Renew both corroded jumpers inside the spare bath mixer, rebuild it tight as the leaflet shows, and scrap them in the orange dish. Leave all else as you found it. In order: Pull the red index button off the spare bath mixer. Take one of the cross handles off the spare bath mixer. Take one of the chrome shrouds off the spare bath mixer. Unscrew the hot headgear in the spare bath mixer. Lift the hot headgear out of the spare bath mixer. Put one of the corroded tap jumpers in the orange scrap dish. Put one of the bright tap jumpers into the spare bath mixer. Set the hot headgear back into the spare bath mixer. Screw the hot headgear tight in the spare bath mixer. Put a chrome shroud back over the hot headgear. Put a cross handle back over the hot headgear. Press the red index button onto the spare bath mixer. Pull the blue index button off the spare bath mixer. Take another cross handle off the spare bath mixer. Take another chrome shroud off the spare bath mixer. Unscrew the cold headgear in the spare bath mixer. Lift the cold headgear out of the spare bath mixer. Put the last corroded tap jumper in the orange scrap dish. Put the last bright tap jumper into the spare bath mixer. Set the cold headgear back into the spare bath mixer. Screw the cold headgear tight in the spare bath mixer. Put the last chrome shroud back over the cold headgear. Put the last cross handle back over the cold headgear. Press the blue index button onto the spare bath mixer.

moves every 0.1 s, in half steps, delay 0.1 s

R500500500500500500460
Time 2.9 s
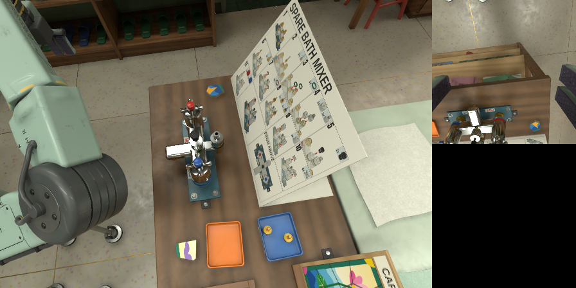C564 R411606346500600500498500600120e453578273

R517500499500500500460
R545498498500498500460
R575496498500496500460
R598496496500494500460
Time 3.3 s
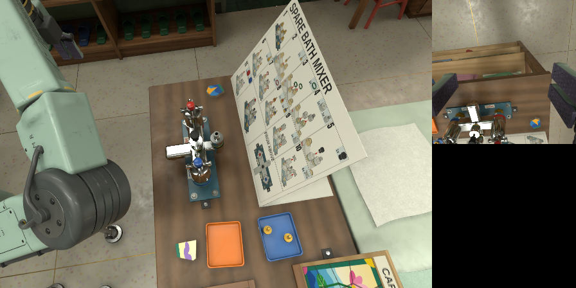C564 R417606345500600500497500600103e454580272

R609500496500494500460e514522470
R612502496500494500460e502500462
R614504496500494497460e501500469
R612504496500496497463e505512483
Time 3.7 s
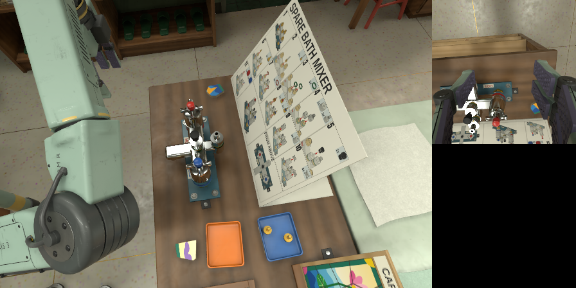C564 R440606344499600500492500600066e457584265

R612510496501494499500e507514490
R613516494501494499500e499498486
R609524496500494497500e499498489
R603532496500494497500
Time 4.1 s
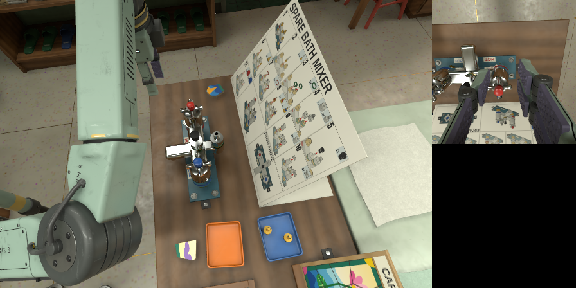C564 R464608343499600500489500599034e457585262

R585544498
R555550499500496497500
R527538500
R510518501
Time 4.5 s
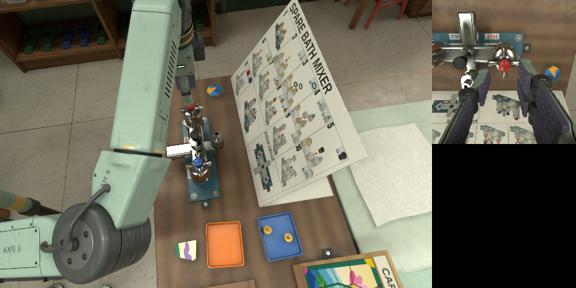C564 R480617342499600500485500599034e459590262

hold
R499500501
hold
R499512501
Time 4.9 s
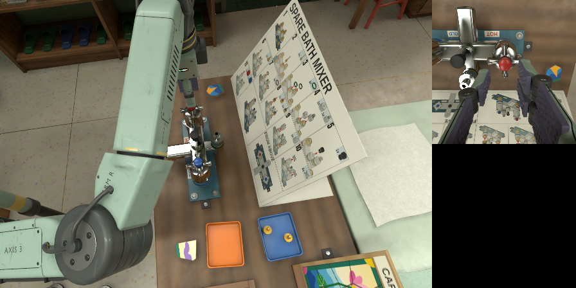C564 R480618343500600500485500599034e460591261

R497530500
R497540500
R497542500e504512487
R497532500e501502490
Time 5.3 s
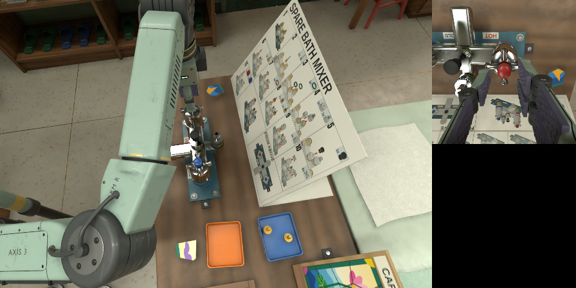C564 R480625343500600500485500599034e461593260

Re500498494
hold
R500500500501500501466
hold
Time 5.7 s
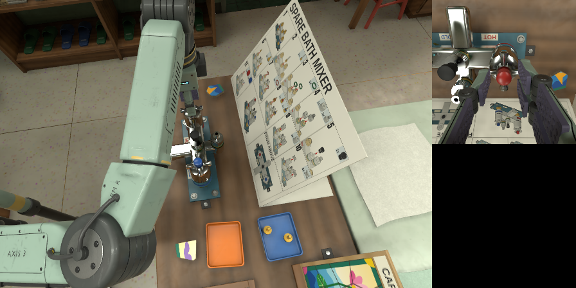C564 R479628343500600500485500599034e461594259

R500502500
hold
hold
hold
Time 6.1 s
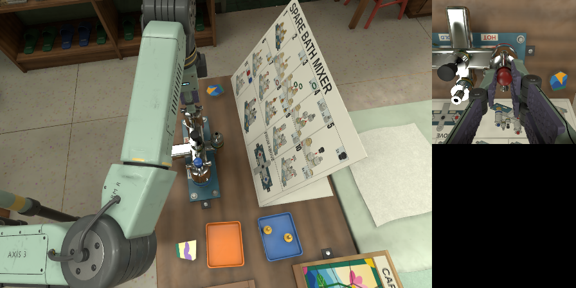C564 R479628343500600500485500599017e461594258

hold
hold
R499490501
R499476504
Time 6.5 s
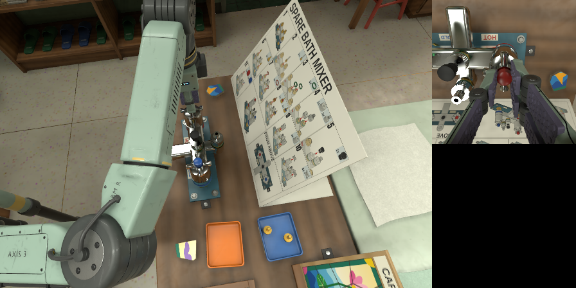C564 R479628343500600500485500599016e461594258

R491464516
R479466532
R467486551
R459512566
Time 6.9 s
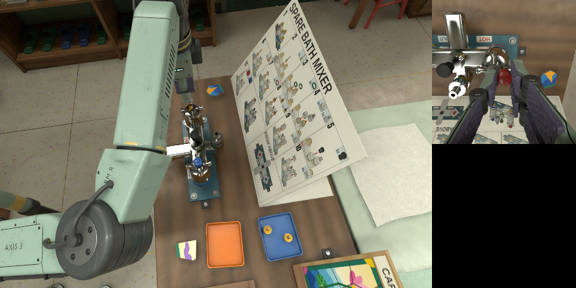C564 R476621348500600501485499599016e460591262

R459546566
R466570556
R476582538
R482588526
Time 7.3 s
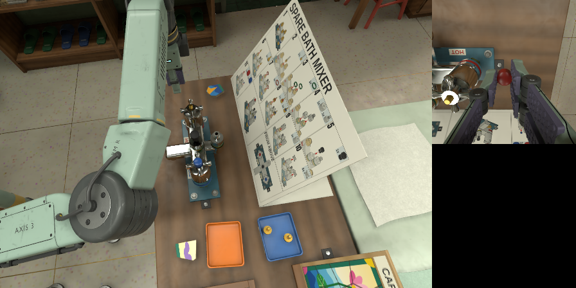C564 R469632360500600500485500599016e460593273

R488594516
R492594512
R496580507
R499564504
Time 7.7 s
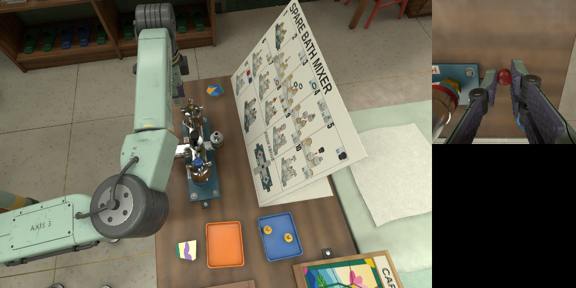C564 R466652364500600500485500599016e463602274

R500546500
R500528500
R500516500
R500508500500500500517
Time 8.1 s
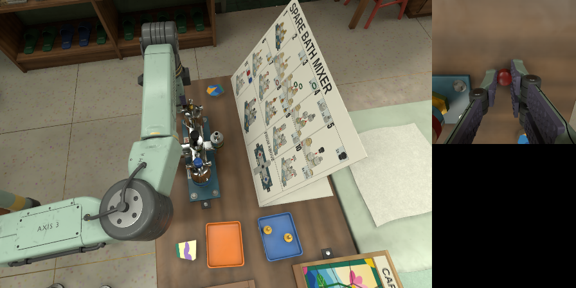C564 R466661364500600500485500599016e464608274

hold
R500502500
hold
hold
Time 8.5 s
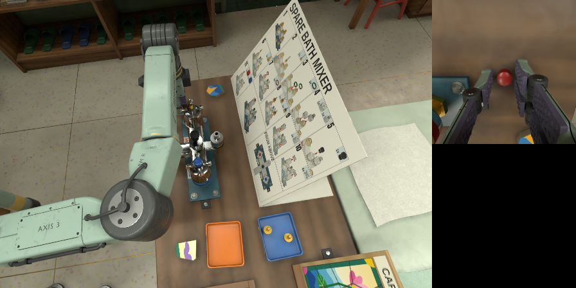C564 R466661364500600501485499599031e464608274

hold
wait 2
R501486499
R501466499500500500540
R501432499
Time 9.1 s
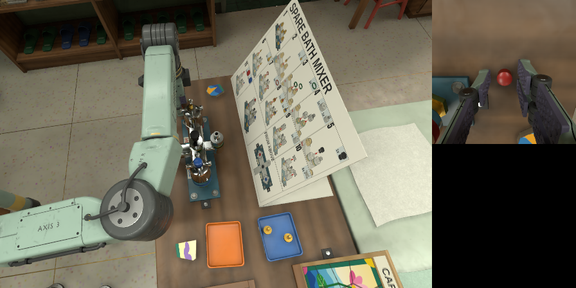C564 R466661364500600500485500599033e464608274

R500406497
R503392494
R505392491
R511392485
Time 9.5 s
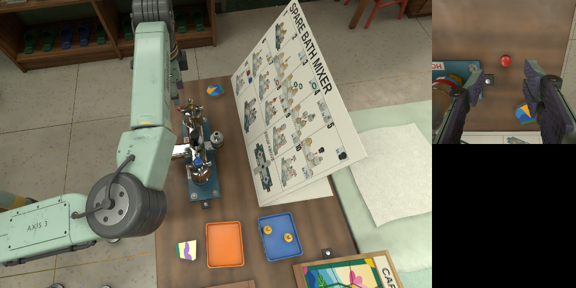C564 R467642363500600501485499599053e462599274

R514394478
R521404465
R530416452
R538456440
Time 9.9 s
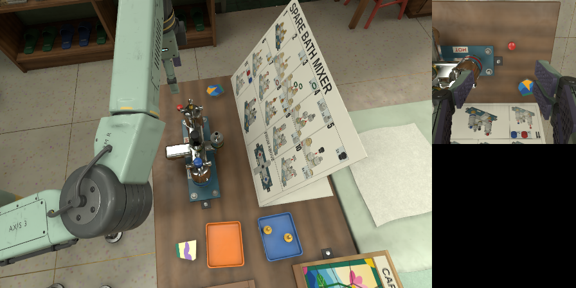C564 R470620358500600501485499599073e458589273

R542498436
R538548443
R528580458
R516586477
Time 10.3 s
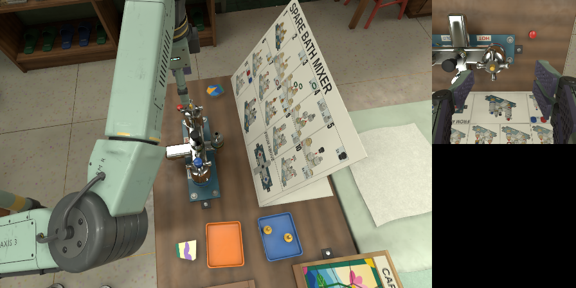C564 R478618346500600501485499599073e459589263

R505570491500500500460
R499540501500500500460
R499514501499500499460
R500502500499500499460
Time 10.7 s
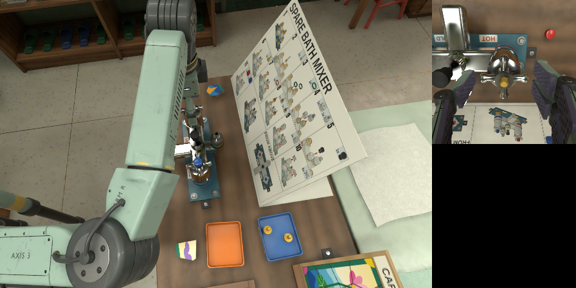C564 R479632343500600501485499599067e462596258

R500500500500500500460
R500500500501500501490
R500500500500500500490
R500500500500500500490
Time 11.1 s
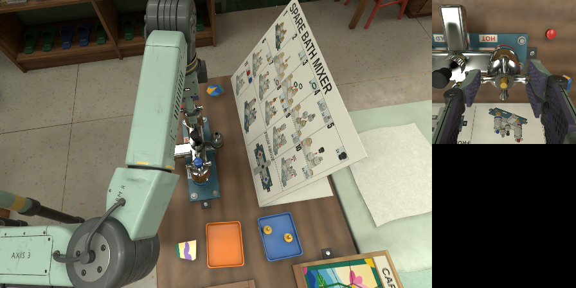C564 R479633343500600500485500599056e462596258

hold
hold
R500472500
R499442501
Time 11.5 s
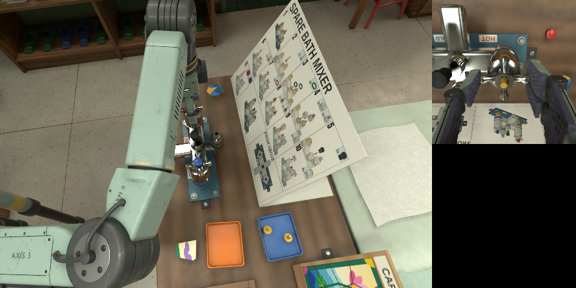C564 R479632343500600500485500599056e462596258

R493420505
R484420512
R470448521
R455486529
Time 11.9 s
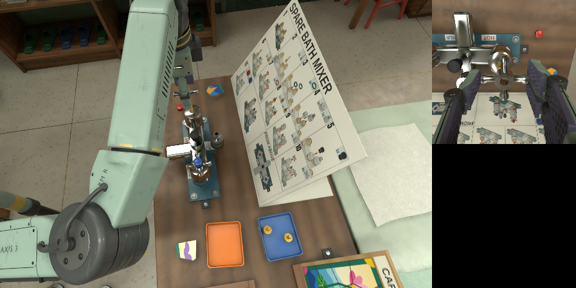C564 R477616345500600501485499599056e459589261

R447526535
R441554538
R444574538
R452580532
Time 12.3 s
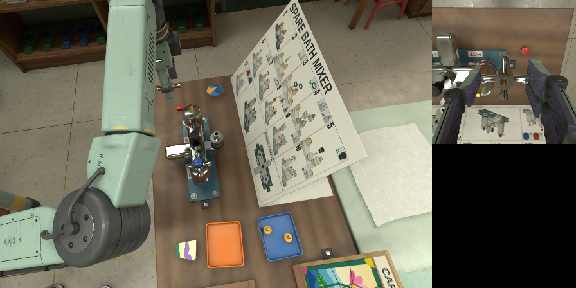C564 R465623352500600500485500599056e459589266

R458584529
R460590526
R468594520
R475594515
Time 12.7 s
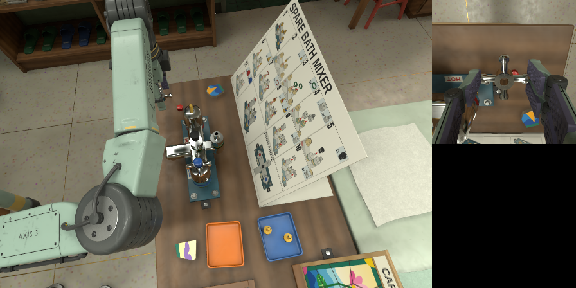C564 R457642358500600500485500599056e462596269

R483582509
R490566505
R496548502
R499528501
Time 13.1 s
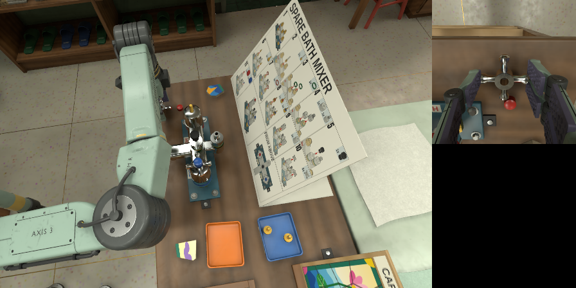C564 R453659360500600500485500599056e464604270

R500514500
R500508500500500500517
hold
hold
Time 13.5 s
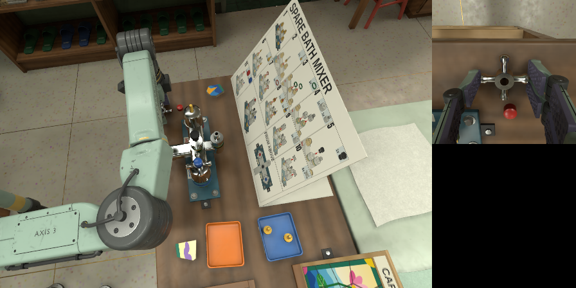C564 R453662360500600500485500599060e464607270

hold
hold
hold
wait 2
R501482499
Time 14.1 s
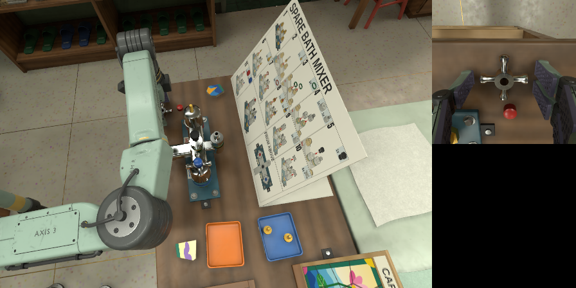C564 R453662360500600500485500599073e464607270

R501458499500500500488
R510430495
R518414489
R532408480
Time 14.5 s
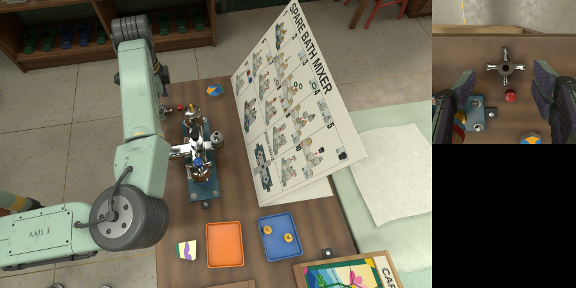C564 R455651359500600501485499599066e463603270

R542414471
R555418463
R562428459
R567438455
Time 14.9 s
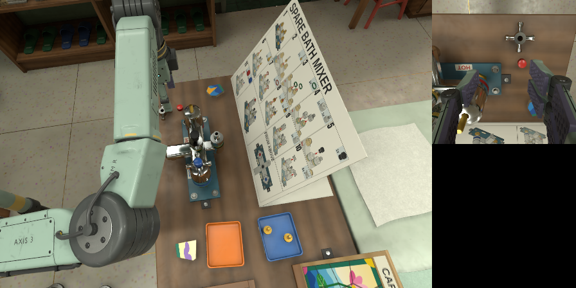C564 R464633353500600501485499599061e461595266

R570452453
R559478462
R543506474
R523542486
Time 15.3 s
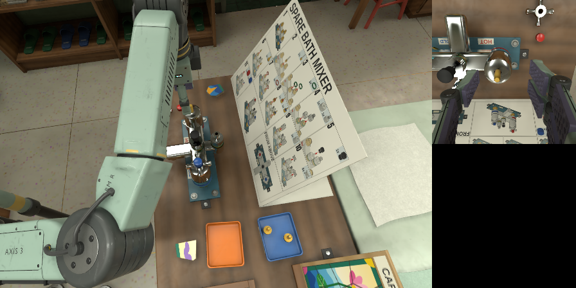C564 R477625344499600501485499599061e460592260

R508570494
R500572500
R500558500
R499532501
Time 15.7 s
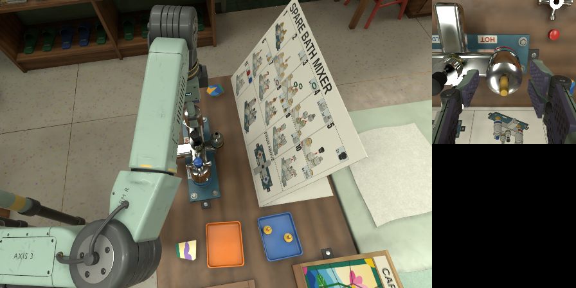C564 R480638343500600500485500599061e462598257

hold
hold
R500500500500500500460
R500500500500500500460
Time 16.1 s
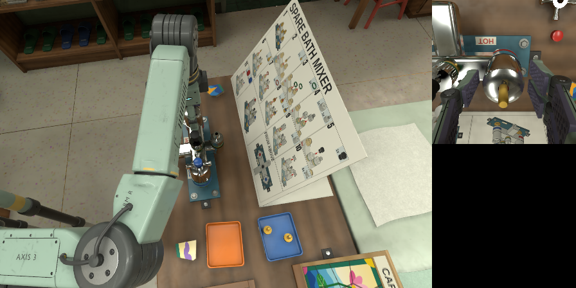C564 R479640343500600500485500599061e463600256

R500502500500500500460
R500502500500500500460
R500500500500500500460
R500500500500500500490
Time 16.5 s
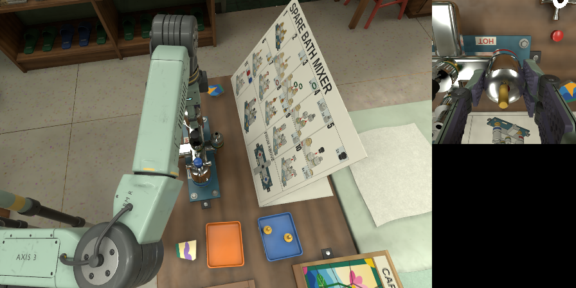C564 R479640343500600500485500599045e463600256

R500500500500500500490
R500500500500500500490
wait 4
R500474500
R500442500
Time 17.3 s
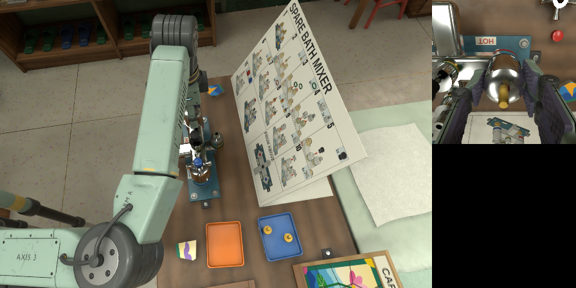C564 R479640343500600500485500599044e463600256

R500412500
R499402501
R498416511500502500500
R497444527500504500500
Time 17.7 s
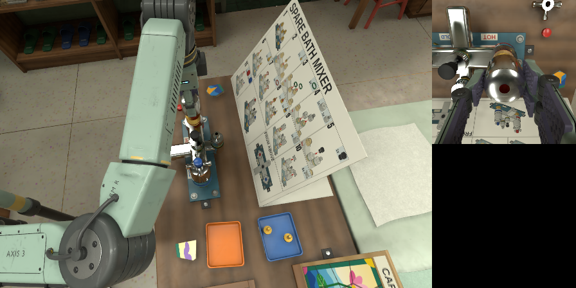C564 R479624343500600501485499599044e460592259

R495488550499506499500
R491524570499508499500
R490554577500510500500
R491570576500510500500
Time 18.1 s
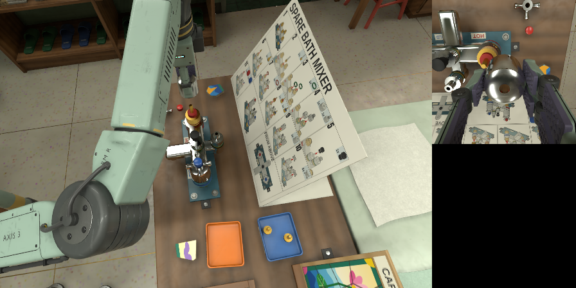C564 R478619353500600500489500599044e459589270

R492580566501508499500
R492586560501508499500
R494592551503510500500
R495594541503510500500
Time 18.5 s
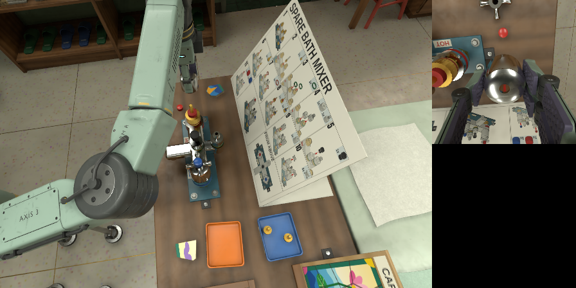C564 R476635367500600499496501600044e460596281

R497584527501508499500
R498570514501506499500
R500548506
R500532500
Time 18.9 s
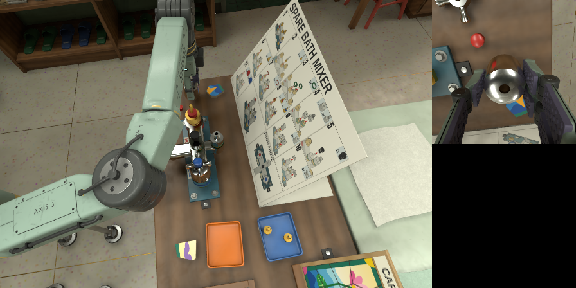C564 R476653374500600500502500600044e461604285

R500516500
R501510499500500500517
hold
hold
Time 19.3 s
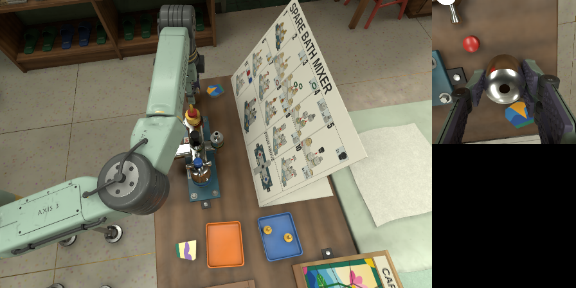C564 R476658374500600500502500600045e461606285

hold
hold
hold
hold
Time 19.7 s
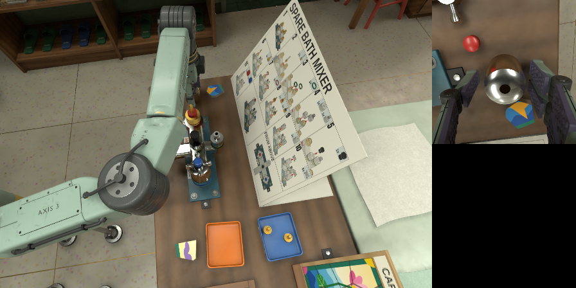C564 R476658374500600500502500600062e462606285

hold
R500488500500506500500
R500474500500512500500
R499460501500516500500
R499448499500522500489
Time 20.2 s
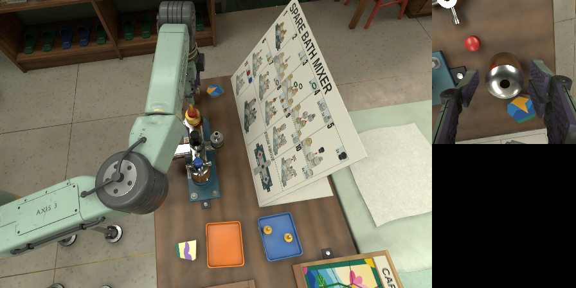C564 R476655374500600500508500600062e461605285

R499432489500530500500
R503420476500536500500
R506422460499538501500
R507428447499538501500
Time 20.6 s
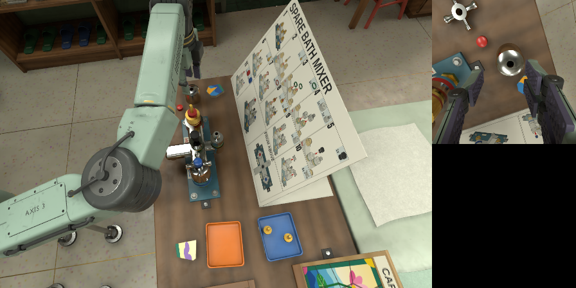C564 R476640370501600500530499595051e460598284

R508436437500538500500
R508444429500538500500
R510456423499538501500
R511466419499538501500
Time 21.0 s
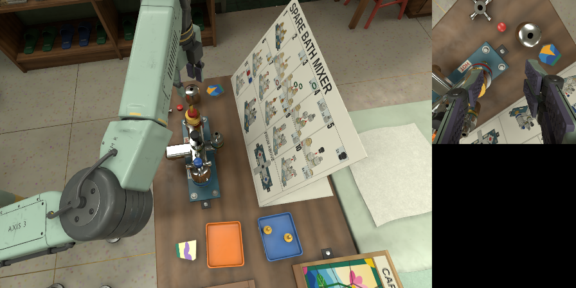C564 R478627356501600500556499583051e459590273

R508490432499532501500
R506510449500526500500
R503532476499526501500
R502544491499530501500
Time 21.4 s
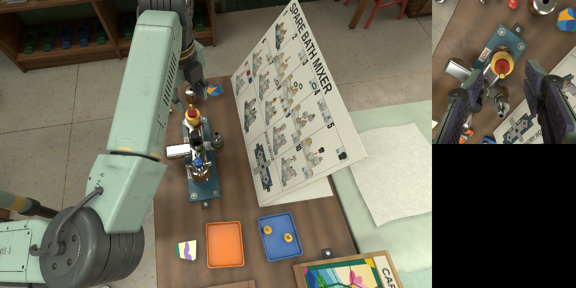C564 R479626343501600501573499568051e458587259

R500552500500534500500
R500556500500536500500
R500550500500530500500
R500538500500524500460
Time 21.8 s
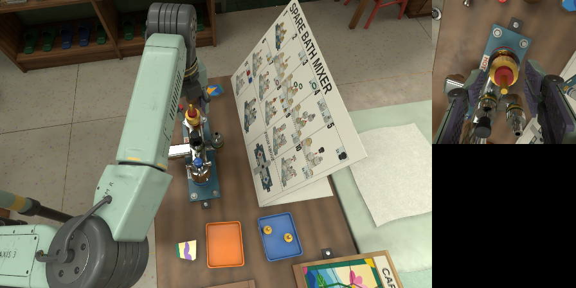C564 R479637343500600500588500548051e459590256

R500520500500514500460
R500508500500504500460
R501502501501500501460
R500500500501500501461
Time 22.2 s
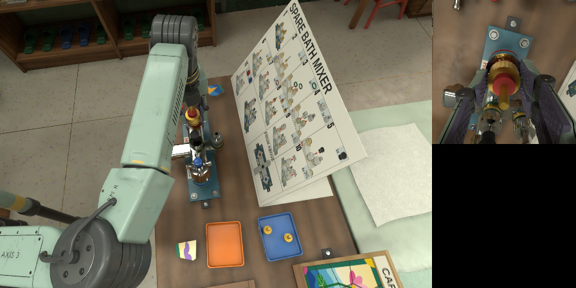C564 R479641343500600500592500540036e460591255

R500500500500500500500
hold
hold
hold
R500500500500454500500
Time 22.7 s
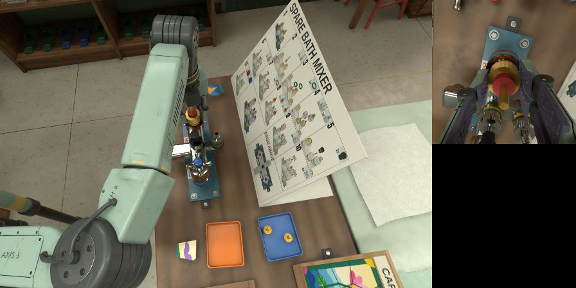C564 R479641343500600500592500540036e460592255

R500500500500410500500
R500500500500390500500
R500500500500388500500
R500500500500390500500
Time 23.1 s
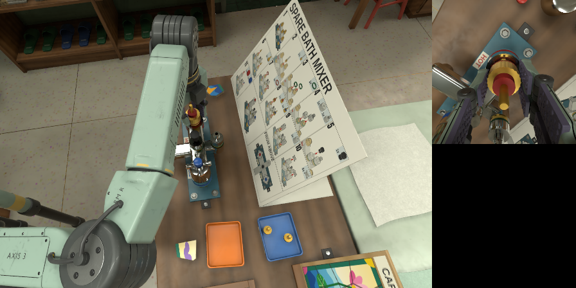C564 R479641343500600500559500580036e461595256

R500500500500392500500
R501500501500392500500
R501500501500390500500e499496499
R501500501500392500500
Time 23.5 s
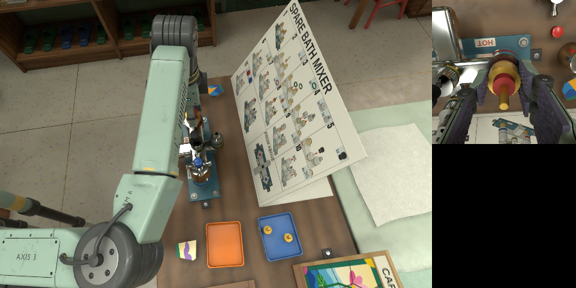C564 R479641343500600500482500598036e463600256

R500500500500392500500
R501500501500390500500
R501500501500396500500
R501500501500436500500
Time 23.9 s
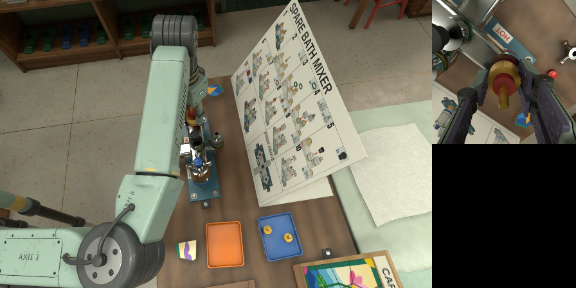C564 R479641343500600500416500555036e463601257

hold
hold
hold
R501500501501506501510
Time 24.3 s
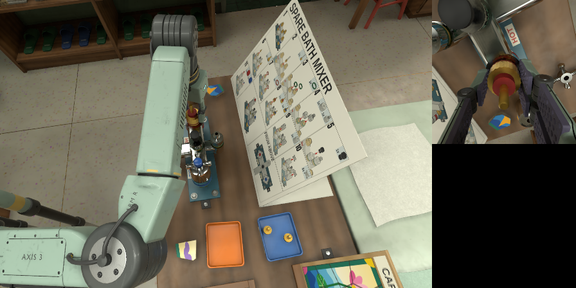C564 R479641343500600500404500529036e463603257

R501500501501518501509
R500500500500556500500
R499500499500592500500
R500500500500610500500
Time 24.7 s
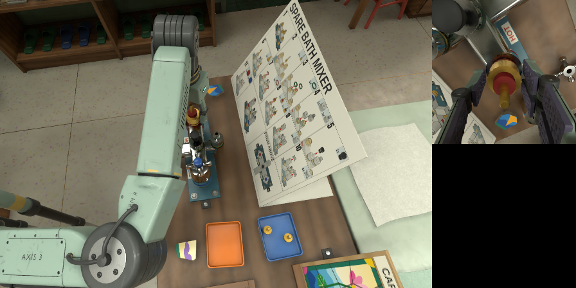C564 R480641343500600500411500546045e463602257

R500500500500614500500e491470495
R500500500500614500500
R499498499500612500500
R500500500500612500500
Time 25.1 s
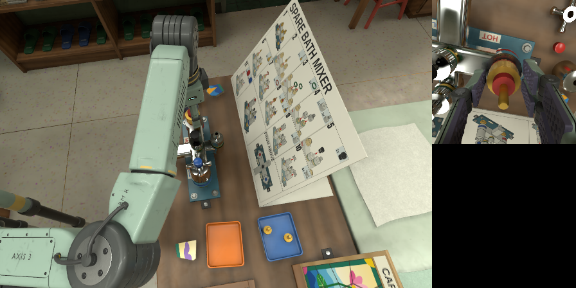C564 R479641343500600500474500597045e462596256

R500500500500612500500
R500500500500614500500
R500498500501614501500
R500500500501614501500e497494497
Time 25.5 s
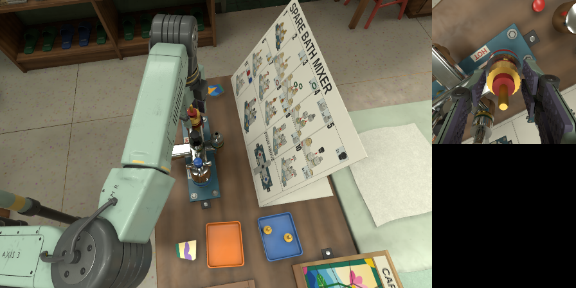C564 R479641343500600500553500585045e460591256

R500500500500612500500e499500499
R500502500500612500500e499496501
R500500500500614500500e501502501
R500500500500614500500
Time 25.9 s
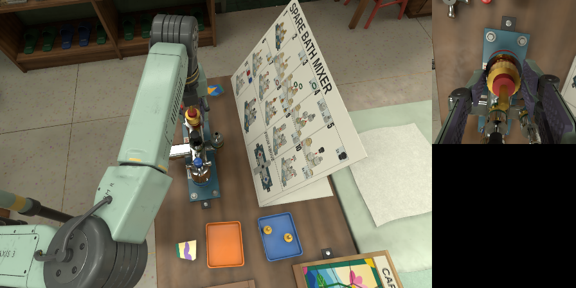C564 R479641343500600500598500518045e459589255

R500500500500612500500e503506500
R500498500500612500500
R500500500500612500500e499498499
R500500500500612500500e501506499
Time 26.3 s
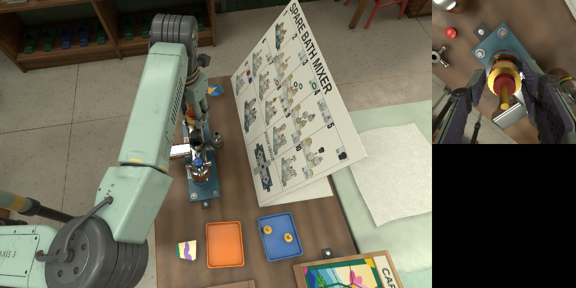C564 R479641343500600500579500439045e459589255

R500500500500614500500
R500500500500612500500e500500500
R500500500500612500500e501504499
R500500500500614500500e500502500
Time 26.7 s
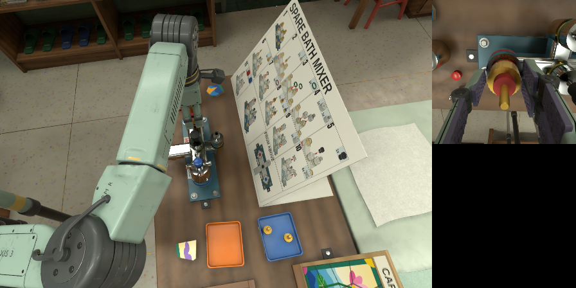C564 R479640343500600500509500400045e459589255

R500500500500612500500e503506500
R500500500500612500500
R500502500500614500500
R500500500500614500500e496490499
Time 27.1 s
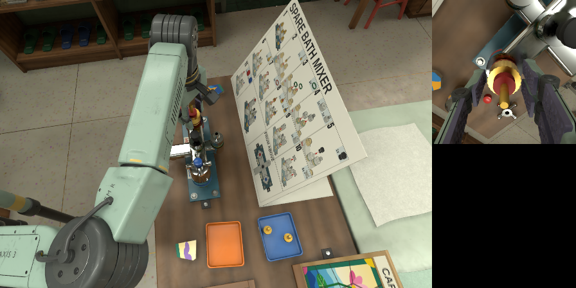C564 R479641343500600500432500427045e459589255

R500498500500604500460e503506500
R500500500501558501460
R500500500500508500460
R500500500500450500460
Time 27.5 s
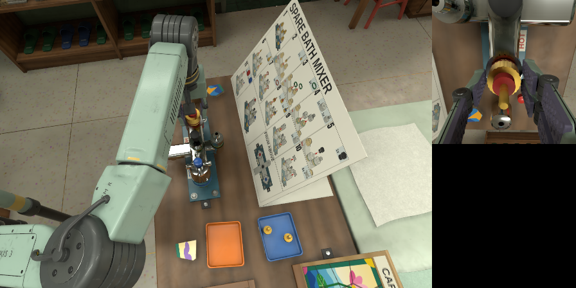C564 R479641343500600500401500486041e459588255

R500500500500408500500
R500500500500390500500
R500500500500386500500
R500500500500388500500
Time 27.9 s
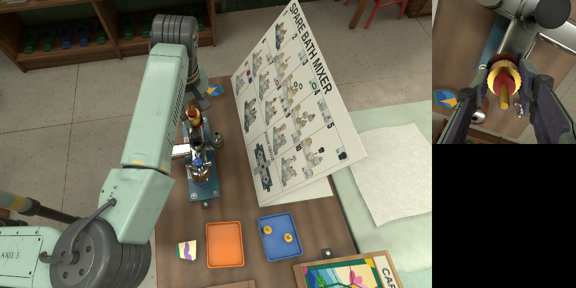C564 R479641343500600500423500436036e460592255

R500500500500388500500e510530504
R500500500500388500500
R500500500500386500500
R501500501500388500500
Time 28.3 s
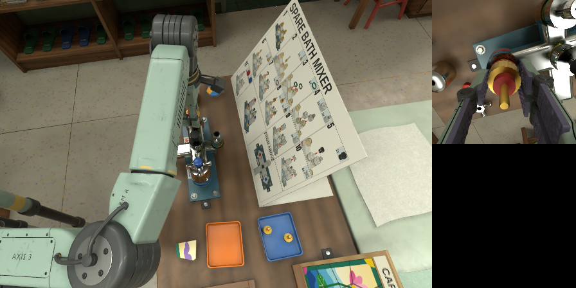C564 R479641343500600500496500400036e462598256

R501500501500388500500e499498499
R501500501501390499500
R501500501501388499500
R501500501500386500500e497492497
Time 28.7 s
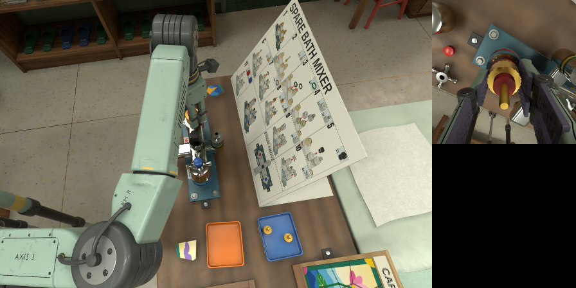C564 R479640343500600500570500429036e462599256

R501500501500386500500
R501500501500386500500
R501500501500386500500e501508499
R501500501501386501500e497490497
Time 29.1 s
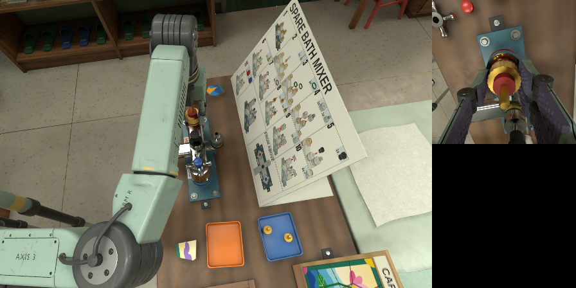C564 R479640343500600500600500504036e463600256

R501500501501386501500
R501500501500388500500
R500500503500386500500e497494497
R500500503500388500500
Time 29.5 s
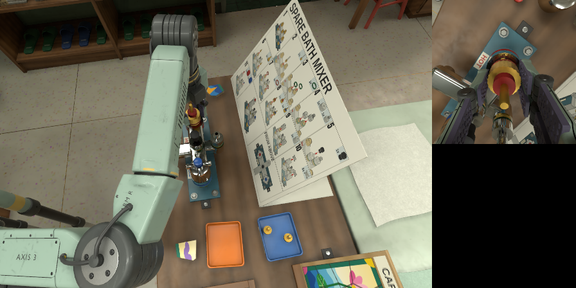C564 R479640343500600500564500577036e463600256

R500500503500388500500
R499500501500386500500e500498500
R499500501500386500500e496486496
R499500501500386500500
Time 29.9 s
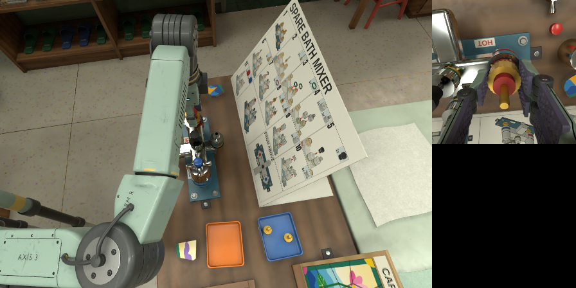C564 R480640343500600500486500599036e463600256

R499500501500386500500
R499500501500388500500
R500500500500394500500
R500500500500434500500
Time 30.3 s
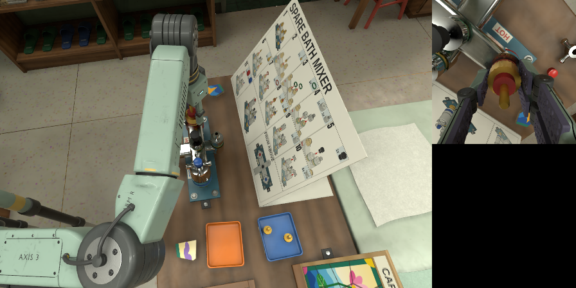C564 R480640343500600500417500556036e463601257

R500500500500474500500
hold
hold
R500500500500506500510
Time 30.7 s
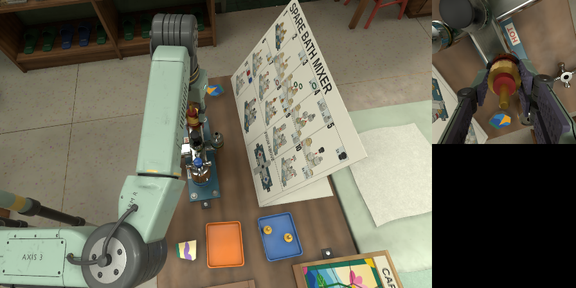C564 R479640343500600500404500529036e463603257

R500500500500518500509
R500500500500554500500
R500500500500590500500
R500500500500608500500
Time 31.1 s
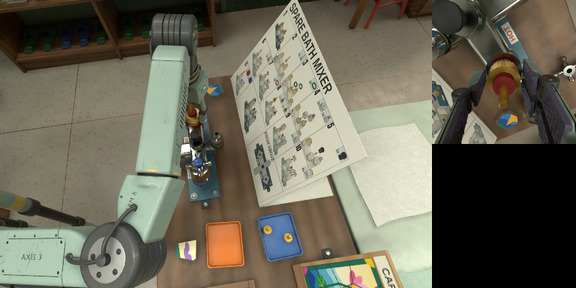C564 R479640343500600500412500547045e463602257

R500500500500614500500
R500500500501616501500
R500500500501614501500
R500498500500610500500
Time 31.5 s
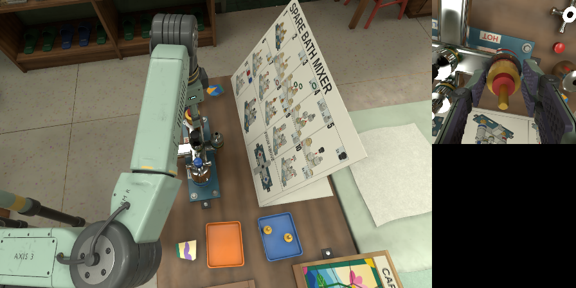C564 R480640343500600500474500597045e462598256

R500500500500612500500
R500500500500614500500
R500500500500612500500
R500498500500612500500
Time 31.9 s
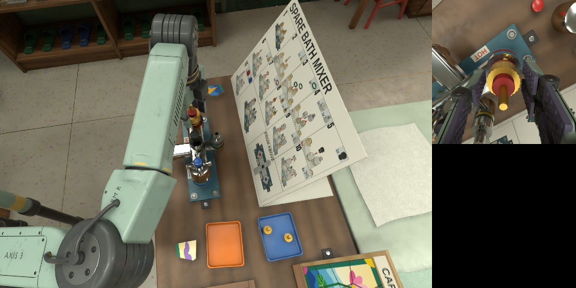C564 R479640343500600500553500585045e460592256

R500500500500614500500e497494497
R500500500501614501500
R500502500501612501500e501502499
R500498500500612500500e501502499
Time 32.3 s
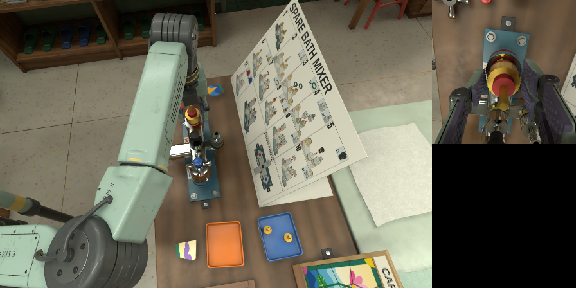C564 R479640343500600500599500517045e459589255

R500500500500612500500
R500500500500612500500e500502500
R500500500500614500500
R500500500500612500500e503506500
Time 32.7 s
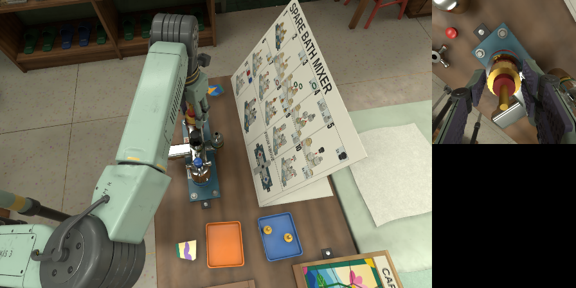C564 R479640343500600500579500439045e459589255

R500500500500612500500e503506500
R500500500500614500500
R500500500500612500500e500502500
R500498500500612500500
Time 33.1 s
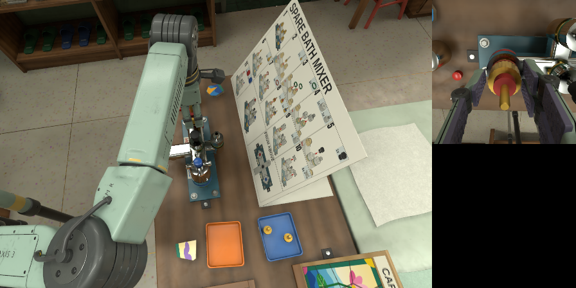C564 R479640343500600500507500400045e459589255

R500502500501614501500e503506500
R501500499500614500500e503506500
R500500500499612501500
R500500500499614501500
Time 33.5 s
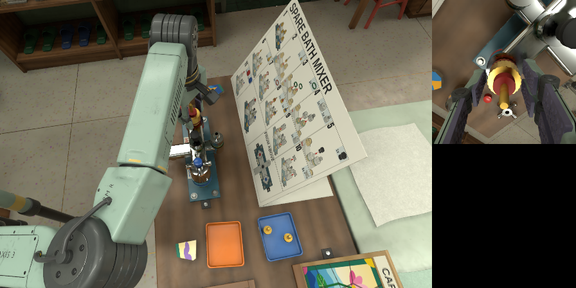C564 R479640343500600500432500427045e459590255

R500500500500602500460
R500500500500562500460
R500500500500508500460
R500500500500450500460
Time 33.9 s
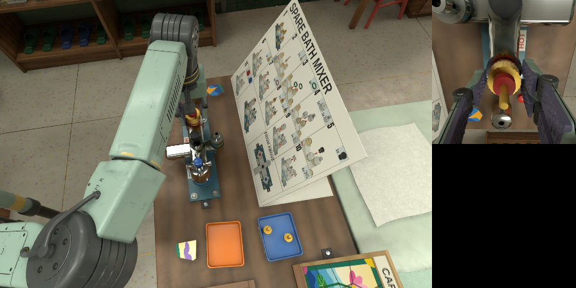C564 R479640343500600500401500486040e457585256

R500500500500408500500e514532496
R500500500500388500500
R500500500500388500500
R500500500500386500500
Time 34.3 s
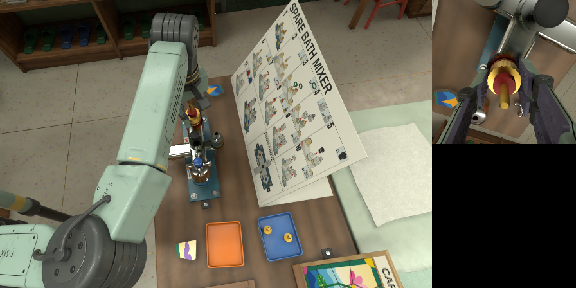C564 R479640343500600500423500437036e459590256

R500500500500386500500
R500500500500388500500
R501500499500386500500
R503500500500388500500
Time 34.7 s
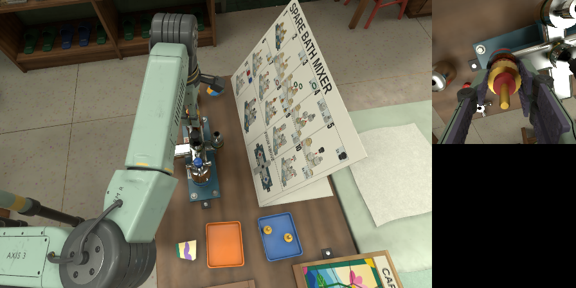C564 R479640343500600500496500400036e461595256

R501500501500386500500
R501500501501386499500e504514501
R501500501501386499500e500500497
R501500501500386500500
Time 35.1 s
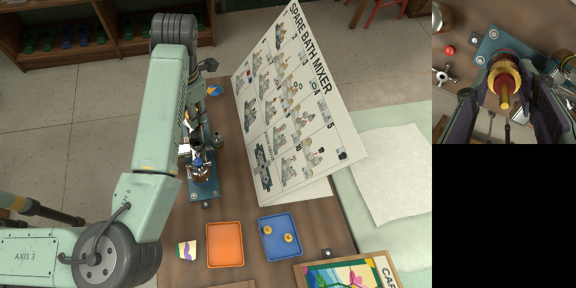C564 R479640343500600500571500429036e462599256

R501500501500386500500e501506501
R501500501501386501500e497492497
R501500501501386501500
R501500501500388500500
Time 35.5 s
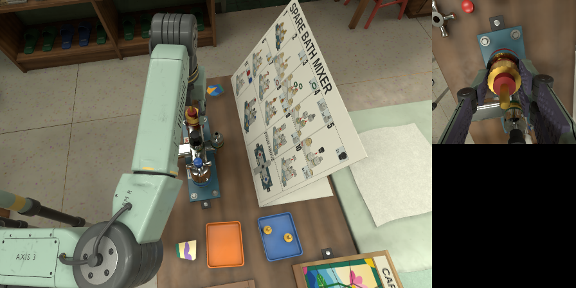C564 R479640343500600500600500505036e462599256

R501500501500386500500e499496499
R500500503501386501500
R500500503500386500500
R500500503500388500500e499496499
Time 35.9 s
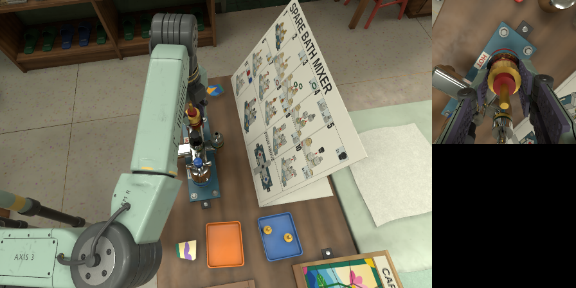C564 R479640343500600500564500577036e462599256

R500500503500386500500e496486496
R499500501500386500500
R499500501500386500500
R499500501500386500500e499496499
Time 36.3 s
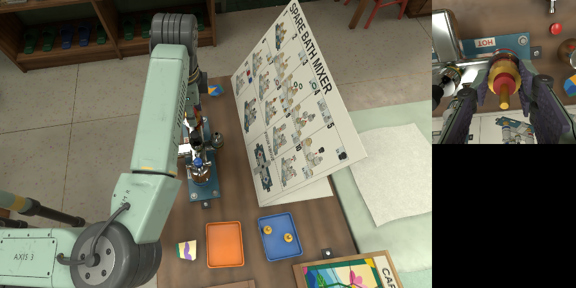C564 R480640343500600500486500599036e462599256

R499500501500388500500
R499500501500388500500e501504501
R499500501500392500500
R499500501500432500500
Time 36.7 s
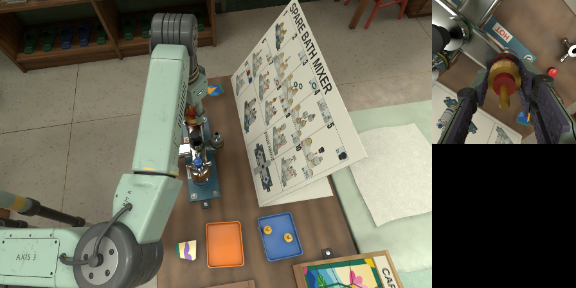C564 R480640343500600500417500556036e463600256

hold
R500500500500496500500
hold
hold
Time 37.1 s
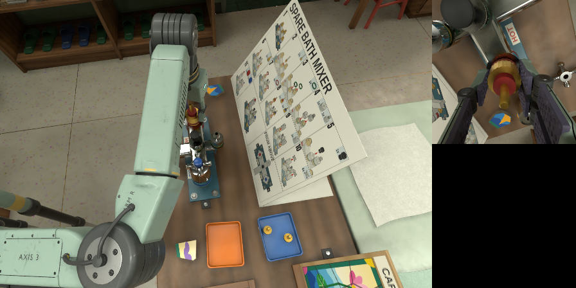C564 R480640343500600500404500529036e463601257

R500500500500506500510
R500500500500518500509
R500500500500554500500
R500500500500590500500
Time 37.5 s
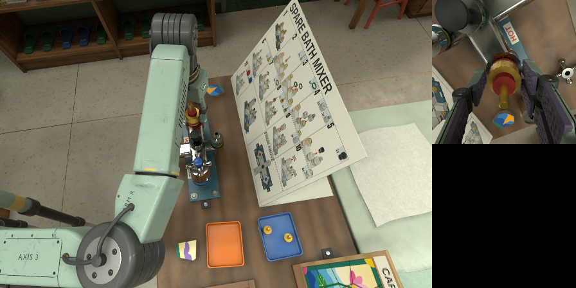C564 R479640343500600500408500539045e463600257

R500500500500606500500
R500500500500612500500
R500498500501614501500
R500500500501612501500
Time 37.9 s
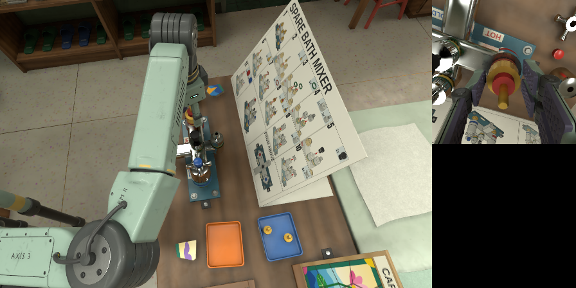C564 R479640343500600500462500592045e462597256

R500500500500610500500
R500500500500610500500
R500500500500610500500
R499500499501612501500e494486497
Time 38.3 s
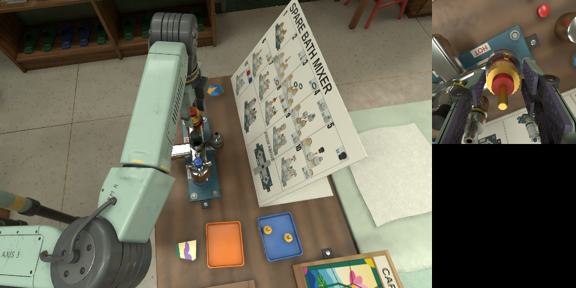C564 R479640343500600500541500591045e460591256

R500498500501612501500e499496499
R500500500500612500500
R500500500500612500500e500502500
R500500500500610500500
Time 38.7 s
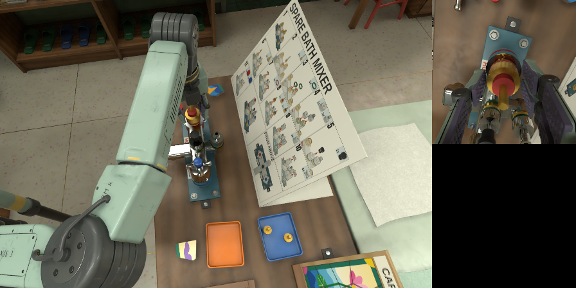C564 R479640343500600500595500532045e459589255

R501500499500610500500e499498499
R500498500500612500500e503504500
R500500500500610500500
R500502500500612500500e503508500
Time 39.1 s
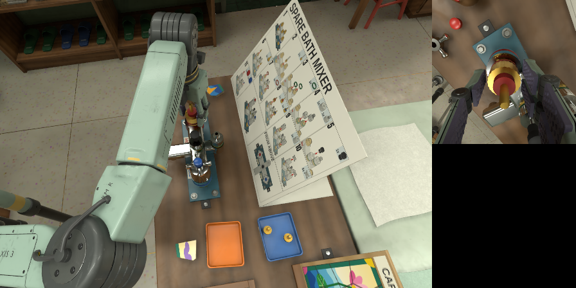C564 R479640343500600500588500452045e459589255

R500500500500610500500
R500500500501610501500e499496499
R500498500500610500500e503506500
R500500500500610500500
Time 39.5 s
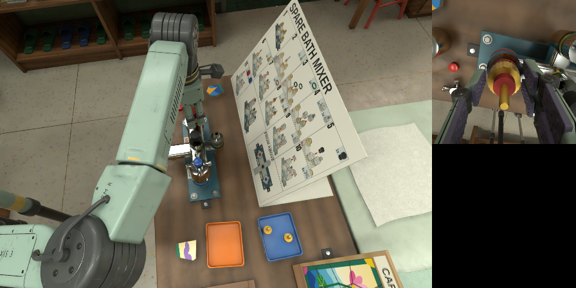C564 R479640343500600500525500403045e459589255

R500502500500608500500e500500500
R500500500500612500500e500502500
R500500500500610500500e500500500
R500500500500610500500e501504501
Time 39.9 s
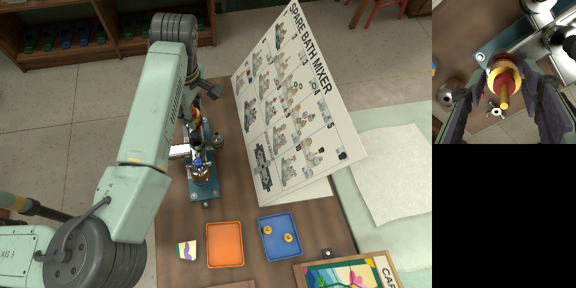C564 R479640343500600500448500415045e459589255

R500500500500612500500
R500500500500604500460
R500498500500562500460
R500500500501506501460
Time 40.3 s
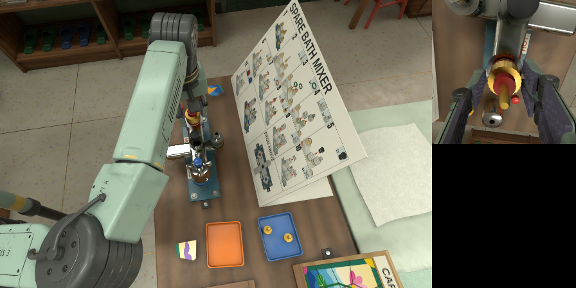C564 R479640343501600500403501475042e458587255

R501502499500452500461e510522501
R500500500500412500500
R500500500500394500500
R500500500500390500500
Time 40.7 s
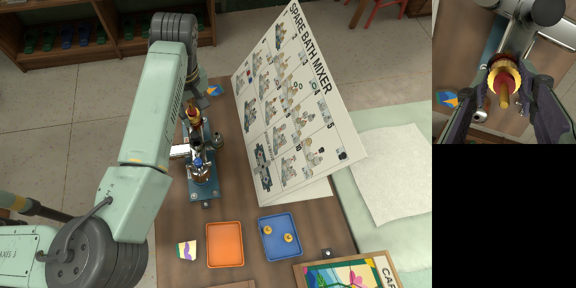C564 R479640343500600500421500439036e459590255

R500500500500390500500
R501500499500394500500
R501500499500392500500
R503500500500390500500
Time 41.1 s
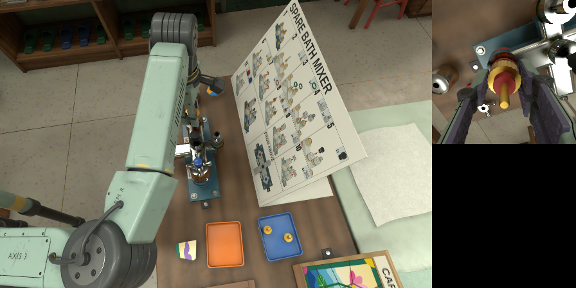C564 R479640343500600500490500401036e461595256

R501500501500394500500
R501500501501394499500e503508500
R501500501501390499500e499494499
R501498501501392499500
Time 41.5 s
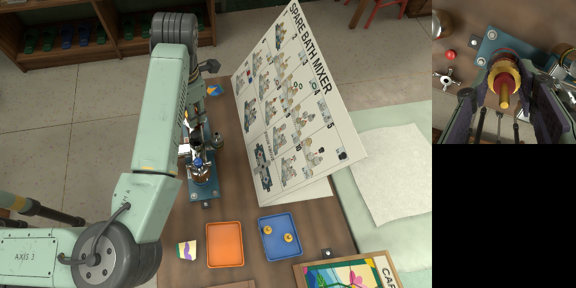C564 R479639343500600500564500423036e462599256

R501498501501392499500
R501498501501392499500e500498500
R501498501501392499500
R501498501501394499500
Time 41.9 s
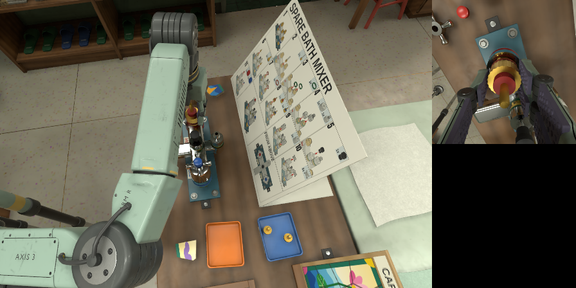C564 R479639343500600500600500491036e462599256

R501498501501392499500e499494499
R500498503501392499500e496484499
R500498503500392500500
R500498503500392500500
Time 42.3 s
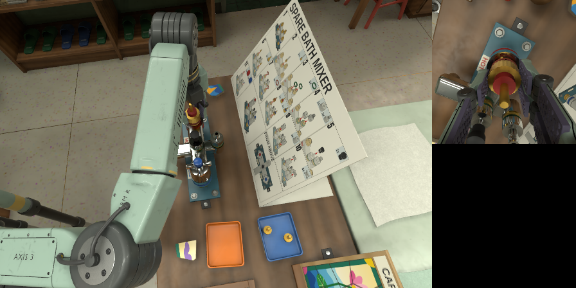C564 R479639343500600500576500565036e462598256

R500498503503390500500e499494499
R500498503501392501500
R499498501500392500500
R499496501501394499500e499496499
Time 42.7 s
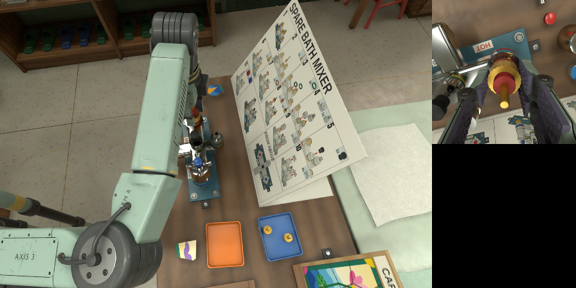C564 R480639343500600500507500600036e462599257

R499496501500392500500e494484497
R499496501500390500500
R499496501500392500500
R500500500500400500500
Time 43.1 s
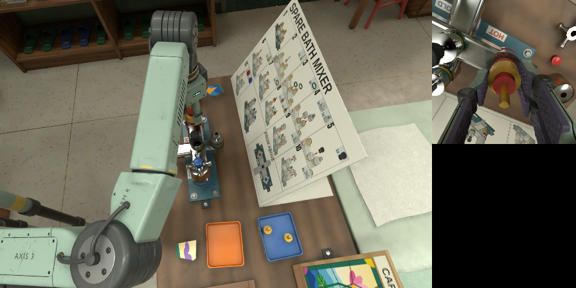C564 R480639343500600500433500574036e462598257

R500500500500438500500
hold
R500498500500496500500
hold
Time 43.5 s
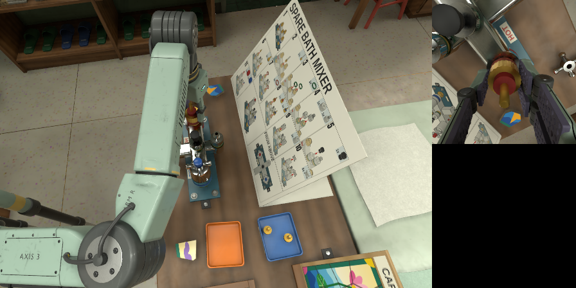C564 R480639343500600500410500544036e463601257

hold
R500478500
R499456499500502500500
R486448498500510500500
R471458496500520500500
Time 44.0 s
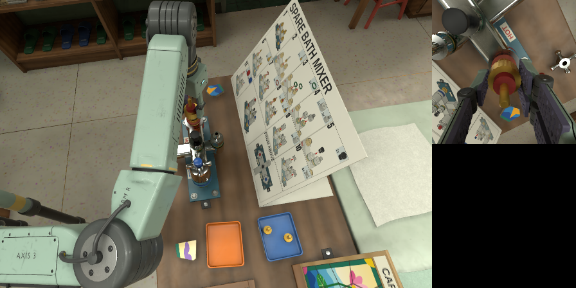C564 R479633343500600500411500545036e462599258

R451492491500528500500
R437526489500534500500
R436556491500538500500
R444572493500538503500
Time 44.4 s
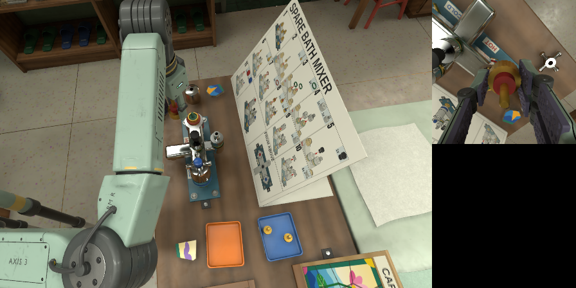C564 R468633341501600500423501564036e461596255

R456584492500538503500
R467586495500538503500
R479580497501534501500
R490564499500526500500
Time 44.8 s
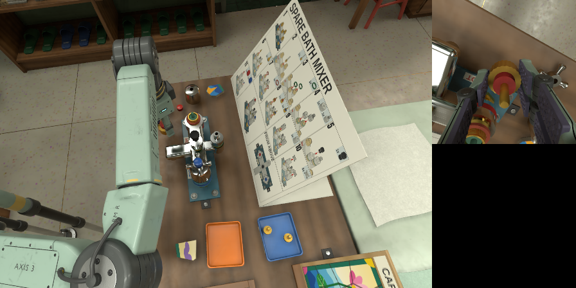C564 R460651340500600500444500583036e462601251

R496546499500516500500
R500528500
R501516499
R500508500500500500515
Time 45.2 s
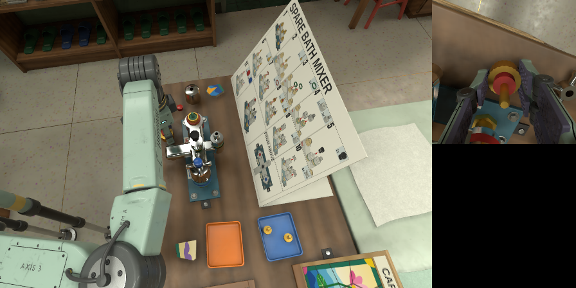C564 R459660340500600500452500588036e463605250

hold
hold
hold
hold
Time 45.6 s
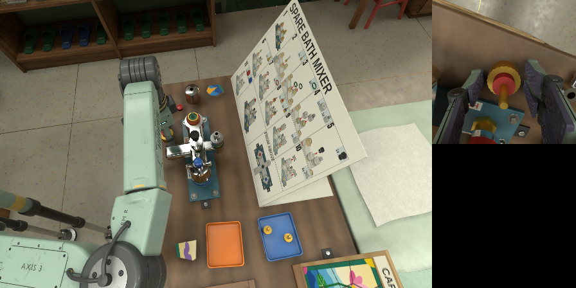C564 R459661340500600500452500588051e463606250

hold
R500480500
R500456500
R500430500
R503418500500502500473
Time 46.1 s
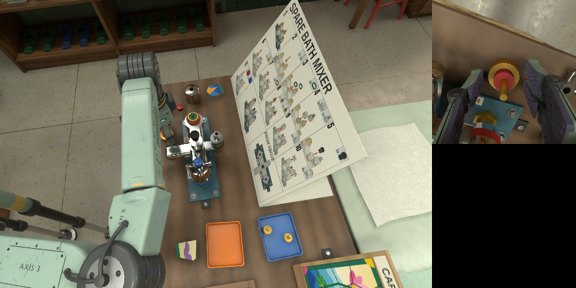C564 R459656340500600500452500588051e463603250

R514416502500510500500
R530424506500520500500
R549436509500528500500
R564446509499530501500
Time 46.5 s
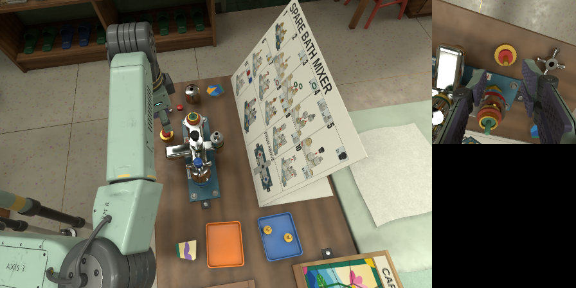C564 R462639340500600501459500591039e461595251

R571462511500528500500
R571476511500524500500
R557496508499520499500
R536510505500514497500
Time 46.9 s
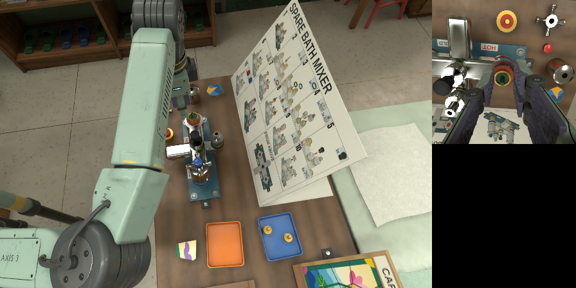C564 R476630342499600500478499598024e460591256

R517512502500508497500
R506506500
hold
hold
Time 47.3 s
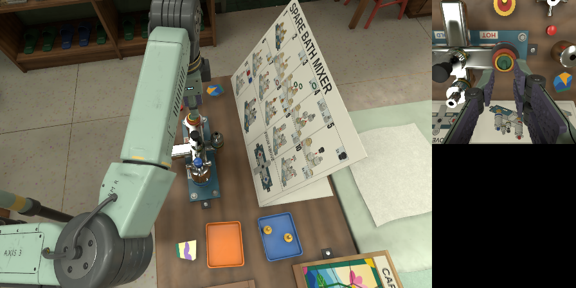C564 R481632343500600500485500599024e460592258

R500524500
R500546500500500500476
R500538500
R500514500
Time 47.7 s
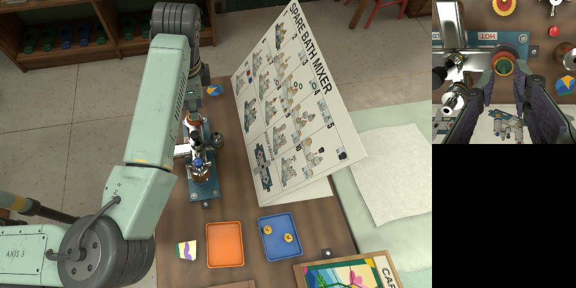C564 R481637343500600500485500599024e461594257

hold
hold
hold
hold
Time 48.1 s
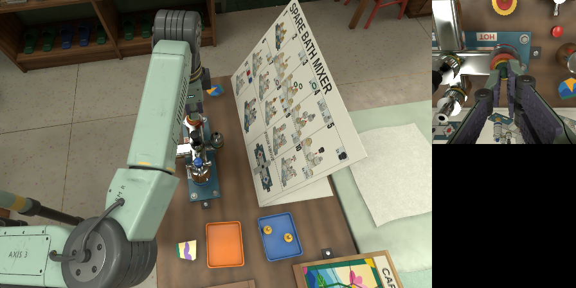C564 R481639343500600500485500599007e461595257

hold
R500484500
R500466497
R503440481
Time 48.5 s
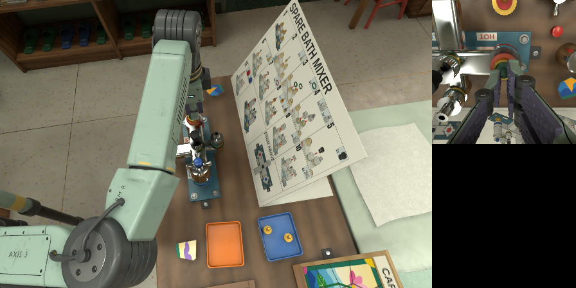C564 R481638343500600500485500599007e461594257

R511426458500500500500
R516428434
R523442415
R523460405e479482430
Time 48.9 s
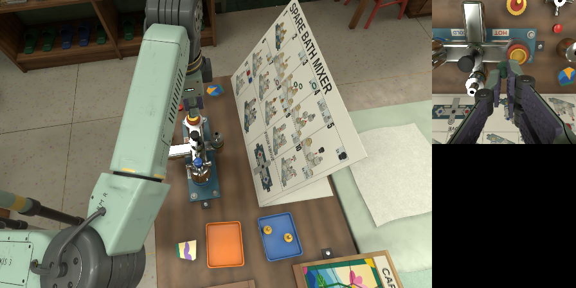C564 R483624335500600501485500599007e458589252

R525470398
R526480394
R526492397
R526500397
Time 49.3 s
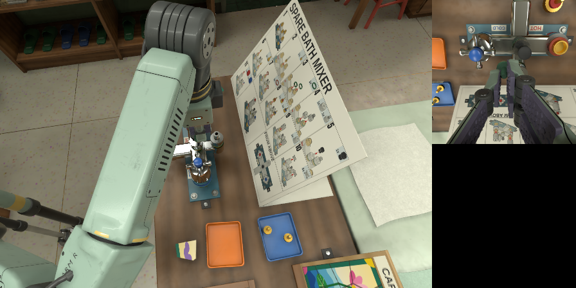C564 R488617314500600501485499599007e454587236

R526506394
R527518395
R526528400e465508434
R525540404e458500436
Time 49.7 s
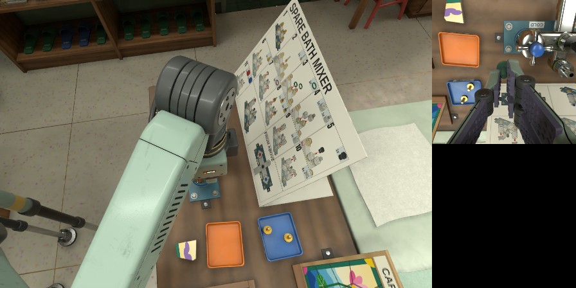C564 R494618291500600501485499599007e448590220

R522550407e461512438
R520566415
R519578428
R514590445
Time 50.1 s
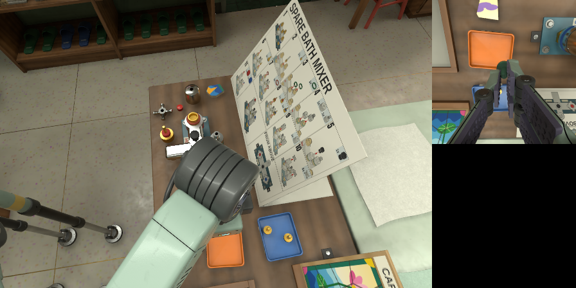C564 R499629272500600500485500599007e441594207

R509592463
R506582478
R502564489
R500532497
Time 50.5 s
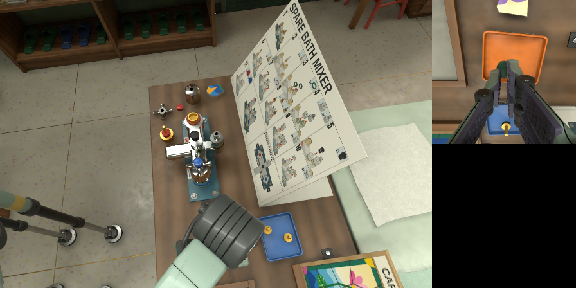C564 R501648263500600500485500599007e438605200

R500510500
R500500500
hold
R500502500
R500512500
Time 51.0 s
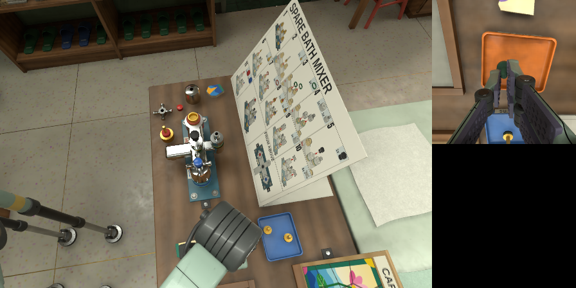C564 R501652262500600500485500599007e438607199

R500524500
R500524500
R500518500
R500510500
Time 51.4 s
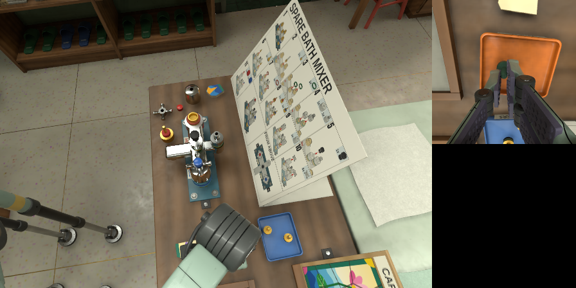C564 R501656262500600500485500599007e438609199

R500506500500500500517
hold
hold
hold
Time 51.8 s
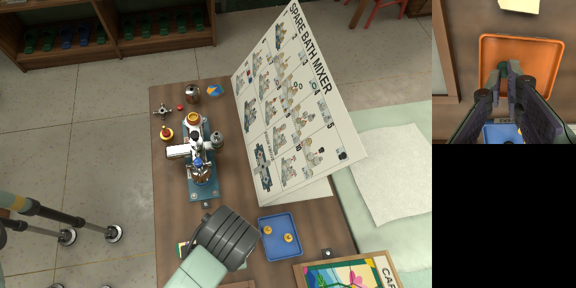C564 R501658262500600500485500599011e438609199

hold
hold
hold
hold
R500482500
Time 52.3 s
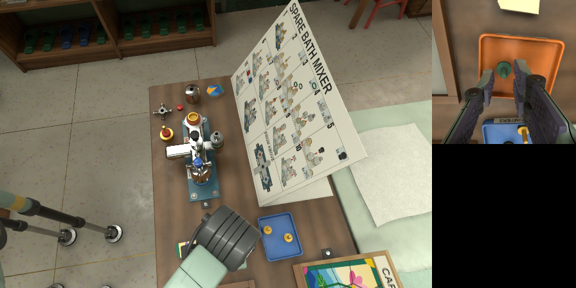C564 R501658262500600500485500599024e438609199

R503464503
R516452509
R536454517
R561462528
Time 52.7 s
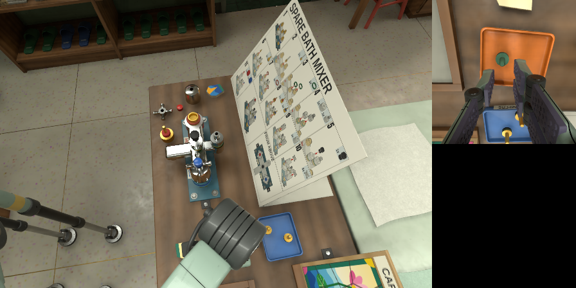C564 R503650263500600500485500599024e439606200

R577476537
R584492541
R583506540
R562520529
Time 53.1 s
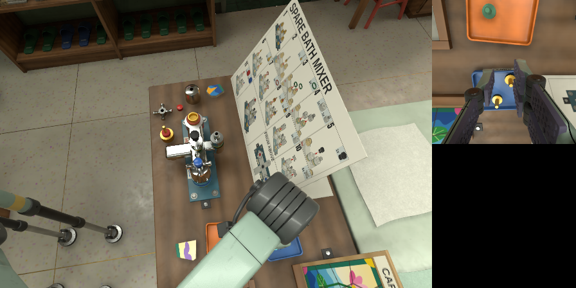C564 R520646271499600500485500599024e449603214

R538528518
R520522507
hold
hold
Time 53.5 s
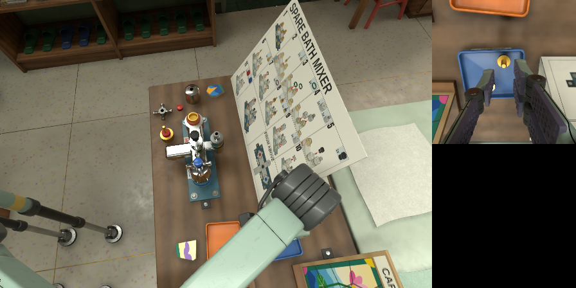C564 R527650275499600500485500599024e455605223

hold
R500516500
R500530500
R500538500
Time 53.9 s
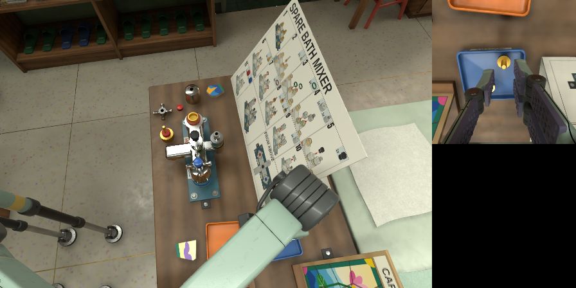C564 R527652275500600500485500599024e455606223

R500532500500500500476
R500520500
R500508500
hold
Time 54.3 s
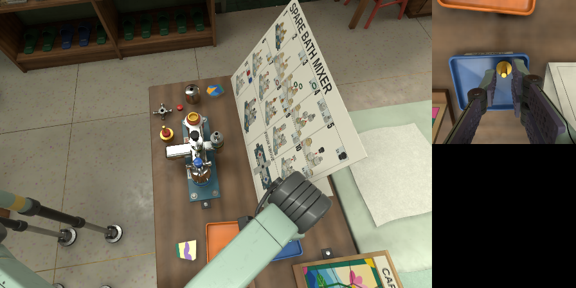C564 R527657275500600500485500599015e455609222

hold
hold
hold
hold
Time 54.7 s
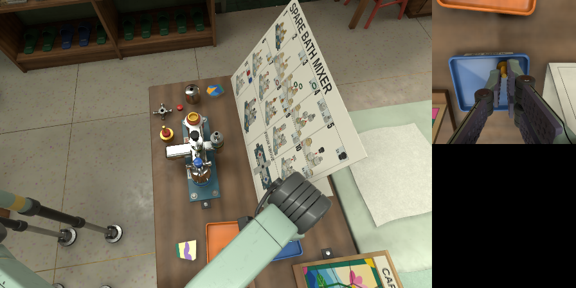C564 R527658275500600500485500599007e455609222

R500484500
R497466503
R488440516
R478424534
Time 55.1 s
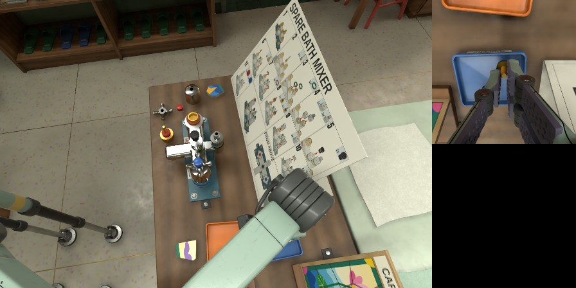C564 R526653275500600500485500599007e455607222

R465420554
R455434567
R449444578
R447450579
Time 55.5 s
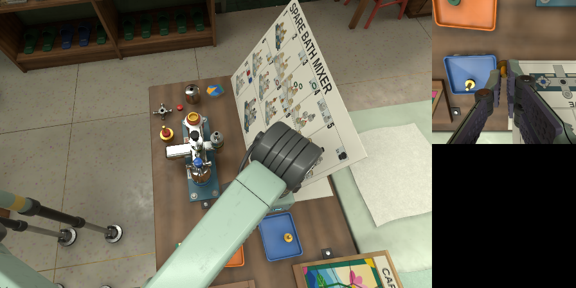C564 R518638287500600500485500599007e455599226

R445456582
R442462585
R444466586
R444472586
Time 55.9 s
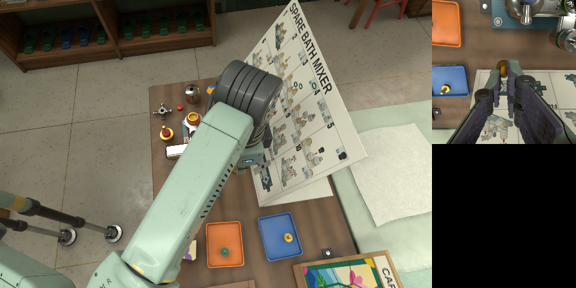C564 R506628305500600500485500599007e456593233

R441476589
R440482591
R442492588
R441502587
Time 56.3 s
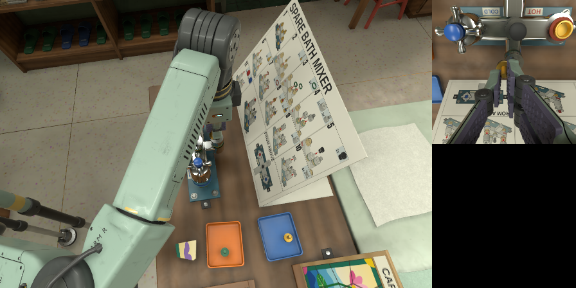C564 R494624324500600500485500599007e457589244

R443518584
R449534578
R465548554
R482550526
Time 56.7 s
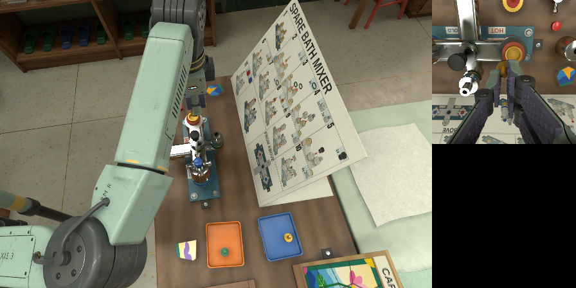C564 R482629341500600499485501599007e459589256

R495530509
hold
hold
hold
hold
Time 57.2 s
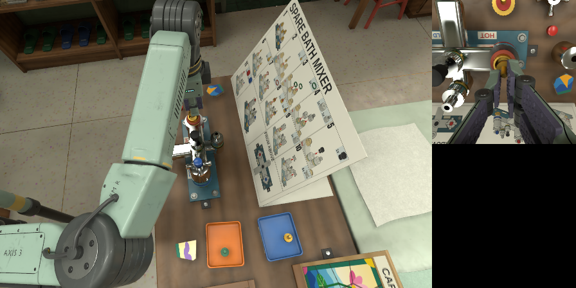C564 R481634343500600500485500599007e460592257

R501506499
R501514499
R500522500
R500524500
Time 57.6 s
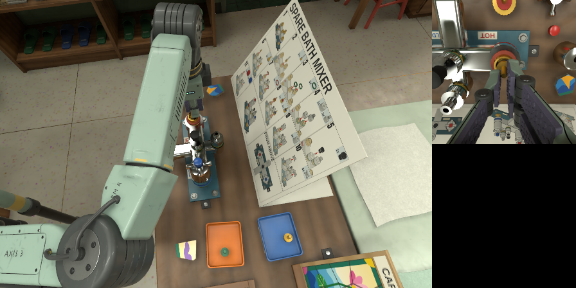C564 R481636343500600500485500599007e460593257

R500516500
hold
hold
R500500500500500500517
R500496500
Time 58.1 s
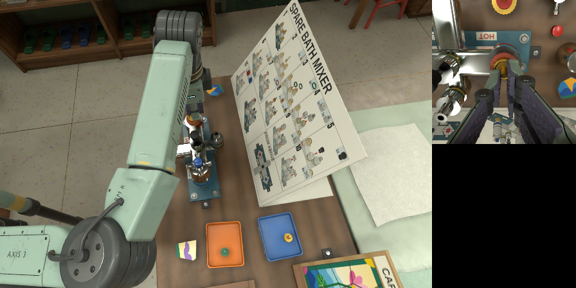C564 R481639343500600500485500599007e461594257

R500480500
R497464500500498500538
R486464498500490500500
R470474494500480500500
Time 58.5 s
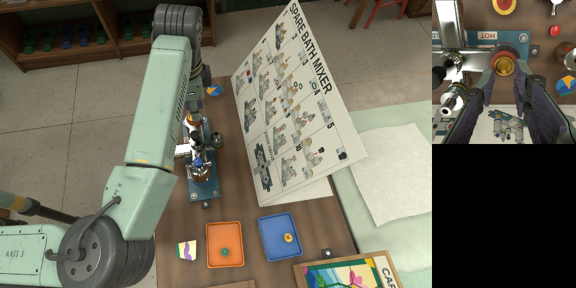C564 R481635343500600500484500599029e460592257

R454490491500472500500
R443502492500468500500
R440514492500468500500
R440522492500466500500
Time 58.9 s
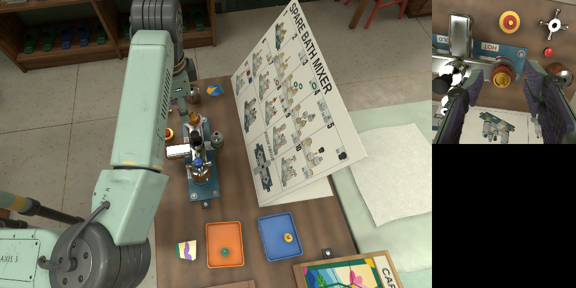C564 R472632342500600500467500594051e460591254

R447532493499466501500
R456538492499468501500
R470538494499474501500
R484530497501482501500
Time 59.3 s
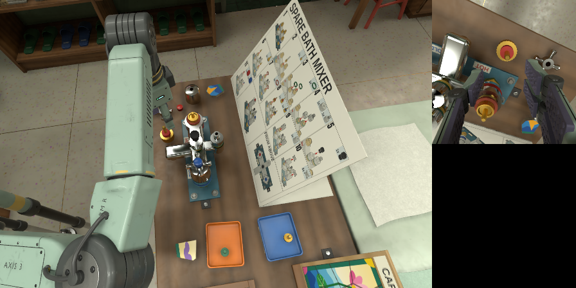C564 R461638340500600500444500583051e461595251

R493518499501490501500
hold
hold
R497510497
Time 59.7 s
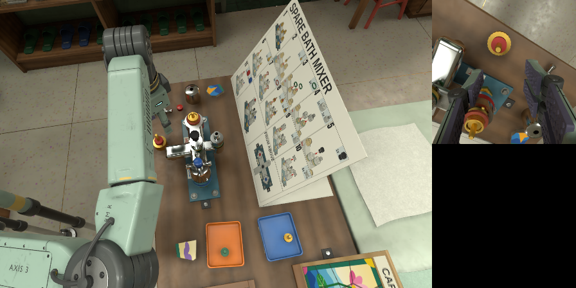C564 R459643340500600501437500578051e462598250

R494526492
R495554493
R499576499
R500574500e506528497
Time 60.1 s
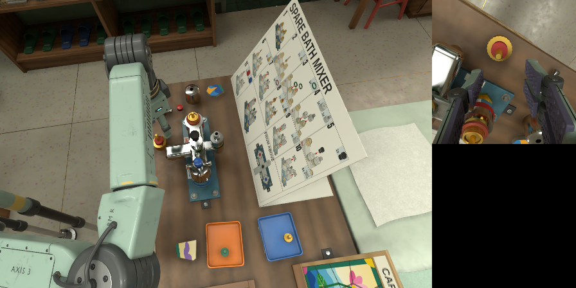C564 R458648339500600500438500578051e462601249

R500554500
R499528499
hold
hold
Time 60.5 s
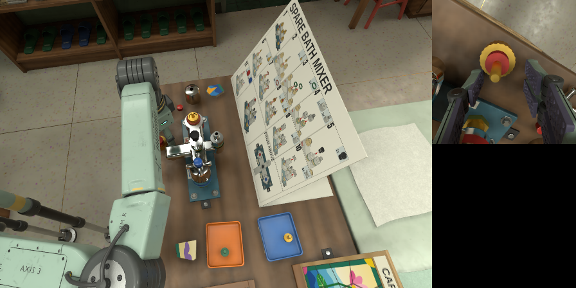C564 R458661338500600500437500578051e463606248

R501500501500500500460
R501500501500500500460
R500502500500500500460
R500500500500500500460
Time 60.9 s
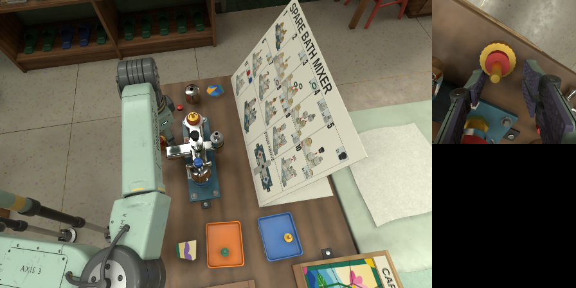C564 R458661339500600500438500578043e463606248

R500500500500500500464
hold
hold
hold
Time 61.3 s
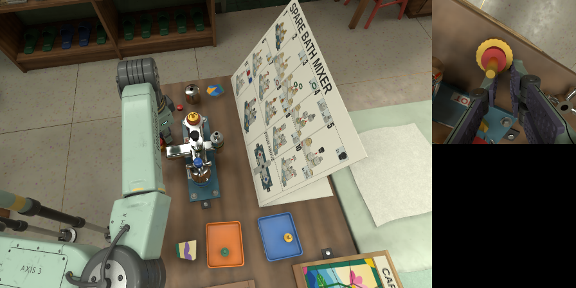C564 R458661339500600500437500578010e463606248

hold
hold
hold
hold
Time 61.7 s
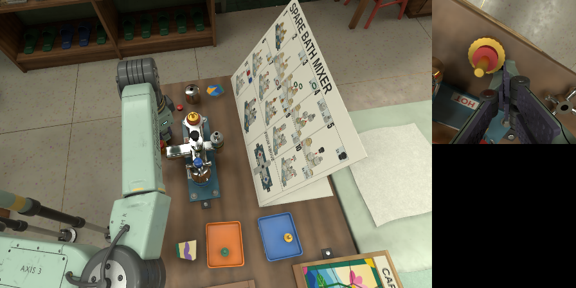C564 R458661339500600500438500578000e463606248

R500472500
R500444500500502500540
R499434499500512500540
R499440499500522500540
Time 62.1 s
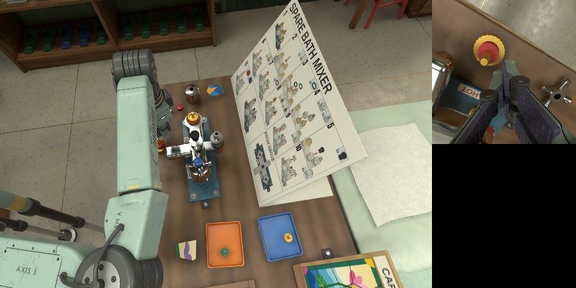C564 R458653339500600501439500579000e463603248

R500442494500530500540
R498440493500534500540
R495442485499534501533
R493454478499532501500
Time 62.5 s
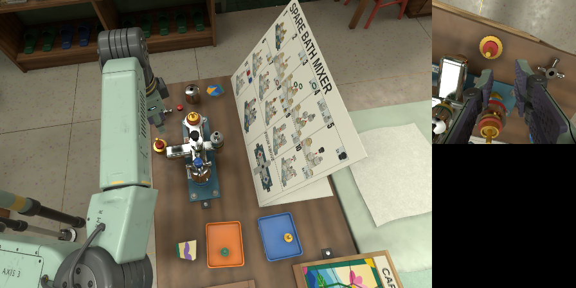C564 R457640337500600501458499591031e460595248

R490486472500530500500
R489518471500528500500
R493534478500524500500
R495534488499518501500
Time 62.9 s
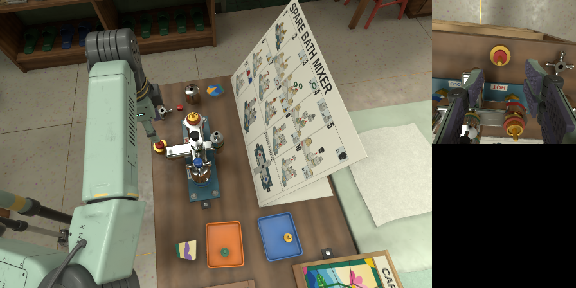C564 R455639332500600501479499598051e458591243

R498520496499510501500
hold
R500500500
hold
R500506500
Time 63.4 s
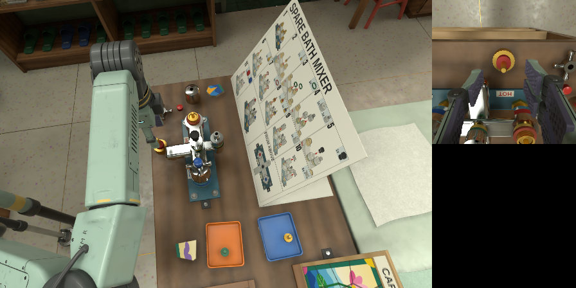C564 R455643331500600500485500599051e458593241

R500536500
R500568500
R500582500
R499578499
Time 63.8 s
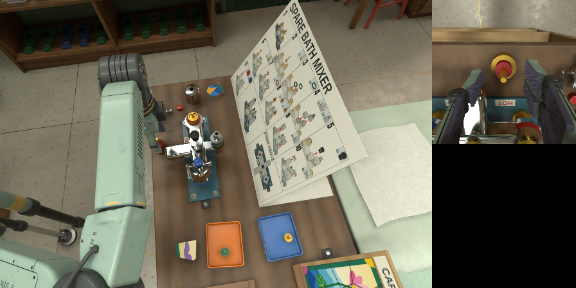C564 R455652331500600500485500599051e459596241

R500546500
R500516500
hold
R500498500501500499460
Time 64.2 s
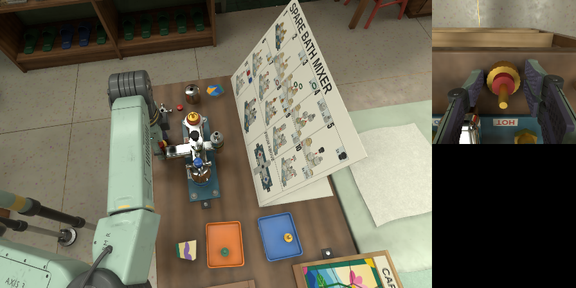C564 R455661331500600500485500599051e460601240

R500500500500500500460
R500502500500500500460
R500502500500500500460
R501500499500500500460
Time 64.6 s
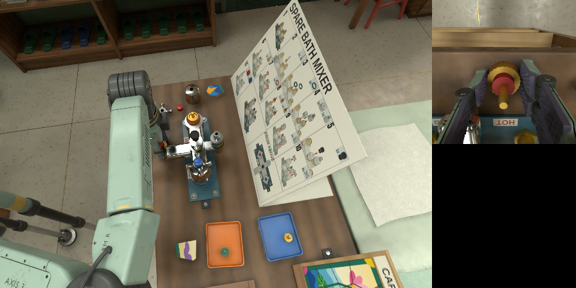C564 R455661331500600500485500599036e460601240

hold
R500500500
hold
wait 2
R500484500
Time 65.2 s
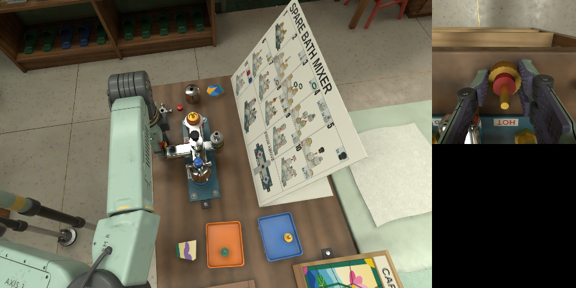C564 R455661330500600500485500599036e460601240

R500464500500498500500
R500438500500486500500
R501416501500472500500
R501404501500466500500
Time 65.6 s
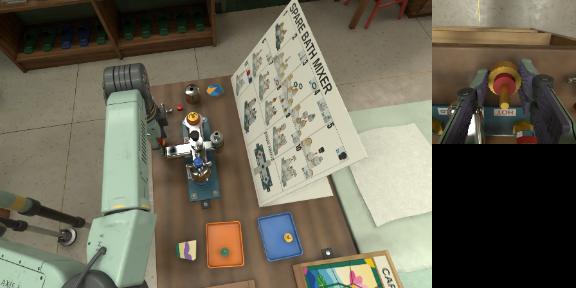C564 R455654330500600500480500598036e459598240

R504402501500464500500
R506402503499464499500
R507402504499464499500
R512402505500464500500
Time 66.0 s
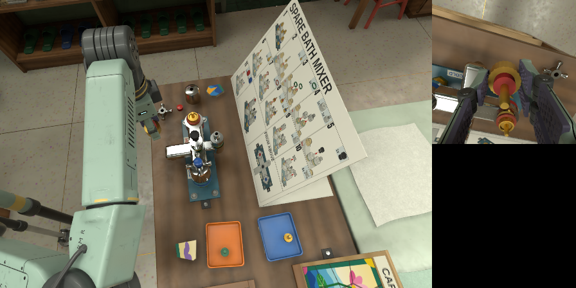C564 R456633331500600501456499590036e458592242

R517402508500462500500
R528412514499464499500
R536426519499466499500
R548464524500470500500
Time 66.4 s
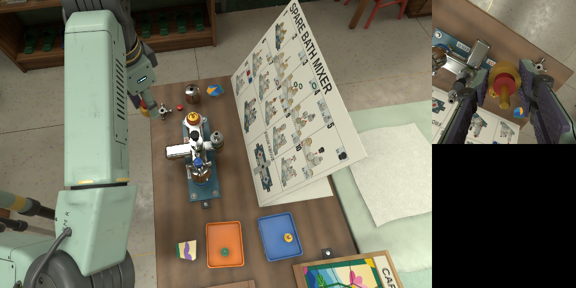C564 R460612332500600501433499574036e457586249

R555506528500472500500e507508534
R557546530499468499500
R551570527500466497500
R546586523501464499500
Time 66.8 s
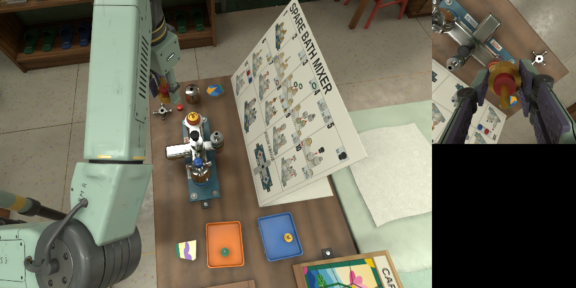C564 R470611338499600500418499557036e458587257

R539588519501464499500
R528576514501470499500e510530495
R516560509501478499500e502508491
R506530503501488499500e500498492
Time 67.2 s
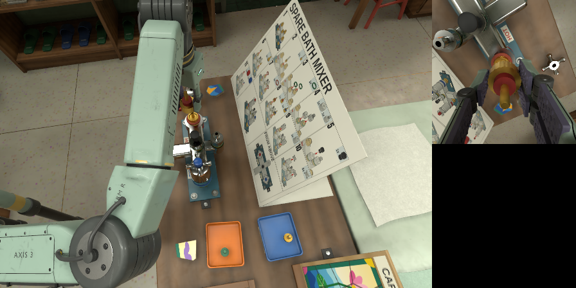C564 R479628342499600500406500534036e462597259

R501510501e498496496
Re499498499
hold
R499502499
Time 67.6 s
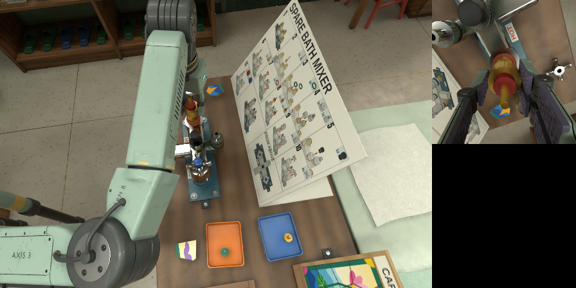C564 R480632343500600500404500529036e462596258

R499510499
R500518500
R500524500
R500524500
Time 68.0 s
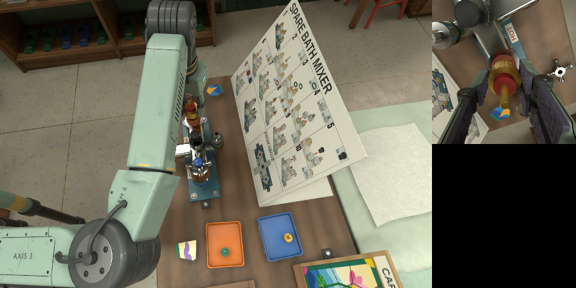C564 R479635343500600500404500529036e462598257

R501522499
R500518500
R500510500
hold
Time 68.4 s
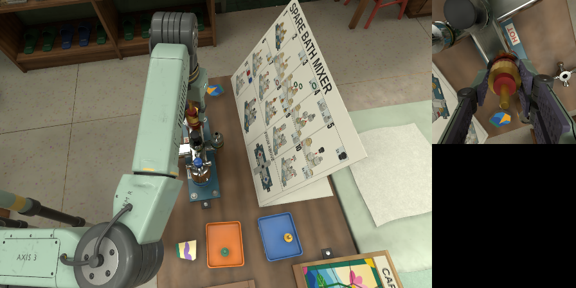C564 R480639343500600500404500529036e463600256

hold
R500504500500544500500
R500504500500588500500
R500504500500606500500
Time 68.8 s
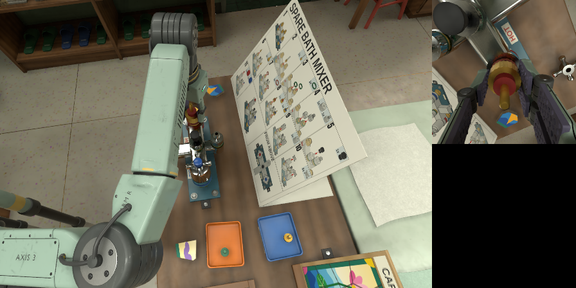C564 R479639343500600500412500548036e462599256

R500504500500608500500
R500504500500606500500
R501504501500606500500
R501504501501606501500
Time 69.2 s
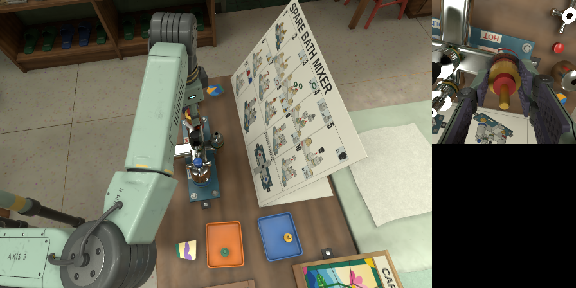C564 R479639343500600500471500596036e461595256

R501504501501610501500
R501504501500608500500
R503504500500610500500e496486499
R503504500500608500500e500498500
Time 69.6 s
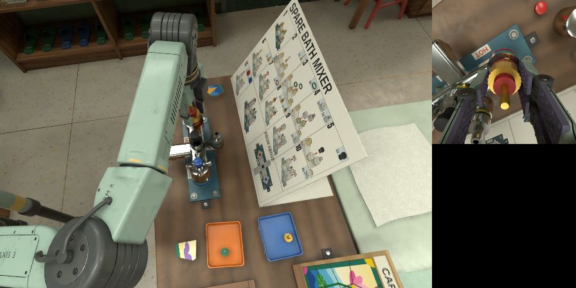C564 R479639343500600500548500588036e459590255

R503504500500606500500
R503504500500606500500e501506499
R503504500500610500500
R503504500500608500500e500498500
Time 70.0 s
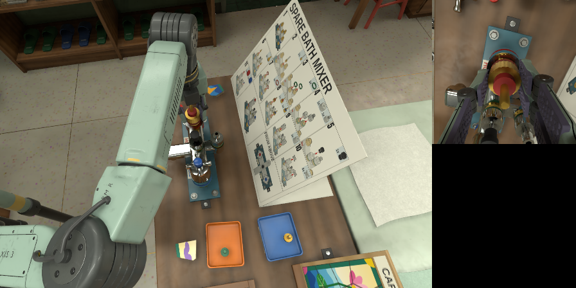C564 R479639343500600500596500529036e459589255

R503504500500610500500e503508500
R503504500500608500500
R503504500500608500500e501504499
R501504499500608500500e504508498
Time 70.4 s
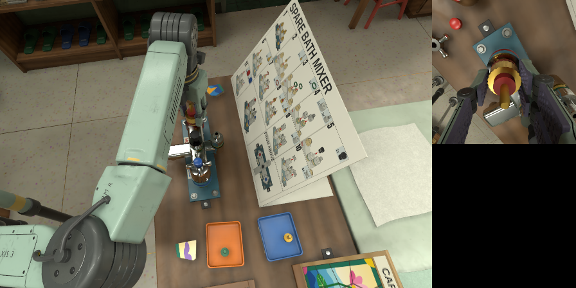C564 R479640343500600500588500452036e459589255

R501504499500606500500
R501504499501610501500e499496499
R501504499501610501500e501502499
R501504499501610501500
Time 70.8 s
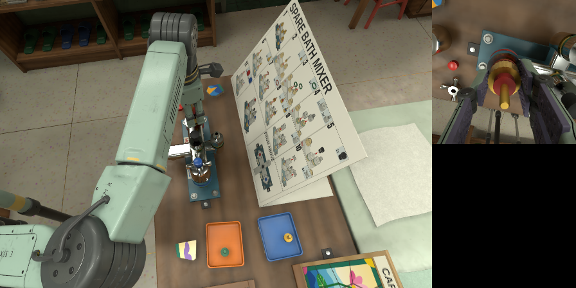C564 R479640343500600500529500404036e459589255

R501504499500608500500e503506500
R501504499500608500500
R501504499501608501500e500500500
R501504499501608501500e503508500
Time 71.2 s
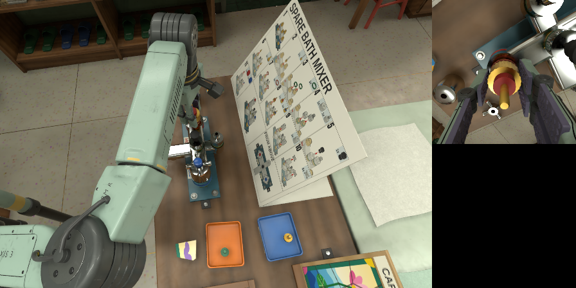C564 R479640343500600500453500412036e459589255

R501504499500608500500
R501504499500606500500
R501504499500600500500e492480500
R500502500500566500500
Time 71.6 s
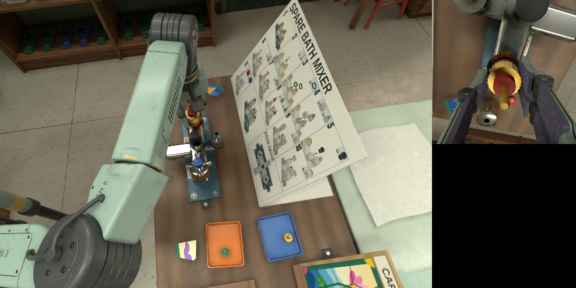C564 R480640343500600500405500470036e458587255

R500502500500526500500
hold
hold
R500504500500494500510
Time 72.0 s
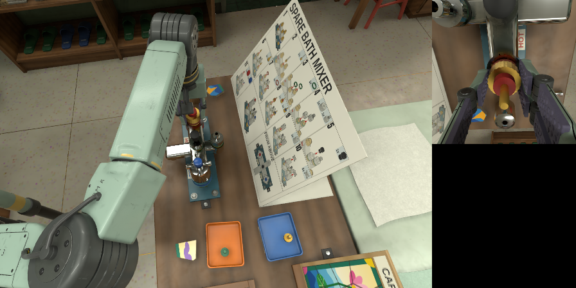C564 R480640343500600500401500490036e457585255

R500504500500482500509
R500502500500446500500
R500498500500410500500
R500498500500392500500
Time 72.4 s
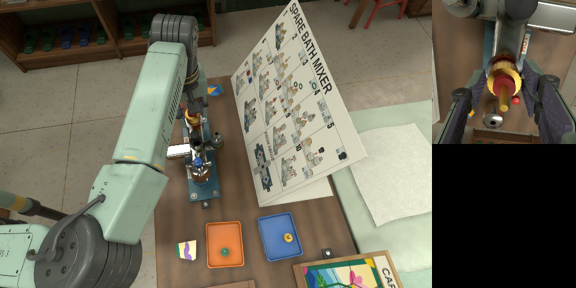C564 R480640343500600500407500462045e458587255

R500500500500388500500
R500500500500388500500
R500500500500386500500
R500500500500388500500
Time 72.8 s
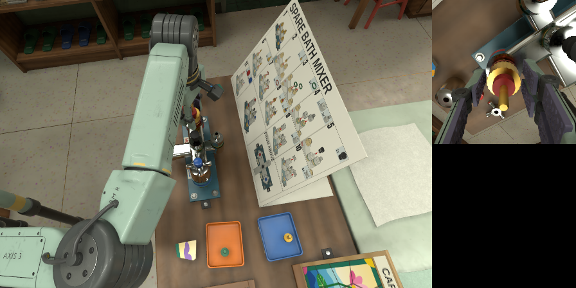C564 R480640343500600500466500406045e460593255

R500500500500390500500e510530504
R500500500500388500500
R501502501501386499500
R499500501501386499500e500498500
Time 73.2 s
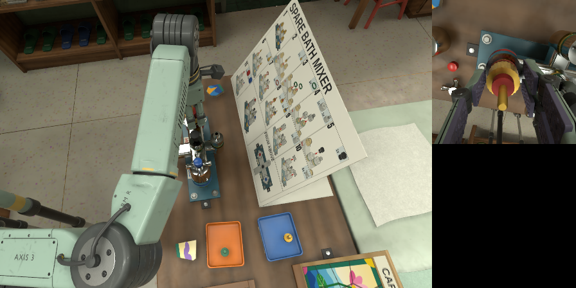C564 R480640343500600500545501411045e462598256

R499500501499386499500
R500498500499388499500
R500500500500388500500e499498499
R501502499500388500500e496488496
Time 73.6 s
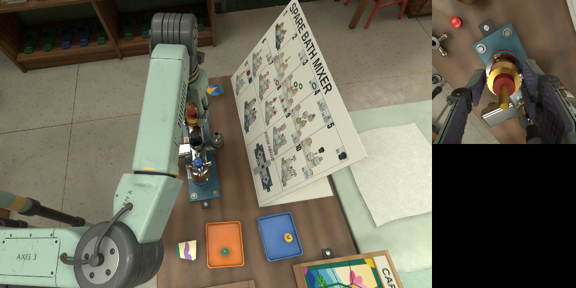C564 R479640343500600500597500474045e463600257

R500500500500388500500
R500500500500386500500e503508500
R500500500500388500500e499492499
R500500500500388500500
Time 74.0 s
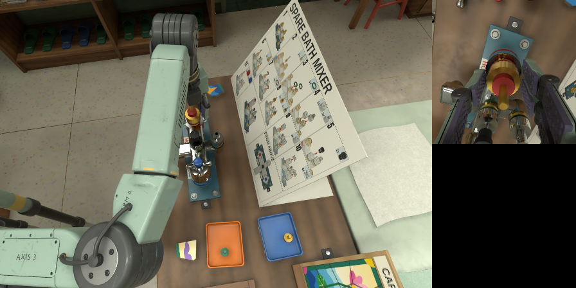C564 R480640343500600500584500554045e462599256

R500498500500388500500
R500500500500388500500e500500500
R500500500500386500500e496488496
R500498500500386500500
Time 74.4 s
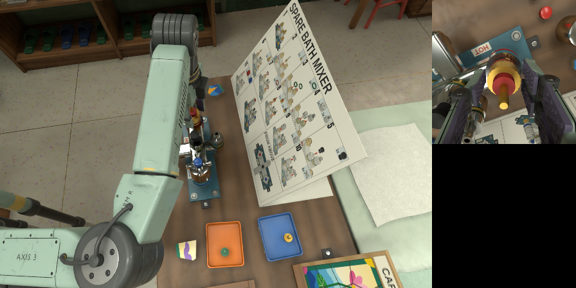C564 R480640343500600500517500599045e463599256

R500500500500388500500e501508501
R500502500500386500500e499494499
R500500500500388500500
R500498500501386499500
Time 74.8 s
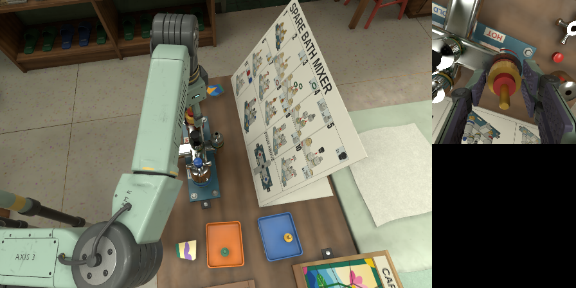C564 R480640343500600500439500579045e462599256

R500500500500394500460
R500500500500440500460
R499500501500494500460
R500500500500550500460
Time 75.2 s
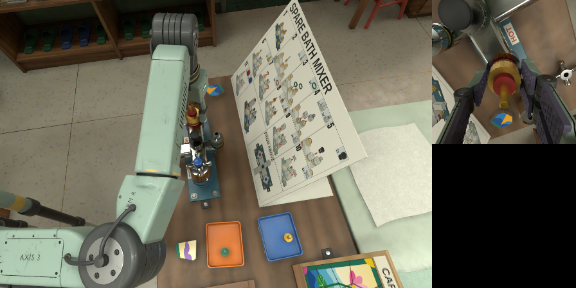C564 R479640343500600500405500532038e463601257

R500502500500592500500
R500502500500610500500
R500502500500614500500
R500502500500614500500
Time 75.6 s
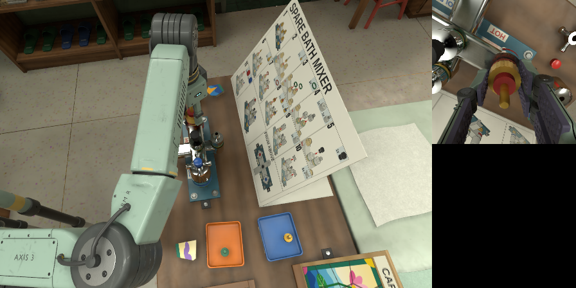C564 R480640343500600500445500584036e462599256

R500502500499612501500
R500502500500612500500e489470498
R500502500500614500500
R500502500500614500500
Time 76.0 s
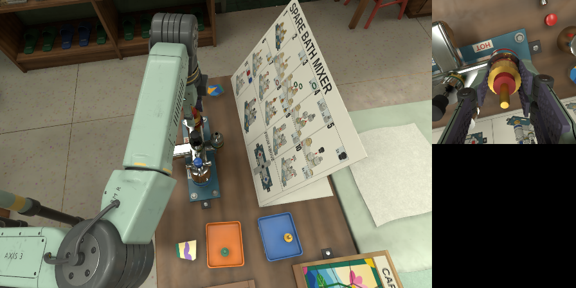C564 R479640343500600500525500597036e460593255

R500502500500612500500e496488499
R501502501500612500500e500500500
R501502501500614500500
R501502501500612500500e500500500
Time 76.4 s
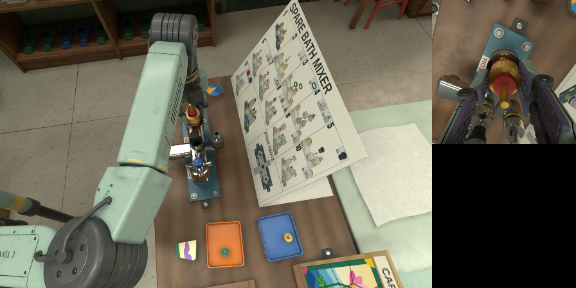C564 R479640343500600500588500547036e459590255

R501502501500612500500e501504499
R501502501500614500500e500498500
R501502501500612500500e501504499
R501502501500612500500
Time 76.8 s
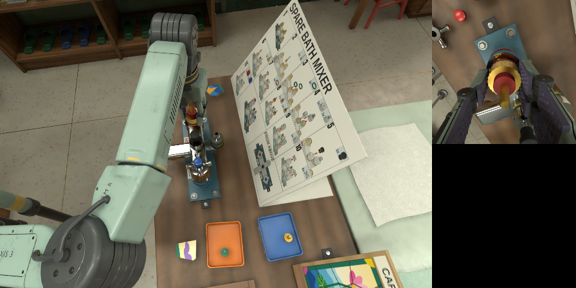C564 R479640343500600500594500466036e459589255

R501502501500612500500e503508500
R503502500500614500500
R503502500500614500500e499498499
R503502500500614500500e501506499
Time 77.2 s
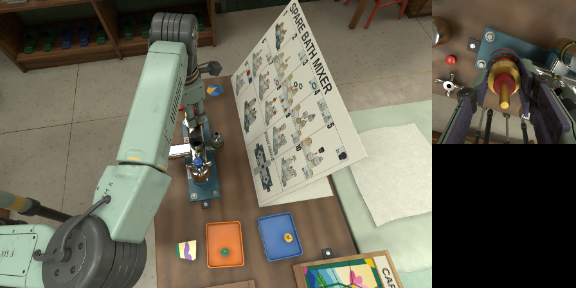C564 R479640343500600500539500408036e459589256

R503502500500616500500
R501502499500614500500e504508498
R501502499500612500500
R501502499500612500500e499496499
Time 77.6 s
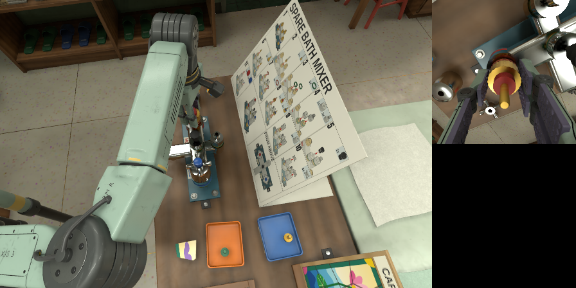C564 R479640343500600500457500410036e459589255

R501502499500614500500e501506499
R501502499500612500500
R500502500500604500500e494486500
R500502500500566500500
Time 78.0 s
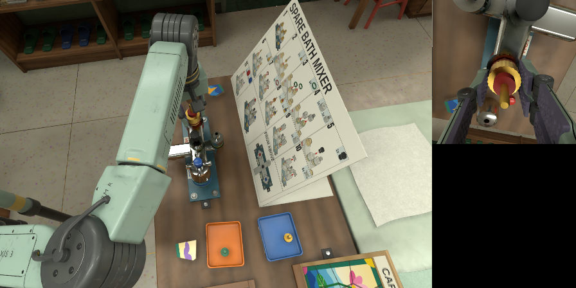C564 R479640343500600500405500470036e459589255

hold
R500500500500504500500
hold
R500500500500498500510
R500500500500494500509
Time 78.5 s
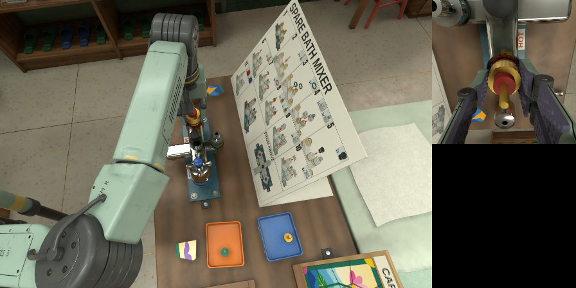C564 R479640343500600500401500490036e458587255

R500500500500482500500
R500500500500446500500
R500500500500408500500
R500500500500390500500
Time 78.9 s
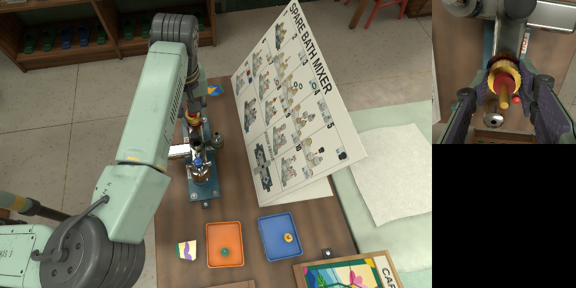C564 R479640343500600500407500462039e459588255

R500502500500390500500
R500500500500388500500
R500500500500386500500
R500500500501386499500e510530504
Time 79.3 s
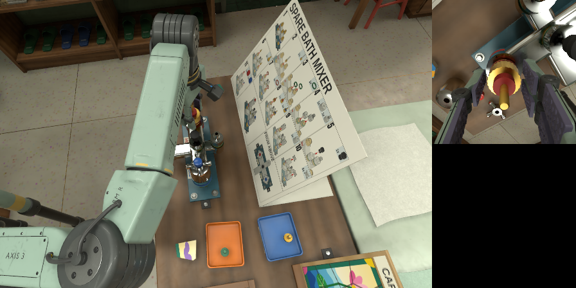C564 R479640343499600500464500407045e461594256

R500502500501386499500
R500500500500386500500
R500500500499388499500e499496501
R500500500500386500500
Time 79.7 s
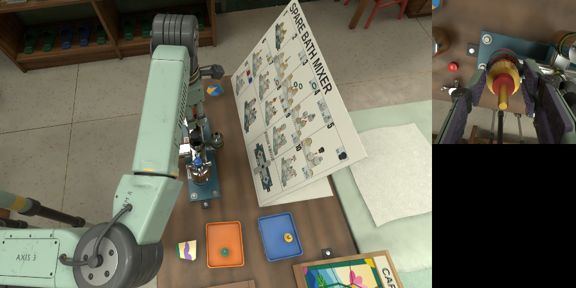C564 R480640343500600500545500411045e462599256

R500500500500386500500
R500500500500388500500e500498500
R500502500500386500500e497488497
R500498500501388499500
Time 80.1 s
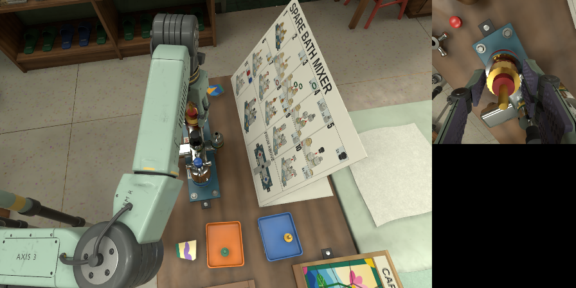C564 R480640343500600500597500474045e462599256

R500500500500388500500
R500500500500386500500e499496499
R500500500500388500500
R500498500500388500500
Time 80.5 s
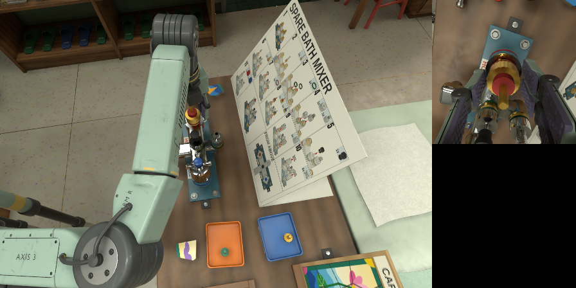C564 R480640343500600500584500554045e462599256

R500502500500386500500e499496499
R500502500500388500500e496486496
R500498500500388500500
R500498500500390500500e503510503
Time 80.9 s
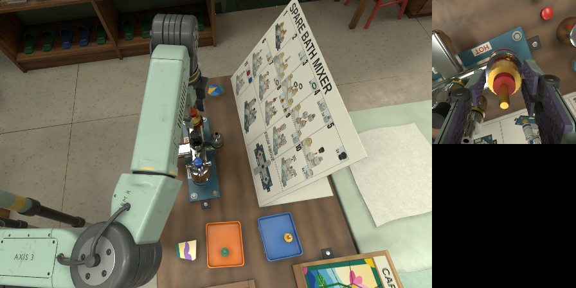C564 R479640343500600500517500599045e462598256

R500500500500386500500e499494499
R500500500501386499500
R500500500501386499500
R500502500500388500500
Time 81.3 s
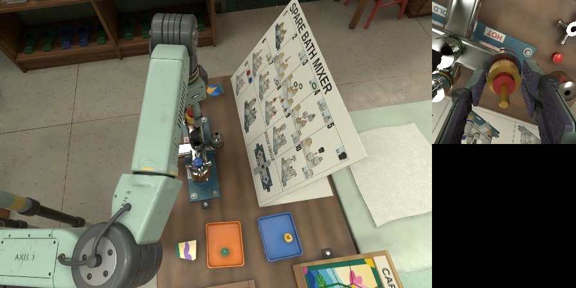C564 R479640343500600501438500578045e462599256

R500500500500398500460
R500500500500440500460
R500500500500492500460
R500500500499550499460
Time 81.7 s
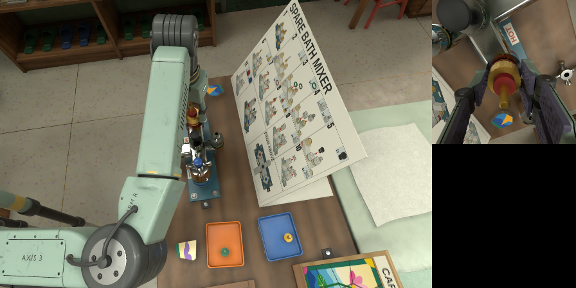C564 R479640343500600501406500533037e463603257

R500500500500592500500
R500500500500610500500
R500500500500614500500
R500500500500614500500
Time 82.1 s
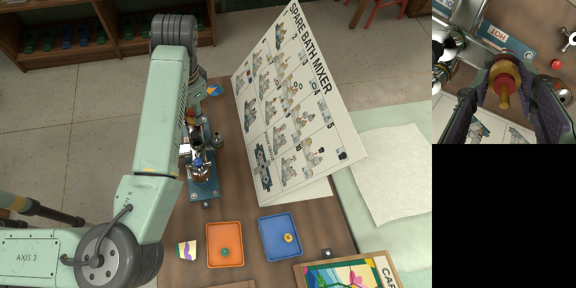C564 R479640343500600500444500583036e463600256

R500500500500614500500
R501500501500612500500e489470498
R501500501500614500500
R501500501500612500500
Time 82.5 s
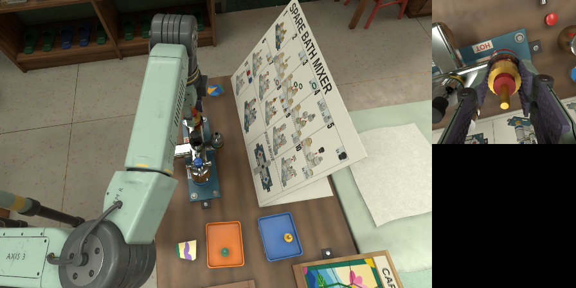C564 R479640343500600500526500597036e461594256

R501500501500612500500
R501500501500614500500e496488499
R501500501500614500500e500500500
R501500501500612500500
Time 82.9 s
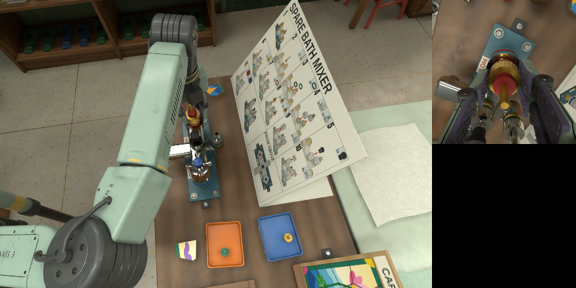C564 R479640343500600500589500547036e459590255

R501500501500612500500e500500500
R501500501500616500500e501502499
R503500500500612500500e499496499
R503500500500612500500e501504499
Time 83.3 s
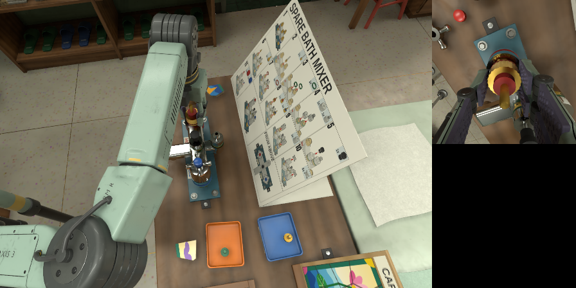C564 R479640343500600500594500467036e459589255

R503500500500614500500
R500500500500612500500e503506500
R501500499500612500500
R501500499500614500500e499496499
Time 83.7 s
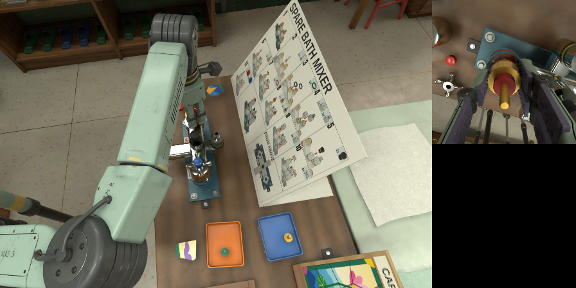C564 R479640343500600500538500408036e459589255

R501500499500612500500e501506499
R500500500500614500500
R500500500500614500500e503506500
R500500500500614500500e503506500
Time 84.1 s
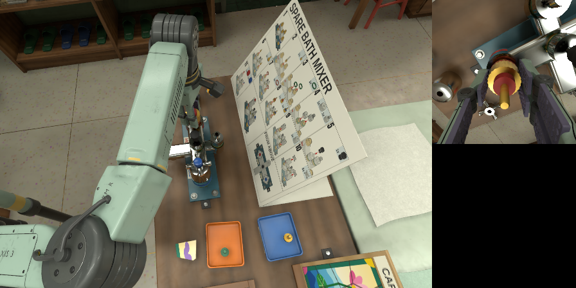C564 R479640343500600500457500410036e459589255

R500500500500612500500
R500500500500614500500
R500500500500606500500
R500500500500568500500
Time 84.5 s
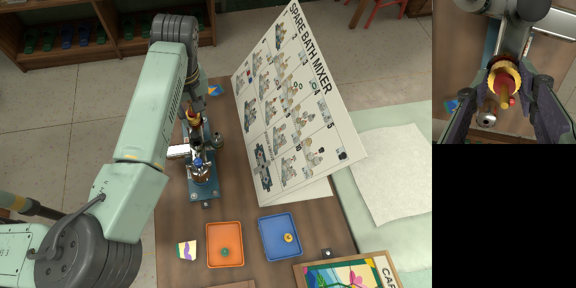C564 R480640343500600500405500470036e458587255

hold
hold
R500500500500500500500
R500500500500500500510
R500500500500494500509
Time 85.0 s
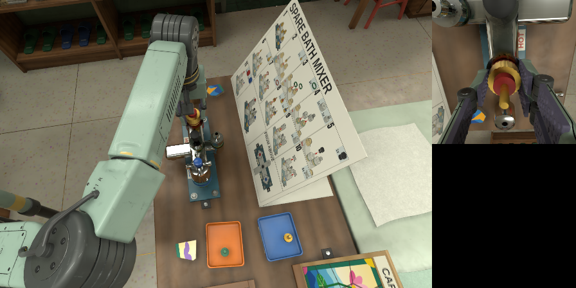C564 R480640343500600500401500490036e457584255

R500500500500482500500
R500500500500446500500
R500500500500410500500
R500500500500392500500e514534499
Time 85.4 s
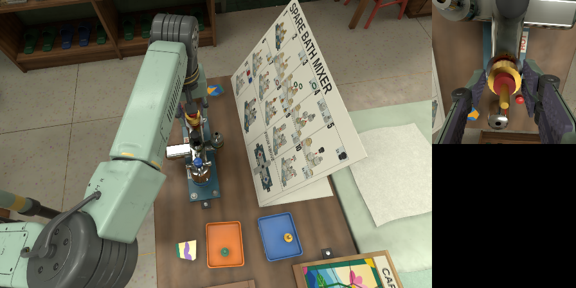C564 R480640343500600500404500471045e457586255

R500500500500388500500
R500500500500388500500
R500500500500390500500
R500500500500388500500
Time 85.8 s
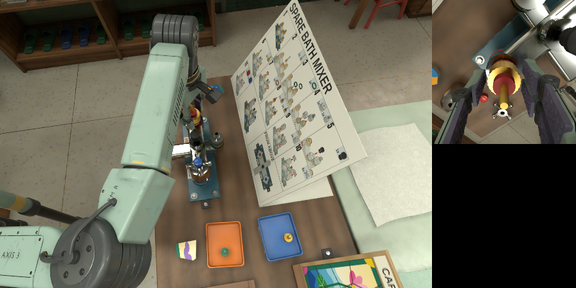C564 R479640343500600500455500410045e460592255

R500500500500388500500
R500502500500386500500
R500500500500386500500
R499500501501388499500
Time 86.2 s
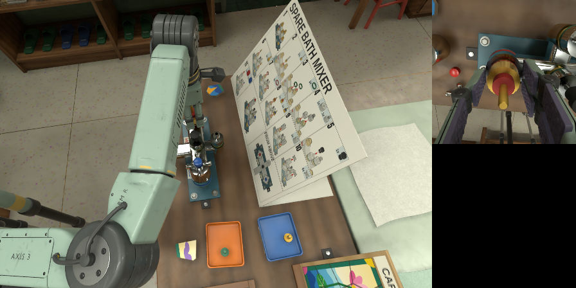C564 R480640343500600500536500407045e462597256

R499500501501388499500e500500500
R500500500500388500500
R501500499500388500500
R500500500500386500500e499494499
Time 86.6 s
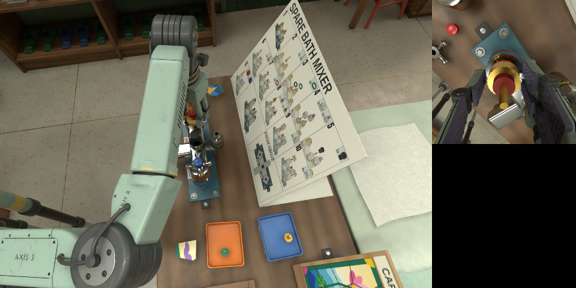C564 R479640343500600500593500463045e462599256

R500502500500388500500
R500498500500388500500
R500500500500388500500e503510503
R500502500500386500500e496486496
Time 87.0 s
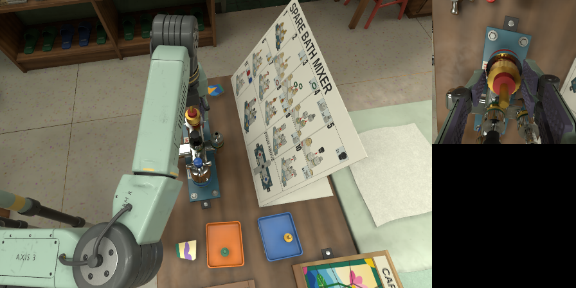C564 R479640343500600500590500543045e463600256

R500500500501386499500
R500498500501388499500
R500500500500388500500e499496501
R500502500499386499500
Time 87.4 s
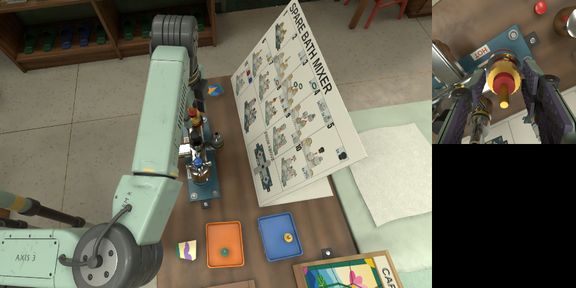C564 R479640343500600501529499596045e463600256

R500500500499388499500
R500500500500386500500e500498500
R500500500500386500500e496484496
R500498500500386500500
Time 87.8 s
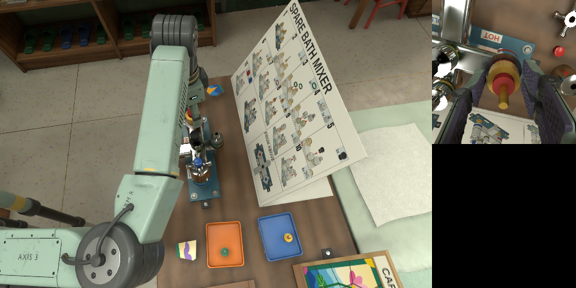C564 R479641343500600500449500586045e463600256

R500500500500398500460
R501502501500440500460
R500500500500492500460
R500498500500544500462
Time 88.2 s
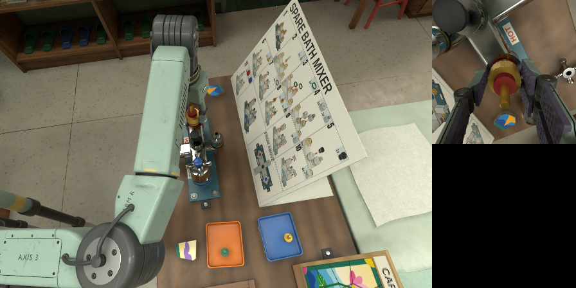C564 R480641343500600500406500534038e463601257

R500498500500578500500
R500498500500594500500
R500498500500596500500
R500498500500594500500
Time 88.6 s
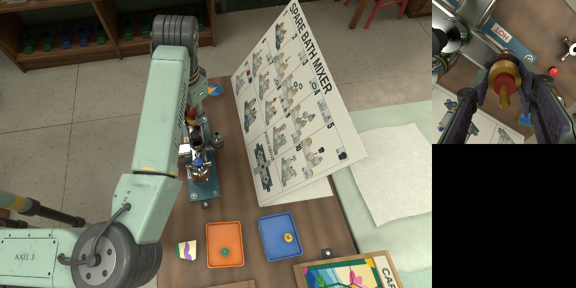C564 R480641343500600500432500573036e462598256

R500498500500594500500
R500498500500594500500
R500498500500596500500
R499498501500596500500
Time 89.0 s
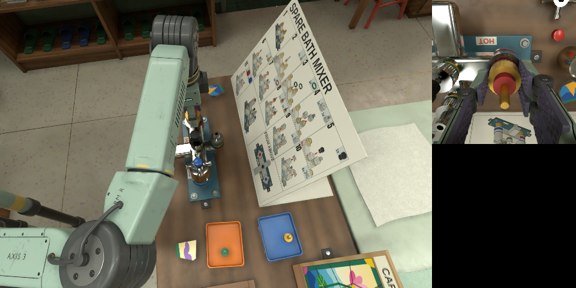C564 R480641343500600500495500600036e461594255

R499498501500594500500
R499498501500594500500
R501500501500590500500e500500500
R503500500500556500500
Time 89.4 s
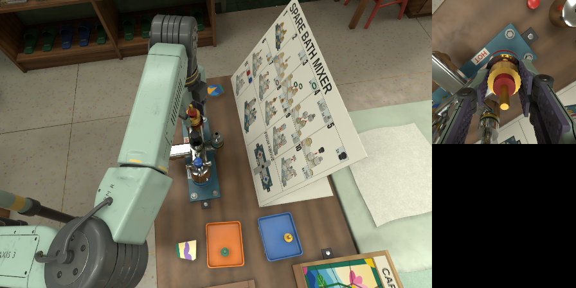C564 R479641343500600500560500580036e459589255

R501500499499526501500
R501500501
R501500501500502500500
R501500501500500500515
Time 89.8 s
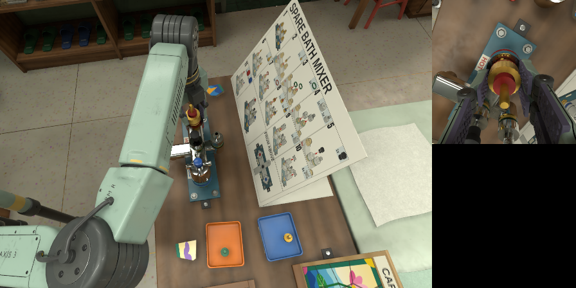C564 R479641343500600500578500563036e459590255

R501498501
R501494501
R500474500
R499452499
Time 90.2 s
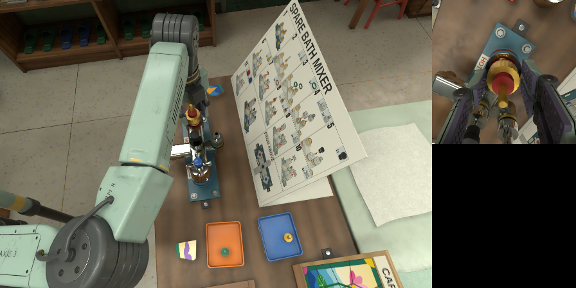C564 R480640343500600500578500563046e459590256

R499432499
R500430503500498500510
R498446517500488500500
R496468531500478500500
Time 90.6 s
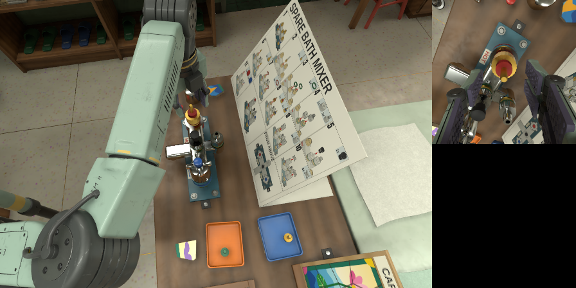C564 R480628343500600500578500563054e457585257

R494494546500470500500
R493508556500464500500
R492520560500462500500
R492526560500462500500
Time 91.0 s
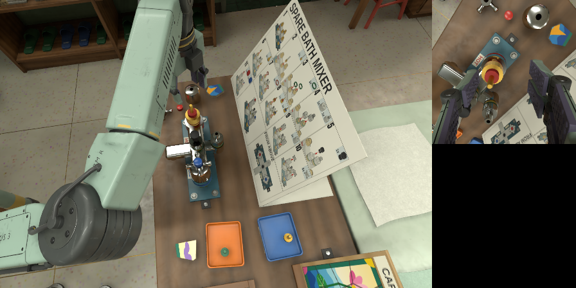C564 R478624352500600500563500578061e457585267

R494532557501464499500
R494536554501464499500
R494540548501464499500
R495544544501464499500
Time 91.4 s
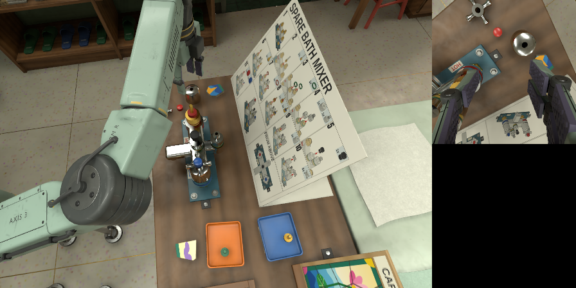C564 R477631364500600500539500592061e458590278

R495550538501462499500
R496554531500464500500
R497548521500470500500
R499536510501478499500
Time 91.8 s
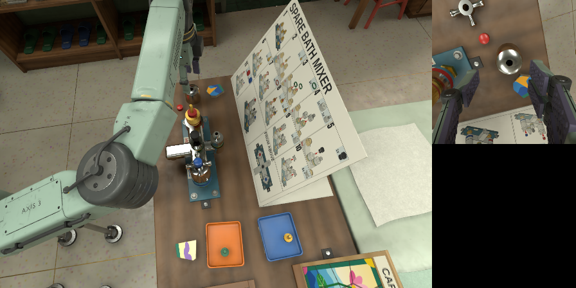C564 R476641372500600500513500599061e459596285

R499518504501488499500
R500506500
hold
hold
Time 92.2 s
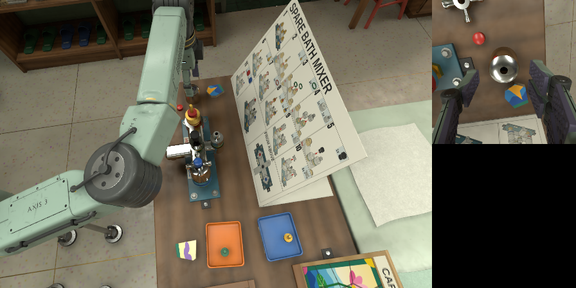C564 R476646374500600500502500600061e459599286

R500522500
R500544500
R500556500
R500550500500500500460
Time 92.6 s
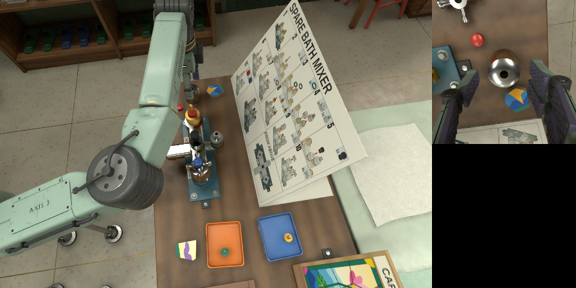C564 R476651374500600500502500600061e460601285

R499532499500500500460
R501512499500500500460
R500502500500500500460
R500500500500500500460
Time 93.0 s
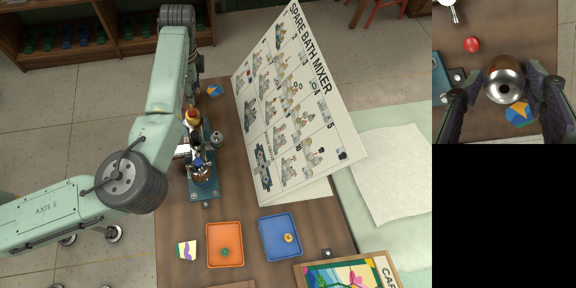C564 R476658374500600500502500600048e461604285

R500500500500500500490
R500500500500500500490
R500500500500500500490
hold
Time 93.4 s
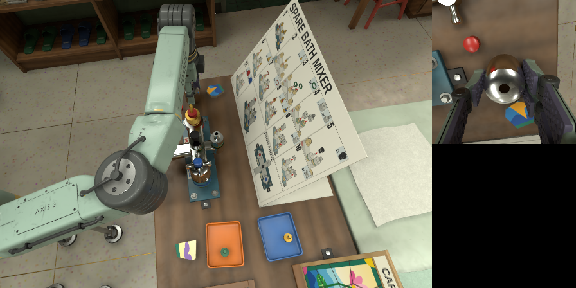C564 R476658374500600500502500600044e461604285

hold
R500484500
R501464499
R501436493500496500500
R502418483500492500500
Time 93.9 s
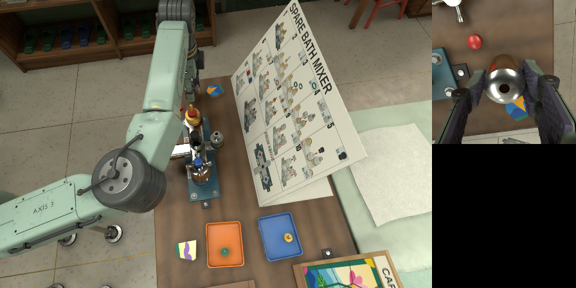C564 R476653373500600500502500600044e461603285

R503408470500490500500
R506408457500492500500
R507416447499492501500
R507422439499490501500
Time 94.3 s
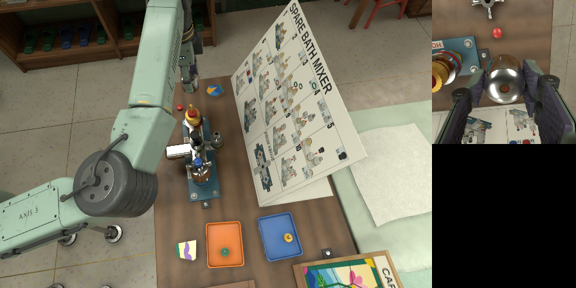C564 R477634366501600501496499600044e459594281

R508428432499490501500
R509438427500492500500
R509458427500492500500
R508478432499492501500
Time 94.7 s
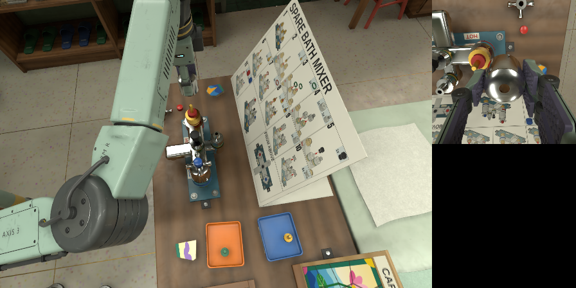C564 R478619352501600501489499599044e458587269

R507504453
R504522474499496501500
R502522491
hold
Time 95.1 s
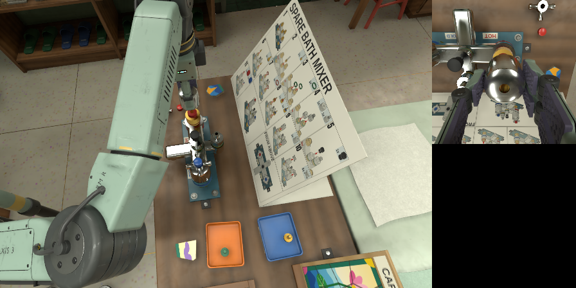C564 R479620343500600500485500599044e459588260

hold
hold
R499512501
R499526501
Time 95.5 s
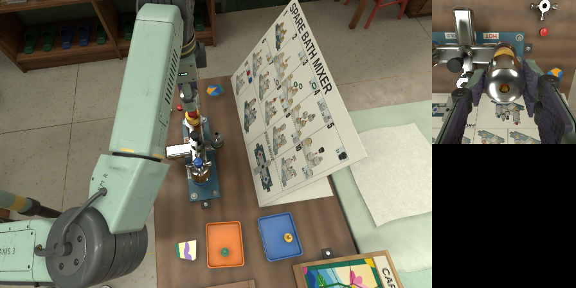C564 R480621343500600500485500599044e459588259

R500548500
R500560500
R500556500
R500542500
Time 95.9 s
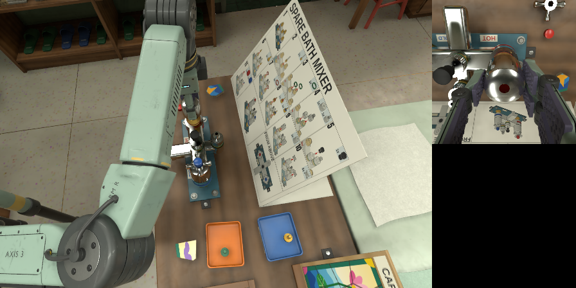C564 R479632343500600500485500599044e460593258

R499540499
R499540499
R500526500
hold
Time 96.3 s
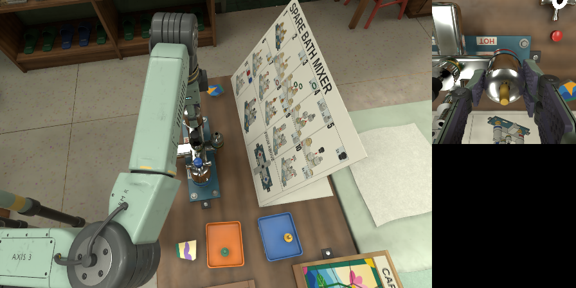C564 R479640343500600500485500599044e462597256

hold
R501502501500500500517
R501496501
R500476500
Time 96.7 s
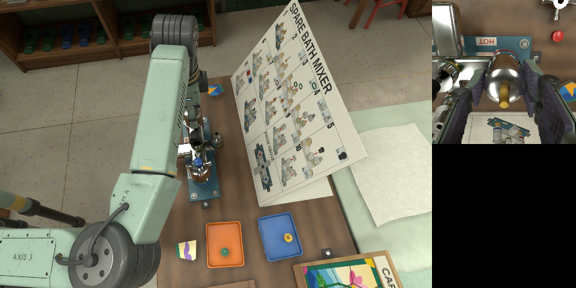C564 R479640343500600500485500599046e462598256

R499452499
R500434500
R497428503500500500511
R482446511
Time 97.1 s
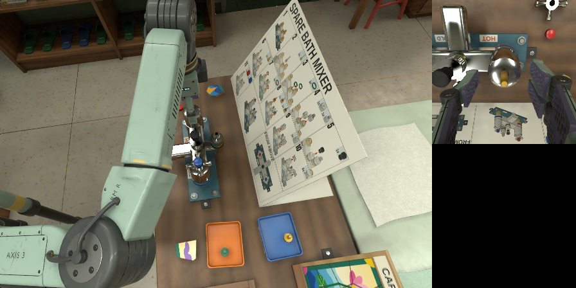C564 R479630343500600500485500599063e461594257

R466476523
R443512540
R429538549
R426560549
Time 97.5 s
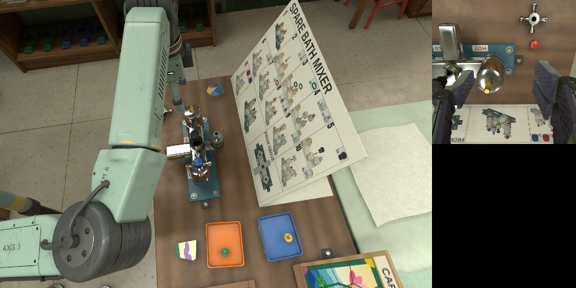C564 R470627349500600500485500599073e460590262

R433570545
R440584540
R451588534
R468578520
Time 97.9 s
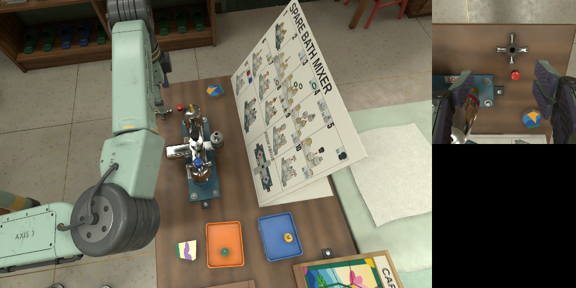C564 R456643358500600500485500599073e461595268

R483562509
R494536503
hold
hold
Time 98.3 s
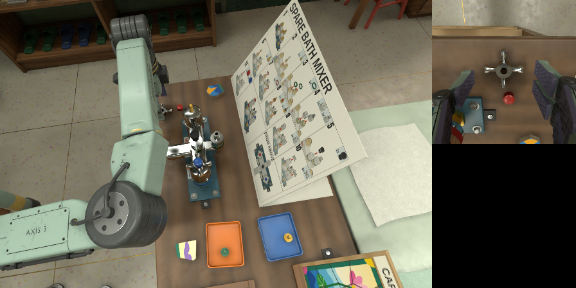C564 R453654360500600500485500599073e463600271

hold
R500514500
R500530500500502500500
R500538500
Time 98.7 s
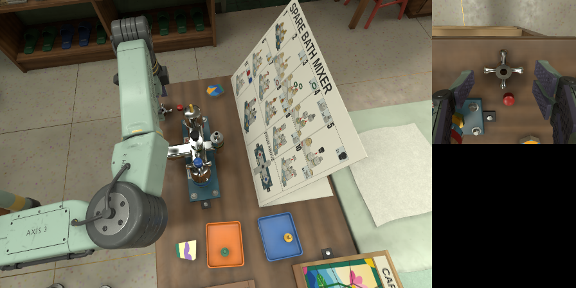C564 R453656360500600500485500599073e463601271

R500530500
R500518500
hold
hold
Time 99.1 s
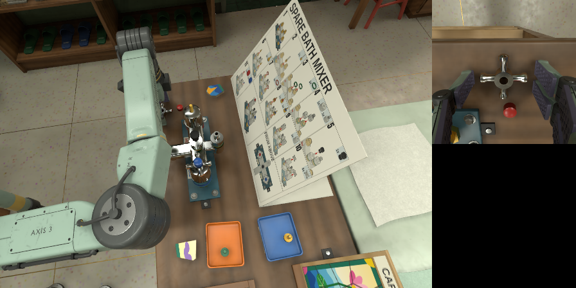C564 R453661360500600500486500599073e463604270

R500500500500500500460
R500502500500500500460
R500502500500500500460
R500500500500500500460
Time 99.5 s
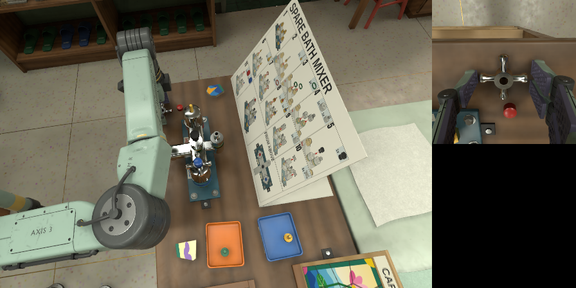C564 R453661360500600500486500599061e464604270

R500500500500500500460
R500500500500500500490
R500500500500500500490
R500500500500500500490
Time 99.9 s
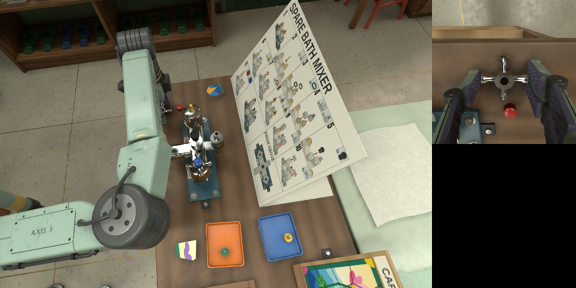C564 R453661360500600500486500599056e464604270

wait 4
R500484500
R501464499
R507436495
R512416492
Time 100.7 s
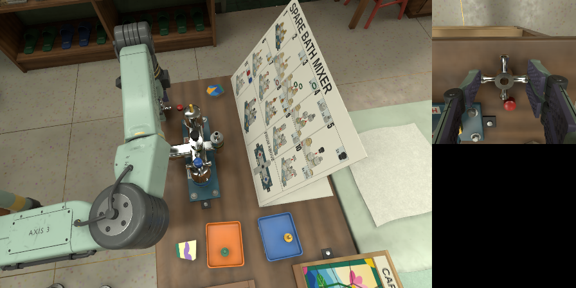C564 R454656360500600500486500599056e463602270

R523404486
R533406478
R542416471
R549422466
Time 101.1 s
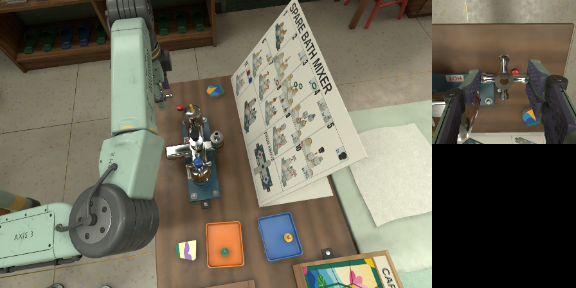C564 R459637357500600501486499599056e461594268

R557426460
R563436457
R564460458499498499500
R560480460
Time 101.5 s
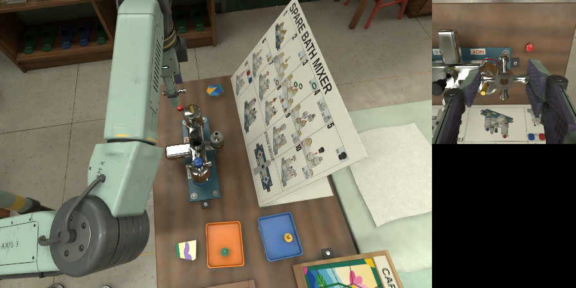C564 R471622348499600501486499599056e459589263

R542508471
R525526485
R510524495
hold
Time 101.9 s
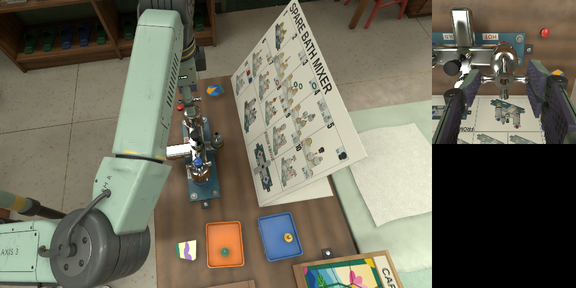C564 R480624343500600500485500599056e459590259

hold
hold
R500506500
R500512500
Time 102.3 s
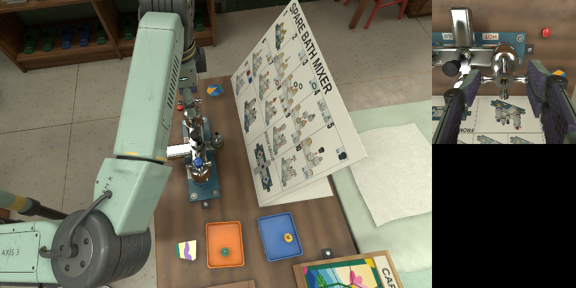C564 R479625343500600500485500599056e460590259

R500516500
R500518500
R500528500
R500534500
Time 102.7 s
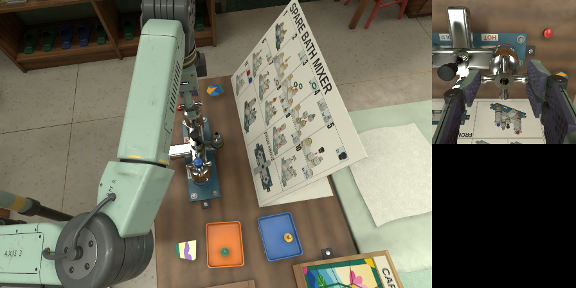C564 R479628343500600500485500599056e460592258

R500526500
hold
R500502500
hold
R500502500501500501517
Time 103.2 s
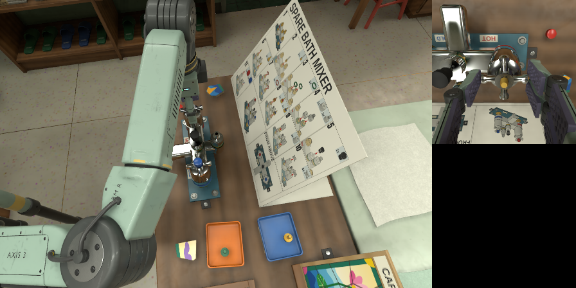C564 R479632343500600500485500599056e461594257

hold
R500496500500500500500
R500470500
R497448503500500500466
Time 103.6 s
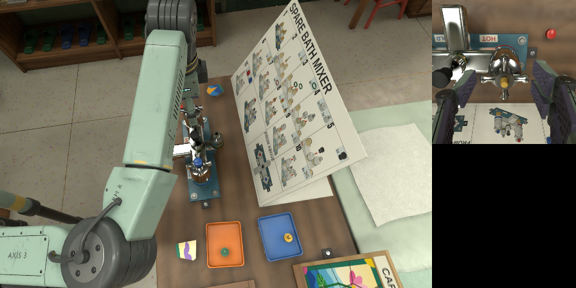C564 R479632343500600500485500599072e461594257

R491440513
R483450528
R470474551
R461502564
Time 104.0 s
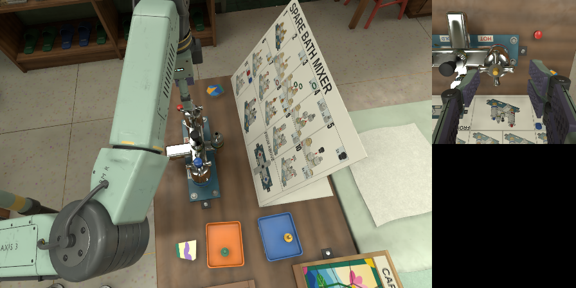C564 R477620347500600500485500599056e459589262

R461538564
R466562556
R474580544
R478590534
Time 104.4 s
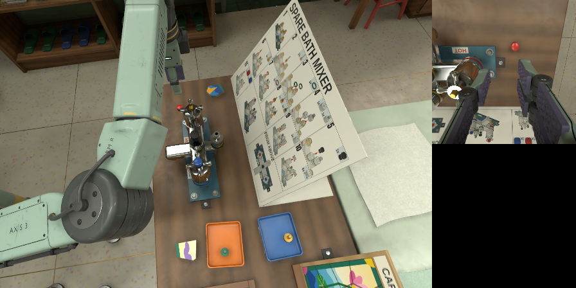C564 R469630360500600500485500599034e459590272

R487594520
R491592513
R496576507
R497554503
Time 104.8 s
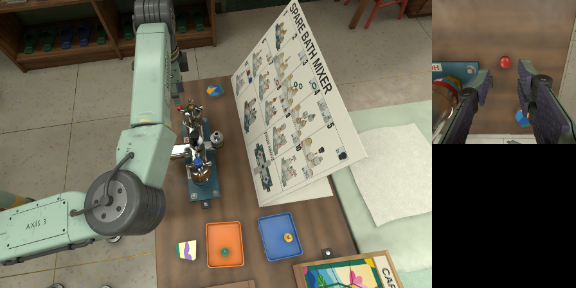C564 R466649364500600500485500599034e462600275

R499530499
hold
hold
hold
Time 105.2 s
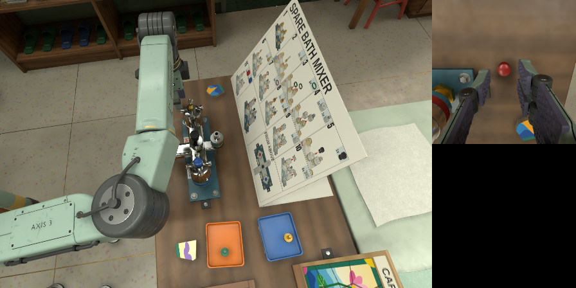C564 R466655364500600500485500599034e463603274

R500524500
R500544500500500500466
R500538500
R503512500
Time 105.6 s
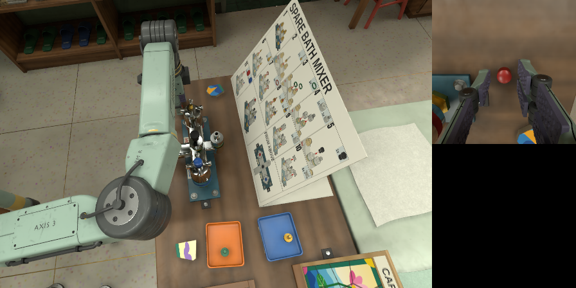C564 R466661364500600500485500599031e463605274

R500502500
hold
hold
hold
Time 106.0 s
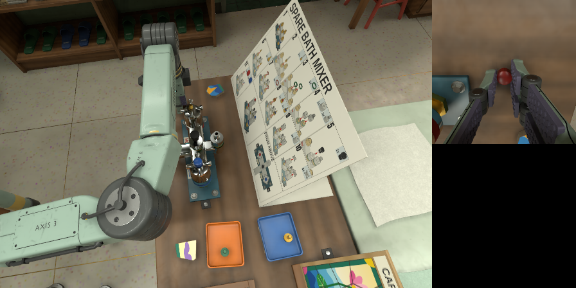C564 R466661364500600500485500599017e464606274

hold
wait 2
R500486500
R501464499
R503432497
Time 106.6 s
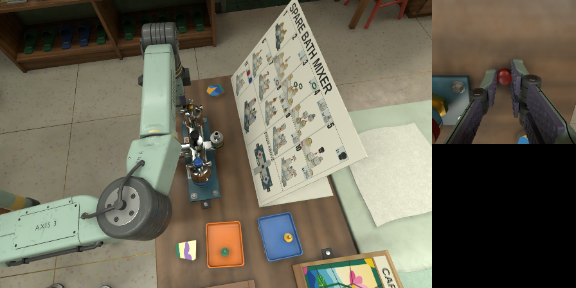C564 R466660364500600500485500599016e463606274

R505404494
R506390487
R512392478
R522398466
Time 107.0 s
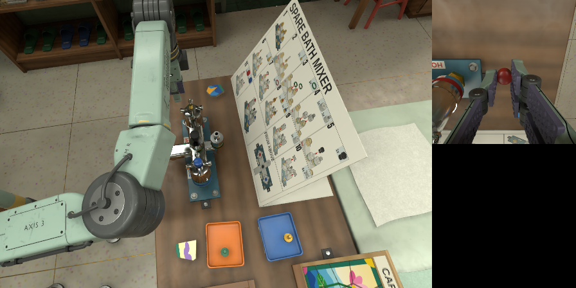C564 R467642363500600501485499599016e461597274

R532410453
R542432436
R547460424
R541496434
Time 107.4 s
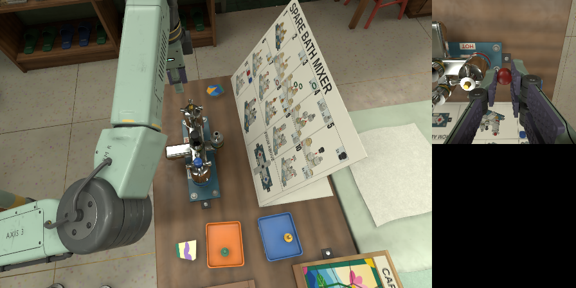C564 R473623353500600501485499599016e459589268

R529520456
R516522479
hold
hold
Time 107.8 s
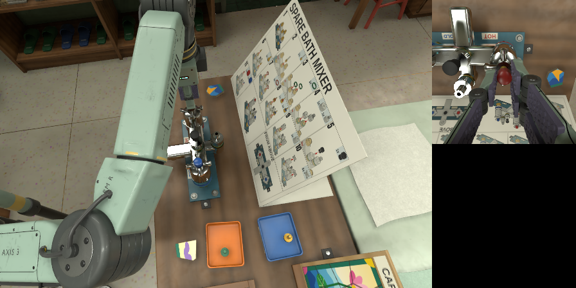C564 R480624343500600500485500599016e460590259

hold
R500506500
R500512500
R500518500
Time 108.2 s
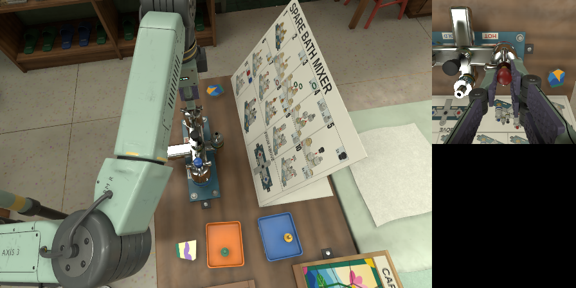C564 R480625343500600500485500599016e460591259

R500518500
R500518500
R500514500
R500516500
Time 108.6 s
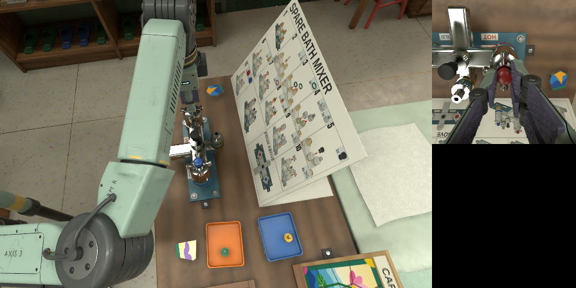C564 R480627343500600500485500599016e460592258

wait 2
R500506500
R500498500
R500496500
hold
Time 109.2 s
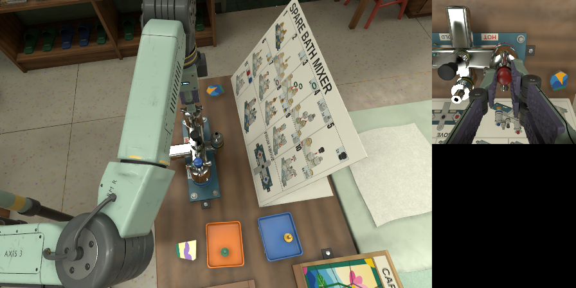C564 R480628343500600500485500599016e460592258

hold
R500496500500500500517
hold
hold
hold
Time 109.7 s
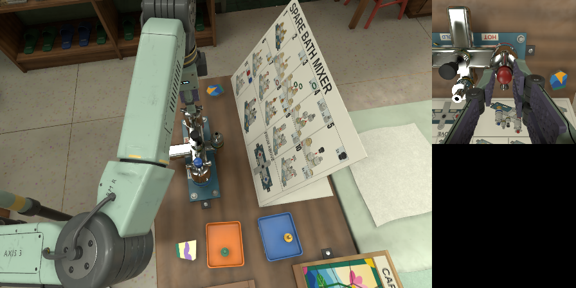C564 R480627343500600500485500599026e460592258

hold
hold
R500494500
R500484500
R502470491
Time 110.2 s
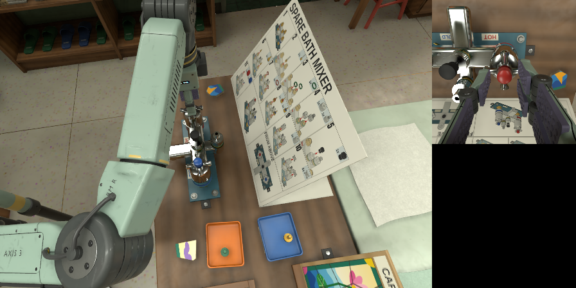C564 R480627343500600500485500599034e460592258

R503458473
R506458449
R512466424
R514480410
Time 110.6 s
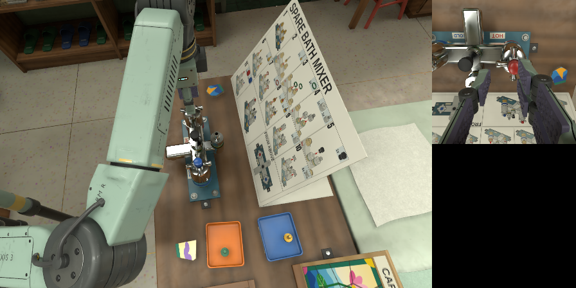C564 R480619337500600500485500599034e458588255

R515490406
R514502407e482506422
R515512406e479512419
R512524422
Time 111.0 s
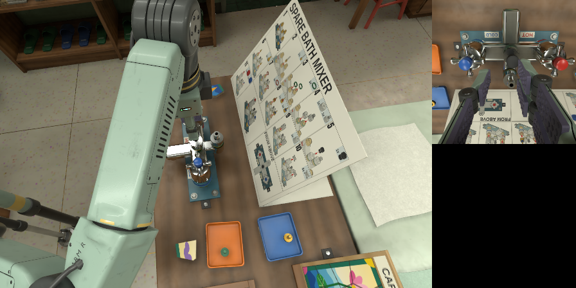C564 R483616318500600501485500599034e455589238

R509532449e486512453
R504528474e489502471
Re492496488
hold
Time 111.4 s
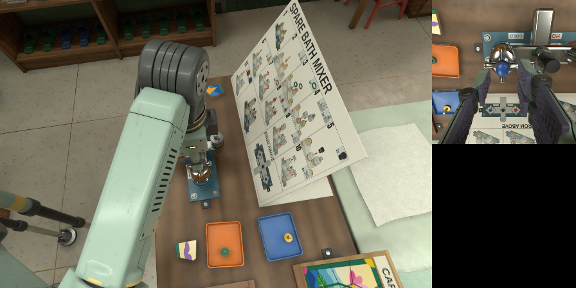C564 R485622306500600500485500599034e452591227

R500500500500500500500
hold
R500512500
R501532501
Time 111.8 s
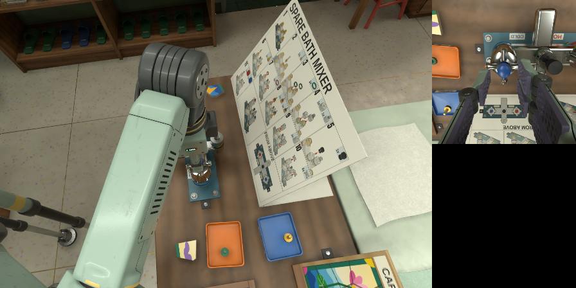C564 R485622305500600500485500599034e452591227

R503536500500500500466
R500520500
hold
R500500500
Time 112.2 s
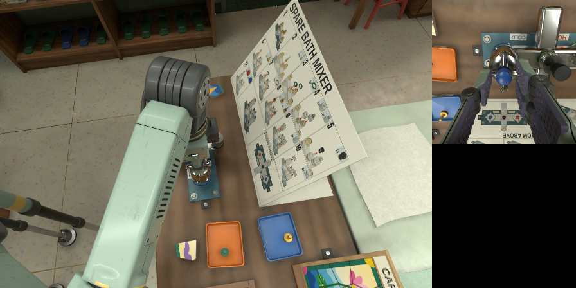C564 R485628305500600500485500599026e452594225

hold
hold
hold
hold
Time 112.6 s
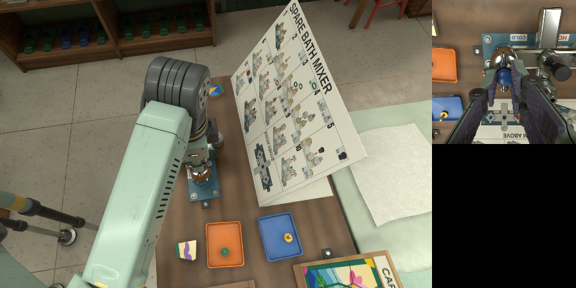C564 R485628305500600500485500599016e452594225

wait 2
R501490501
R499476499
R494460486
R487458467
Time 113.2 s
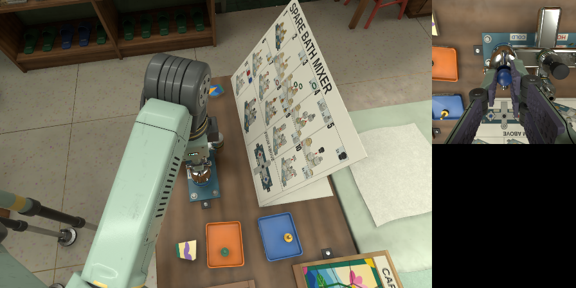C564 R485626305500600500485500599016e452593226

R480480444
R473510425e457498429
R473544425e449500422
R475568435e457518429
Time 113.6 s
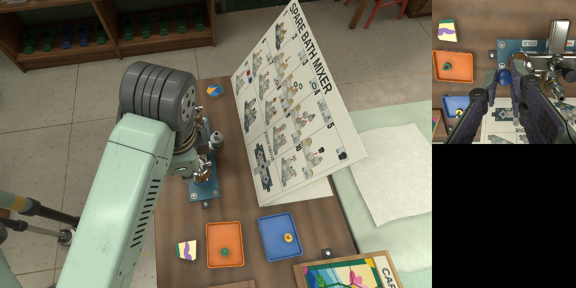C564 R481622294501600500485500599016e446591216

R482584451
R487592464
R490598475
R493596483
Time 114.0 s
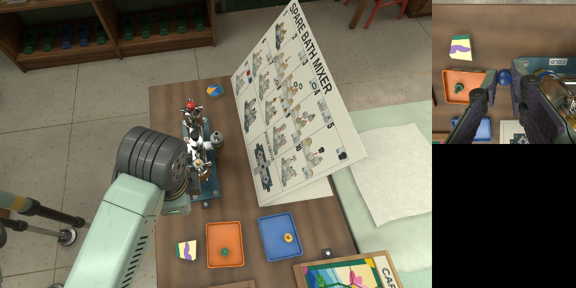C564 R477639283500600500485500599016e439598203

R497586492
R498568496
R500546497
R499530499
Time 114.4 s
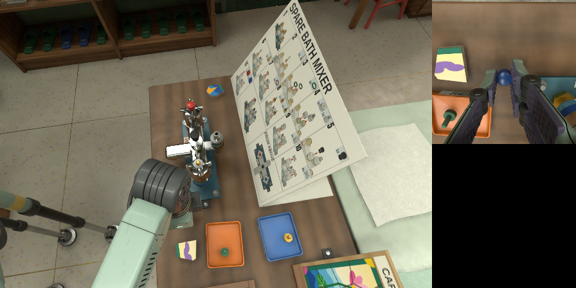C564 R476657281500600500485500599016e438607199

R500516500
R500508500500500500517
R500504500
hold
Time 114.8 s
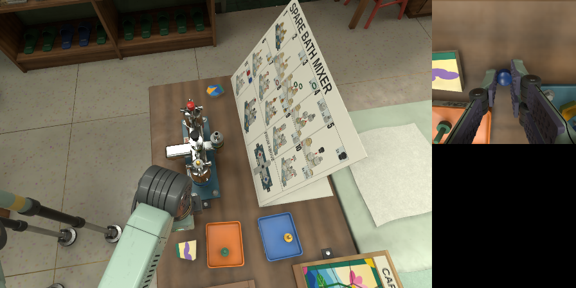C564 R476661281500600500485500599017e438610199

hold
hold
hold
hold
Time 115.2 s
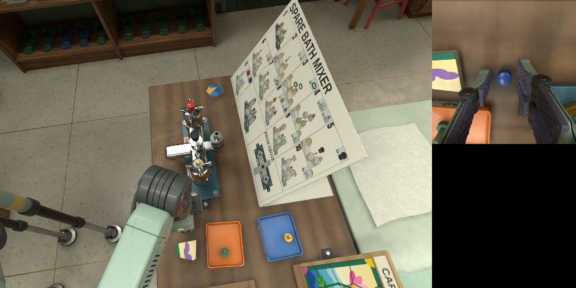C564 R476662281500600500485500599033e438610199

hold
R500486500
R500468500500500500540
R500436500
R501410501
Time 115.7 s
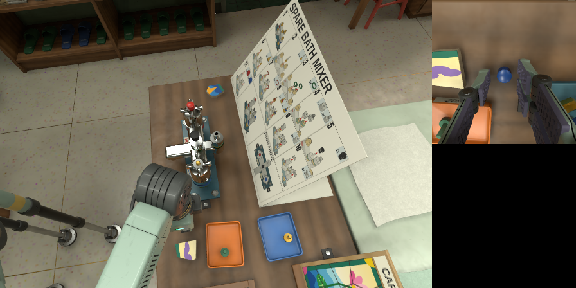C564 R476658281500600500485500599033e438608199

R502396504
R502394507
R505394510
R507396517
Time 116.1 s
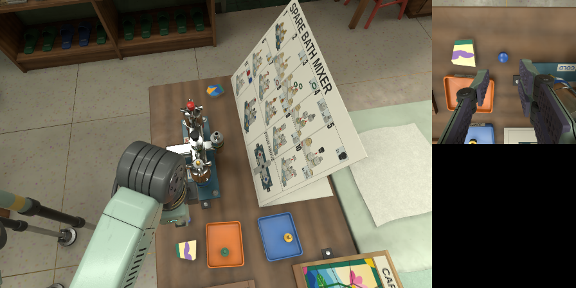C564 R476638281500600500485500599040e438598202

R508398524
R513404533
R517426547e517450559
R521458560
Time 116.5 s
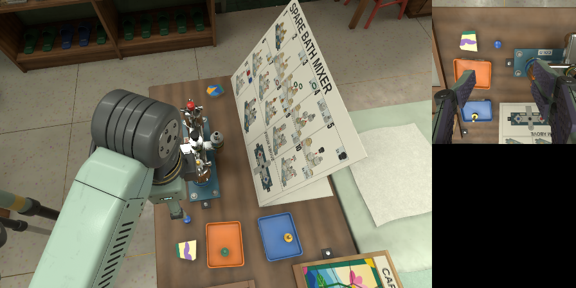C564 R478616286500600501485499599073e440587210

R526504569
R528542571
R521568557
R515578543
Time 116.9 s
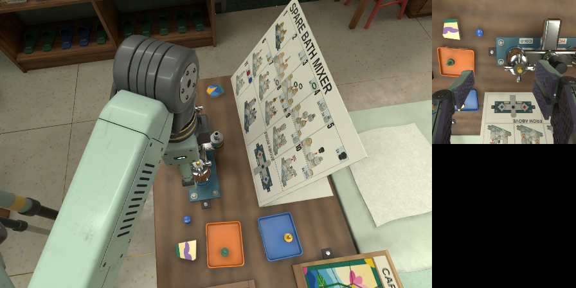C564 R483615300499600500485500599073e446584223

R507576522
R503564506501500499460
R501540499501500499460
R500516500500500500460
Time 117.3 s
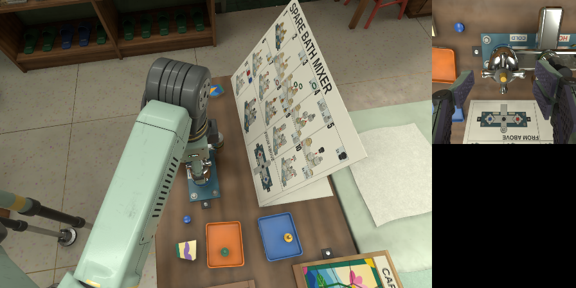C564 R485631305500600500485500599072e451591225

R500504500500500500460
R500500500500500500460
R500500500500500500490
R500500500500500500490
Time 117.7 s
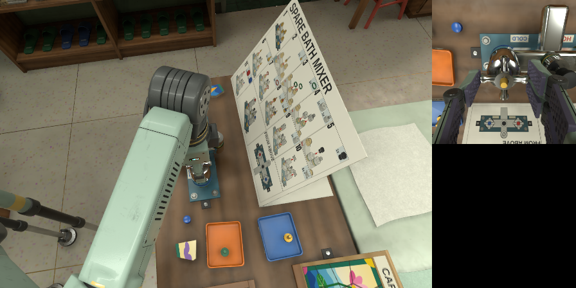C564 R485633305500600500485500599056e451592224

R500500500500500500490
hold
hold
R500472500
R499440501
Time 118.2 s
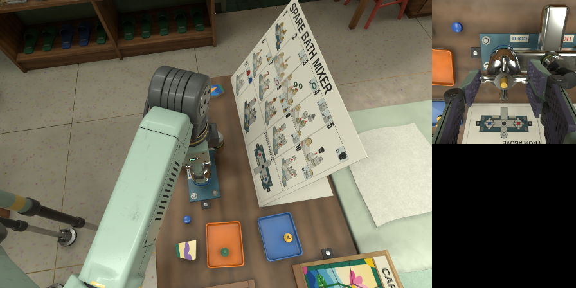C564 R485632305500600500485500599056e451591224

R492414509
R483406522
R467420546500500500500e492450544
R451442566
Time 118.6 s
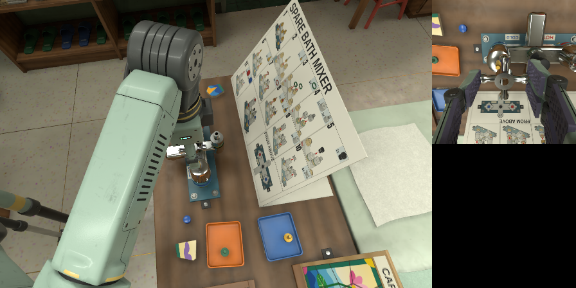C564 R483614309500600500485500599056e450584229

R440478578
R438512581
R440542578e524516548
R447562571e533538544
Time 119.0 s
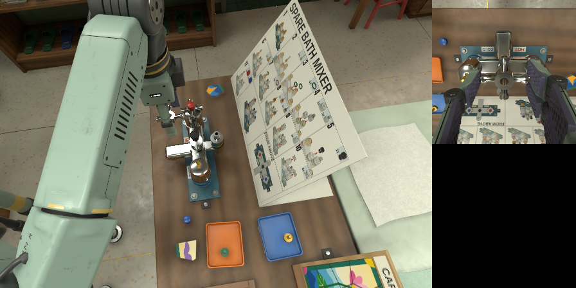C564 R470612325500600500485501599056e450578240

R455578562e532542537
R462588552
R468596541
R476600532
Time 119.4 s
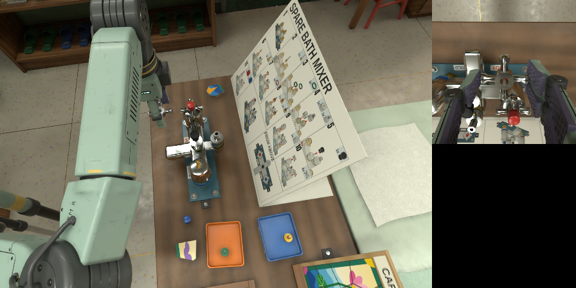C564 R461629337500600500485501599056e456585249

R483606525
R488606516
R492594509
R496574504
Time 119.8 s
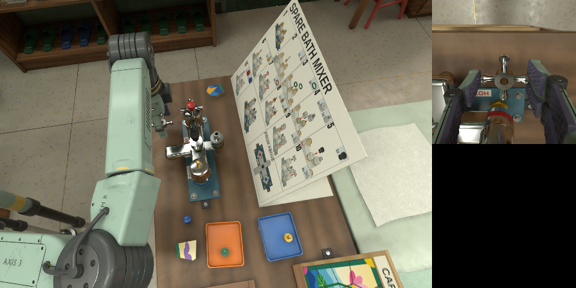C564 R458651342500600500485500599056e460594252

R499550501
R500530500
R501516499
R501508499500500500517
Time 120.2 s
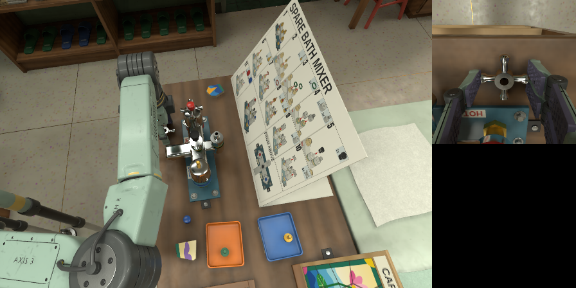C564 R457661343500600500485500599056e462599252

hold
hold
hold
hold
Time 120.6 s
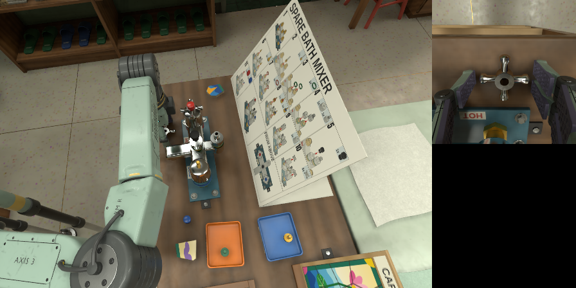C564 R457662342500600500485500599073e462600252

hold
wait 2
R500480500
R500458500500500500488
R503430497
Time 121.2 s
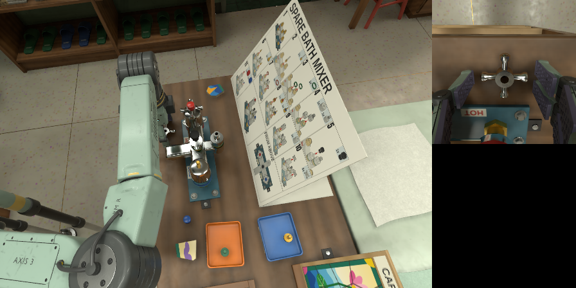C564 R457659342500600500485500599073e462599252

R505412491
R512402484
R519404476
R527410465
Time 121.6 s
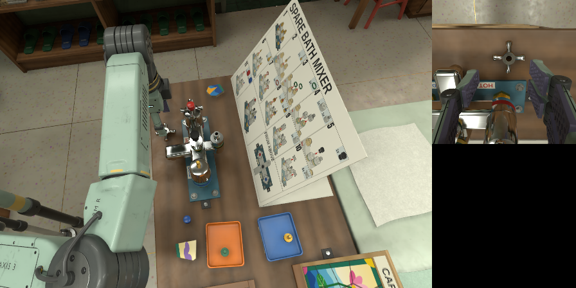C564 R459640340500600500485500599061e459592251

R534420453
R544432443
R549444437
R556458429
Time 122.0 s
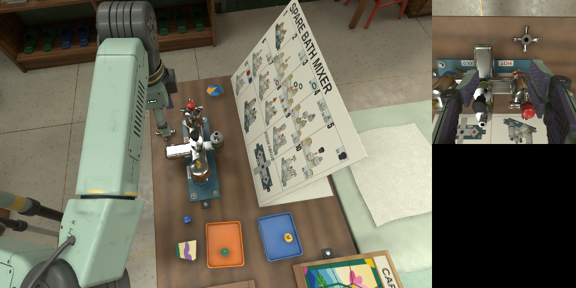C564 R467624329500600501485499599061e456586244

R557472425
R560490419e483506444
R560506422
R548528438
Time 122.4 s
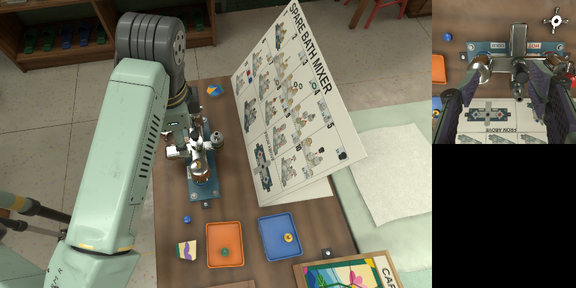C564 R479619313500600501485499599061e453587233

R533546457
R517566478
R505578491
R500572500
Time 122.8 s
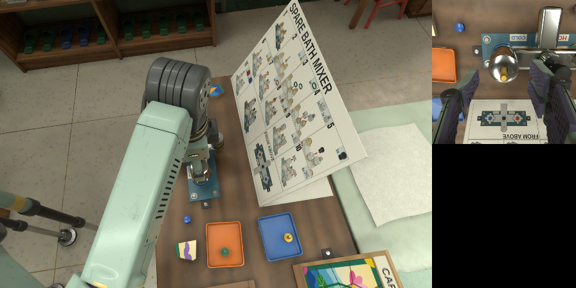C564 R485630305500600500485500599061e452593225

R500556500500500500460
R500530500500500500460
R500512500501500499460
R499502501500500500460
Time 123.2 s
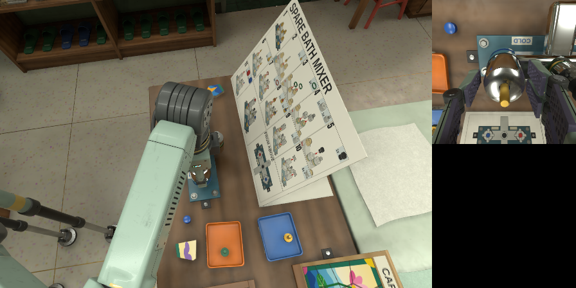C564 R485640305500600500485500599054e453599223

R500500500500500500460
R500498500500500500490
R500498500500500500490
R500500500500500500490
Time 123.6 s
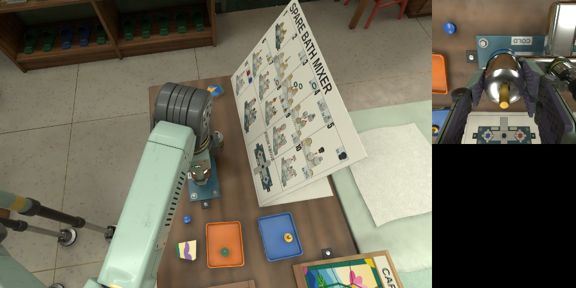C564 R485641305500600500485500599045e453599223

hold
hold
hold
R500472500
R500442500
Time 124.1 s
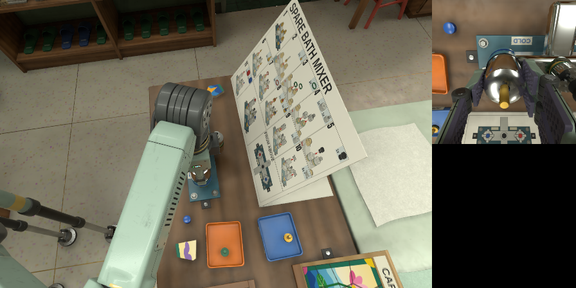C564 R485641305500600500485500599044e453599223

R499414501
R497404500
R490414496500502500500
R478436494500506500500
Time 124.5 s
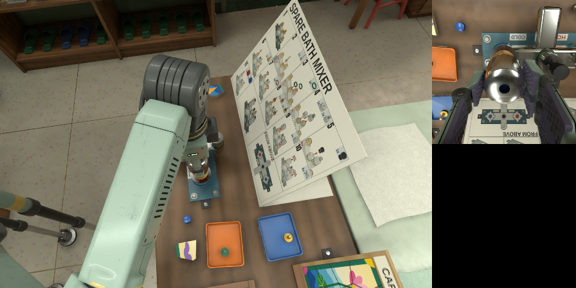C564 R485625305500600500485500599045e452591226

R458480489500508500500
R443518486499508501500
R441552485499508501500
R445574486500508500500e487524458
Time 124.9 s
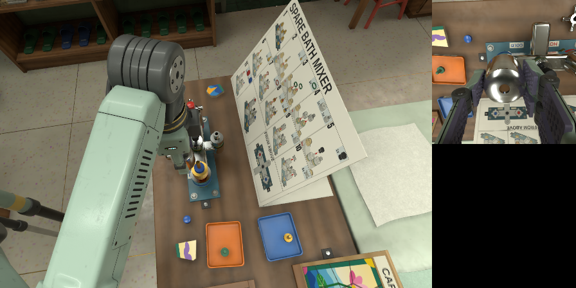C564 R477619303501600500490500599044e448588223

R454588488501508501500e489530461
R463592491500510503500
R471594493500510503500
R478594494500508500500
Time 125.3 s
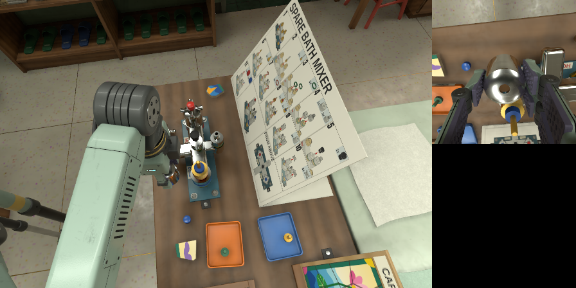C564 R467636301500600500496500600044e446593215

R487582496500508500500
R493566499500506500500
R497546500
R500528500
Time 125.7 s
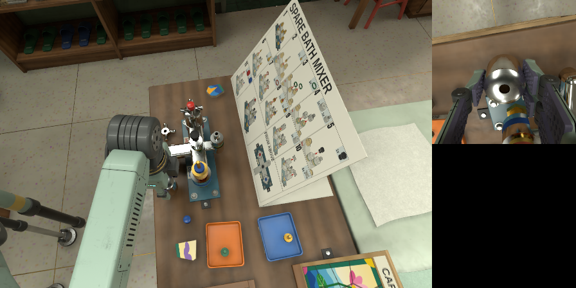C564 R464654300500600500502500600044e447601212

R500516500
R500510500500500500517
hold
hold
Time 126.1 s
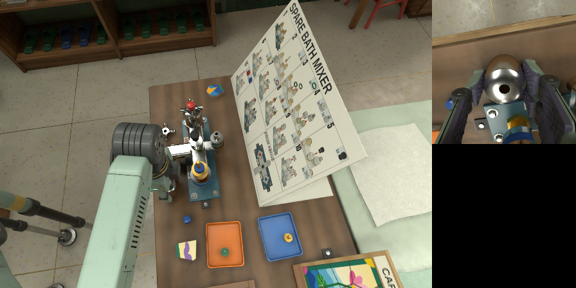C564 R464658300500600500502500600046e447603211

hold
hold
hold
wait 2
R500488500500506500500
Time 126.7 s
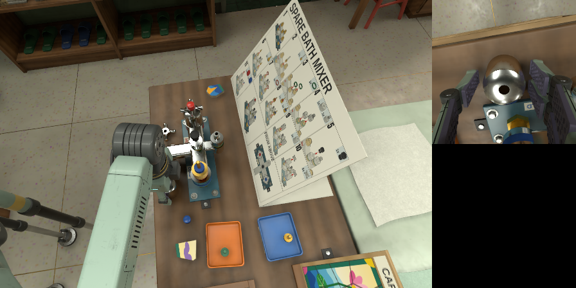C564 R464659300500600500502500600062e447603211

R500474500500512500500
R500458500501518499500
R501446499500524500489
R503432500500528500500
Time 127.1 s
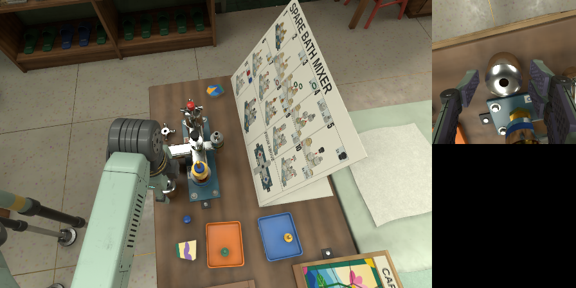C564 R464653300500600500510500599062e446600211

R506422503501534501500
R511418502500536500500
R520418505499536501500
R533422508500536500500
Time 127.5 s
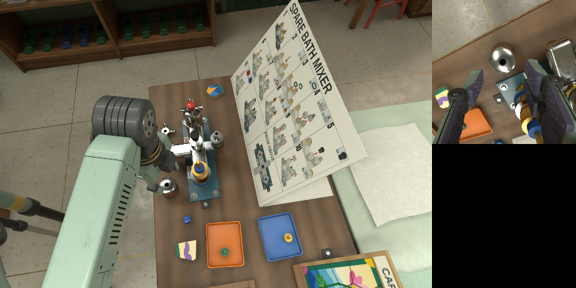C564 R465637300500600500533499594051e444591213

R544432510500536500500
R562448515500538500500
R572472519500538500500e526500543
R566504516500534500500e532520537
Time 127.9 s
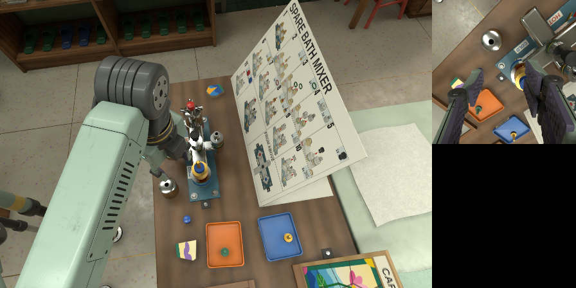C564 R474623302500600500558500582051e444582220

R550532513500530500500
R529544507499528499500
R510548504500530497500
R500556500500534497500
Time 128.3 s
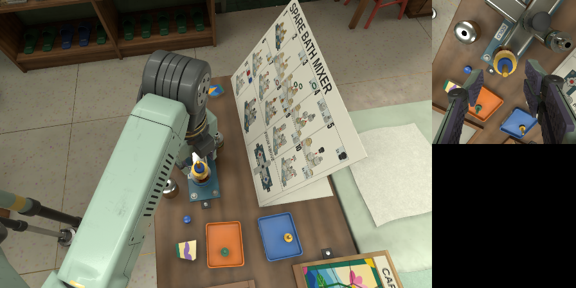C564 R485627305499600500575501566051e448585225

R500558500500536500500
R500550500500532500500
R500536500501522499460
R499520499501512499460
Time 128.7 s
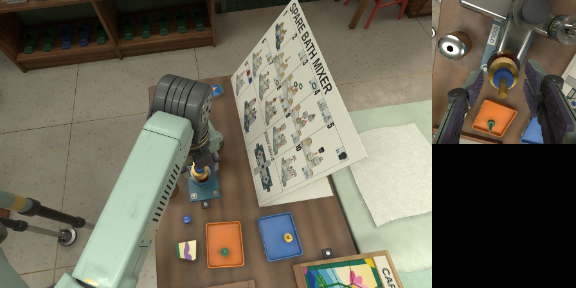C564 R485638305500600500589500545051e449588224

R500508500500504500460
R500502500500500500460
R500500500500500500461
hold
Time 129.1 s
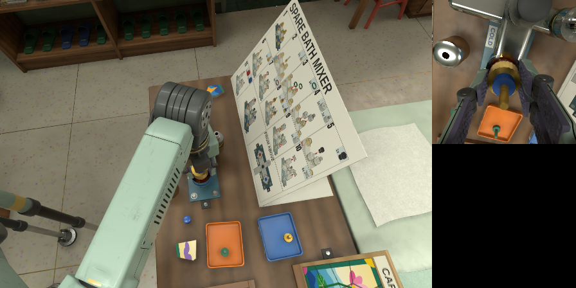C564 R485641305500600500592500540036e449588223

hold
hold
hold
R500500500500458500500
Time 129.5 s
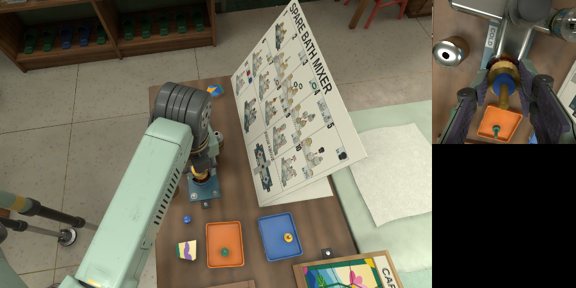C564 R485641305500600500592500540036e449588223

R500500500500416500500
R500500500500400500500
R500500500500398500500
R500500500500398500500
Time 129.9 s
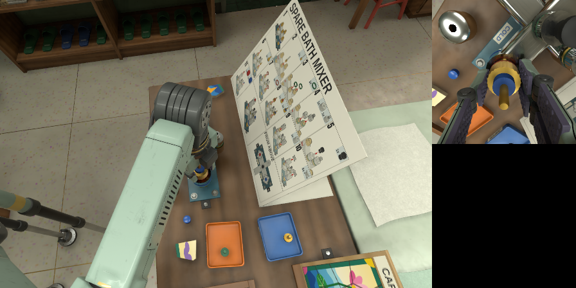C564 R485641305500600500555500583036e451593223

R500500500500398500500
R501500501500396500500
R501500501500398500500e500498500
R501500501500400500500e497490500
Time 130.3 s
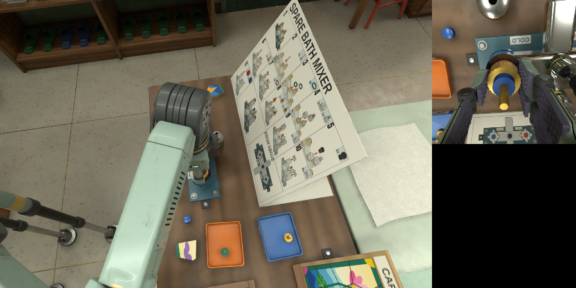C564 R485641305500600500484500599036e453600223

R500500500500398500500
R500500500500396500500
R500500500500406500500
R501500501500438500500
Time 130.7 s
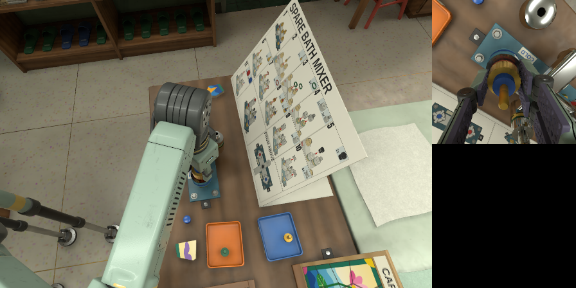C564 R485641305500600500421500561036e454601223

hold
hold
hold
R500500500500506500510
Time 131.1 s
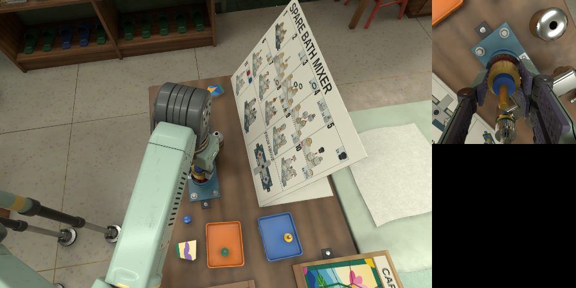C564 R485641305500600500411500546036e455603224

R501500501500518500509
R500500500500556500500
R500500500500592500500
R500500500500610500500
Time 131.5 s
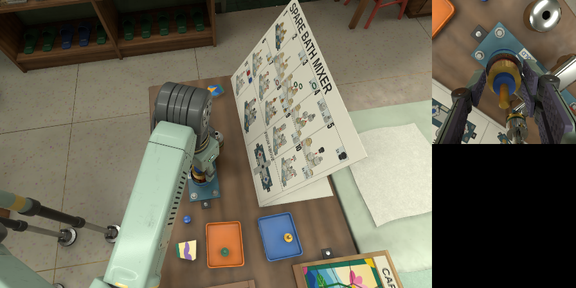C564 R485641305500600500428500569045e454602224

R500500500500612500500
R500500500501614501500e484464494
R500500500500614500500
R500498500500612500500
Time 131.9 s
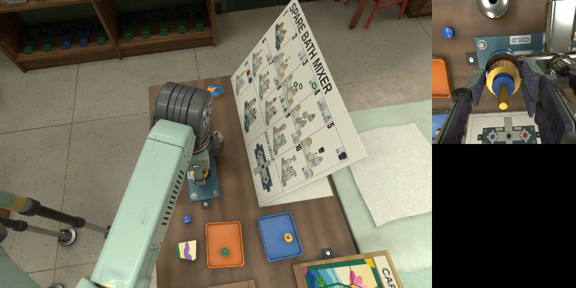C564 R485641305500600500502500600045e452595223

R500500500500610500500
R499500499500614500500e496494496
R500500500500612500500e500504497
R500500500501614501500e503510497
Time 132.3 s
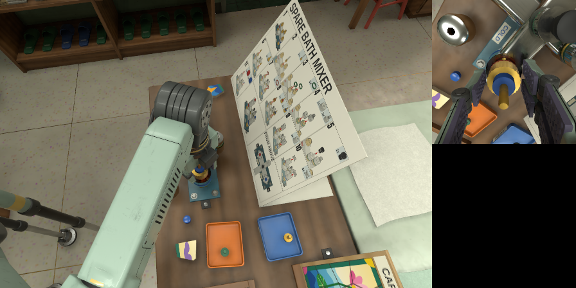C564 R485641305500600500575500566045e449589223

R500500500500612500500
R500500500500612500500e501504499
R500500500500612500500e501502499
R500500500500614500500e501504499
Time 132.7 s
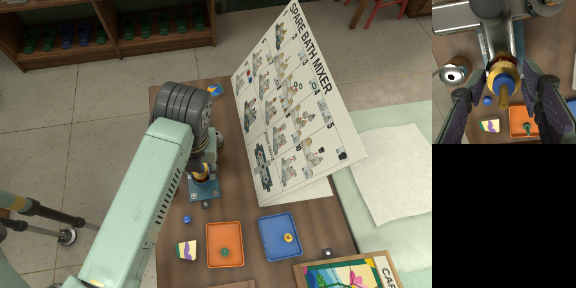C564 R485641305500600500599500489045e449589223

R500500500500614500500e499498499
R500500500500612500500e501506499
R501500499500614500500e500502500
R500500500500612500500e497494500
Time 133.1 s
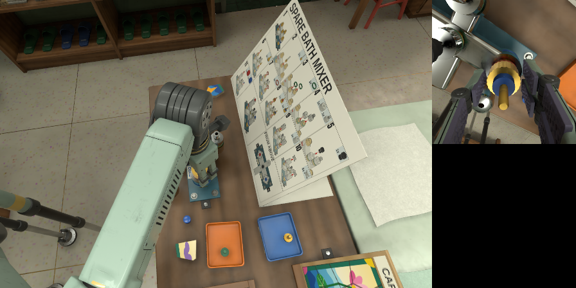C564 R485641305500600500559500419045e450590223

R500500500500614500500e500500500
R500500500500612500500
R500500500500614500500e503506500
R500498500500614500500
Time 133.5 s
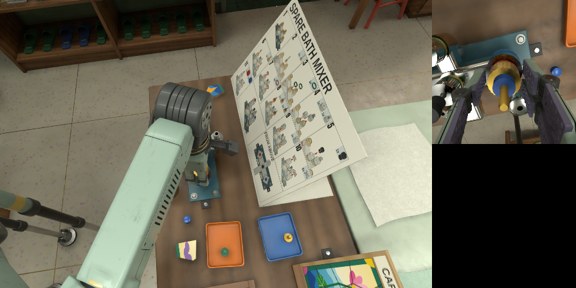C564 R485641305500600500479500402045e449589223

R499502501500612500500e504508501
R500500500500612500500e501502501
R500500500501612501500e497492500
R501500499500612500500e497496497
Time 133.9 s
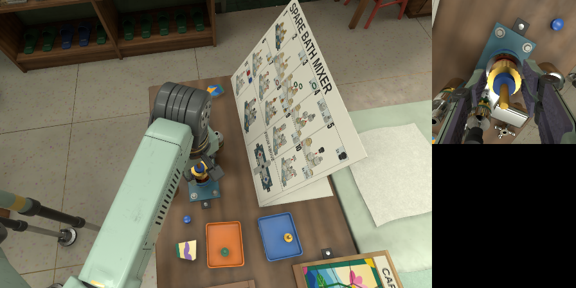C564 R485641305500600500414500450045e449590223

R500500500500604500460
R500500500500562500460
R500498500500508500460
R500500500500450500460e511524499
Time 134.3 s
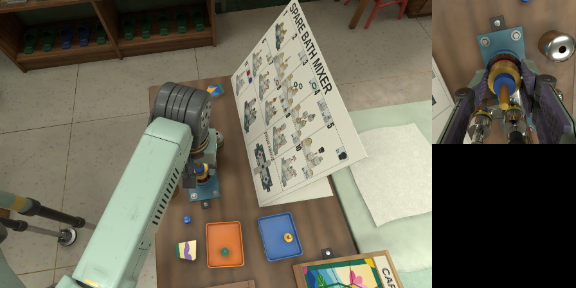C564 R485641305500600500400500505037e448587223

R500500500500408500500
R500500500500390500500
R500500500500386500500
R500500500500388500500
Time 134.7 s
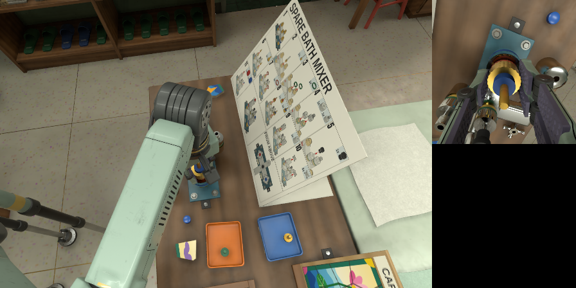C564 R485641305500600500418500443036e451593223

R500500500500386500500
R500500500500386500500e507518501
R500500500500386500500e503506503
R500500500500386500500
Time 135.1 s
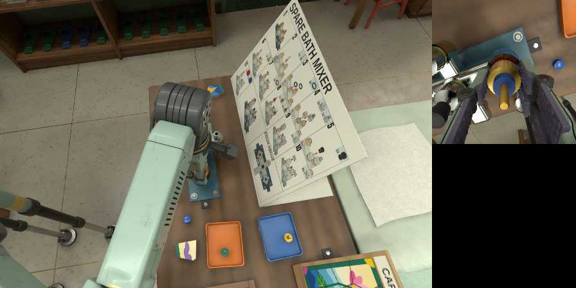C564 R485640305500600500488500401036e453598223

R500500500500388500500e499498499
R500500500500388500500
R500500500500386500500e496492496
R500500500500386500500e496490499
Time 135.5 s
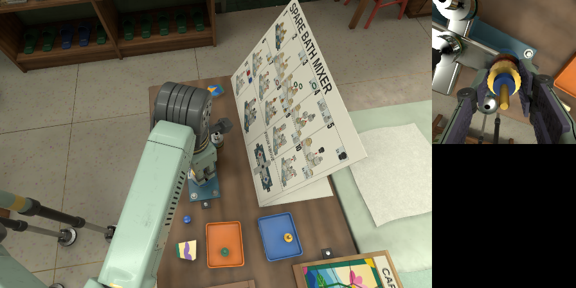C564 R485640305500600500564500423036e453599223

R500500500500386500500
R501500499501388499500e499498499
R501500499501384499500
R501500501500388500500e503504503
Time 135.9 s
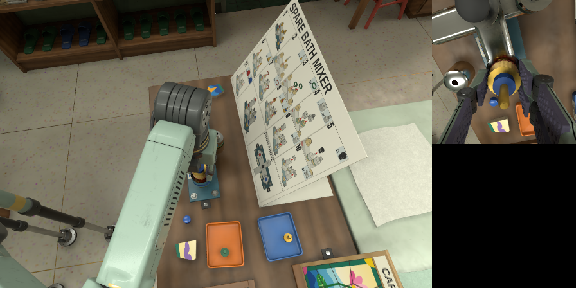C564 R485640305500600500600500497036e453598223

R501500501500386500500e499492501
R501500501500388500500
R501500501500386500500e500500500
R501500501500386500500e497496497
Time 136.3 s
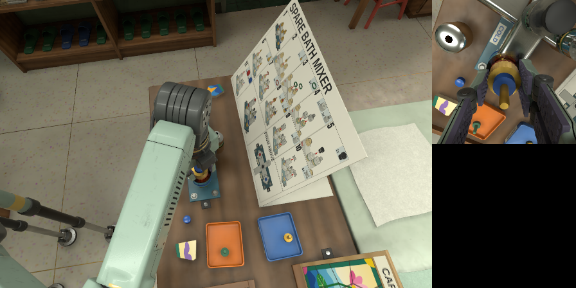C564 R485640305500600500569500572036e453599223

R501500501500388500500
R501500501500388500500e499498499
R501500501500388500500e499496499
R501500501501390499500e500504497
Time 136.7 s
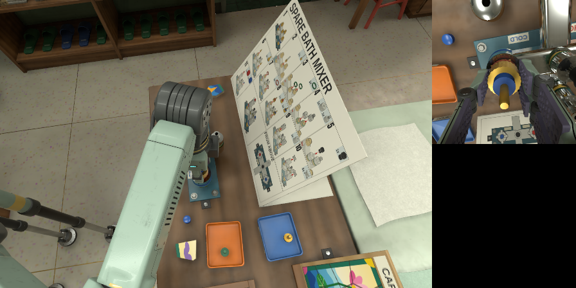C564 R485640305500600500494500600036e453598223

R501500501501386499500e499498499
R501500501500388500500
R500500500500394500500
R500500500500434500500
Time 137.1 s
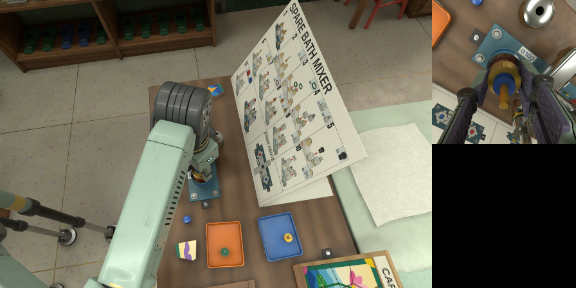C564 R485640305500600500422500563036e453599223

R500500500500474500500
hold
hold
R500500500500506500510
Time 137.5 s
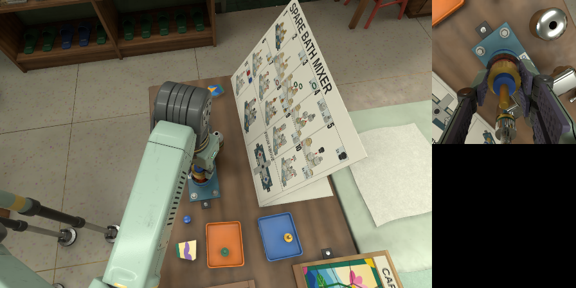C564 R485640305500600500411500546036e454601224

R500500500500520500509
R500500500500556500500e493482496
R500500500500590500500
R500500500500608500500
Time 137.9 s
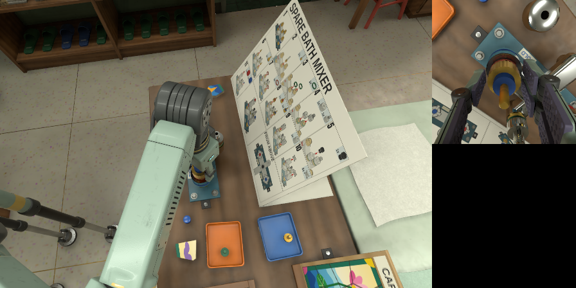C564 R485640305500600500428500569045e454600223

R500500500500614500500
R500500500500612500500e484464497
R500500500500614500500
R500500500500610500500e490480499
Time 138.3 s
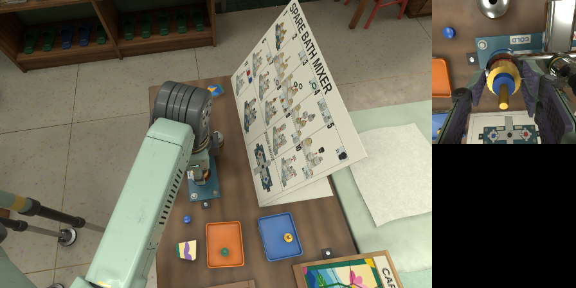C564 R485640305500600500502500600045e451593223

R500500500500612500500e496492499
R500500500500614500500e497494497
R500500500500614500500e500502497
R500500500500614500500e500502497
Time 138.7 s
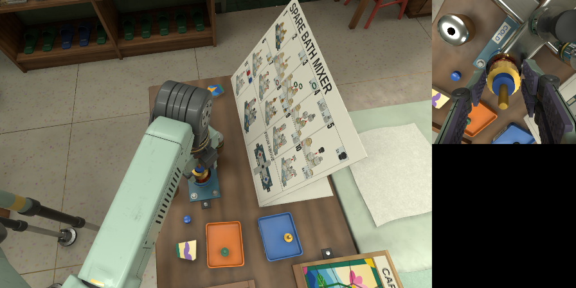C564 R485640305500600500575500566045e449589223

R500500500500612500500e503510497
R500500500500614500500
R500500500500612500500e498502496
R500498500500612500500
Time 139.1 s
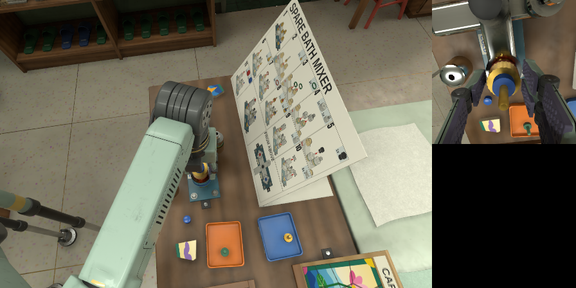C564 R485640305500600500599500489045e449590223

R500500500500612500500e500502500
R500500500500614500500e500500500
R500500500500612500500e503508497
R500500500500612500500e501502499
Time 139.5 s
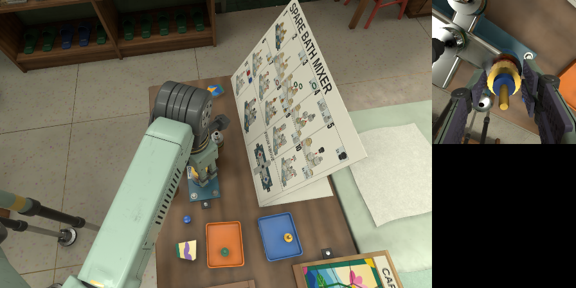C564 R485640305500600500559500419045e449589223

R500502500500614500500e497496500
R500500500500614500500e500500500
R500500500500612500500e500500500
R500500500500612500500e503506500
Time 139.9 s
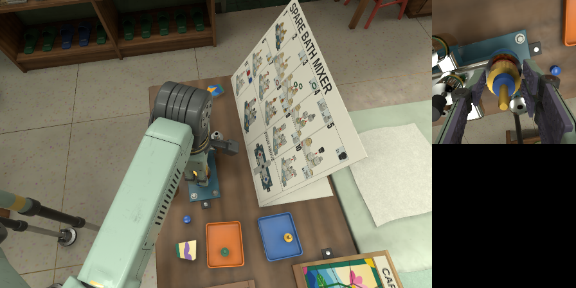C564 R485640305500600500479500402045e449590223

R500500500500612500500
R500500500500610500500e501502501
R500500500500612500500e500500500
R500500500500614500500
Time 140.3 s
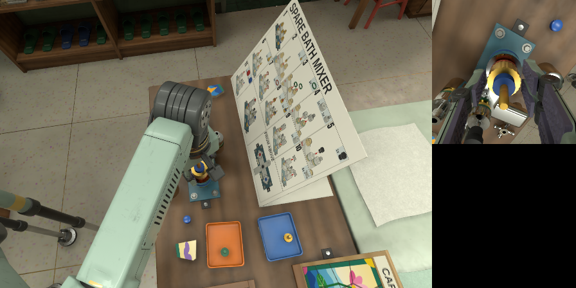C564 R485640305500600500414500450045e449589223

R500500500500604500460
R500498500500560500460
R500500500500506500460
R500500500500450500460
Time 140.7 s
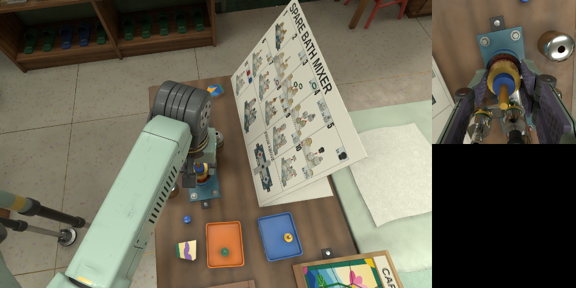C564 R485640305500600500400500504037e447585223

R500500500500408500500e517538496
R500500500500390500500
R500500500500386500500
R500500500500386500500
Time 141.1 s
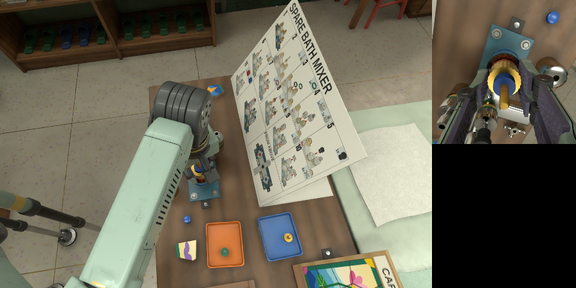C564 R485640305500600500418500443036e450590223

R500500500500386500500
R500500500500386500500
R500500500500386500500e507518501
R500500500500388500500e503506500
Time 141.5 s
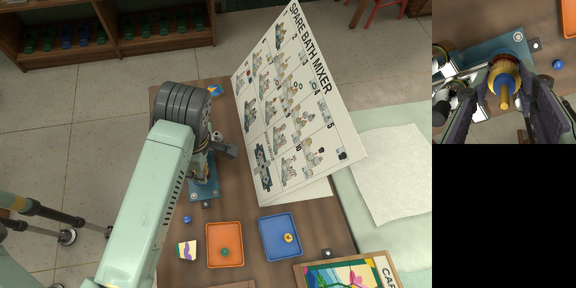C564 R485640305500600500488500401036e452597223

R500500500500388500500
R501500499500386500500e499498499
R501500499500388500500
R501500499500388500500e500504497
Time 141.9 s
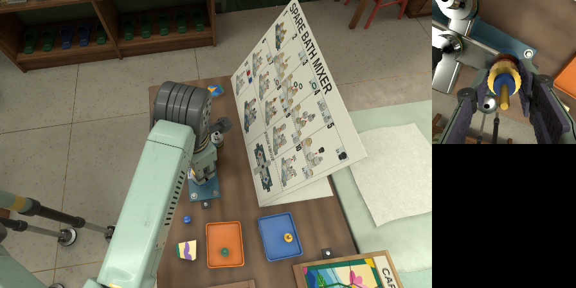C564 R485640305500600500565500424036e453598223

R501500499500388500500e496492496
R500500500500388500500
R503500500500390500500e500500500
R503500500500388500500e499496499
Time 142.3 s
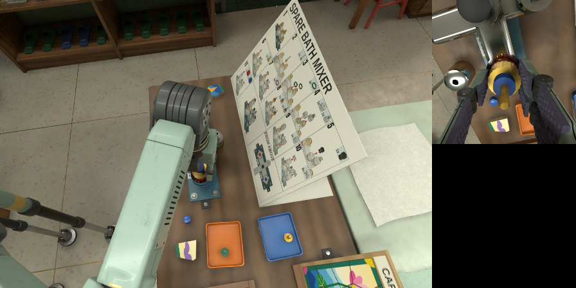C564 R485640305500600500600500497036e453599223

R503500500501388499500e499498499
R503500500501388499500e496492499
R501500501500386500500
R501500501501386499500e500500500
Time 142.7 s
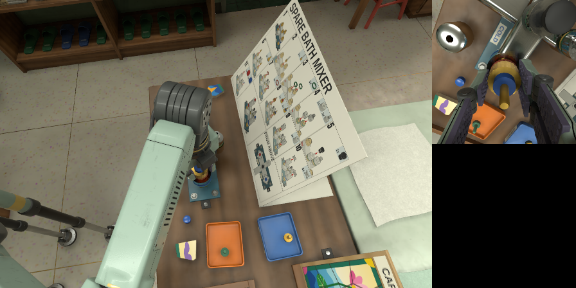C564 R485640305500600500570500571036e453598223

R501500501501386499500e499496499
R501500501501386499500
R501500501501388499500e499496499
R501500501500388500500
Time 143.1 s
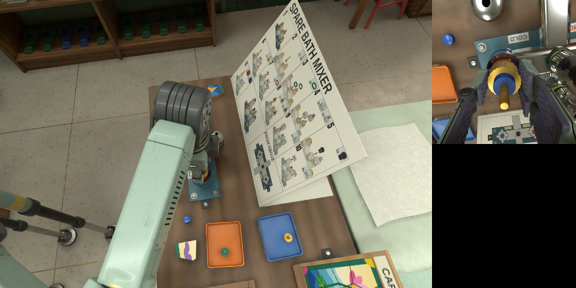C564 R485640305500600500494500600036e453599223

R501500501501386499500e504512501
R501500501501388499500
R501500501500396500500
R500500500500432500500
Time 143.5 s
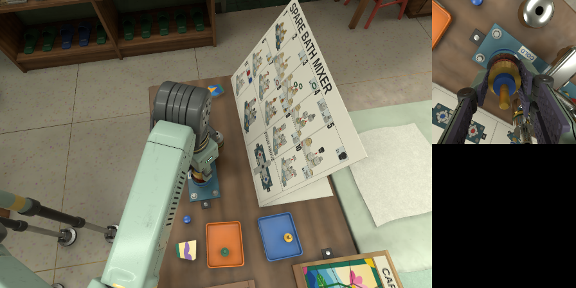C564 R485640305500600500422500563036e454601223

R500500500500476500500
hold
hold
R500500500500506500510
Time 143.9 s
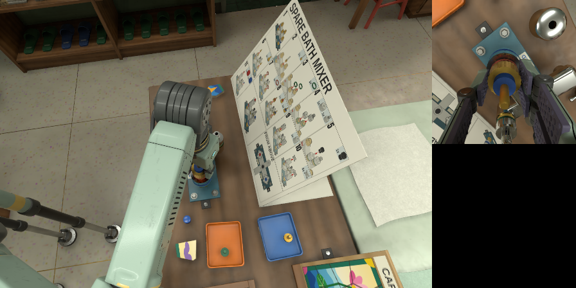C564 R485640305500600500411500547036e455603224

R500500500500518500509
R500500500500554500500
R500500500500590500500
R500500500500606500500
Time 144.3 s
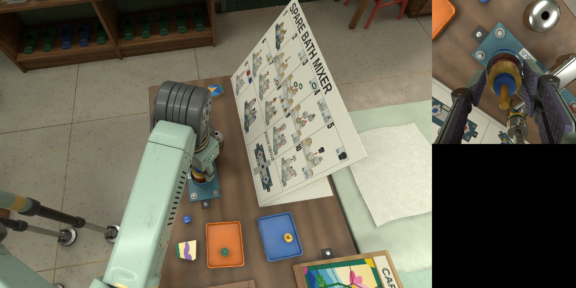C564 R485640305500600500428500569045e454602224

R500500500500608500500
R500500500501612501500
R500500500501612501500
R500500500500612500500e483460498
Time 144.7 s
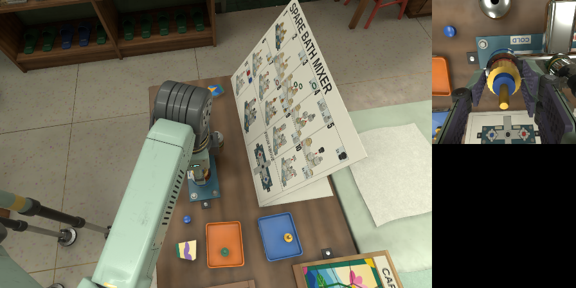C564 R485640305500600500501500600045e452596223

R500498500500610500500
R500498500500610500500e494488500
R500500500500612500500
R500502500500612500500e501504499
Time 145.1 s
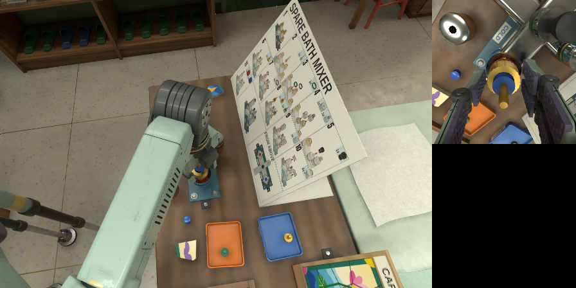C564 R485640305500600500573500568045e449590223

R500500500500612500500e501504499
R500500500500612500500e499498499
R500500500500612500500e500500500
R500500500500612500500e499498499
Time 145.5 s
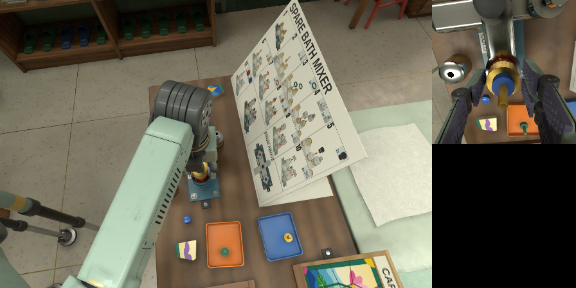C564 R485640305500600500600500492045e449589223

R500500500500610500500e501506499
R500500500500610500500
R500500500500610500500e501504499
R500500500500610500500
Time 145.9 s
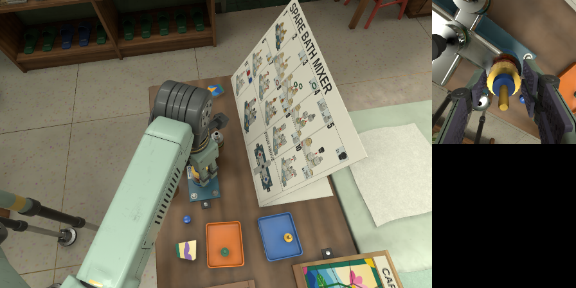C564 R485640305500600500563500422045e449589223

R500500500500612500500e501504499
R500500500500610500500e501504499
R499500501500612500500e504510498
R500500500500612500500e500500500
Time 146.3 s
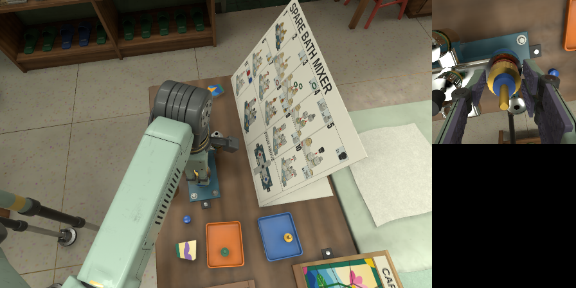C564 R485640305500600500486500401045e449589223

R500500500500614500500e497494500
R500500500500612500500e500500500
R500500500500612500500
R500500500500612500500e493484502
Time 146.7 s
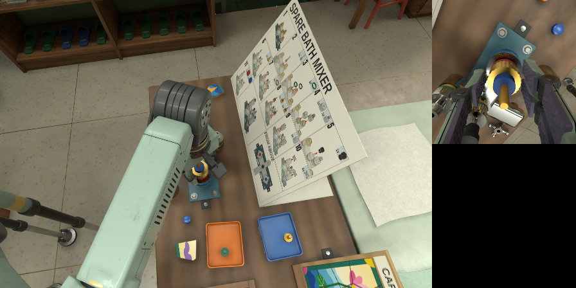C564 R485640305500600500418500442045e449589223

R500500500500604500460e500500500
R500500500500560500460
R500500500500508500460
R500498500500450500460
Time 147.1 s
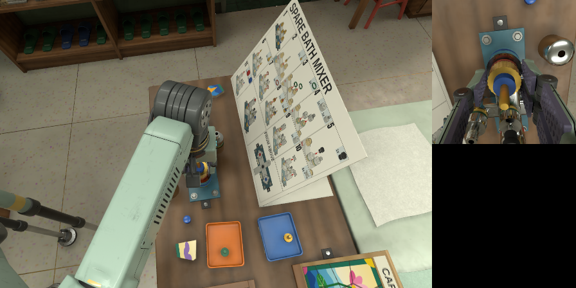C564 R485640305500600500400500496038e449588223

R500498500500410500464e515536498
R500498500500394500500
R500498500500390500500
R500498500500388500500
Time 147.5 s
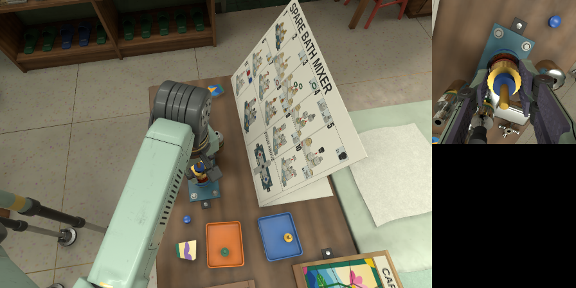C564 R485640305500600500422500437036e451594223

R500498500500388500500
R500498500500388500500e501504501
R501498499500390500500
R501498499500388500500e499496499
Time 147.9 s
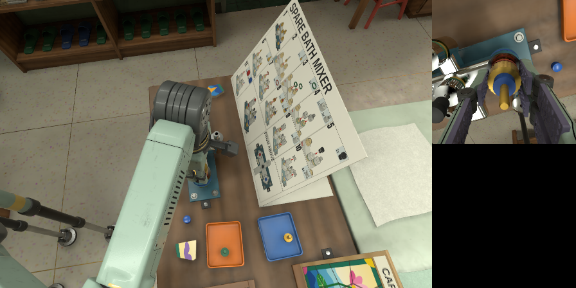C564 R485640305500600500493500400036e453598223

R501498499500390500500e497492500
R500498500500390500500
R501498499500386500500e497496497
R501498499501388499500
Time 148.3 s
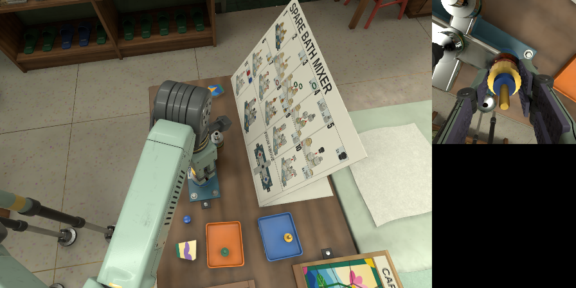C564 R485640305500600500569500427036e453599223

R503496500501390499500e497494497
R503496500500390500500e497490500
R501496501500390500500
R501496501500388500500e499496501
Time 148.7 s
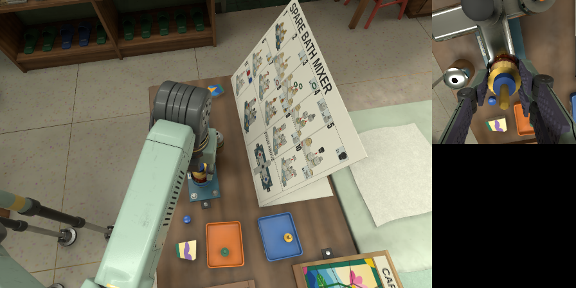C564 R485640305500600500600500501036e453598223

R501496501500390500500
R501496501500388500500e500500500
R501496501501388499500e497490500
R501496501501388499500
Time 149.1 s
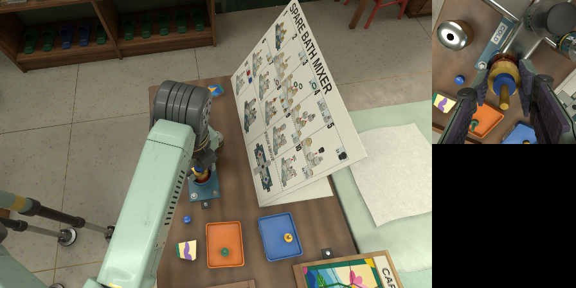C564 R485640305500600500568500573036e453599223

R501496501500388500500e500498500
R501496501500390500500e497492500
R501496501501390499500
R501494501501386499500e497496497
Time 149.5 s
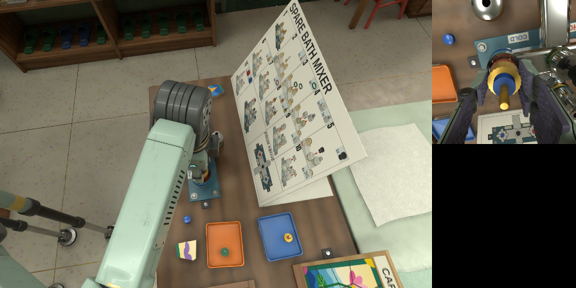C564 R485640305500600500493500600036e453598223

R500494500500388500500e497494497
R500494500500388500500
R500500500500396500500
R500502500500434500500
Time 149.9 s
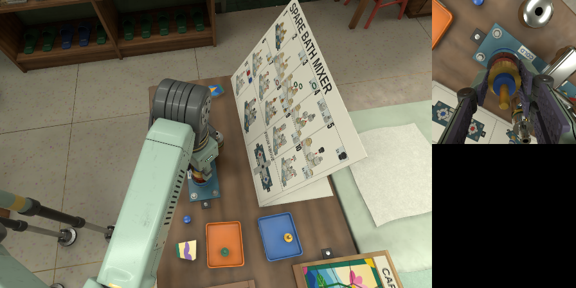C564 R485639305500600500422500563036e453599223

hold
R499498501500496500500
hold
R500496500
R500478500
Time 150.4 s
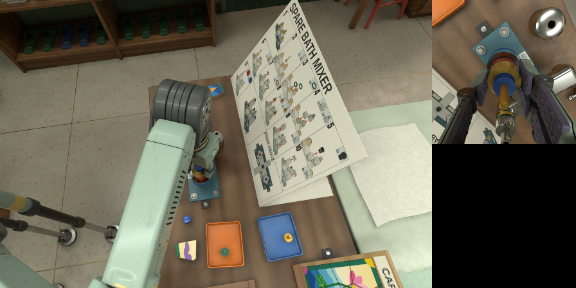C564 R485639305500600500411500546036e454602224

R499458499500502500500
R492448490500512500500
R483450480500522500500
R468478458500530500500
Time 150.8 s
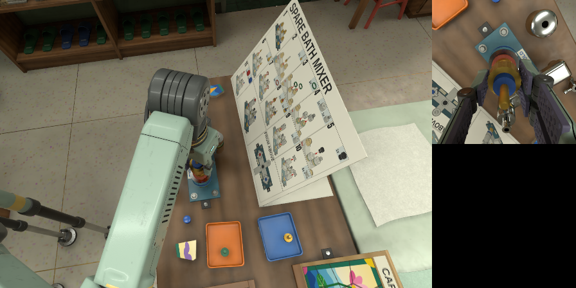C564 R485631305500600500413500549036e453598224

R455506443500534500500
R451534437499538501500
R453548442500538503500e457512434
R458560446500538503500
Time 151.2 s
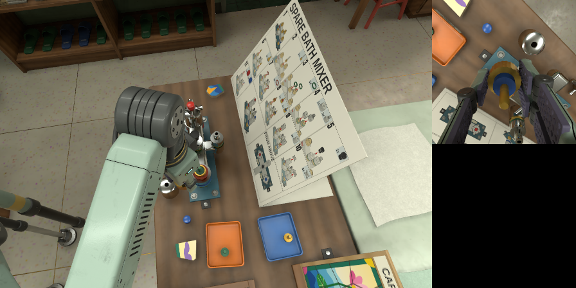C564 R476631294501600500428501569036e446597213

R461566451501538501500
R465574458500540500500
R473576465499538501500
R482570475499532501500
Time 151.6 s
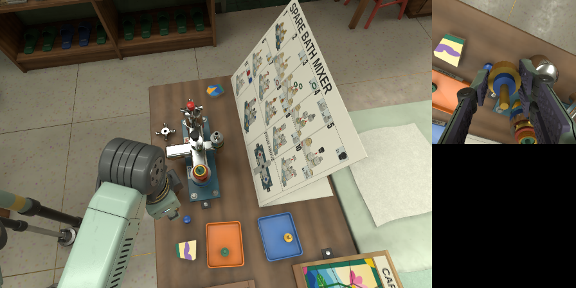C564 R468646284501600500450500587036e437602200

R489560488500526500500
R494544495500516500500
R499528499
R500516500
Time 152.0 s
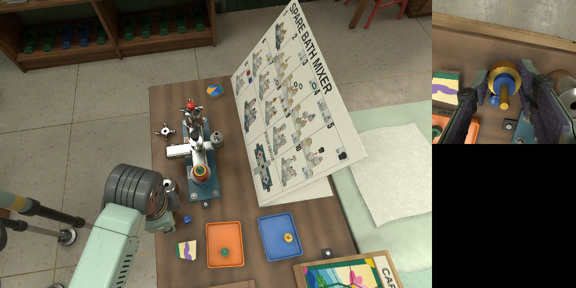C564 R465659280500600500468500595036e434606196

R500510500500500500515
hold
hold
hold
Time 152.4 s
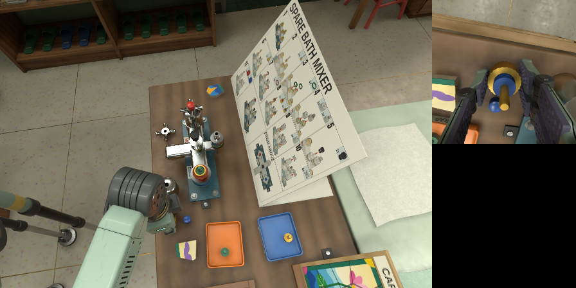C564 R465661280500600500468500595039e434608195

hold
hold
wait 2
R500478500
R500454500
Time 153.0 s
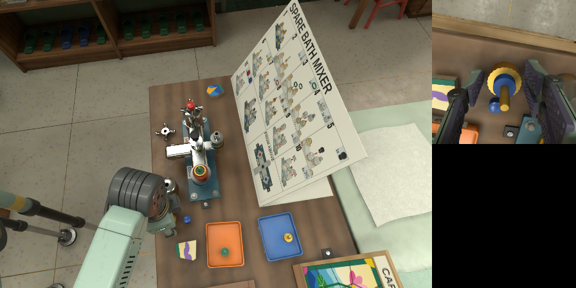C564 R465661280500600500468500595051e434608195

R500430500
R503416503500500500473
R515412516500504500500
R530412535500510500500
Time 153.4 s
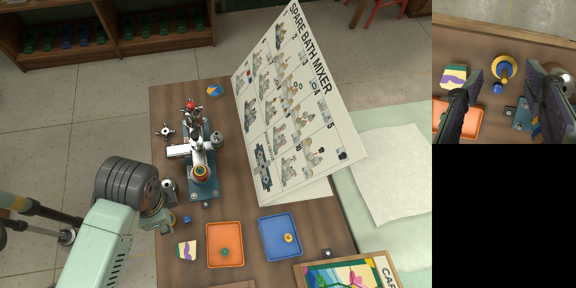C564 R465648280500600500468500595051e433601197

R548426557500512500500
R562444572500514500500e548450581
R569464581500514500500
R569480581500514500500
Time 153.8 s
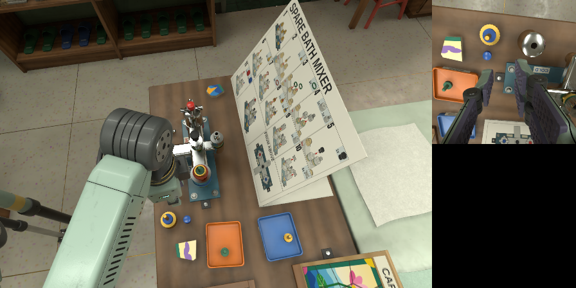C564 R475632291500600500476500597024e441591209

R554504565500510500500
R536522543500508497500
R519520520
R507508507
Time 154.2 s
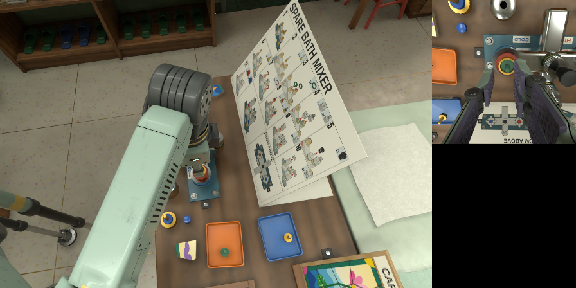C564 R486631305499600500484500599024e450589224

hold
hold
R500526500
R500546500500500500476
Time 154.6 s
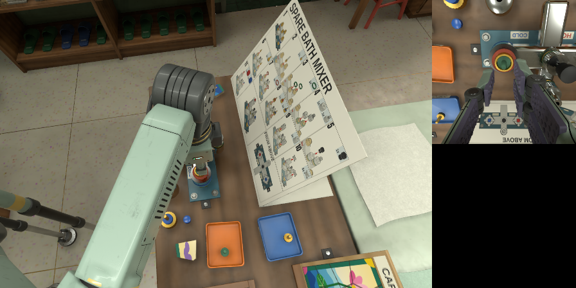C564 R487632306500600500485500599024e450589225

R500538500
R500514500
R500502500
hold
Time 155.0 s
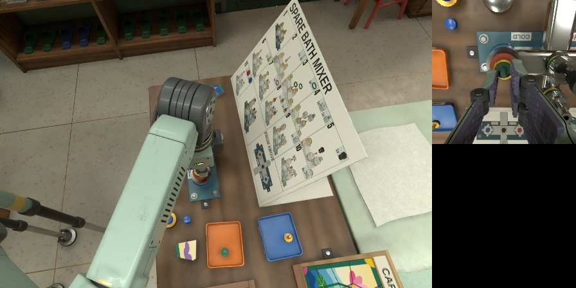C564 R487639306500600500485500599011e451592224

hold
hold
hold
hold
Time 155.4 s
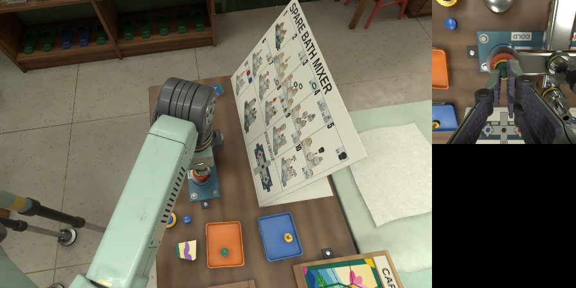C564 R487639306500600500485500599007e451592224

hold
R500486500
R500468497
R506454484500494500500
R515454462500488500500
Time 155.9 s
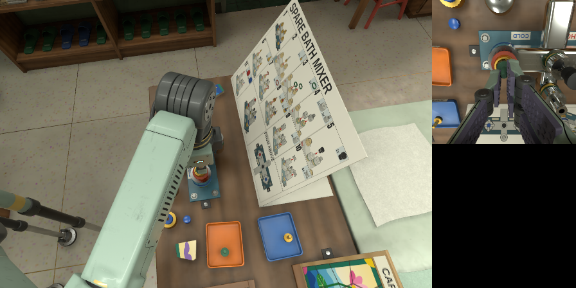C564 R487634305500600500484500599007e451591224

R526476435500482500500
R535506413500480500500
R538534405500478500500
R535552410499478501500
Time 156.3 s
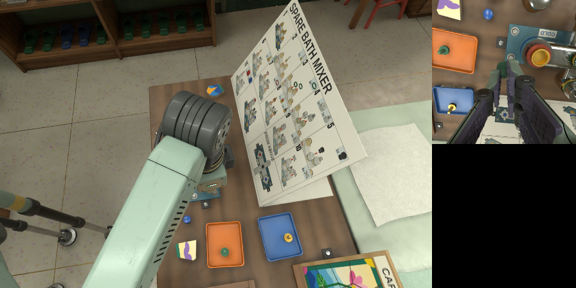C564 R493632290500600501471499596007e447592217

R531566421499478501500
R528574431499478499500
R519572452499482499500
R510560477499488499500
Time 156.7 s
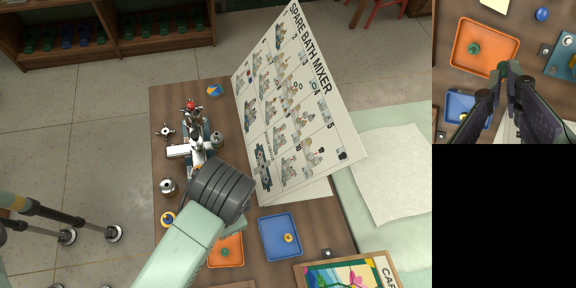C564 R499646274500600500456500590007e443602207

R504534493500492500500
hold
hold
hold
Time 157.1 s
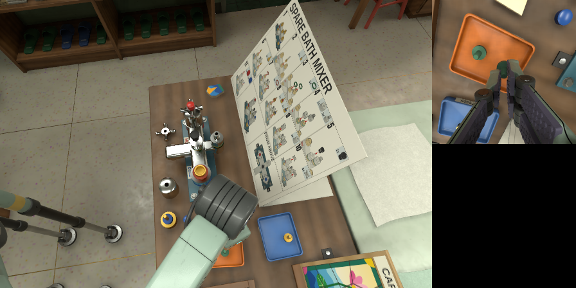C564 R500652272499600500452499587007e443607204

R500512500
R500526500
R500526500
R500518500
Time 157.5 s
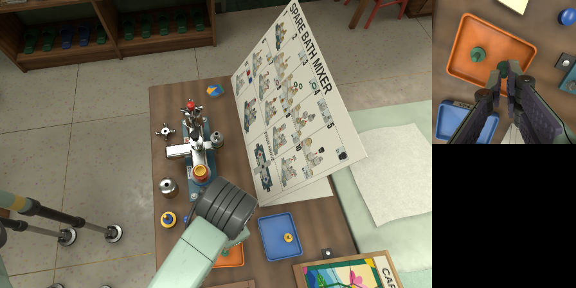C564 R500656272499600500452500588007e443608204

R499510501
R500506500500500500517
hold
R500502500
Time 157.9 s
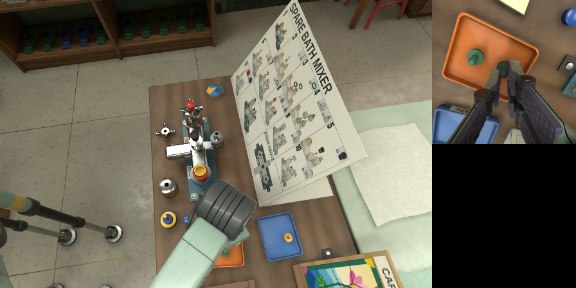C564 R500658272499600500452500588011e443609204

hold
hold
hold
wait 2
R500480500
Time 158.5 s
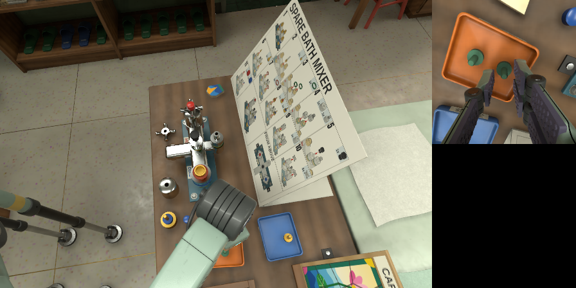C564 R500658272499600500452500588024e443610204

R503462500500502500500
R520450499500508500500
R540450498500514500500
R565456497500518500500
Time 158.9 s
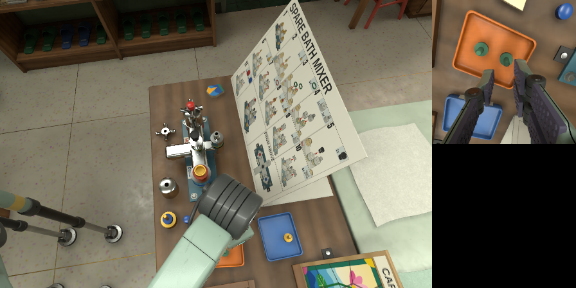C564 R503650272499600500455500589024e443606205

R585470496500520500500
R596484495499522499500
R599494495499522499500
R599506495500522497500
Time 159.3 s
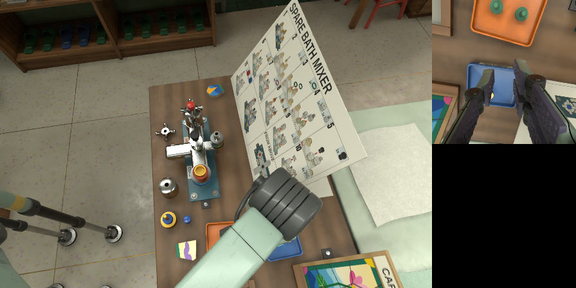C564 R521644271499600500469499595024e450602216

R590518495500522497500
R568530497500518497500
R542534498497512497500
R521524498497506497500
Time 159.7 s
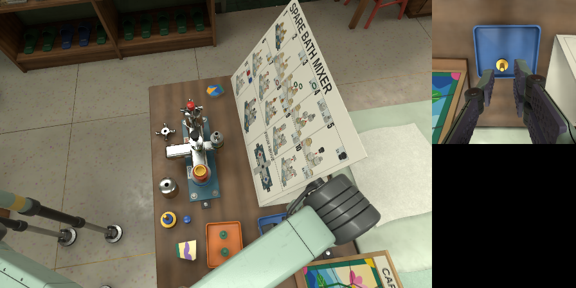C564 R537648270499600501483499599024e458604230

hold
hold
hold
R499516501
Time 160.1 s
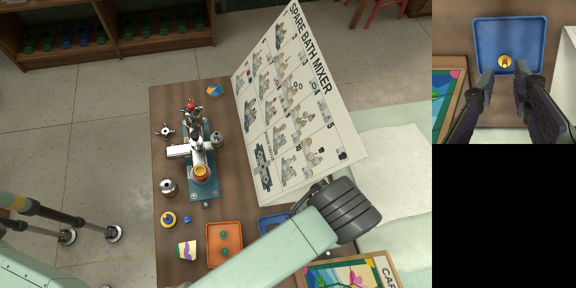C564 R539650270500600500485500599024e459605232

R499530501
R500536500
R499532499
R499518499
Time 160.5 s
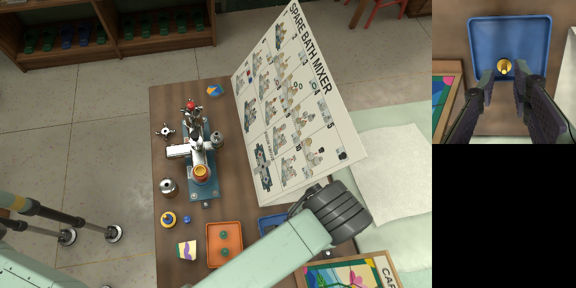C564 R539656270500600500484500599024e459608231

hold
R500500500
R500502500500500500476
hold
R500502500
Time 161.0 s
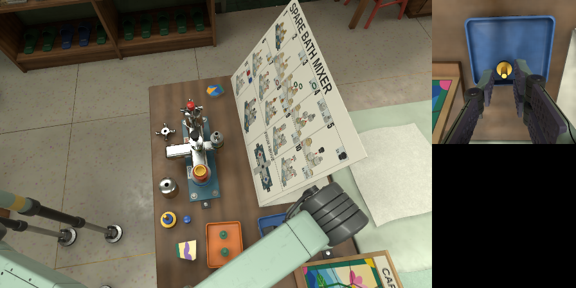C564 R538657270500600500484500599024e459609230

hold
hold
hold
hold
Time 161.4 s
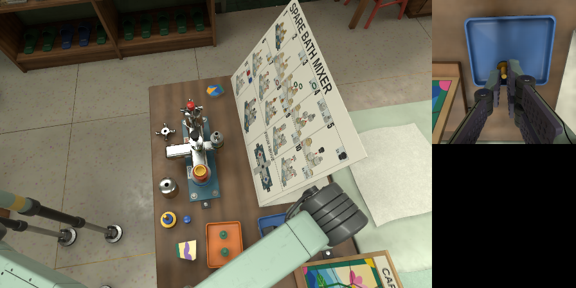C564 R538657270500600500485500599007e459609230

hold
hold
hold
R500484500
R499466501
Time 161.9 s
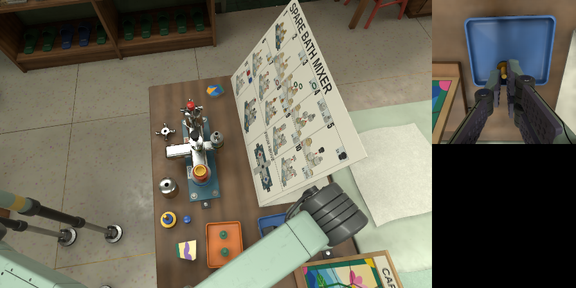C564 R538657270500600500485500599007e459609230

R485440511
R467422522
R447422535
R432436546
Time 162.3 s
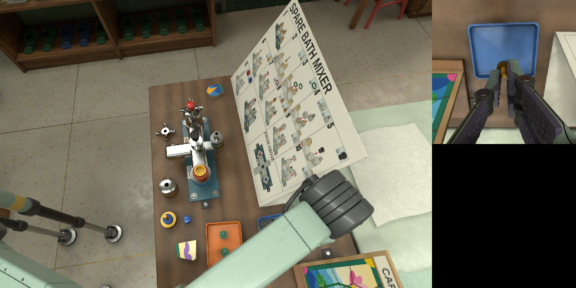C564 R535646272500600500485500599007e457603230

R425450553501500501500
R421458555
R417466557
R411472560
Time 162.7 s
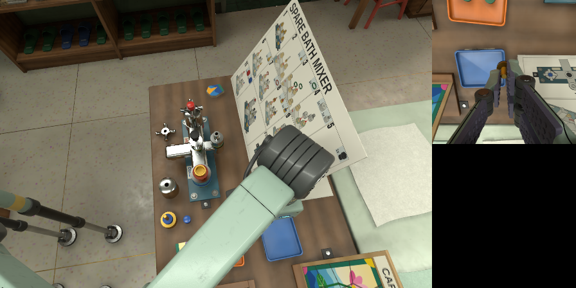C564 R520634283501600500485500599007e454596225

R411478563
R411486563
R414498560e494484503
R415508558
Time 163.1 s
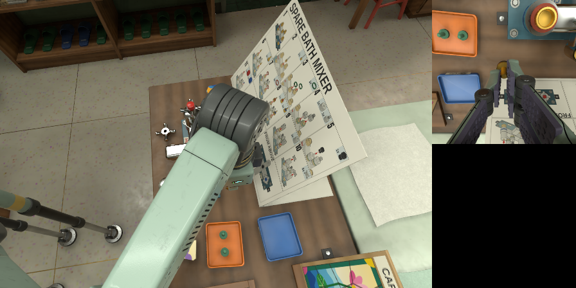C564 R501629296501600500485500599007e451593224

R436520544
R458530529
R482524514
hold
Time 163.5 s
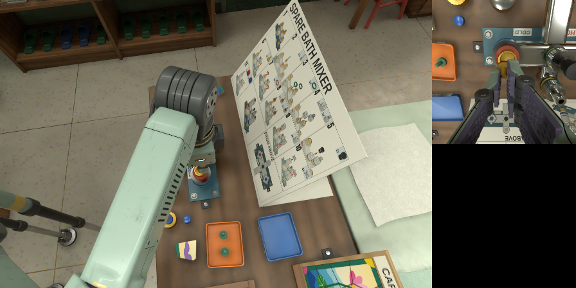C564 R487633305501600500485500599007e451592225

R500500500
hold
R500502500
R500506500
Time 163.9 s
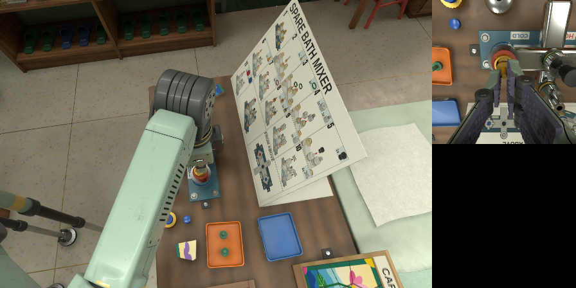C564 R487634305500600500485500599007e451592224

R500514500
R500520500
R500524500
R500516500
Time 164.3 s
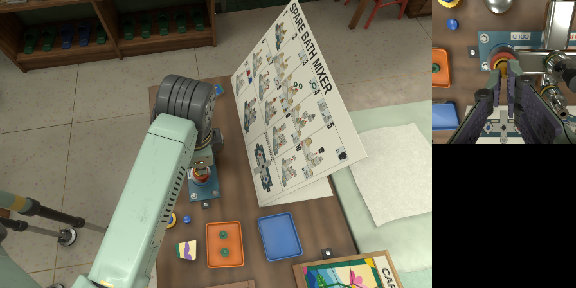C564 R487637306500600500485500599007e452593224

hold
hold
R500500500500500500517
R500496500
R500482500
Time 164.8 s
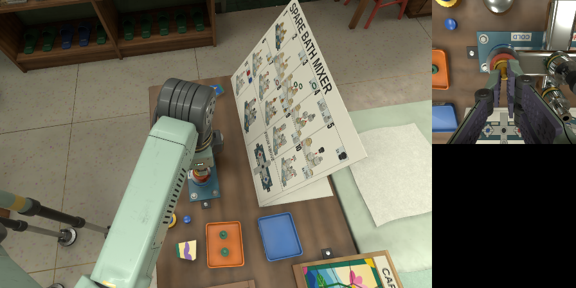C564 R487639306500600500485500599007e452594224

R499466499500498500539
R489460488500490500500
R479466476500478500500
R468480461500470500500
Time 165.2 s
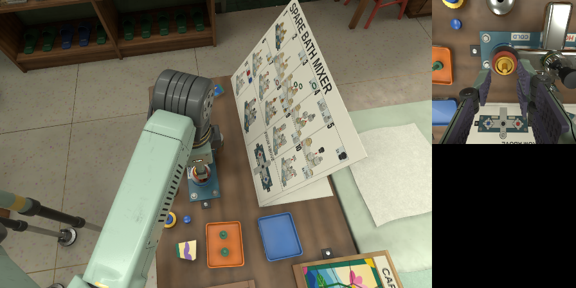C564 R486633305500600500482500598037e451592223

R458492451500466500500
R455504446499466501500
R456510447499466501500e470518446
R455518449500464500500e457502443
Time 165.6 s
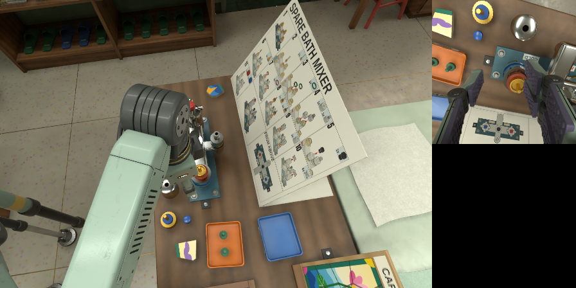C564 R478630295501600500459500591051e446594214

R456524450500464500500e455500446
R459534453499464501500e462518450
R465540458500466503500
R476540473500472503500
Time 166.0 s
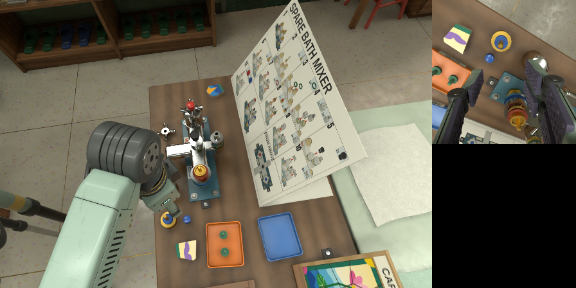C564 R468636284501600500436500577051e437596202

R486536485499480501500
R496522496499488501500
R500506500500496500500
hold
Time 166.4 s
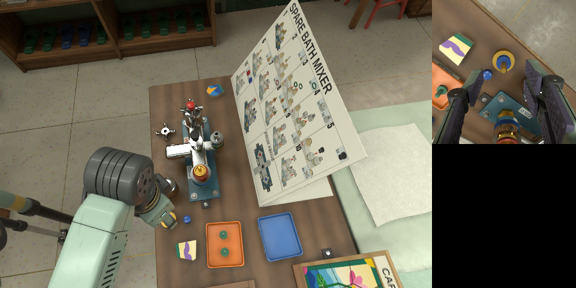C564 R465643280500600500425500566051e435603197

hold
R500536500
R500572500
R500588500
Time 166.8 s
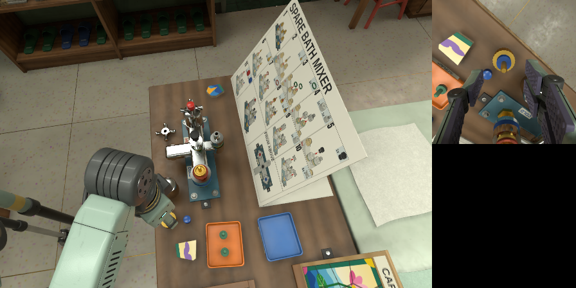C564 R465645280500600500425500566051e435604197

R501578501500500500460
R500548500500500500460
R500518500500500500460
R500502500500500500460
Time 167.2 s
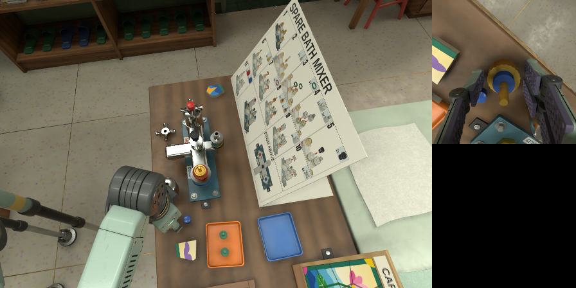C564 R465661280500600500425499566046e436612196

R500500500500500500462
hold
hold
hold
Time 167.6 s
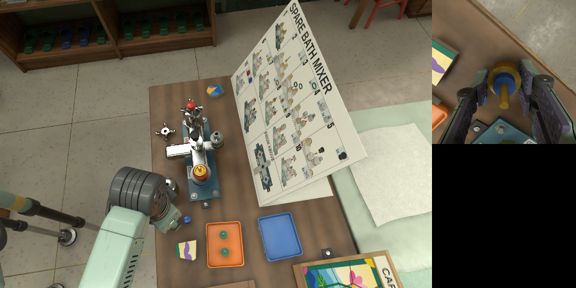C564 R465661280500600500425500566036e436612196

hold
R500484500
R501464501
R505436507500494500500
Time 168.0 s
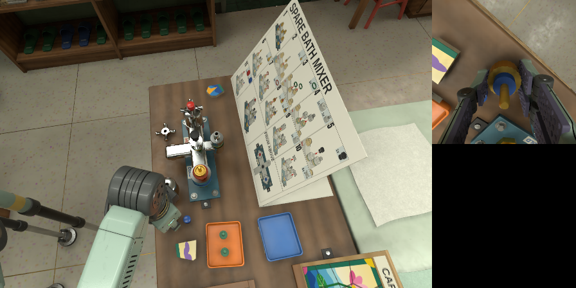C564 R465659280500600500425500566036e436612196

R511414515500488500500
R523410529500486500500
R535416542500486500500
R545430554500486500500
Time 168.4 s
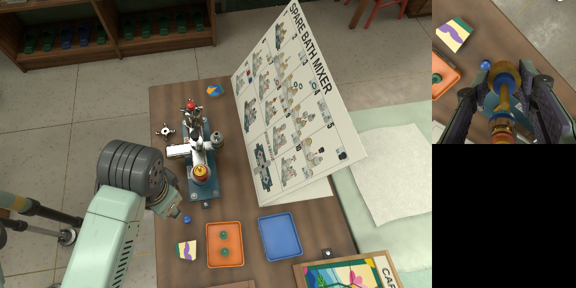C564 R469641285500600501420499560036e439604201

R551442565499486499500
R556460572499486499500
R556478572501486499500
R547502556501488499500
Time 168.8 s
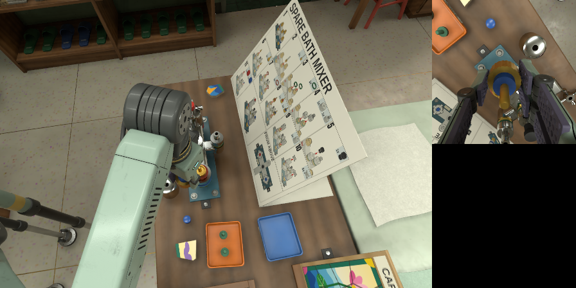C564 R480630299499600500414499551036e449597216

R530518535500492497500
R514516515
R504508504
hold
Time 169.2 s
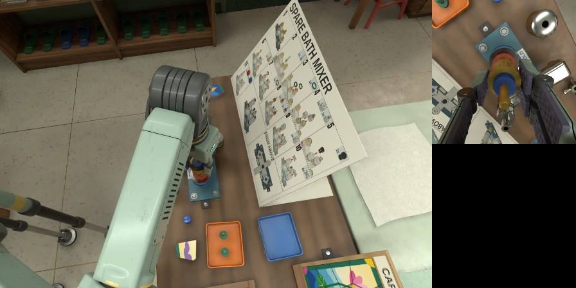C564 R485633305500600500411500547036e454597225

R500500500
R500500500e497494497
R500508500
R500518500
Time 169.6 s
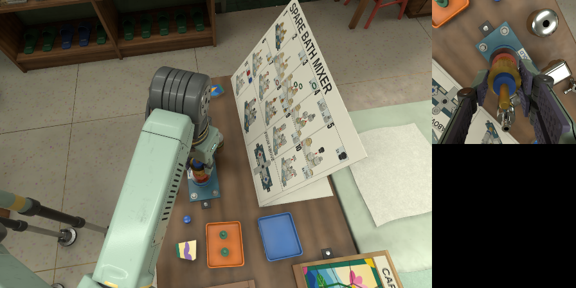C564 R485633305500600500412500547036e453597225

R500526500
R500526500
R499522499
R500516500
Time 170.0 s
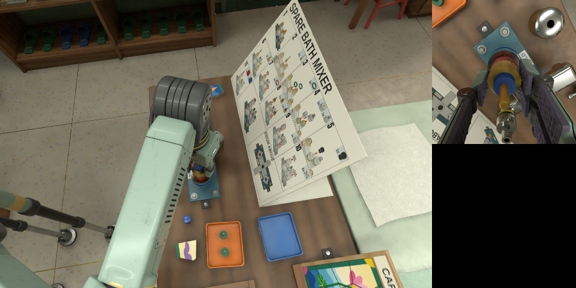C564 R485638305500600500412500547036e454599224

R500508500
R500504500
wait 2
R500502500500542500500
R500502500500586500500
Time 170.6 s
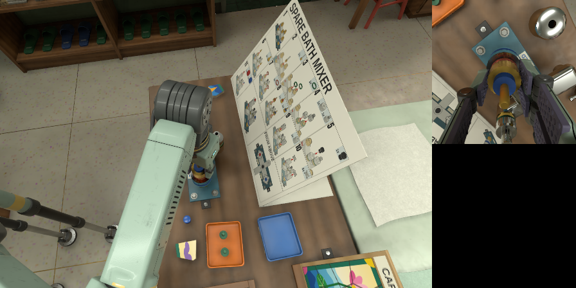C564 R485640305500600500412500547036e454600224

R500502500500604500500
R500502500500606500500
R500502500500606500500
R500502500500608500500e484464499
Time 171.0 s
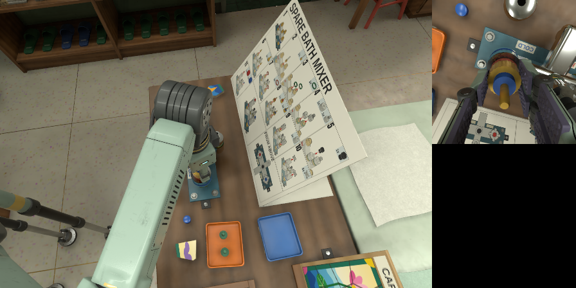C564 R485640305500600500462500592036e452595223

R501502501500606500500
R501502501500604500500e494488500
R501502501500604500500e500500500
R501502501500606500500e504508501
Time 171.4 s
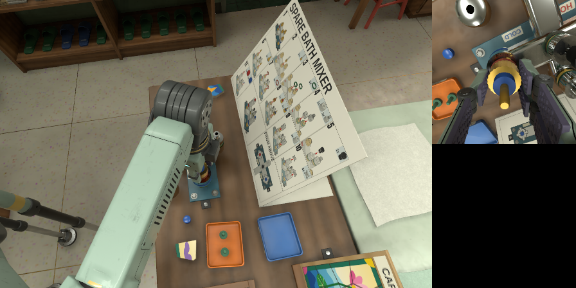C564 R485640305500600500539500592036e449589223

R501502501500606500500e501502501
R501502501500606500500e499494501
R501502501500608500500e501502501
R503502503500604500500e501502501
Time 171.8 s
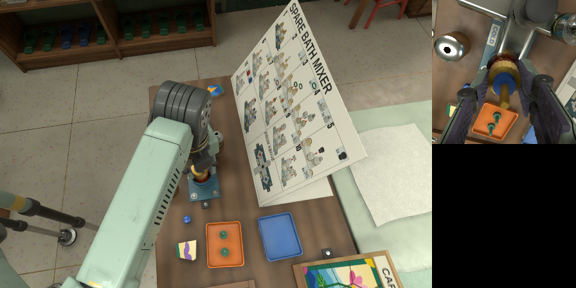C564 R485640305500600500593500538036e449589223

R503502503500606500500e504508501
R503502503500606500500
R503502503501608501500e500500500
R503502503501606501500e501504499
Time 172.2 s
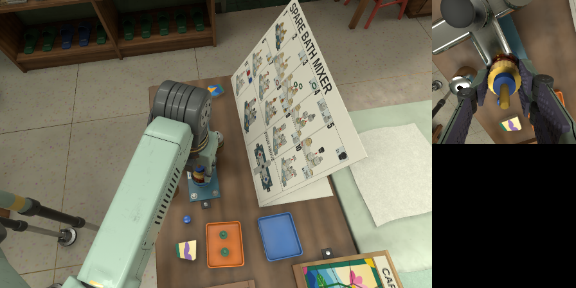C564 R485640305500600500592500462036e449589223

R504502501500606500500e504512498
R504502501501606499500e503510497
R504502501501606499500
R504502501500606500500e500500500
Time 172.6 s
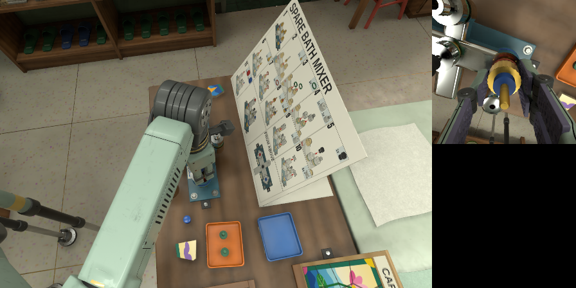C564 R485640305500600500538500408036e450590223

R503502500500606500500e501504499
R503502500500604500500e504512498
R503502500500606500500e501504499
R503502500500608500500e501504499
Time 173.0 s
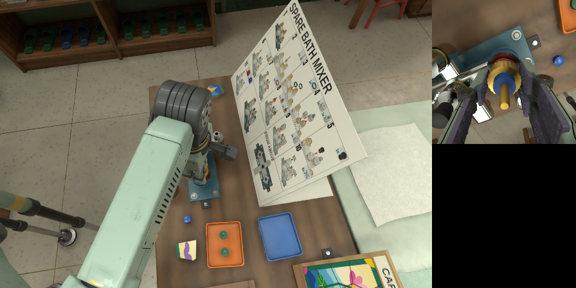C564 R485640305500600500463500407036e450590223

R503502500500608500500e500502497
R503502500500608500500
R503502500500608500500
R501502499500598500500
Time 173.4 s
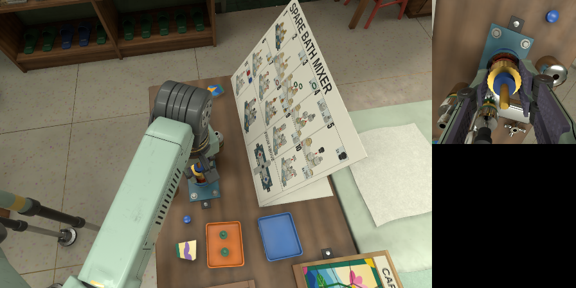C564 R485640305500600500408500461036e449589223

R501502499500562500500
hold
R501502499500504500500
hold
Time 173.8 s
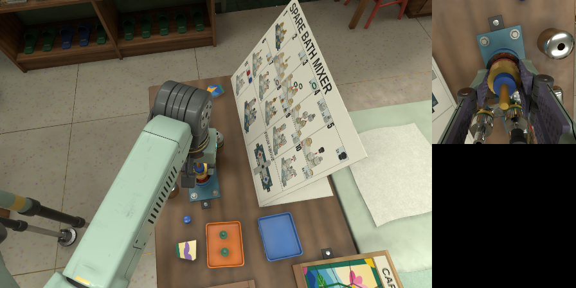C564 R485640305500600501400500508036e447583223

R500504500500498500510
R500504500500494500509e506510500
R500502500500482500500
R500498500500444500500
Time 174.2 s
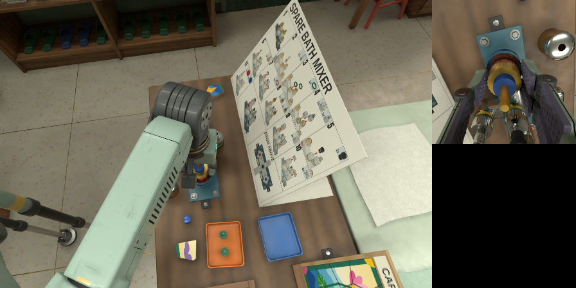C564 R485641305500600501400500507044e447584223

R500498500500408500500
R500500500500392500500
R500500500499390499500
R500500500499388499500e516538501
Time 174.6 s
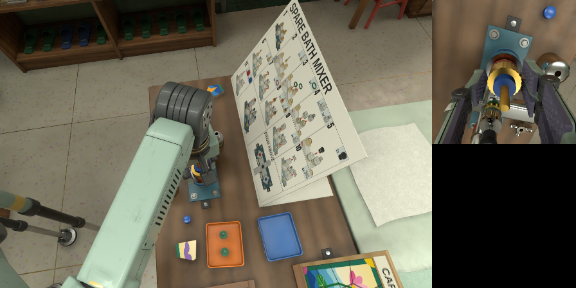C564 R485640305500600500413500451045e450590223

R500500500500388500500
R501502501500386500500
R500500500500388500500
R500500500500388500500e500502497
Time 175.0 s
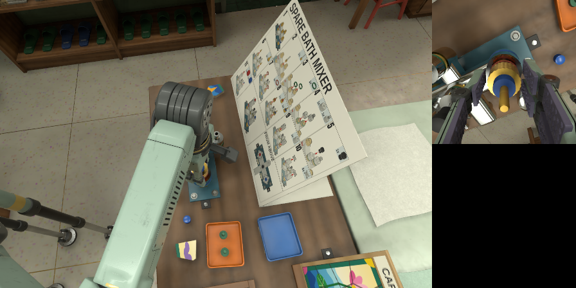C564 R485640305500600500477500403045e453597223

R500500500500386500500
R500500500500386500500e499498499
R500500500500386500500e499498499
R500498500500388500500
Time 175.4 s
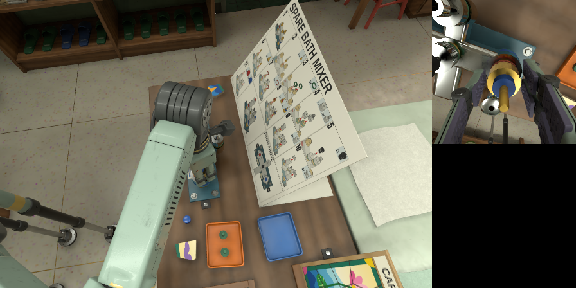C564 R485640305500600500557500418045e453599223

R500498500500388500500e499496499
R500500500500386500500
R499500499500388500500e500504497
R500500500500386500500e497494497
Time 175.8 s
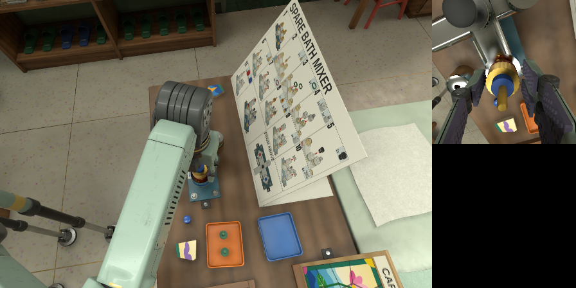C564 R486640305500600500599500486045e453599223

R500500500500386500500
R500500500500388500500e497492500
R500502500500388500500
R500500500500388500500e501504501
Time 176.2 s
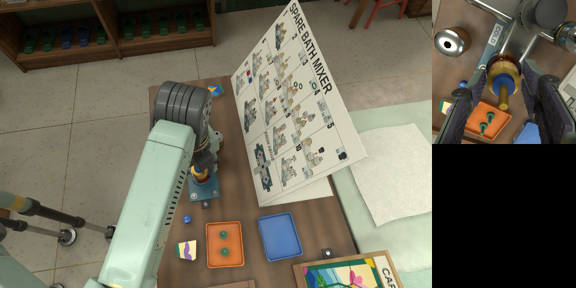C564 R485640305500600500577500564045e453598223

R500500500500388500500e499494501
R500500500500386500500
R500498500500386500500e499498499
R500500500500386500500e499494501
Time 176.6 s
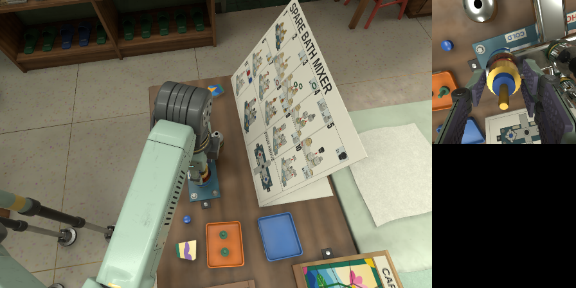C564 R485640305500600500505500600045e453599223

R500500500500386500500
R500500500500388500500
R500500500500396500460
R500500500500440500460
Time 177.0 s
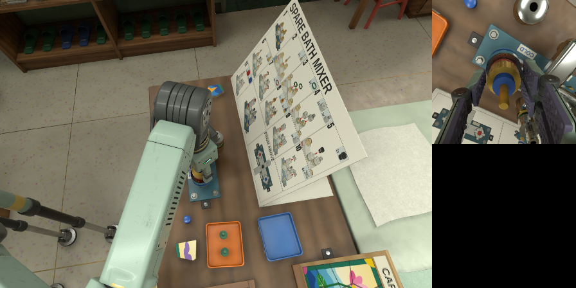C564 R485640305500600500429500570045e454601223

R499500501500492500460
R500500500500550500462
R500500500500590500500
R500500500500610500500e487464496
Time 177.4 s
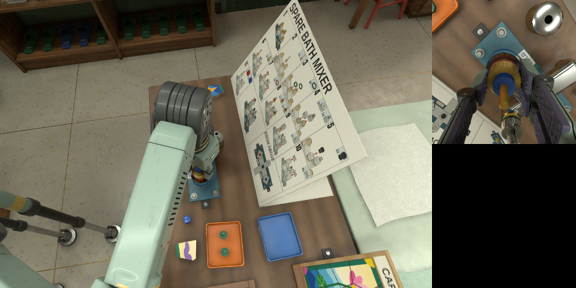C564 R485640305500600500421500561036e454602223

R500500500500614500500
R500500500500614500500
R500500500500614500500
R500500500500612500500
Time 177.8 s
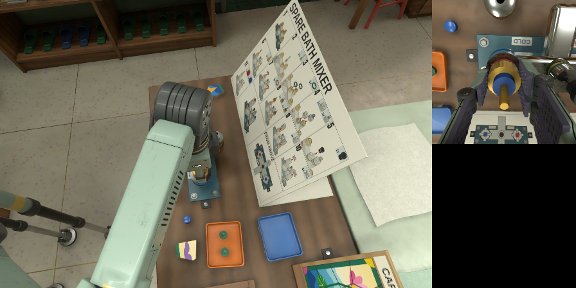C564 R485640305500600500492500600036e451595223

R500500500499612501500
R500500500500614500500e496490502
R500500500500614500500
R500500500500612500500e503504503
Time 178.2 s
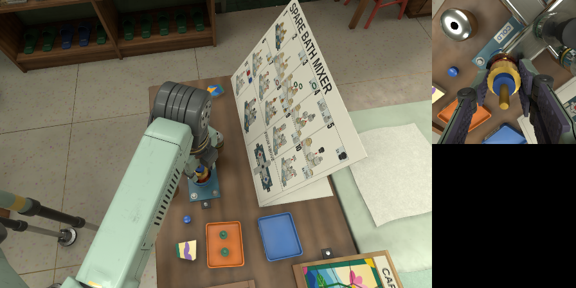C564 R485640305500600500568500573036e449590223

R501500501500612500500
R501500501501612501500e504508501
R501500501501614501500
R501500501501614501500e503502503
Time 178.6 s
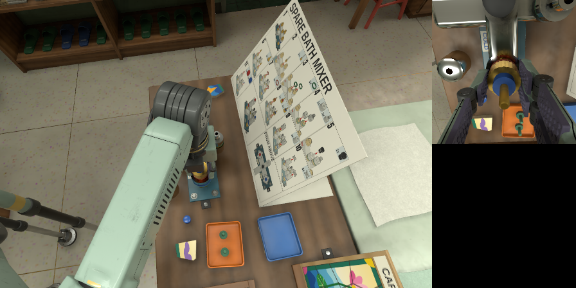C564 R485640305500600500600500500036e449589223

R501500501501614501500e503504500
R501500501501614501500e506512500
R501500501501614501500e501504501
R501500501501616501500e497494500
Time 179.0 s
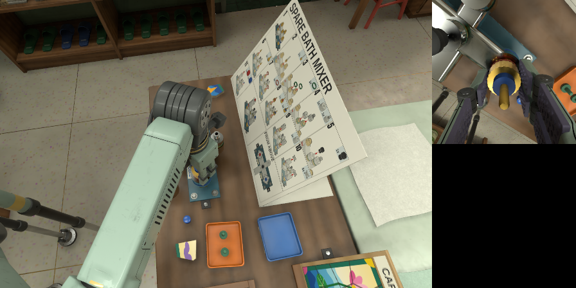C564 R485640305500600500567500426036e450590223

R501500501500616500500e500500500
R501500501500612500500
R501500501500612500500e501504499
R503500500500612500500e500502497
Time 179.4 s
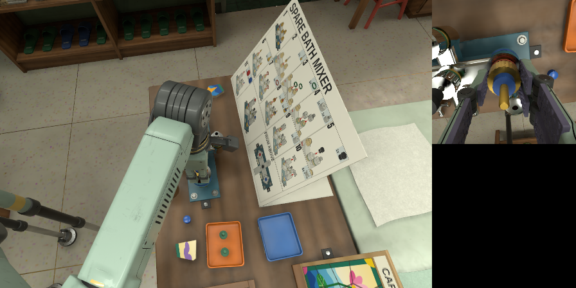C564 R485640305500600500489500401036e449589223

R503500500500614500500e503508497
R503500500500616500500e499498499
R501500501500612500500e494488500
R500500500500614500500e497496500
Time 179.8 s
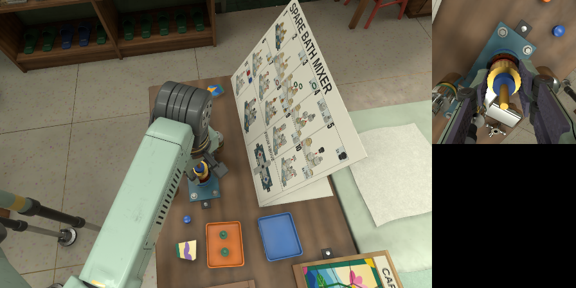C564 R485640305500600500420500440036e449590223

R501500499500606500500
R501500499500568500500
R500500500500524500500e500498500
hold
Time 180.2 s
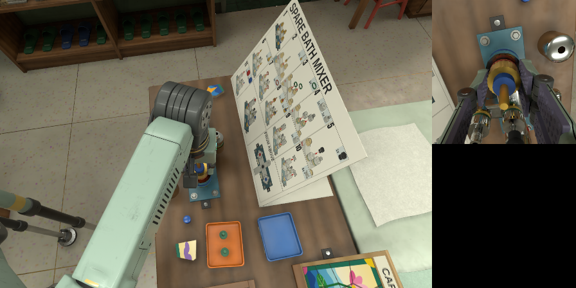C564 R485640305500600500400500506036e448587223

hold
R500500500500494500510
R501500499500482500509
R501500499500446500500
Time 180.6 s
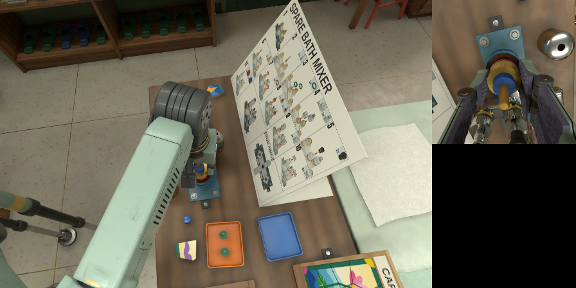C564 R485640305500600500400500506038e449588223

R500500500500408500500
R499500501500392500500
R500500500500386500500
R500500500500386500500e514538499
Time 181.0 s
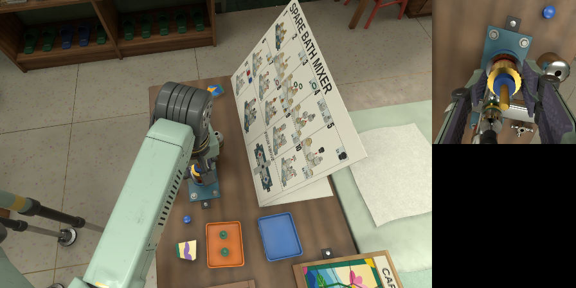C564 R485640305500600500412500452045e451593223

R500502500501390499500
R499502501500388500500e506514503
R500500500499388499500e500498503
R500498500500388500500
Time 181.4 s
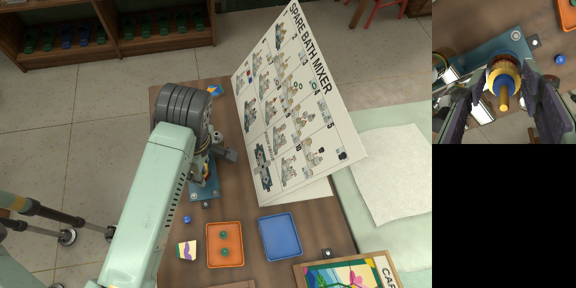C564 R485641305500600500478500403045e453599223

R500500500500388500500e499496499
R500502500500388500500
R500500500501386499500e496492496
R500500500500388500500e497494497
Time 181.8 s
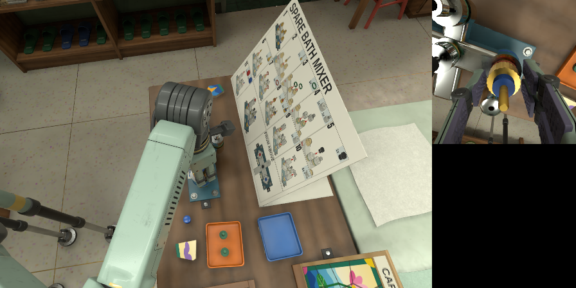C564 R485640305500600500557500418045e453599223

R500498500500390500500
R500500500500388500500e499498499
R500502500500388500500
R500498500500388500500e501504501
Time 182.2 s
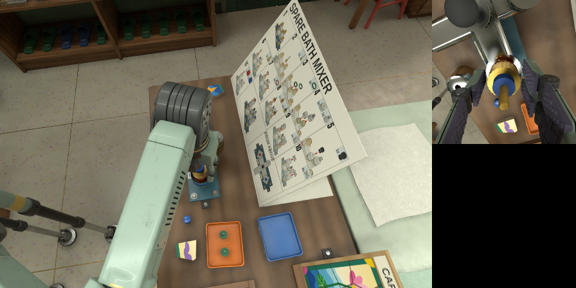C564 R485640305500600500599500487045e453598223

R500500500500386500500e499494501
R500500500500386500500
R500500500500386500500e499498499
R500500500500388500500e499494501
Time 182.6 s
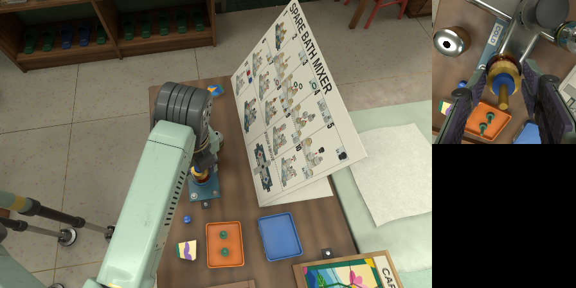C564 R485640305500600500576500564045e453599223

R500500500500386500500
R500500500500388500500e499498499
R500502500500390500500e497494497
R500498500500388500500e501502501
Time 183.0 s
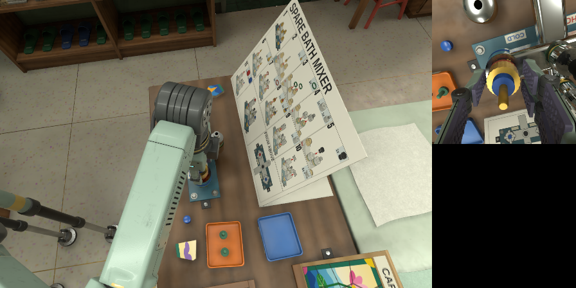C564 R485641305500600500504500600045e453599223

R500500500500386500500e499498499
R500500500500388500500
R500500500501396499460
R500500500500438500460
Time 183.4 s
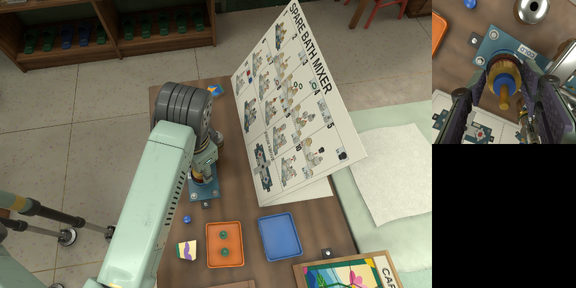C564 R485640305500600500429500571045e453599223

R500502500500492500460
R500500500500550500461e494480500
R500500500500592500500
R500500500500610500500
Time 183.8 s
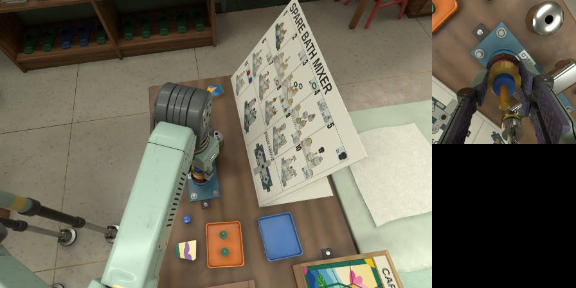C564 R485640305500600500421500562036e453600223

R500500500500614500500
R501500501500612500500
R501500501500612500500
R501500501500612500500e492478500
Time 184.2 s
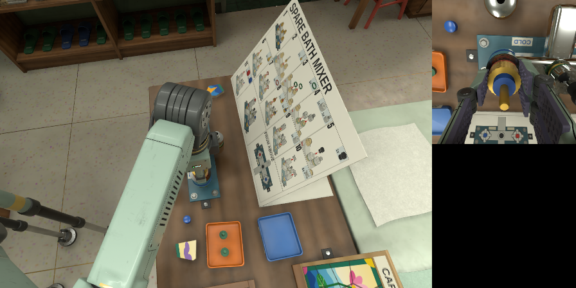C564 R485641305500600500491500600036e451593223

R501500501500614500500e496488502
R501500501500612500500e496490502
R501500501500614500500e500502500
R501500501500612500500
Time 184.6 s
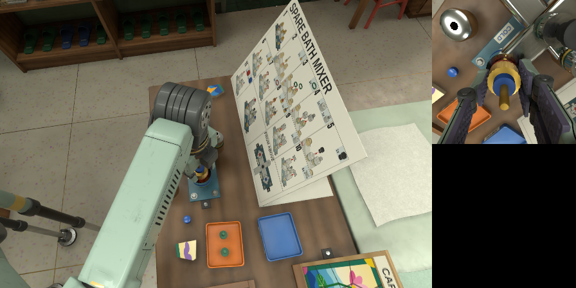C564 R485641305500600500568500573036e449589223

R501500501500612500500e501502501
R501500501500616500500e500500500
R501500501500614500500e506510500
R501500501501614501500
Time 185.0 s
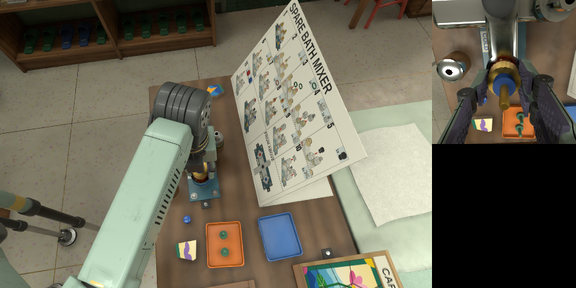C564 R485641305500600500600500500036e449589223

R501500501501614501500e500500500
R500500500500614500500e500502500
R500500500500614500500e503508500
R500500500500612500500e500500500
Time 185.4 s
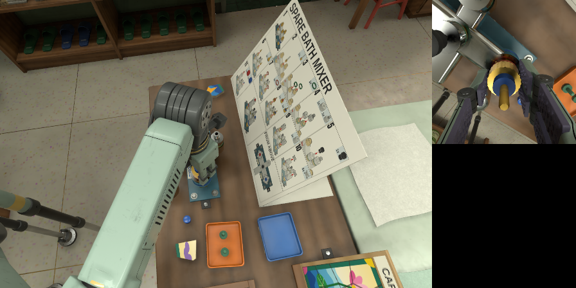C564 R485641305500600500566500425036e449590223

R500500500500614500500e499496501
R500500500500614500500e500500500
R500500500500614500500
R500500500500614500500e501502499
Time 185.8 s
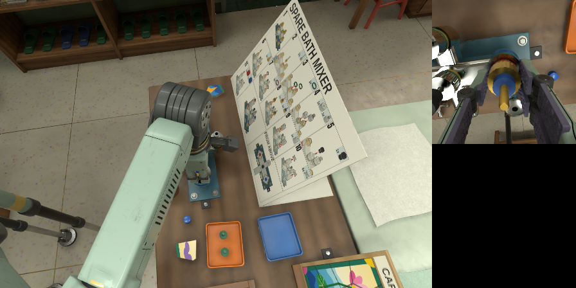C564 R485641305500600500490500401036e449590223

R500500500500614500500e501504499
R500500500501614501500e504510498
R500500500500612500500e500500500
R500500500500610500500
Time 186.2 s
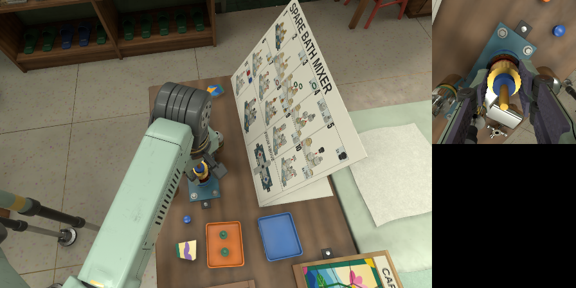C564 R485641305500600500419500441036e450590223

R500500500500606500500
R500500500500566500500
R500500500500526500500
hold
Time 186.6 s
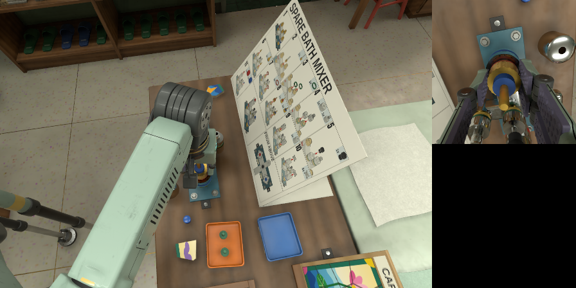C564 R485641305500600500400500506036e447585223

hold
R501500501500494500510
R501500501500482500509
R500500500500446500500
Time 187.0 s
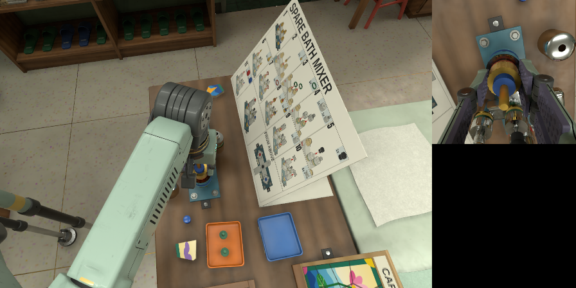C564 R485641305500600500400500507037e447585223

R500500500500408500500
R500500500500390500500e518542498
R500500500500388500500
R500500500500388500500
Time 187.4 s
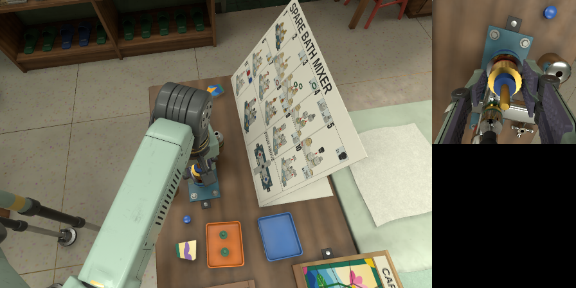C564 R485641305500600500413500451045e450591223

R500500500500386500500
R500502500500386500500
R500500500500386500500e506514503
R500500500500390500500e500502500
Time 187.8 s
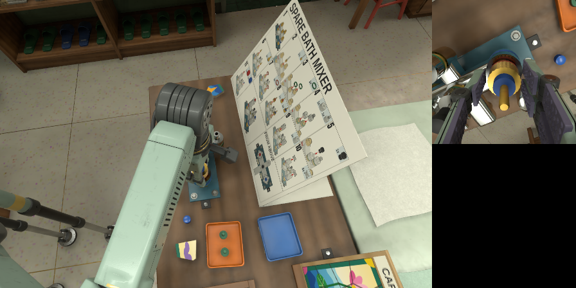C564 R485641305500600500478500402045e453598223

R500500500501386499500
R500500500501386499500e499498499
R500500500500388500500
R499500499499388499500e501502501
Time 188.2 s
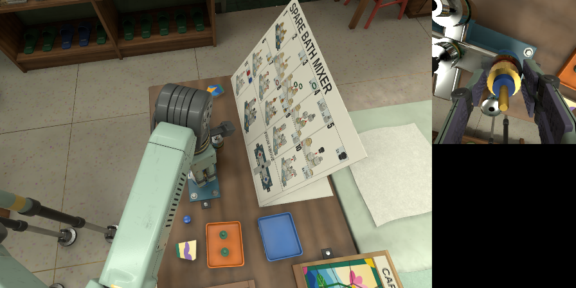C564 R485641305500600501557501418045e453599223

R500502500500388500500e497494497
R500500500500388500500
R500498500500388500500e500500500
R500500500500386500500e499496499
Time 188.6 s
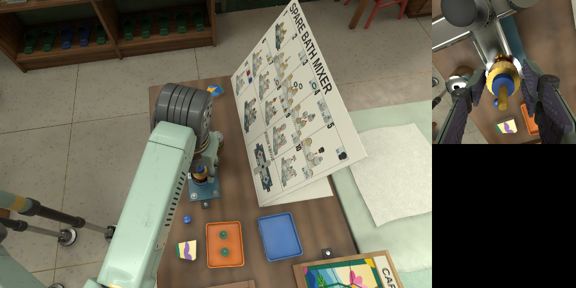C564 R485641305500600500599500486045e453599223

R500500500500388500500
R500500500500388500500e499496499
R500502500500388500500
R500498500500390500500e501504501
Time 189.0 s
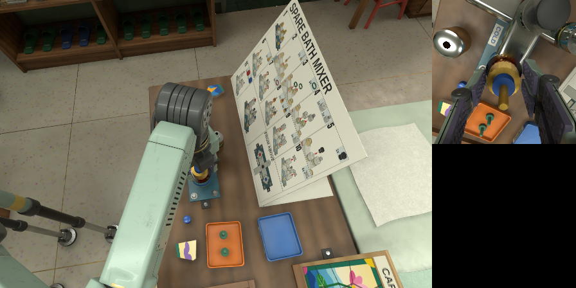C564 R485641305500600500576500565045e453599223

R500500500500388500500e496494496
R500500500501388499500
R500500500500390500500e500500500
R500500500500386500500e499494501
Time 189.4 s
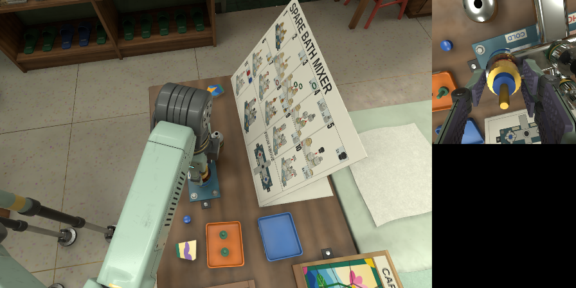C564 R485641305500600500504500600045e453599223

R500500500500386500500
R500500500500386500500
R500500500500396500460
R500500500500440500460
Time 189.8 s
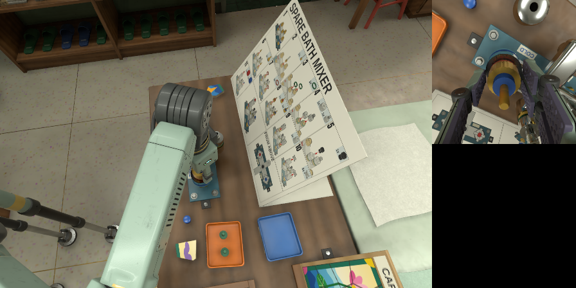C564 R485641305500600500429499570045e454601223

R499500501500490500460
R500500500499542499460
R500500500500578500463
R500500500500592500500
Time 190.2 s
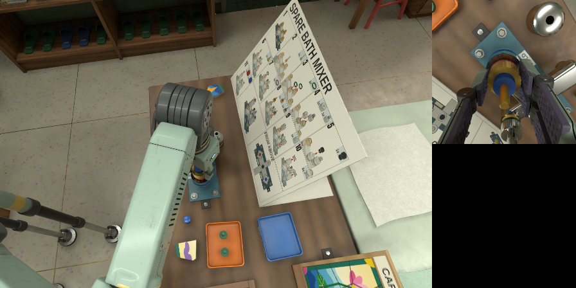C564 R485641305500600500420500560036e454602223

R500500500500594500500
R500500500500596500500
R500500500500594500500
R500500500500596500500e487466499
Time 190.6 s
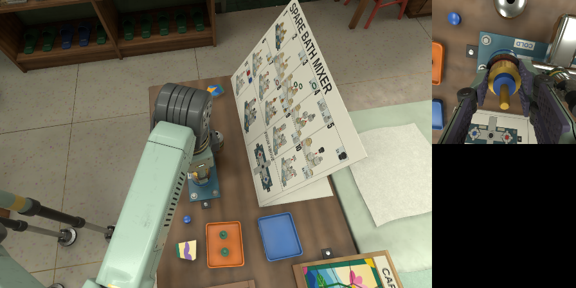C564 R485641305500600500476500597036e452597223

R501500501500596500500
R501500501500592500500
R501500501500594500500e494486503
R501500501500596500500e499498501
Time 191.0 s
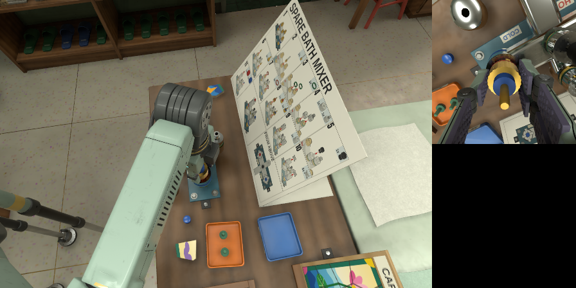C564 R485641305500600500544500590036e450591223

R503500500499594501500
R503500500500560500500
R501500501501524499500
hold
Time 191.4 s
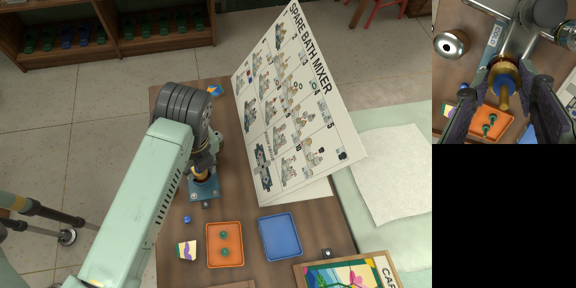C564 R485641305500600501586500551036e449589223

hold
R501500499500540500500e507512501
R501500499500572500500e506512500
R501500499500558500500
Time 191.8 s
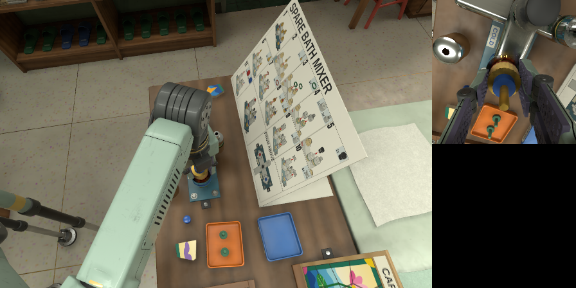C564 R485641306500600500591500541036e449590223

hold
R501500501499506499500
hold
hold
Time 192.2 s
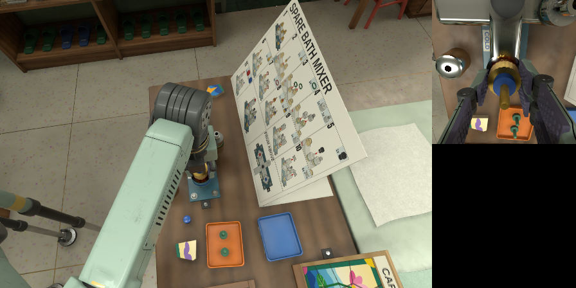C564 R485641305500600500599500517036e449590223

R503500500500502500515
R503494500
R501474501
R499450501
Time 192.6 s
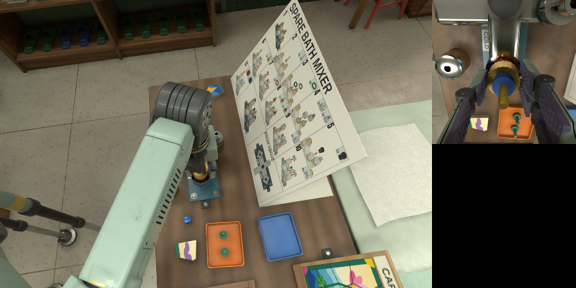C564 R485640305500600500599500516041e449590223

R499432499
R499426499500496500510
R494442497500486500500
R489464498500478500500
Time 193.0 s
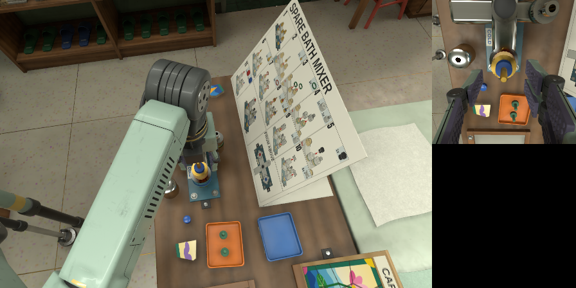C564 R485627305500600500599500517054e448584225

R478478494500470500500
R470484492500464500500
R467488492500464500500
R464494492499464501500
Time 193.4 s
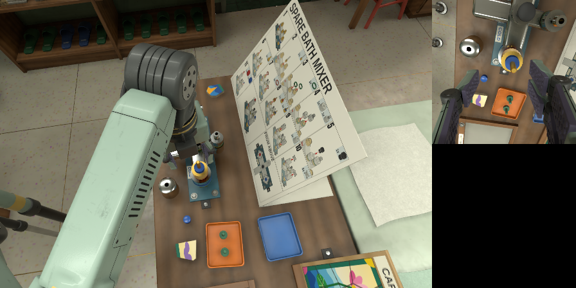C564 R481621304500600500593499537061e447584223

R464504492499464501500
R464510492500464500500
R467516492500464500500
R470522492499464501500
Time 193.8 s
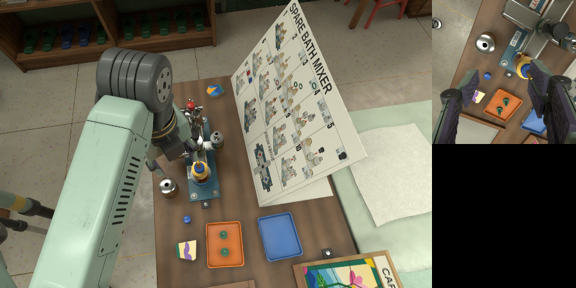C564 R473622302501600500579499561061e446586220

R474528493500464503500
R478532494501464501500
R481534497500464500500
R484536497500464500500e498512490
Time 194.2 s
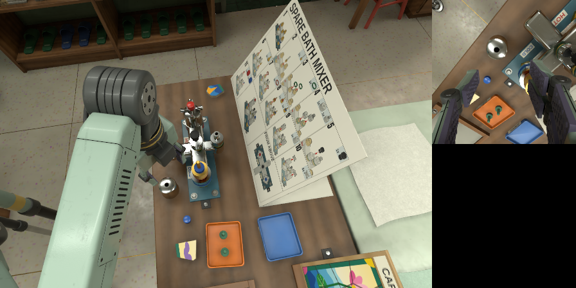C564 R468627301500600501560499580061e447592216

R489538498500464500500e492500488
R491536498500464500500e497508489
R491536498500464500500
R493538499500466500500
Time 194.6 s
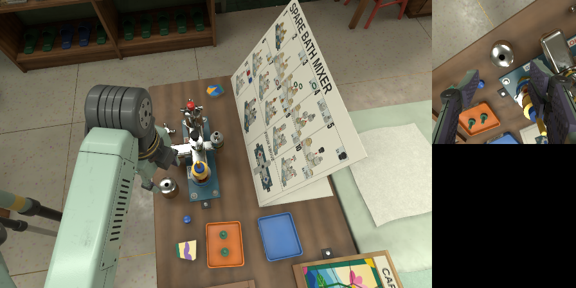C564 R465635300500600500537500593061e446595214

R496538499500464500500e501516493
R497536500500464500500e494498492
R500530500500470500500e497502494
R500524500500480500500e501510499
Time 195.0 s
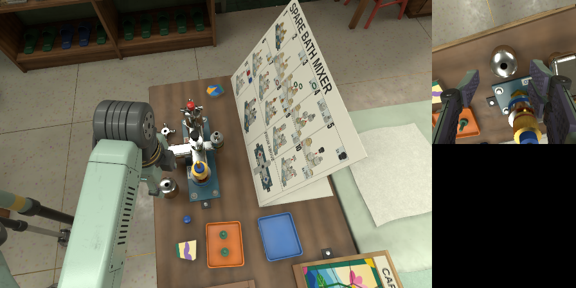C564 R464643300500600500511500599061e447598213

R500514500500488500500
hold
hold
R500522500
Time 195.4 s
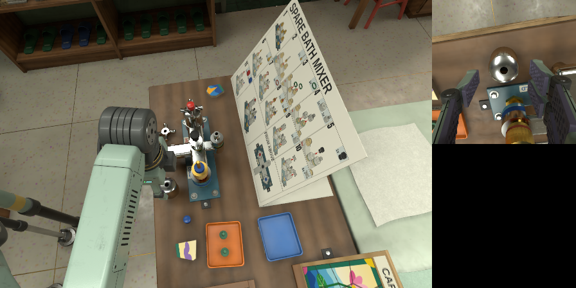C564 R464646300500600500501500600061e447600212

R500546500
R500554500
R499550499500500500460
R499530499500500500460
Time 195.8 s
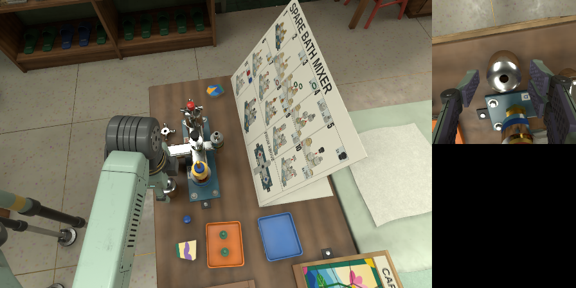C564 R464654300500600500501500600061e448603212

R500512500500500500460
R500502500500500500460
R500500500500500500460
R500500500500500500490
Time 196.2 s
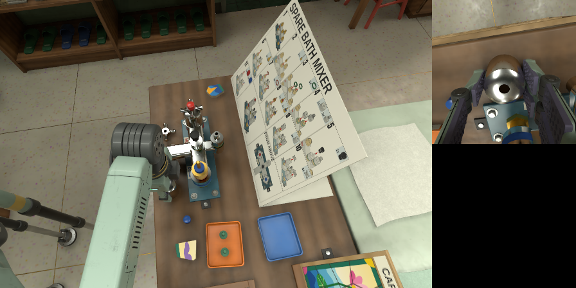C564 R464658300500600500501500600045e448605211

R500500500500500500490
R500500500500500500490
hold
hold
R500484500
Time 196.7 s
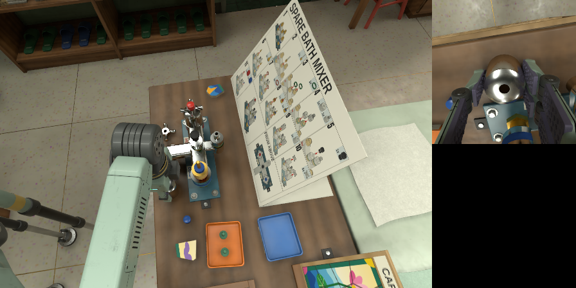C564 R464658300500600500501500600044e448605211

R500464500
R501436501500498500500
R507416501500494500500
R516406503500490500500
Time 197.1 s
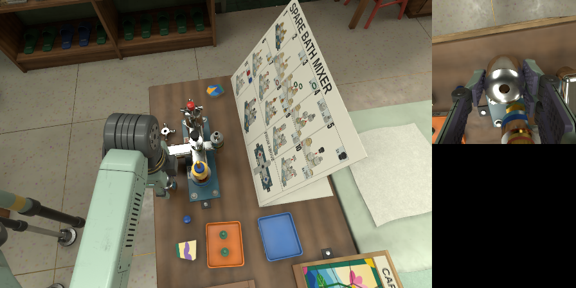C564 R464648300500600500500500600044e447602212

R524404506500490500500
R530408508500492500500
R540410509500492500500
R550420513500492500500
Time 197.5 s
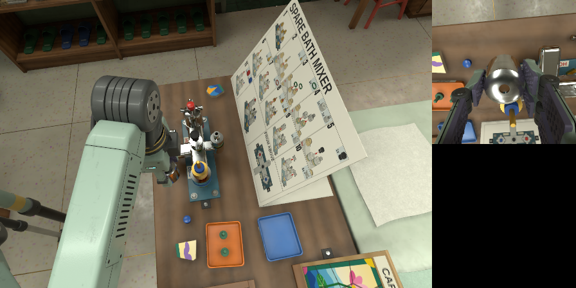C564 R469628301500600501493499600044e447594216

R562432515499492499500
R562460515499492499500
R553492513499494499500
R536518508500496497500
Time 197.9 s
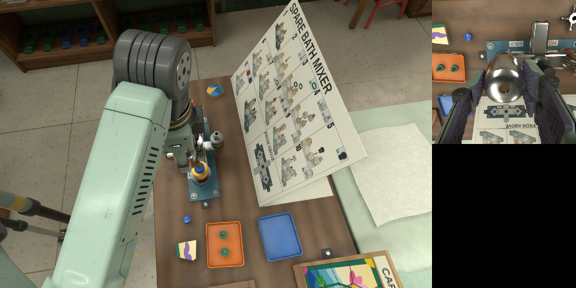C564 R482616304499600500487500599044e450588225

R517534505501496499500
R507526501
hold
hold
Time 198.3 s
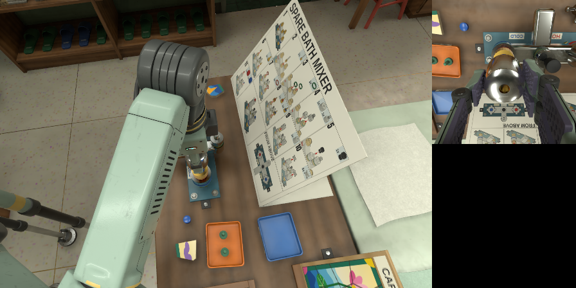C564 R485621305500600501485499599044e452591227

R500500500
R500502500
R500512500
R500528500
R500548500
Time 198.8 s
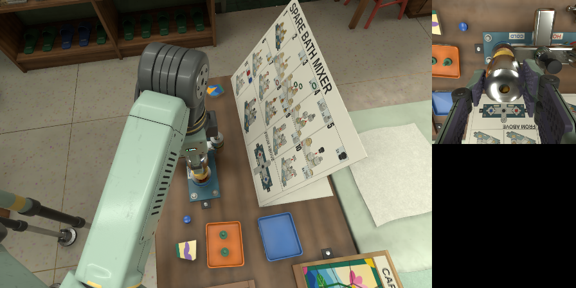C564 R485623305500600501485499599044e452592227

R500562500
R500554500
R500542500
R500538500
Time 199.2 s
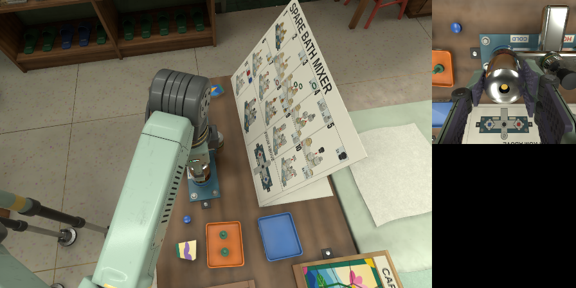C564 R485634305500600501485499599044e453597224

R500540500
R500528500
hold
hold
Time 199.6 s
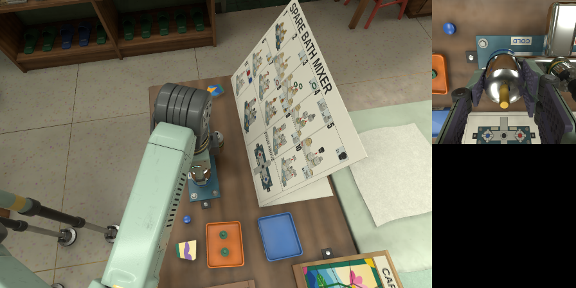C564 R485640305500600501485499599045e454601223

R500500500500500500517
R500496500
R500478500
R500454500
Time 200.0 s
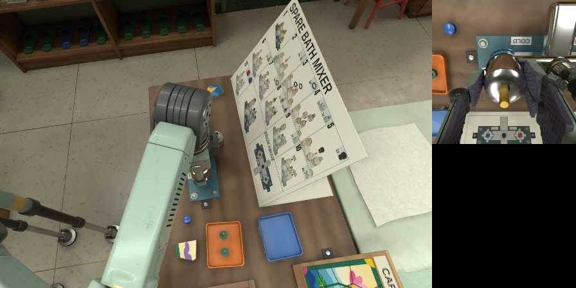C564 R485640305500600501485499599052e454601223

R500432500
R497424503500500500511
R488430516
R475450534
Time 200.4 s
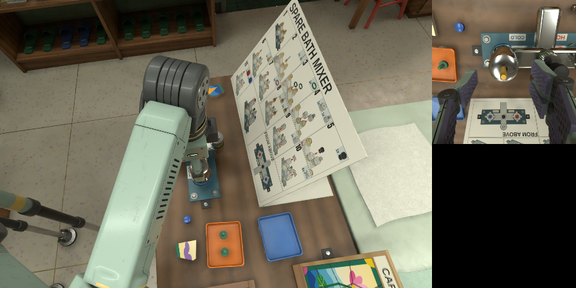C564 R485625306500600501485499599068e453595225

R458474556e504466541
R446492572e510474552
R440510581e514486556
R442526579e516494554
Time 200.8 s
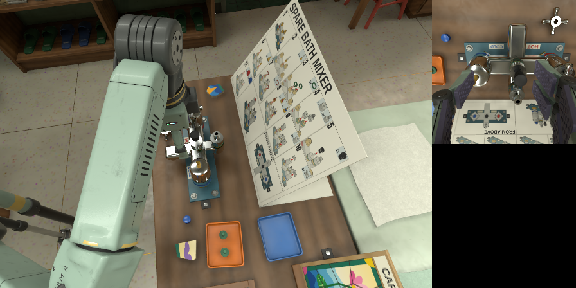C564 R475621318500600500485500599073e454588234

R443540575
R450550568
R455564562
R460576553
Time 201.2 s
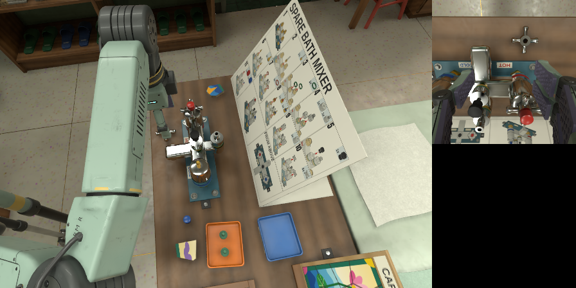C564 R464630334500600500485500599073e457588245

R468586541
R478590531
R488576516
R495556506
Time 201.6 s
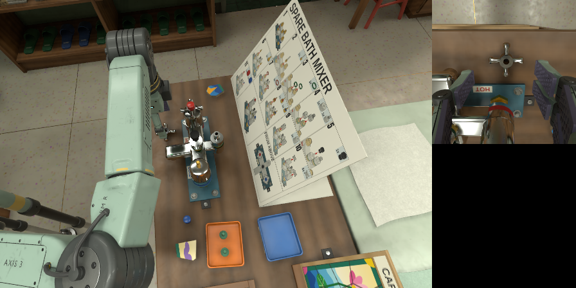C564 R458648342500600500485500599073e461594252

R499530501500500500500
R500510500
hold
hold
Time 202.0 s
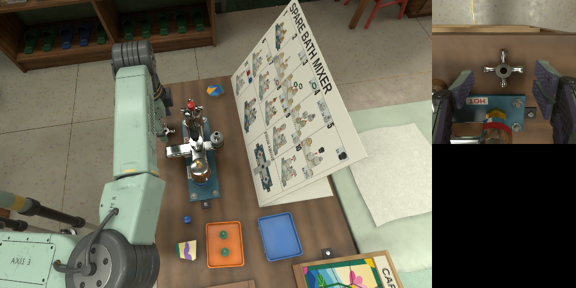C564 R457654343500600500485500599073e462598253

hold
R500516500
R500530500
R500536500
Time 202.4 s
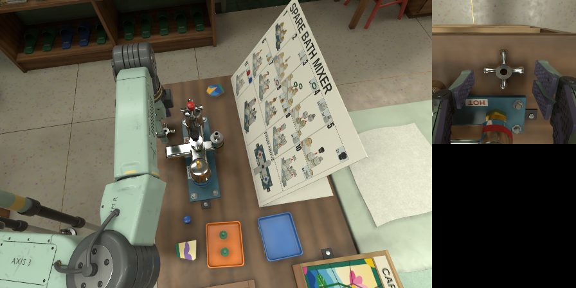C564 R457656343500600500485500599073e462598252

R500532500500500500460
R500522500500500500460
R500510500500500500460
R500502500500500500460
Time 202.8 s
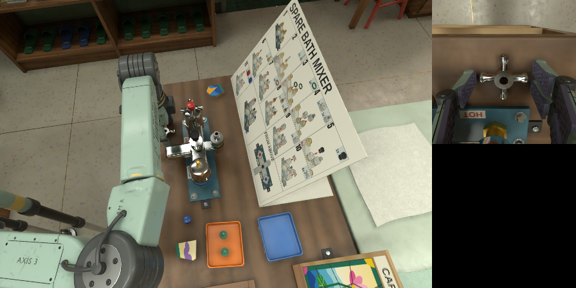C564 R457662343500600500485500599064e463601252

R500498500500500500460
R500498500500500500490
R500498500500500500490
R500500500500500500490
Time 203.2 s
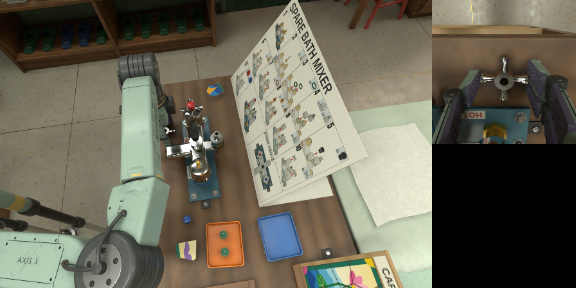C564 R457662343500600500485500599056e463602252

hold
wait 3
R500484500
R501464499
R503432497
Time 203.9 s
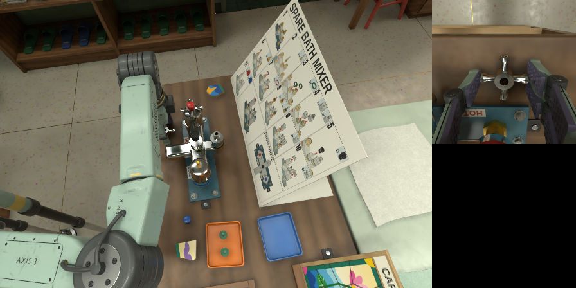C564 R457659343500600500485500599056e463601252

R505406494
R509392487
R514390478
R524400468
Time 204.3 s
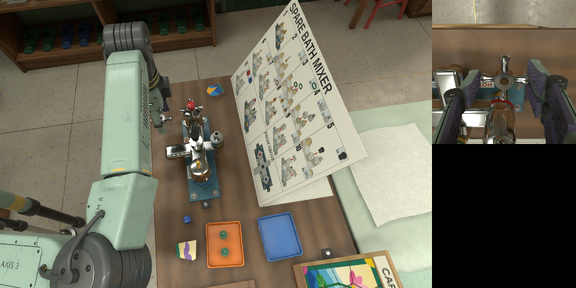C564 R459639341500600500485500599056e460593251

R535406456
R544420443
R552436431
R560458422
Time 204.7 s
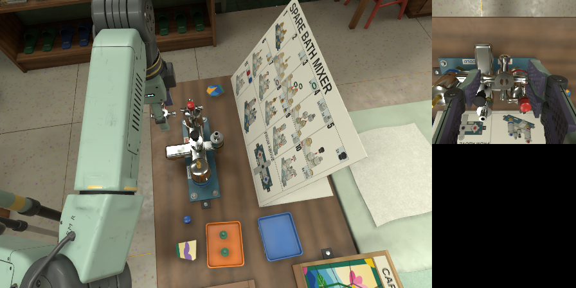C564 R467620330500600501485499599056e456586245

R564478415
R564504415
R562524419
R546542440
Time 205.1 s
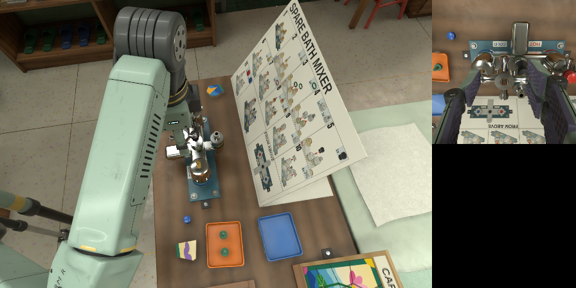C564 R480618312500600500485500599056e453588233

R528544463
R512530484
hold
hold
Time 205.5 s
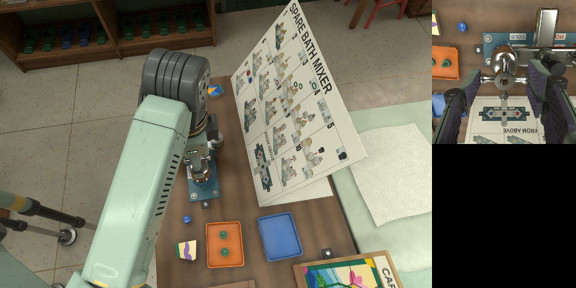C564 R485625305500600500485500599056e453593226

hold
R500506500
R500512500
R500516500
R500518500
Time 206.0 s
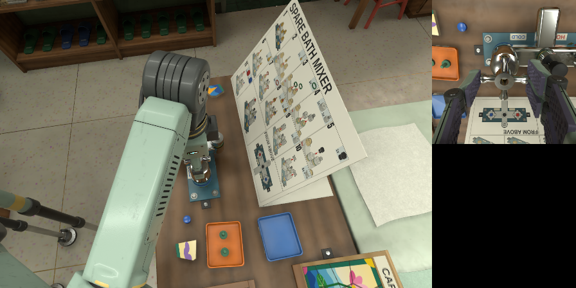C564 R485626305500600500485500599056e453594226

R500528500
R500536500
R500526500e498506493
hold
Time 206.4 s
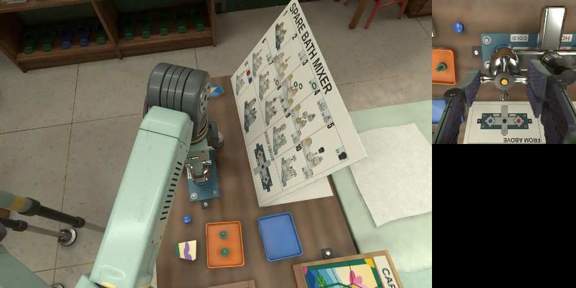C564 R485632305500600500485500599056e453597225

hold
hold
R500500500500500500517
R500494500
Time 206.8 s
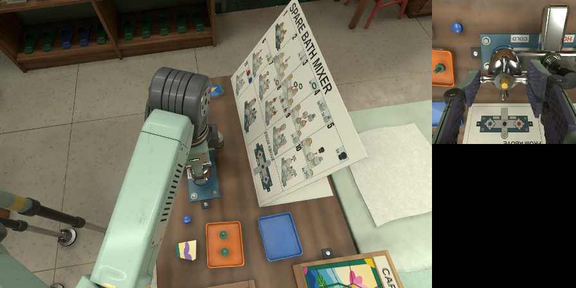C564 R485633305500600500485500599056e453596225

R500472500
R499448499500500500471
R492440482
R485446460
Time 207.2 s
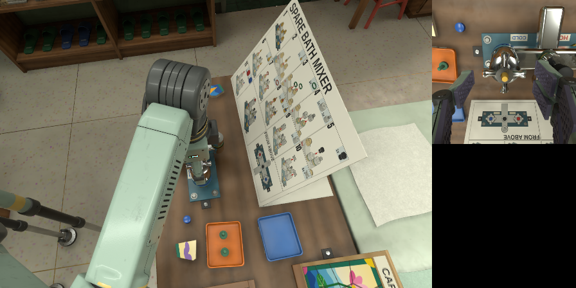C564 R485627305500600500485500599072e453594225

R477470436
R472498424e448484429
R473534425e445494424
R477562436
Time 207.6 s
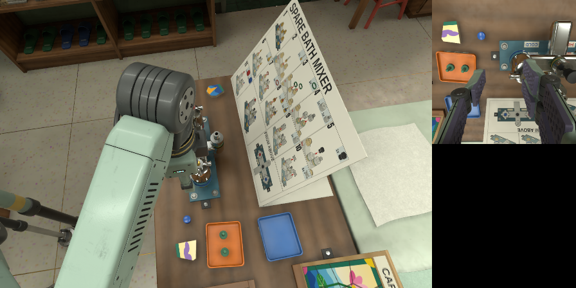C564 R481621293500600500485500599041e445590216

R484584456
R489592471
R492596479
R495592488
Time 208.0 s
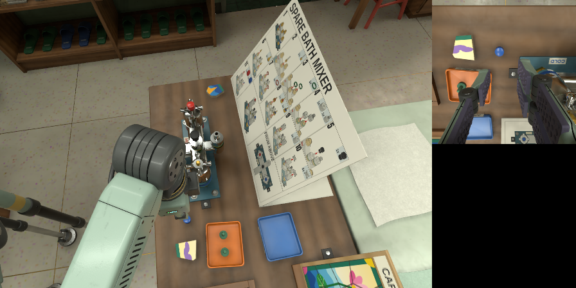C564 R477637283500600500485500599034e439598203

R498580493
R500556497
R499530499
hold
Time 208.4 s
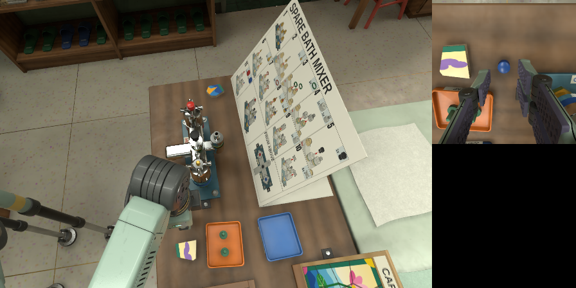C564 R476654281500600500485500599034e439607200

R500500500
hold
R500504500
R500526500
R500544500500500500466
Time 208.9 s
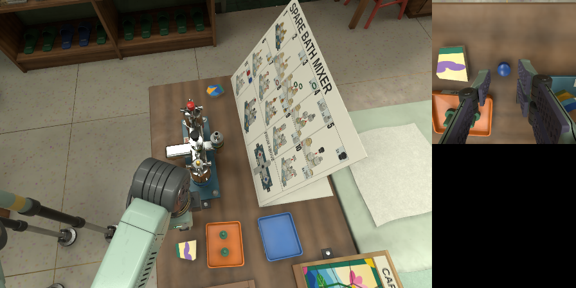C564 R476655281500600500485500599034e439607200

R500534500
R500514500
R500502500
hold
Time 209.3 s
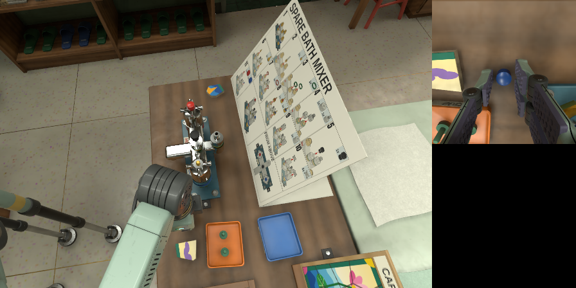C564 R476661281500600500485500599023e439610199

hold
hold
hold
R500486500
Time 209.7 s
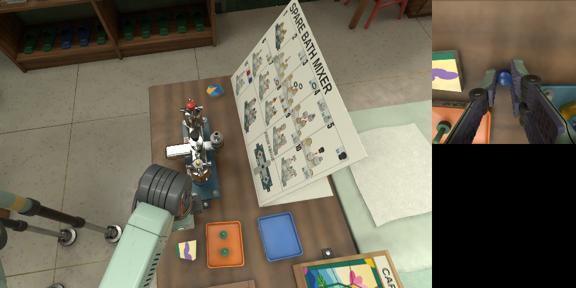C564 R476662281500600500485500599016e439610199

R500464500
R501430501
R503402506
R505390515
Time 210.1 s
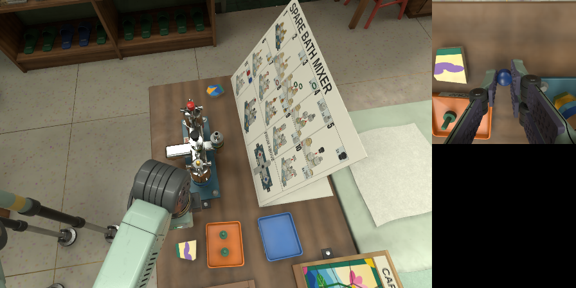C564 R476654281500600500485500599016e439607200

R508388524
R513396539
R520406556
R528432576
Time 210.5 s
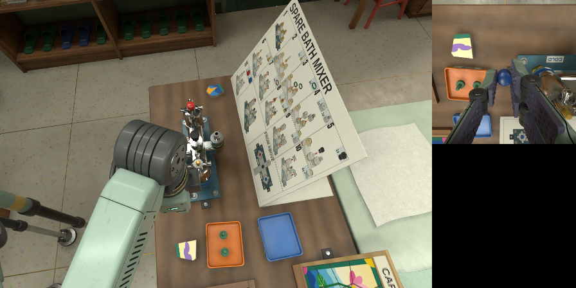C564 R478630286500600500485500599016e441595207

R533462589
R528500576e532484566
R520524553
R511524526
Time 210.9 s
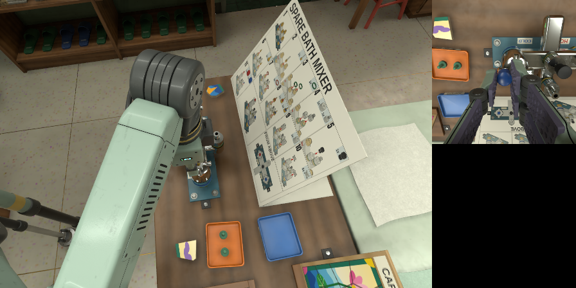C564 R484621302499600499485501599016e449588224

R505512510
hold
hold
R500508500
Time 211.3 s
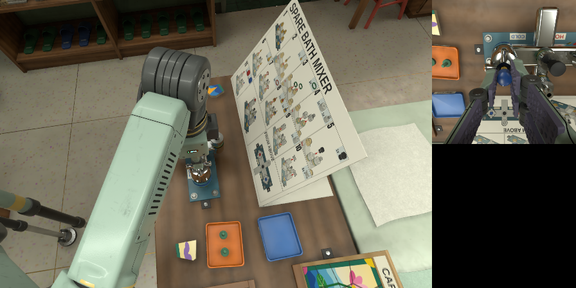C564 R485624305500600500485500599016e450588226

R500514500
R499516499
R499516499
R500518500
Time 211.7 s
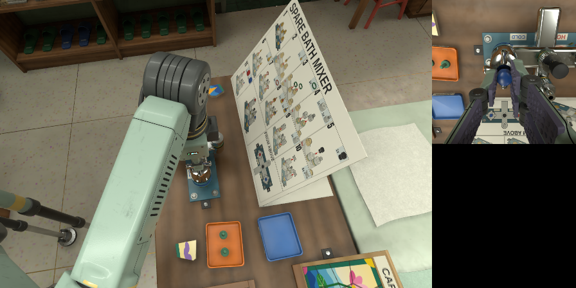C564 R485627305500600500485500599016e451589225

R500516500
R500514500
hold
hold
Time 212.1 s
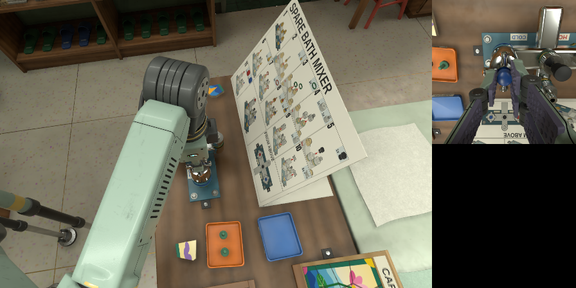C564 R485628305500600500485500599016e451590225

R500506500
R500498500
R500496500
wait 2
R500496500501500499518
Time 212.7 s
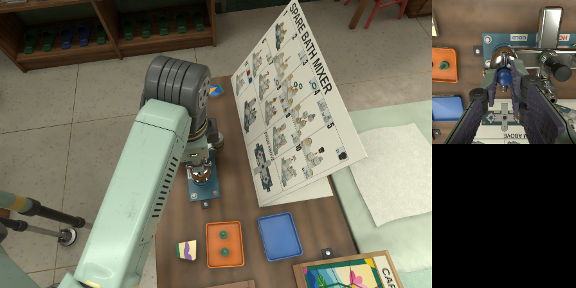C564 R485628305500600500485500599016e451590225

hold
hold
hold
hold
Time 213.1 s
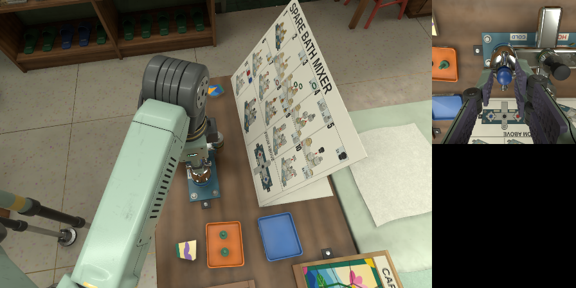C564 R485627305501600500485500599031e451590225

hold
R500494500
R500482500
R490460499500500500540
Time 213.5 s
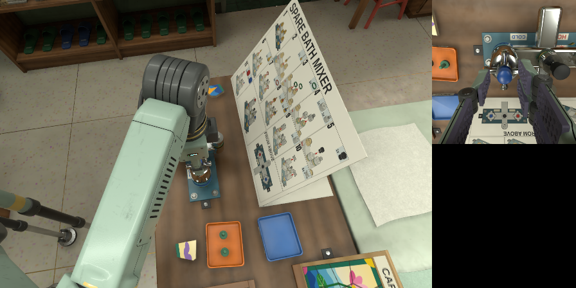C564 R485627305500600500485500599034e451590225

R474434496500500500540
R456420492500500500540
R436422491499500501540
R422432488499500501540
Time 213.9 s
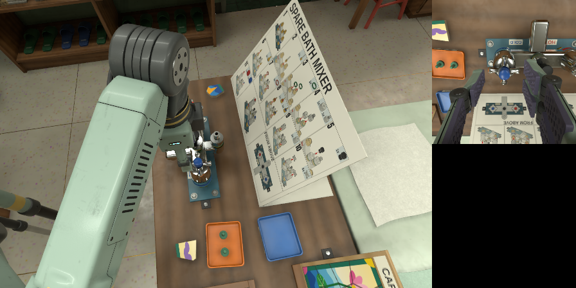C564 R479613304501600500485500599052e448584225

R414440487500500500540
R423450487500500500540e468468482
R437464489500500503540e474474487
R457478494500500503537
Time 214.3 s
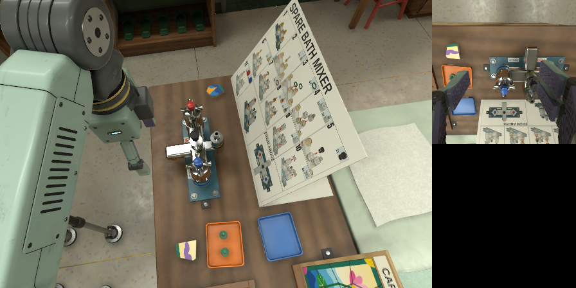C564 R462601301501600500485500599087e441577221

hold
hold
hold
hold
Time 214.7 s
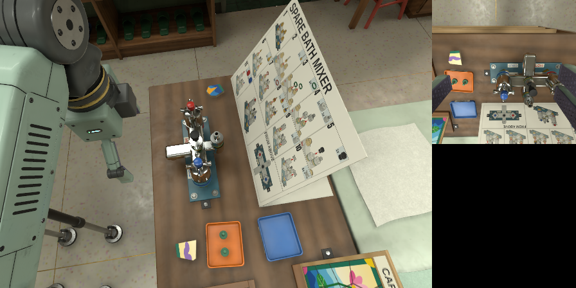C564 R458599301500600501485500599120e439575220

hold
hold
hold
hold
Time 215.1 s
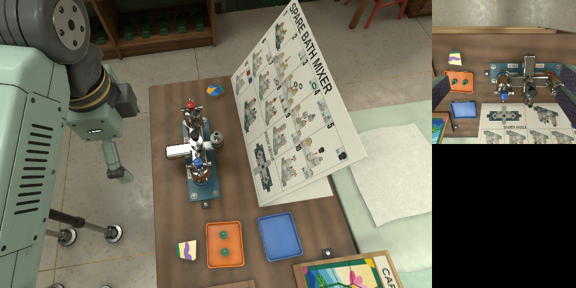C564 R458599301500600500485500599120e439575220

hold
hold
hold
hold
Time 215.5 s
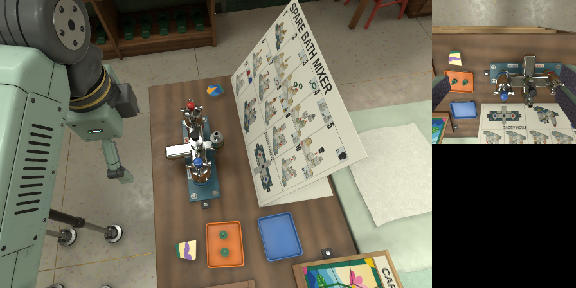C564 R458599301500600500485500599120e439575220

done
